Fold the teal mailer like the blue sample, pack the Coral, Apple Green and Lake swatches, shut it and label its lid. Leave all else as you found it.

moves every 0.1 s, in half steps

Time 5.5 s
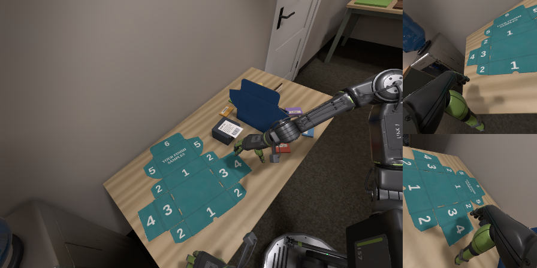C551 R532675351501600500408501538096t515488623i521606624m504606625r487607622l472604602e625598360 L488673257499600500592501462096t515512623i521394624m504394625r487393622l472396602e508652175

R502498499 L502498499
R502494499 L502494499
R500484498e500486500 L502484499e500486500
R500470498e498470500 L500470498e500472500
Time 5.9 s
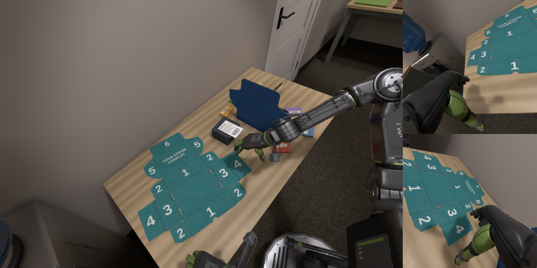C551 R532672351501600500408501538096t515488623i521606624m504606625r487607622l472604602e625597360 L488670257499600500592501462096t515512623i521394624m504394625r487393622l472396602e508650175

R500458498e498460500 L500458498e500460500
R502450499e502458499 L500452498e500456502
R502446499e504458499 L502448499e500456502
R502452499e500458500 L502452499e500458502
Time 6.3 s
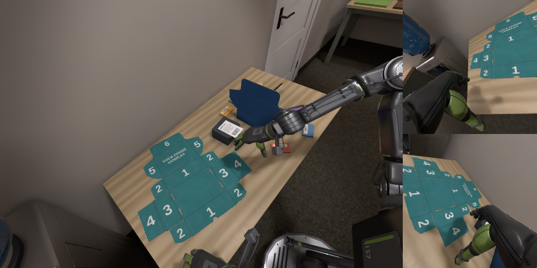C551 R532663351501600500408501538096t515488623i521606624m504606625r487607622l472604602e626588360 L488661257499600500592501462096t515512623i521394624m504394625r487393622l472396602e508641175

R500458498e498458500 L502458499e500458500
R500460498e498460500 L500460498e500460500
R502458499e500462500 L500458498e500462500
R502458499e500460500 L500458498e500462500
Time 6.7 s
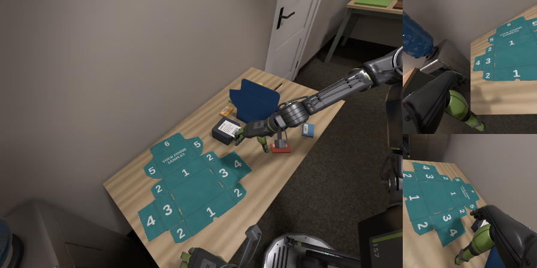C551 R532653351501600500408501538096t515488623i521606624m504606625r487607622l472604602e626579359 L488651257499600500592501462096t515512623i521394624m504394625r487393622l472396602e508632175

R502458499e498460500 L502458499e500460500
R500462498e498460501 L502462499e500462500
R500458498e498460501 L502460499e500460500
R502456499e500458500 L500456498e500458500
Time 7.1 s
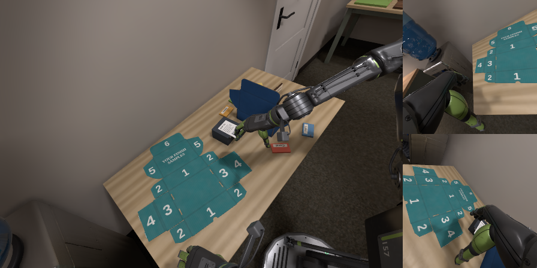C551 R532644351501600500408501538096t515488623i521606624m504606625r487607622l472604602e626570360 L488642257499600500592501462096t515512623i521394624m504394625r487393622l472396602e508623175

R502458499e498458500 L500458498e500460500
R502468499e494462501 L502468499e500464498
R502480499e493474503 L502480499e500476498
hold
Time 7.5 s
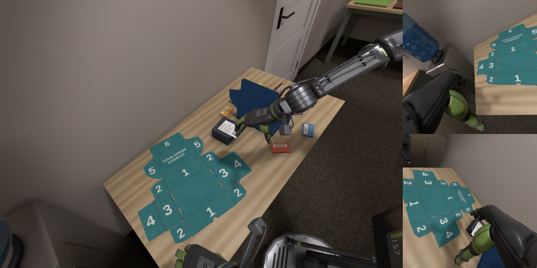C551 R532639351501600500408501538096t515488623i521606624m504606625r487607622l472604602e625562360 L488637257499600500592501462096t515512623i521394624m504394625r487393622l472396602e508616175

hold
R502498499 L502498499
hold
hold
B501502497
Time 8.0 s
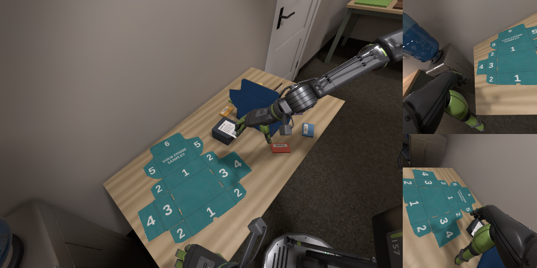C551 R532639351501600500408501538096t515488623i521606624m504606625r487607622l472604602e625563360 L488637257499600500592501462096t515512623i521394624m504394625r487393622l472396602e508616175

B505508489
B512517476
B519527463
R492498492 B525535451
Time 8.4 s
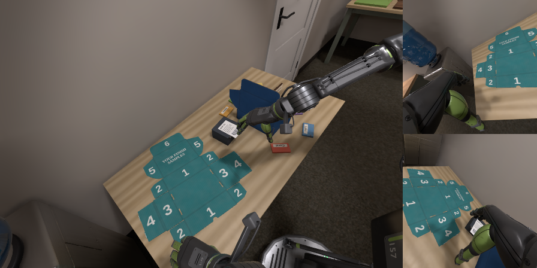C551 R534639353501600499410501544096t515488623i521606624m504606625r487607622l472604602e626562354 L483636261499600500590501456096t515512623i521394624m504394625r487393622l472396602e497616177

B530542441
B534546434
B537549429
B539551426
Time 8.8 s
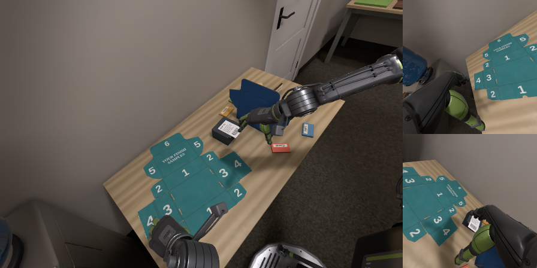C551 R534639354501600500421501561096t515488623i521606624m504606625r487607622l472604602e626562338 L467637274499600501579501439096t515512623i521394624m504394625r487393622l472396602e465616190

B538551426
B536549429
B534545434
B530540442
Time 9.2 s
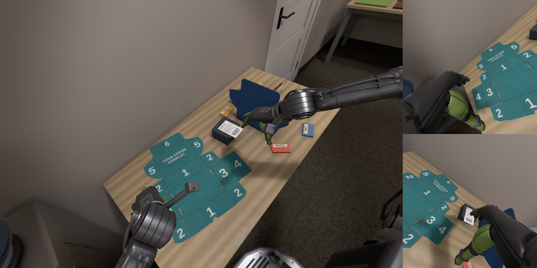C551 R536639356501600499436501577096t515488623i521606624m504606625r487607622l472604602e623562321 L453637293500600500564501423096t515512623i521394624m504394625r487393622l472396602e433616211

B524534452
B518526464
B512517476
B505507489
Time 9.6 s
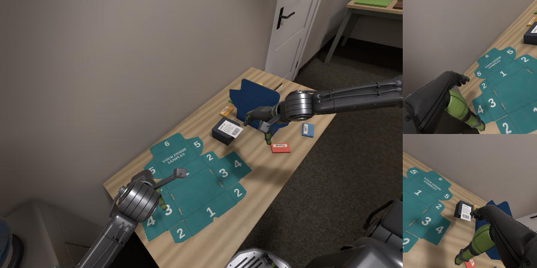C551 R537639357501600499445501584096t515488623i521606624m504606625r487607622l472604602e620563312 L447637304500600500555501416096t515512623i521394624m504394625r487393622l472396602e418616225

hold
hold
hold
hold
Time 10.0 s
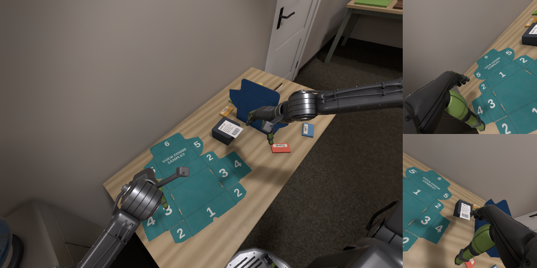C551 R539639357500600499446501584096t515488623i521606624m504606625r487607622l472604602e620562311 L449636304499600501554501416096t515512623i521394624m504394625r487393622l472396602e418616226

hold
hold
hold
hold
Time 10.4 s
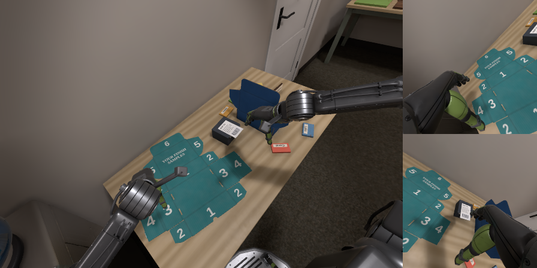C551 R538639357501600499446501584096t515488623i521606624m504606625r487607622l472604602e620562311 L448637305500600500554501416096t515512623i521394624m504394625r487393622l472396602e418616226

hold
hold
Lt500502499i500497498m500499499
Lt500509496i500489495m500493497r500497498l500499499
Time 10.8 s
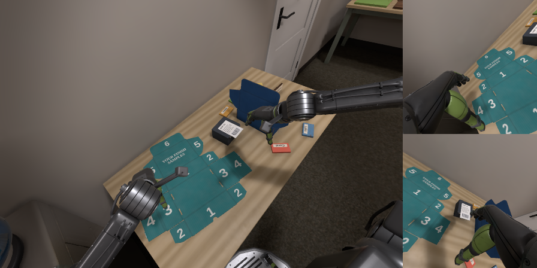C551 R538639357501600499446501584096t515488623i521606624m504606625r487607622l472604602e620562311 L448637305499600501554501416096t515512623i521394624m504394625r487393622l472396602e418616226

Lt500516491i500481488m500485491r500489494l499493496
Lt498519487i500480486m500484489r500485491l499489492
Lt499515488i500490491m500485488r500485489l498482484
Lt499508492i500493492m500490491l499487488
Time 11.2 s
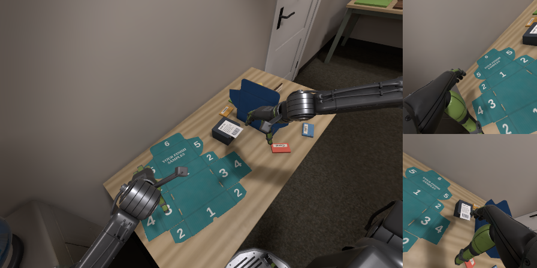C551 R538639357501600499446501584096t515488623i521606624m504606625r487607622l472604602e620562311 L448637305499600500554501416096t514533610i521375611m504376613r487378612l471385594e418616226

Li500496496m500494495r500493494
Lr500494495l499496495
Lt501501499l499496495
Rt500498499i500503498m500501499 Ll499497496
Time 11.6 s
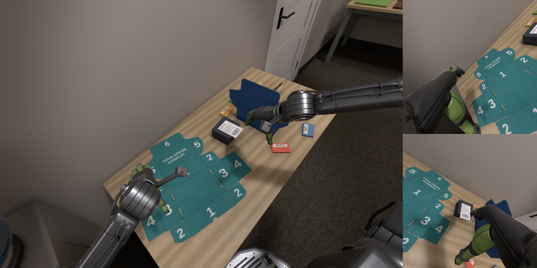C551 R538639357501600499446501584096t515488623i521606624m504606625r487607622l472604602e620562311 L448637305499600500554501416096t514536606i521371607m504370608r487370605l470377586e418616226

Rt500491496i500511495m500507497r500504498l500501499
Rt498484491i500517490m500514492r500511493l499507495
Rt499482488i500521485m500520486r500515491l499511492
Rt502485488m500513489r500515489l498518484
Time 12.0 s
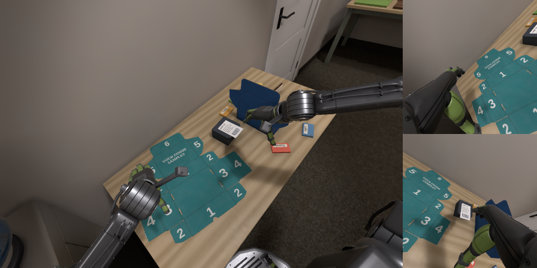C551 R538639357501600499446501584096t514472614i521622616m504621617r487617615l472609599e620562311 L448637305499600500554501416096t515536606i521371607m504370608r487369604l470377585e418616226

Ri500509491m500509492
Rt500496496m500505496r500507494
Ri500501498r500506495
Ri500500499l499504496
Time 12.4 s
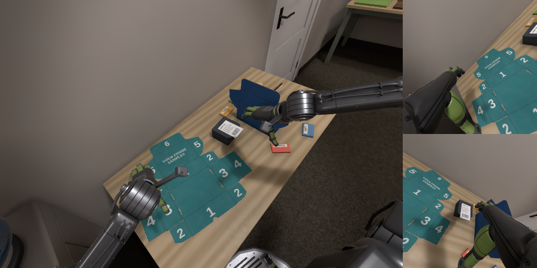C551 R538639357501600499446501584096t515464607i521630608m504630609r487628607l471620589e620562311 L448637305499600500554501416096t515536606i521371607m504370608r487369604l470377585e418616226

R502498499t500500499
R512496503l499504496
R525496508l499503496
R538496513
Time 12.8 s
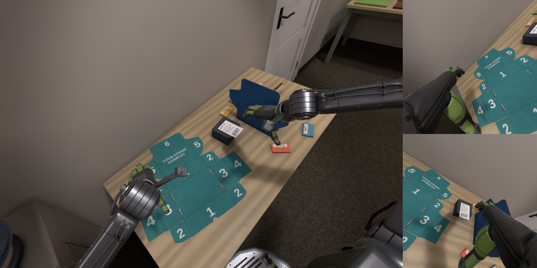C551 R541639359501600499446501584096t515464606i521630607m504631608r487631604l470624585e622564311 L448637305500600501554501416096t515536606i521371607m504370608r487369604l470377585e418616226

R548498515500500502500e542522487
R558502516499498504500e551530483
R562506514499496506500e559544483
R561514510499494506500e561556483
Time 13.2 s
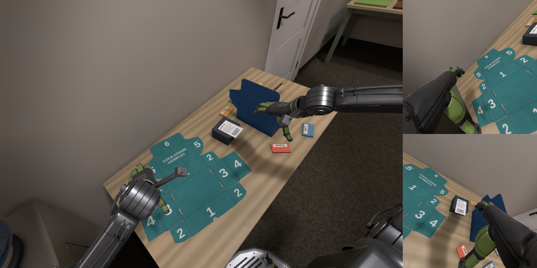C551 R553639362498600499445500583096t515464606i521630607m504631608r487631604l469625583e634571307 L448637305500600501554501416096t515536606i521371607m504370608r487369604l470377585e418616226

R555526502496490507500e559568485
R544536496496486509500e557580486
R529544488495480511500e549592491
R508550481494474515500e538600496
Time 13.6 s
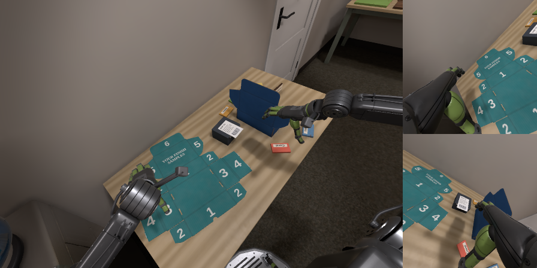C551 R562646363492600496438498579096t515464606i521630607m504631608r487631604l469625583e647589304 L448637305500600500554501416096t515536606i521371607m504370608r487369604l470377585e418616226

R484554474496468518500e526606502
R459554464500462518500e507610514
R438550457504456519500e494614519
R419542452507452522500e475606527
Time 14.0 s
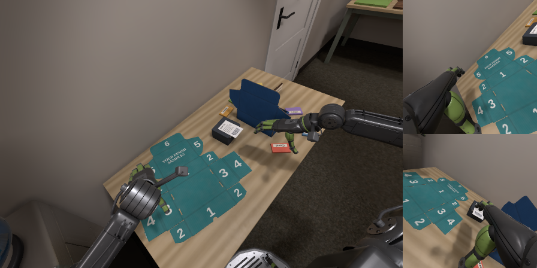C551 R557658357480597490421490561096t515464606i521630607m504631608r487631604l469625583e649613306 L448637305499600501554501416096t515536606i521371607m504370608r487369604l470377585e418616226

R405530447509450523500e462598532
R397518441513448524500e448586537
R396510435515450522500e442574536
R398500433518452521500e436560536
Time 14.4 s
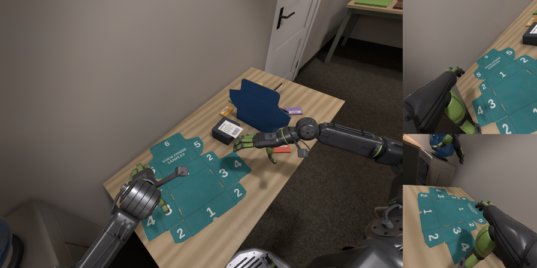C551 R533665344467593487407470521096t515464606i521630607m504631608r487631604l469625583e638632314 L448637305499600500554501416096t515536606i521371607m504370608r487369604l470377585e418616226

R405494433518454521500e434546536
R414490437516458520500e437536533
R429488444515464516500e444526528
R444486450513470513500e454518522
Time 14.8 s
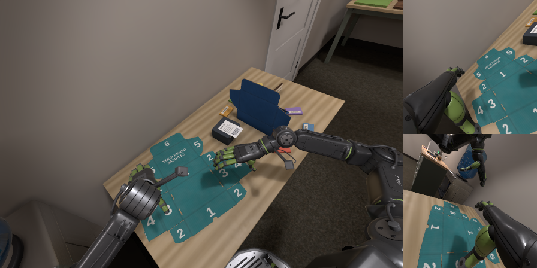C551 R514664331459590486411457487096t515464606i521630607m504631608r487631604l469625583e625640321 L448637305499600500554501416096t515536606i521371607m504370608r487369604l470377585e418616226

R460488460512478511500e463512516
R474490471506486508500e475508511
R485494484503492505500
hold
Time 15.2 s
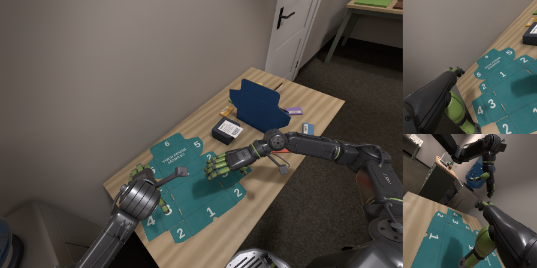C551 R507662324455588486416453474096t515464606i521630607m504631608r487631604l469625583e619642324 L448637305499600501554501416096t515536606i521371607m504370608r487369604l470377585e418616226

hold
hold
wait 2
R501496496
hold
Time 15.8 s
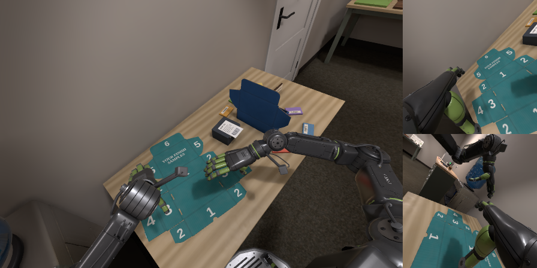C551 R507662324455588486416453474096t515464606i521630607m504631608r487631604l469625583e619642324 L448637305499600501554501416096t515536606i521371607m504370608r487369604l470377585e418616226

hold
R508506500t500502502i500497502m500497502r500497502l501498502 L500516490506512499500t500498502i500502502m500502502r500503502l501502502
R514516503i500499501m500499500r500493506l502495506 L500534482511526498500t500497502i500501501m500501500r500506505l501503504
R514520501500498502500t500509506i500495503m500497501 L498540475513530497500t500491506i500505503m500503501r500506505
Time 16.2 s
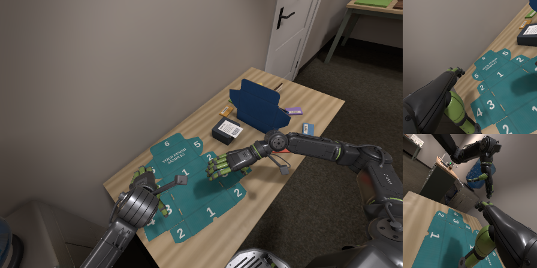C551 R508664325455588486416453474096t515465607i521628608m504629609r487628607l470623586e620642323 L448641303500600504546504411096t515535607i521372608m504371609r487372607l471380589e416619220

R512518501t500505506i500491508m500490509r500492507l502494507 L498538475515530497500t500495505i500511508m500510508r500508507l501505505
R514520503500498502500t500509508i500489509m500489510r500495504l501492508 L499540477515530497500t500491507i500511509m500510509r500510508
R513520505t500507506i500489508m500489509r500490507l501490509 L501540480513530497500t500493506i500510508m500511509r500509507l501509508
R513520505500498500500t500507504m500494504r500495504l500495504 L499538479513530497500t500493505i500509506m500511507l500505504
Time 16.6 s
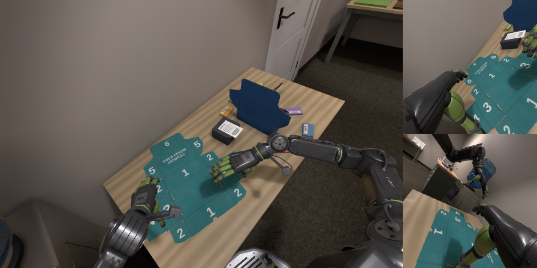C551 R511668325454587485417452473096t515473615i521618616m504619618r487620613l472615594e622644321 L448649299503599513527512405096t515526614i521382617m504380617r487382615l472384594e415625204

R514520503500498502500t500505503i500491506m500489506r500490506l500494504 L499538479513530499500t500495503i500509506m500509506r500507504l500509506
R514520503500498502500t500505502i500491505m500494503r500494503l500493505 L499538477513528499500t500496502i500505503m500505503r500506503l500507505
R516520504500498502500t500507503i500491504m500490503r500489504l500493505 L499540477513528497500t500494503i500507503m500509503r500511503l500507504
R516520504t500508504i500494502m500495502r500495502 L499538479515530497500t500492504i500506502m500505501r500505502
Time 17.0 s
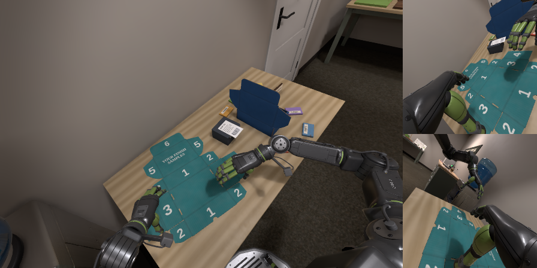C551 R514673327453587483418450471096t515483620i521606624m504608624r487608620l472603603e624646319 L448659295509597522503522402096t515518620i521393623m504392624r488392620l472397603e416627190

R514520503500498500500t500508504i500492502m500491502r500492501l500497502 L499538479515530497500t500492504i500510502m500509501r500508501l500505503
R513520505500498500500t500510503i500492501r500494500l500496502 L499540479513530497500t500490503i500509501r500507501
R513520505500498502500t500511502m500490500r500490500l500493503 L499540479513530497500t500490502i500507501m500511501r500511500l500503502
R514520503500498502500t500510501i500496500m500491500r500494500l500496502 L498540481513530499500t500491501i500505500m500505500r500505500l500506503
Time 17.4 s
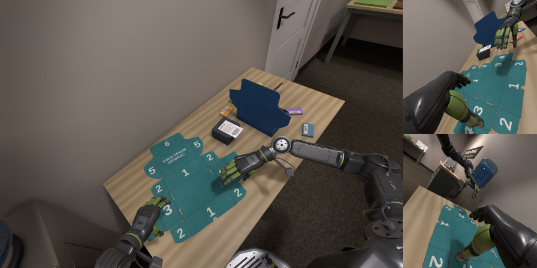C551 R517678328453587483419450470087t515495625i521596626m504598626r488598621l473595607e626648317 L447668291517594529481532407087t515506624i521404625m504403625r488403622l472402606e417627181

R514520503500498502500t500509500i500490500m500492500r500490500l500495502 L496540481513530499500t500490500i500510500m500509500r500509500l500507503
R516520504500498502500t500509500r500494500l500496501 L498538481515530499500t500489500i500504500m500505500r500505500l500504502
R516520504t500509500i500492500m500491500r500490500l500491501e505500495 L499538479515530499500t500490500i500508500m500510500r500510500l500508501
R514520503500498500500t500509500i500496500m500495500r500494500 L501540480513530499500t500491500i500504500m500505500r500505500l500505501
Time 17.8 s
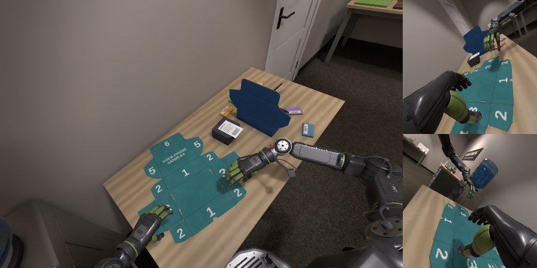C551 R520682328452586482420449470068t515505625i521587626m504590626r488589621l473589609e627649315 L447676287524592533464539415068t515494625i521411626m504411625r488411622l472409609e419630178

R514520503500498502500i500490500m500491500r500490500l500495500 L498540481515530497500t500492500i500509500m500509500r500509500l500509500
R513522505500498502500t500508500i500496500m500495500r500495500l500494500 L498540481515532497500t500498500i500502500m500501500r500505500l500505500
R514524503t500507500i500492500m500490500r500491500l500494500 L500540482515530499500t501489499i500507500m500505500r500506500l500505500e507532512
R514530503500498502500t500509500m500494500r500495500l500495500 L500546482513528499500t500492500i500509500m500508500r500505500l500505500
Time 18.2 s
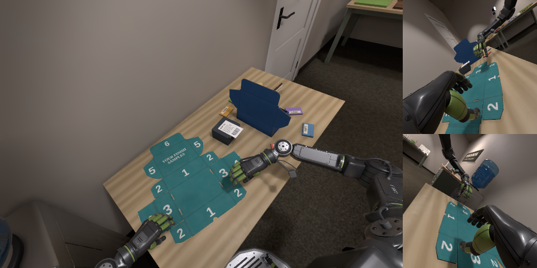C551 R523687330452585481421448468049t515515625i521579626m504580626r488580621l473580609e627651314 L446685284533587535447548430053t515487625i521419626m504418626r488420622l472419609e421638179

R514540503t500503500i500494500m500494500r500495500l500495500 L500554484511526498500t500496499i500504499m500503499r500505500l500504500
R509548504t500504500i500495500m500496500r500496500l500496500 L500558490508516500500t501484496i500511498m500507498r500506500l500505500
R504550501t500506498i500495499m500496499 L501556494504506501500t500498500i500502500m500501500
R500532498t500501499i500499499m500499499 L501532496500502502500t501489498i500507499m500504500
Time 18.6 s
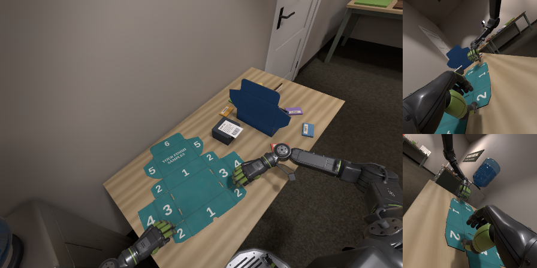C551 R525698330451585480421447468033t515523624i521571625m504571626r488572621l473574609e626655311 L447699281540584536438554443029t516472623i521430624m504426624r488427622l472425609e424647183

Rt500499500 L500508498t499506502i500499501m500503501
Ri500501500 Lt500497500i500503500m500502500
Ri500500501 L502498499t499507502i500497501
Rt500501500
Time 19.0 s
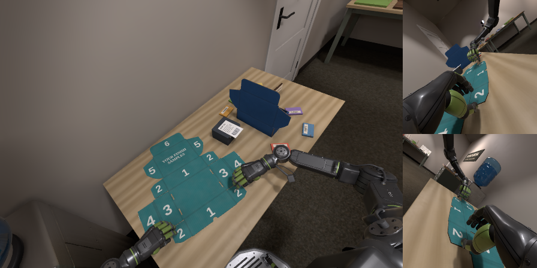C551 R525700330451585480421447468034t515522624i521571625m504572625r488572621l473574609e625656311 L447700281539585536437553443030t515474624i521430625m504428625r488428622l472426609e424647183

hold
Lt500502500
L502496499
hold
hold
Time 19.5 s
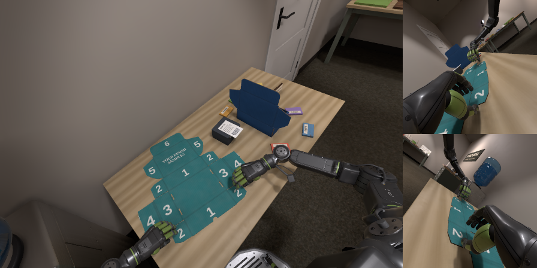C551 R525700330451585480421447468034t515523624i521571626m504572625r488572621l473574609e625656311 L447700281539585536437553443034t515478625i521429625m504428625r488428622l472426609e424647183

hold
R502506500 L500502500
R504512501 L502506500
R504514499 L504508501
R504514501 L505506503
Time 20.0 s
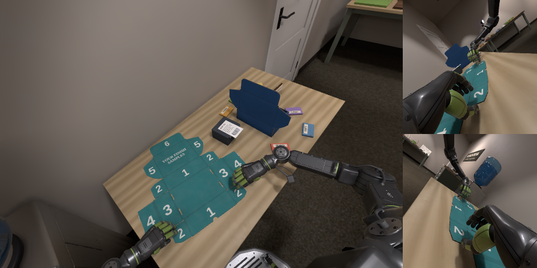C551 R525702330451585480421447468034t515523624i521571626m504572625r488572621l473574609e625657310 L447701281539585536437553443034t515477625i521429625m504428625r488428622l472426609e424648184

R504514501 L505508503
R504512501 L504510501
R502510499t500499500e499498504 L504508499t500503500m500501500
Rt500497501e499498504
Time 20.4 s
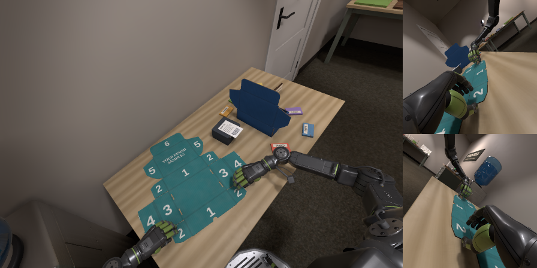C551 R526704331451585480421447468030t515526624i521571626m504572625r488572621l473574609e624657310 L447702282539585536437553443031t515474624i521429625m504428625r488428622l472426609e425649184

Rt500495501 Lt500506501
R499504498t500493502 L502506500t501506501
Lt501507501
R497504495t500492501 L508504502t501508502
R495504495t499491501 L511504505
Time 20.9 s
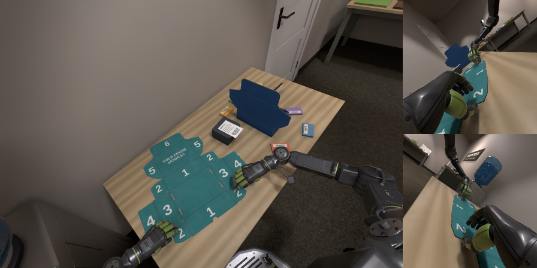C551 R526704331451585481421448468030t515526624i521571626m504572625r488572621l473574609e624657311 L447702282539585536437553443031t515475623i521429625m504429625r488428622l472426609e425649185

R496504493 L515504506t500508502
R496504493t500492501 L517504506t500507501
R496504493t500493501 L517504506t500507501
R494504492 L515506506t501506500
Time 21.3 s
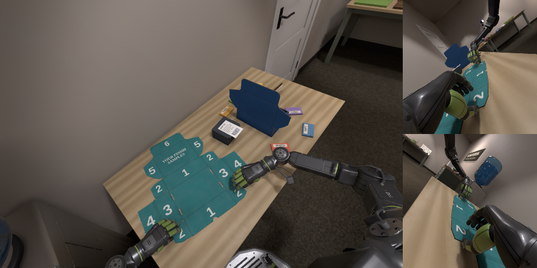C551 R525703330451585481421448468034t514522624i521571626m504572625r488572621l473574609e624657311 L450701283538585536437552443035t514478625i521429625m504429625r488428622l472426609e425649185

Rt501494501 L511506505
Lt501503500
Rt502497501
Lt502501501
R499506496498498501500 Lt502500501
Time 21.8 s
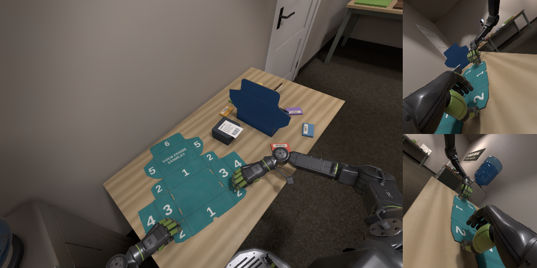C551 R525703330451585481421448468036t514520625i521571626m504572625r488572621l473574609e624657311 L451700284538585535437552442038t514481624i521429625m504429625r488428622l472426609e425649185

R499500496497498503500t503498501 L506500501503500495500t502499501
R497492495497500505500t503499500 L506494501506500493500t502499500e500500500
R497484495497500505500 L508486502t502498500
R497476493t503501500 L508476502503500497500t502496500
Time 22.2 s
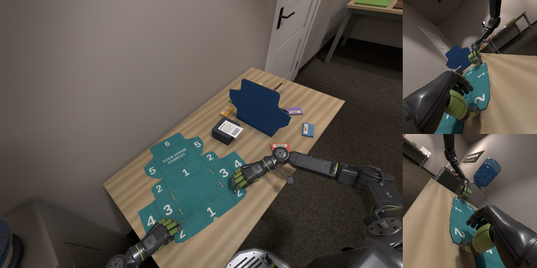C551 R524702329450584479422446468040t515516625i521571626m504572625r488572621l473574609e625657310 L451699284540584537438555443039t515483625i521429625m504429625r488428622l472426609e424648185

R496466493t502505500 L510464502500500498500t502494500
R490460489502500499500t502507499 L515460506498500501500t501492499
R483458486504500493500t501509499 L522458511495500505500t501491499
R476462480505500489500t501511499 L527460517492500508500t501490498
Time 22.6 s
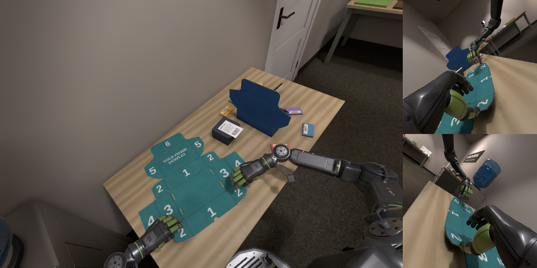C551 R522694328452585481421448467042t515515625i521571626m504572625r488572621l473574609e626654312 L453692285539585535437552442040t515484625i521429625m504429625r488428622l472426609e422645185

R469466476506500485500t502513498 L534466522489502512500t501489498
R463472473506500483500t502514498 L539472526489502512500t501488498
R459480472506500483500t502514498 L543480526489500512500t501488498
R459488472505500487500t502508499i500503500m500503501r500503500l500503500 L541486526489500512500t500493499i500497500m500497501r500497500l500497500
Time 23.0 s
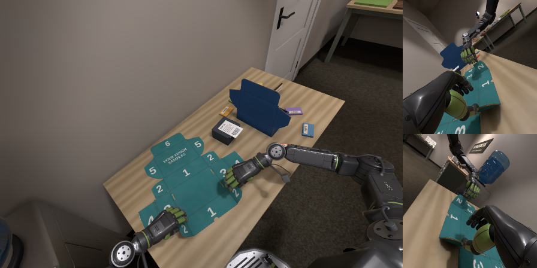C551 R516687324463592485415460465031t515525623i521571626m504572625r488572621l473574609e622649319 L460685289530591527432540438031t516475623i521429625m504429625r488428622l472426609e419640190

R477484482t502501500e482490516 L523484516495500505500t500499500
R499478498499500504500t501494501i500505500m500505500r500505500l500505500 L502476500503500497500t499506501i500495500m500494500r500495500l500495500
R520478511495500511500t499488501i500506500m500506500r500506500l500506500 L483476486510498492500t499512501i500494500m500494500r500494500l500494500
R535486518494500515500i500503500m500503500r500503500l500503500 L471486477513500489500t499510501i500497500m500497500r500497500l500497500
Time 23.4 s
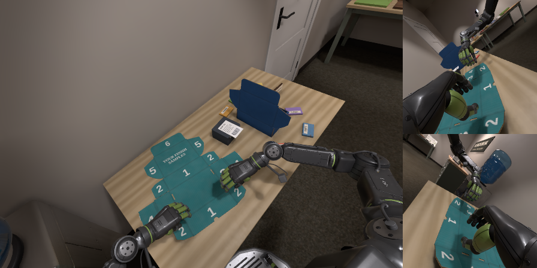C551 R514684323463591485416460465040t516522624i521577626m504577625r488577621l472580609e621647320 L461681291530591528433541438040t515478624i521423626m504423625r488423622l472420609e419639191

R540494524494500515500t499487501i500508500m500507500r500508500l500508500 L463496475511500488500t500513501i500492500m500492500r500492500l500493500e504496466
R534500522492500515500m500506500 L464500477511500488500t500509500e504498474
R521500515 L476500486m500495500e504502484
Li500499500
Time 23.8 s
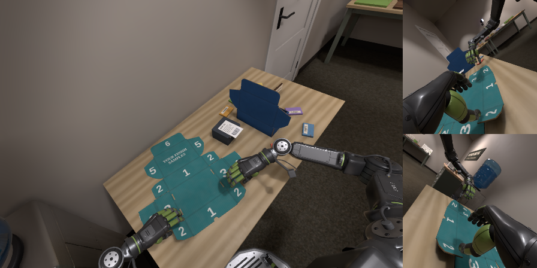C551 R521683328454587481420450467059t515510625i521584626m504584626r488585621l472588609e627648316 L454681286537586534436550442060t515490624i521415626m504415625r488415622l472413609e420639185

hold
hold
hold
hold
R471496477505500489500t500501500m500499500r500498500l500498500 L490530489505500495500t500504500i500496500m500496500r500496500l500496499
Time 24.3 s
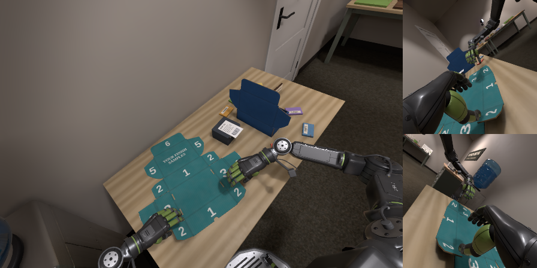C551 R520683327455588481419452467060t515509625i521584626m504584626r488585621l472588609e627648316 L454681286537586534436551442061t515491624i521415626m504415626r488415622l472413609e420639185

R442494458509500478500t500507499i500497499m500497499r500497500l500497500 L480562481509500490500
R431502453512500476500t500502500i500499500m500499500l500497500 L485568484506500491500
R438518457511500478500t500512499i500493500m500495500 L497554495l501500500
R452538466508502481500t500498500i500499500m500499500 L504528501
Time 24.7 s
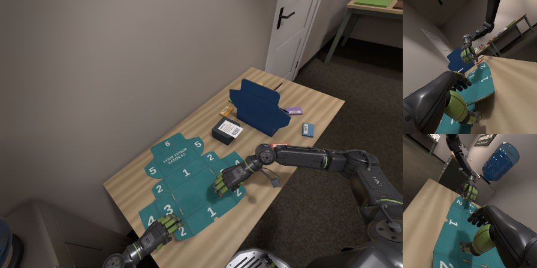C551 R506686318471595488412469463047t515518624i521580626m504580625r488582621l472584609e615648323 L452695284542583537439556444068t515495624i521412626m504412625r488411622l473409609e423646184

R467552476507502487500 L504508499
R477556482504500491500e465518502
R484552488503500495500 Ll500499500
R491544494
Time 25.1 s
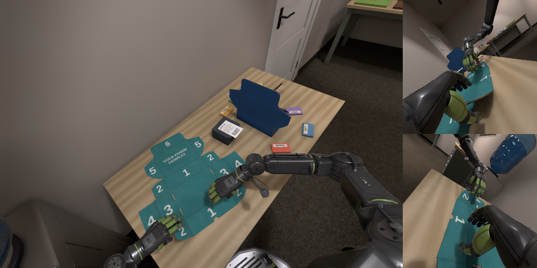C551 R502697315478597491410476463054t515512624i521582625m504581625r488582621l472584609e606652324 L452695284541583537439556444068t515495624i521412626m504412625r488411622l473409609e424647185

R497538495
R500526498500500500500
R502516500 L504498501
R502508500 L513498507
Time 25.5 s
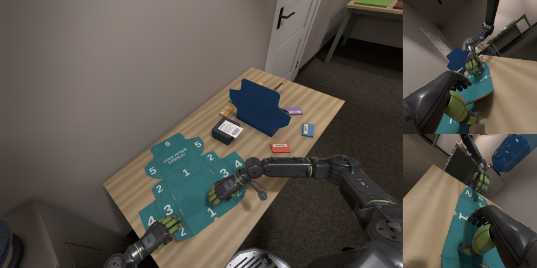C551 R501704315478597491410476463054t516512624i521582625m504581625r488582621l472584609e605655322 L452695285541583537439556444068t515495624i521412626m504412625r488411622l473409608e424647185

R502506499t499500500 L524498514
L527498517
L527496517t500499500i500499500r500502500l500502501
L525486514t500494500i500502500m500501500
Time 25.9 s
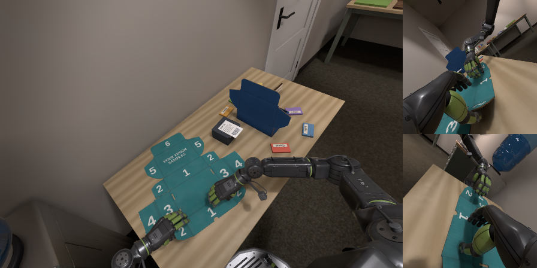C551 R501704315478597491410477463054t516512624i521582625m504581625r488582621l472584609e605655322 L458695288541583537439556444068t515494624i521411626m504412625r488412622l473410609e424649187

L524476512i500504500m500505500r500504500l500504501e494490507
L527468515r500504500l500504500e492486508
L533468518t500501500i500504500m500505500r500505500l500504500e493492513
Rt498499500 L542478524t500502500i500504500m500505500r500505500l500503500e497500520
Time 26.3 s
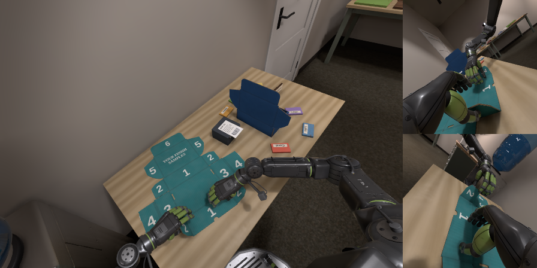C551 R501704315478597491410477463054t516512624i521582625m504581625r488582621l472584609e605655322 L464689292541583537439556444060t515492624i521416626m504417626r488417622l473415609e423647189

L547488527i500510500m500511500r500510500l500509500e500508525
L549502528t501493500i500501500m500501500r500504500l500504500e504514528
L547518525t501490500i500499500e508520528
L538528521t501488499i500501499m500499499r500501500l500501500e513524526
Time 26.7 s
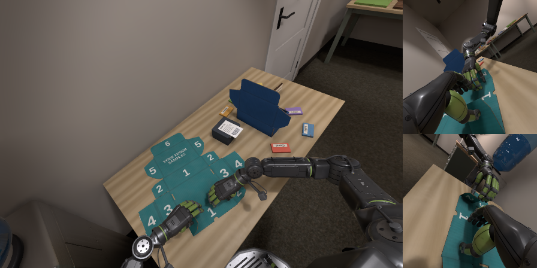C551 R501704315478597491410477463054t515512624i521582625m504581625r488582621l472584609e605655322 L474691298541583537439556444052t515487624i521420626m504420626r488423622l473420609e423649196

L529534517t501490499i500504499m500503499r500503500l500503500e514526520
L520532511t500491499i500505499m500504499r500504500l500504500e513522513
L513528505t500492500i500505500m500504500r500504500l500504500e512518509
L506526501t500492500i500505500m500504500e509514504
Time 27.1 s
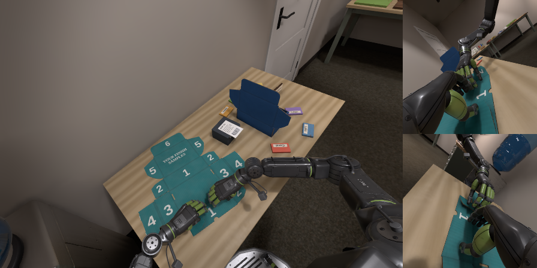C551 R501704315478597491410477463054t515512624i521582625m504581625r488582621l472584609e605655322 L478698300541583537439556444035t515476623i521426625m504425625r488427622l473425609e426654199

R502500499 L502520499t501492499i500506500m500505500
R506474501t498499501 L500512498t501492498i500506499m500506499
R513444505 Lt500493498i500506499m500505499
R527426515496500507500t501500500 Lt499511503i500498501m500499501
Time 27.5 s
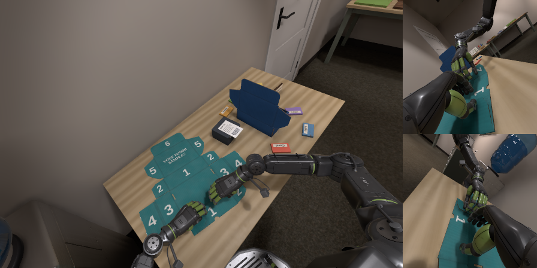C551 R502698316478597491410476463055t514511625i521582625m504581625r488582621l472584609e607653323 L477700300541583537439556444019t516466621i521433624m504431624r488428622l473426610e427656199

R542428522494500515500i500501500m500501500r500501500l500501500 Lt498516504
R555442529491500522500 L502498499t498518504
R560454534488500526500 Lt498518503
R538472523492500517500 Lt498518502
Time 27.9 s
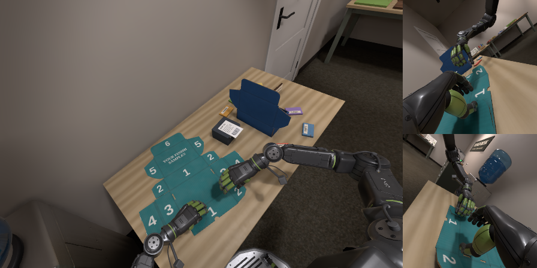C551 R514684323462591485415459466056t515511625i521582625m504582625r488583621l472585609e620647320 L478699300541583538439556444027t515471623i521429625m504429625r488428622l473426610e427656200

R512490509 L499506496500500500500t499519502
L497508495t499520502
Lt499520502
Lt498520502
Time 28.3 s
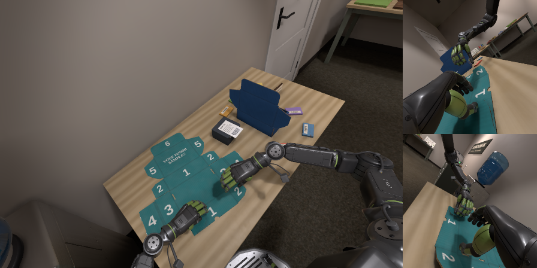C551 R514684323462591484416459466056t515511624i521582625m504582625r488583621l472585609e622647320 L478699300542583538439556444029t516473624i521429625m504429625r488428622l473426610e427656199

Lt498521501
R517508508496500507500t500495500i500504500m500505500r500504500l500504500 Lt498521501
R543522526492498519500 Lt498522501
R553536535491500521500t500495500i500505500m500505500r500505500l500504499
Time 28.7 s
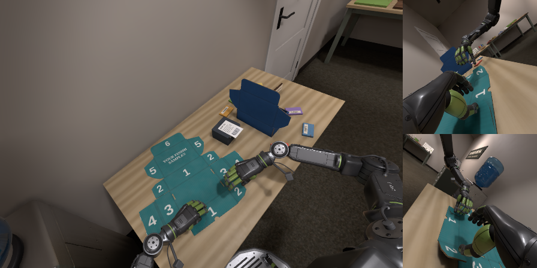C551 R520687326454587481420450467064t515507625i521586625m504587625r488587621l472589609e625649316 L478699300542583538439556444031t516475624i521429625m504429625r488428622l473426610e427655199

R542544530494500517500t500497500 Lt498522501
R521546515495500511500e502522484
R500542500 Lt498522500
R486530491
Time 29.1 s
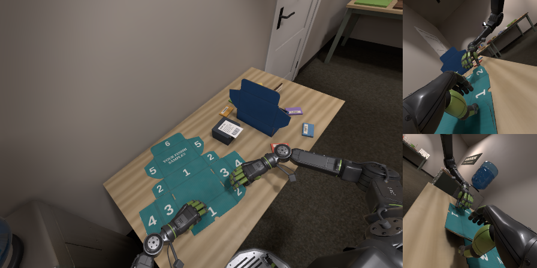C551 R524696329448583478423444469068t515505625i521588625m504588625r488589621l472590608e626654312 L478698300542583538439556444032t515477624i521429625m504429625r488428622l473426610e427655199

R477512484 Lt498522500
R473498483t500501500i500499500m500499500r500499500l500500501
R473488482
R473482482t500503500i500498500r500496500l501496501
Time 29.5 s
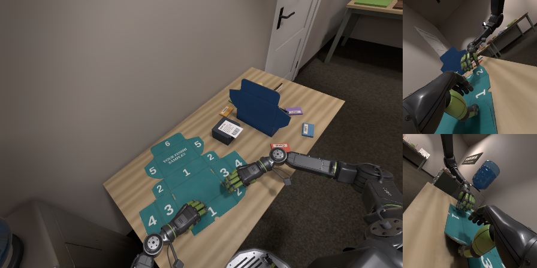C551 R518696325449583479423444469067t515506625i521587625m504588625r488588621l472590609e624656312 L478698300542583538439556444034t515478624i521429625m504429625r488428622l473426610e427655199

R475472482t501512500i500494500m500497500r500497500 Lt498521501
R471470477t501520499i500489500m500495500r500495500l500495500
R461474473t502529495i500485499m500492499
R454484469t501519496i500491499m500495499 Lt498520501
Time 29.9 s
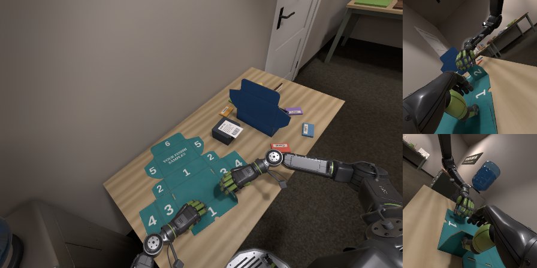C551 R511691320449583479423444469033t516529622i521574625m504581624r488583621l472584609e621656314 L478698300541583538439556444034t515478624i521429625m504429625r488428622l473426610e427655200

R452500466e469510509 Lt498519501
R454516467t500500501m500498500r500498500l500499500e468514505
R459530472t500503500i500493499m500490500r500489500l500490500
R470536481t500505499i500492499m500490500l500490500 Lt497519501
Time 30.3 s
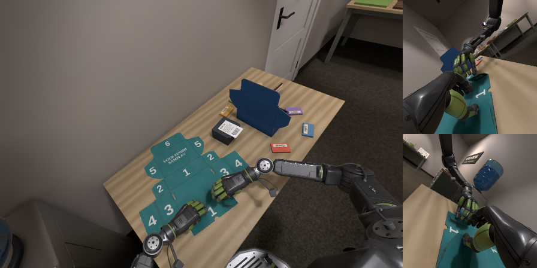C551 R502695314449583479423444469022t516534622i521568624m504574624r488576622l472578609e614659315 L478698300542583538439556444033t515477624i521429625m504429625r488428622l473426610e427655199

R480534487t501507498i500492499m500491499
R489528493t499486503i500505502m500499501
R495526497t499481504i500507502
R504504501506500499500t498480504m500502501 L495498495501500506500t498519501
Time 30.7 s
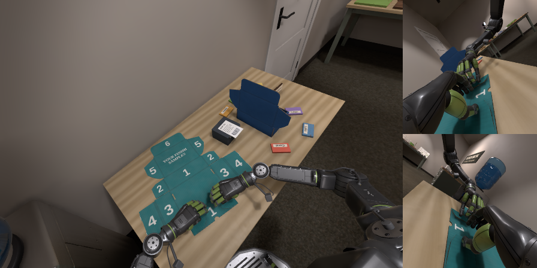C551 R500701313448583479423444468030t515525624i521570625m504570625r488572621l472574609e611663313 L478698300541583538439556444034t515478625i521429625m504429625r488428622l473426610e427655199

R515466506515502495500t499487502 L489472487503498515500
R523450507524504493500 L483456484505496524500
R525458506530504493500 L484456482507496530500t500503499
R526474504535506492500t501500500 L484470480506496534500t501489499
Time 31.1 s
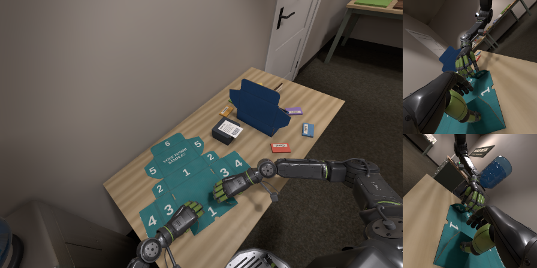C551 R504693315453588497420456460042t514514625i521571625m504571625r488572621l472574609e617654318 L473691297523588542430545444050t513494625i521429625m504429625r488428622l473426610e421645196

R525484506535506492500t501506499 L484480480506496534500t502484499
R525492508532506493500t501508499i500499500l500499500 L484490480506496534500t502498499m500501500r500501500l500501500e481450492
R524500510533504491500t501512498i500496499m500498499e518480504 L484500482506496534500t501493500
R522508511535504492500t501514497i500494499m500497499r500499500e515490497 L484506482506496534500t500494500i500501500
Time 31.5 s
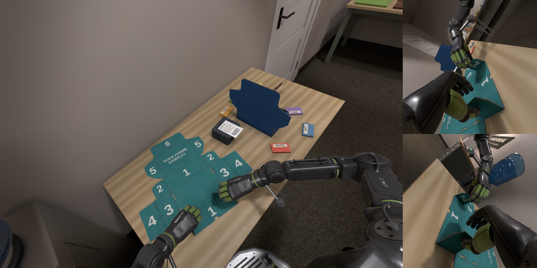C551 R510692318459589521416472454029t516525624i521568625m504570625r488572621l472573609e622648319 L469690293498589546423528443038t515482625i521429625m504430625r488429622l473427610e417635194

R520512511535506492500t500502500i500499500m500499500e513504489 L481512483506496534500t500494500
R522514509535506492500t500502500i500499500m500499500r500499500l500499500 L481514483506496534500i500501500m500501500r500501500l500501500
R522514511535506492500t499495502i500503501m500501501 L481516483506494534500t500494499i500504500m500502500
R518510510526504494500t499497501 L484510488506496528500t500497500i500501500m500501500
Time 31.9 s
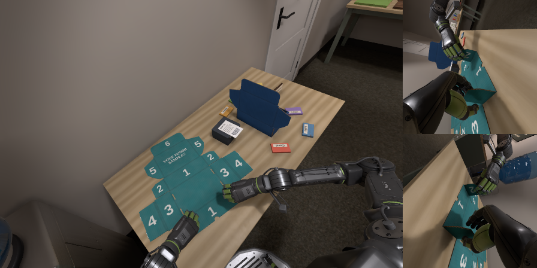C551 R514695321465584542413488452026t516527624i521568625m504569625r488570621l472573609e624650316 L464693290477584549420513441031t515477624i521431625m504431625r488430622l473427610e419638189

R509504504513502499500 L493504494503498515500t500499500i500499500
Rt500499500 Lm500499500
hold
hold
R502498500 L504496501
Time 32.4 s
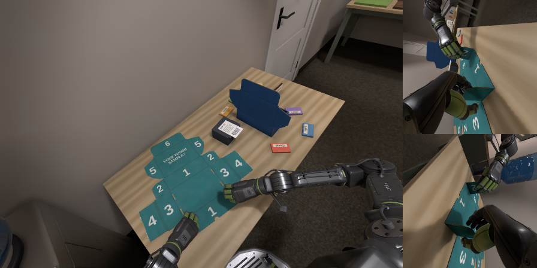C551 R515696322466582547412491452030t515524625i521570626m504570625r488570621l472572609e625650315 L463693290472582550420508441031t515476624i521430625m504430625r488430622l473428610e420640189

Rt500506500i500494500m500495500r500495500l500495500 L506496501502498500500t500495500i500505500m500505500r500505500l500504500
R502498500500498498500
Rt500506500i500494500m500495500r500495500l501495500 Lt500495500i500505500m500505500r500505500l500505500
Rt500505500i500494500m500495500r500495500l501495500 Lt500496500i500505500m500505500r500505500l500505500
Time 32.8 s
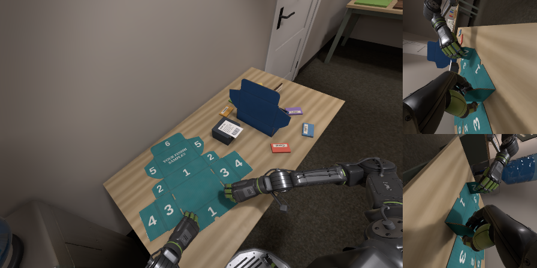C551 R515696322467582547413492452019t515530625i521564626m504565625r488565621l472567609e625650316 L464693290471581550421509440021t515471624i521435625m504435625r488435622l473432610e420641189

Rt500505500i500494500m500495500r500495500l500495500 Lt500496500i500505500m500505500r500505500l500506500
Rt500505500i500493500m500495500r500495500l500495500 Lt500496500i500505500m500505500r500505500l500506500
Rt500505500i500493500m500495500r500495500l500495500 Lt500496500i500506500m500505500r500505500l500506500
Rt500505500i500493500m500495500r500495500l500495500 Lt500496500i500506500m500505500r500505500l500506500
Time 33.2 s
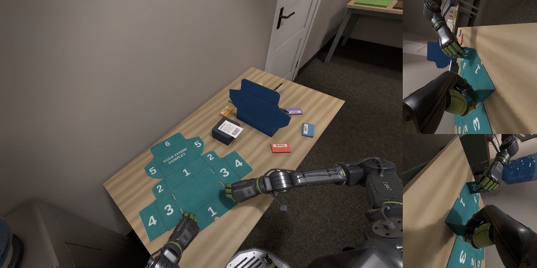C551 R515696322467582547413492452008t515535625i521557626m504559626r488560622l472562609e625650316 L464693290471581550420509440011t515467624i521441626m504441625r488441622l472439610e420641189

Rt500505500m500494500r500495500l500495500 Lt500495500i500506500m500505500r500505500l500506500
Rm500494500r500495500l500495500 Lt500495500i500506500m500505500r500506500l500506500
Rt500507498i500493498m500498499r500491500l500491500 Lt500495500m500505500
Rt502520492i499487495m500497497 Lt500493498i500504498m500501499r500502499l500505499
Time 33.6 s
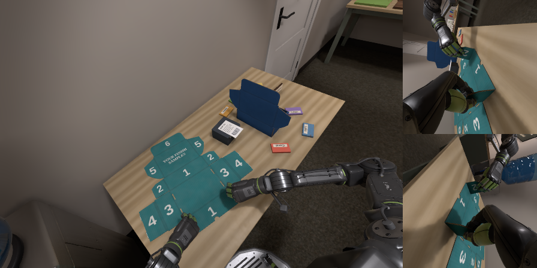C551 R515696322467582547413492452000t515537625i521552626m504553626r488554622l472555609e625650316 L464693290471581550420509440001t515463625i521448626m504447626r488446622l472446610e420641189

Rt504532484i498482492m500494496r501496498 Lt502480492i499509495m500503497r500504498
Rt505536481i498481491m501494496r501494497 Lt504469484i499515492m500506495r501505498
R500498498498500500500m501494497 L502498499499500498500t504468483i499516492m501508496
R501496496487500493500t504534482r501494497 L504494499488502491500i500517492m501509496r501506497l501501500
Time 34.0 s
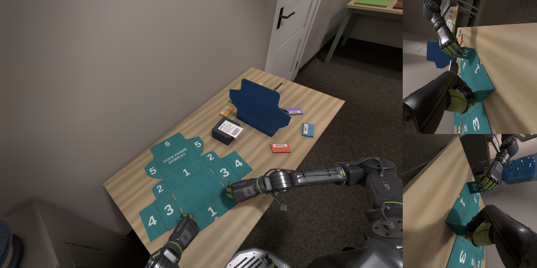C551 R515696322467582546413492452000t515539625i520551626m505552624r487552623l472549609e625649316 L464693290471582550420509440000t514461624i517449625m504447624r487447622l472450609e420640189

R503492495475498486500r502493497 L504490499475502482500
R503490495469496483500 L502488499472502477500m500508496
R503490495467496482500 L503490497471502477500t505468484r501505498
R502492492467496482500 L503490495471502477500
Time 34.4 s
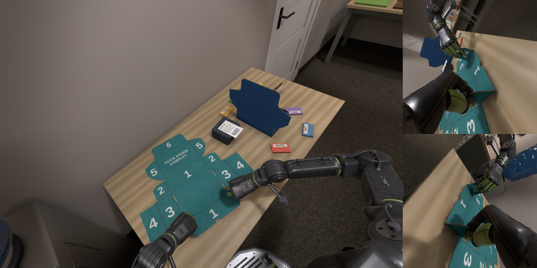C551 R516694321476593527413492451000t514539625i520551626m505552624r488552622l472548609e621645321 L464692289485593533420508440000t514461624i521450625m504448624r487447621l473451609e417634195

R504492493468498480500 L505490495471502477500
R503492495468498480500 L505492495471502477500
R501494496467498482500 L502492499471502477500
R500496498467498482500t506534483m500495498r501494497 L500494500471502477500
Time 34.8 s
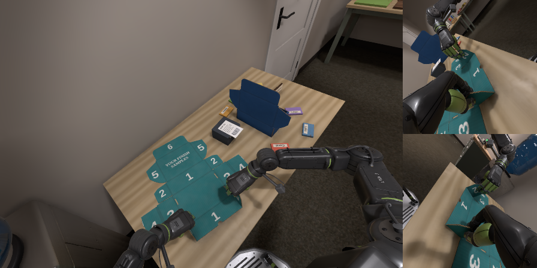C551 R517693319489599504413492452000t514539624i520551626m505552624r488551622l472548609e615644325 L465691288502599512420508441000t514461624i521450625m504448624r488447622l473451609e417633201

R500498500467496482500 L500496500471502477500
R500500502468496480500 L500498502469502476500e503504540
R499502504468498480500 L499500504469502476500
R497506503468498480500 L497504503470502479500
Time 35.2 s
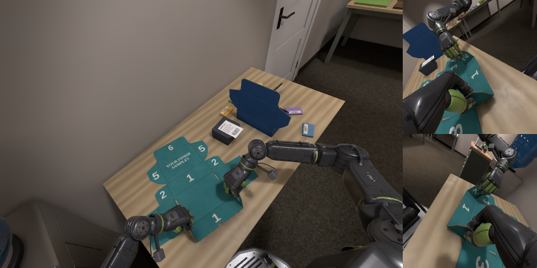C551 R517693319502598480413492451000t515539625i520551626m504552624r488551622l472548609e607645327 L466691288519598489420509441000t514461624i521449625m504448624r488447622l473451609e418634209

R497508505468498480500 L497508505470502479500
R496512509468498480500 L494512509470502479500
R493516513468498480500 L491516510470502479500t506468484i499516493m501506498
R490520516468498480500 L488520516470502479500
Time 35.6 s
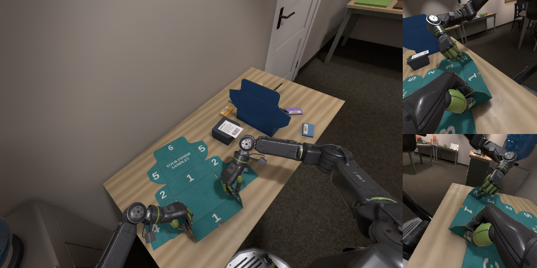C551 R516693320515589456413491451000t516539625i520551626m504552624r488551622l472548609e596648329 L465691289534589468420509441000t515460624i520449625m504448625r488447622l473451609e421638219

R487526522470498479500 L485526519470502479500i499518492m500507497
R486532524475498482500 L483532519475500484500t504470485i501519491m500509496r501506497
R489534520484500488500t502533483m500494497r500496498 L484534515481500492500m500509495r501505498
R501524506506502499500e504500501 L492526500501498506500e500500500
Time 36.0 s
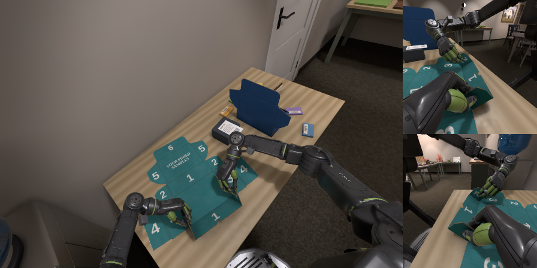C551 R514695323524576440413489451000t520541624i520553626m504553625r488552622l472548609e582649329 L464692292545576454420511441000t520458623i523447626m504446626r488446622l473451609e427642232

R511514490527504508500e557494503 L504514484518496521500e474486453
R517508481534506514500e578494500 L508506475527494527500e465482430
R517502479535506516500 L508500475529494525500e469482429
R517496481535506518500 L509496478529494525500e474480434
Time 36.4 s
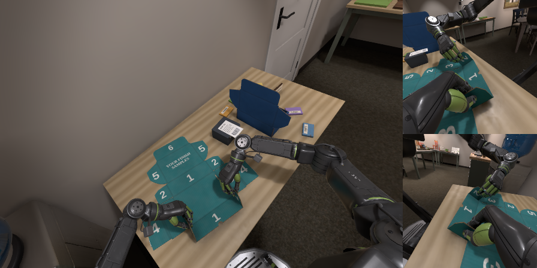C551 R515694321517587454413491451000t520542624i520553626m504554625r487553622l472548609e595647329 L465692290535587466420509441000t520457623i523446626m503445626r488445623l473451609e421638220

R514492483531506517500t500524489i499483493m501494497r501495498 L509490479528494523500t500479490i497515494m501508496r500505498e479478440
R511490488520504511500t500508497i500494498m500498499r501498499 L508490485517496514500t500492497i499505498m501503499r500502499
Rt501499500i502501500m500501500r500501500l500501500 L504492493507498506500t501501500i500499500m500499500r500499500l500499500
Rt502497500i501504501m500503500r500503500l500504500 Lt501503500i501497500m500497500r501497500l500496500
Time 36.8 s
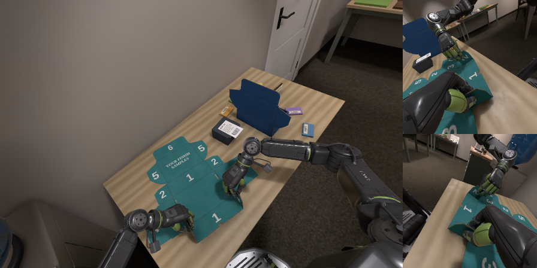C551 R517693319507595471413492451000t519540624i520554627m504555625r487555623l472549609e603645328 L466691287524595481420509440000t519459623i523445626m504444627r487443623l473451609e418635212

R500500500500502500500t501496500i500508501m500505500r500504500l499505500 L500498500t500504499i501494500m500495499r500496500l499495500
Rt498483500i500517499m500516500r501513499l499523501 Lt498518500i501483499m500485499r501489499l499480501
Rt497484500m500513500r501511499l500520500 Lt497517501i499485499m500488499r500491499
Rt497489500i501510499m500509500r501508499 Lt497511501i498491499m500491499r500492499
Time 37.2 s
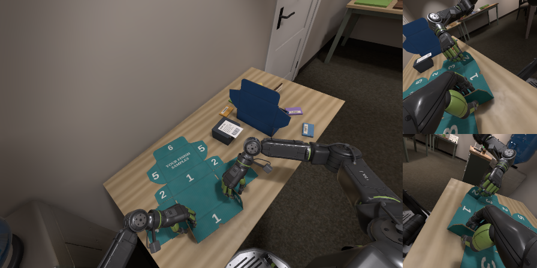C551 R517694319507595471413492452028t518526624i520569626m504568625r487566622l471568610e604645328 L466691288524595482420509440028t518474624i523431626m503431625r488434622l472433610e418635212

Rt497497500i501502499r500506500l501506499 Lt497503501i498498500r499495499l501493499
R500498498r500504500l501503500 Lm501499500
Rt499500500 Lt499500500
hold
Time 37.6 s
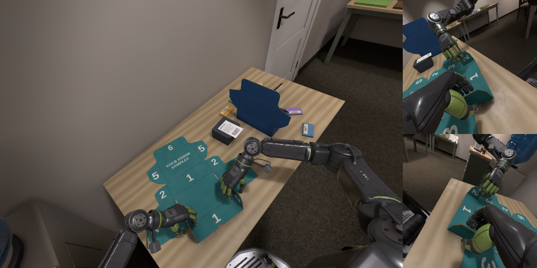C551 R517694319507595471413492452033t515523624i521571625m504571625r488572622l473574609e604645328 L466691287524595482420509440033t515477624i521429626m504429625r487429621l472427609e418635212

R502492499 L500492498
R501460502 L498460500
R503428507 L493428503
R511420515501504506500 L484420498507496497500
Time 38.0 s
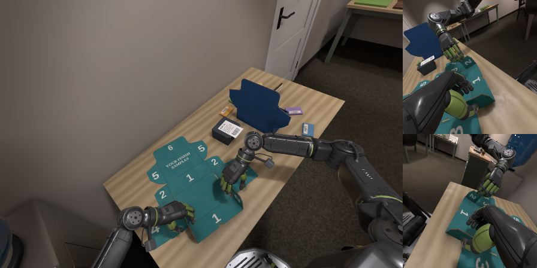C551 R517683320506595471413491452033t515523624i521571625m504571625r488572622l473574609e604643330 L464681288524595483421509440033t515477624i521429626m504429625r487429621l472427609e417632212

R520432521501508515500 L473432494513492495500
R526458529501512523500 L462460487520488492500
R531484534501514529500 L455484483527486492500
R535498535503516531500 L453498481529484490500
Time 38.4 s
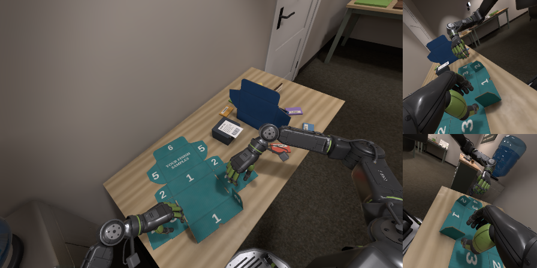C551 R521676326489595472411478459033t515523624i521571625m504571625r488572622l473574609e615640327 L457674286530595498426522436033t515477624i521429626m504429625r487429621l472427609e416629200

R535502537503516531500 L453502481531484491500e504498429
R535502537503516531500 L453502481531484491500
R537504537503516531500 L451502482529482490500
R540508542503516531500e547498468 L447508481529482490500
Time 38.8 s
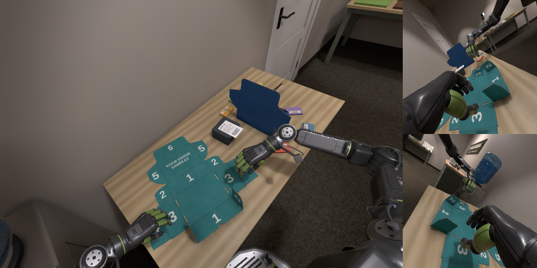C551 R529677336461590479415456470033t515523624i521571625m504571625r488572622l473574609e628640319 L445674283536589527439544435033t515477624i521429626m504429625r487429621l472427609e417629185

R540514548501516529500e537500472 L441516480528484492500
R544532557501514523500 L428534481522486495500
R546550566501512515500 L420550483513488497500e512534494
R539562560501508506500 L429560488e515550508
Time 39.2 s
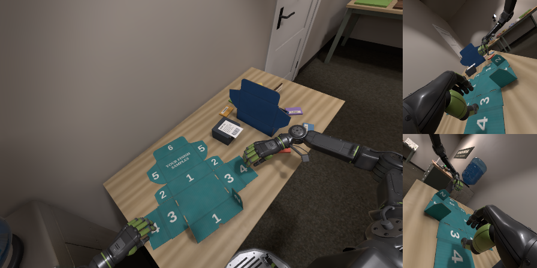C551 R539685350446583485420444478033t515523624i521571625m504571625r488572622l473574609e633642314 L429682280536583543447556436033t515477624i521429626m504429625r487429621l472427609e420634179

R530566548501504502500 L445568489502496500500e517560516
R518568529 L467570490e521560517
R512562511 L486564491e519550517
R506538501 L497538495
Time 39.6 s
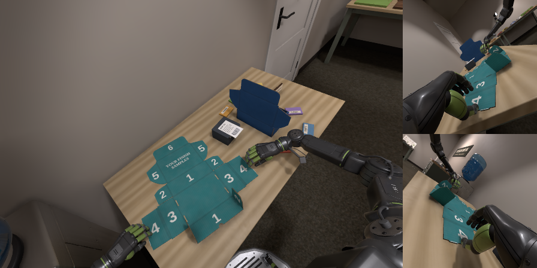C551 R543699355446583486420444479033t515523624i521571625m504571625r488572622l473574609e628649314 L422697279536583544448556436033t515477624i521429626m504429625r487429621l472427609e424646182

R502512499
hold
R500498498
R498500500500502500500 L500500500
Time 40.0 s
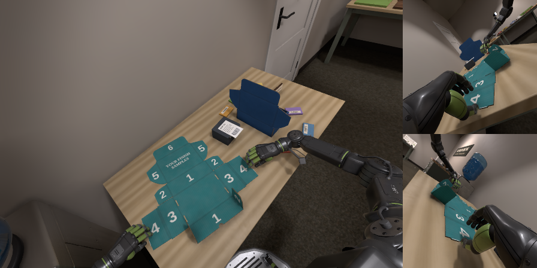C551 R543700355446583486420444478033t515523624i521571625m504571625r488572622l473574609e627650314 L423697279535583544448556436033t515477624i521429626m504429625r487429621l472427609e424647183

R492504508500510500500 L495504511500492500500
R484510515500518500500 L491510522500486500500
R485514513500516500500 L495514523500486500500
R490516506500510500500 L498514516500490500500
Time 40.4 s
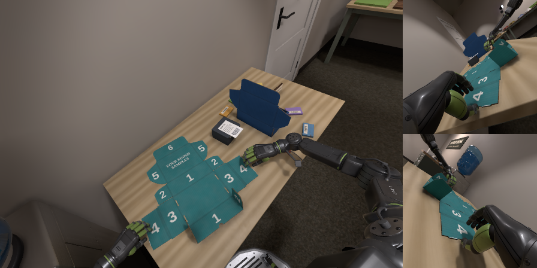C551 R540703358445583491418444487033t515523624i521571625m504571625r488572622l473574609e626652313 L421700283532583546454556431033t515477624i521429626m504429625r487429621l472427609e425649184

R490510498 L506510510e509516504
R488504491 L513506507e510516502
R488502489 L515504508t500501500e506510501
R488502489t500498500 L515502508
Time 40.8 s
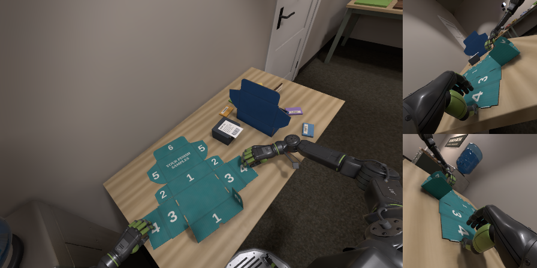C551 R538703357445583492418445488033t514523624i521571625m504571625r488572622l473574609e626653313 L422701285531583547454556431034t515478624i521429626m504429625r487429621l472427609e426651185

hold
R493504494
hold
Rt503501501 Lt502498501
R495504495 L507504504t503498501
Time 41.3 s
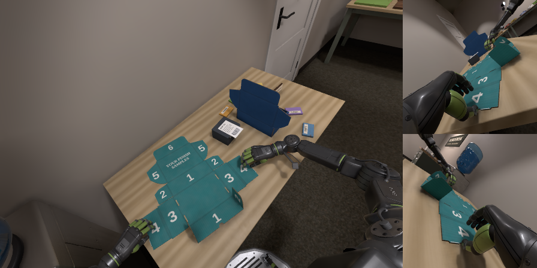C551 R537703356445584493417445488035t513521624i521571625m504571625r488572622l473574609e626653313 L423700285530583547454555431036t513479624i521429626m504429625r487429621l472427609e426651185

R496498493t503502501 L510500502t503497501
R498492489t504503500 L513494499
R504488482 L517488490t504495500
R508484475t505506500 L521484482t505494499
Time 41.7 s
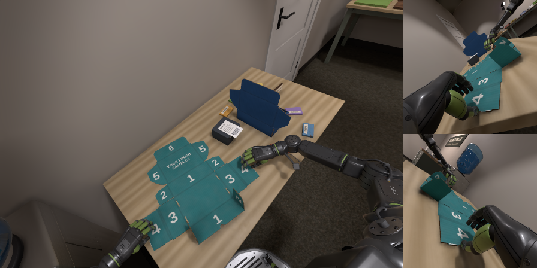C551 R538701355446584492417445487039t513517625i521571625m504571625r488572622l473574609e628652312 L425699284530583546454555430038t513482625i521429626m504429625r487429621l472427609e426650183

R511480470t505508499 L526480477t505492499
R512476468t505509499 L526478477t505491498
R502470472498498500500t505511499 L528470486500500500500t505490498
R489464475499498498500t506512498e515472506 L530464497498498500500t506489498
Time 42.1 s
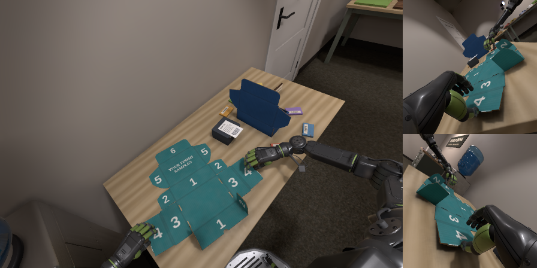C551 R540697350446584493417446487039t513517625i521571625m504571625r488572622l473574609e634648310 L428695280529584546454555430040t513483625i521429626m504429625r487429621l472427609e425646176

R477460474499498494500t506513498 L533462508494500501500t507487498
R469462472500498492500t507514498 L535462516493502503500t507485498
R464468471499498494500t508515498 L542468524493502503500t508484498
R458476468499500494500t509517497 L547476527492500500500t509483498
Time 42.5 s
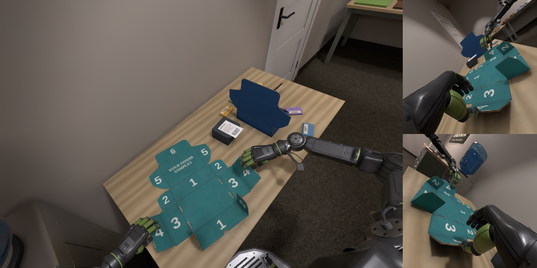C551 R534687346453588494413452486037t512519624i521571625m504571625r488572622l473574609e635641313 L434685283525588541452548427038t512482624i521429626m504429625r487429621l472427609e423640176

R454488467497500493500t509517497 L550486530492500500500t509482498
R452500466497498493500t509512498 L550498530494502501500t509487498
R457504472t507502500 L545504529t506498500e495504523
R467500476499500498500t504495502 L538500523498500500500t503504501e495502521
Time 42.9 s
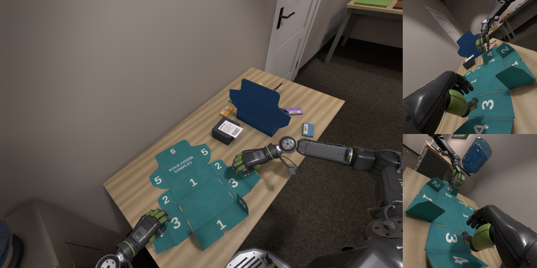C551 R525687340457590493411456486021t522535622i521571625m504571625r488572622l473574609e631641316 L444685289524590537451544425022t521465622i521429626m504429625r487429621l472427609e421639180

R486472491502500492500t496490503 L514472511495500505500t496510502
R502448511502496490500t494489502 L489450504492504506500t494511502
R500452543500488502500t494492501 L461454518500512498500
R486470569497480514500 L440470539512518491500
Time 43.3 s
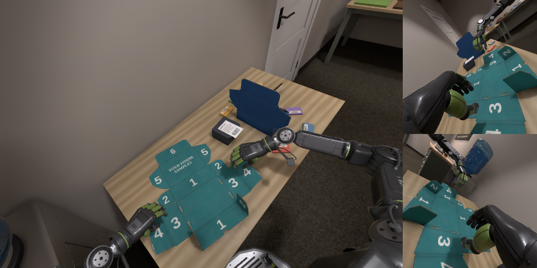C551 R524679346458590491412457480032t516524624i521571625m504571625r488572622l473574609e628639320 L439677293526590534446543427032t516476624i521429626m504429625r487429621l472427609e420638185

R469488581495480519500e419538530 L436490561517520488500t499502500
R454502582496482518500e400534534 L444506573515518489500
R446518574497486514500e386528533 L455520578511514490500
R447532562498490510500e383520526 L465532572508510494500
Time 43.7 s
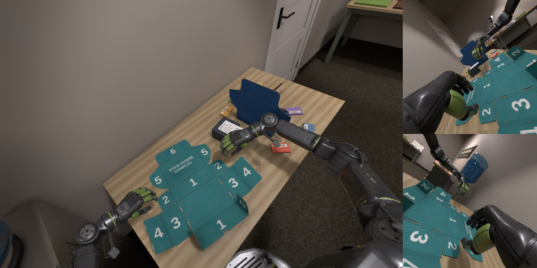C551 R513681363449584482421446472033t515523624i521571625m504571625r488572622l473574609e607647327 L428679309538584539442555440034t516477624i521429626m504429625r487429621l472427609e422647207

R462548538499492506500 L480550549505508497500
R477564517500494502500 L494566525502506500500
R489570502500496500500 L502572509
R495566495502496500500 L504566499500502502500
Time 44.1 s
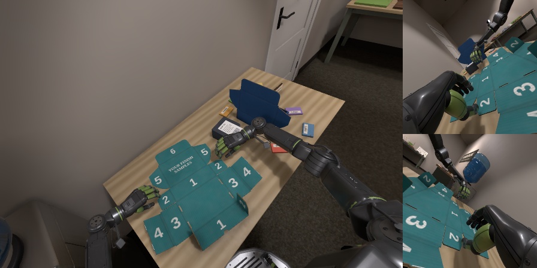C551 R508695366448583478424444468033t515523624i521571625m504571625r488572622l473574609e589651328 L427693315541583539440556443034t515477624i521429626m504429625r487429621l472427609e428651222

R499540496 L503542497
R500512498
L502498499500500500500
hold
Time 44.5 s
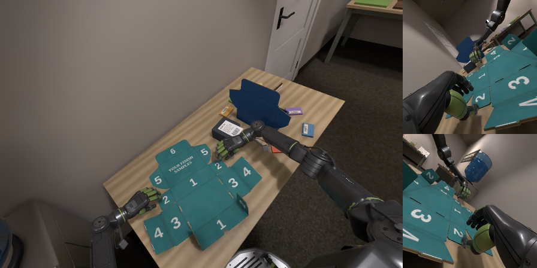C551 R508699366448583478424444467033t515523624i521571625m504571625r488572622l473574609e586652327 L427697315541583538439556443034t515477624i521429626m504429625r487429621l472427609e430652225

R502498499
R502500499500500498500 L500500498
R501510496501500496500 L506510501497500503500
R499520494503502495500 L510518502495502505500
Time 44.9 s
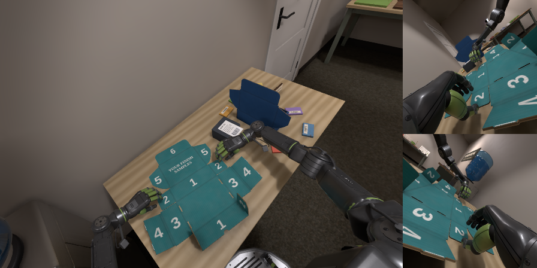C551 R508701366450584479423446467033t515523624i521571625m504571625r488572622l473574609e585652327 L428699315540584537439554443034t515477624i521429626m504429625r487429621l472427609e430652226

R497520493 L512518503
R497514493500500498500 L510514500500500502500
R494506492 L512508503
R490500489 L512504503
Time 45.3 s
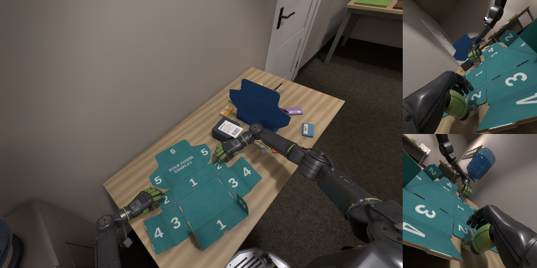C551 R507704364451585480422447467033t515523624i521571625m504571625r488572622l473574609e584653326 L429701316539585536438553443032t515476624i521429626m504429625r487429621l472427609e432653227

R490498489 L515502506
R490498491 L515502506e499498504
L513502505t500502501
Lt500501501
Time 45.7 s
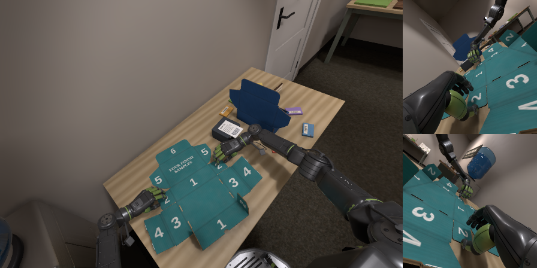C551 R506704363452585480421448467035t514521624i521571625m504571625r488572622l473574609e584654326 L431701317538585536438553442035t515479624i521429626m504429625r487429621l472427609e431653227

hold
hold
R497494495499500504500t501503500 L508500502503500497500t500499501
R497486495497500505500 L508492502505500495500
R497478495497500505500 L510484502t501498500
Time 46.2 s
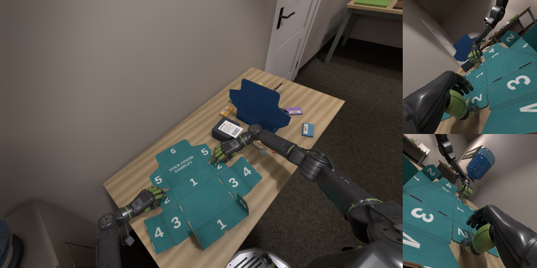C551 R505703363450584479422446468037t514519625i521571625m504571625r488572622l473574609e585654326 L431700317540584537438554443037t514481625i521429626m504429625r487429621l472427609e431653226

R497472493t501506500e511492505 L510476502503500497500
R494466488e515488508 L512466503t501494499
R489458487502500499500t502508499e512490509 L515458506500500502500t502491499
R481458483504500493500t502509499e510486509 L524456510495502505500t502490499
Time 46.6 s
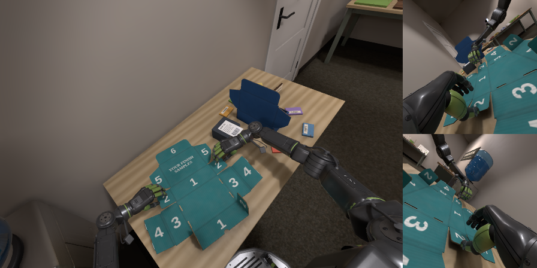C551 R504696363450584480422446468038t514518625i521571625m504571625r488572622l473574609e589652327 L433694318539584537438554443040t514484625i521429626m504429625r487429621l472427609e429652224

R474460480505500489500t503510499 L529458515492502508500t503489498
R469466474505500487500t503510499 L536464521489500510500t504488498
R463472473506500485500t503510499 L542472524487500511500t504488498
R462482471506498483500t503509499 L545482527487500511500t504489498
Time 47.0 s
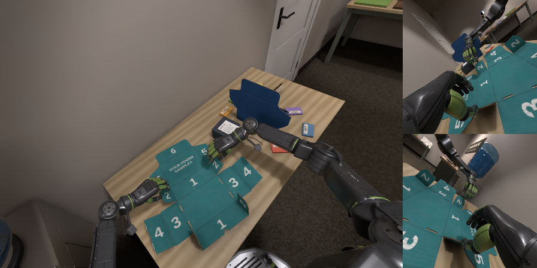C551 R498689359459590484417456466031t514524624i521571625m504571625r488572622l473574609e590647329 L438686322532590530434544439034t514477624i521429626m504429625r487429621l472427609e426647224

R463486473506498485500t503502499i500503500m500503500r500503500l500503500 L543488526489500512500t503495499i500497500m500497500r500497500l500497500
R479482483t503497500 L525484514495500505500t503501500
R499474496500500502500t503493500i500504500m500504500r500504500l500504500 L504476499503500497500t502508501i500495499m500495500r500495500l500495500
R522476511495502511500t499488501i500506500m500506500r500506500l500506500 L481478483508500492500t499513501i500494499m500494500r500494500l500494500
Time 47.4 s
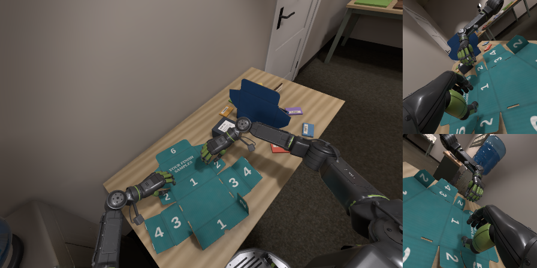C551 R493685356465593485415462464034t517525624i521574625m504574625r488575622l473577609e588645331 L443683325528592526432538437034t518474623i521425625m504425625r487425621l472423609e426644226

R535486518494500515500t498491501i500504500m500504500r500504500l500504500 L469486476511500488500t498511501i500496500m500496500r500496500l500496500
R540496524494500515500t498488500i500509500m500508500r500508500l500508500 L463494475511500488500t498513501i500492500m500492500r500492500l501494500
R534498522494500515500i500507500 L466498478511500488500
R521498515496500509500r500505500 L479500485
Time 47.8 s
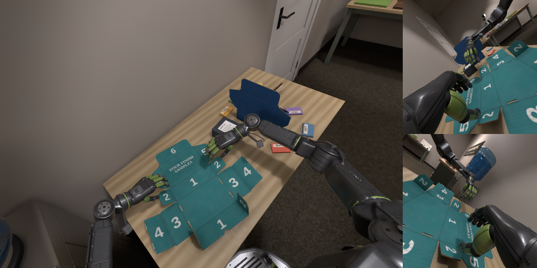C551 R501683361455587482419451466057t515511624i521583625m504583625r487583622l472587610e592647329 L436681320536587533436549441057t515489624i522417625m504416625r487416621l473415609e426647223

R507498504 L493498494502500499500l500498500
Rt500499500 Ll499498500
hold
R495498495500500498500t500501500i500498500m500499500r500498500l500498500 L501504496t500504500i499496500m500496500r500496500l500499500
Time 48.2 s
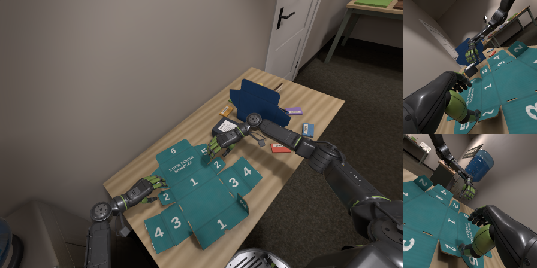C551 R501683362454587481420450466060t515509624i521585625m504584625r487585622l472587609e592647329 L434681320537587534437550441061t515491624i522415625m504415625r487415621l472413609e426647222

R470494479505500489500e486484509 L492530492505500495500e506510508
R443494462509500479500i500499500r500497500l500498500e472476514 L480556489511500490500
R432504456512500476500t500506500i500498500m500498500 L485562492
R438520459511500478500t500501500i500499500m501500500r500499500 L497552497503500497500
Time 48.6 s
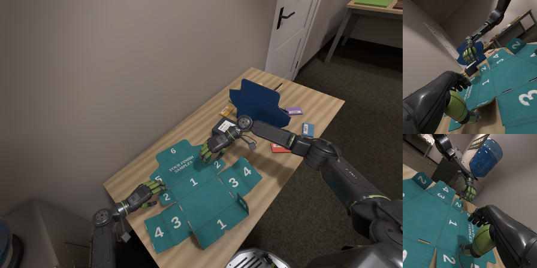C551 R491684355466593485415463464056t515511624i521583625m504583625r487582622l472584610e587644331 L432691319541583538439556444068t515495624i521412625m504411625r487411621l473412609e429651225

R452538468508502481500t500505500i500497500m500498500 L504528499
R467552476508502485500t500499500i500499500m500499500
R475556482504500491500
R482552488503500495500i500501500
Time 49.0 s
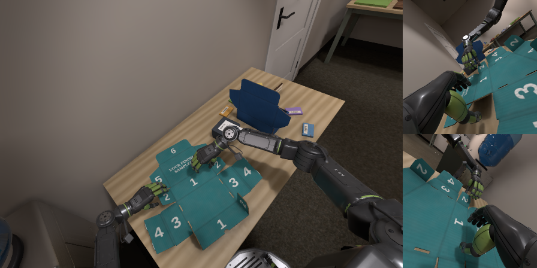C551 R483695350477597490411475463053t515513624i521581625m504582625r487582622l472584610e578645330 L432695319541583538439556444068t515495624i521412625m504411625r487411621l473412609e430652226

R492544492
R497536495
R500528498
R500518498
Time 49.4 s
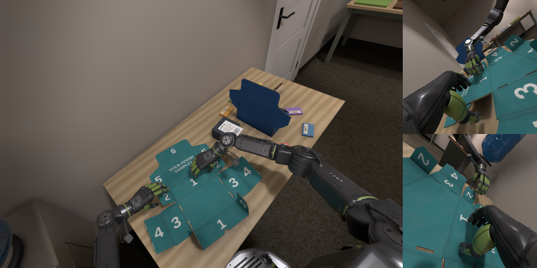C551 R481704349478597491410476463054t515512624i521582625m504582625r487582622l472584610e574649328 L432695319541583538439556444068t515495624i521412625m504411625r487411621l473412609e430652226

R502508500 L511498505
L522498513
L529500517
L529498517t500499500i500502500r500502500l500499500
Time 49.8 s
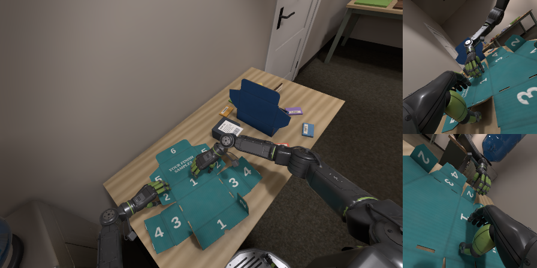C551 R481704349478597491410476463054t516512624i521582625m504582625r487582622l472584610e574649328 L436695321541583538439556444068t515495624i521412625m504411625r487411621l473412609e431653227

L525486514t500494500i500505501m500502500
Rt498499501 L524474512t500495500i500506500m500505500r500505500l500503500
L528468513t500496500
L535470518t500501500i500505500m500505500r500505500l500505500
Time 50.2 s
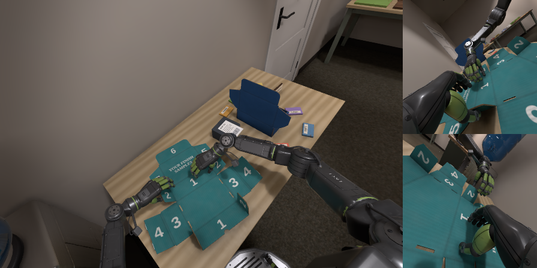C551 R481704349478597491410476463054t516512625i521582625m504582625r487582622l472584610e574649328 L440692324541583538439556444060t515491624i521417625m504415625r487415621l473414609e431653226

Rt498499500 L542480524i500505500m500505500r500505500l500505500e502494511
L547490527500500500500i500505500m500510500r500505500l500505500
L547504527i501505500m500505500r500505500l500505500
Rt497498500 L546518525i501504500m500505500r500505500l500505500
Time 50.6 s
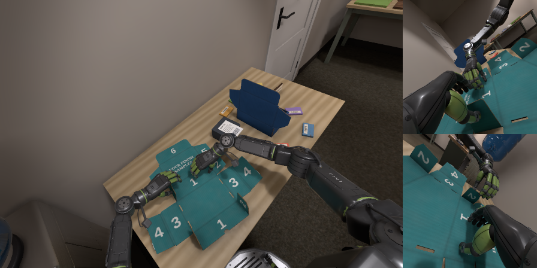C551 R481704349478597491410476463054t516512625i521582625m504582625r487582622l472584610e574649328 L450689330541583538439556444054t514493624i521424625m504424625r487422621l473421609e432653229

L538528521i500504500m500505500r500505500l500505500
L529534515t501496500i500501500m500501500r500505500l500504500
L521532509t501484499i500506499m500502499
L513528507t502471496i500512497m500505498
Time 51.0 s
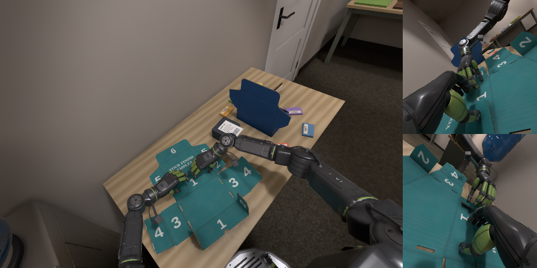C551 R481704349478597491410476463054t516512625i521582625m504582625r487582622l472584610e574649328 L457696334541583538439556444045t515487624i521428625m504427625r487428621l473426609e437656233

Rt497498499 L505524503t503465491i499518495m500510497
R504500499 L502520499t502474492i499513497m500509498
R508474500t496498499e510484511 L500510498t499514504i500490503m500496502
R515442506 Lt498525508
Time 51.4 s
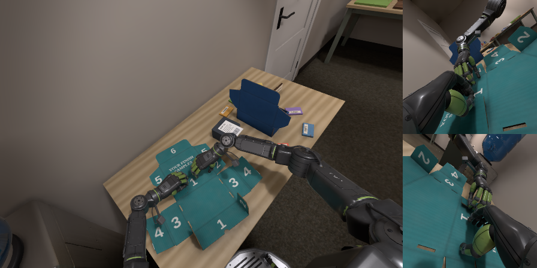C551 R482703350478597491410476463055t513511624i521582625m504582625r487582622l472584610e575648329 L457700335541583538439556444006t517459619i520441623m504435623r487428621l473426609e439658235

R527424515496500507500t501500501
R537432517495500513500 Lt498518504
R526458512495498511500t503501501 Lt498518502
R509486504 Lt498519502
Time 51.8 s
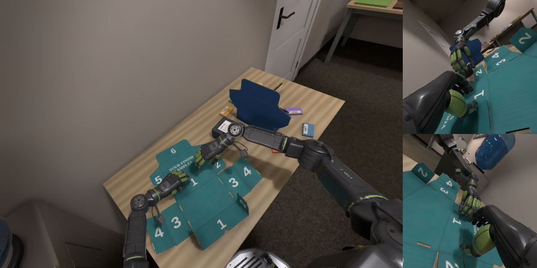C551 R488689353471595489412469463055t514511625i521582625m504582625r487582622l472584610e583644331 L458699335541582538439557444026t515470623i521430625m504429625r487428621l473426609e439658235

Rt501501500 Lt499519501
Lt498520502
Lt498520502
Lt498521502
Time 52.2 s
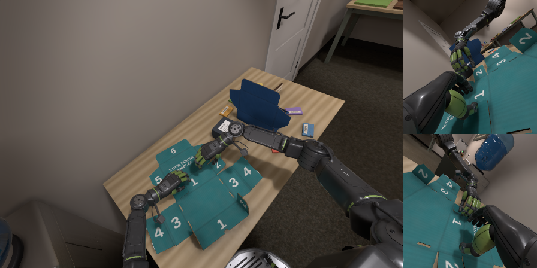C551 R488689353471595488412469463055t515512625i521582625m504582625r487582622l472584610e582644331 L458698335542582538439557444029t516473623i521430625m504429625r487428621l473426609e439657235

R515488508499500506500t500499500i500501500m500501500r500501500l500501500 Lt498521501
R541470526492500519500 Lt498521501
R565478540488500526500t500495500i500505500m500505500r500505500l501502500 Lt497522501
R570508545487500528500
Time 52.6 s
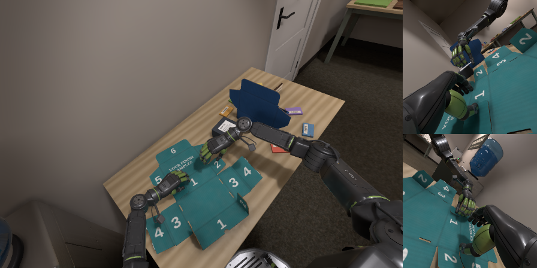C551 R493685357463592485416460464056t515511625i521583625m504583625r487583622l472586610e588646330 L458698335542582538439557444031t516475624i521430625m504429625r487428621l473426609e439657235

R558534540488500524500t500495500i500505500m500505500r500505500l500505499 Lt497521501
R541546528492500517500 Lt497521501
R520546513496500509500
R500540500 Lt497521501
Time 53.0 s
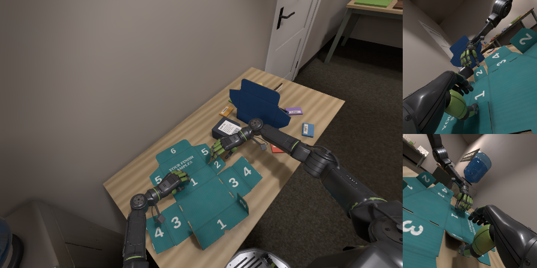C551 R505694364449583479423444468067t515506625i521588625m504588625r487589622l473591609e587652327 L458698335542583538439557444032t515476624i521430625m504429625r487428621l473426609e439657235

R486526491e482506500
R477514484e490502500 Lt497522501
R473498482t500502500i500498500m500499500r500499500l500499500
R472488479t500507500i500496500m500498500
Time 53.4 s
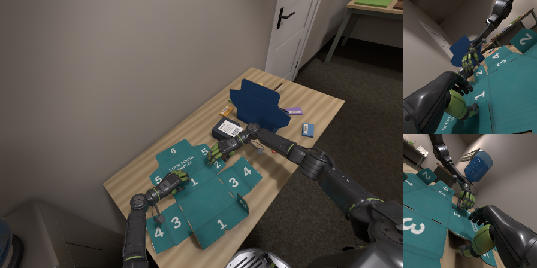C551 R501698361449583478423444468067t515506625i521588625m504588625r487589622l473590609e585653327 L458698335542582538439557444033t515477624i521430625m504429625r487428621l473426609e439657235

R476482480t500502500i500498500m500499500r500496500l500497501
R476472480t501512499i500493500m500495499
R471468477t501520497i500488499m500492499r500493500l500493500
R461472473t502531494i500483499m500490499 Lt497521501
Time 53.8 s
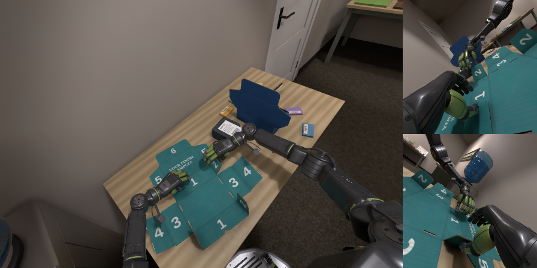C551 R495693357449583479423445468048t516518624i521579625m504583625r487584622l473586610e586653327 L458698335542582538439557444033t515477624i521430625m504429625r487428621l473426609e439657235

R454484467t501518496i500491499m500495499
R451498464t501509498
R454516467t500498501i500501500m500499500r500498500l500499500
R459530472t500499501i500495500m500492500r500491500l500491500e471510491
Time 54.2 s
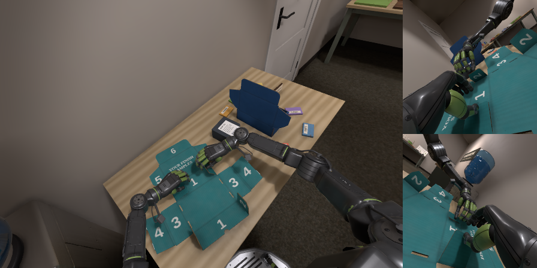C551 R485693351449583479423444468024t516535621i521570624m504577624r487580622l473582609e581655325 L458698335542582538439557444033t515477625i521430625m504429625r487428621l473426609e439657235

R470536479t500501500m500491500
R479534485t500504499i500493499m500492500 Lt496521500
R488530491t499487503i500505501m500500501l500499500
R495526497t498483504
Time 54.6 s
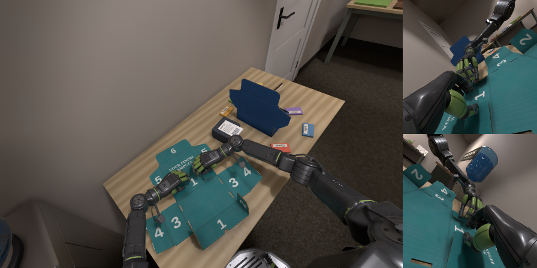C551 R480700347449583478423444468015t516536621i521564624m504568624r487572622l472574609e576657323 L458698335542582538439557444032t515477625i521430625m504429625r487428621l473426609e439657235

R504504501501498496500t499482504m500503501 L494502492495502503500
R513468507502496490500t499488502 L486476489490504506500
R520450513504496482500 L479458485485504511500e466458496
R524454514504494474500t500497500 L477454484480508514500t500505499
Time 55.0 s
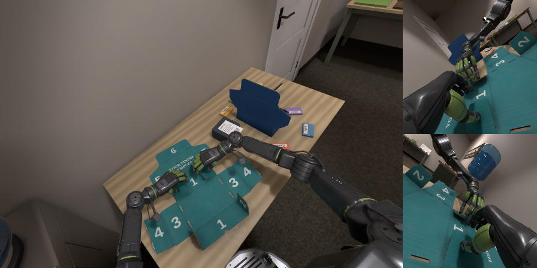C551 R481698349453586478421449466039t514517625i521571625m504571625r487572622l472574609e578653326 L456695334540586533437552442050t512494625i521430625m504429625r487428621l473426609e435653234

R527468517505492470500t500501499 L473464482476510517500t502491500
R529480517505490468500t501506499 L473480482474510516500t503483500
R529492517506490466500t501508499i500499500m500499500r500499500l500499500 L474492480474508516500t503493500m500501500r500501500l500501500
R527504515505492468500t501512498i500496499m500498499 L476504480473508518500t502493499
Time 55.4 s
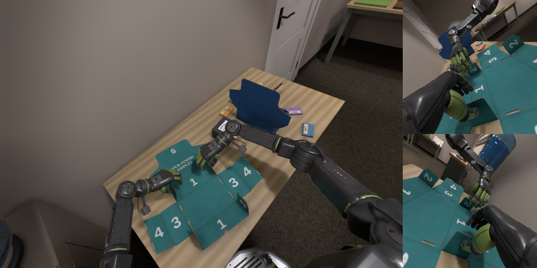C551 R488692352475595479414468459037t515519625i521571625m504571625r487572622l472574609e575643331 L449690329530594514428532439041t514485625i521429625m504429625r487429621l473427609e431643238

R528510513505492468500t500503500i500499500m500499500r500499500 L476510478471510518500t501493499i500501500m500501500l500501500
R530512511505490468500t500507499i500497500m500497500l500499500 L478512479472510516500t500494500
R522508509506492475500t500501500i500501500m500500501 L483508484480508514500t500495500
Rt500498500i500501500 L492502490490504508500i500501500m500501500
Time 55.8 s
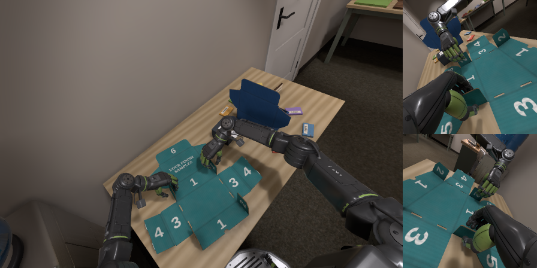C551 R495695356501598481412492452025t515528624i521568625m504569625r488571622l472572609e569638332 L443693324517598491420508440033t515478624i521430625m504430625r487429621l473428609e433637245

Rm500501500 Lt500492499i500504500m500503500
R503498497500500500500 Lt500498500i500501500m500501500
Lt500501500i500499500m500499500
hold
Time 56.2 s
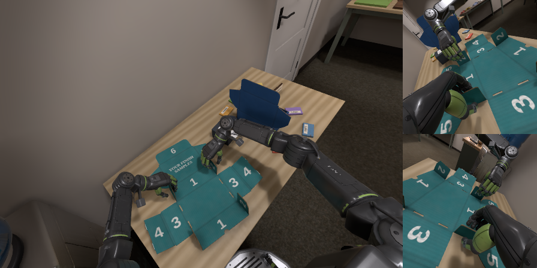C551 R495696356503598482413493452030t515524624i521569625m504570625r488571622l472572609e569638332 L443693324516598490420507440028t515474624i521432625m504431625r487429621l473428609e433637245

R500496498
L502498499
R499494496t500504500i500497500m500495500r500494500l500495500 Lt500496500i500504500m500505500r500505500l500505500
R499494496
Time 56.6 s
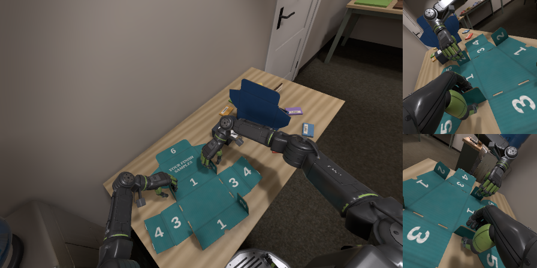C551 R495695356503598482413493452026t515526624i521568625m504567625r487567622l472569609e569638332 L443693324516598490420507440026t515474624i521433625m504433625r487432621l472430609e434637246

Ri500496500m500495500r500494500l500495500 Li500504500m500505500r500505500l500505500
Rt500503500i500496500m500495500r500494500l500495500 Lt500497500i500504500m500505500r500505500l500505500
Rm500495500r500494500l500495500 L502498499t500497500i500504500m500505500r500505500l500505500
Rt500503500i500496500m500495500r500494500l500495500 Lt500497500i500504500m500505500r500505500l500505500
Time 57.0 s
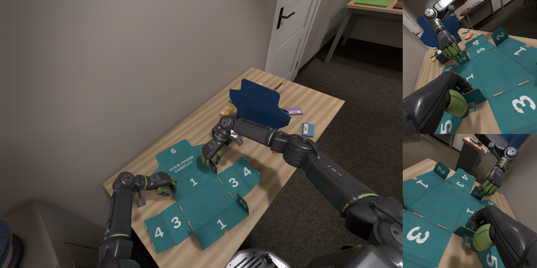C551 R495695356503598482413493452017t515530624i521563625m504561625r487560622l472563609e569637332 L443693324516598490420507440016t515470624i521438625m504439625r487439621l472437609e434637246

Rt500503500i500496500m500495500r500494500l500495500 Lt500497500i500504500m500505500r500505500l500505500
Rt500503500i500496500m500495500r500494500l500495500 Lt500497500i500504500m500505500r500505500l500505500
Rt500503500i500496500m500495500r500494499l501495500 Lt500496500i500504500m500505500r500505500l500505500
Rt499504500i500496500m500495499l501495500 Lt500496500i500504500m500505500r500505500l500505500
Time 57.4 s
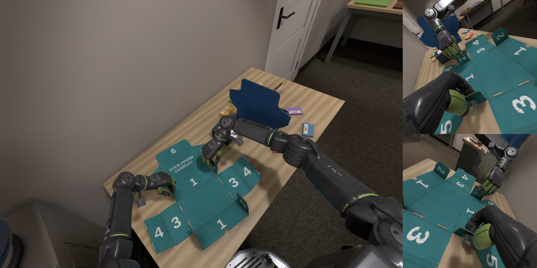C551 R495695356503598482413493452008t516533624i521558625m504554625r487552622l472557609e569637332 L443693324516598490420507440007t515466624i521443625m504446625r487445622l472443609e434637246

Rt499504500i500496500m500495499l500496500 Lt500496500i500505500m500505500r500505500l500505500
Rt500502500i500496500m500497500r500499500l500497500 Lt500496500i500505500
Rt500499500i500496500 Lt499500500m500501500r500501500l501503500
Ri500495500m500501500 Lt501488496i500505498m500503498r501503499l501503500
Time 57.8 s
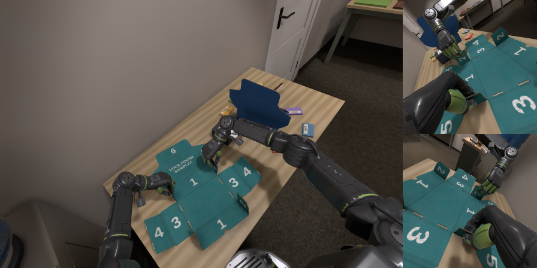C551 R495695356503598482413493452004t515533624i521553625m504551625r487551622l472553609e569637332 L443693324516598490420507440002t515465625i521448625m504448626r487447622l472448609e434637246

Rt501508498i500498499m500498499l500497500 Lt503475490i499510495m500506496r501504498
Rt502521493i500493496m501495497r501497499 Lt504468484i499513493m500509495r501505498
Rt504531487i499488494m501492496r501496498 Lt504470485i499513493r501506497
Rt504531485i499487493m501490495r501494497 Lt504470485i499514493m501511495l500501500
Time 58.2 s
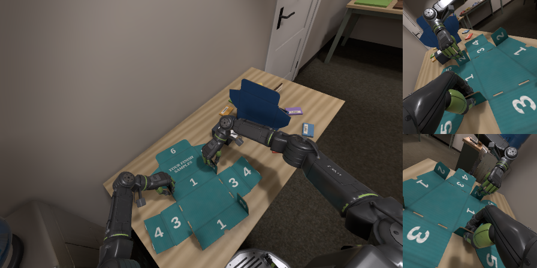C551 R495695356503598482413493452000t515538624i521550624m504551625r488552622l472550609e569637332 L443693324516598490420507441000t515461623i520449624m503448625r487447622l473450609e434637246

R503498497502502500500m501489495l500499500 L503496497502500500500
R504496491513502507500i499487493e537500507 L506494491512498509500m502511494
R508492483525504514500i498487494m500489494e573502511 L511492486523496518500
R511490478531504517500 L515490481528496521500
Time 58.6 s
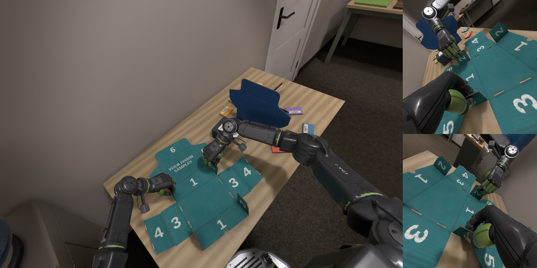C551 R495694354496600495412494452000t516538623i521550624m505551626r487552622l472549609e577638334 L444692323507600501420507441000t515461623i521450624m502449626r487447622l473451609e429638238

R514492476530504519500 L515490479530496521500e465500430
R513496480530504519500 L513492480530496521500
R513498480531504517500 L513496480530496521500
R513500480531504517500 L515498481530496521500
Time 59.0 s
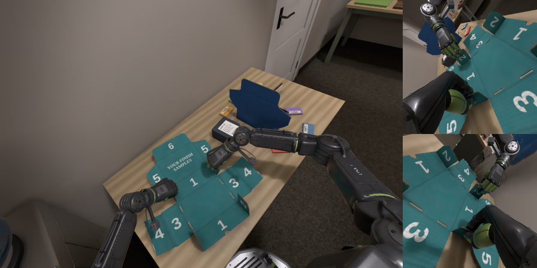C551 R497693351483597519412494452000t515538623i519550624m504552626r487553622l472549609e593639333 L446691320491597523420507441000t515461623i521450624m502448626r487447622l473451609e422638223

R513500478532502520500 L515498479530496521500m503512493
R513502478532502520500m501488493r501492496 L515498479530498521500
R516504477530504519500 L516500477530498521500
R516506477531504517500 L516504477530496521500
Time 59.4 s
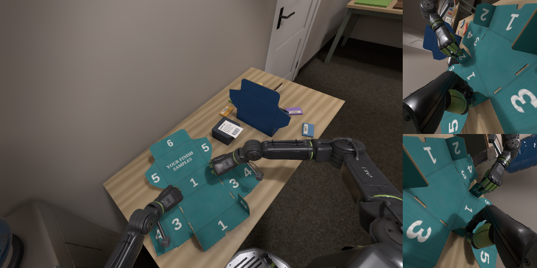C551 R500693347471586541413494452000t515538624i520549623m509551625r487552622l472549609e605640330 L449691316475587543420507441000t515461623i521450624m502448626r487447622l473451609e420639212

R516508477531504517500i500489495m496488493 L516508477530496521500
R516512475527504517500 L516512475527498518500
R516516475522504513500 L517516473521498515500
R515522479514504509500 L516522477514498511500
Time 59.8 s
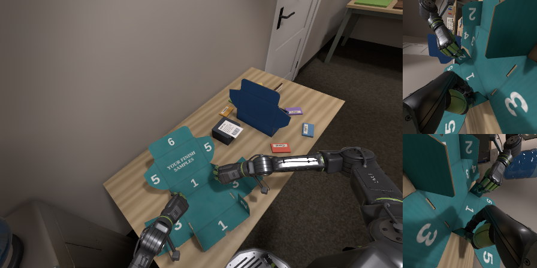C551 R502694342462573557413493451000t514537624i520549624m508550625r487552621l472549609e613646325 L452692312464573558419507441000t514461623i521450624m502448626r487447622l473451609e421645202

R515526481509504506500t506531485i499490495m497487493r502493497 L513528478507498506500
R514532483 L509534478501496502500
R513536489i500490495m499489494 L507536479500496502500
R509528498499502498500t509531485m502491496r501493497 L501532486
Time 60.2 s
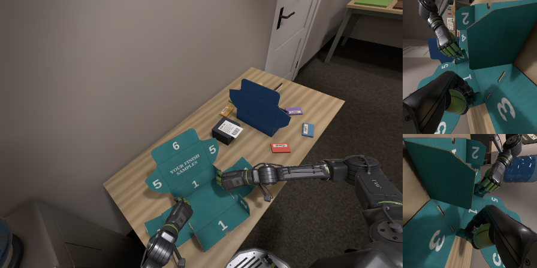C551 R505697338460569560413493451000t512537624i519549624m505550625r488552621l471549609e616651320 L455694308461568562419508441000t512461623i521450624m502449625r487447622l471451609e424650197

hold
Rm499489494l502499500
L494522499493498496500t508470486i499513494m503513493l503500500
Rt510532485m501490495
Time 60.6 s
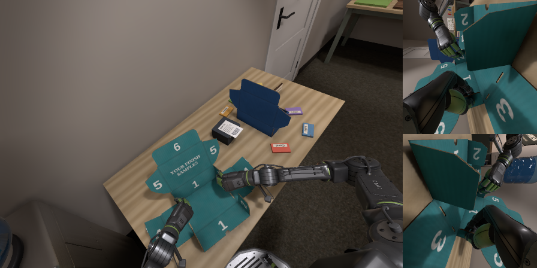C551 R505698338460569561413493450000t511537624i520549623m502550625r487552621l470548609e617652319 L455695308462568562419508442000t512461623i521450624m501449625r487447622l471451609e424651197

Rt511532485m503492496
hold
R502510509 L492526498t509470485l504500500
R502504509t509524490i500493497m501493496r501495498 L492530498
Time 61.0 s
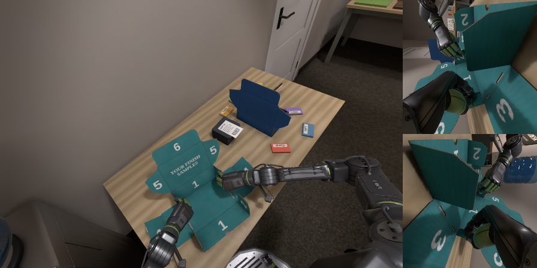C551 R505698338460569561413493451000t512537624i520549623m504551625r487552621l471548609e617651320 L455695308462568563419508442000t512461623i522450624m501449625r487448622l471451609e424651197

Rt503509498i500498499m500497499r500498499l501500500 L493530496t507469484i498514493m503509495r501504498l502500500
Rt499499500i500501500m499501500r500501500l499501500 L493530496
Rt499497500i500503500m499503500r500503500l500503500
Rt500496499i500505500m499505500r500504500l501504500
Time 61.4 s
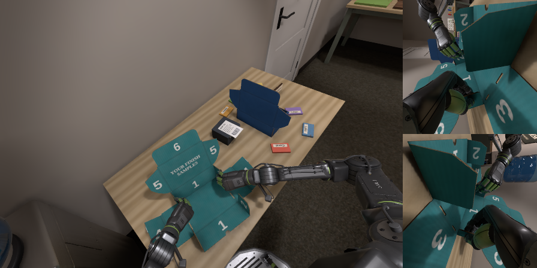C551 R506698338461570560413493451003t511534624i520551623m503553625r487554621l470550609e617651320 L455695308462568563419508442000t511460623i519449624m502448625r487447622l468451609e424651196

Rt502493500i500511501m500508499r500509500l502518500
Rt503496500m501510500r500509500l503519500
Ri501507501l503510500
R497500503499500498500t502501500i501504501l501503500
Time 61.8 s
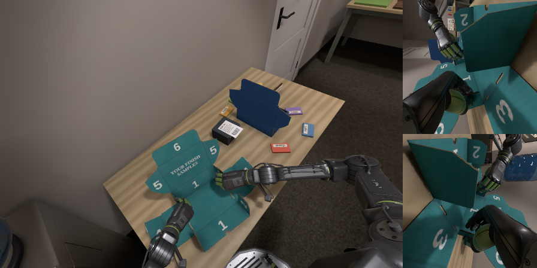C551 R506698339462571560413493452018t514529624i521562625m504563625r487564621l473566609e617651320 L456695308462568563419508442000t511460623i519449624m502448625r487447622l468451609e425651196

R497498503487500493500l499499500
R495496503475498486500
R497496505472496481500
R497496505470496481500
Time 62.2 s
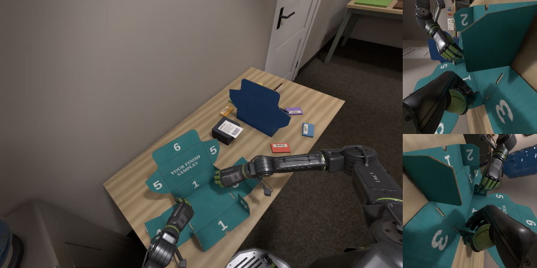C551 R505698339469583546413494452018t515530624i521563625m504564625r487564621l472566609e613644326 L456695308462568563419508442000t511460623i519449624m502448625r487447622l468451609e425651196

R497496505469496483500
R495496505469496483500
R495496505470498481500e466476521
R495496505470498481500
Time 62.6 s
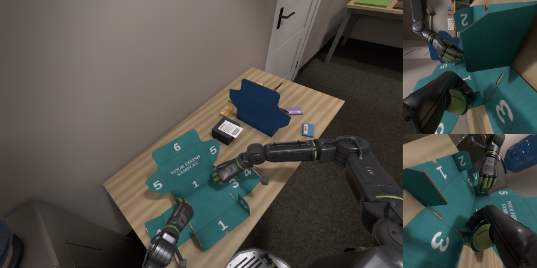C551 R505698339480595525413494452018t515530624i521563625m504564625r487564621l472566609e606638331 L456695308462568563419508442000t511460623i519449624m502448625r487447622l468451609e425651196

R497496505469496483500
R495496503469496483500
R495496505471498483500
R495496505473498483500
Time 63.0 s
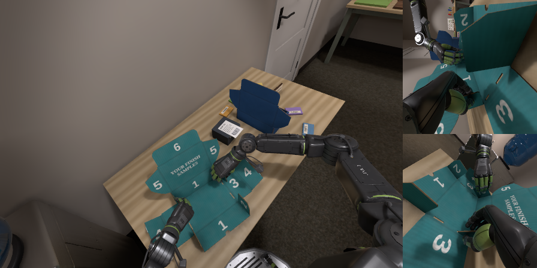C551 R505697339490599504413494451018t515530624i521563625m504564625r487564621l472566609e598638333 L456695308462568563419508442000t511460623i519449624m502448625r487447622l468451609e425651196

R495498503482498490500
hold
hold
hold
hold
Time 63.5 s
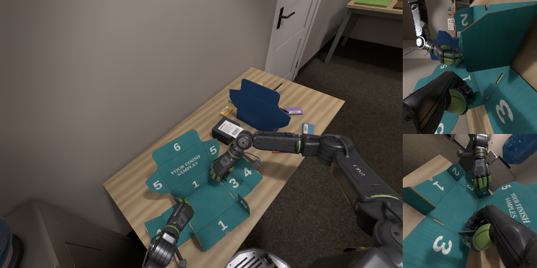C551 R505697339494600496413493451018t515530624i521563625m504564625r487564621l472566609e595638333 L456695308462568563419508442000t511460623i519449624m502448625r487447622l468451609e424651196

hold
R498502501
hold
R498500501
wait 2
R498512500497500497500t500502500i500499500r500499500l500499500
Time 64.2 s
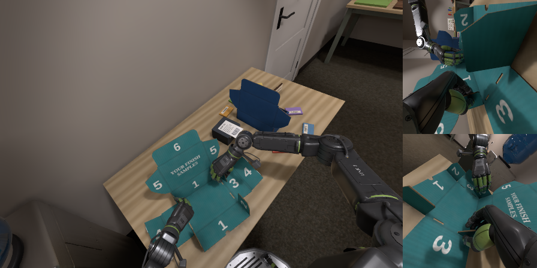C551 R505697339494600496413493451018t515530624i521563625m504564625r487564621l472566609e595638333 L456695308462568563419508442000t511460623i519449624m502448625r487447622l468451609e424651196

R499522496493500494500t501508498i500496499m500498499r500495500l500495500
R499516496493500496500t500504500i500496500m500495500
Rt500502501i500496501r500495500l501495500
Rt499501501m500496500r500495500l500495500
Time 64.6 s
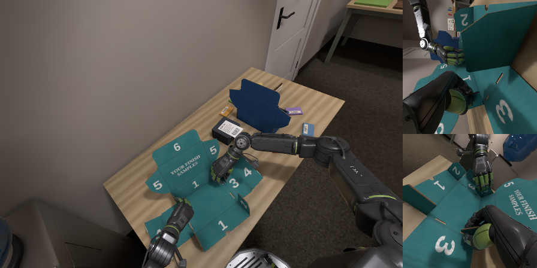C551 R505700339497600492413493451010t515534624i521559626m504560625r487559622l472560609e593640333 L456695308462568563419508442000t511460623i519449624m502448625r487447622l468451609e425651196

Rt500503500i500495500m500495500r500495500l500495500
Rt500505500i500493499r500495500l500495500
Rt500501500i500493499m500496500r501495500l500498500
Rt500499500i500496500m500495500r501500500l501500500
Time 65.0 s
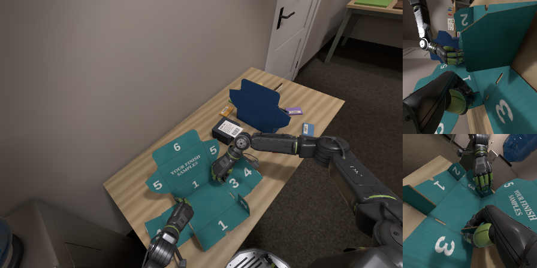C551 R505700339496600492413493451002t515536625i521552625m504555625r487554622l472556610e593640333 L455695308462568563419508442000t511460623i519449624m502448625r487447622l468451609e424651196

Rt500508498i500498499m500499500r501497499l501498500
Rt502521492i499492496m500497498r500496498l501498499
Rt504532486i499486493m501494496r500495498l500497499
Rt504532484i498484492m501492495r501494497
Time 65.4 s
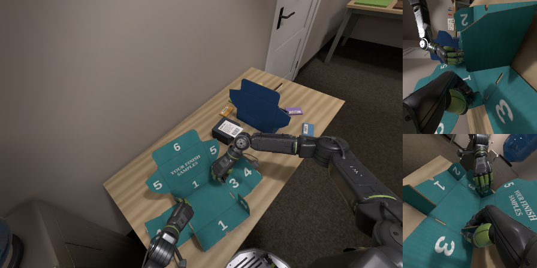C551 R505700339496600492413493451000t515539624i521551625m504553625r487554622l472556609e593640333 L455695308462568563419508442000t511460623i519449624m502448625r487447622l468451609e424651196

Ri496483492r501493497
R502506500505500503500i493485492r501494497l501497499
R502512499509502504500i495483491m500492496
R504512501507502504500
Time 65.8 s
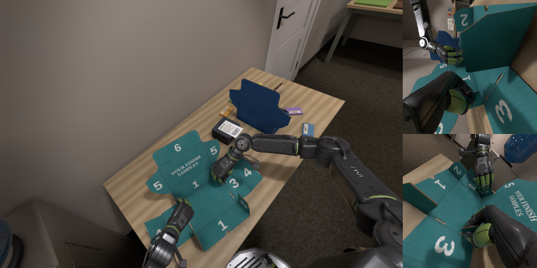C551 R504701338495600495414493450000t515540624i523551625m504553624r487553622l472555609e594640332 L456695308462568563419508442000t511460623i519449624m502448625r487447622l468451609e425651196

hold
hold
R503510503504502501500 L489510502
R506514501509504504500 L487498501t505478491i501512495m502508497r501503499l504500500
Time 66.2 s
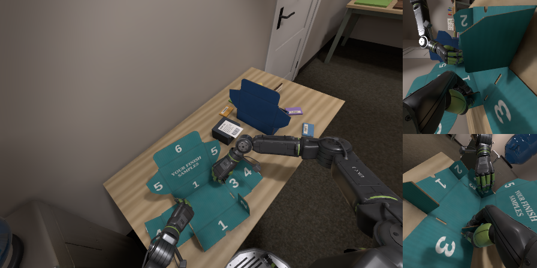C551 R504701338493600498414493450000t515540624i520551625m504553624r487553621l472555609e595640332 L456696307462569562419508442000t512460623i519449624m502448625r487447622l467451609e424651196

L489496502t502492498i500504499m501503499r500501500l501500500
R506512501502502500500 Lt499501500i499499500m500499500r500499500l499499500
Lt499502499i499496500m499497499r500497500l500498500
Lt500503499i499494500m499495499r500496500l500496500
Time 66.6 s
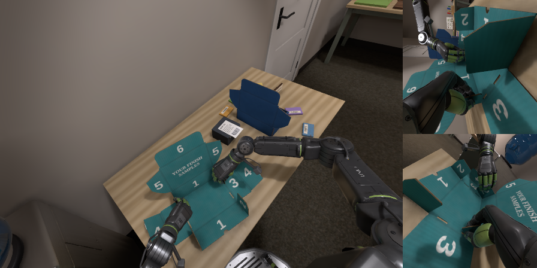C551 R504702338491600501413493451000t515540623i520552625m504553624r487553621l472554609e597640332 L454695308462570560420507441002t511463623i519447625m502446626r488444622l468449609e424650197

R506508501 Lt502516500i500482500m500484499r499484500l503475500
Lt503516501r500486500l504476500
Rt504530485r501496499 Lt503511501i501488500m500491500r500492500l503486500
Li501495501m502494501r501495499l502496499
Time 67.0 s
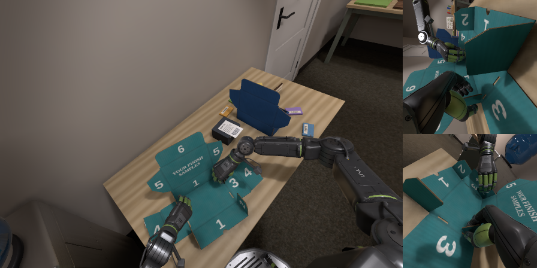C551 R505702338491600501413493451000t515540623i520552625m504552624r487553621l473554609e597640332 L454695307462571560420507441033t514478624i520430625m502431625r487430622l471426610e424650197

Li501498501l502499500
hold
Ri499481490l500499500 Li501500500l501499500
R506508499502500500500 L505496495498500500500i501499500l500499500
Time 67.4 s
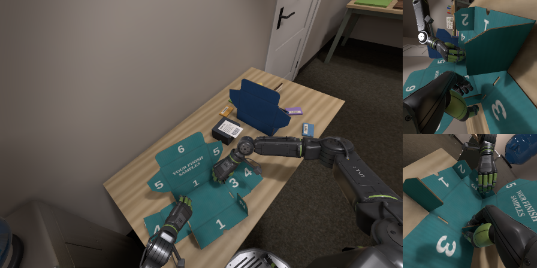C551 R505702338491600502413493451000t515540623i521552625m504552624r488553622l472554609e597640332 L454695307462571560420507441037t515479624i521428626m504427626r488427621l472425609e424650197

R507512497509502504500 L518486473493500494500
R510516494518502510500 L533474448488500491500t500501501i500499500m500499500r500499500l500499500
R510518492524502514500 L539470437484500488500
R510518492522504513500e530500493 L539476439484500488500t501500500m500500499r499500500
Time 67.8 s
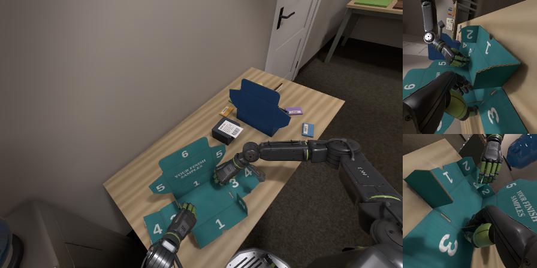C551 R505704338484597516413493451000t515540624i522552625m504552624r488553622l472554609e602641331 L461691296467578553420507440039t515480625i521427626m504426626r488426621l472424609e422646192

R508518492520502513500 L535486445488500491500m500501500
R506518493516502510500 L535494448492500492500t500498500i500501500r500501500l500501500
R505514495 L532500450492500492500t500499500m500501500
R505512497502500500500i498483492m501493497l500499500 L532504452494500492500t500499500i500502500r500502500l500502500
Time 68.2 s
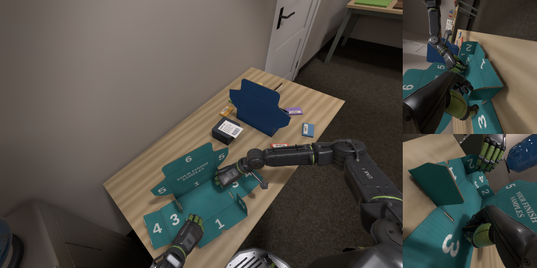C551 R506705337478594525413493451000t515540624i521551625m504552624r488553622l472554609e606641330 L468690285472584547421508439036t515479625i521428626m504427625r487427621l472425609e422643186

Ri498481491r500495498 L532506452493500494500t500499500m500502500
Rt505530485i498483492l500498500 L531506456493500494500
L518502473m500501500
L506500491
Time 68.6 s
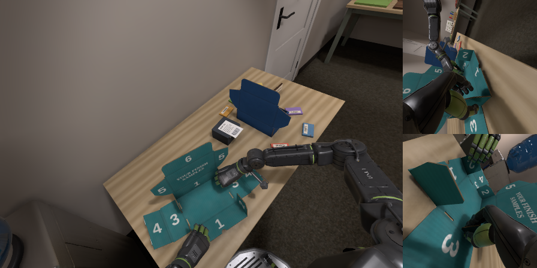C551 R505705337478594526413493451000t516540624i522551625m504552624r487552622l472553609e606641330 L473692277475586545421509439034t515478625i521429626m504429625r487428621l472426609e423643181

Ri497482491r501495498l501497499
hold
hold
hold
L501500502
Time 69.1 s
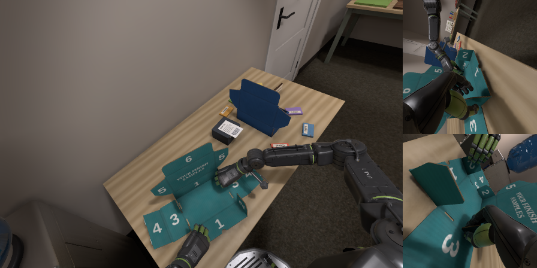C551 R505705337478594525413493450000t515540624i521551625m504552624r487552622l472552609e606641330 L473692277475586544421509439034t515478625i521429626m504429625r487428621l472426609e423643181

hold
hold
hold
L495500503511502507500t500496499i500503499m500501499r500502500l500503500
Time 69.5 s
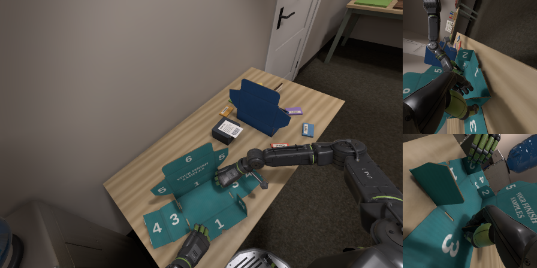C551 R505705337478594525413493450000t515540624i521551625m504552624r487552622l472552609e606641330 L473692277475585545421509439034t515478625i521429626m504429625r487428621l472426609e423643181

L492502508522504513500t500491498i500505499m500502499r500504500l500504500
L490502508525504518500t500496499i500502500m500501500
L490502508525504518500t501491498i500505499m500502500r500504500l500504500
L490502508525504518500t500500501i500503501m500504501
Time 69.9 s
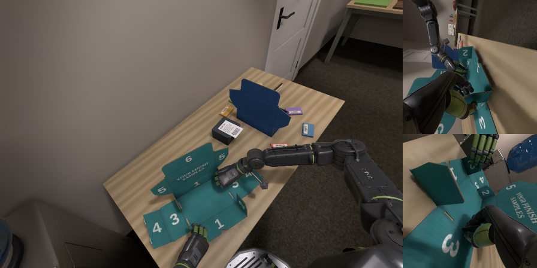C551 R505705337478594525413493450000t515540624i521551625m504552624r487552622l472552609e606641330 L471692280466572561418509444021t516469623i521434625m504431625r487433621l472431610e425645177

Ri498481490l502498499 L492504508523504516500
L495502505514502509500t500497500i500502500m500501500
Rt504530486i498483492r501495498 Lt501484495i500509497m500504498
Lt499501501i500499500m500501500
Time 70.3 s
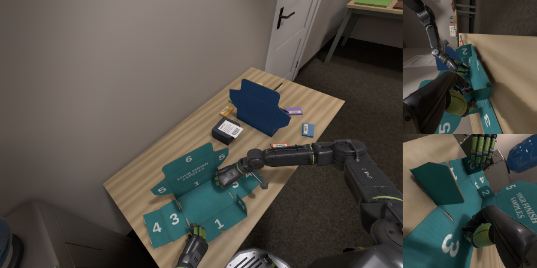C551 R505705337478594525413493450000t515540624i522551625m504552624r487552622l473552609e606641330 L469692281463564567417509445008t516461622i521440624m504436624r487434621l472432610e427647173

Lt499502502i500502501m500504501r500504500l501506500
Lt499504502m500503501
Lt500497500i500505500m500505500r500504500l500506500
Lt500496500i500506500m500506500r500504500l500506500
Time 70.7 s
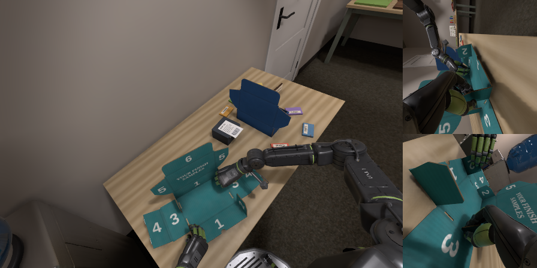C551 R505705337478594525413493451000t516540624i522551625m504552624r487551622l473552609e606641330 L469692281463564567417509445009t515465624i521442626m504440625r487439621l472439610e427647173

Li500506500m500505500r500504500l500506500
Lt500497500i500506500m500505500r500504500l500506500
Lt500496500i500505499m500506499r500504500l500505500
Ri497480490l500499499 Lt500496500r500504500
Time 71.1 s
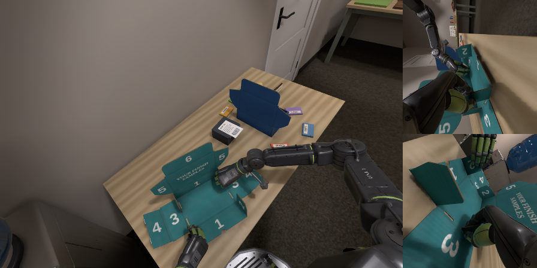C551 R505705337478594525413493451000t516540624i522551625m504552624r487551622l473552609e606641330 L469692281463564567417509445001t515463625i521448626m504446626r487444621l472447610e427647173

Ri497482491 Lt501489496i499506497m500502498r500509500l500504500
Lt503476489i499512495m501504497
L501498502498500500500t505468483i498517492m501508495r501505498
Rt504530485i498481490l501499500 L498496508489500493500t504469484r502506497
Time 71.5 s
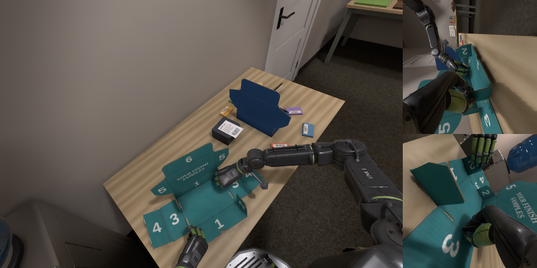C551 R506705337478594525413493450000t515540624i521551625m504552624r487551622l472552609e606641330 L469692281463565566417509445000t516460624i523449625m505446625r487448622l472450610e427647174

Ri499482491 L492492515479502485500i497517492m500509496l501501499
Ri498481490 L487492520472502481500r501505498
Ri498482491 L487494520472502481500
L489496520472502481500e474464549
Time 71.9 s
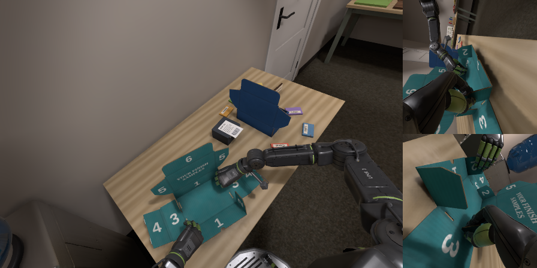C551 R505705337478594526413493451000t515540624i521551625m504552624r487551622l473552609e606641330 L467691284474581552417509445000t515460624i521449625m504447625r487449622l473451609e421640183

L489496522472502481500
L486498524472502481500
L487500522472504481500
L489504522472504481500
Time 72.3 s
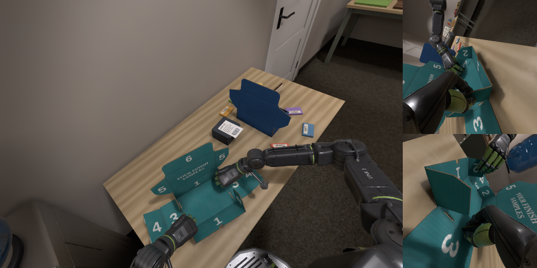C551 R505705337478594526413493451000t515540624i522551625m504552624r487551622l473552609e606641330 L465690287486592537416509446000t515460624i521449625m504447625r487449621l473451609e417634193

L489508522472504481500
L489512522469504483500
L489514522469506483500
L489518520470506481500
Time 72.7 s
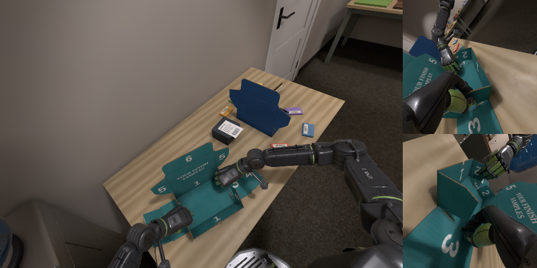C551 R506705337478594526413493451000t515540624i522551625m504552624r487551622l473552609e606641330 L463691291499599517415509447000t515460624i521449625m504447625r487449621l473451609e417634203

L490520518471506483500
L490522516471506483500
L491524514469506483500
L493526513469508485500
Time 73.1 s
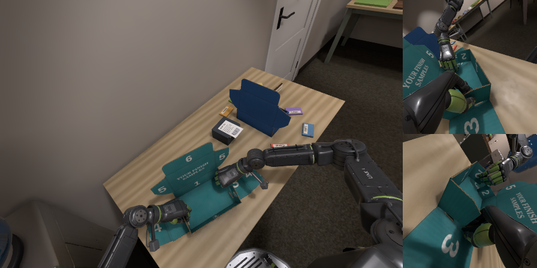C551 R506705337478594525413493451000t515539624i522551625m504552624r487551622l473552609e606641330 L461692295515599493414510450000t515459623i521448626m504447625r487449621l473451609e419637215

R504512499 L493528513469506485500t503471485i498519491m501507496r501505498
L491532512469504485500l495498502
L491534512471504485500i498519491l496499501
L497528503481504492500
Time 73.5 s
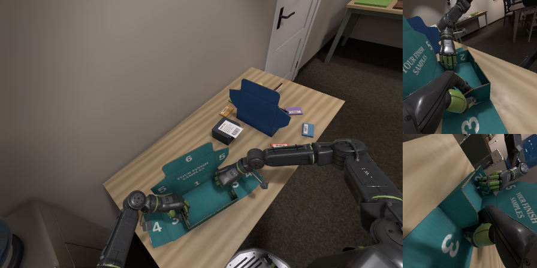C551 R505705337478594525413493451000t516540624i522551625m504552624r487551622l473552609e606641330 L460695299526593473413510451000t516459623i521448626m505447625r487451621l473451609e425640228

L501520494492502498500
hold
L504514491498500501500
hold
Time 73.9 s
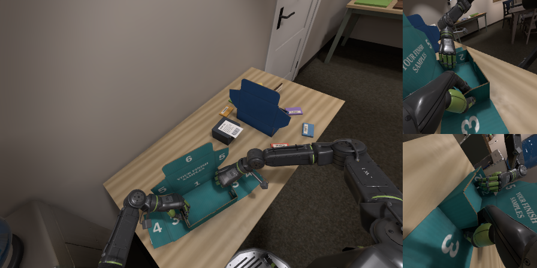C551 R506705337478594525413493451000t515540624i522551625m504552624r487551622l473552609e606641330 L460696298526592472413510451000t516459623i520447626m505447625r487451621l473451609e426640230

Li499521490m500508497
hold
R505514497508504502500
R505518497519512508500 L502512492
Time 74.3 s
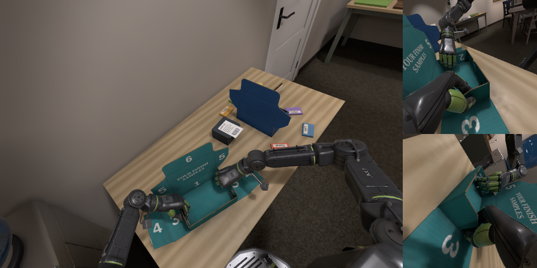C551 R505705337476593530412493452000t515539624i522551625m504552624r487552622l473552609e607641329 L460696298526592472413509451000t516459623i521447626m504447625r487451621l473451609e426640230

R505520495526514512500m500494497r501494497
R505522495529512515500t504532483i497484492r501495498
R505524497531510515500
R507526497533506516500
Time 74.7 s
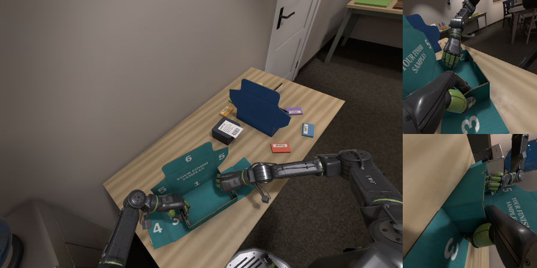C551 R505705336469580551410492457000t515538624i523549624m503551624r487552622l472553609e612648324 L460696298526592472413510451000t516459623i521447626m504447625r487451621l473451609e426640230

R508526500526504510500
R507524504514504503500t504534483i497487493
Lt501472486
hold
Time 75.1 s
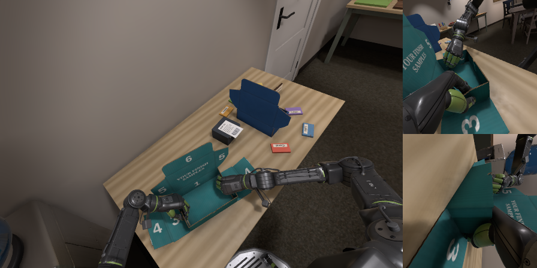C551 R505706336467576557410493457000t515539624i517551624m503552624r487552622l472553609e614653320 L460696298526592472413510451000t516459623i521447626m504447625r487452621l473451609e426640230

L503512495
L503510495
L503504495e498496500
L503498495t501477489i498517492m500506497r501502499
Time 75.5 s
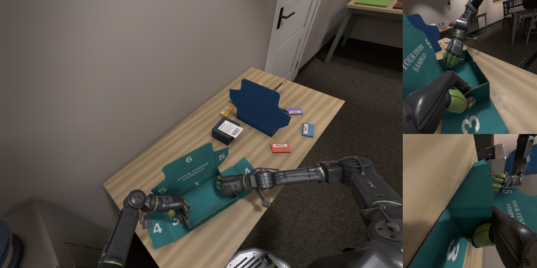C551 R505706336468576557410494457000t514539624i517551624m503552624r487552622l472553609e614653320 L460696298526592472413509451000t516459623i522447626m504447625r487452621l473451609e425640230

L503498495t500491497i499507498m500502499r500501500
L503500495t500501500i498499500m500499500r500499500l500499500
Lt499502500i497498500m500497500r499496500l500497500
Lt499504500i499495500m500495500r499493501l499495500
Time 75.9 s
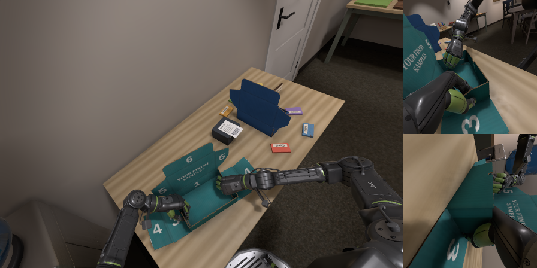C551 R505706336468576557410494457000t514539624i517551624m503552624r487552622l472553609e614653320 L460695298526592472413509451002t516462624i522445626m504445625r487450620l473449609e425639230

Lt499516500i499484499m500488500r499478501l499479501
Lt499516500i499486498m500487500l499481500
Lt499510500i500490499m500490500r501488500
Lt500502500i500497500l500495499
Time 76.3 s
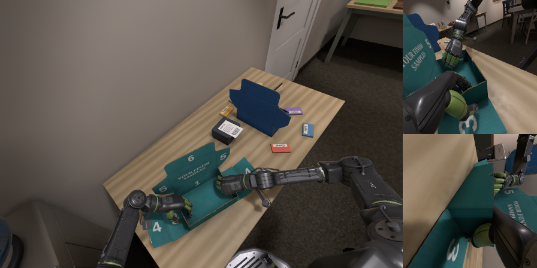C551 R505706336468576557410494457000t515540624i517552624m503552624r487552622l472553609e614653320 L460696297525592471413509451031t515476624i521430625m504431625r487430621l472430609e425639230

Ll500498500
L500496500
L500470500
L501438502
L502424500
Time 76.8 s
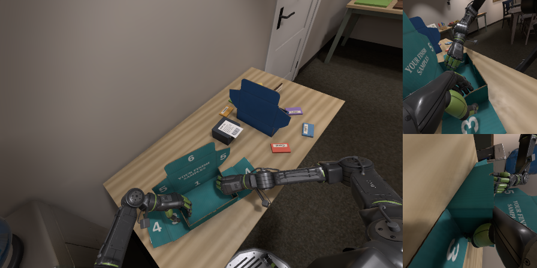C551 R505706336468576557410494457000t515540624i517552624m503552624r487552622l472553609e614653320 L460689298525592472413509451031t515476624i521430625m504430625r487430622l472428609e424637229

L498424500t500501500r500501500l500501500
L487438493510494502500t500496500i500502500m500501500e478468470
L474456488519486505500t500498500m500502500r500502500l500501500
L467476482523482505500t500496500i500502500l500501500
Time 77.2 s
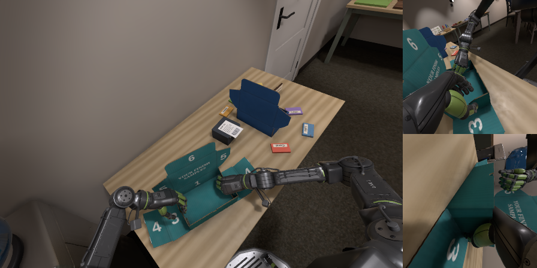C551 R505706336468576557410494457000t515540624i517552624m503552624r487552622l472552609e614653320 L457676296525595480416511447027t515474624i521431625m504431625r487431621l472429609e419631222

L463488481525482506500t500500501i500502500m500502500r500502500l500502500
L463494481527482506500t500497500
L463496483527482506500t499500500i500502500m500502500l500502500
L463496481527482508500t500496499i500502500r500501500
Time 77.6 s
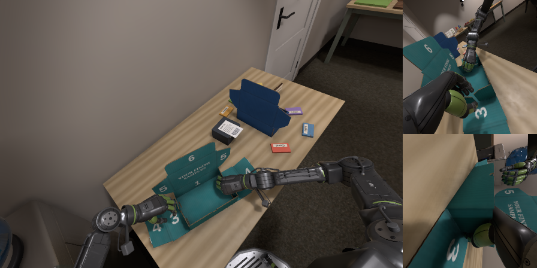C551 R505706336468576557410494457000t515540624i517552624m503552624r487552622l472552609e614653320 L448674293521598503423519439023t515472624i521434625m504433625r487433621l472431609e416630206

L465496482527482508500t500501500i500499500m499500500r500502500l500502500
L465496482527482506500t500496500i500502500m500501500
L463498483527482506500t500499500m500503500r500502500l500502500
L461500483528480504500t500496499i500503499m500502499
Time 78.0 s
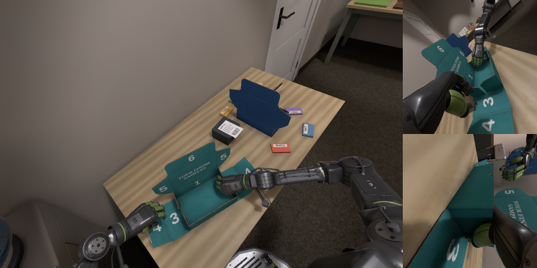C551 R505706336468576557410494457000t515540624i517552624m503552624r487552622l472552609e614653320 L440674290514596526430528434019t515469624i521435625m504435625r487435621l472433609e416629190

L457504480526480502500t500498500i500503500m500503500r500503500l500503500
L449514474526482496500t500495499i500503500m500501500r500503500l500503500
L439526469524484487500t500500501i500501501m500502501r500503500l500503500
L432540466517486479500t500499501i500504500m500505500r500505500l500505500
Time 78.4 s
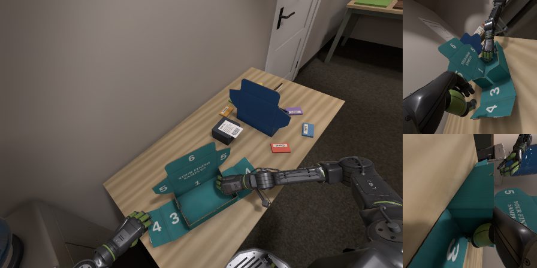C551 R505706336468576557410494457000t515540624i517552624m503552624r487552622l472552609e614653320 L428677285513588545441544432013t515466624i521439625m504437625r487438621l472436609e419629177

L432548466514490475500t500499501i500505500r500505500l500505500
L447558473512494474500t500496500i500506500m500506500r500505500l500505500e516552504
L467568484511494480500t500495500i500505500m500505500r500505500l500505500e522572511
L487574493511494486500t500495500i500506500m500505500r500505500l500505500e530580513
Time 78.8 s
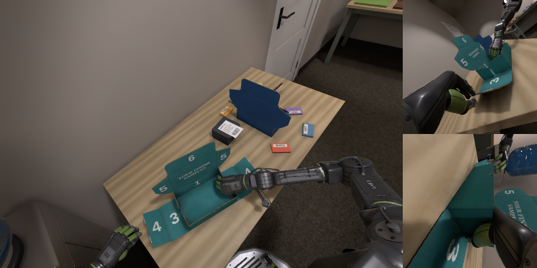C551 R505706336468576557410494457000t515540624i517552624m503552624r488552622l472552609e614653320 L416689279525580555455560434003t515463624i521445626m504445626r487445622l472443609e423640177

L502572499510494492500t500496500i500505500m500505500r500504500l500504500e532574514
L505546503t500496500i500503500m500501500e522546511
L503516503t500490497i499506498m500503499
Lt502480492i499512495m501506497
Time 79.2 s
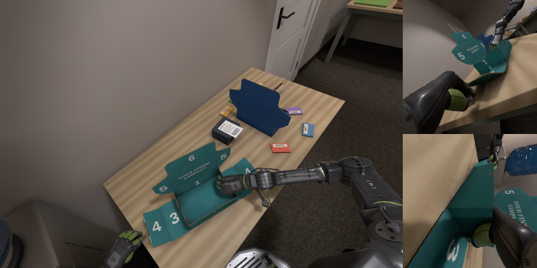C551 R505706336468576557410494457000t515540624i517552624m503552624r488552622l473552609e614653320 L416699279527576559459565435000t515458624i521448626m504448625r487449622l472447609e427651179

Lt503477490i499514494m501507497
Lt502485494i499510496m500504498
Lt501496498i499504498m500501500
Lt500500499i499502499m500500501
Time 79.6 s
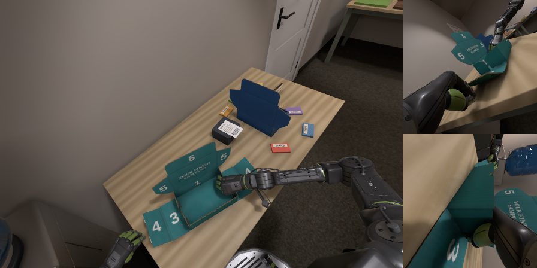C551 R505706336468576557410494457000t515540624i517552624m503552624r488552622l473552609e614653320 L416699279526576559459564435000t515456624i522448626m504450625r487449622l472447609e427651178

L503498503m500501500
Lm500501499
L501498502
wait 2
R505518503509500498500 L522500513
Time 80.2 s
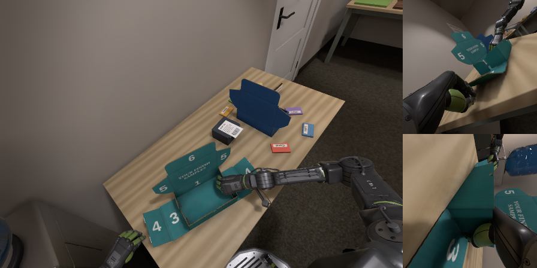C551 R505706336468576557410494457000t515540624i517552624m503552624r488552622l473552609e614653320 L416699279526576559459564435000t514458623i522448626m504450625r487449622l472447609e427651179

R505518503512500493500 L540504524e514522501
L547506527500502500500e519532505
R507516506506502499500 L547506527e517530506
L547506527e517528506
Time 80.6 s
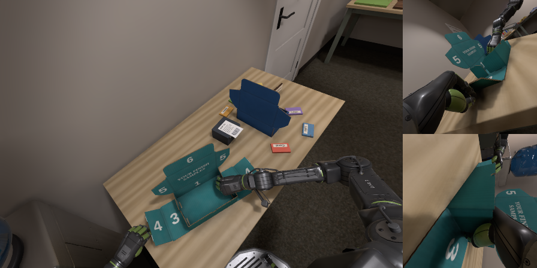C551 R505706336472576559410500457000t515540624i517552624m503552624r488551622l473552609e612653321 L425701284527576559459564436000t514458623i522449626m504450625r487449622l472447609e431656179

L545504527e519528506
L540494522503502497500t500499500i499500500m500498501r500499500l500499500
L533484516507502496500t500504501i500495501m500494501r500495500l500495500
R505516503 L524482510507502497500t500510501i500489501m500492501r501493499l500493500
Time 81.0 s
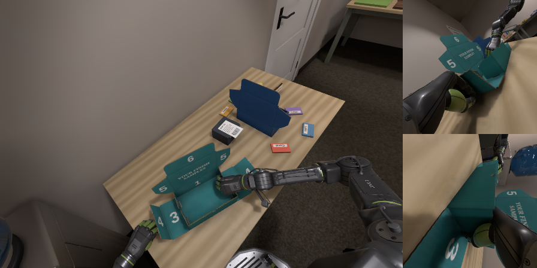C551 R505706336472576559410500457000t515540624i517552624m503552624r488551622l473552609e612653321 L434700289529574560460567437000t514459624i521447626m504448625r487447622l473445609e434660180

L515484506505504497500t500507500i500494499m500492500r500494500l500494500
L514486503t501510500i500484500m500488500r500491500l500490500
L513486505502504499500t501504500i500487501m500494500r500495501l500495500
L513484505505506497500t501509500i500479501m500491500r500490500l500491500
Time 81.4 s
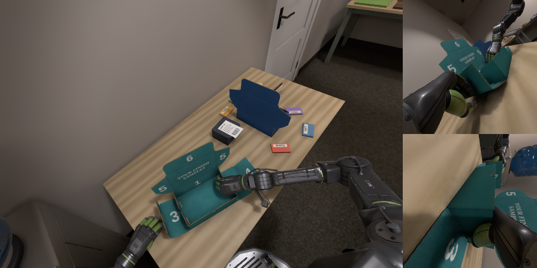C551 R505706336471575559410500457000t515540624i517552624m503552624r488551622l473552609e613653320 L436697289531572562459569440017t515470624i520440624m504436625r488437621l473435609e434661180

L513484507505508497500t500505500i500483501m500495500r500493500
L515486508505508497500t500509500i500479500m500491500r500490500l500490500
L515488508505510497500i501485500m500495500r500494500l500494500
Rt504530484i503482492m501494496 L513490507505510497500t500509500i501484499m500492500r500492500l500492500
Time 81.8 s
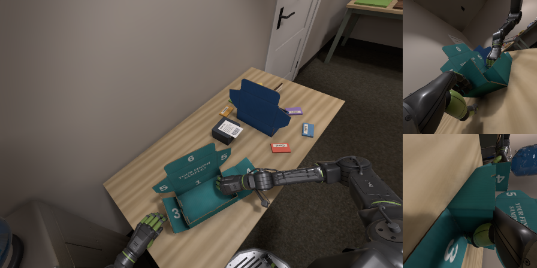C551 R505706336472576559410500457000t515541623i517553625m503552624r488550622l473551609e613653320 L438693290537569562458572446040t515478624i520420624m504427625r488427622l473425609e434662182

L510490509503510497500t500507500m500494500r500494500l500494500
L512490509503512497500t500508500i501489500m500492500r500493500l500493500
L512492511505512497500t500506500m500494500r500494500l500494500
L514494511505512497500t500507500i501492500m500493500r500493500
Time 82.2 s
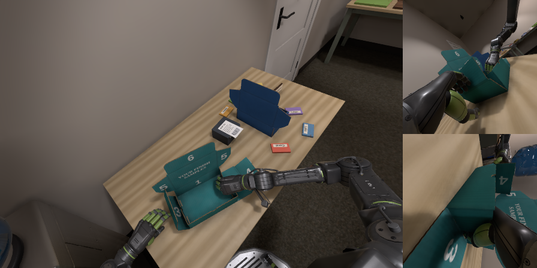C551 R505706336471575560410500457000t516541623i518553625m503552624r488550622l473551609e613654320 L441692292544566561455575452059t515487624i521408624m504419625r487418622l473416609e434663186

L516492512503514497500t500506500i501495500m500494500r500494500l500495500
L524490520503518497500t500507500i501495500m500494500r500494500l500494499
L532488528500522498500t500506500m500495500r500495500l500495499e493500548
L538484529500520500500i500498501l500497499e492496545
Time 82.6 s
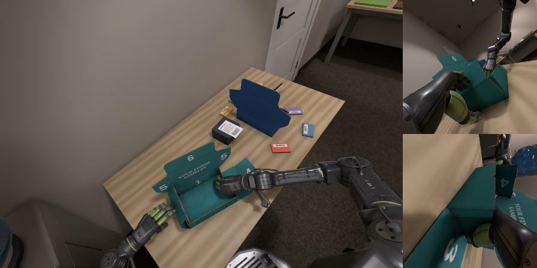C551 R505706336471575560410499457000t516541623i518553625m503552624r488550622l473551609e613654320 L446690296554563556451577459074t515496624i522403624m504411625r487410622l473409608e434664195

L540480530500518502500i500501501
L543482526497514505500i500503501
L544484524495510511500t500499500i500505501l500501500
L547488519494504515500t500497500i500502500l500501500
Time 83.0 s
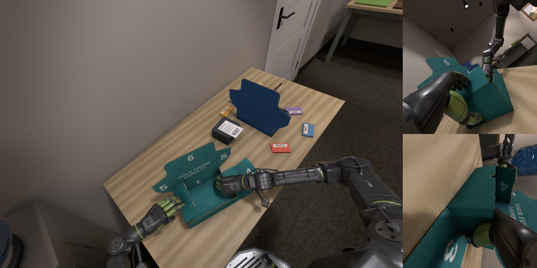C551 R505706336471575560410499457000t516541623i518553625m503552624r488551622l473551609e613654320 L455686301557567549444574464075t515497624i521405625m504410625r487409622l473408608e433663202

L546492515496500518500t500493501i499503501m500502500
L529496509497500512500t500501500i500504500m501500500
L510500502499500504500t500502500
L502500500m500499500
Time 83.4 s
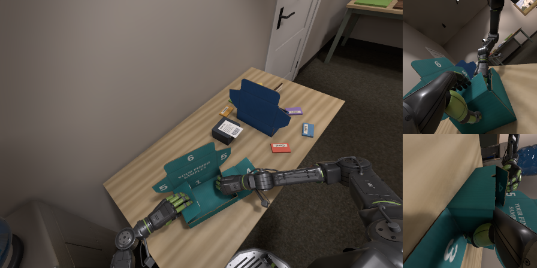C551 R505706336471575560410499457000t516541623i518553625m503552624r488551622l473551609e613654320 L461685303551572547438569462070t515494625i521409626m504410625r487409622l473408608e432662202

Li500502500
L501500502499500504500t500497500i500505500m500503500r500504500l500503501
L502504509496500516500t500493500i500504500m500502500
L503508515492498527500t501485500i500508501m500504500r500505500l500505501
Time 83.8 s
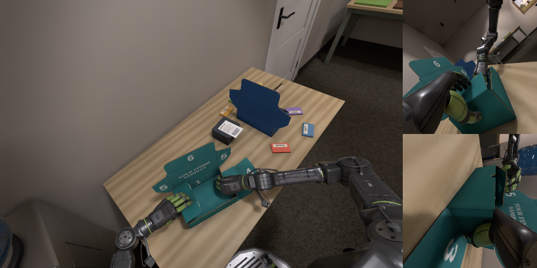C551 R505706336471575560410499457000t516541623i518553625m503552624r488551622l473551609e613654320 L461686304547575546435565462066t515493624i521411625m504412625r487412622l473410609e431661202

L500510516493496531500t501475497i499514500m500508499r500504500e479472510
L499512514495496530500t502474495i499516499m500510499r500506500l500505500e480474508
L500514510496496528500t500485497i500510499m500505499
L502516509498496526500i500509499m500506500r500509500l500509500
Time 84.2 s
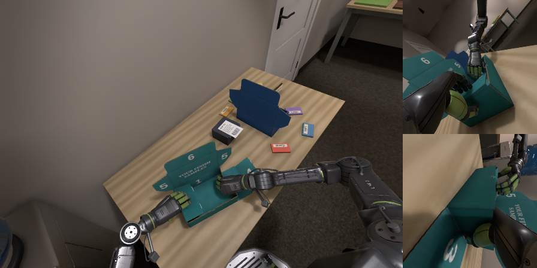C551 R506706337472575560409500458000t516541623i518553625m503552624r488550622l473551609e613654320 L459689306528586543423547457040t517476623i521422625m504421624r487418622l473417609e427656203

L502516509502494527500t499499501i500504500m500503501
L502518509506492528500t498503501i500502500m500501501
L501516506508492527500t499499501i500503500m500503500r500504500l500504500
L497516503512492527500t500497500r500505500l500504500
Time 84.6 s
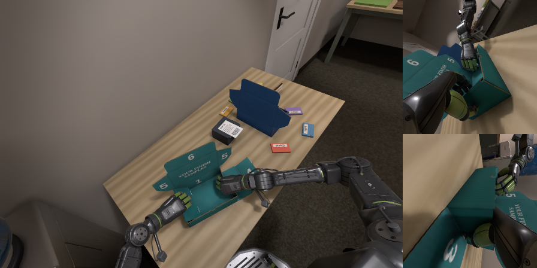C551 R506706337472575560409500458000t516541623i518553625m503552624r488550622l473551609e613654320 L459692308510588547418534454038t515477624i521424625m504423625r487425622l473424609e426654202

L493516503516492526500t500496500m500503500l500504500
L493514503519492523500t501496499i500504500m500503500r500504500l500503500
L496510501513494513500i500505499l500503500
Lt500497500m500503500r500502500
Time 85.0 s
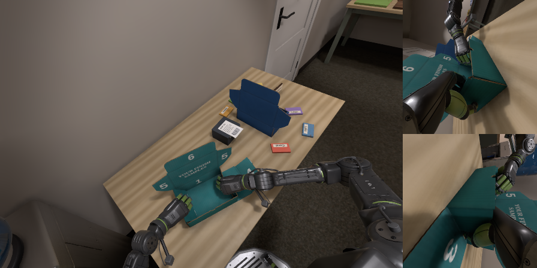C551 R506706337472575560409500458000t516541623i518553625m503552624r488550622l473551609e613654320 L457695309491581558416525452030t516472623i521426625m504428625r488431622l473429609e426654198

Lt500497500i500505500r500502500l500502500
Lt500496500i500506500m500503500
Lt500494498i500507499m500504499r500502500l500502500
Lt500493498i499508499m500504499r500503500l500503500
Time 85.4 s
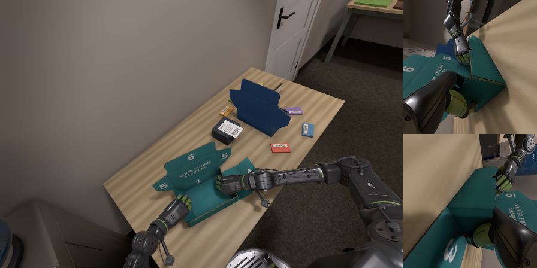C551 R506706337472575560409500458000t516541623i518553625m503552624r488550622l473551609e613654320 L457695309491581558416525452025t516469623i521429625m504430625r488433622l473431609e426654198

Lt501492498m500504499
Lt501492498i499507498r500503499
L497498503505500503500t501490497i500508498m500504499r500503499l499501500
L494500507519500508500t501489497i500508498m500504499
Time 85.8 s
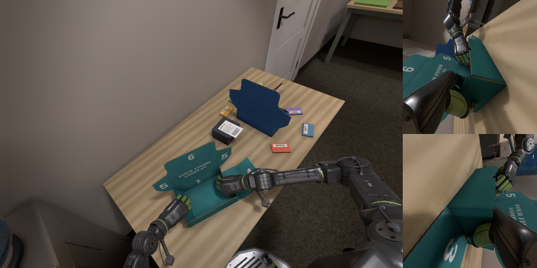C551 R506706337472575560409500458000t516541623i518553625m503552624r488550622l473551609e613654320 L457695309490580559415524453021t516468623i521432625m504432625r487434622l473434609e426654198

L491502510526500512500t501488497i500508498m500504499l500501500
L491508510522500511500t500488496i499509498m500504499r500503499
L494514509516500510500t500487496i499510498m500505499l500501500
L495522505506500508500t500487496i499511498m500506499r501504499
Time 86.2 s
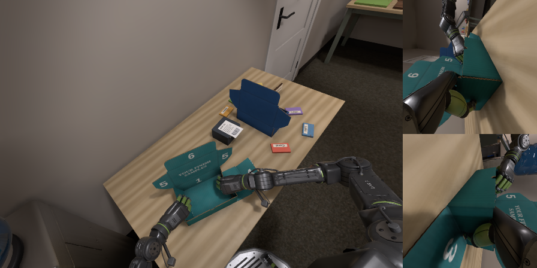C551 R506706337472575560409500458000t516541623i518553625m503552624r488550621l473551609e612654320 L455696310485569571413525457018t515466622i521432625m504433625r487435622l473435609e428657195

L499526504497500512500t501487496i500511497m500506498
L503526503489500520500t503486495i500511497m500506498r501505499l500501500
L507526504484500525500e497496524
L510528502484500525500
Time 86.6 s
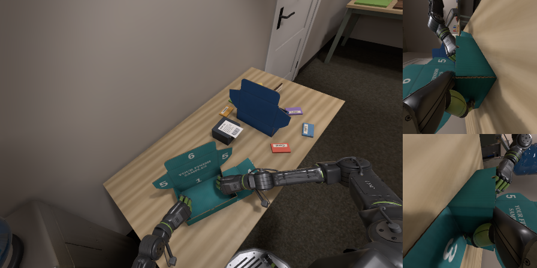C551 R506706337472575560409500458000t516541623i518553625m504552624r488550621l473551609e612654320 L455698311475569568411511456012t513464621i521437624m504437624r488437621l472436609e428656197

L510532500487500520500t506486496m500503500r500503499l500501500
L508534500491500510500t504487496r500501500
L507534497t504488496i500504499
Lt504491497i500501500m500499500
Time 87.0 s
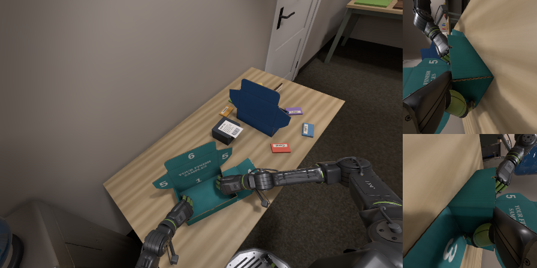C551 R506706337472575560409500458000t516541623i518553625m504552624r488550621l473551609e612654320 L455700311469571563411501455009t512465622i521441623m504439624r488439621l473437609e428657200

L507532497t504493498i500499500m500498500
Lt504495499i500499501
Li500499501m500498501
L502528499
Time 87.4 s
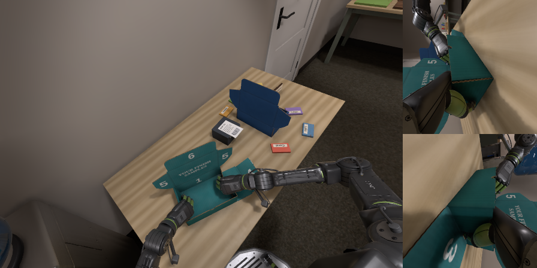C551 R506706337472575560409500458000t516541623i518553625m504552624r488550621l473551609e612654320 L456701311469572562411500455014t512467623i521439624m504437624r488439621l473437609e429658200

hold
Lt504494499
Li500500499
Lt503492499i500502500m500502500l500502500
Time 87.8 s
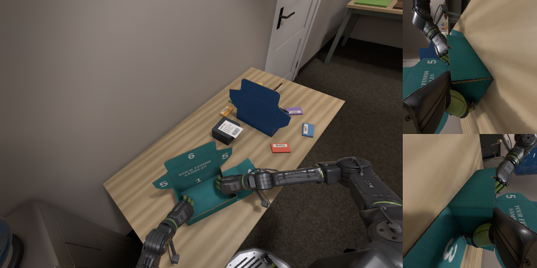C551 R506706337472575560409500458000t516541623i518553625m504552624r488550621l473551609e612654320 L456701311469572562411500455016t513468623i521438624m504436625r488439621l473437609e429658201

hold
L498516500506504499500
L495504505510506492500t503494499i500500499
L492492508513506487500t502496499i500499500m500499500r500499500
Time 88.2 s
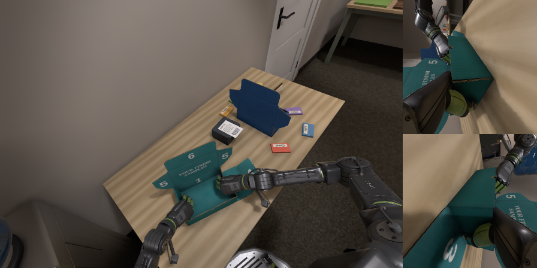C551 R506706337472575560409500458000t516541623i518553625m504552624r488550621l473551609e612654320 L456700311472573563410503456015t514468624i521438625m504438625r488439621l473439609e428657200

L489484510514504483500t500497499i500499500m500498500
L489482510515504479500t498499499i500499500
L495482505515502479500t498500500r500499500
L498488501510500484500i500501500
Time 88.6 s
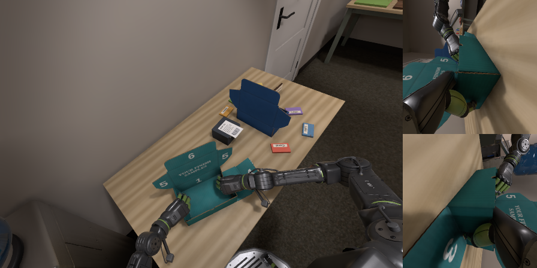C551 R506706337472575560409500458000t516541623i518553625m504552624r488550621l473551609e613654320 L454697313484569570411520459018t514468624i521436625m504436625r488437621l473438609e427655198

L500494500t500496499i500503499m500502499
Lt500495498i500504499
L500498500m500503500
Lt500487496i500508498m500505499r500502499l500502500
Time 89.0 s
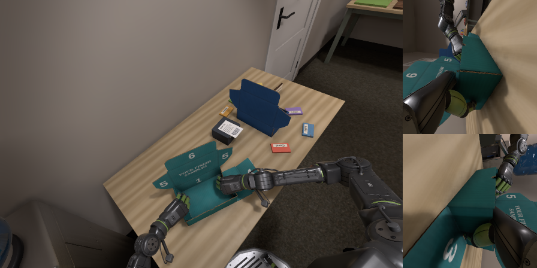C551 R506706337472575560409500458000t516541623i518553625m504552624r488550621l473551609e613654320 L454696313486569571411524460016t514468623i521437624m504437625r488436621l473438609e427656198

Lt502477491i499512496m500507497r500504499
Lt503472488i499514495m500508497r500504499l500504499
Li499510496r500504499l500505499
L502498500500500498500t504474489i500509497r500505499l500506498
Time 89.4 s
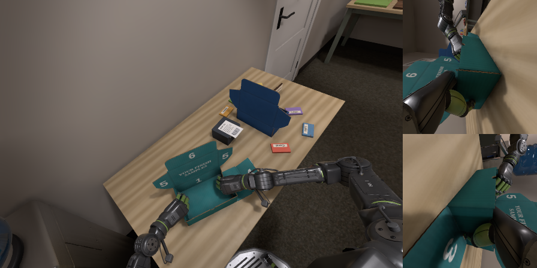C551 R506706337472575560409500458000t516541623i518553625m504552624r488550621l473551609e613654320 L454696313486569571411523460007t513464622i520443623m504441624r488438621l473436610e427656198

Lt504474489i500509497m501506498
hold
Lr501505498
Ll500505499
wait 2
L504496499
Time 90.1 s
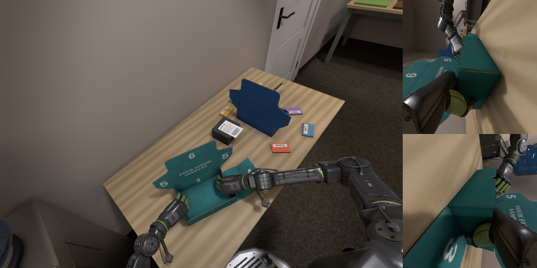C551 R506706337472575560409500458000t516541623i518553625m504552624r488550621l473551609e613654320 L454696313486569571411523460007t513464623i521443623m504441624r488439621l473436609e427656198

hold
hold
Lt503475490
Lt501487496i500504499m500502499r500502499l500502500
Lt501501501i500494502m499498501r499498501l500501500
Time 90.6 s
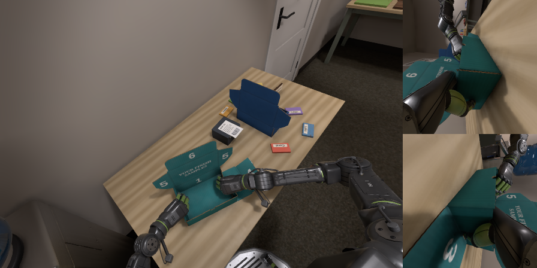C551 R505706337472575560409500458000t516541623i518553625m504552624r488550621l473551609e613654320 L454696313486569571411523460008t513465623i521443624m504441624r488439621l473436609e427655198

Lt503489497i500501500m500501500r499500500l500502500
Lt504476491i499509497m500505498r500502499
Lt505467485i499516493m500509496r501504499
L502500500l499503499
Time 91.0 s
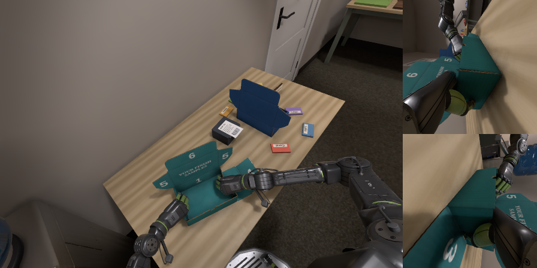C551 R505706337472575560409500458000t516541623i518553625m504552624r488550621l473551609e613654320 L454696313486569571411524460006t513464623i520444623m504441624r488438621l473435610e427655197

Li500512495r500504499
Lm501507497
hold
Lr501505499
hold
L504502501t504475490i499509497m500506498r500504499
L504510501501500496500t504479492i499506498m500504498
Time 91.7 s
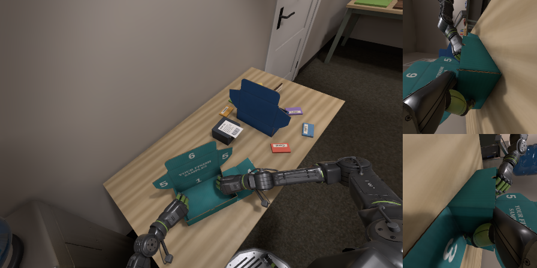C551 R505706337472575560409500458000t516541623i518553625m504552624r488550621l473551609e613654320 L454697313486569571411523460006t513463623i521444624m504441624r488439622l473436609e427656197

L504514501t503482493i500505498l500503500
L504518501501500496500t503483494i500504498m500503499
L504522501t504485495i500503499r501503499
L504524501t504486496m500503499
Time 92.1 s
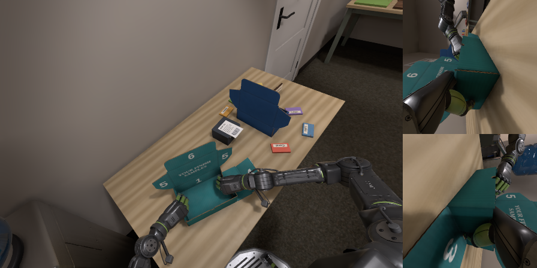C551 R506706337472575560409500458000t516541623i518553625m504552624r488550621l473551609e612654320 L454698313487568573412526461006t511463623i521443624m504441625r487438622l472435610e428657197

L503528503t505487496i500503499
L503532503t505488496i500502499m500502499r500502499
L504532501498500500500
Lt506488497
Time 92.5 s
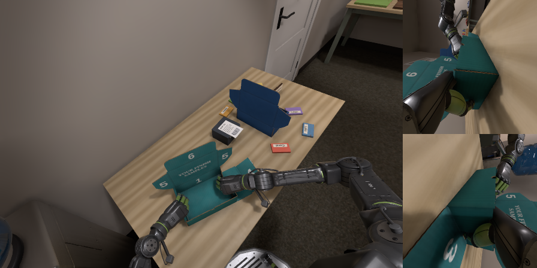C551 R506706337472575560409500458000t516541623i518553625m504552624r488550621l473551609e612654320 L454698313487568572412526460006t510464623i521444623m504441624r488438621l472435610e429658197

hold
Lt506489497r500501500
hold
hold
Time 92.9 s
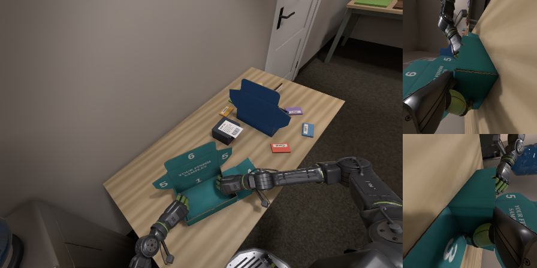C551 R506706337472575560409500458000t516541623i518553625m504552624r488550621l473551609e612654320 L454699313487569572412526460006t510464623i521444623m504442624r488438622l472435610e429658197

hold
Lr500502499
hold
hold
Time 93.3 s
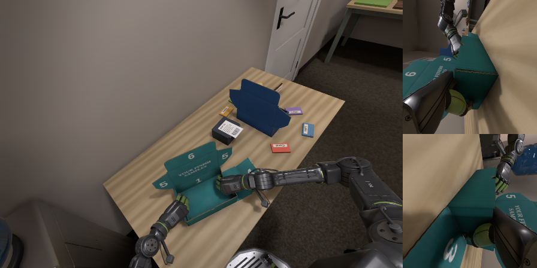C551 R506706337472575560409500458000t516541623i518553625m504552624r488550621l473551609e612654320 L454699313487569572412526460006t510464623i521444623m504442624r487438621l472435610e429658197

Lr500501500
Lt506488497
R504506501494498499500 L504520499498500508500t507479492i500506498m500504498r500503499
R504494501485498494500t503527487i502482492m501494497 L507512497494500515500t508473489i500509497m501506498r500504499
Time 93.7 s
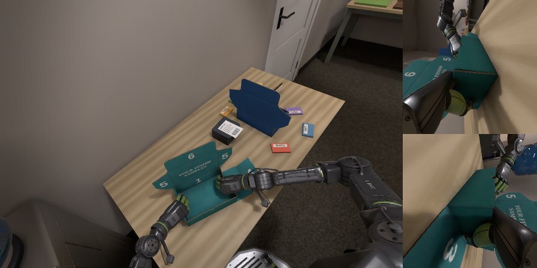C551 R506706337473576558409500458000t516541623i518554625m503552624r488550621l473551609e612653321 L454699312486569571412524459005t510463623i521445623m504442624r487438622l472435610e428657198

R502488500487498495500t501513495i501492497m501497499r500498499 L507510497495502513500t504488496i500504498m500503499r500502499l500502500e488480507
Rt500499500i501500500m500501500r500501500 Lt500502500i500499500m500499500r500499500l500499500
Rt500497500i501502500m499503500r500503500l500503500 L505510495501500502500t500503500m500498500r500498500l500497500
Rt500496500i499504500m499505500r500504500l500505500 Li500499500
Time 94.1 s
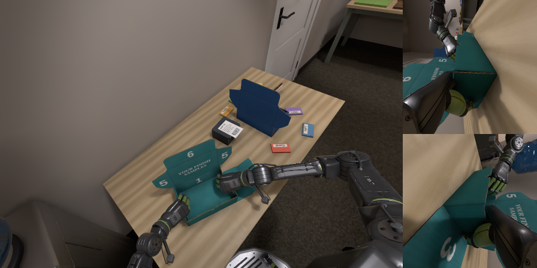C551 R506705337475581553410500457001t516538624i518555625m504553624r488551621l473552609e612650323 L454699313482570569411518459008t509465623i521444624m504441624r487438621l472434610e426654199

Rt499488500i500515501m500512501r500517501l499516501 L505508497
R500498500500500500500t499486500i502514500m500513501r500515500l499513501
Rm501510501r500509500l500508500 Li500501500
Rt500496500i502503499r500506500l500507500 Lt500499500
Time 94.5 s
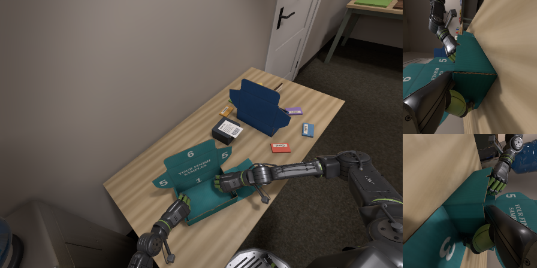C551 R506705337474581553410500457028t515525624i519569625m503567625r488566622l472566609e612650323 L455699313482570569411518459010t509466623i521443623m504440624r487437621l472433610e426654199

Ri502500500
Rt500500501m500501500l500504500 Lt501498500
R502474499 L505512495498500510500t501498500
R503440497 L509518496493502521500
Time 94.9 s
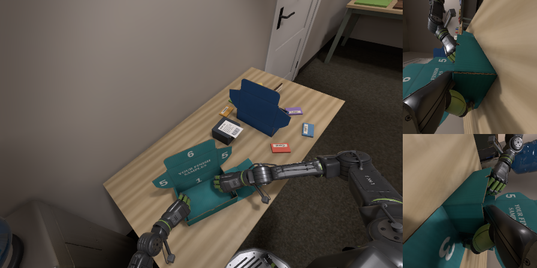C551 R506703337474580554410500457030t515524625i521569625m504569625r488570622l472572609e612649324 L455699313481571568411516458009t509466623i521444623m504440624r487437621l472433610e426653199

R502422499 L509522496493502523500
R502420499t500501500m500499500r500499500l500499500 L507524496494500519500
R516428502493502503500 L505524495t502496499
R534442506486506507500t500502500i500498500m500498500r500498500l500498500 L501522494501500504500t502495499
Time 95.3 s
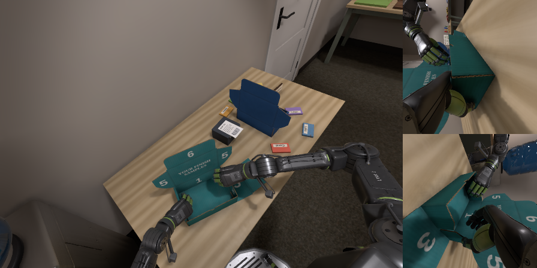C551 R507686337474581552409498458029t515525625i521569625m504569625r488569622l472571609e614641326 L456700312473572564409503458011t508468624i521444623m504440624r487437621l472433610e426654202

R549460511481510510500t500505499m500499500 L497516495505500497500
R558474516476512513500t500502500i500498500m500498500r500498500l500498500 L495510497511500490500t503494499
R564484517474512513500t500504499m500499500 L495508497510500492500t503493499
R564486515474512513500t500500501m500499500r500498500l500498500
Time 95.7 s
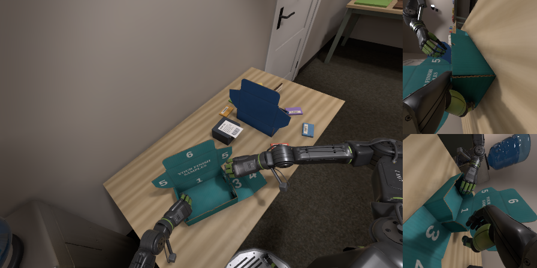C551 R519680340470586541407483467023t515528624i521567625m504567625r488567622l472569609e628632322 L455700312477572566410510458010t510467624i521444623m504440624r487437621l472433610e425653201

R562486514474514515500t500502500i500499500r500498500 Lt502494498
R562486514472514514500t499500500m500499500l501498500
R562488514473512512500t500504499i500498500r500498500l501498500 Lt502494498
R562488514474512513500t500501500i500499500m500499500
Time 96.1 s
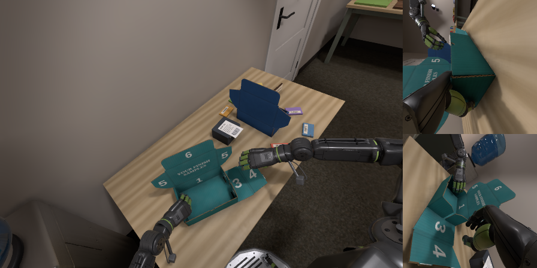C551 R533677342464589527407468482021t515530624i521566625m504566625r488565622l473567609e641623314 L455700312477571566410511458009t510466623i521444623m504440624r487437621l472433610e426653200

R543490510481510510500t501503500i500499500l500499500 Li499501500
R518492504t501508498i500496499m500497499 Lt501494498
Rt500502500i500498500m500499500
R496500499500500500500t499496500m500499500 Lt501494498
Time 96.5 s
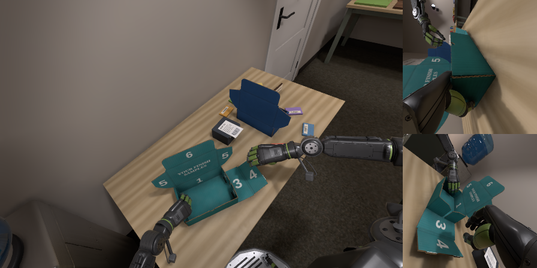C551 R539675344462590522408463489012t516536623i521562625m504564625r488564622l473566609e645619311 L455700312477571566410511458009t510466623i520444624m504440624r487437621l472433610e426653200

Rt499494501 Li500501499
R499500498t500499500r500498500l500498500
R510504500497502503500t500502500i500499500r500497500l500497500 L499510498501502504500
R525516506493504511500t501511497i500495498m500498499 L499510498500502510500
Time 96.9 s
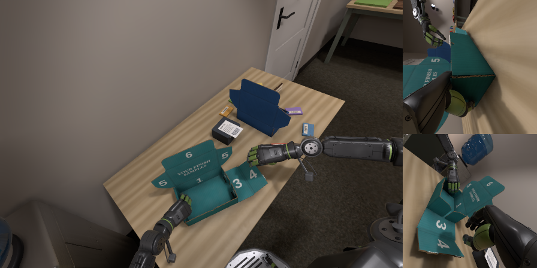C551 R540676344461589521408462490016t515532624i521563625m504564625r488562622l473564609e645619310 L455700313477571566410510458009t510465623i520444623m504440624r487437621l472433610e426653201

R537524511491504514500t500503500i500498500m500499500 L500512498499502512500
R539524511491506514500t500500501i500499501m500497501r500496500l500496500 L500512498499502512500t500494499
R525516508493504511500t500499502i500499501m500497501l500497500e512510484 Li501502500e503506497
R513510505496502507500i500497500m500495500e509522486 L497512495501500504500e498498500
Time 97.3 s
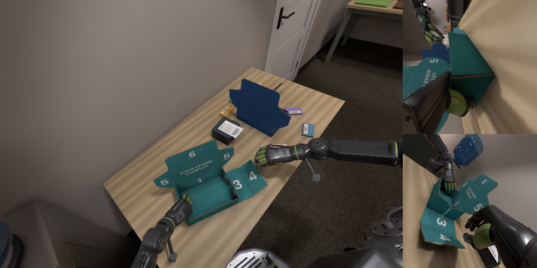C551 R547681346453587518412453495010t515535624i521560626m504561626r488558622l472560609e648619307 L455700313472571565409503458008t510465623i520443623m504440624r487437621l472433610e426654202

R514508503497504505500t501507498i500495499m500498499e510524482 Le498498500
R517506506497504503500t500501500i500498500m500498500e510518482 Lt500496499i500503499
R514508503497502503500t499499500e508518485
R512506503497502503500t499497501e505514489
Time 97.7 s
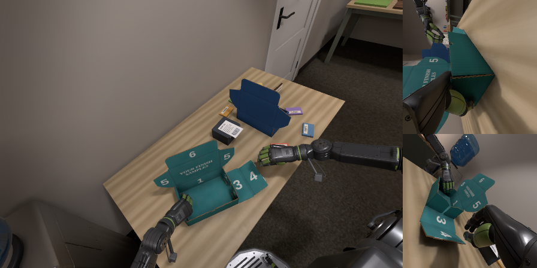C551 R549682347451585516413450497004t515538624i521557625m504558625r488558622l472560609e650623304 L455700312472571564409502458008t510464623i521444624m504440624r487437621l472433610e425653202

R512506503497502503500
R512506503497502503500 L497510497i499503498
R510506502497502503500 Lt500497498
R510506502499502504500
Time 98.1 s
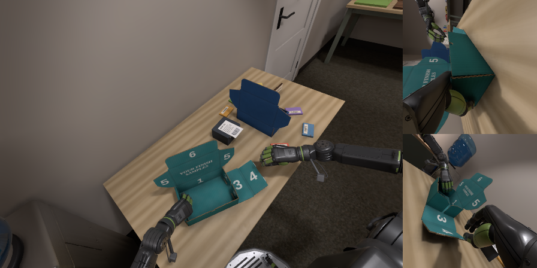C551 R552684347448584515415448500006t515536625i521557625m504557625r488558622l472560609e651625302 L455700313472571564409502458008t510465623i520444623m504440624r487437621l472433610e425653202

R510506502499502504500e506522485
R510506502497502503500 Li500504499
R514514503496502507500t500505500i500495500m500495500r500495500l500495500
R519538505495504511500e496572464 Lt501497499
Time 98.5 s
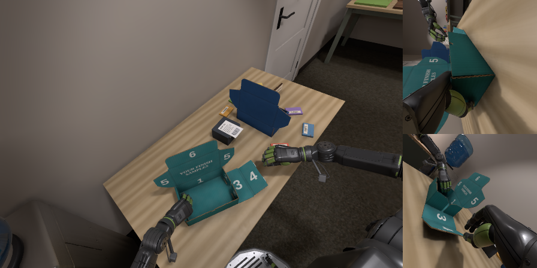C551 R554686348445582514417444502003t515537625i521556626m504556626r488556622l472559609e651630298 L455700313472571564409503458008t510465622i520444623m504440624r487437621l472433610e425653202

R519562505494508515500t500506500i500494500m500494500r500494500l500494500e487604448 Lt501497500
R506572501496508516500t501506498i500496499m500498499e473610449
R495564497500504510500t502517493i499490496m500495497e468592460
R493534496501502504500t503525489i498486494m500493497 Li500503499
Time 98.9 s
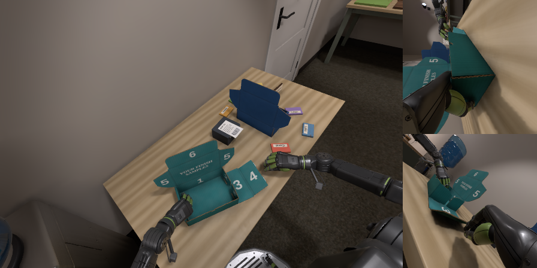C551 R557700348437577515423436507000t515543624i521552626m504551625r488551622l472553609e647652288 L455700313472571564409503458008t510465623i520445623m504440624r487437621l472433610e425653202

R496508499t502516494i499490496m500496499 Lt500497499
Rt501505498i500495498m500499500
Rt501500500i501497499m501500500
hold
Rt501502499
R499496498
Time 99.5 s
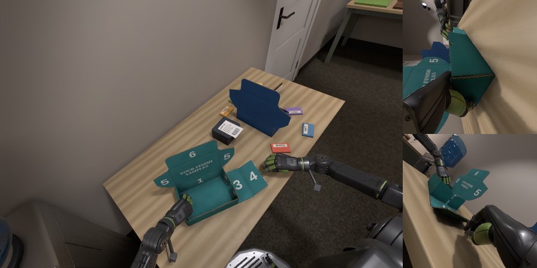C551 R557702348437576515424436508000t515543624i521553626m504550625r488550622l472553609e646654287 L455700313472571564409503458008t510465623i521444623m504440624r487437621l472433610e425653202

hold
hold
R480500489e493514494 Lt500497500
R460504478e484526488
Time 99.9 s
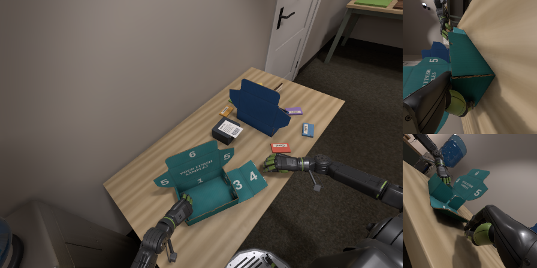C551 R555702348437576515424436508000t515543624i521553626m504550625r488550622l472553609e646655287 L455700313472571564409503458008t510465623i521444623m504440624r487437621l472433610e425653202

R451504474e480530487
R451504474e482530490
R453504475
R454502477
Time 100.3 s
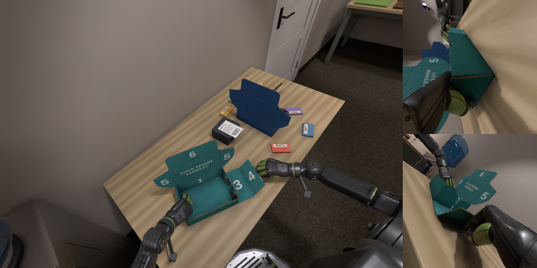C551 R545703342437576515424436508000t515543624i521552626m504550625r488550622l472553609e642661285 L455700313472571564409503458008t509465624i521444623m504440624r487437621l472433610e425653202

R461494481501500504500t500500499i500500499m500502500r500502500l500502500
R471484483500500508500t500495500i500504500m500505500r500506500l500505500 Lt501498499
R482482488501498506500t500488500i501509500m500510500r500510500l500511500
R490484491501496504500t500491501i500507500r500507500l500506500
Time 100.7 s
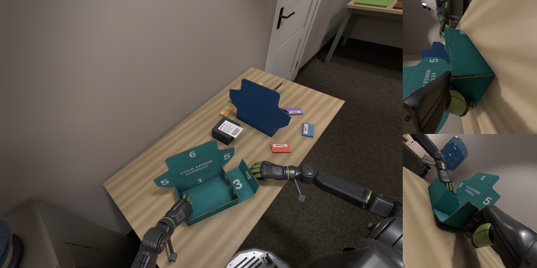C551 R538701339434574515426433508003t515538623i521555625m504556625r488556622l472559609e640663284 L455700313472571564409503458008t510465623i521444623m504440624r487437621l472433610e425653202

R492484492501496504500t500489500i500514500m500511500r500508499l501508500 Lt500498499
R492484492501494504500t500494500m500506500r500507500l500506500
R491484494501494504500t500491500i500518500m500509500r500510500l501508500
R489486495501494506500t501495500i499515500l500507500
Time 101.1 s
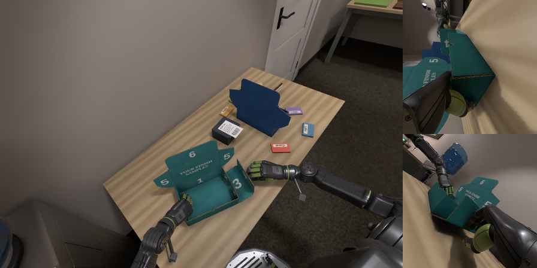C551 R537698338431571513428430504025t514527624i521567624m504566625r488567622l473568610e639664284 L455700313472571564409503458008t510466623i521445623m504440624r487437621l472433610e425653202

R489486493501492506500t501493501i499517500m500508500r500508500l500509500
R489486493501490506500t500493500i500514500m500506500r500507500l500508500
R487488495501490506500t500492500i500514500m500507500r500507500l500508500
R487490495499490504500t500494500i501511500m500506500r500506500l500506500 Lt501497499
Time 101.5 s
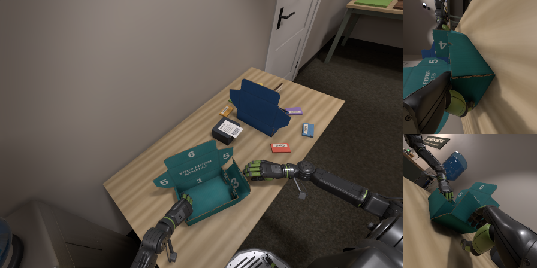C551 R535695337427568509432427500046t515518624i520583624m504576625r488576622l473579610e637666285 L455700313472571564409503458009t510466623i521445623m504440624r487437621l472433610e425653202

R487492495499488504500t500493500i501510500m500507500r500506500l500506500
R486492497501488504500t500494500i501508500m500506500r500506500l500506499e488502518 Lt500496499i500502499
R484492496501488504500t500493500i501508500m500506500r500507500l500505500e485502519 Lt500496499
R481492495499486504500t500494500i501506500m500506500r500506500l500505500e481504520
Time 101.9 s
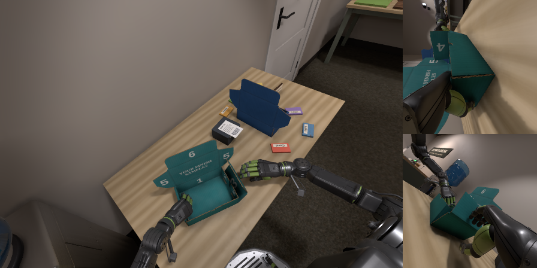C551 R532694336424565502435425494063t515510624i521593624m504584625r488584622l472587609e634666289 L455700313472571564409502458008t510466623i521445623m504440624r487437621l472433610e425653202

R469490491499482504500t500494500i501506500m500506500r500506500l501502500e471508528
R460488489499478504500t500495500m500505500r500505500l500504499e465508535 Li500502500
R454484487500480500500i501502500
R452480487503482497500i500499500
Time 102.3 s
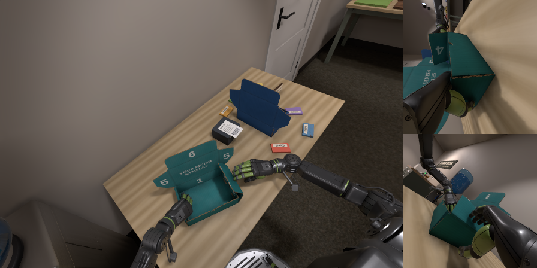C551 R524691333423563491438423485075t515504624i521598624m504590625r488591622l473591609e627668296 L455700313472571564409503458008t510466623i521445624m504440624r487437621l472433610e425653202

R455480483504486493500i500497501
R456482479507492489500i500494501r500499500l500501500
R456488476509496486500i500494501
R461494473511498486500i500495500 Li499501499
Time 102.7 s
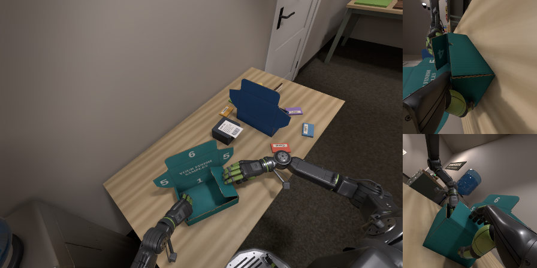C551 R514688329429569488434429477073t515503624i521592625m504591625r488591622l472592608e623666302 L455700313472571564409503458008t510466623i521445624m504440624r487437621l472433610e425653202

R477498482508500492500i500497500
Ri500498500
hold
hold
Lt501496500i501502499
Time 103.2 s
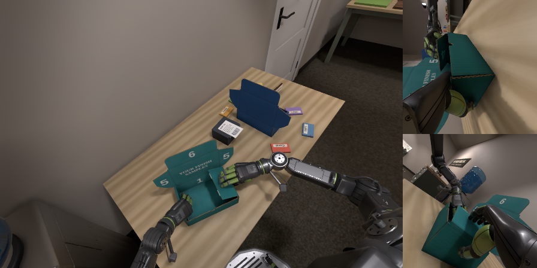C551 R511688327432572490431432475072t515503624i521590625m504591625r488590622l472592608e622665304 L455700312472571564409503458008t510465623i520444623m504440624r487437621l472433610e425653202

hold
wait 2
R494504501509502488500t500504500i500496500m500496500r500497500l500497501e505476522
R489510504518504475500t500507500m500498500r500494500l500495501 Lt500496499
R490512508521506472500t501518500i500490500m500495500r500494500l500495501 Li500502500
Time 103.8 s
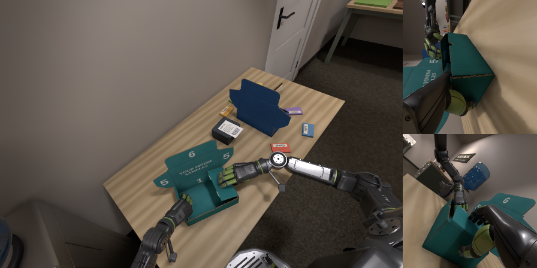C551 R510689328438579496425440472066t515507624i521588625m504588625r488587622l473589609e623661308 L455700312472571564409502458008t510465624i521444623m504440624r487437621l472433610e425653202

R492514506520508474500t501521499i500488500m500494500r500495500l500495500
R495514505520508478500t501522497i499486499m500492499r500495500l500496500
R499516506521506482500t500508499i499492500m500496500 Lt501496498i499502499
R497516505524506485500i500491499m500494500r500491500l500492500
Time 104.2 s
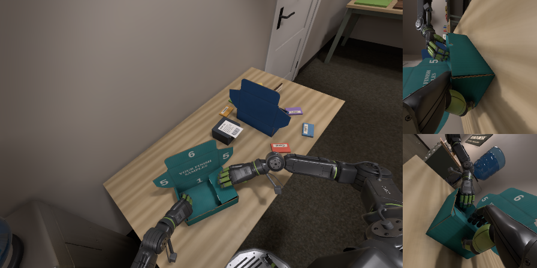C551 R510693330452587511415458468040t516525623i521579625m504581625r488581622l473583609e623654314 L455700312472571564409502458008t510466624i521445623m504440624r487437621l472433610e425653202

R497518505527508488500t499498500r500491500l500491500
R499516506529510490500t499499500m500495500r500493500l500492500
R501516506530510493500t500501500i500497500m500497500r500496500
R502516509533510499500l500498500
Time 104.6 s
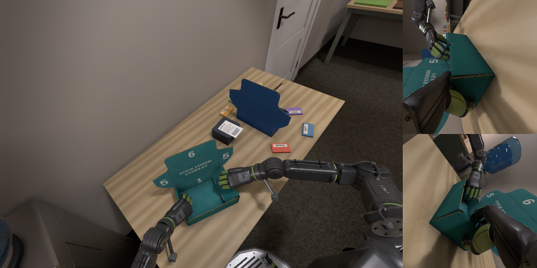C551 R510696332460586532410472466035t515524623i521574625m504575625r488572622l472573610e622655314 L455700312472571564410502457008t510466623i520445623m504440624r487437621l472433610e425653202

R503514513534510504500t500502500i500496500m500498500r500498500l500498500
R505508513533508510500t500503500m500498500r500498500 Li501501500
R507504514532504514500t500504500i500494500m500498500r500498500l500498500
R506510512524502510500t500505499i500493499m500498500r500498500l500498500 Lt500496499
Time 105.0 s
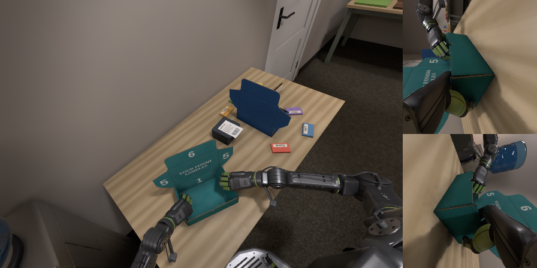C551 R511698335457573554410474464031t515528623i521574625m504573625r488569622l472571610e624661306 L455700312472571564410502457008t510466623i521444624m504440624r487437621l472433610e425653202

R504516507514502501500t500505499i499491499m500497500r500497500l500498500
R503522505509502496500t501506499i499491499m500496500r500498499l500498500
R501526504507502489500t501506499i500490499r500498499l500498500
R501524502507502479500t500505498m500496499r500498499 Li499502499
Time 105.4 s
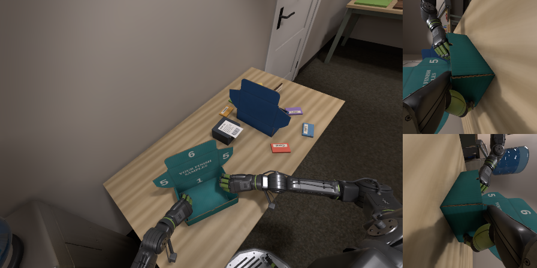C551 R510700335458568560410478462021t516534622i521571625m504571625r487568621l472569610e624665303 L455700312472571564410502457008t510465623i521444624m504440624r487437621l472433610e425653202

R502522500511502470500t500506498i500489498m500495499l500497500
R500528500513500470500t501506498i500489498m500495499
R500532498510500476500t501507498 Lt500495499
R502536499t501508498i500491498m500497499r500499500l500498500 Li500501499
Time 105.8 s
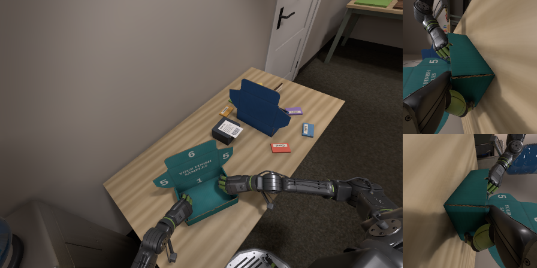C551 R510701335469571564408495461013t515537621i521564624m504566624r487567621l472566610e618666305 L455700312472571564410502457008t509466623i520445623m504440624r487437621l472433610e425653202

R504538499506500493500t502510497i500492498m500497499l500498500 Lt501495499
Rt503512497m500497500l500498500
Rt503513496i500495499m500497500r500499500l500498500
R504530501t504515495i499495499m500497500l500498500
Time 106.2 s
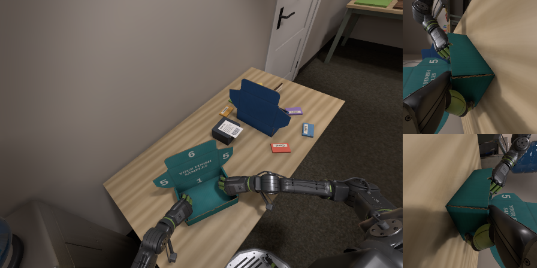C551 R510703335474573564407499463007t513537622i521558623m504562624r487566621l472563610e617667306 L455700312472571564410502457008t509465623i520444623m504440624r487437621l472433610e425653202

Rt503511497i500496499l501498500
R504526501t503505499i500499500m500501501
R506508501504498511500t503502500i500501500m500502501 Li501502500
R506488501499496522500t503500501i500502501m500503501r500501501
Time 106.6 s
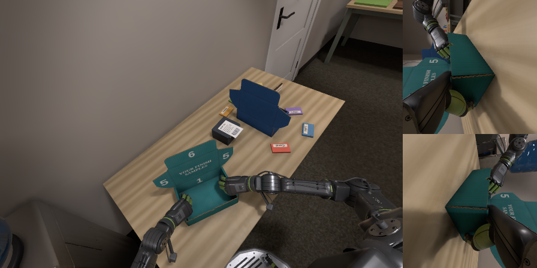C551 R510702335471573562407495463009t514536623i521559624m504561624r487565621l473561610e618667305 L455700312472571564410503457008t509465623i521444623m504440624r487437621l472433610e425653202

R507480504495496532500t502499501i500503501
R507478504492498535500t500499501i500501501m500500501l500498500 Lt501496499
R505484503495498523500r500499500l499498499
R501492502
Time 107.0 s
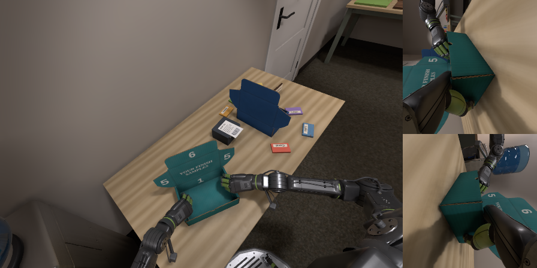C551 R511699335458569558410477462012t515534624i521560625m504562625r487566622l474563610e624664304 L455700313472571564409503458008t510464623i521443624m504440624r487437621l472433610e425653202

Rm500499500 Li499503499
Rt500503499i500498499r500499500l499499500
Rt501513496i500493498m500496499r500498499l500499500 Lt501498499i499503499
Rt503524490i499487495m500493497r500497499l500498500
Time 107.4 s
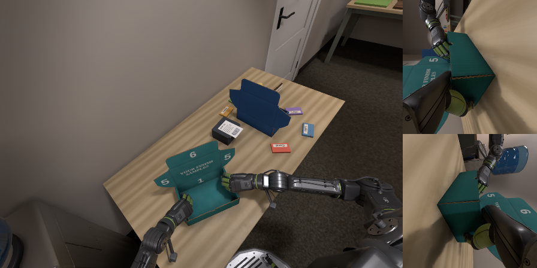C551 R511699335457569559410477462007t515537623i521557624m504560625r487564621l472562609e625663304 L455700313472571564409503458008t510465623i520444624m504440624r487437621l472433610e425653202

Rt503527488i499487495m500493497r500497499 Li500504499
Rt504528486i499487494m500493496r500497499l500497499
Rl501496499
Rt504528487i500486495m501492497 Lt500498500i500503498
hold
R499496498500502502500i500486494
hold
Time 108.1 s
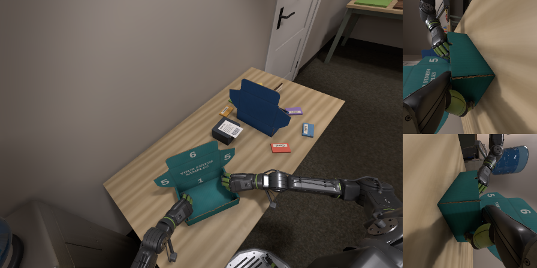C551 R511699336457569559410477462004t515538623i521556624m505559625r487563621l472561609e625663304 L455700313472571564409503458008t510465623i521444623m504440624r487437621l472433610e425653202

R499498498
R499500498t503525488i499488495m500493497
R499506498500500502500t503521491i499490496m500495497l502499500 Li499504499
R499512498t502518493i499492497m500496498r500499500
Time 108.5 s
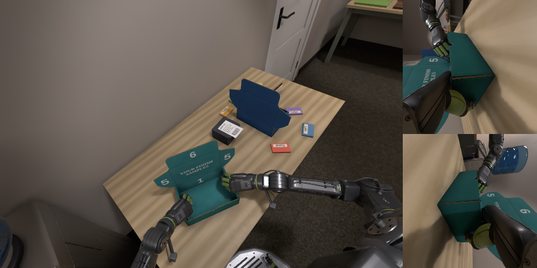C551 R511699336457568559411476462005t515538623i521556624m505559625r487563621l471560609e625664303 L455700313472571564409502458008t509465623i520444623m504440624r487437621l472433610e425653202

R499518498498500501500t502515494i499493497
R499524498t502513495i499494498m500496499
R500528500t503512496i500495498m500497499l504499499 Lt501498499
R500530500t504511497l506499499
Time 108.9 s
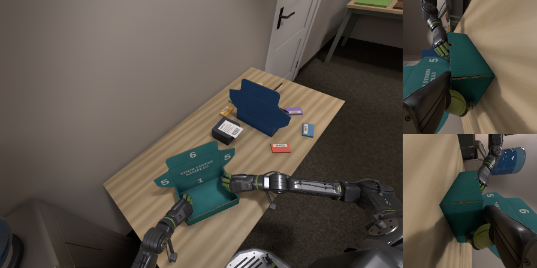C551 R511700335455567559411474462005t512538623i520556624m504560625r487564621l469562609e625664302 L455700312472571564409502458008t509465623i520444623m504440624r487437621l472433610e425653202

R500532500t504511497i500496499l504500500
R500536502t504510497l504501500 Li501504499
R500534502
R500532502m500498499
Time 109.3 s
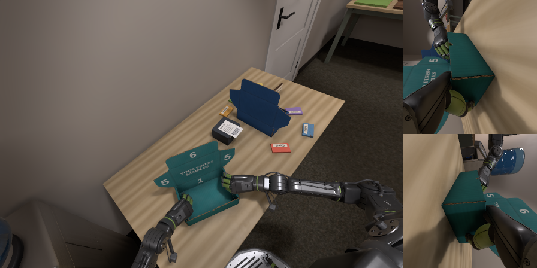C551 R511701335455567559411473462005t510537623i521556624m505559625r487564621l467566609e625665302 L455700312472571564409502458008t510465623i521444624m504440624r487437621l472433610e425653202

R500530502497500495500l505498500
Rt506510497
Lt501498500
hold
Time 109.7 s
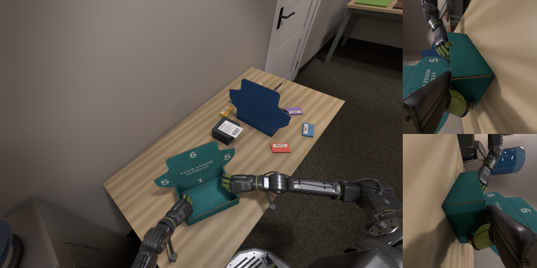C551 R511701335455568558411473462005t510537623i521556624m504559624r487563621l469567610e625664303 L455700313472571564409502458008t510465623i521444624m504440624r487437621l472433610e425653202

Li499504498
Rl503497499
R500526502 Lt505501501i500497501m500502501r500504500l500506499
R502518500503502495500 L495506497t505497500m500499501r500507500l500509499
R504508499504504493500l502498500 L495502497t504492498i500501500m500500499
R505498497506504493500 L497498497t503488496i500504499m500502499l500504500
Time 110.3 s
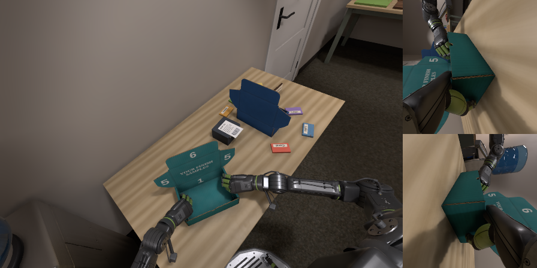C551 R511701335456569558411475463005t510537623i521556625m504559625r487563621l471567609e625664303 L455700312472571564409502458009t514465624i521442624m504440625r487441622l472440609e425653202

R503488497506502493500m500497499 L497496495m500502499l500501500
R499488504505494495500t505509498i500495498 L501496488501494502500r501503499
R495494511502486499500t504509498 L506496483502486500500t501490497i500504499r501504499l501502500
R493498513502482500500 L509498479502482500500l500501500
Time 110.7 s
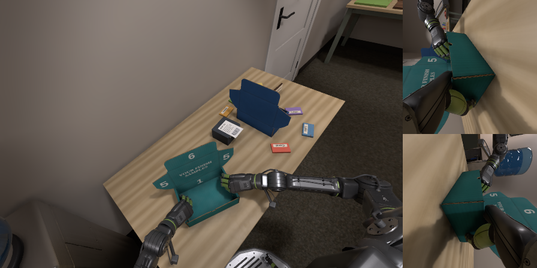C551 R510700335458569558411480460005t512538623i521557625m504560625r487563621l472567610e624661307 L455700311469571563411501455006t515463623i521443624m504441624r487442622l472441609e426654200

R492498515502480500500 L510498482502482500500
R491498512500480500500 L510498482500482500500l500501500
R494498517500484500500t502507498i500496499l500499500 L510498482500482500500t501492498i500503499m500501500r500502499
R499498512500490500500t501503500i500499500m500499500r501500500l499500500 L507498489502488500500t500497499i500501500r500501500
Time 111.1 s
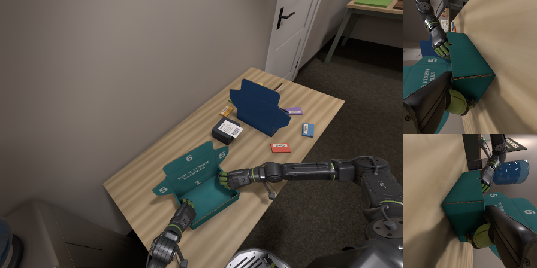C551 R508700339450569552418480447006t512538623i521557625m504560625r487563621l472566610e621648319 L457699307460571558419502442006t515463624i521443625m504441624r487442622l472442609e431661195

Rt500499500i500501500m500501500r500501500l500501500 Lt500501500i500499500m500499500r500499500l500499500
Rt500496500i500503500m500503500r500503500l500503500 L499498498t500503500i500497500m500496500r500497500l500498500
Rt500494500i500504500m500505500r499505500l501504500 Lt500505500i500495500m500494500r500496499l499494500
Rt502490501i500509500m500508500r500508500l501507500 Lt500508500i500491500m500494500r500491499l500488499
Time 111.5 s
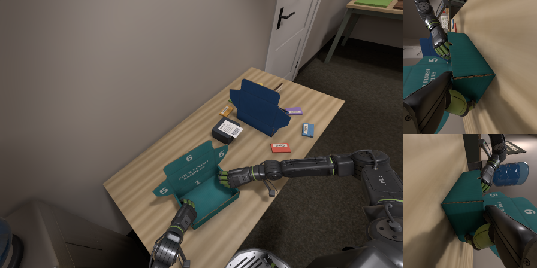C551 R508700340449569551419480445013t511534624i522561625m504563625r487567621l472570610e621645321 L457699306458570558420502440013t515467624i521440625m504437624r487439622l472439610e432662194

R500498498t503492501m500506500r500504500l500503500 Lt500507501m500495501r500492499
Rm500502500r500499500l500499500 Lr500495500l500495500
hold
Rt501499500 Lt501501500m500499500
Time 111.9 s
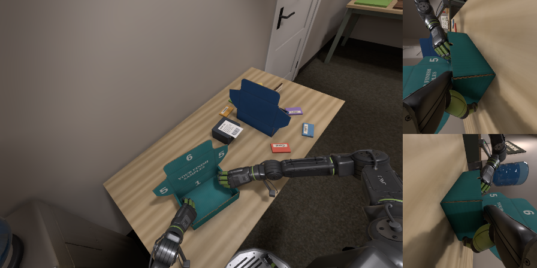C551 R508700340449569551419480445027t514527624i522568625m504568625r487569621l472571610e621645321 L457699306458570558420502440026t514474625i521432625m504433625r487431622l472429609e432662194

R499494498500500498500t501497500i499502500m500502500r500502500l500502500 L500496498500500498500t501502500i500498501m500498500r500499500l500499500
R500474492503500488500 L501478502506506491500
R501450488503500478500t500495500i500504500m500505500r500505500l500504500 L503456507508510485500t500504500i500496500m500496500r500497500l500496500
R506432485494500474500t500496500 L506438501496508483500r500497500
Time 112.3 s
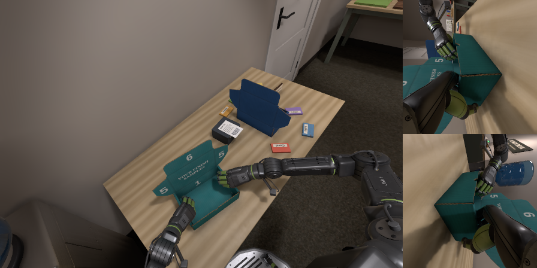C551 R508694339455573551417487445033t515523625i521571625m504571625r487571621l473574610e621646321 L458695307465571561418508443031t515476625i521430626m504430625r487430622l472427609e429658194

R511426480484500474500t500495500i500504500m500504500r500504500l500504499 L512428493481504485500t500505500i500496500m500495500r500496500l500496500
R520426478476504478500 L514422483473500485500m500497500r500497500
R526428477473510483500t500496500i500504500m500503500r500503500l500503500 L514422475471494483500t500504500i500496500m500496500r500496500l500496500
R527426480473516485500l500502500 L512422468474486480500m500498500
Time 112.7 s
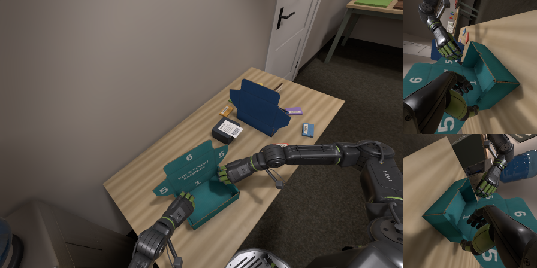C551 R512679334469587539414492450042t515518624i521575625m504575625r487576621l473578609e620637325 L461679304474584547419508442040t515481625i521425625m504425625r487425622l472423609e423649200

R526422484474518488500t500496500i500504500m500504500r500504500l500504500 L508420467476482478500t500505500i500496500m500496500r500496500l500496500
R521416490475520494500i500503500 L499414469481480477500
R517408498475522500500t500495500i500505500m500505500r500505500l500505500 L490408473485478476500t500505500i500495500m500495500r500495500l500496500
R513400505476524505500m500504500r500504500 L482402481491476475500t500504500m500496500r500496500l500496500
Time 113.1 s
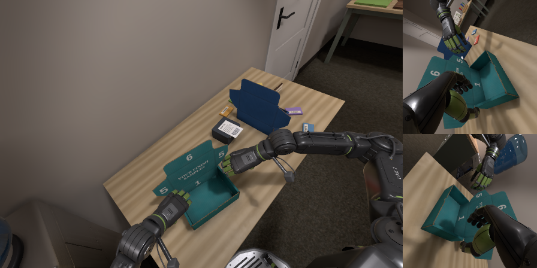C551 R517661332478594526407487466051t515514625i521580625m504580625r487580621l473583609e622630327 L461661296484594531431512429050t515486625i521421625m504421625r487420622l472418609e419641201

R510398509478524507500t500495500i500504500m500505500r501505500l500504500 L476398486497476477500t500505500i500495500m500496500r500495500l500495500
R510398511479524510500t500495500i500504500m500504500r501505500l500504500 L472394487499476477500t500505500i500495500m500495500r500495500l500495500
R509396512479526510500t501495500i500505500m500505500r500505500l500504500 L470394487502474476500t500505500i500495500m500495500r500495500
R507396512479526510500t501495500i500505500m500505500r500505500l500504499 L470394487502474476500t500505500i500495500m500495500r500495500l500496499
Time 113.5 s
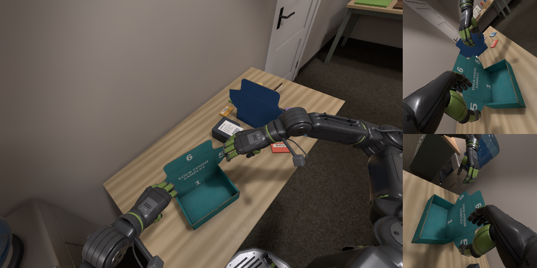C551 R519638334475596514404477487063t515508625i521586625m504586625r488587621l473589609e623623328 L455638293496596528449523417062t515492625i521414625m504414625r487414622l472411609e417633200

R508396510479524510500t500495500i500505500m500505500r500505500l500504499 L472394487502474476500t500505500i500495500m500495500r500495500l500496499
R508398510480524508500t500495500i500505500m500505500r500505500 L472396487501474478500t500506500i500495500m500495500r500495500l500495498e491456504
R508404510482524508500l500502499 L474402488501476480500e492458506
R507440506490514506500l500501499 L485440492499486485500m500498500e496474507
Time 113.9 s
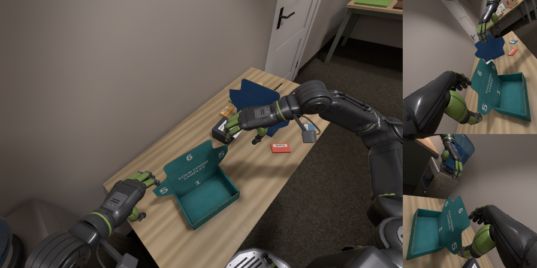C551 R520616337470595505405470509075t515502625i521592625m504592625r488593621l473593608e620617330 L450616291507595529470530410075t515498625i521408625m504409625r487408622l473408608e415624200

L497478497
R500498498500500500500 L500498498500500500500
hold
hold
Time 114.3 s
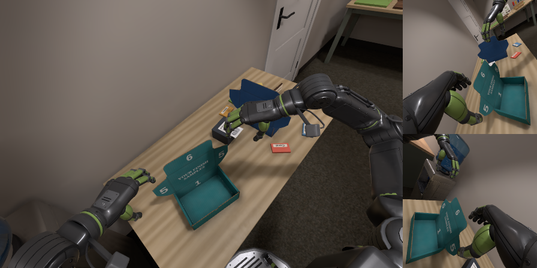C551 R520614337470595504406469511076t515502625i521592625m504592625r488593621l473590609e620616330 L449614290509595529472531409076t515499625i521408625m504408625r487408622l473408608e414623200

hold
R502498499 L500500498
L499500496
hold
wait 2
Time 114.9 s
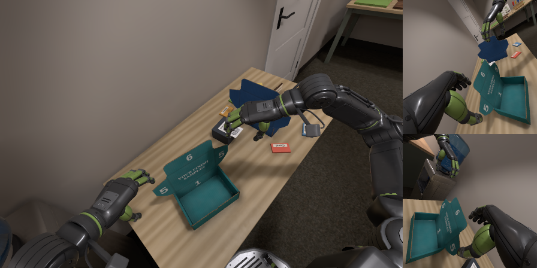C551 R520614337470595504406469511076t515502625i521592625m504592625r488593621l473590609e620616330 L449614290509595530472531409076t515499625i521408625m504408625r487408622l473408608e414623200

B500499501
B500495503
B500490505
B499484508
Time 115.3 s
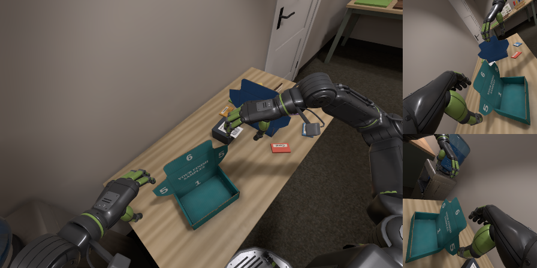C551 R520614337470595504405470511076t515502625i521592625m504592625r488593621l473590609e621616332 L449614290509595530473531409076t515499625i521408625m504408625r487408622l473408608e416623200

B499478511
R508498500 B499473515
B499468517
B499463519
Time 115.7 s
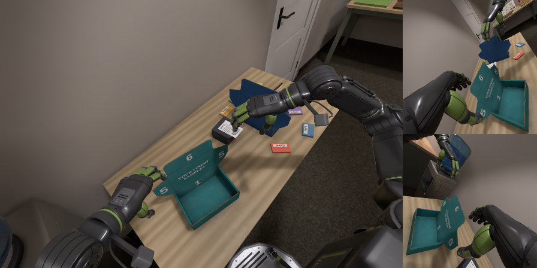C551 R527614343470595502405469506076t515502625i521592625m504592625r488593621l473590609e626616341 L458614292508595530477531408076t515499625i521408625m504408625r487408622l473408608e427623200

B499459522
B499455524
L504498501 B499451526
B499447528
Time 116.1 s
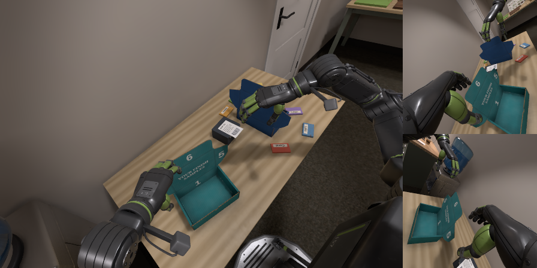C551 R535614352469595500405469499076t515502625i521592625m504592625r488593621l473590609e634616357 L470614297505595531485531406076t515499625i521408625m504408625r487408622l473408608e445623203

B499444530
B499441532
B499438533
B499436534
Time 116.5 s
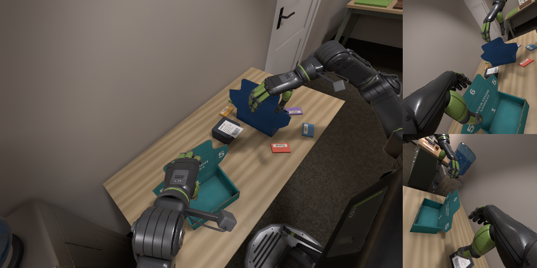C551 R544614365470595497405469489076t515502625i521592625m504592625r488593621l473590609e642616379 L485614303502595531494531405076t515499625i521408625m504408625r487408622l473408608e469623207

B499435535
B499433536
B499432536
B500432536
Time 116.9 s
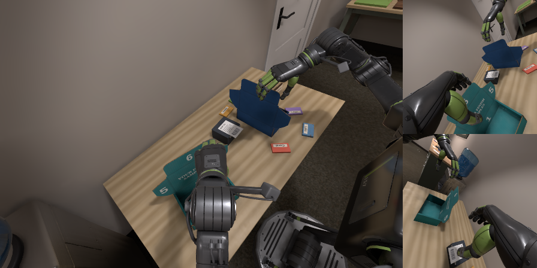C551 R553614381470595494407469479076t515502625i521592625m504592625r488593621l473590609e649616405 L501614313499595531504531405076t515499625i521408625m504408625r487408622l473408608e496623215

B500433536
B499432536
B499433536
B499435535
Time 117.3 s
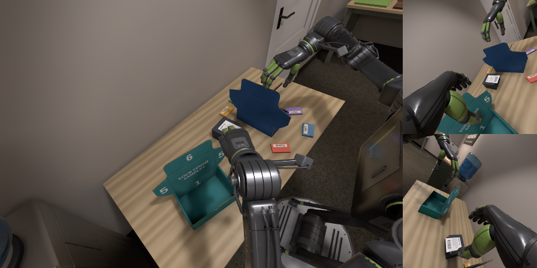C551 R559614395471595491410469470076t515502625i521592625m504592625r488593621l473590609e652616432 L514614323496595531514531406076t515499625i521408625m504408625r487408622l473408608e522623226

B499437534
B499439533
B499441531
B499444529
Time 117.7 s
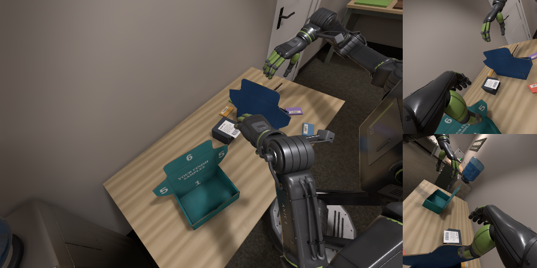C551 R565614413472595488414469460076t515502625i521592625m504592625r488593621l473590609e653616456 L528614335492595530524531408076t515499625i521408625m504408625r487408622l473408608e544623239

B499448528
B499452526
B499456524
B499460521
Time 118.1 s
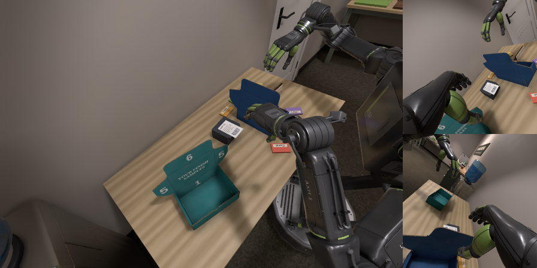C551 R568614425473595485417469454076t515502625i521592625m504592625r488593621l473590609e652616476 L537614345490595529531531410076t515499625i521408625m504408625r487408622l473408608e561623250

B499465519
B499470516
B499475513
B499480511
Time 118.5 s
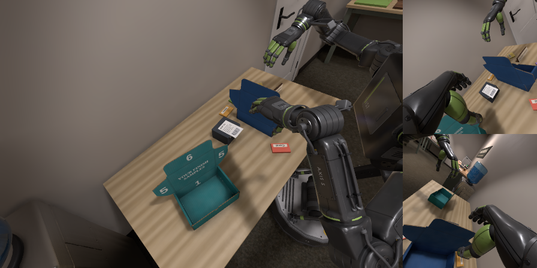C551 R569614432474595484419469450076t515502625i521592625m504592625r488593621l473590609e651616488 L542614351489595529535531412076t515499625i521408625m504408625r487408622l473408608e571623258

B500485508
B500491505
hold
hold
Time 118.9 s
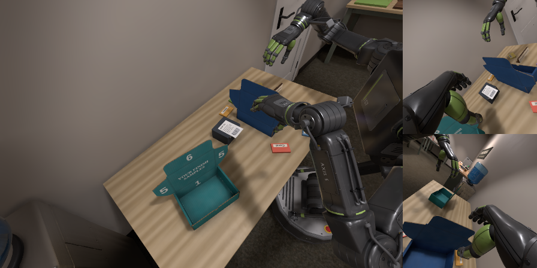C551 R569614434474595484420469449076t515502625i521592625m504592625r488593621l473590609e650616492 L543614353488595528536531412076t515499625i521408625m504408625r487408622l473408608e574623261

hold
hold
hold
hold
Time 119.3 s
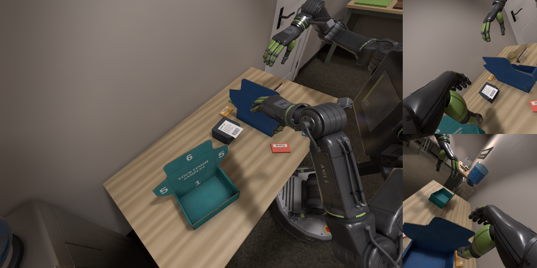C551 R569614433474595484420469449076t515502625i521592625m504592625r488593621l473590609e650616492 L543614352488595529536531412076t515499625i521408625m504408625r487408622l473408608e574623261

R493508521499514498500
R482516541499530494500
R478520548500534492500
R478520550500534492500
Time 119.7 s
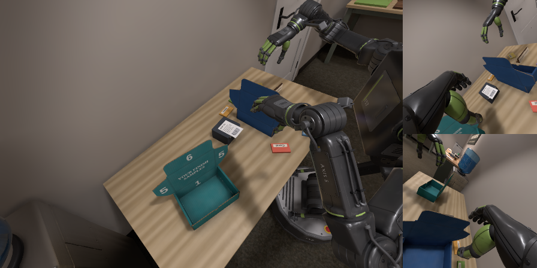C551 R566617441475596488411473463076t515502625i521592625m504592625r488593621l473590609e652616492 L543614352488595529536531412076t515499625i521408625m504408625r487408622l473408608e574623261

R478520548497534493500
R478520548499536494500
R478520548499536494500
R478520548499534494500
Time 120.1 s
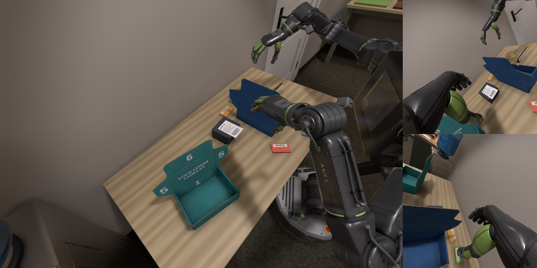C551 R561622453478597493403478489076t515502625i521592625m504592625r488593621l473590609e652616492 L543614352488595529536531412076t515499625i521408625m504408625r487408622l473408608e574623261

R477520548500534492500
R477520548500534492500
R478520548499534494500
R478520548499534494500
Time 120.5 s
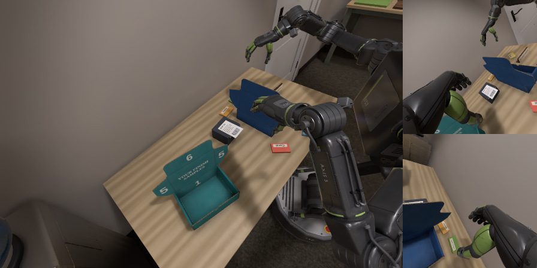C551 R555628465484599497403484518076t515502625i521592625m504592625r488593621l473590609e649617492 L543614352488595529536531412076t515499625i521408625m504408625r487408622l473408608e574623261

R478520548499534494500
R478518548499534494500
R478518548500534492500
R476520550500536492500
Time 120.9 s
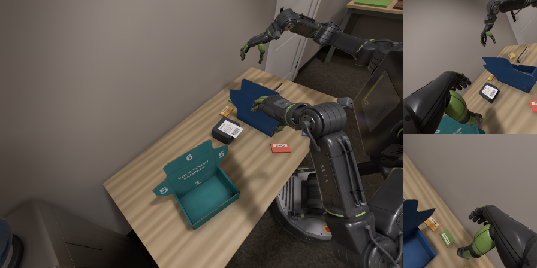C551 R551633476490599500410491542076t515502625i521592625m504592625r488593621l473590609e644617490 L543614352488595529536531412076t515499625i521408625m504408625r487408622l473408608e574623261

R477522548499536494500
R477526548499534494500
R475536547500534492500
R474548543499532494500e465508484
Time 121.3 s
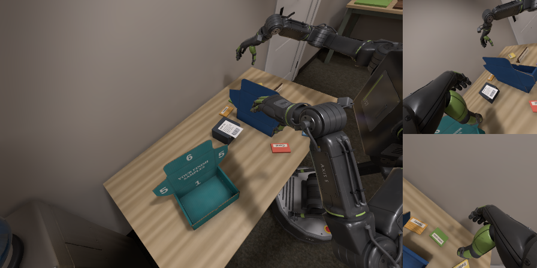C551 R545641487496600501424496565076t515502625i521592625m504592625r488593621l473590609e637618487 L543614352488595529536531412076t515499625i521408625m504408625r487408622l473408608e574623261

R473570529499526496500e473516485
R474588515501520496500e477528484
R478598499500510498500e483538486
R482598488e491540488
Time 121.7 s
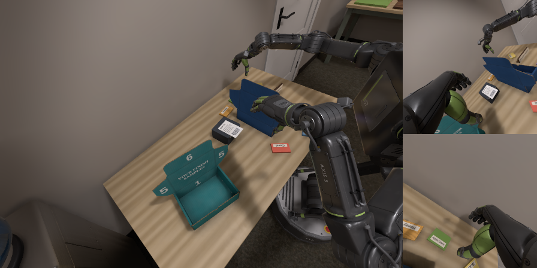C551 R540661490499600501432498573076t515502625i521592625m504592625r488593621l473590609e632624484 L543614352488595529536531412076t515499625i521408625m504408625r487408622l473408608e574623261

R487598485
R489594485
R491594488
R491586488
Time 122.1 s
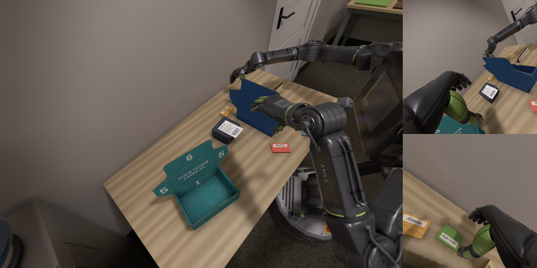C551 R537680487499600501432498573076t515502625i521592625m504592625r488593621l473590609e630633481 L543614352488595529536531412076t515499625i521408625m504408625r487408622l473408608e574623261

R495552495
hold
R502496499
R502496499
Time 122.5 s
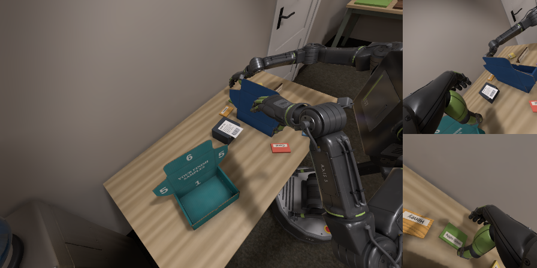C551 R537687486499600502432498573076t515502625i521592625m504592625r488593621l473590609e630636480 L543614352488595529536531412076t515499625i521408625m504408625r487408622l473408608e574623261

R502502500
R500526500500504500500
R499552498500506500500e491516488
R499562498500506500500
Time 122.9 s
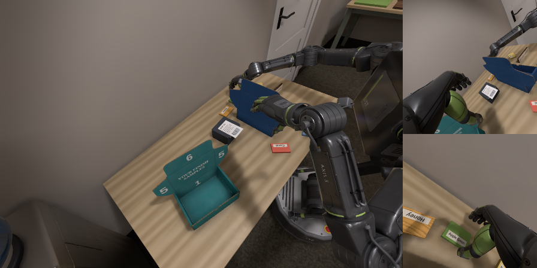C551 R536695486499600502434498575076t515502625i521592625m504592625r488593621l473590609e629638478 L543614352488595529536531412076t515499625i521408625m504408625r487408622l473408608e574623261

R499556498500506502500
R500544498
R500534498
R500526498
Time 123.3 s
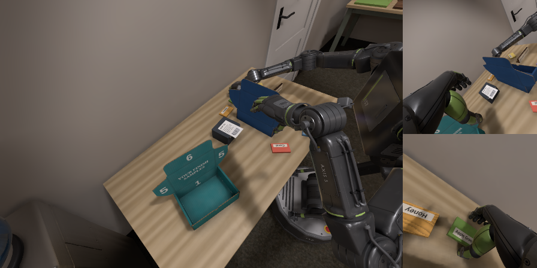C551 R536704486498600501435498576076t515502625i521592625m504592625r488593621l473590609e628642476 L543614352488595529536531412076t515499625i521408625m504408625r487408622l473408608e574623261

R502522499
R502512500
R500502500
hold
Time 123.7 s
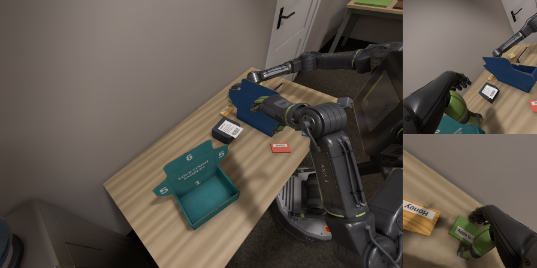C551 R536707486498600501435498576076t515501624i521592625m504592625r488593621l473590609e627644475 L543614352488595529536531412076t515499625i521408625m504408625r487408622l473408608e574623261

Rt500506500i500494500m500494500r500494500l499495501
Rt500512500i500488500m500488500r500488500l499488501
Ri500488500m500488500r500488500l499491500
Rt500511500i500488500m500488500r500488500l500495498
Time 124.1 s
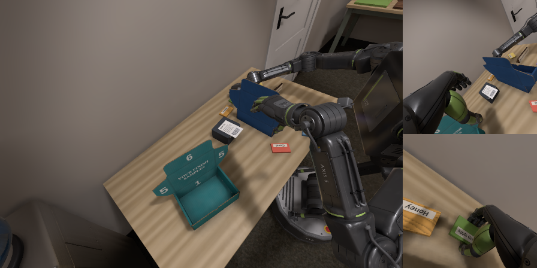C551 R536707486498600501435498576055t515510624i521580625m504580625r488581621l473579610e627644475 L543614352488595529536531412076t515499625i521408625m504408625r487408622l473408608e574623261

Rt500511500i500488500m500488500r500488500l500493499
Rt500499500i500498500m500494500
Rt501508499i500499499m500501499r500499500l500499500
Rt501518498i500496499m500501499r500499500
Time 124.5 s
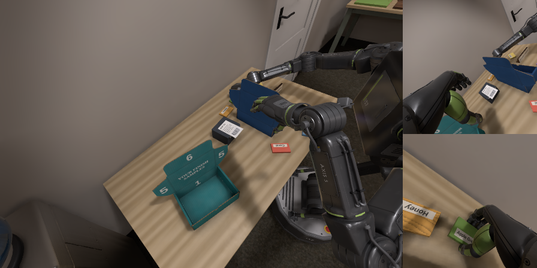C551 R536707486498600501435498576052t515510624i521577625m504577625r487575622l473574609e627644475 L543614352488595529536531412076t515499625i521408625m504408625r487408622l473408608e574623261

Rt501524497i500492499m500499499
Rm500496499
Rt500522497i499487498m500492499r500497499l500497500
hold
Rt499522497
R504496501
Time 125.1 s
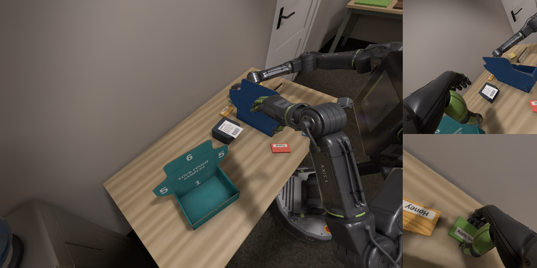C551 R536707486498600502435498576050t516512624i521577625m504577626r487576622l473572609e627644475 L543614352488595529536531412076t515499625i521408625m504408625r487408622l473408608e574623261

R504480501
R506458501
R509430506500500500500
R514410509e509460525
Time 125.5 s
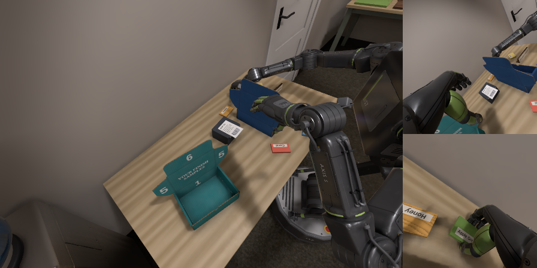C551 R537699487498600502435498576050t515512624i521577625m504577626r487576622l473572609e629641477 L543614352488595529536531412076t515499625i521408625m504408625r487408622l473408608e574623261

R514400509
R516400510
R516398510
R516396510
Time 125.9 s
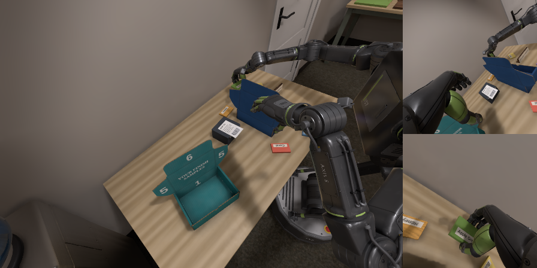C551 R539680489498600501436498576050t515512624i521577625m504577626r487576622l473572609e632632482 L543614352488595529536531412076t515499625i521408625m504408625r487408622l473408608e574623261

R516396512
R518396512e503452513
R520396511
R523394505502496500500
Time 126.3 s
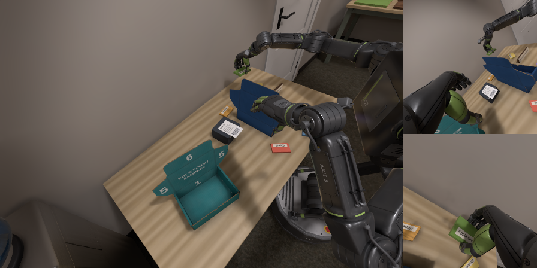C551 R543654491498600501436498576050t515512624i521577625m504577626r487575621l473572609e633622485 L543614352488595529536531412076t515499625i521408625m504408625r487408622l473408608e574623261

R530402486502488500500
R536410467502480500500t499522497i500488498m501493498r501498500
R541430448501472502500
R540448433501466504500
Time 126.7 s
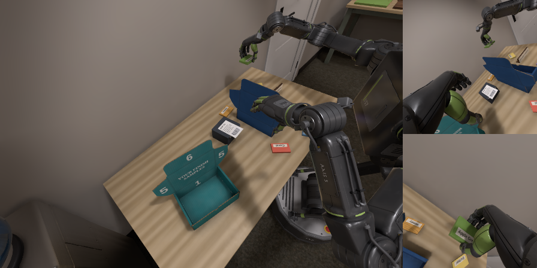C551 R548637487497600502427496569050t514512624i521577625m504577626r488575621l473572609e637616488 L543614352488595529536531412076t515499625i521408625m504408625r487408622l473408608e574623261

R539464429501464504500
R539470429503466503500
R540472427501466502500
R538472427501464504500e517488506
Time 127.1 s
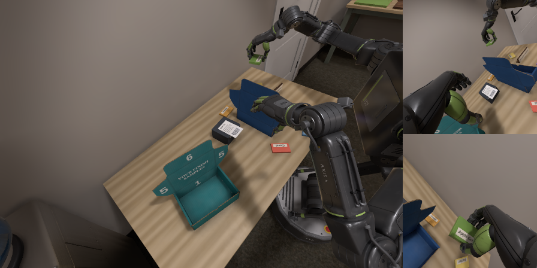C551 R557628469493600503411492544050t513512624i521577625m505577626r488575622l473572609e642615490 L543614352488595529536531412076t515499625i521408625m504408625r487408622l473408608e574623261

R538470427501464504500t502522496
R540470427501466504500
R540470427501466502500
R537470429501464502500
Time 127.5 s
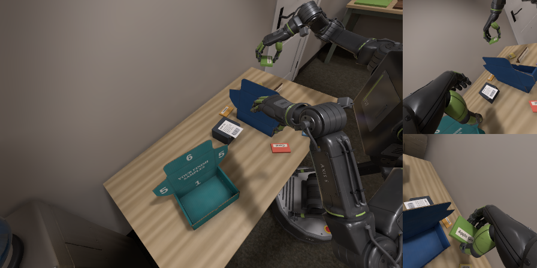C551 R565622453489599501403489519050t514512624i521577625m505577626r488575622l473572609e645613491 L543614352488595529536531412076t515499625i521408625m504408625r487408622l473408608e574623261

R537472429501464504500
R536472432501468504500
R524482458501480502500
hold
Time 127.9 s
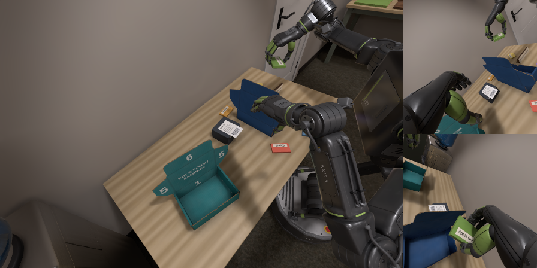C551 R571617440486599500401486497050t514512624i521577625m505577626r488575622l473572609e643611490 L543614352488595529536531412076t515499625i521408625m504408625r487408622l473408608e574623261

hold
hold
hold
hold
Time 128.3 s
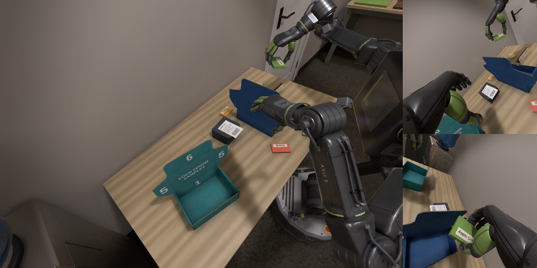C551 R571617440486599500401486496050t514512624i521577625m505577626r488575622l473572609e643611490 L543614352488595529536531412076t515499625i521408625m504408625r487408622l473408608e574623261

B497504493
B492511482
R503496495500500500500t502522497m499492497 B486519469
B481527458
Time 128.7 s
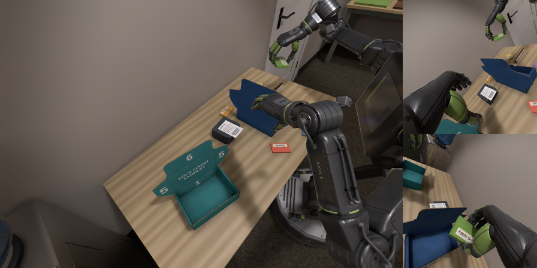C551 R575617441486599500401486500050t514512624i521577625m505577626r488575622l473572609e652611486 L544614354490595529533530411076t515499625i521408625m504408625r487408622l473408608e571623260

B477534448
B474539439
B472543432
B470546427
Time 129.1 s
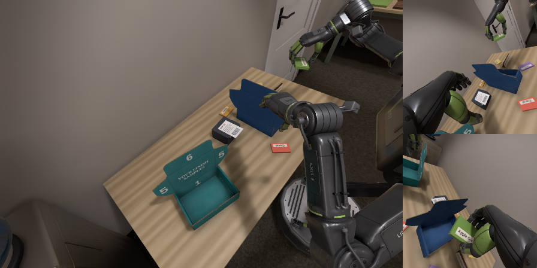C551 R598616433486599503403486519050t515512624i521577625m503577625r488575622l473572609e679611466 L551614355495595531515531406076t515499625i521408625m504408625r487408622l473408608e559623258

B469548424
B469547425
B470546427
B472544431
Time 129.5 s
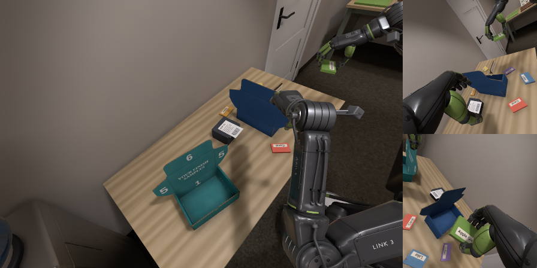C551 R622616422487599506410486541050t515512624i521577625m503577625r488574622l473572609e709611435 L558614356502595531493531405076t515499625i521408625m504408625r487408622l473408608e544623260

B474540437
B477534445
R501498502 B481527456
B486520468
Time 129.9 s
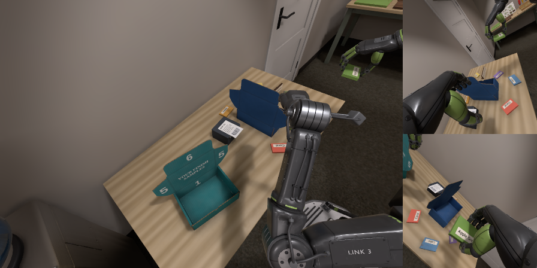C551 R636616410488599508417486554050t515512624i521577625m503577625r488574622l473572609e725611408 L562614355507595530479531407076t515499625i521408625m504408625r487408622l473408608e534623264

B491512480
B497505492
hold
hold
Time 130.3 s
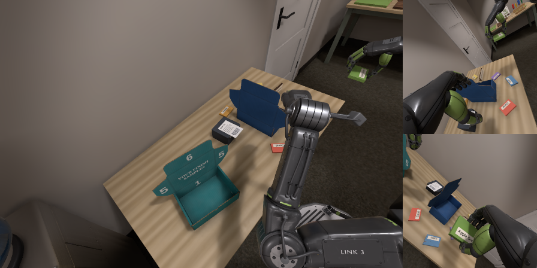C551 R640616407489599508420486559050t515512624i521577625m503577625r488574622l473572609e728612402 L564614355509595530474531409076t515499625i521408625m504408625r487408622l473408608e531623265

hold
hold
Rt500522497i500488498m501493498r499499500
hold
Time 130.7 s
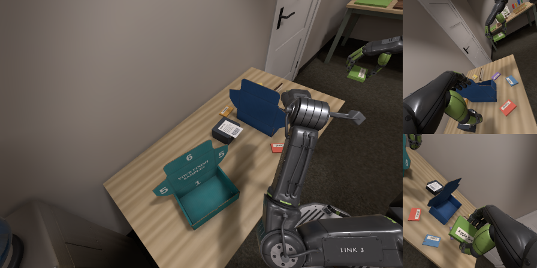C551 R640616407489599508420486559050t515512624i521577625m504577625r488574622l473572609e728611402 L564614356509595530474531409076t515499625i521408625m504408625r487408622l473408608e531623265

hold
hold
hold
R484538500499492498500 L509536516489492502500
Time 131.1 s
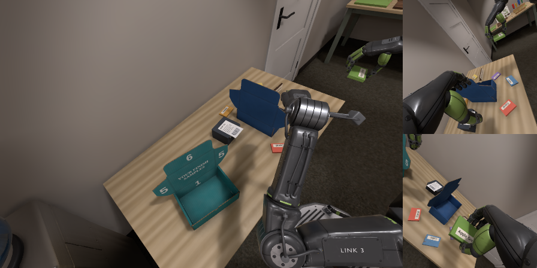C551 R640616407489599508420486559050t515512624i521577625m504577625r487575622l473572609e728611402 L564614356509595530474531408076t515499625i521408625m504408625r487408622l473408608e531623265

R465576500497484493500 L517574535479484503500
R456594502496482491500 L518590545474480504500
R456592504496482493500 L516590545474480506500
R461592501496482493500 L516588537478484505500
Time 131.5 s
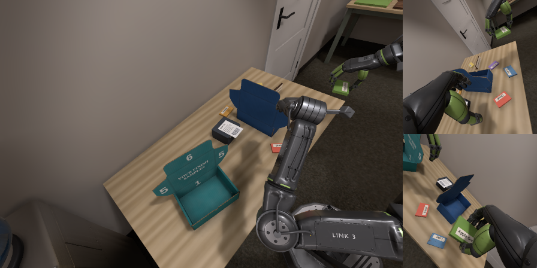C551 R631636408494600504413493548050t515512624i521577625m504577625r487575622l473572609e724620403 L567632364503599513487513402076t515499625i521408625m504408625r487408622l473408608e533627276

R463592500497482495500 L518588529485488505500
R469590499497486495500 L515588522489490504500
R478590499499490496500 L514588518493492503500
R486592499499494498500e498536491 L513590515496496501500
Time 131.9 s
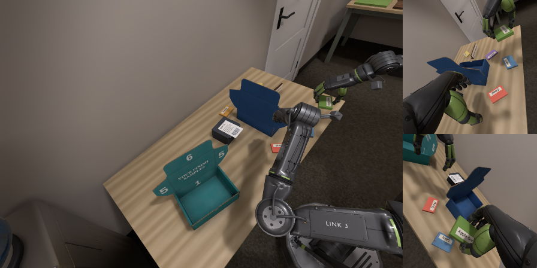C551 R625654408498600501408497539050t515512624i521577625m504577625r487575622l473572609e721629402 L570650369500600503494503400076t515499625i521408625m504408625r487408622l473408608e535634281

R492594498e507534489 L512590511
R496590499 L510588509
R498584500 L512588509
R500550498 L512588509
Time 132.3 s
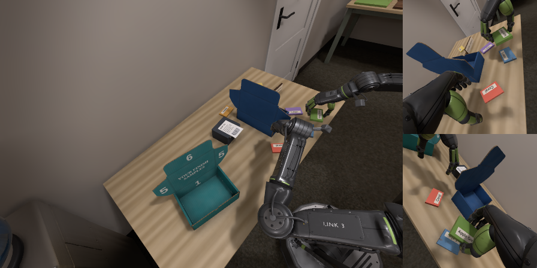C551 R624677408499600500407499538050t515512624i521577625m504577625r487575622l473572609e722637399 L572673373500600502495502400076t515499625i521408625m504408625r487408622l473408608e539643280

R502516499 L511584507
L507550504
R500496498 L502514499
L500498498
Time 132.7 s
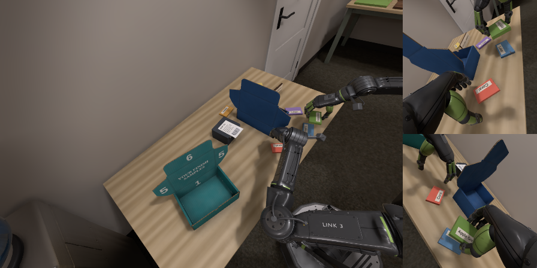C551 R624679408498600501407498538050t515512624i521577625m504577625r487575622l473572609e722638399 L574684374500600502495502400076t515499625i521408625m504408625r487408622l473408608e541649279

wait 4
L502496499
Rt500522496r501498500
L500496500
hold
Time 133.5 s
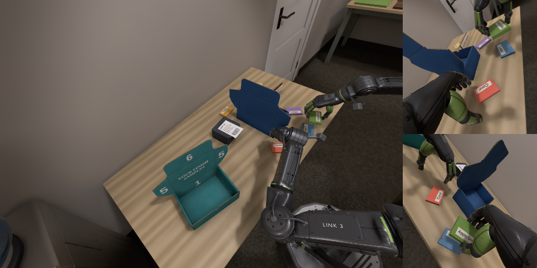C551 R624679408498600501407498538050t514512624i521577625m504577625r488575622l473572609e722638399 L574684374500600502495502400076t515499625i521408625m504408625r487408622l473408608e541649280

L500498498
R502518499 L507510504t500498500i500501500m500501500r500501500l499499500
R506552499 L520532513t501493500i499504500m500502500e510512517
R508576502 L528548521t500498500i500501500m500501500r500502500
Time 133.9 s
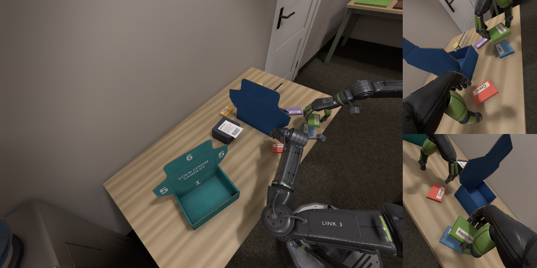C551 R624684408499600501407498538050t514512624i521577625m504577625r488575622l473572609e723640398 L575687376500600502495502400072t515496625i521410625m504409625r487408622l472407608e542650281

R508580502500502502500 L529550523t500492500i500505500m500504500
R506566499 L526544520t500502500i500499500m500501500
R504546499 L521534515i500499500
R500528498 L514526509
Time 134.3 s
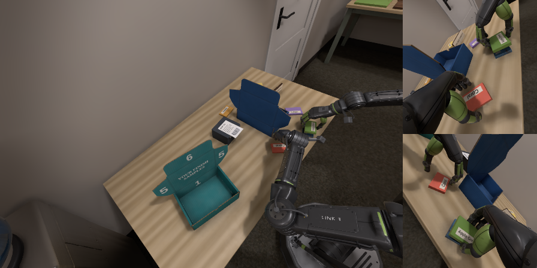C551 R626700409498600500408498538050t514512624i521577625m504577625r488575622l473572609e724646395 L581698381500600502495502400070t515496625i521410626m504411625r487409622l472407608e547655286

R500522498 L509524506m500499500
R500514498 L507524506
R500504498 L503524503
R500500498 L502516500
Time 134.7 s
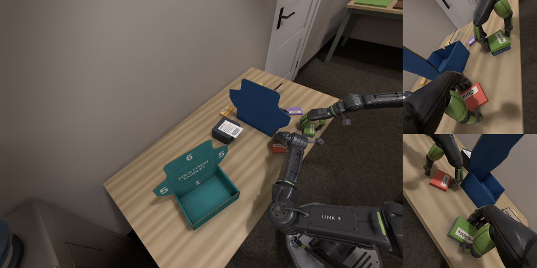C551 R626703409498600501408498538050t514512624i521577625m504577625r488575622l473572609e724647394 L582704382500600502495502400071t515496625i521410626m504410625r487409622l472407608e549658287

hold
hold
R500500498t501516498i500491499m500495499 L500500498t500495500i500505500m500506500r500506500l500505501
Rt500506500i500497500m500498500r500499500 Lt500489500i500511500m500512500r500512500l500511501
Rt500499500i500501500m500501500r500501500l500501500 Li500511500m500512500r500512500l500514501
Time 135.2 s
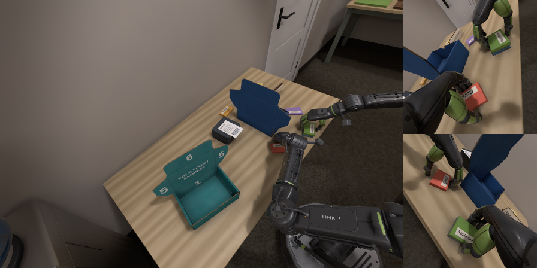C551 R626703409498600501408498538050t514512624i521577626m504577625r488575622l473572609e724648394 L582704382500600502495502400068t515496625i521413626m504413625r487413622l472411609e550658287

Rt500497500i500503500m500503500r500503500l500504500 Lt500489500i500511500m500512500r500512500l500512500
Rt500496500i500505500m500505500r500505500l500506500 Lt500489500i500512500m500512500r500512500l500512500
Rt500489500i500513500m500513500r500517500l500517499 Lt501500500i500506500m500500499r500504500l500504500
Rt500493500i500511500m500511500r500514500 Lt501491499i500502499m500500499
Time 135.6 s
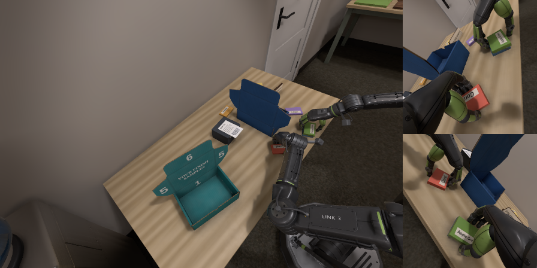C551 R626703409498600501408498538059t514507624i521582626m504582625r488580622l473578609e724648394 L583704382500600502495502400051t515492625i521426626m504426626r487427622l472428609e550658287

Rt501497500l500509499 Lt501481498i500504499m500500499r501502499
Rr500501500 Lt501476497i500507498m500504499
R500506498
R500514500l500501500 Lt500477497i499512498m500508499r500503499l500503500
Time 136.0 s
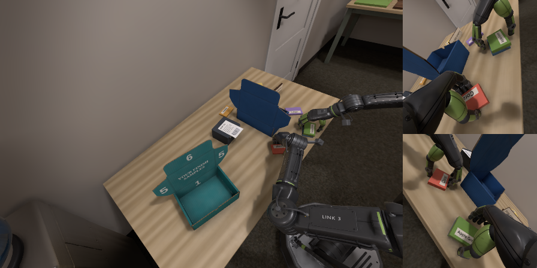C551 R626704408498600501408498538074t515502624i521591626m504591625r488591622l473591608e724648394 L582704382500600502495502400050t516489624i521424625m504424625r488425622l472427609e550658287

R499518498
R499514498l500501500 Ll500502500
R500508498 Lr500502500
Rt500501500
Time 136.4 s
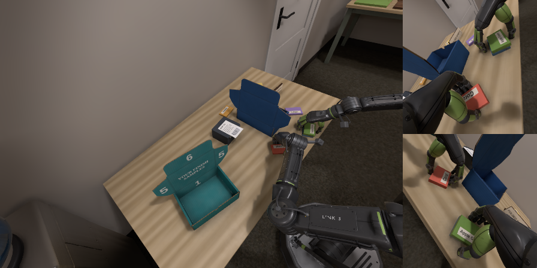C551 R626706408498600501408498538075t515501624i521591626m504591625r488591622l473592608e723649393 L583704382500600502495502400050t516490624i520425625m503425625r487425622l472429609e550658287

Rt500502500
hold
Rt500507500i500495500m500494500r500495500l500495501
Rt500513500i500489500m500488500r500489500l500488501
Rt500513500i500489500m500488500r500489500l499489500 Lt499477497i500512498m501507498
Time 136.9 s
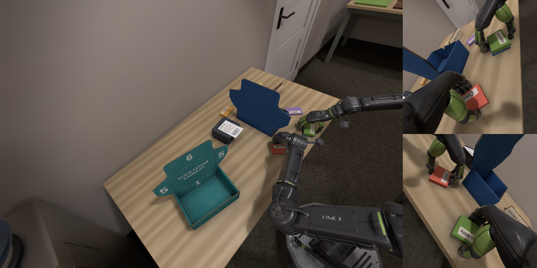C551 R626707408499600500408499538062t515505624i521583626m504582626r488583622l473582610e723649393 L583704382500600502495502400050t515489624i520425625m503425626r487425622l472429609e550658287

Rt500514501i500489500m500488500r500488500l499493499
Rt500512500i500488500m500488500r500488500l499491499
Rt500512500i500487500r500488500l500489500
Rt500507499i500498499m500500499r500499499l500497500
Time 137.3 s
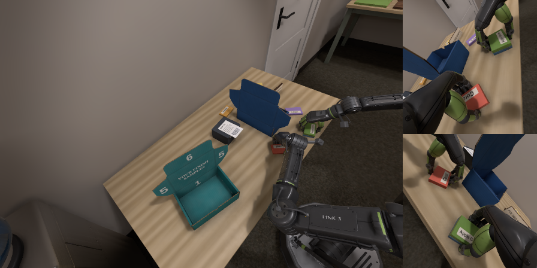C551 R626706408498600500408498538051t515508625i522573626m504573626r487572623l472570609e723649393 L583704382500600502495502400050t515490624i521425625m504425625r487425622l472429609e550658287

Rt501517498i499497498m500500498r500499499
Rt501525497i499494498m500498498
Rt501523498
Rt501524497i500489498m500493499l500498500
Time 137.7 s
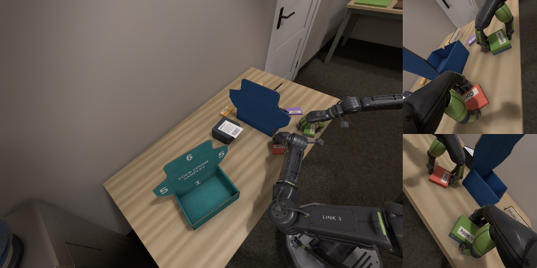C551 R626706408498600500408498538050t515510624i521576625m504575625r487574622l472573609e723649393 L583704382500600502495502400050t515490624i521425625m504425625r487425622l472429609e550658287

Ri500488498l500497500
Rt500523497
R500500498 L500496498
R500486498 L497482495
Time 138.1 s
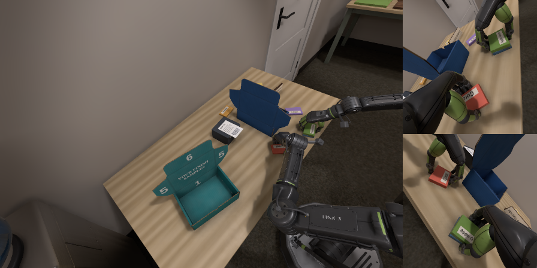C551 R626706408499600500408499538050t515510624i521575625m504575625r487574622l472571609e723649393 L583704382500600502495502400050t515490624i521425625m504425625r487425622l472429609e550658287

R502466499 L492462492
R502440499 L482444481
R503420497e507464516 L474434469
R501408496 L470424462
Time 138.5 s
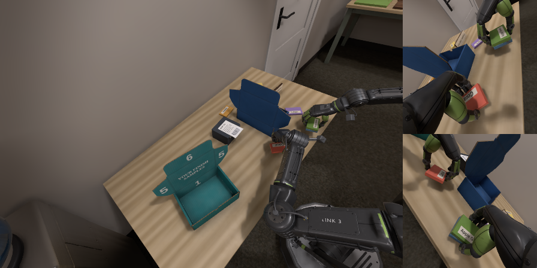C551 R626693409498600501408498538050t515510624i521575625m504575626r487574622l472571609e725644395 L578692378500600502495502400049t513489624i521424626m504425625r487427622l472429609e545654284

R500402498 L467414464m500508498r500503499
R500400498 L472404471
R503402497 L482396479
R505402495502496500500 L487392485
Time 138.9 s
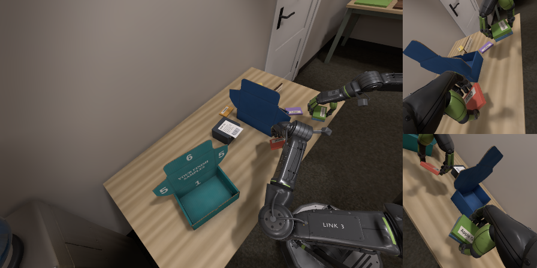C551 R626674408497600501408497539050t515510624i521575625m504575626r487574622l472571609e724636399 L573673372500600503495503400048t512488624i521424626m504426625r487430621l472429609e539644280

R509400496502494500500 L489392487e479446510
R512398493501492502500 L489392485
R515396489501488506500 L488392483500502500500t504479497r500501500
R518396486502484509500 L485394476504508499500
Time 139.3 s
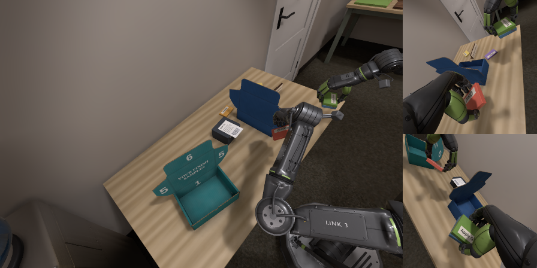C551 R628649407494600502405494531050t515510624i521575625m504575626r487574622l472571609e725627401 L570647369500600503493503400048t513488624i521424626m504426625r487430621l472429609e535633282

R520398486502482509500 L483398467509512498500
R520398484502480509500e512456503 L481400459511516498500
R522396485502480509500t499523497l500499500e510460502 L478402452513520497500
R522396485502480509500 L479404450515520497500
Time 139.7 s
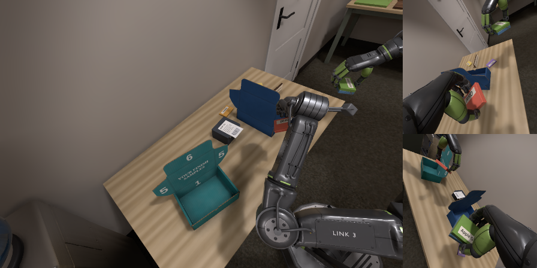C551 R632627404486599502402486516050t515510624i521575625m504575626r487574622l472570609e728619402 L566626360503599512481512403048t514488624i521424626m504426625r487431621l472429609e532624275

R520406484502482509500 L480412452513520497500
R512442491 L488446471509514498500
R505480497500496502500 L496482491
hold
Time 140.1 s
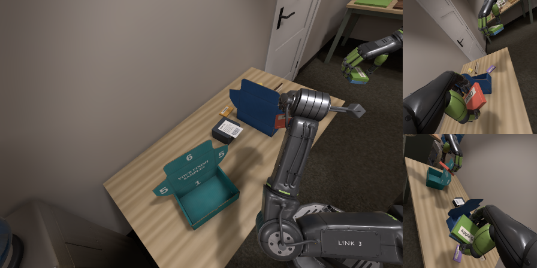C551 R634616403482598502402482509050t514510624i521575625m504575626r487574622l472570609e727615402 L563616355505598517473518405048t514488624i521424626m504426625r487431621l472429609e531621270

hold
hold
hold
hold
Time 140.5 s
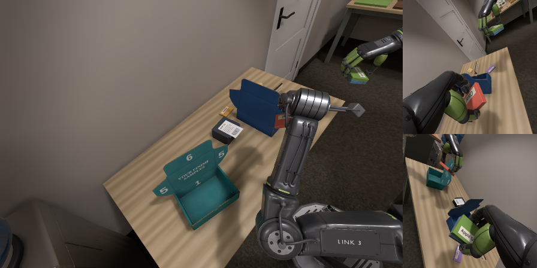C551 R634616403482598501402482509050t514510624i521575625m504575626r487574622l472570609e727615402 L564616355505598517473518405048t514488624i521424626m504426625r487431621l472429609e531621270

L501498496
hold
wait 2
B500502500
L503498497 B500506500
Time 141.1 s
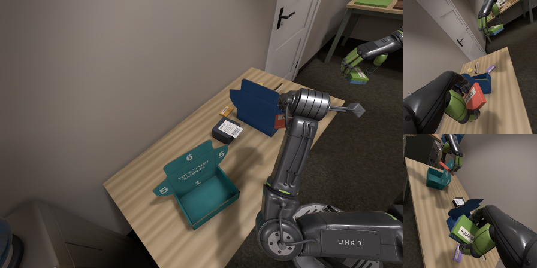C551 R634617403482598501402482510050t514510624i521575625m504575626r487574622l472570609e727615402 L563616355505598517473517405048t514488624i521424626m504426625r487431621l472429609e531621270

B500513500
B500521500
B499529499
L493500494 B499535499
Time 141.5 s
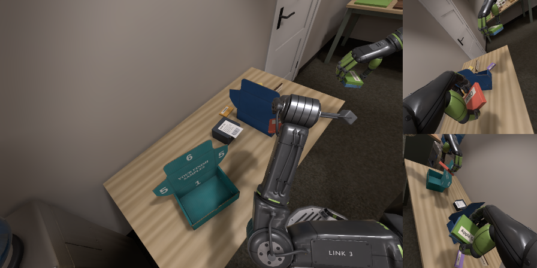C551 R627617398482598501402482510050t514510624i521575625m504575626r487574622l472570609e720615397 L557616350505598517473517405048t514488624i521424626m504426625r487431621l472429609e524621265

B500541499
B500546500
Lt503479497i500514497r500501500 B499551499
B499555499
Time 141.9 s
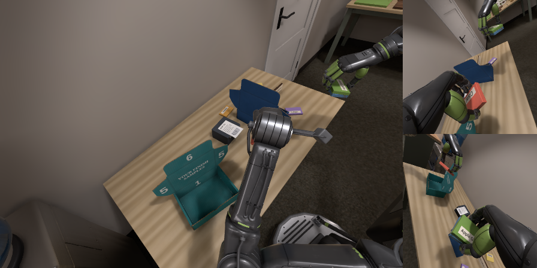C551 R609617385482598501402482510050t514510624i521575625m504575626r487574622l472570609e704615386 L538616338505598517473517405048t515488624i521424626m504427625r487431621l472429609e508621254

B499559499
B499562499
B499564499
B499565499
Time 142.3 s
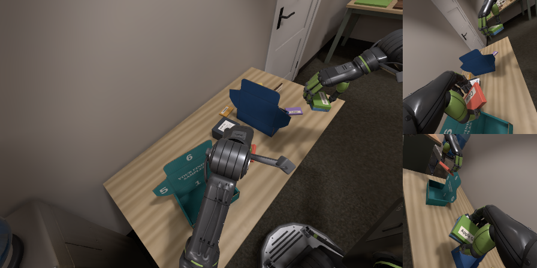C551 R586617369482598502402482510050t514510624i521575625m504575626r487574622l472570609e682615370 L515616322505598517472518405048t515488624i521424625m504427625r487431621l472429609e485621239

B499566499
B500566499
B500564499
B499563499
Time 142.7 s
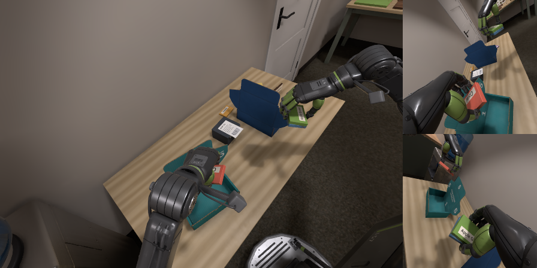C551 R562617353483598502402482511050t514510624i521575625m504575626r487574622l472570609e659615354 L491616306505598517472518406048t515488624i521424625m504427625r487431621l472429609e461621224

B499560499
B499556499
B499552499
B499548499
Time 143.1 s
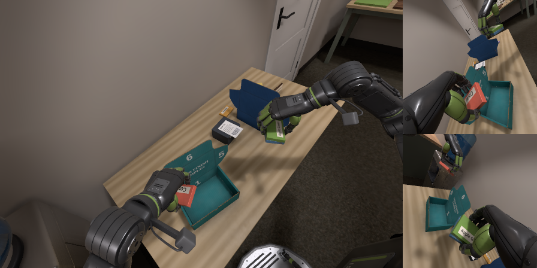C551 R543616339483598502402483511050t514511624i521575625m504575626r487574622l472570609e638615339 L472616292505598517472518406048t515488624i521424625m504427625r487431621l472429609e441621210

B500543499
B500537500
B500530500
B500523500
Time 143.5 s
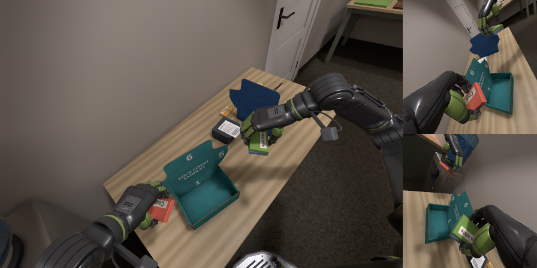C551 R530616331483598502402483511050t514511624i521575625m504575626r487574622l472570609e625615330 L458617284505598517472518406048t515488624i521424625m504427625r487431621l472429609e427621201

B500516499
Rt501523497m501492498l499500500 B499509499
hold
hold
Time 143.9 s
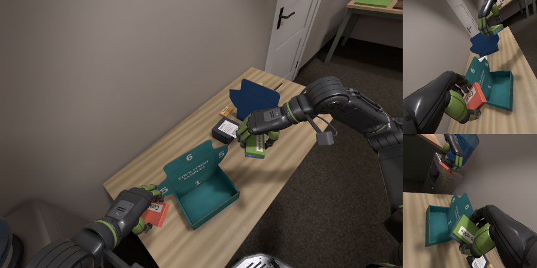C551 R528616329483598502402482511050t515510624i521575625m504575626r487574622l471570609e621615327 L457616282505598517472518406048t515488624i521424625m504427625r487431621l472429609e423621198

Rl501500500
hold
hold
hold
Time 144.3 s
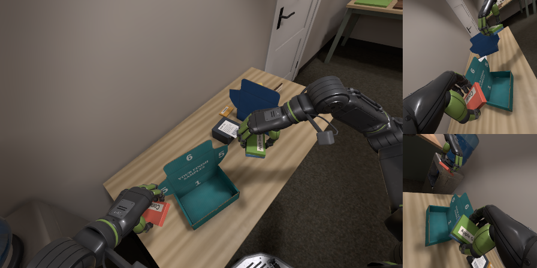C551 R528617329482598502402482511050t515510624i521575625m505575626r487574622l472571609e621615327 L457616282505598517472518406048t515488624i521424625m504427625r487431621l472429609e423621198

hold
hold
hold
L517536514504510509500
L534574530506520518500
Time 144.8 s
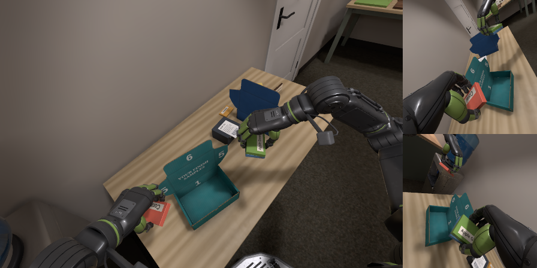C551 R528616329482598502402482511050t515510624i521575625m505575626r487574622l472571609e621615327 L458619284503598518468518407048t515488624i521424625m504427625r487431621l472429609e423622198

L541590536508524520500
L541588536508526520500
L539588534508524520500
L539588534508524520500
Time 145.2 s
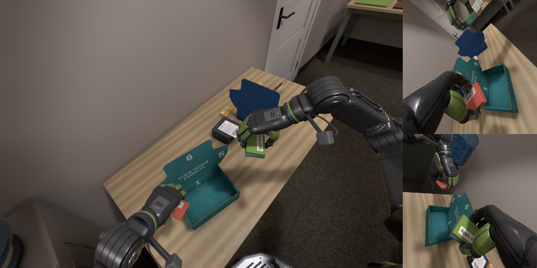C551 R528617329482598502402482511050t515510624i521575625m505575626r487574622l472571609e621615327 L466639292491597523449516415048t515488624i521424625m504427625r487431621l472429609e426632203

L539588534508524520500
L539588534510524521500
L537588533510524521500
L535586533508522520500
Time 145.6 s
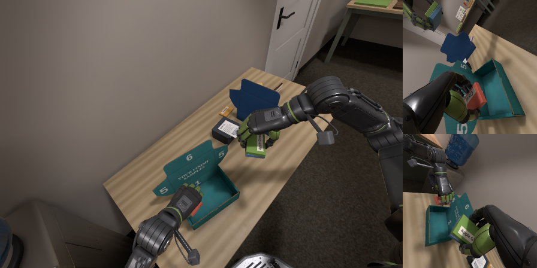C551 R528617329482598502402482511050t515510624i521575625m505575626r487574622l472571609e621615327 L474659301481593531432511427048t515488624i521424625m504427625r487431621l472429609e430642208

L528586531507518516500
L518586529506514512500
L508586527503510507500
L500586525
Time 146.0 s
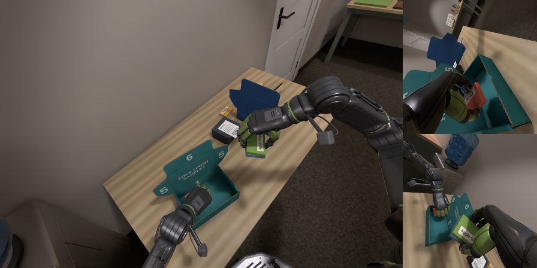C551 R528617329482598502402482511050t515510624i521575625m505575626r487574622l472571609e621615327 L478679308476590537424506436048t515488624i521424625m504427625r487431621l472429609e435651211

L495584523502502500500
L493580521502500500500
L492566515
L494548509
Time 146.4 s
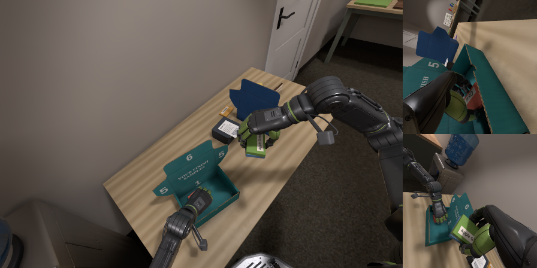C551 R528617329482598502402482511050t515510624i521575625m505575626r487574622l472571609e621615327 L476696313476590537423506436048t515488624i521424625m504427625r487431621l472429609e440657212

L497538505
R497504495500498500500 L497530503t502484499i500510499m500504499
R479536493501490496500 L498516501t501494500i500503500m500501500
R457570490501480494500 L500498498t500501500i500499500m500499500r500499500l500499500
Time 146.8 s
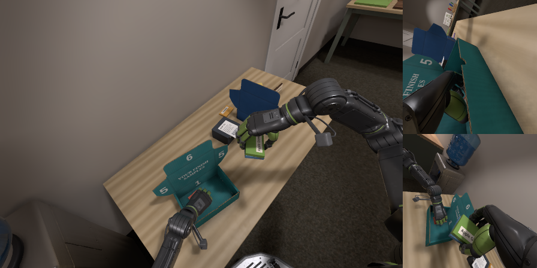C551 R526620329483599501402483508050t515510624i521575625m505575626r487574622l472571609e620616327 L476702315476590538423507436049t515489625i522423626m504427625r487431621l472429609e441659212

R446586492501474494500 L502472492t500503500i500497500m500496500r500496500l500496500
R446588492501474494500 L505440487t500505500i500495500m500494500r500494500l500494500
R449586488502474492500 L509414479t500506499i500492499m500490500r500487501l500484500
R452586487504474493500 L511402472t500501500i499494500r500487501
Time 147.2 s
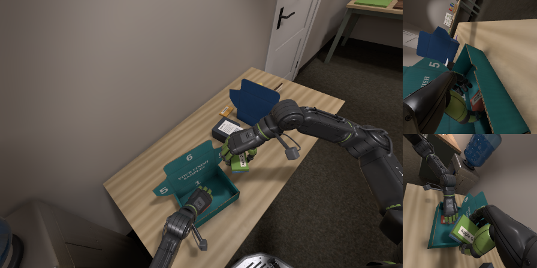C551 R515640327489599499401489488050t515510624i521575625m505575626r487574622l472571609e610626329 L477692313476590537423507436060t515494624i522417626m504420625r487424621l472420610e439656212

R451586489503474495500 L507400469499496498500m500495500
R449588490501476494500 L502402472497492493500t500498500i500501500m500499500l500500499
R449586490501476494500 L492410480495486487500t500494500i500504500m500502500l500501500e479462503
R451586491501476494500 L484420488494480480500t500497500i500502500m500501500r500501500l500501500e481466502
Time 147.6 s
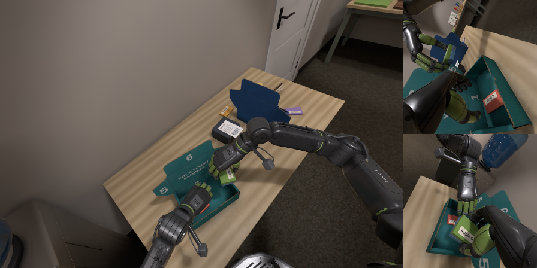C551 R504660325494600498405494469050t515510624i521575625m505575626r487574622l472571609e599634328 L477671307479591535428509431061t515491624i521416625m504416625r487415622l472413609e434648211

R457586492501480494500 L481432492493476478500t500494500i500501500m500502500
R463586493503484497500e457526490 L479438493493474478500t500499500m500500501r500502500l500502500
R472586498502488499500 L479440495493474478500i500501500m500501500l500501500
R481586502 L481440495495474478500t499500500r500502500l500501500
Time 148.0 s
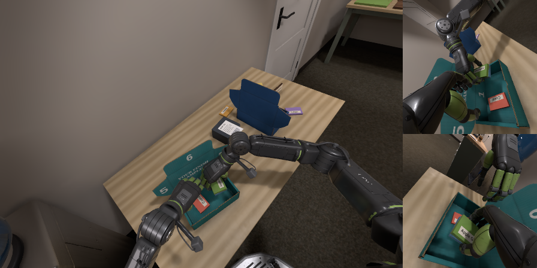C551 R496678324498600499409497458050t515510624i521575625m505575626r487574622l472571609e589641326 L473659305488595528442516420056t515488624i521417626m504417626r487416622l473415609e431643211

R487586501500498500500 L480442497495474478500i500501500m500501500l500501500
R489578502 L482446500496476481500i500501500
R493548503 L490466500496486489500
L498488500499496496500
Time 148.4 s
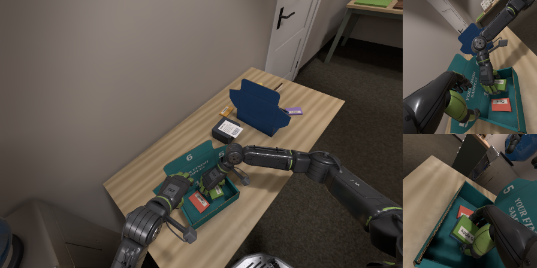C551 R494697325498600499410498456050t515510624i521575625m505575626r487574622l472571609e586648323 L469647305499597523461520410055t514488624i521418626m504418625r487418622l473416609e430639212

Lt501500500
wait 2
L502498499
hold
L502498500
hold
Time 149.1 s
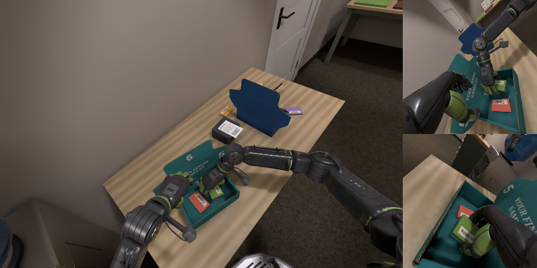C551 R493696325498600499410498456050t515510624i521575625m505575626r487574622l472571609e586648323 L469647305499597523461521410055t515488624i521418626m504418625r487418622l473416609e430639212

hold
hold
R500516500t501523497i500489498m499492497r501497499l500499500 L497476503499486494500i500501500m500501500l500501500
R500536500 L489454510500472490500t500499500r500501500
R500540498 L488448518502468490500t500495500i500503500m500502500
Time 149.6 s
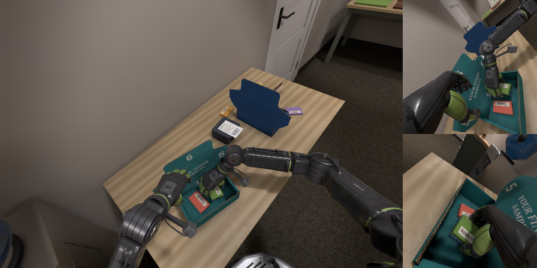C551 R493699325498600499410498456050t515510624i521575625m504575625r488574622l472570609e586650322 L469644306501597523468522408054t515488624i521419626m504418625r487418622l473417609e430638214

R500532500t500517498i500492499m500494498r500498500 L493452523504468493500t499500500i500500499m500501500r500502500l500501500
R500518500t500506500i500497500m500498500r500499500 L498456528505466495500t500496500i500503500m500502500
R502500499t500499500i500501500m500501500r500501500l500501500 L497460530507466497500t500499500i500501500m500501500l500501500
R503466497t500497500i500503500m500503500r500504500l500504500 L499464533506468499500t500495499i500503500m500502499r500501500
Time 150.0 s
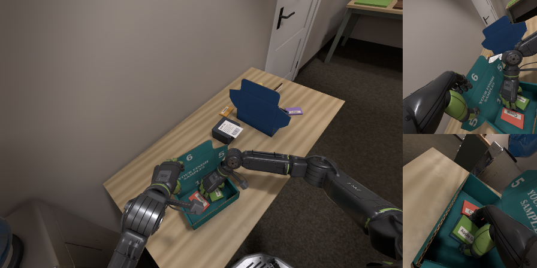C551 R493705325498600499410498456052t515509624i521576626m503576626r488574622l472570609e585652320 L467633312499596527497527404048t515484624i521421625m504420626r487420622l473418609e431634222

R505432497t500496500i500505500m500505500r500506500l500506500 L501466533508468502500t500499500i500501500m500501500r500501500l500501500
R512412491t500495500i500509500m501510500r500511500l501515500 L502466535508466502500t500502500
R523408483500502500500t500499500m501507500e524462522 L502466535508466502500t500502500m500501500r500501500l500501500
R529408488501506504500t500502500i500504500 L502464535508466502500t500501500
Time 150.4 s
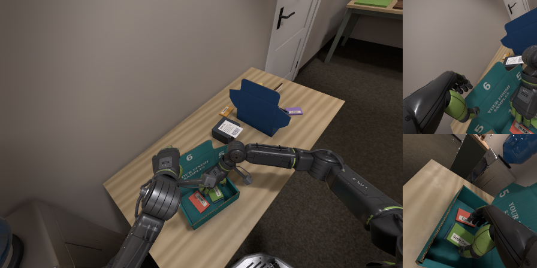C551 R495688324498600499410498457065t515505624i521585626m504585625r488585622l473585610e589645324 L466626321492595531521532408047t515484624i521422625m504422625r487421622l473419609e435630232

R532416495501514506500t500503500m500501500l500503500 L502464535508466502500t500499500r500502500l499502500
R531438507497522512500l499502500 L502464535508468502500t500495500i500503500m500501500r500501500
R528462519498528516500t500502500m500499500 L501468531508470502500t500499500i500501500m500500501l500501500
R527478525498530516500i500499500m500499500 L500480518504480501500t500501500m500501500
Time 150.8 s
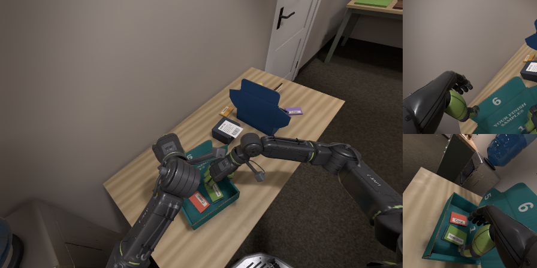C551 R501674325489599501405490471063t515508624i521586626m504585625r488586622l472588609e601641326 L466618329484593533543537417043t515481624i521424625m504422625r487422622l472421609e442624243

R525482526498530516500 Li500499500
R523484526500530516500
R521484525500530516500t500501500r500499500l500499500 L499498496
R523484526498530516500
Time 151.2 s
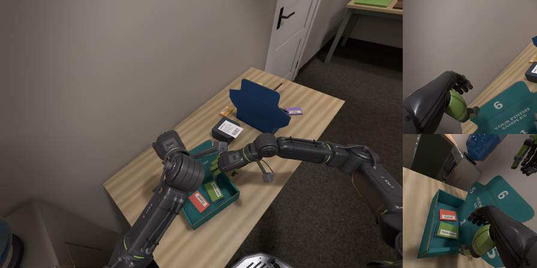C551 R506671332477597504403478494061t516508624i521585626m504585625r488586622l472588609e612642323 L466618329482593533545537419045t515483624i521423625m504423625r487422622l473421609e442623245

R522484528498530516500
R522484528500530516500
R523484526500530516500
R523484524500530516500i500499500
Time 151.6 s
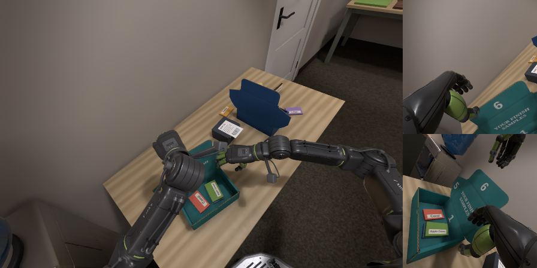C551 R511667339467594511407466516061t516509624i521585626m504585625r488585622l472587609e622643320 L466618330482593533545537419045t515483624i521423625m504423625r487422622l473421609e442624245

R523484524500530516500
R523484526500530516500
R521484525500530516500t499501500r500499500
R521484525498530516500m500499500e519514482
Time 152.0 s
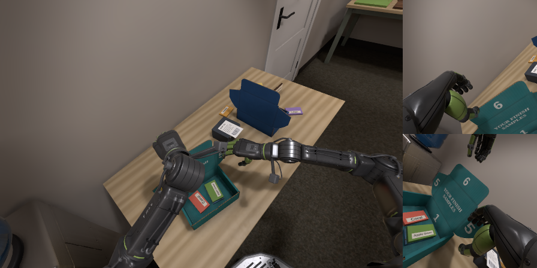C551 R516664345459589519418455535060t515509624i521584626m504585625r488585622l472587609e628646315 L466618329482593533545537419045t515483624i521423625m504423625r487422622l473421609e442624245

R521484525498530516500
R521484525500530516500
R521486523500530516500t500501500l500499500
R523484526501532515500i500499500
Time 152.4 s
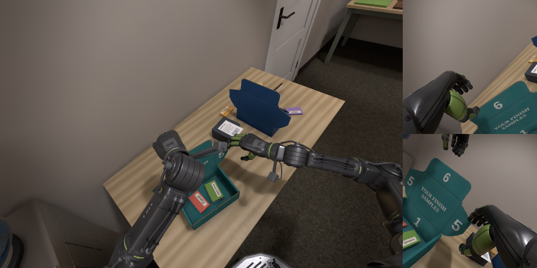C551 R520661351454584529434446552059t515510624i521584626m504584625r488584622l472587609e631651310 L466618330482593533545537419045t515483624i521423625m504423625r487422622l473421609e442624244

R521484525500532516500
R521484525500530516500
R519486523501528515500
R511490513500518508500
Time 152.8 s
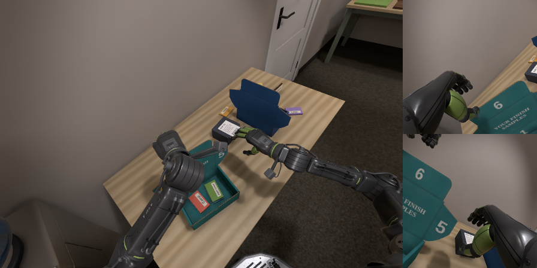C551 R525658358452578540455439565058t515510624i521583626m504584625r488584622l472586609e629659305 L466618330482593533545537419045t515483624i521423625m504423625r487422622l473421609e442624244

R503494503
hold
hold
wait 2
R499498496 L499498496
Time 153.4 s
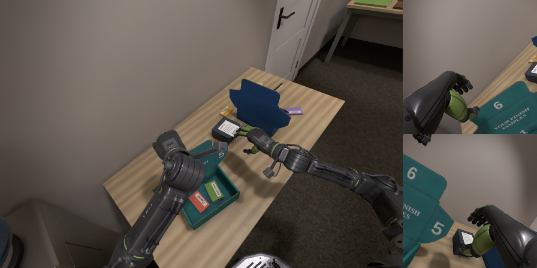C551 R526657358453578541457439566058t515510624i521583626m504584625r488584622l472586609e629660305 L466618330482593533545537419045t515483624i521423625m504423625r487422622l473421609e442623244

R497498493 L497498495
hold
hold
hold
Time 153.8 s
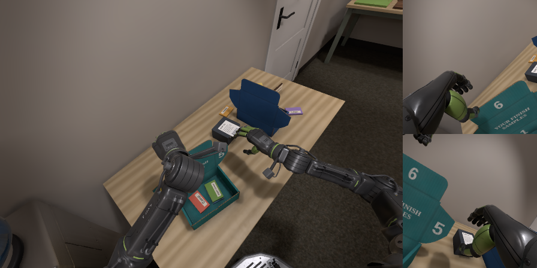C551 R525657358453578541457439566058t515510624i521583626m504584625r488584622l472586609e628660304 L466618329482593533545537419045t515483624i521423625m504423625r487422622l473421609e442624244

L499528498
L500556498r500503500l500502500
L500562498t500495500i500503500m500501500e494532482
L499552498t500496500i500505500m500504500r500505500l500504500
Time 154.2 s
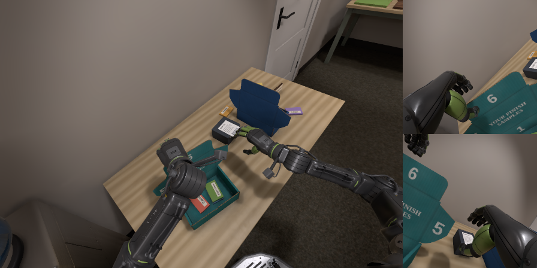C551 R525658358453578541457439566058t515510624i521583626m504584625r488584622l472586609e628660304 L466629330482593533545537419042t515481624i521425625m504424625r487425622l473422609e442629242

L499542496t500496500i500505500m500505500r500506500l500504500
L501532496t500496500i500505500m500505500l500504500
L500518498t500499500i500501500m500501500l500503500
Lt500494499i500503499m500501499
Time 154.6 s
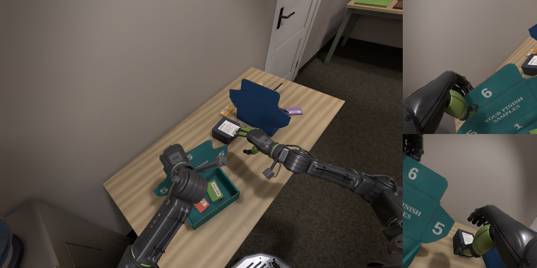C551 R525657358453578541457439566058t515510624i521583626m504584625r488584622l472586609e628660304 L466635330482593533545537419033t515478624i521430625m504429625r487430622l473427609e441633240

Lt500498500i500501500m500502500
Lt500496500i500503500m500501500r500504500l500505500
Lm500503501r500505500l500504500
Lt500497500i500504500m500504500r500506500l500505500
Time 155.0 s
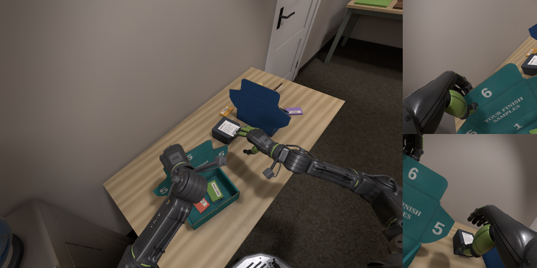C551 R525657358453578541457439566058t515510624i521583626m504584625r488584622l472586609e628660304 L465635330482593533545537419026t515473624i521433625m504431625r487434622l473431609e441633240

Lt500497500i500504500m500505500r500506500l500505500
Lt500497500i500504500m500505500r500506500l500505500
Lt500497500i500504500m500505500r500506500l500505500
Lt500497500i500504500m500505500r500506500l500505500
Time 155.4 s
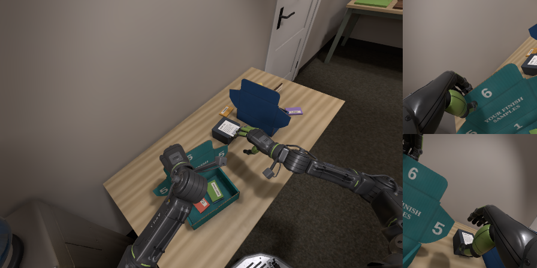C551 R525657358453578541457439566058t515510624i521583626m504584625r488584622l472586609e628660304 L466635330482593533545537419017t516470624i521438625m504438625r487442622l473438609e441633240

Lt500497500i500504500m500505500r500506500l500505500
Lt499499500i500504500m500505500r500506499l500505500
Lt499502500i500504500m500505500l500505500
Li500505500m500505500l500505500
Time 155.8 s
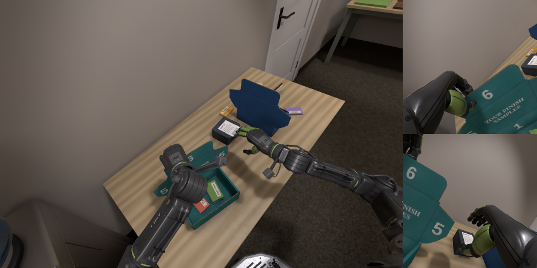C551 R525657358453578541457439566058t515510624i521583626m504584625r488584622l472586609e628660304 L466635330482593533545537419010t515469624i521443625m504444625r487448621l473444610e441633240

Li500505500m500505500
Li500505500m500505500r500501500
Lt501496499i500502499m500501499
Lt501487498i500505498m500502499
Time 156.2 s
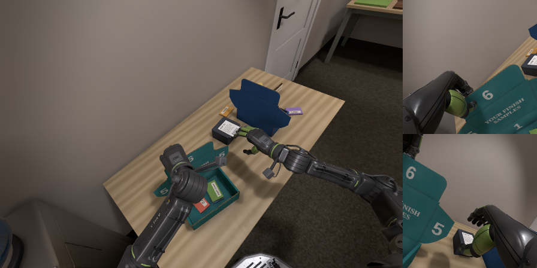C551 R525657358453578541457439566058t515510624i521583626m504584625r488584622l472586609e628660304 L466635330482593533545537419004t515468624i521448625m504449625r487449621l473447609e441633240

Lt502481495i499508497m500503498
Lt502482494i499509496m500504498r500504500l500504500
Li499511496m500506498l500502499
L501498494503500503500r501503499l501503499
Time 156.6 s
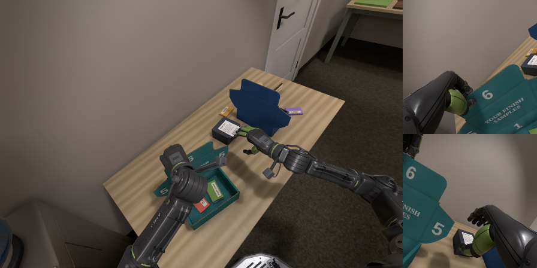C551 R525657358453578541457439566058t515510624i521583626m504584625r488584622l472586609e628660304 L466635330482593533545537419000t515463623i520449625m504450625r487450622l472448609e441633240

L506502485515498508500t502484494r501504498
L514506475525498514500m501504498
L517512469531500517500r501503499
L517520469531500517500
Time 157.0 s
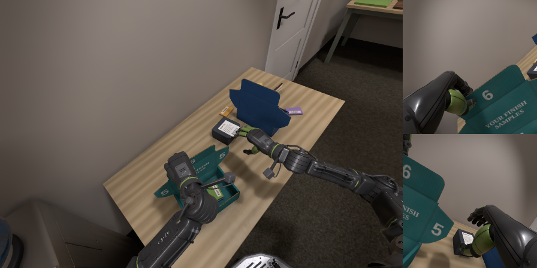C551 R526657358452578541457439566058t515510624i521583626m504584625r488584622l472586609e628660304 L468635325473582550540557428000t515463623i520450625m504450625r487451622l473448610e440638235

L517528469531500517500
L515536471531500517500
L512546474531498515500e502546457
L511556480531498515500
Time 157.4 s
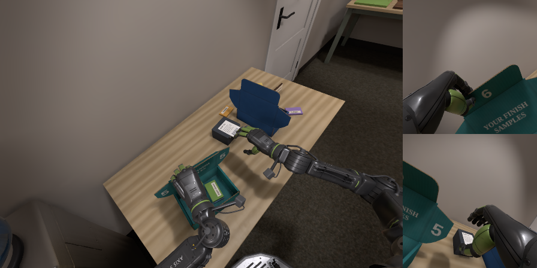C551 R526657358452578541457438566058t515510624i521583626m504584625r488584622l472586609e628660305 L472639320463563568531577445000t516461622i520448625m504449625r488449623l473448609e439647226

L508560485529498515500
L504558491529500517500
L501552494531500517500t502484494i500510496l499500500
L499548496531500515500e514530476
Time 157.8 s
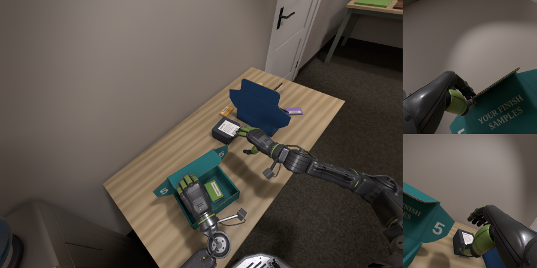C551 R525657358453578541457439566058t515510624i521583626m504584625r488584622l472586609e628660305 L473649318455540580520592465000t516463624i521449625m504448625r488450622l473450609e442657219

L496546501531500515500
L495544505527500515500
L497534503514500509500i498508496r500503498
hold
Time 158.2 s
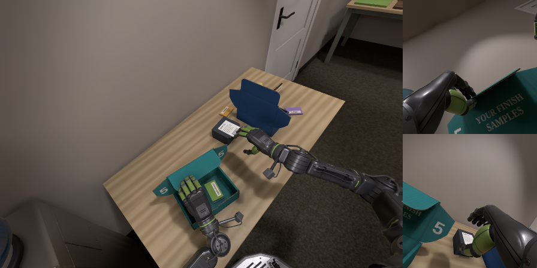C551 R526657358452578541457439566058t515510624i521583626m504584625r488584622l472586609e628660305 L472653319452520585509598482002t516464624i522448626m504447626r487448623l473450609e445661217

L498516501
hold
hold
R483502519 L501496496482500488500
R467506537 L502478492470500481500
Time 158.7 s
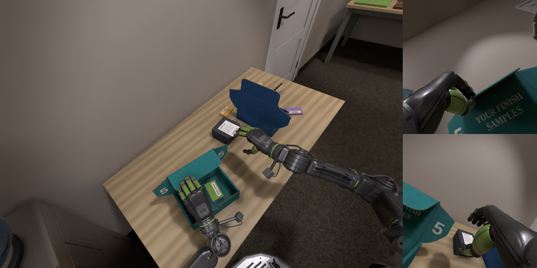C551 R525658359452578541457439566058t515510624i521583626m504584625r488584622l472586609e627660305 L473652319452524584511597479001t515463624i520448625m504446626r487448622l473450609e445661217

R461508542 L501472494466502478500
R462508540 L498470500466502480500e484472517
R464506541 L496468501466500480500e484466525
R467504537 L498470501469500483500t501486495i500507498m500505498r501502499
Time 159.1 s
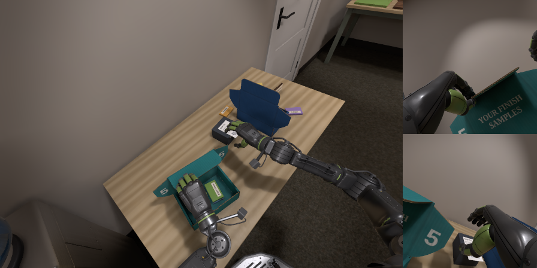C551 R516660369453578541457439566058t515510624i521583626m504584625r488584622l472586609e617661309 L473646318458551575525586456000t515463623i520448625m504448626r487449622l473450609e442655220

R480500522 L498480500482500490500t500496498i500502499m500501499r500501500
R493500504 Lt500502500i500499500m500498500r500498500l500499500
Lt500504500i500497500m500496500r500496500l500496500
Lt500505500i500495500m500494500r500497499l499495500
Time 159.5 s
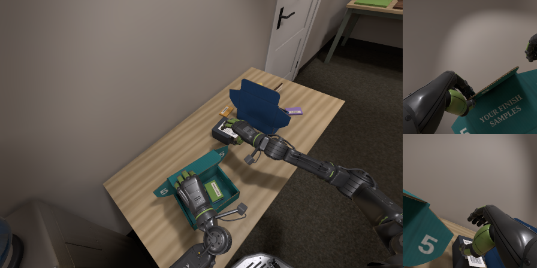C551 R514661373453578541457439566058t515510624i521583626m504584625r488584622l472586609e614661310 L473644318460559571528581449004t515465623i521446625m504446626r487447622l473448609e441653222

Lt500511501i500486500m500485500r500488500l499484500
Lt500508501i500484500m500488500r501490500
Li500489500r501491500
L500498498i500498500r500493500l501494500
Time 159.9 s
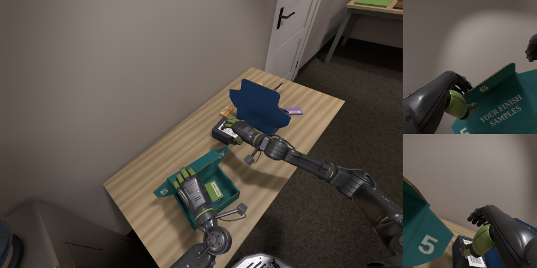C551 R514661373453578541457439566058t515510624i521583626m504584625r488584622l472586609e614661310 L472644318460559571529581449028t515474624i521430625m504432625r488436622l472433609e441653222

Lr500496500
L503494495498500500500t500505500i500497500m500495500r500493500l500493500
L511478480497500497500
L514458464493500496500t500505500i500495500m500495500r500495500l500495500
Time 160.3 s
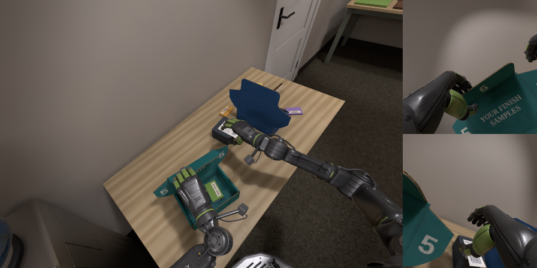C551 R514661373453578541457439566058t515510624i521583626m504584625r488584622l472586609e614661310 L474643317461560570529580448035t515478624i521428625m504428626r488428622l472426609e441653223

L503456451493500496500t500506500i500495500m500495500r500495500l500495500
L484464445493500496500r500496500l500496500e471476475
L450484443495500497500e456472434
L422502449t500503500i500497500m500497500r500497500l500497500e450470398
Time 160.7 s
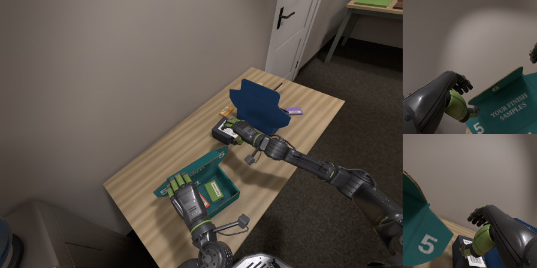C551 R514661373452578541457439566058t515510624i521583626m504584625r488584622l472586609e614661310 L470636306463565567531576444045t515483624i521423625m504423626r488423622l472421609e435648216

L405514468497502493500t500502500l500498500
L402520490495504487500t500503500i500497500m500497500r500496500l500497500
L401524502491504484500
L400526507491504484500t500504500i500497500m500497500r500497500l500497500
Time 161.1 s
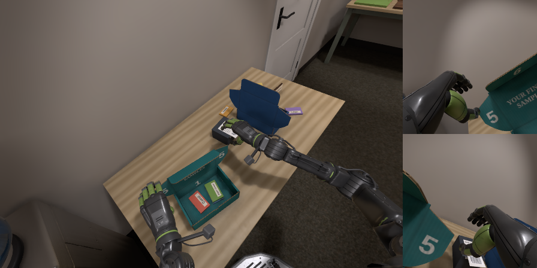C551 R514661372453578541457439566058t515510624i521583626m504584625r488584622l472586609e614661310 L451640302469569565535572440051t515486624i521420625m504420626r488419622l472418609e428640194

L401524510491502484500
L407526513491502484500i500497500m500497500r500498500l500498500e491470467
L425536524495504487500e497488493
L448546537498502491500i500499500m500499500e502508519
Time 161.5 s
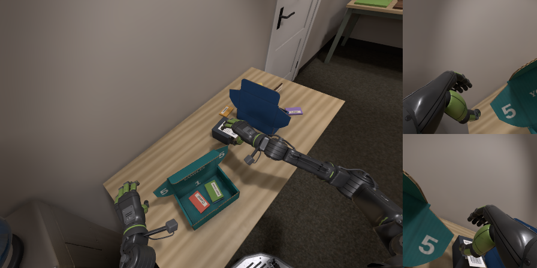C551 R514661372453578541457439566058t515510624i521583626m504584625r488584622l472586609e614661310 L429648306480577561542563435057t515489624i521417625m504417626r488417622l472415609e426635187

L471554547
L487552548
L497534530
hold
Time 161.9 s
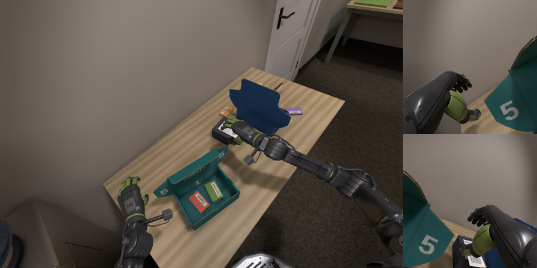C551 R514661373453578541457439566058t515510624i521583626m504584625r488584622l472586609e614661310 L424659315482578560543562434058t515489624i521417625m504417626r488416622l472414609e428640194

hold
L503496497500500500500
hold
hold
hold
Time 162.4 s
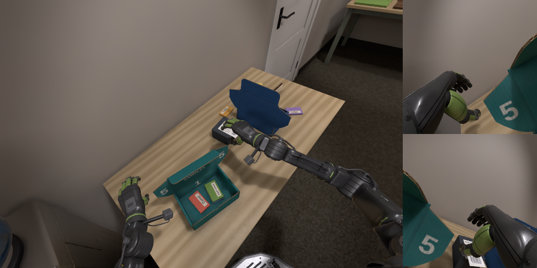C551 R514661372453578541457439566058t515510624i521583626m504584625r488584622l472586609e614661310 L424659315482577561543562434058t515489624i521417625m504417626r488416622l472414609e428640194

hold
R502496499
R504496501 L502496499
R504498501
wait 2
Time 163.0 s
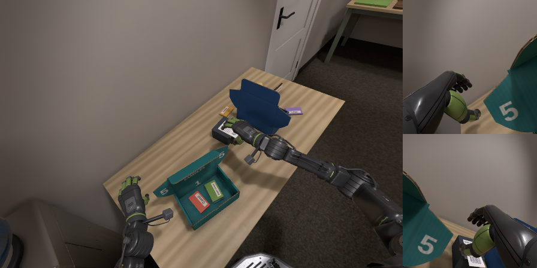C551 R514661373453578541457439566058t515510624i521583626m504584625r488584622l472586609e614661310 L424658315482577561543562434058t515489624i521417625m504417626r488416622l472414609e428640194

hold
R494500490 L510498502
R485502484 L519498506
R482504481500498500500e488506499 L524498510
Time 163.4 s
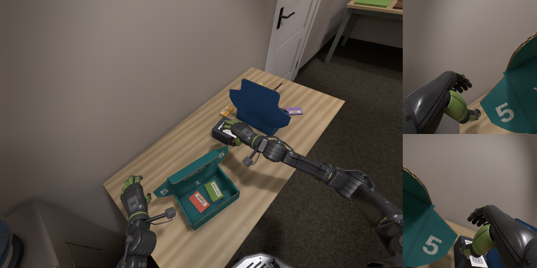C551 R512661371453578541457439566058t515510624i521583626m504584625r488584622l472586609e613662310 L426658316482577561543562434058t515489624i521417625m504417626r488416622l472414609e428641196

R484502482e490504500 L525498508500498500500
R486500482e488508497 L521498505
R490500481e489510495 L518498502
R493500484e493508496 L515500499
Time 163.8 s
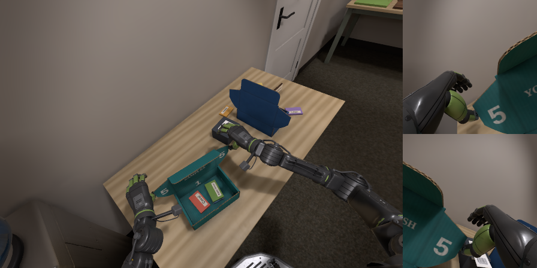C551 R509662367452578541456439566058t514511624i521583626m504584625r488584622l472586609e611664309 L431658318481577560544562435057t514489624i521417625m504417626r488416622l472414609e429643198

R497498487e497504497 L515498499
R498498489 L511498498
Rt504499500 Lt504501501
Rt505499501 Lt505501501
Rt506499501 Lt506501501
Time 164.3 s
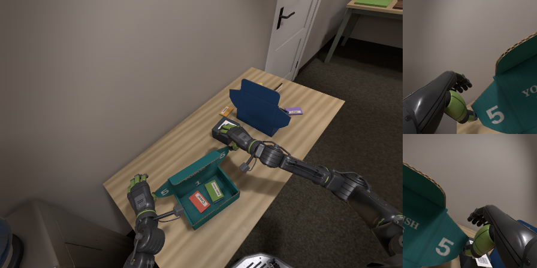C551 R509662366453578541456439566058t511510624i521583626m504584625r488584622l472586609e611664309 L432658317481578560543562434058t511489624i521417625m504417626r488416622l472414609e429643198

R499498496t507499501 L506498499t507501500
R503498488t508499500 L512498493t508501500
R507500477500500502500t508499500 L520500484
R510500467t509499500 L527500480t509501500
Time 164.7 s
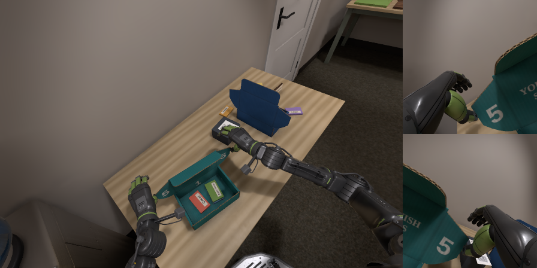C551 R510662364453578541456439566058t511510624i521583626m504584625r488584622l472586609e612665308 L433659315481578560543562434058t512490624i521417625m504417626r488416622l472414609e429643197

R509500461t510500500 L534498479
R506500456 L540498478t510500500
R503500453t511500500 L544500479500500498500
R499502452494500499500t509500500 L545500484497500497500t509499501
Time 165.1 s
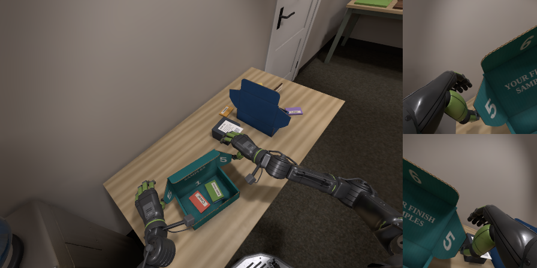C551 R511663355452578541456439566059t518510624i521583626m504584625r488584622l472586609e614667305 L441659310481578560543561434059t518490624i521417625m504417626r488416622l472414609e430644195

R490502455490498498500 L545502492494502492500e501498515
R484502461486490497500t504501500 L543500500491508488500t504499500
R481500469482482498500t501500500i500501500l500501500 L537498507491516484500t501500500i500499500m500499500r500499500l500499500
R484498482477478501500 L524498510493522478500t500501500
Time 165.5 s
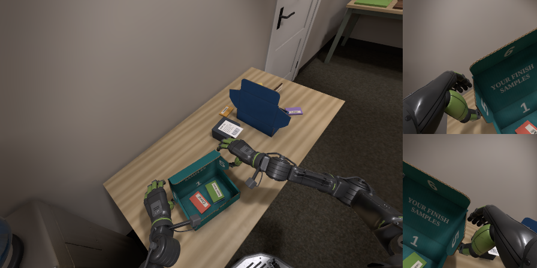C551 R507664347451583526449448568059t520510624i521584626m504584625r488584622l472587609e613666306 L450660311495583556543552426059t519490625i521416625m504416626r488416622l472414609e429643197

R487498493473476502500t499499501m500501500r500501500l500501500 L512496511491524475500t499502500i500499500m500499500r500498500l500499500
R486496497473474502500 L506496510492524473500t499502500i500499500r500499500l500499500
R486496497475474502500t499499500i500501500m500502500l500501500 L506496510492524473500i500499500m500499500r500499500l500499500
R486496497473474502500t499499500m500501500 L507496512492524473500i500499500
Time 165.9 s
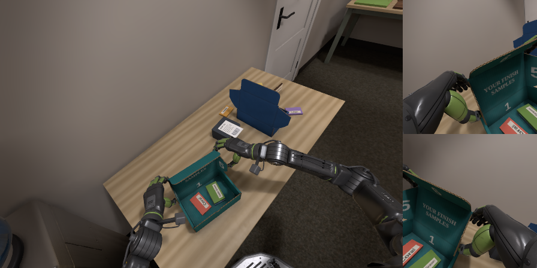C551 R504664346447585500437461566062t516508625i521585626m504585625r488585622l472588609e614658312 L452660313521585548537539416063t516493625i521415625m504415626r488415622l472412609e427636196

R488496497473476502500t499499500r500499500l500498500 L507496512492524473500t500500499i500501500
R488498497471476500500t500504500i500498500m500498500r500494500l500493500 L506498510490522473500t500494500i500503500m500502500
R487500495470478497500t501510500i500495500m500497500r500499500l500499500 L506500510488520473500t500489500i500505500m500503500r500501500l500501500
R487502495470478497500t502518498i499491499m500495499 L507500512486520472500t501497500i500499500m500501500
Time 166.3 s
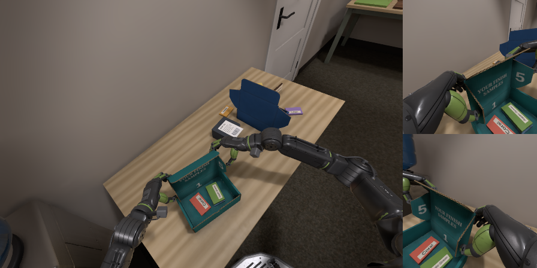C551 R501664345450582472425475562056t514511625i521582626m504583625r488582622l472585610e612652318 L454660316545582536528525407055t513488624i521419625m504417626r488415622l473413609e425630200

R486502497470478497500t502519498i499491499m500495499r500498500l500498500 L507502512486520472500t502499500i500499500r500502500l500502500
R487502495470478497500t502509499i500496500m500498500 L509502512486522472500t502501500r500501500l500501500
R487502493472480496500t502506500i500493500m500494500r500489500l500489500 L510502511487520474500t503500500
R491500494482488498500t501502500i501495500 L507500504491512484500
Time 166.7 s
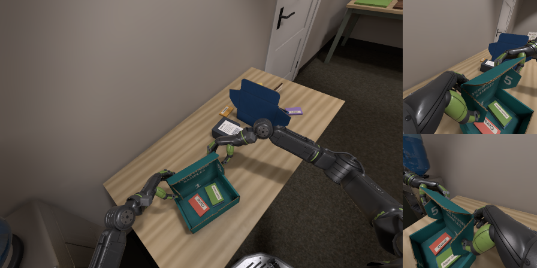C551 R499664344457574449416489554039t514522624i520576625m504577625r488575622l472577610e604651320 L456661318564574519517511402060t513491624i521417625m504417626r488416622l473414609e426631208

Rt501501500m500495500r500492500l500493500 L504498499t504498501
Ri500497500m500497500r500495500l500496500
Rt501500500l500497500
Lt504497500
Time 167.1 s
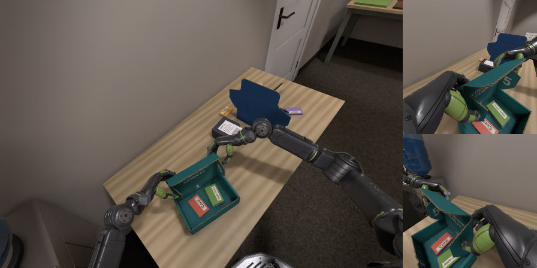C551 R499664343458574447416490553039t514520624i521574625m504573625r488569622l472571610e602651321 L456661318565574519516510402059t514491625i521417625m504417626r488416622l473414609e427632209

Rt502500500i500499500 Lt504497500
Lt503500500i500502500m500503500r500502500l500503500
R504498493502502500500t501500500m500501500r499501500l500501500 L497498493502502500500t501496500i500503500m500502500r500506500l500506500
R508496483501506502500t501500500i500501500m500502500r499504500l500504500 L493498486504506501500t500493500i500503500
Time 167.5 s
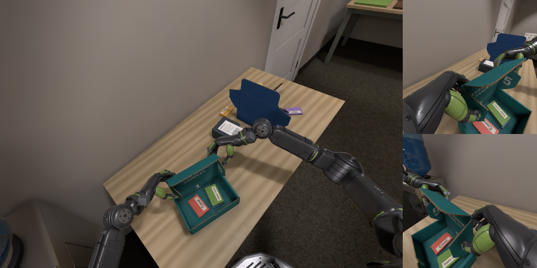C551 R499664343457574448417489554040t514519624i521574625m504573625r487569622l473571610e603651321 L456661317565574518515511402056t515490625i521419625m504419626r488420622l473419609e427632208

R511498478503508505500t501499501i500502500m500503501r500507500l500507500 L493502478506506501500t500492500i500503500m500502500r500505500l500504500
R514502475504506507500 L498506473508504500500t500493499i500504499m500503499r500504500l500503500
R517506471506504512500t502500500m500501500 L507510471512502501500t500494499i500504499m500504499r500504500l500504500
R519512472509502514500 L513514470516502502500t501494499i500505500m500504500r500504500l500504500
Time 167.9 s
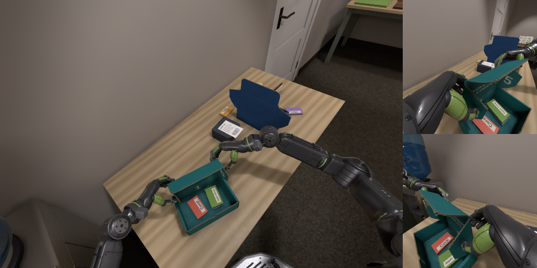C551 R502665338450573453420481557043t514518624i521576625m504576625r488576622l473578610e610654317 L456663312565573522512519403047t515484624i521422625m504422625r488425622l473424609e427635203

R519516472510500517500 L515516471518500502500i500505500m500503500r500503500
R518518473512500519500t502500500 L517518471520500503500t501495500i500506500m500503500r500503500l500502500
R513512480509500514500 L513514478516500502500t501495500i500507500l500502500
Lt501494500m500502500r500502500l500502500
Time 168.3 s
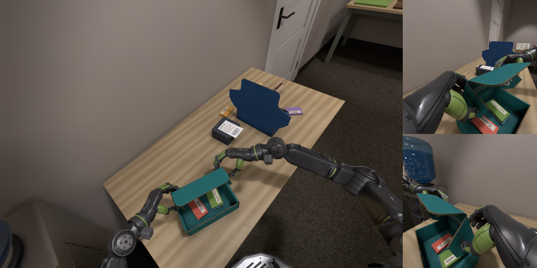C551 R505668333443571459422469555043t515517624i521576625m504576625r488576622l473578610e618658311 L458665307564570531512531406042t515481624i521423626m504425625r488429622l473427609e428639194

R500500498 Lt501492499i500508499m500503500r500502500l500503500
Lt501491499i499509499m500504500r500503500
Lt500495499i499508499l500503500
Rt501502500 Lt500498500i499506499m500502500
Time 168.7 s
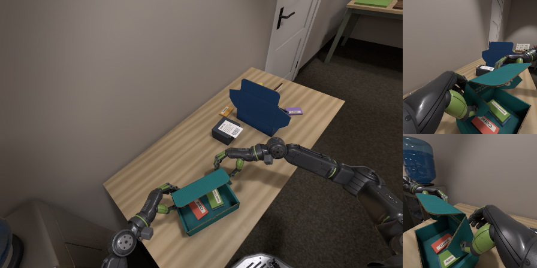C551 R505669333443571459422469555044t516517624i521576625m504576625r488576622l473578610e618658311 L458665308564570532512531406035t515477624i521426625m504428625r488432622l473430609e428640194

Rt500502500 Lt501500500i500504499
R499498496 Lt501501500m500499500
R493498494 Lt500502500i500503500
R487498493 Li500502500
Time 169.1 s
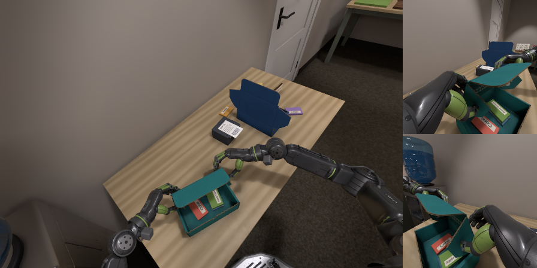C551 R504669333443571459422469555044t515517624i521576625m504576625r488576622l473578610e617659311 L458666307564570531512531406038t515479624i521426625m504428625r488432622l473431609e428640194

R486498491t501502500 Lt500501500
R488498491t501503500 Lt501501500
R493498494
hold
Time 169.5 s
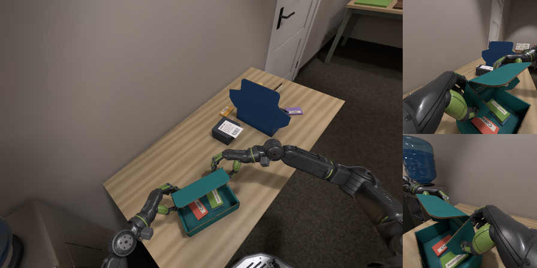C551 R502669332443571459422469555043t515518624i521576625m504576625r488576622l473578610e615659311 L458666307564570531512531406039t515481624i521425625m504428625r488432622l473431609e428640194

Li500502500
Rt501503500
R501500494501500502500i500499500r500494500l500494500 L505502495503500503500
R508508485509500506500t500506500i500496500m500499500 L509512486513500507500t501500500
R514518476517500508500t500507499i500496499m500498500r500496500 L514522475520500511500
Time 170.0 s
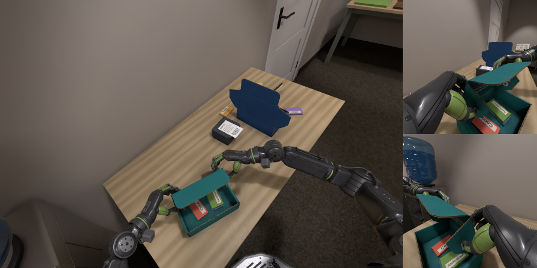C551 R502669331441571460423466554040t515519624i521574625m504575625r488571622l473573610e617660310 L458667306562571534511535407040t515481624i521425626m504427625r488432622l473431609e428641192

R517524471522502511500t500507499i500496500m500497500r500498500l500498500 L517530471524502512500
R517526473524502514500t501507499i500497500r500498500l500498500 L517532473525502514500
R514528476524500514500i500496499 L513532478525500514500
R511528480524500514500t501506499i500495499m500498500r500498500l500498500 L510532482526500512500
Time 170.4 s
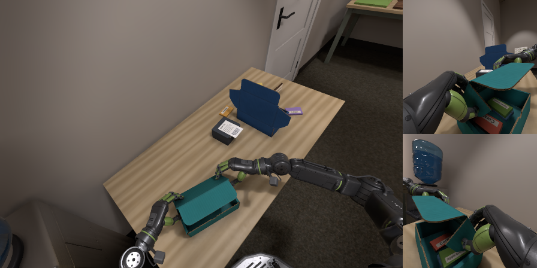C551 R505675325435571473426451547035t515523624i521573625m504573625r488569622l473571610e623663304 L461673302555569547506553415041t515482624i521425626m504427625r488431622l473431609e433649184

R510528484524502512500t501504500i500496500r500498500e521508478 L508532483526500512500e541558473
R509524488521502509500t501502500i500498500m500499500e518504486 L506526485522500511500e538550478
Rt501501500e508504492 L504516491513500507500e524530487
R501504496501500502500t501500500m500501500
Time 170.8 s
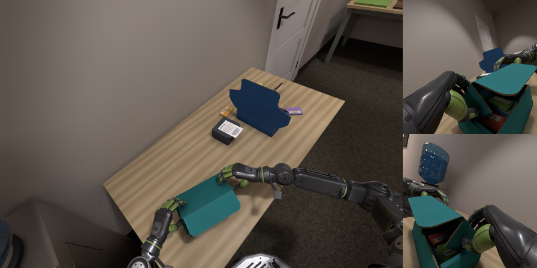C551 R507680323431570483430440539034t515523624i521572625m504571625r488567622l473569610e627665300 L462677299551565557501566424041t515482624i521425626m504427625r488430622l473431609e440659179

Ri500499500
hold
R498498500500498500500 L500500500500498500500
R498498501t501500500 B499501499
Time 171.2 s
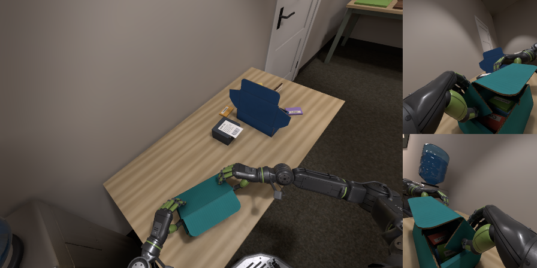C551 R507680323430570483430440539035t515522624i521572625m504572625r488567622l473569610e627665300 L462678299550565558501566425041t515483624i521426626m504427625r488430622l473431609e440659179

R499498504 L501502504 B498504497
R499498506500498500500 L501502504500498500500 B497506495
R498498510 L501500506 B496508494
R499498512500498500500t500501500 L502500509500496500500 B495510493
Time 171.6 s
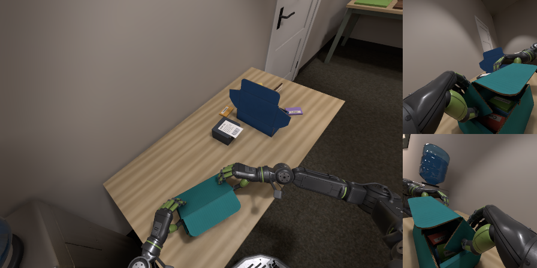C551 R507680323430570483430440539036t515521624i521571625m504572625r488567622l473569610e626665298 L462678300550565557501566425041t515483624i521426626m504427625r488431622l473431609e439660179

R499498514500496500500 L504500509 B494512492
R496498516 L504500509500496500500 B493513491
R498498518502496500500 L502500511500496500500 B493513491
R498498516502496500500 L504500511500496500500 B493513490
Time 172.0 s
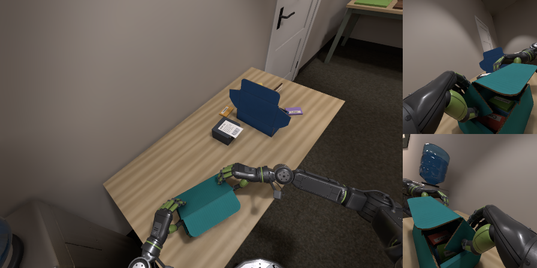C551 R506680323430570483430440539036t514521624i521571625m504572625r488567622l473569610e623665291 L462678299550565558501566425041t515483624i521426626m504427625r488431622l473431609e435660179

R498498516500496500500 L504500511500496500500 B494513491
R498498516500496500500 L504498511500496500500 B494513491
R498498516 L504500511500496500500 B494512491
R499498514500498500500 L504500509500496500500 B494510492
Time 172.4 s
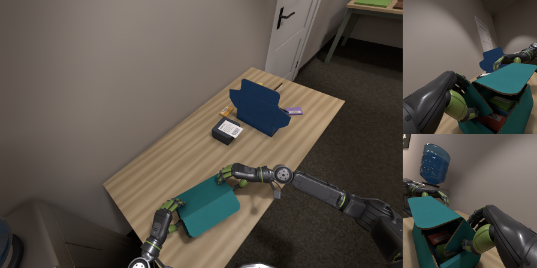C551 R506680323431570483430440539036t514521624i521571625m504572625r488567622l473569610e619666285 L461678299550565558501566425041t515483624i521426626m504427625r488431622l473431609e430660179

R500498510 L503500507 B496508494
R500498508500498502500 L503500507500498500500 B497507495
R501500506 L503500505 B498505497
hold
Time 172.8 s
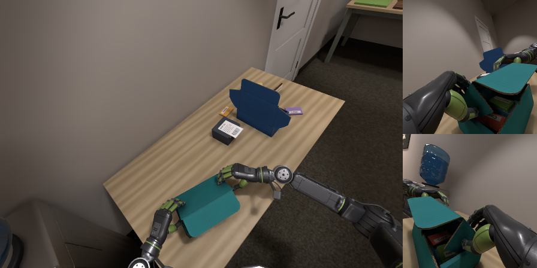C551 R506680323430569483430440539036t514521624i521571625m504572625r488567622l473569610e617667281 L461678299550564558501566425041t515483624i521426626m504427625r488431622l473431609e428660179

R500498500
hold
hold
hold
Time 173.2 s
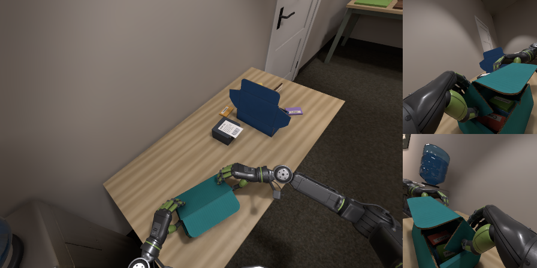C551 R506680323430569483430440539036t514520624i521571625m504572625r488567622l473569610e616667282 L461678299550565558501566425041t515483624i521426625m504427625r488431622l473431609e428660179

R500498498 L499496498t500499500i500501500
L486492499
L475484500498500500500t500501500i500499500r500499500
L475476502489498502500t500502500i500497500m500497500r500497500l500497500
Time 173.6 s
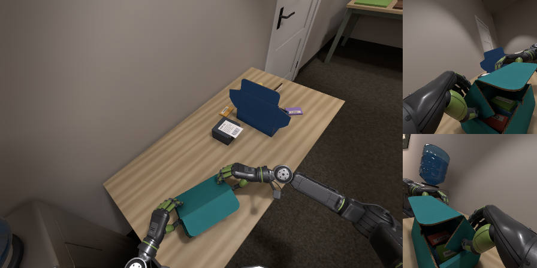C551 R506679323430569483431440539036t514521624i521572626m504572625r488567622l473569610e617667282 L458676299550565557501565424042t515483624i521426626m504427625r488431622l473431609e427658179

Ri500499500 L482472506480496506500t500501500i500499500m500499500r500499500l500499500
L487472505474496506500t501502500i500498500m500497500r500497500l500497500
L491474504472496506500t500506500i500493500m500492500r500490500l500490500e453392532
L493474504472494506500t500511500i500488500m500487500r500487500l500482500e468404532
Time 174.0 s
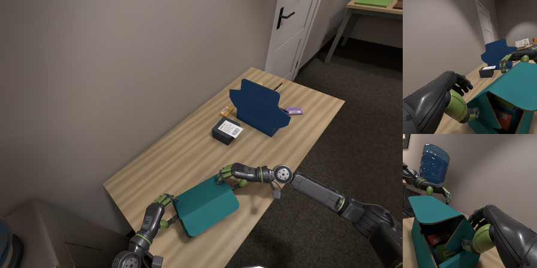C551 R506680323430569483431440539036t514521624i521573626m504572625r488567622l473569610e617667282 L455672300546576546501551414050t515487624i521422626m504422625r488426622l473425609e415637185

L495472505468494505500i500488500m500488500r500484500l500486500e480422532
L492470506466494506500t500506500m500492500e490444535
L494472509466492506500t500505500i500495500m500495500r500492499l500495498e497462538
L495476511466492506500t500506500i500495500m500494500r500494499l499493497
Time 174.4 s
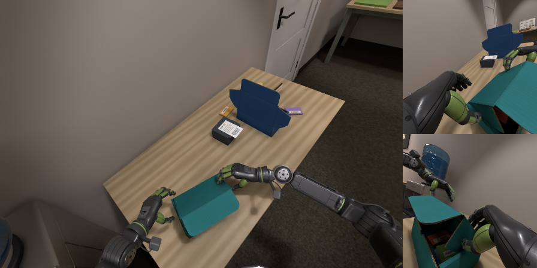C551 R506680323430569483431440539036t514521624i521573626m504572625r488567622l473569610e617667282 L453667301540587528504529404072t515497624i521410626m504410625r488410622l473410609e413624192

L497478512466494506500m500496500
L501482513466496506500t500504500i500495500m500495500r500495500l499494497
L503484513465494508500l499494498
L505490513467494509500t500504500i500496500m500496500r500495500l499494497
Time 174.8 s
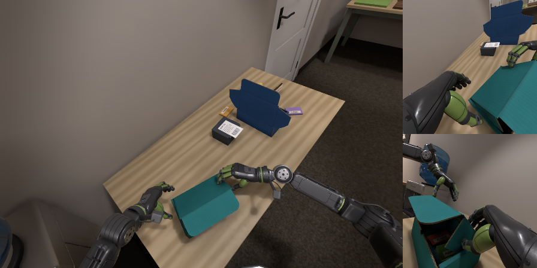C551 R506680323430569483431440539036t514521624i521573626m504572625r488567622l473569610e617666281 L452663303534594506508503400084t515503624i521403626m504404625r488403621l473406607e414618203

L509496516467494509500m500497500r500497500l499495498
L510500519466494506500t500504500i500496500m500496500r500496500l500495498
L512502519466494506500
L514504520465494508500t500504500i500497499m500496500r500496500l500497498
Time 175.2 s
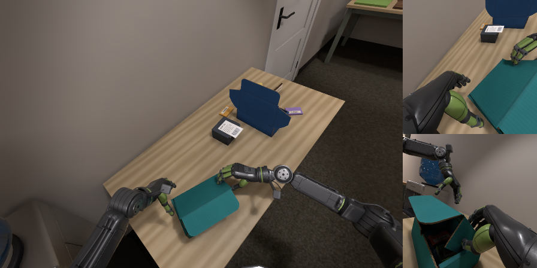C551 R506680323430569483431440539036t514521624i521573626m504572625r488567622l473569610e617666281 L454663307530594483513478403094t515507624i521398625m504399625r488399622l472400605e420613218

L514506520467494509500
L514506520468496507500t501504499i500496499m500495500r500496500l499496498
L514508520468496507500r500497500
L512508519467494509500t500504498i500492497m500495499r500496499l500496498
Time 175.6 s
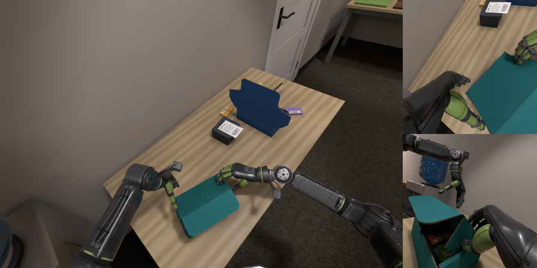C551 R506680323430569483431440539036t514521624i521573626m504572625r488567622l473569610e617666281 L457665311526588460518455413096t515512623i521397625m504394625r487394622l472397603e430610234

L512508519467494509500r500497499l500496498
R504494501i500499500 L512516517468494507500t500504498i500493497m500496498r500496498l500496497
R514486509t499500500i500499500 L513528515470494505500i500493497
R521472515t500498500i500502500m500502500r500502500l500502500 L511542507480496506500l500496498
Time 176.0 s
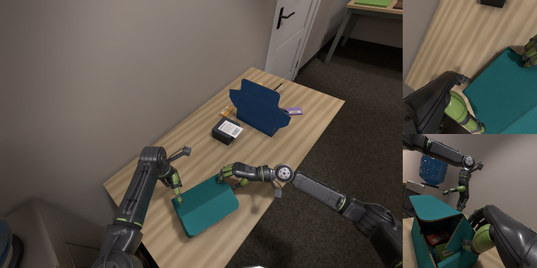C551 R508679324430569483431440539036t514521624i521574626m504572625r488567622l473569610e618666282 L460669314524576440525436428096t515516621i521393624m504390624r487389620l473395602e448612249

R527458517t500495500i500504500m500505500r500505500l500505500 L507552497
R528438511t500498500i500501500m500502500r500502500l500502500 L503548488500500502500l499497498
R526420504501502496500t500496500i500503500m500503500r500506500l500506500 L502532482500500500500i500496498l500499500e491508494
R520422492502508490500t501505500i500497499m500499500r500503500l500502499 L504516482e487502493
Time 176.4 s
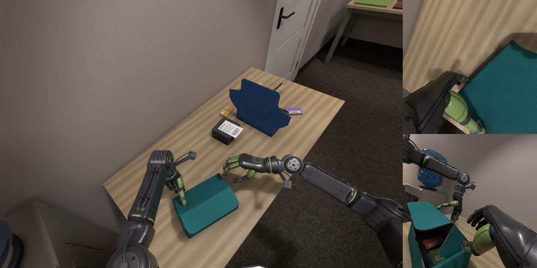C551 R513666327431570483430440539043t514518624i521577626m504576625r488571622l473574610e623659285 L462679313524574437526433431096t516518621i521392623m504389623r487389619l472391599e450616250

R510442476506516485500t501510499i500494499m500498500 L502504490
R500464463508520481500t501506500m500495500r500496500l500496500
R493474459508522481500t500503500i500496500m500495500 Lt499498500i500495497
R489482460508522481500t500503500i500496500m500495500r500495500l500495500e492496508 Li501494497
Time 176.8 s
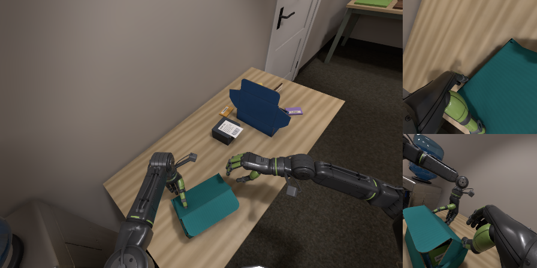C551 R514657322439579496429447546031t515525624i521571625m504571625r488570622l473572609e630647289 L462679312524574437526433431096t515517621i521392623m504389623r487389619l473393601e449616250

R488486462509524479500t500503500i500496500m500495500r500495500l500495500 L499500496
R488486462509526479500t500503500i500496500m500495500r500495500l500495500 Li500496498
R486486462509526479500t500503500i500496500m500495500r500495500l500495500
R485488460511524480500t500509500i500490500m500495500r500495500l500495500
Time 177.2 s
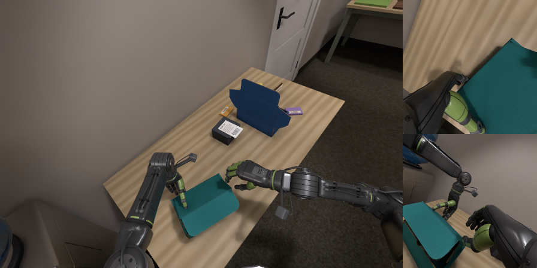C551 R512655314453587511430455555022t515528624i521566625m504565625r488564622l473566609e622653291 L462679312524574437526433431096t515517620i521391623m504389623r487389619l473393600e449616250

R482490455511526478500t500504500i500496500m500495500r500495500l500495500 Lt499498501i500497498
R477492447509528479500t500504500i500495500m500495500r500495500l500495500
R467496437508528483500t500504500i500495500m500495500r500495500l500495500
R459502429508528485500m500495500r500495500l500495500
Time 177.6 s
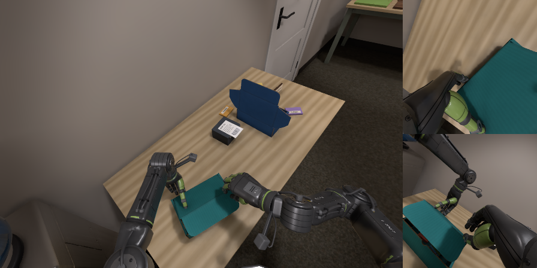C551 R509654306467591524435460565010t515534624i521559625m504559625r488558622l473560609e599659296 L462679312524574437526433431096t515517621i521391623m504389623r487389619l473393600e449616250

R452508423506526491500t500504500i500495500m500495500r500494500l500495500
R447512420505522497500t500504500i500495500m500495500r500495500l500495500
R448514424504520501500t500504500i500495500m500495500
R451514429503518503500t500504500e401544424
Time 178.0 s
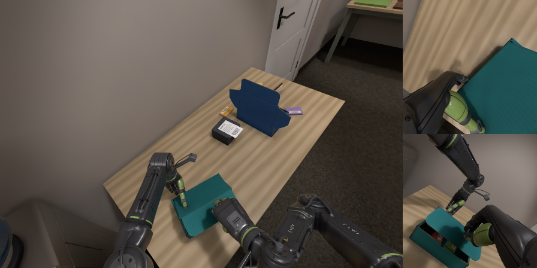C551 R496656288477591534448459575000t515540624i521552626m504552625r488551622l472553609e570664290 L462679312524574437526433431096t515516621i521391623m504389623r487389619l473393600e449616250

R458520435501516502500t500506498i499496498m500498499e423566390
R464530436500516500500t502517494i499490496m500495498e447558393
R476542445502510500500t502516494e480532438
R490552457t501506498i499495498m500499499e511526463 Lt499499500
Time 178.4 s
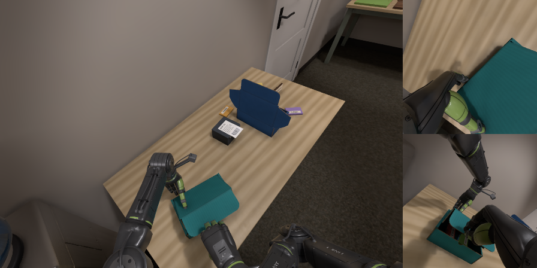C551 R488663274480591537456458579000t515544624i522551626m504549625r488551622l472553609e558675271 L461679312524574437526433430096t515516621i521392623m504389623r487389619l473393600e449616250

R498540475t500502500i499497499m500500499e518522473
R500516490t501502499m500499500
Rt501503499m500499500 Lt499500500
Ll499499499
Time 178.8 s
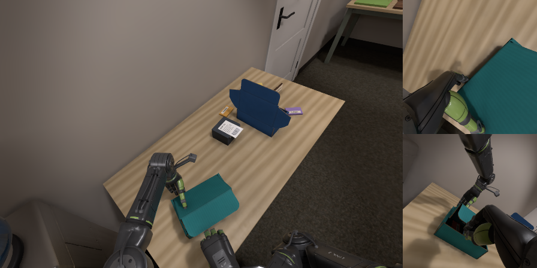C551 R488669271480591537456458579000t515542624i521552626m504550625r488551622l472553609e560678267 L462679312524574437526433430096t515516621i521392623m504389623r487389619l473393600e449616250

R502498500
R497506505e508508492 L501498494
R491520510e517516479 L503498486500498500500l500498499
R489518514e516514483 L503498486l500498499
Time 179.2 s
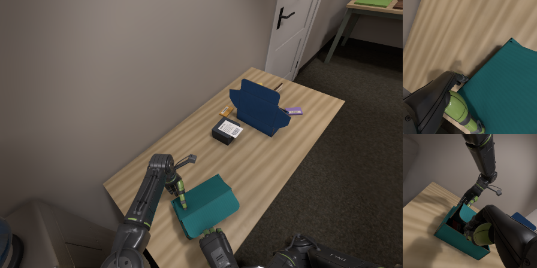C551 R486672272480591537456458579000t515542624i521552626m504550625r488551622l472553609e562680265 L462679310524574437527433431096t515516621i521392623m504389623r487389619l473394601e448616249

R490508518e508504500 Ll499498498
R489508520i500497499 L502498499502500500500l499498498
R489516520
R492522519 Lt500500501l500498499
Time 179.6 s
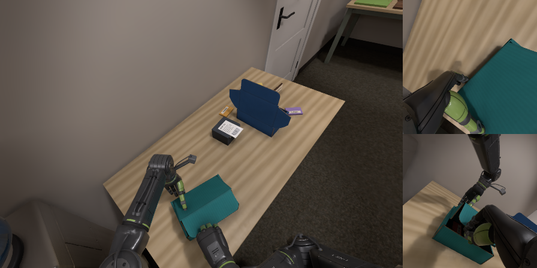C551 R484675276480591537456458579000t515541624i521550625m504548624r488551622l472553609e564680265 L462679310524575438527433431096t514517621i521392623m504389623r487389619l472394601e447616248

R492526517t500504498
R492530517 Lt501499500l499498498
R492532515 Ll499498499
R492528515t500504499e512496517 Lt502499500
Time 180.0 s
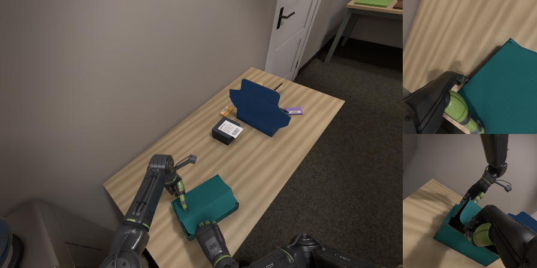C551 R482682280480591537456458579000t515541624i522551626m504548624r488551622l472553609e567681265 L462679310524574438527433431096t514516621i521392623m504389623r487389619l472393600e447616248

R490524516e509492523
R489520520e505494515 Lt501500500i501496498
R488512524 Lt500501500i501495497
R489508522 Li501495497
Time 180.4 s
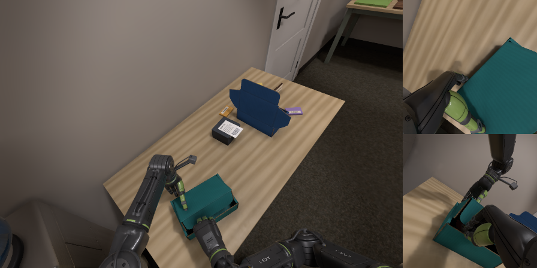C551 R480686285480591537456458579000t515541624i522551626m504548624r488551622l472553609e568680268 L462679310524575438527434430096t516517621i521390622m504389623r487389619l472392600e447616248

R490508516 Li501495497
R496506509 Li501496496
R499500504 Li501496496
R500500502 Li500500498
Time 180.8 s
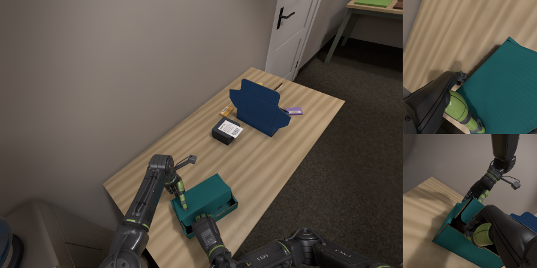C551 R479687286480590537456457579000t515541624i522551626m504548624r488551622l472553609e568679269 L462679310524575438527434430096t515517621i522386619m504388623r487389619l472392600e447616248

Lt500500499i499503501m500501500
Li499504503
Lt500499500i500499500r500501501l500501501
R502500499500498500500 L501502494507500504500t500495502m500503501r500503501l500502502
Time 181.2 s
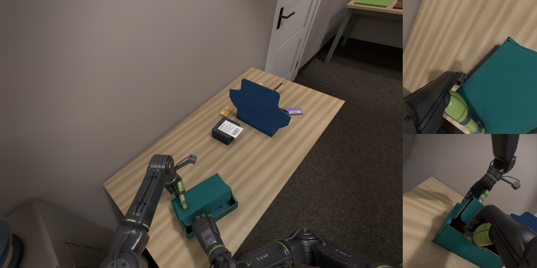C551 R478687286480590538456457579000t515541624i522551626m504548624r488551622l472553609e568679269 L462679310524575438527434430096t515517620i521387620m504388623r487389620l472392600e447616248

R503500497503498503500 L503504488517498508500t500492503i500500499
R501500496505498503500 L506506485522496509500
R501498496505498503500 L506510485524498510500
R506494493 L506512485522500509500
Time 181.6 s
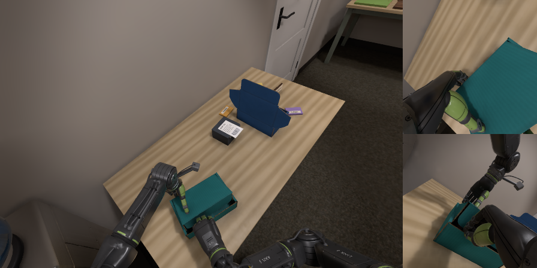C551 R479688285477589540456454577000t515541624i522551626m504547624r488551622l472553609e569680269 L462680309520585451532448421096t516514622i521387619m503389623r487392620l472395602e438614242

R515490487498498500500 L506514485521500509500m501503500
R520488484 L505512489515500506500
R523488481495498497500 L504506493
R531476491493494494500
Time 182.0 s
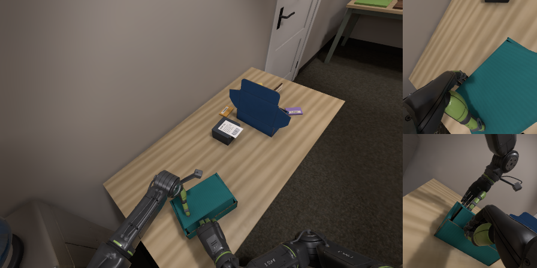C551 R483685282478590537454457577000t515541624i522551626m504549625r488551622l472553609e571681268 L462682308517589459534455417096t516513622i521387619m504389623r487392620l472395602e434614237

R539456507491488494500e521488532 L503502497502502500500
R547446519491484494500e526480545
R547444525491482494500 Lt499496501
R549446538493484494500
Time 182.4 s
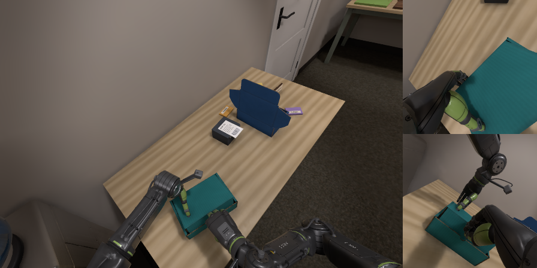C551 R493674287478593529443464574000t515541624i522551626m504549625r488551622l472553609e577677276 L462682308517590459534456417096t516513622i521387619m504389623r487392620l472395602e433614237

R551448553497486497500
R551452563500486500500
R552452568503488503500e571462547
R552454569503488503500e576456544
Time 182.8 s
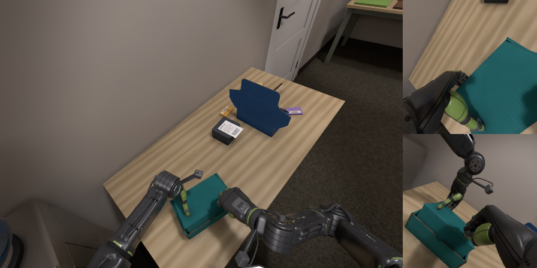C551 R504664301475593527437463568000t515541624i522551626m504549625r488551622l472553609e590671286 L462682308517590459534456417096t516513622i521387619m504389623r487392620l472395602e433614237

R550454569502488500500e574456536
R542450549502484500500t501502499i499499499m500502500r500501500l500501500e561456529 L503506495509500504500
R533444524500482500500t501500500i500501500r500502500l500502500 L505512489522500509500
R529442509499480498500t500488500i500512501m500513501r500513500l500512500 L503516486530500511500
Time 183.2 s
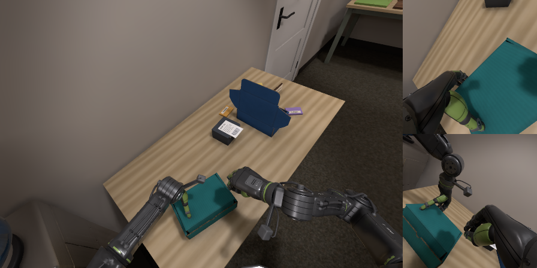C551 R512654310472593524430463561000t515541624i521552626m504551625r488552622l473554609e603661293 L463683308513593466535463414096t515513622i521387619m504390623r487392620l472395602e431614235

R526442504499478496500t500492501i500507501m500507501r500507500l500506500 L503516486530500511500
R523442505499478496500t500488500i500514500m500512500r500507499l500511500 L503516486528500511500e481500477
R525442508499480498500t500495500i500506499m500506500r500505500l500503500e524456522 L505516487528500511500t500496501e484504480
R527442506499480498500t500489500i500511499m500512500r500512500l500512500 L504512491519500508500t499495501i500501501
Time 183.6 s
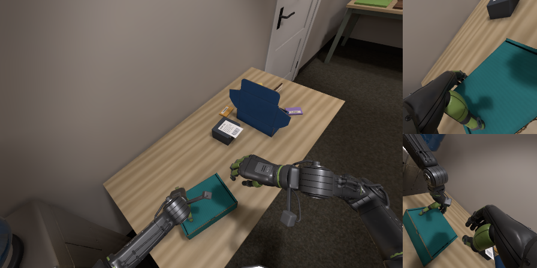C551 R518639312470594518419465548021t515529624i521566626m504565625r488564622l472566609e609652299 L463687306505599488538487408096t516510623i521387619m504390623r487392620l472395602e427614229

R527440506500478498500t500495500i500505499m500506500r500505500l500505500 Lt499495501i500502501m500503501
R525444506499478498500t500489500i500510500m500511500r500511500l500512500 L501504496502502500500r500500501
R525442506499480496500t500497500i500504500m500505500r500504500l500503500 Ll500499500
R525442506499480496500t500489500i500510500m500511500r500512500l500512499 Lt500497501
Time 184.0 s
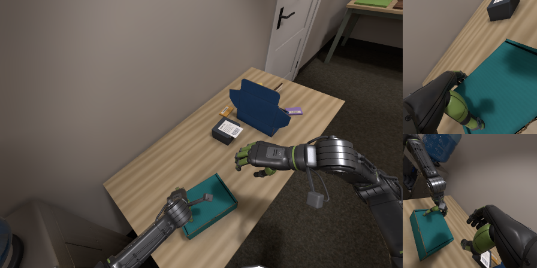C551 R523629314470594513413467536040t515520624i521575625m504575625r488574622l472576610e612642302 L463687306504599489537489408096t516510623i521387619m504390623r487392621l472395602e426615229

R525442506499478498500t500498500i500504500m500505500r500505500l500510500 Li500501500
R525442508499478498500t500488500i500511500m500510500r500512500l500511499
R525442506499480498500t500486500i499513500m500512500r500513500l500510498
R518458502500486498500
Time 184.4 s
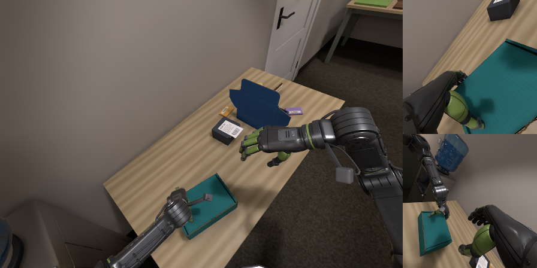C551 R529615315469595507407468521069t514505625i521590626m504589626r488590622l472592608e613635305 L463687306504599489537489408096t516510623i521388619m504390623r487392621l472395601e426615229

R506482499500494498500i500505500 Lt499496501i500501501
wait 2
Lr500501500
Lt500498501i500501500
hold
R497498495 Lt499499500i501500500m500502501
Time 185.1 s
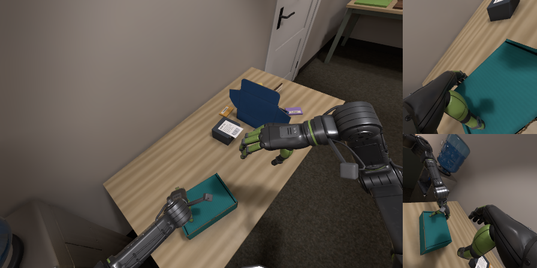C551 R529614316470595506407469520076t514501624i521592626m504592625r488592622l472594607e612633305 L463687306504599489537489408096t516510623i521388619m504390623r487393621l472395601e426615229

hold
hold
R499498498
Lt500499500
L499494498
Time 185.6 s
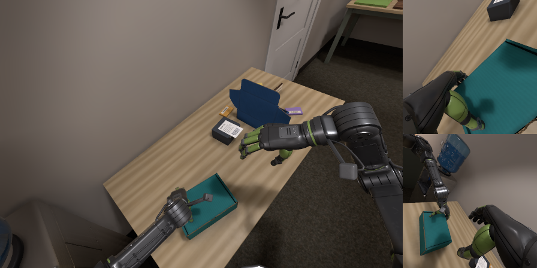C551 R529614315470595506407469520076t514501624i521592626m504592625r488592622l472594607e612633306 L463687306504599490537489408096t516511623i521387619m504390623r487392621l472395601e426615229

L492474500i499500500
L483448502
L479428495t499506498i500503502m500498499r500496498l500497498
L477418484502502500500t499505499i500502502m500499500r500498499l500499499
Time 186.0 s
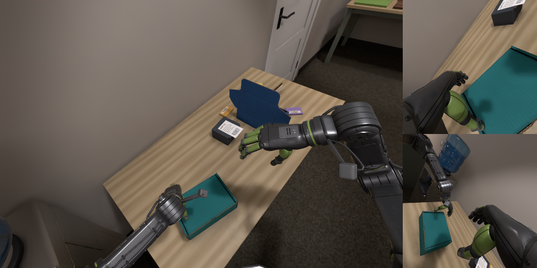C551 R529614315470595506407469520076t514501624i521592626m504592625r488592622l472594607e612633306 L460676306504599490537489408096t515513622i521388621m504391623r487391620l472393600e424610226

L480414473506508499500i500503502e477454458
L483412465510516500500t500498502i500504503m500503502r500503502l500503502
L489416458513524499500i500505503
L493420457515528499500t500495502i500506503m500505501r500505501l500503502
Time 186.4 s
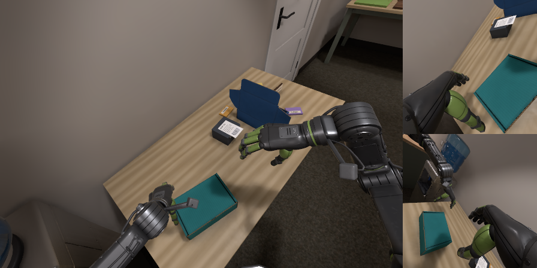C551 R529614315470595506407469520076t514501624i521592626m504592625r488592622l472594607e611633306 L457657299503600498524497403096t515513623i521393624m504393625r487393622l472396602e418602214

L496424456516530500500t500494502i500503501m500502500
L496424456518530500500t500499500m500501500
L496424456517530498500t500497501i500502501m500504500r500503500l500501501e483484424
L495424458517530498500t500495501m500505500r500505500l500505503
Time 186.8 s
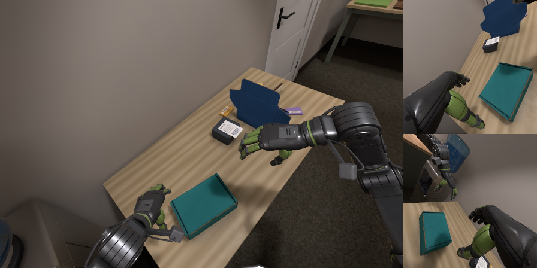C551 R529614315470595506407469520076t514501624i521592626m504592625r488592622l472594607e612633306 L456641290504599510501510401096t515509624i521396625m504398625r488398622l472397603e413598197

L495424458516530500500t500499500m500505500l500501501
L496426456516530500500t500495500i500506500m500505500r500505500l500503502
L495426458516530500500t500496500i500505500m500505500r500504500l500504502
L493424457516530500500t500495500i500504500m500505500r500505500
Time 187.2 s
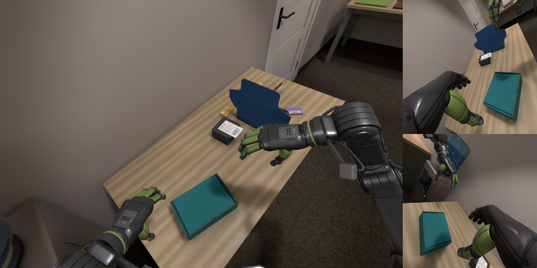C551 R529614315470595506407469520076t514501624i521592626m504592625r488592622l472594607e612633306 L455625281507597522478523405084t515503625i521403625m504404625r488404622l472402606e412598182

L495424458516530500500t500496500i500505500m500504500r500504500l500503501
L496434462515526499500t500496500i500503500m500501500l500503501
L499462477508514500500t500488501i500507501m500503500
Lt500499500i501500500m500501500
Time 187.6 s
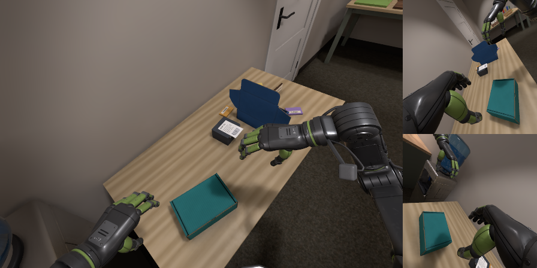C551 R529614315470595507407469520076t514501624i521592626m504592625r488592622l472594607e612633306 L454614275511595529465531412071t515494625i521409626m504408625r488407622l472406607e412600174

Li500500499l500502501
L502500500500500500500i500499499
Ll500501500 B500498502
Ll500499500 B500489512
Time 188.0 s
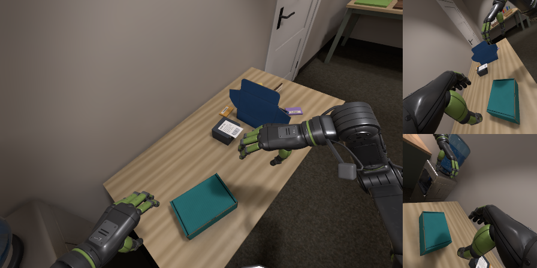C551 R528614315470595506407469519076t514501624i521592626m504592625r488592622l472594607e612633306 L454614275511595529465531412075t515498625i521408625m504408625r488407622l472408608e412600174

Ll500499500 B499475528
R510500502 Ll500499500 B499461543
B500452552
B501449554
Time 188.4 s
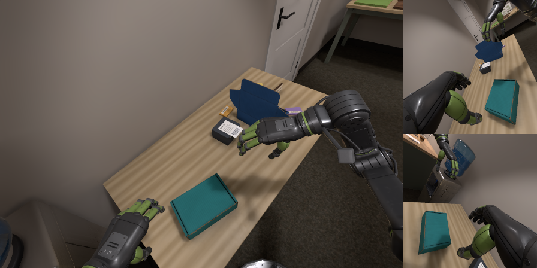C551 R529614321469595502405469507076t514501624i521592626m504592625r488592622l472594607e613634320 L461614271507595530477531408075t515498625i521408625m504408625r488407622l472406607e429599167

B500453551
B500463541
B500476527
hold
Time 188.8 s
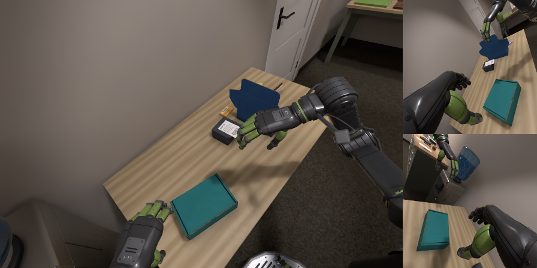C551 R528614327469595499405469496076t514501624i521592626m504592625r488592622l472594607e610633336 L466614269503595530488531406075t515498625i521408625m504408625r488407622l472406607e449600160

hold
hold
hold
hold
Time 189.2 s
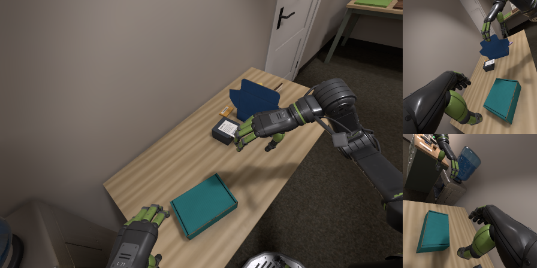C551 R527614325470595499405470496076t514501624i521592626m504592625r488592622l472594607e610633336 L464614268504595531487531406075t515498625i521408625m504408625r488407622l472406607e449600160

hold
hold
hold
hold
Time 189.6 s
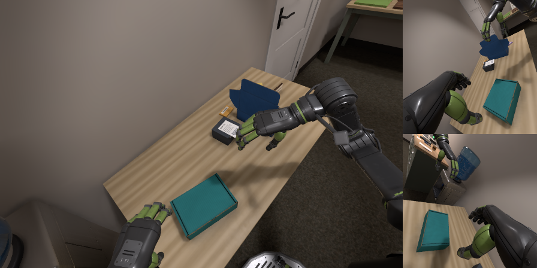C551 R528614326469595499405469496076t514501624i521592626m504592625r488592622l472594607e611633336 L465614269504595531487531406075t515498625i521408625m504408625r488407622l472406607e449600160

R510528527502510509500t501501500r500498500l500498501
R522558556505520515500t501505500i500498500m500499500r500496500l500497501
R529570568504524519500t500504500i500496500m500496500r500497500
R529568570506526520500t500504500i500498500m500498500r500496500l500497501
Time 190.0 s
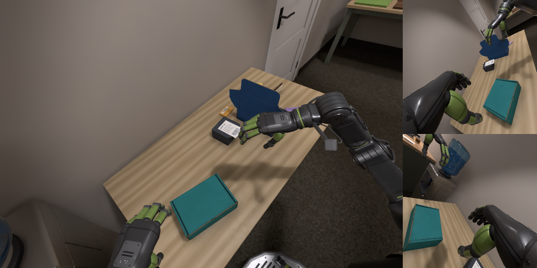C551 R532626338459591507409459509069t515505624i521589626m504590625r488589622l472591609e624642331 L465614269504595531487531406075t515498625i521408625m504408625r488407622l472406607e449600160

R525568569506526518500t500509500i500496500m500496500
R523568567504526517500t500504500i500496500m500495500r500496500l500496501e552558442
R522570565504526517500i500496500l500497500e537562439
R522570565506524518500t500503500i500499500m500499500r500497500l500496500e527562438
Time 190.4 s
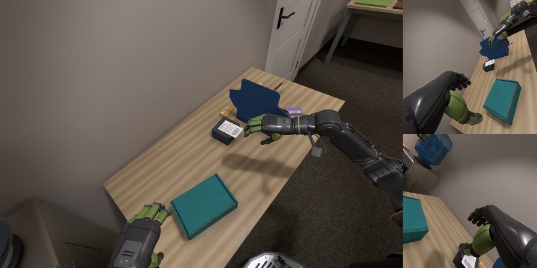C551 R536641353450584520419447523060t515510624i521585626m504585625r488585622l472586609e636655318 L465614269504595531487531406075t515498625i521408625m504408625r488407622l472406607e449600160

R523570567506524518500t500509500i500497500m500499500
R525570567506526518500t500503500i500496500m500495500r500496500l500497500
R524568565506526518500i500496500r500497500
R522570565506526518500t500503500i500498500m500499500r500496500l500497500
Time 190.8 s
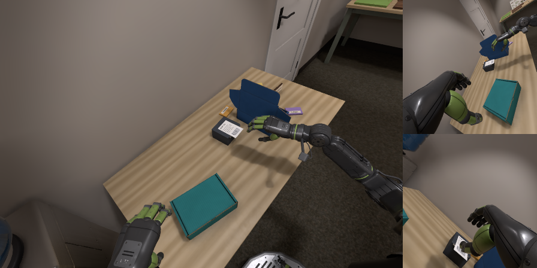C551 R542657369444576534432435534051t515515624i521581626m504581626r488581622l473583609e639667305 L465614269504595531487531406075t515498625i521408625m504408625r488407622l472406607e449600160

R520570564506524518500t500510499i500496500m500499500
R517570561506522518500t500501500i500499500m500499500r500496500l500496500
R504568554508518518500t500504499i500495499m500495499
R492564543510512519500t500499501i500495500m500495500r500496500l500496500
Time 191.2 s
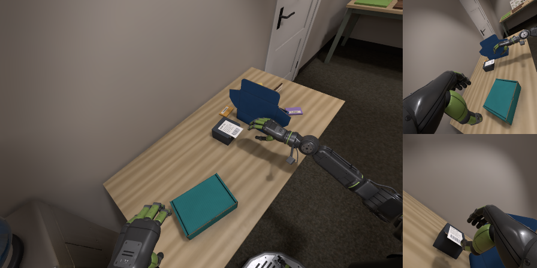C551 R544672382440566546447424539042t515521624i521577625m504578625r488577622l473578609e636673298 L465614269504595531487531406075t515498625i521408625m504408625r488407622l472406607e449600160

R487548528509506514500t500501500i500495500m500495500r500497500l500497500e506484518
R491536521506504510500i500500501m500500501e490500508
R490530516506504508500t500507499i500497500m500499500e460528487
R487526511506502508500t500502500i500498500r500497500l500498500e433548468
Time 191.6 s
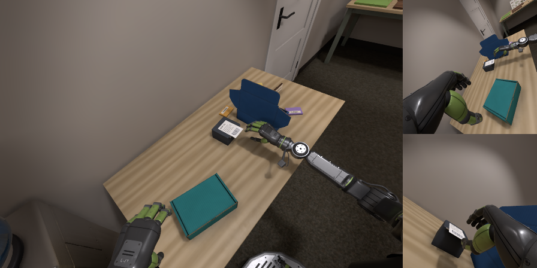C551 R542680386437560550454420538038t515522624i521575626m504576626r488574622l473576609e633674299 L465614269504595531487531406075t515498625i521408625m504408625r488407622l472406607e449600160

R482530516510500511500t500506499i500495499m500497499e395558455
R475548521513500513500t500501500i500498500m500499500l500498500e364554456
R476542515512500511500t500506499i500496499m500498499e392530471
R487518503t500499500i500499500m500499500
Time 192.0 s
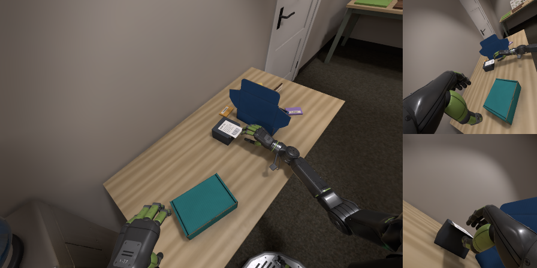C551 R537689390432550554461413531028t515528623i521569625m504573625r488571622l473574609e609684291 L465614269504595531487531406075t515498625i521408625m504408625r488407622l472406607e449600160

Rt500496501i500501500m500497500
R504498499
hold
hold
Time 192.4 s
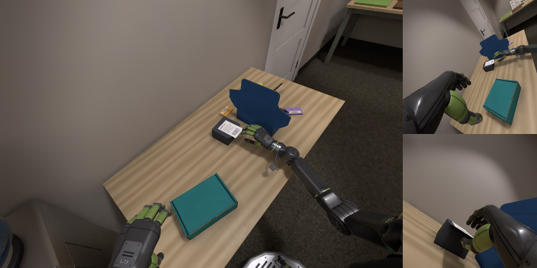C551 R537689390433550555461413531033t515523624i521571625m504571625r488571622l473574609e608684291 L465614268504595531487531406075t515498625i521408625m504408625r488407622l472406607e449600160

hold
hold
R504496501
hold
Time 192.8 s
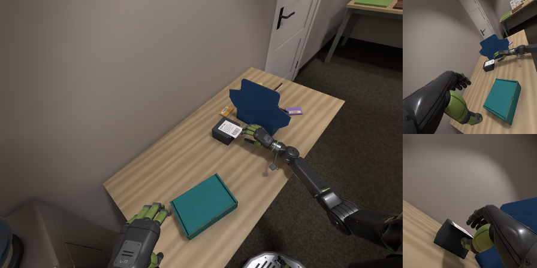C551 R537689391433550555461413531033t515523624i521571625m504571625r488571622l473574609e608684291 L465614269504595531487531406075t515498625i521408625m504408625r488407622l472406607e449600160

hold
R500498500
R490500508
R477502517
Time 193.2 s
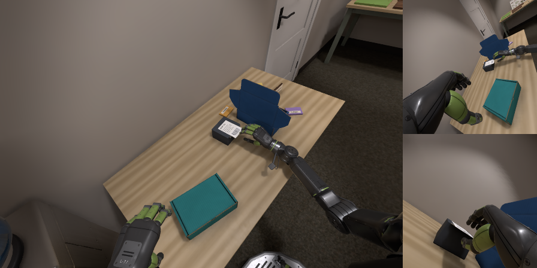C551 R536690391433550555461413531033t515523624i521571625m504571625r488571622l473574609e607684292 L465614268504595531487531406075t515498625i521408625m504408625r488407622l472406607e449600160

R473500520
R473500520
R475502521
R477502519
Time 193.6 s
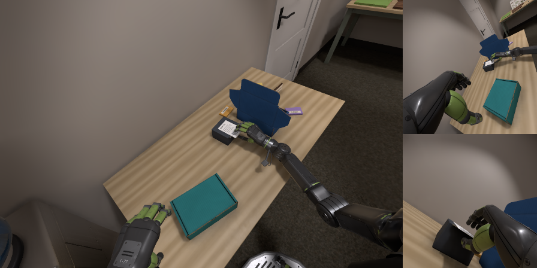C551 R529691397433550555461413531033t515523624i521571625m504571625r488571622l473574609e600682296 L465614269504595531487531406075t515498625i521408625m504408625r488407622l472406607e449600160

R486500509
hold
R502496499
Rt500505500i500496500m500496500r500495500l500495500
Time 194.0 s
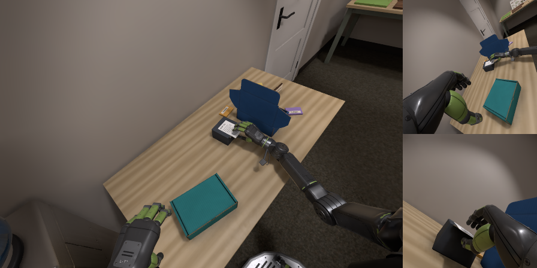C551 R528691398433550555461413531032t515523625i521571625m504571625r488571622l473573609e598681298 L465614268504595531487531406075t515498625i521408625m504408625r488407622l472406607e449600160

hold
Rt500505500i500496500m500496500r500495500l500495500
Rt500505500i500496500m500496500r500495500l500495500
Rt500504500i500496500m500496500r500495500l500495500
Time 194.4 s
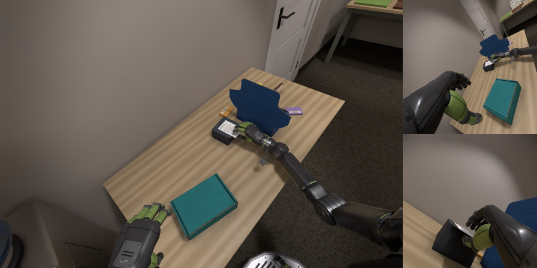C551 R528691398433550555461413531020t515530625i521565625m504565625r488564622l473566609e598681298 L465614268504595531487531406075t515498625i521408625m504408625r488407622l472406607e449600160

Rt500504500i500496500m500496500r500495500l500495500
Rt500505500i500496500m500496500r500495500l500495500
Rt500505500i500496500m500496500r500495500l500495500
Rt500505500i500495500m500496500r500494500l500494500
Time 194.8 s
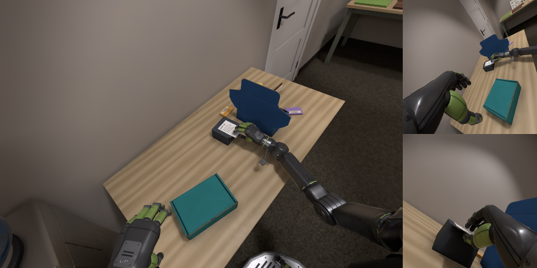C551 R528691398433550555461413531009t516536625i521560625m504560625r488557622l472560609e598681298 L465614268504595531487531406075t515498625i521408625m504408625r488407622l472406607e449600160

Rt500505500i500495500m500495500r500494500l500494500
Rt499505500i500495500m500495500r500494500l500494500
Rt499505500i500495500m500495500
R502496500i500495500m500495500r500499499
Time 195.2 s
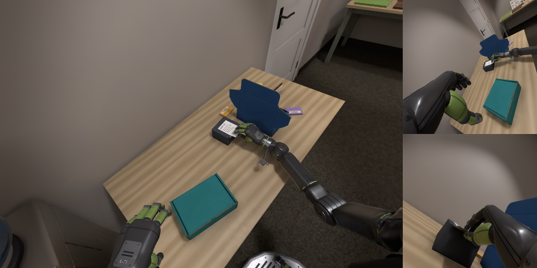C551 R528691398433550555461413531000t515540625i521554626m504554625r487552622l472553609e598681298 L465614268504595531487531406075t515498625i521408625m504408625r488407622l472406607e449600160

R502488499t500505498i500499499m500500499r500498499l500498500
R504478499t501512496i500496498m500499499
R507472497t502517493i499494497m500498498r500498499
R508468494t502517493i499492497m500496498r501497499
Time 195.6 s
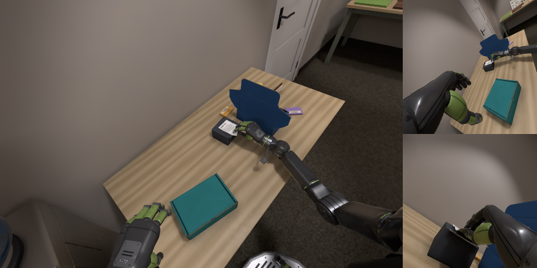C551 R529686398433550555461413531000t515544624i521554625m504554625r487551621l472551610e600681298 L465614269504595531487531406075t515498625i521408625m504408625r488407622l472406607e449600160

R512460493t502513495
R512450491t502509497i499492497r500499500e547494511
R514442491
R514436491
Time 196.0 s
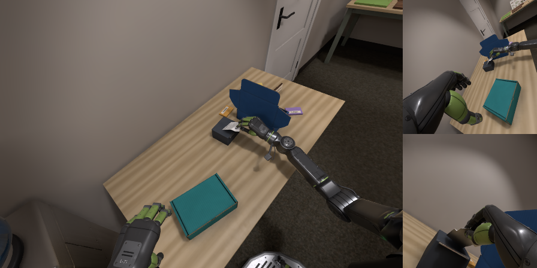C551 R531675396433550555461413531000t515543624i520554625m504553624r488550621l472551609e610680300 L465614268504595531487531406075t515498625i521408625m504408625r488407622l472406607e449600160

R512428491m501498499
R511430490
R506456493
R503482497
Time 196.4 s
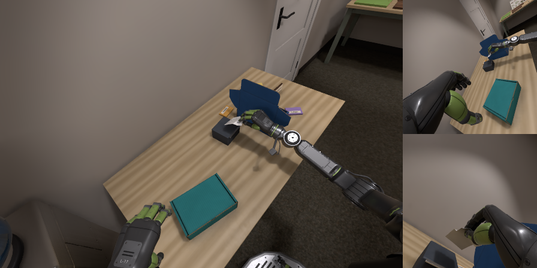C551 R532664395433550555461413531000t515543624i520554625m505554625r488550621l472551609e623672307 L465614269504595531487531406075t515498625i521408625m504408625r488407622l472406607e449600160

hold
hold
R487492478500502502500 L501510515498508501500t500497500i500503500m500504500r500504500l500503501
R475488455500504502500e566426550 L501520529498514501500t500496500i500504500m500501500
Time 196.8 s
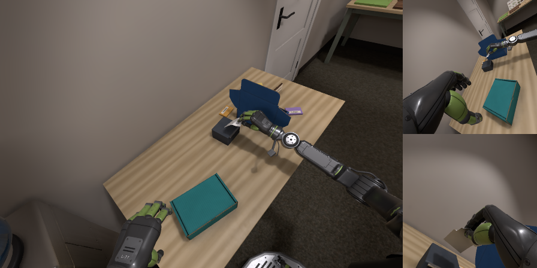C551 R530662392433549556462413531000t515543624i520554625m505554625r488550621l472551609e626669309 L465616271505595529484530406072t515497625i521410625m504410625r488409622l472408608e448600162

R477490447502504500500t502511496i500492497m500497499r500499500 L502524535496516501500t500498500i500503500m500503500
R474494443500506500500t502513495i500491496 L501526541495518503500t500496500i500504500r500504500l500504501
R460488425501508502500t502511496i500491497 L498536553495524505500t500499500i500502500m500501500
R455484411501510502500t502513495r500498499 L496542561493528504500t500494500i500504500m500501500r500506500l500505500
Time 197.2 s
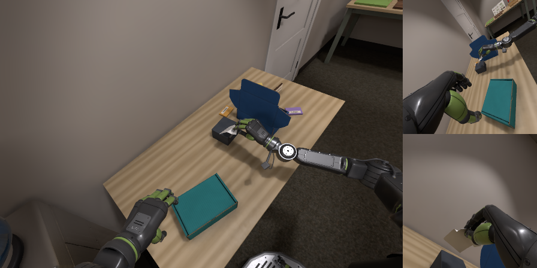C551 R523660378436548560465412532000t515543624i521554625m504553625r487549621l472551609e634658317 L465623281507597524468525409066t515494625i521414625m504411625r488414622l473412609e445600173

R453482409501510502500t502515494i499490496m500496498 L498544563493530504500t500498500i500504500m500504500r500503500l500504500
R453482411502510500500 L500542564493530504500t500496500i500506500m500511500r500505500l500505500
R453484409502510500500t503512496i499492497e448542484 L501542566495530505500t500496500i500505500m500505500r500505500l500504500
R453486409503508503500t503510496m500497499 L499542566495528505500t500490500i500505500m500505500r500505500l500505500
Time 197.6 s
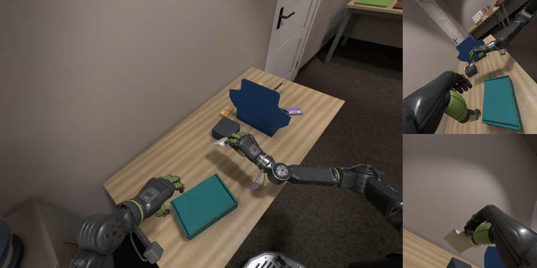C551 R512658358440547565468412534000t514544624i521554625m504553624r487548621l472551609e625663316 L464633296509598517447519417054t515488625i521420625m504419625r488420622l473419609e444604193

R453490411503508503500t503509497i499493497 L500542564493528504500t500496500i500505500m500505500r500505500l500505500
R453494411503510503500m500498499 L500544562493528504500t500491500i500505500m500510500r500505500l500505500e521510595
R452498413503510503500 L501546560495528505500t500496500i500504500m500505500r500505500l500505500
R454502413501510502500 L502544552495524505500t500490500i500510500m500505500r500505500l500505500
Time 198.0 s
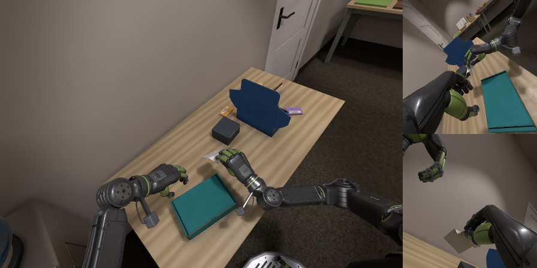C551 R503657342444544570471410534000t514544624i521554625m504553625r487548621l472551609e610674308 L464642308509599510432513428039t515480625i521425625m504427625r488426622l473425609e448607214

R454504413501510502500 L507548541495518503500t500496500i500504500m500505500r500505500l500505500
R454508413501508502500 L510552529498510501500t500492500i500508500m500508500r500507500l500505500
R454508413503508503500 L512554517500506502500t500495499i500502500m500502500r500507500l500506500
R454508413503510503500 L512552509t500497500i500502500m500503500r500503500l500503500
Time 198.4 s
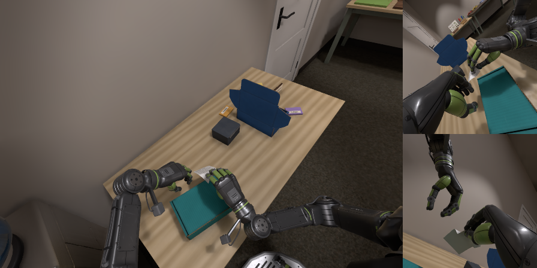C551 R491659321449542575476409534000t514544624i521554625m504553625r487548621l472551609e595682295 L466655315508599506425510435023t515471624i521434625m504433625r488435622l473432609e453613225

R454510413501510502500 L513552505t500496500i500505500m500505500r500505500l500505500
R460518425501508502500 L514542503i500504500r500505500l500505500
R471530448i499492497e465500463 L510520500t500495500i500505500m500505500r500505500l500505500
R484540470500502500500e484500482 Lt500495500i500504500m500505500r500504500l500504500
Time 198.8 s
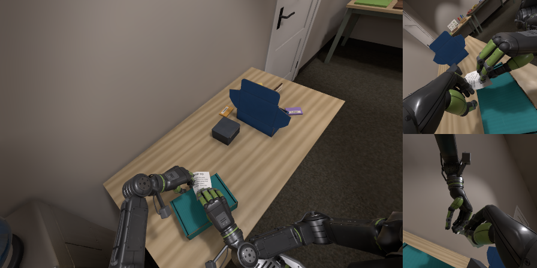C551 R483665307452540578479408534000t515544624i521554625m504553624r487547621l472551609e583684283 L468663316508599507425511435013t515467625i521440625m504439625r488440622l473438609e454618226

R496546489t503510496i499491496e498502491 L504496501t500499500i501500500m500501500
R500538500t503508497i500492497 Lt500493498i500503499m500502499
R501518502 Lt501487495i500506498m500504498
Lt501484494i499508497m500505498r500505500l499504500
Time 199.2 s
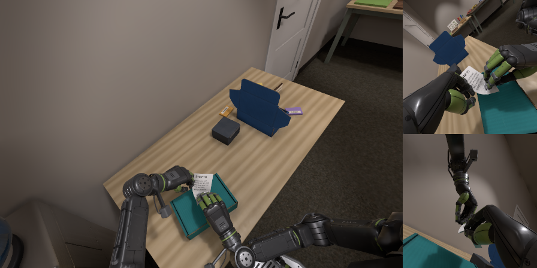C551 R483671307453540578479409534000t515544624i522553625m504553624r487547621l472551609e583684282 L468663316508599507425511435002t516459623i521443624m504442624r488442622l473440609e454618226

Lt501489496r499500500l499500500
Lt500496499i500503499m500501500r500499500l500499500
Lt500506502i500499501m500498501
Lt500509503i500496501m500497501
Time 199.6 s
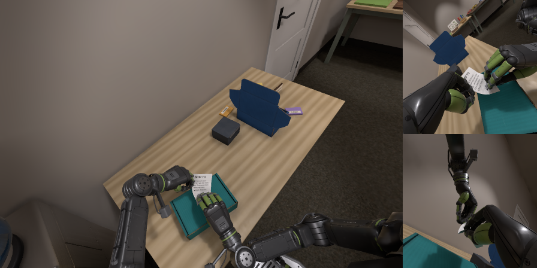C551 R483672307453541578479409535000t515544624i522553625m504553624r487547621l472551609e583684282 L468662316508599507425511435000t515457622i521444624m504444624r488442622l473440609e454618226

R504498499 Lt500505502i500498501m500498501
L502498499t500497499i500501499m500501500
Lt501491497i500505498m500503499
Lt501493498i500504499
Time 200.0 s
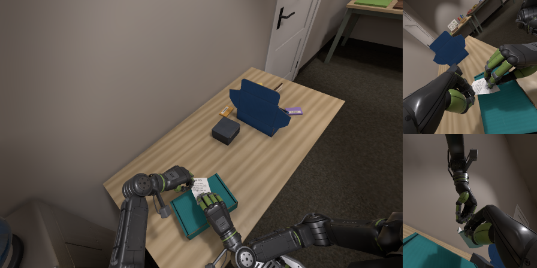C551 R483672306453541578479409535000t515544624i522553625m504553624r487547621l472551609e583685282 L468662316508599507425511435000t516456621i521444624m504445624r488442622l473440609e454618226

Li500502500m500501500
Lt500504502i500498501m500498501
R506502491497488497500 L508504500t499509502i500499501m500497501
R508506481493476494500 L516510502t499508502m500498501
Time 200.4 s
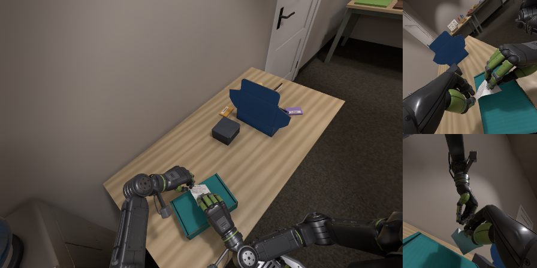C551 R483672305449543574475410535000t515544624i522553625m504553624r487547621l472551609e585685282 L468663316508599507425511435003t515461623i521443625m504443625r488442622l473440609e454618226

R509512479491474494500 L519514505e503502503
R508514483489478493500 L519514505
R507516489490488491500 L518514502
R504518493492496492500 L516516502
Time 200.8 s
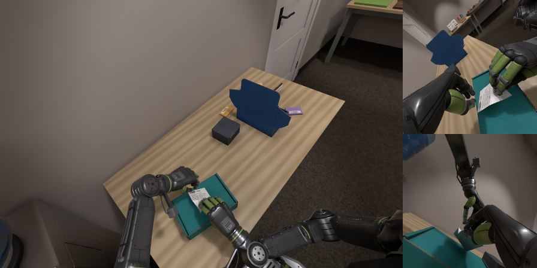C551 R484676302443551564465414538000t515544624i522553625m504553624r487547621l472551609e591685285 L472667317508599507425510435006t515464624i521443625m504443625r488442622l473440609e454619226

R503518495 L516516502
R503516495499500498500 L516514502
R503516495499500498500i498492497
R503516497498500500500 L506500499
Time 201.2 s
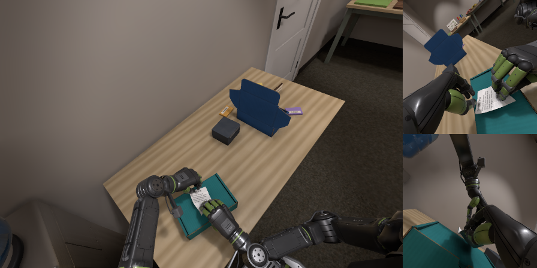C551 R485681301444554563464416540000t515544624i521553625m504553624r487547621l472551609e592686284 L474670318508599507425511435006t515464624i521443625m504443625r488442622l473440609e455621227

R505510497
hold
hold
hold
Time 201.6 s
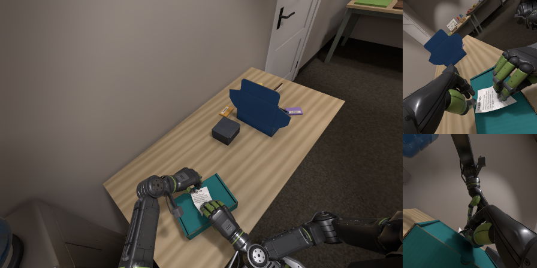C551 R485682300444554562464416540000t514544624i520553625m504553624r487547621l472551609e593686284 L475670318508599507425511435006t515464624i521443625m504443625r488442622l473440609e455621227

L506520499
L515540499
R500498500 L519548498
L517544498
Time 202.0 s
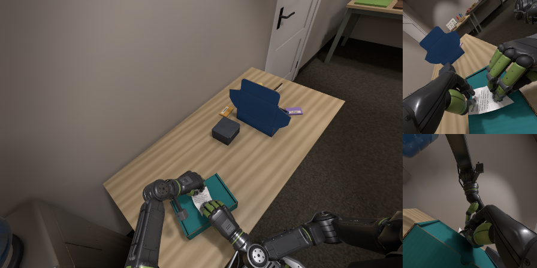C551 R485682300444554562464416540000t514544624i520553625m504553624r487547621l472551609e593686284 L477678318508599507425511435006t515464624i521443625m504443625r488442622l473440609e456625227

L511534496
L505524497e503508503
L502518499
L502516500
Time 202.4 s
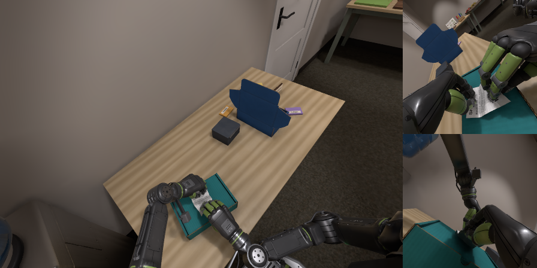C551 R485682300444554562464416540000t515543624i520553625m504553625r487548621l472551609e593686284 L478683318508599507425511435005t516463624i521443625m504443625r488442622l473440609e456627227

L502522499
Rt503511496i500492496 L500526498t499502501
Rt504513495i500491496m500497499r501498499 L502526499
Rt504515495r501497499 Lt497505502
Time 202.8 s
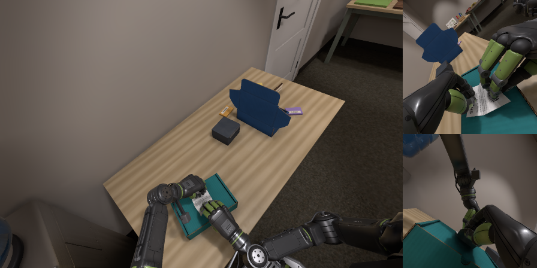C551 R485682300444554563463416540000t515543624i521552625m504553625r487549621l472551609e592686284 L477684318508599507425511435002t517460623i521443625m504443625r488442622l473440609e457628227

Ri499491496 Lt497506502
Lt496507502
Rt502511496i499493497r501498499 Lt496507502
Rt501504499i500497499m500499500r500499500 Lt496508503
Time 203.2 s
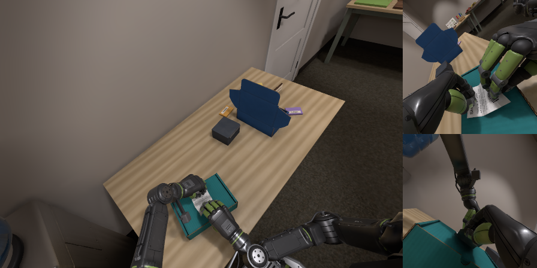C551 R485682300444554563463416540000t515543624i521552625m504553625r488549622l472551609e592686284 L478684318508599507425511435003t517460623i521443625m504443625r488442622l473440609e457628228

Rt500499500i500501500m500501500r500501500l500501500 Lt495509503
Rt500497500i500503500m500503500r500504500l500504500
Rt500495500i500505500m500505500r500504500l500505500 Lt495510502
Rt500486499i500512500m500510500r500512500l500513500 Lt495510502
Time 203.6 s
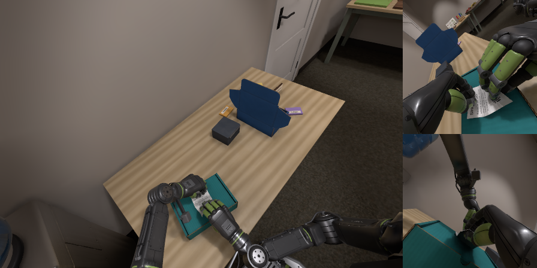C551 R485681300444554563464416540004t515538625i521557625m504557625r487553622l472556609e592686284 L478684318508599507425511435004t516461624i521443625m504443625r488442622l473440609e457628228

Rt500486499i500509501l500509500
Rt500488498r500508500l500506500 Lt494510502
Rt500491499m500502500r500505500l500505500 Lt494511502
hold
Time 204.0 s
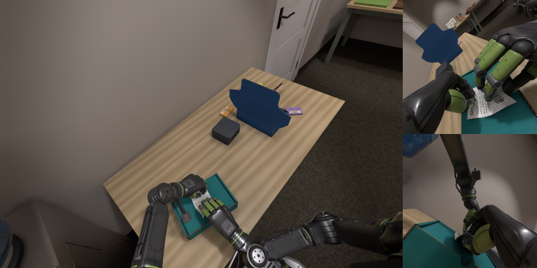C551 R485681300443554563464416540025t515524623i521564626m504564625r487564622l472566610e592686284 L478684318508599507425511435004t516462624i521443625m504443625r488442622l473440609e457628228

R504500499t500499501i500502499m500502500r500503500l500504500
R507500496t500503501 Lt494512502
R513502489t500500501r500502500l500502500
R516502485t501503500i500498500
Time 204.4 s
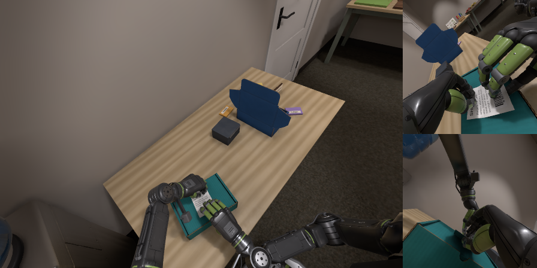C551 R487682298443554562464416540027t515525624i521566625m504566625r487567622l473569610e594686283 L478684318508599507425511435005t515462624i521443625m504443625r488442622l473440609e457628228

R518502486t500500501i500502500m500501500r500501500
R516500485r500501500 Lt494512501
R516502483i500503500m500502500r500502500l500502500e509502496
R516502483t500499500i500502501m500503501r500502500e509502498 Lt495513502
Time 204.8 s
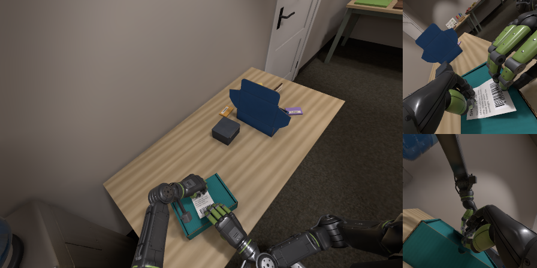C551 R491682294443554563464416540028t515525625i521568625m504568625r487569622l473571610e596687281 L478684318508599507425511435005t515463623i521443625m504443625r488442622l473440609e457628228

R515500487
R508500492m500501500r500501500
hold
hold
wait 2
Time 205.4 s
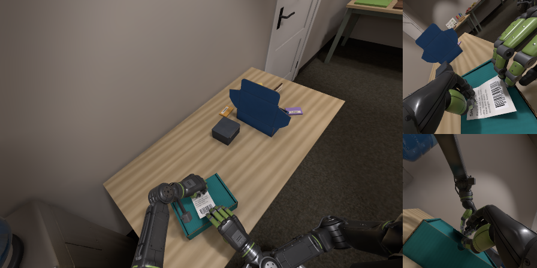C551 R492682292443554563464416540030t515524625i521569626m504569625r487570622l473572610e598687281 L478684318508599507425511435005t515463624i521443625m504443625r488442622l473440609e457628228

R499500504
R497502505 Lt495513503
Lt496513503
R497502503
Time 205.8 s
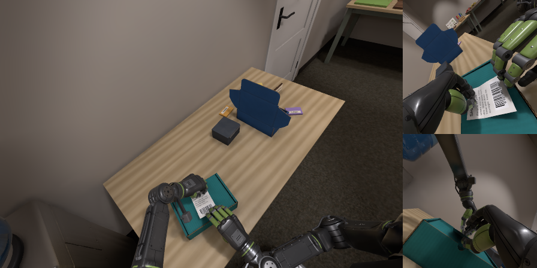C551 R492682293443554563464416540030t515524625i521569626m504569625r487570622l473572610e598687281 L478683318508599507425511435005t515463624i521443625m504443625r488442622l473440609e457628228

hold
R498500501
hold
R512482503 L497514495t496514502
R531460507 L496496493
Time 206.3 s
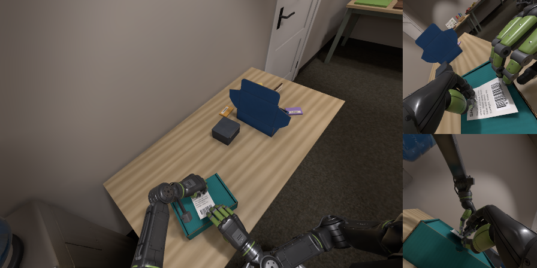C551 R494679293444554562464416540030t515524625i521569626m504569625r487570622l473572610e598687281 L478683318508599507425510435007t514465625i521443625m504443625r488442622l473440609e457628228

R544446514498500500500 L498482481
R546442521499496498500t500499500i500502500m500502500r500501500l500502500 L508474465
R551448537499492496500t500498500r500502500 L518480457t502494499
R553456555497486495500 L524498458t503489498e480492461
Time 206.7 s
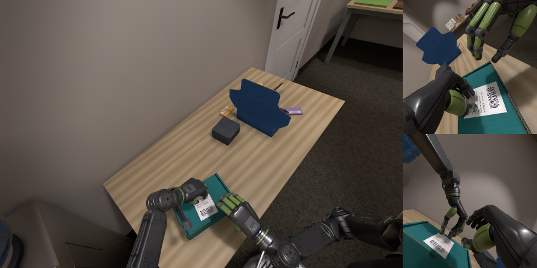C551 R503668300442557559460418540033t515523625i521571626m504571625r487571622l473573610e607686287 L480680311508599507425511435015t512473626i521443625m504443625r488442622l473440609e453626221

R552460568495482495500t500498500i500501500m500501500r500502500l500502500 L519512472t503489498
R553462572496482493500i500501500 L509518490t502494499
R552464569496482493500t500498500i500502500m500502500r500502500l500502500 L502522499
R550462569496482493500r500501500 L502520499
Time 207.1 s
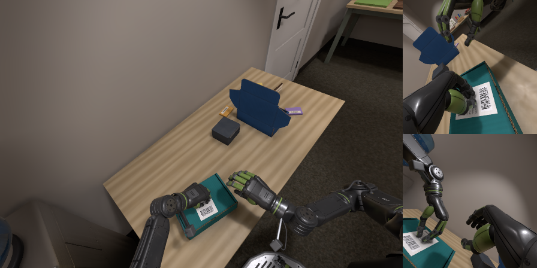C551 R513661313438561549451421537036t515521625i521572626m504572625r487573622l473575610e623673306 L482684308508599507425511435007t515464624i521443625m504443625r488442622l473440609e452627218

R550462567496482493500t500497500i500502500m500503500r500502500l500502500 L503502497
R550464567496482493500t500498500m500501500r500501500 L503486497
R550462569496480493500t500497500i500502500m501502500r500502500l500503500 L509476488t501500500
R548462567496480493500t500499500l500502500e579334541 L517476471
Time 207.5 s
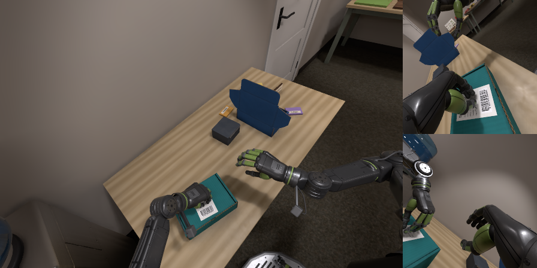C551 R525652330435567536441425531041t515518625i521575626m504575625r487575622l473578610e643647319 L483681307508599507425510435006t515464624i521443625m504443625r488442622l473440609e451626217

R542468557496484493500t500498500i500503500m500503500r500503500l500502500e562340527 L518488465
R536472549497488493500e546380505 L513500472
R531476542497488493500m500501500e535416492 L511506478
R525482535499492496500e525446489 L508510483
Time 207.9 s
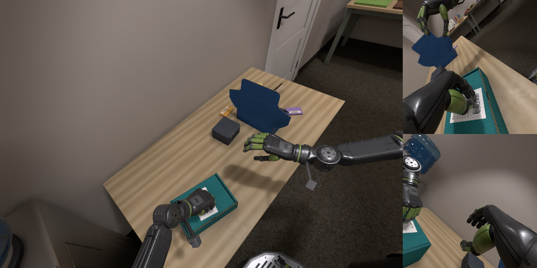C551 R533646341435570528435429528045t514517625i521577626m504577625r487578622l473579610e654619322 L486681301508599507425510435006t515464624i521443625m504443625r488442622l473440609e449625212

R512490517 L504512493
L501518496
L500520498
R499498496500500500500 L500514498
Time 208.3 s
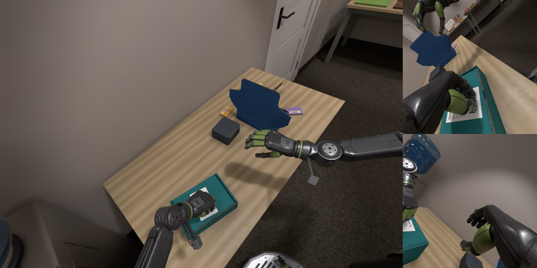C551 R534645342435570528435429527045t514517625i521577626m504577625r487578622l473579610e655617321 L486684301508599507425511435006t516463624i521443625m504443625r488442622l473440609e449627211

R501498496
Lt499501501
hold
Lt499501501
hold
Lt498501500
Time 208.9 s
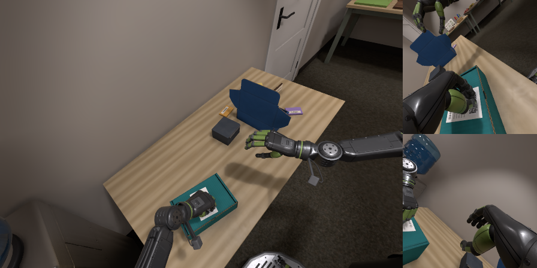C551 R534646342435570527435429527045t514517625i521577626m504577625r487578622l473579610e655617321 L486684301508599507425510435005t516463624i521443625m504443625r488442622l473440609e449627211

R499496496
Lt498502500
hold
R500498498
hold
L501510496
L500490498
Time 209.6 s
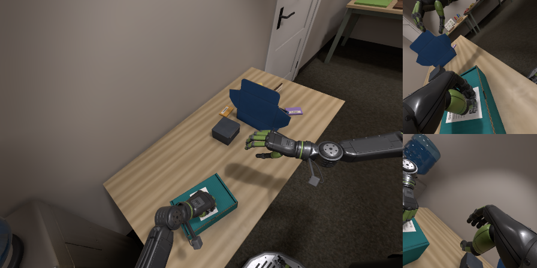C551 R534645341435570527435429527045t514517625i521577626m504577625r487578622l473579610e655616321 L486684301508599507425510435006t515464624i521443625m504443625r488442622l473440609e449627212

L499464498t498506501i500496500m500496500r500496500l500496500e495478497
L486442491502496499500e488468481
L472440477505492497500t501503500i500496500m500496500e484470463
L462448469505488497500t501505499i500494500m500494500r500494500l500494500
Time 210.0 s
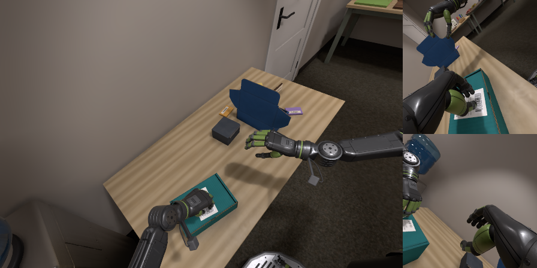C551 R534645342435571527435429527045t514517625i521577626m504577625r487578622l473579610e655617321 L483675299508599508427512433015t514469625i521439625m504439625r488438622l473436609e447621207

L455454465505486497500t501502499i500497500m500497500r500497500l500497500
L451458464503486495500t501508500i500491500m500491500r500491500l500491500
L451460464503488495500t501504500i500496500m500496500r500496500l500497500
L452462466505488497500t500511500i500489500m500489500r500490500l500490500
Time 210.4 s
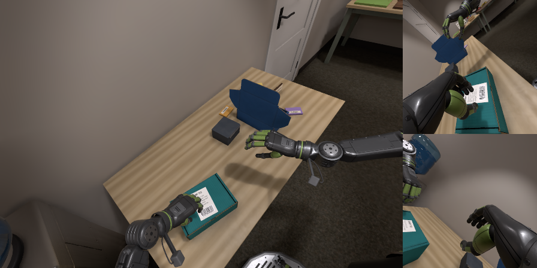C551 R534645341435570527435429527045t514517625i521577626m504577625r487578622l473579610e655617321 L473666292511599512434516426029t515475624i521431625m504431625r488430622l473428609e444618195

L453462464505486497500t500503500i500497500m500497500r500497500l500497500
L453460464505486495500t500511500i500489500m500489500r500489500l500489500
L453462464505486495500t500503500i500497500m500497500r500497500l500497500e499482451
L453462464505488497500t500512500i500488500m500488500r500488499l500491500e500484455
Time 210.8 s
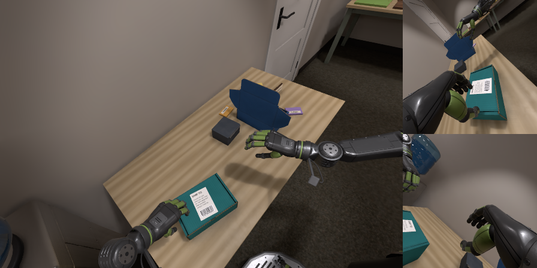C551 R534645341435570527435429527045t514517625i521577626m504577625r487578622l473579610e655616321 L464658286512598517442521421046t515483624i521422625m504422625r488422622l473419610e444616184

L453460464505488497500t500503500i500498500m500498500r500498499l500496500e502490457
L452462466503486497500t500513500i500488500m500488500r500488500l500492499e503492460
L454462467503486497500l500494499e505488460
L469474476503492497500r500492500l500495498
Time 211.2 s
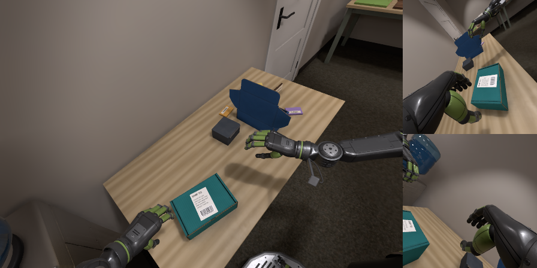C551 R534645341435570527435429527045t514517625i521577626m504577625r487578622l473579610e655617321 L452649278512597522452525416071t515496624i521410626m504410626r488410622l473410609e444613174

Ll500496499
hold
L502498500
hold
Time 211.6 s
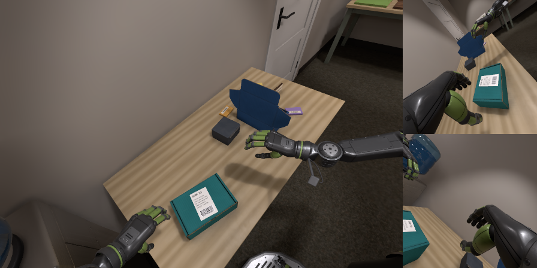C551 R534645341435571527435429527045t514517625i521577626m504577625r487578622l473579610e655617321 L450648277513597523453526416076t515499624i521408625m504408625r488407622l473406607e445613173

hold
hold
hold
hold
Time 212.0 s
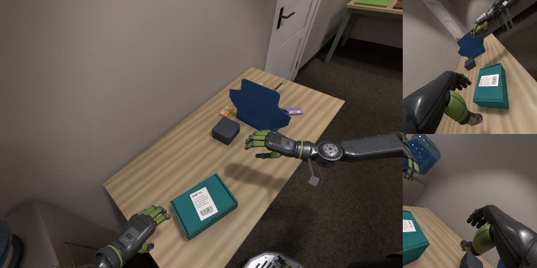C551 R534645341435571527435429527045t514517625i521577626m504577625r487578622l473579610e655617321 L450648277513597523453526416076t515499624i521408625m504408625r488407622l472406607e445613173

hold
hold
hold
hold
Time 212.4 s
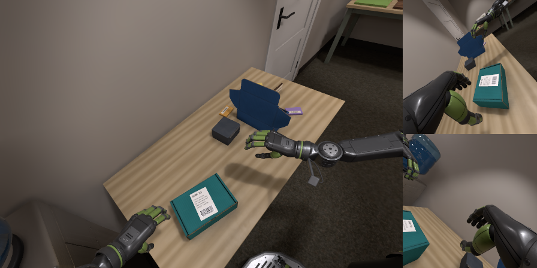C551 R534645341435571527435429527045t514517625i521577626m504577625r487578622l473579610e655617321 L450648277513597522453526416076t515499624i521408625m504408625r488407622l472406607e445613174

done
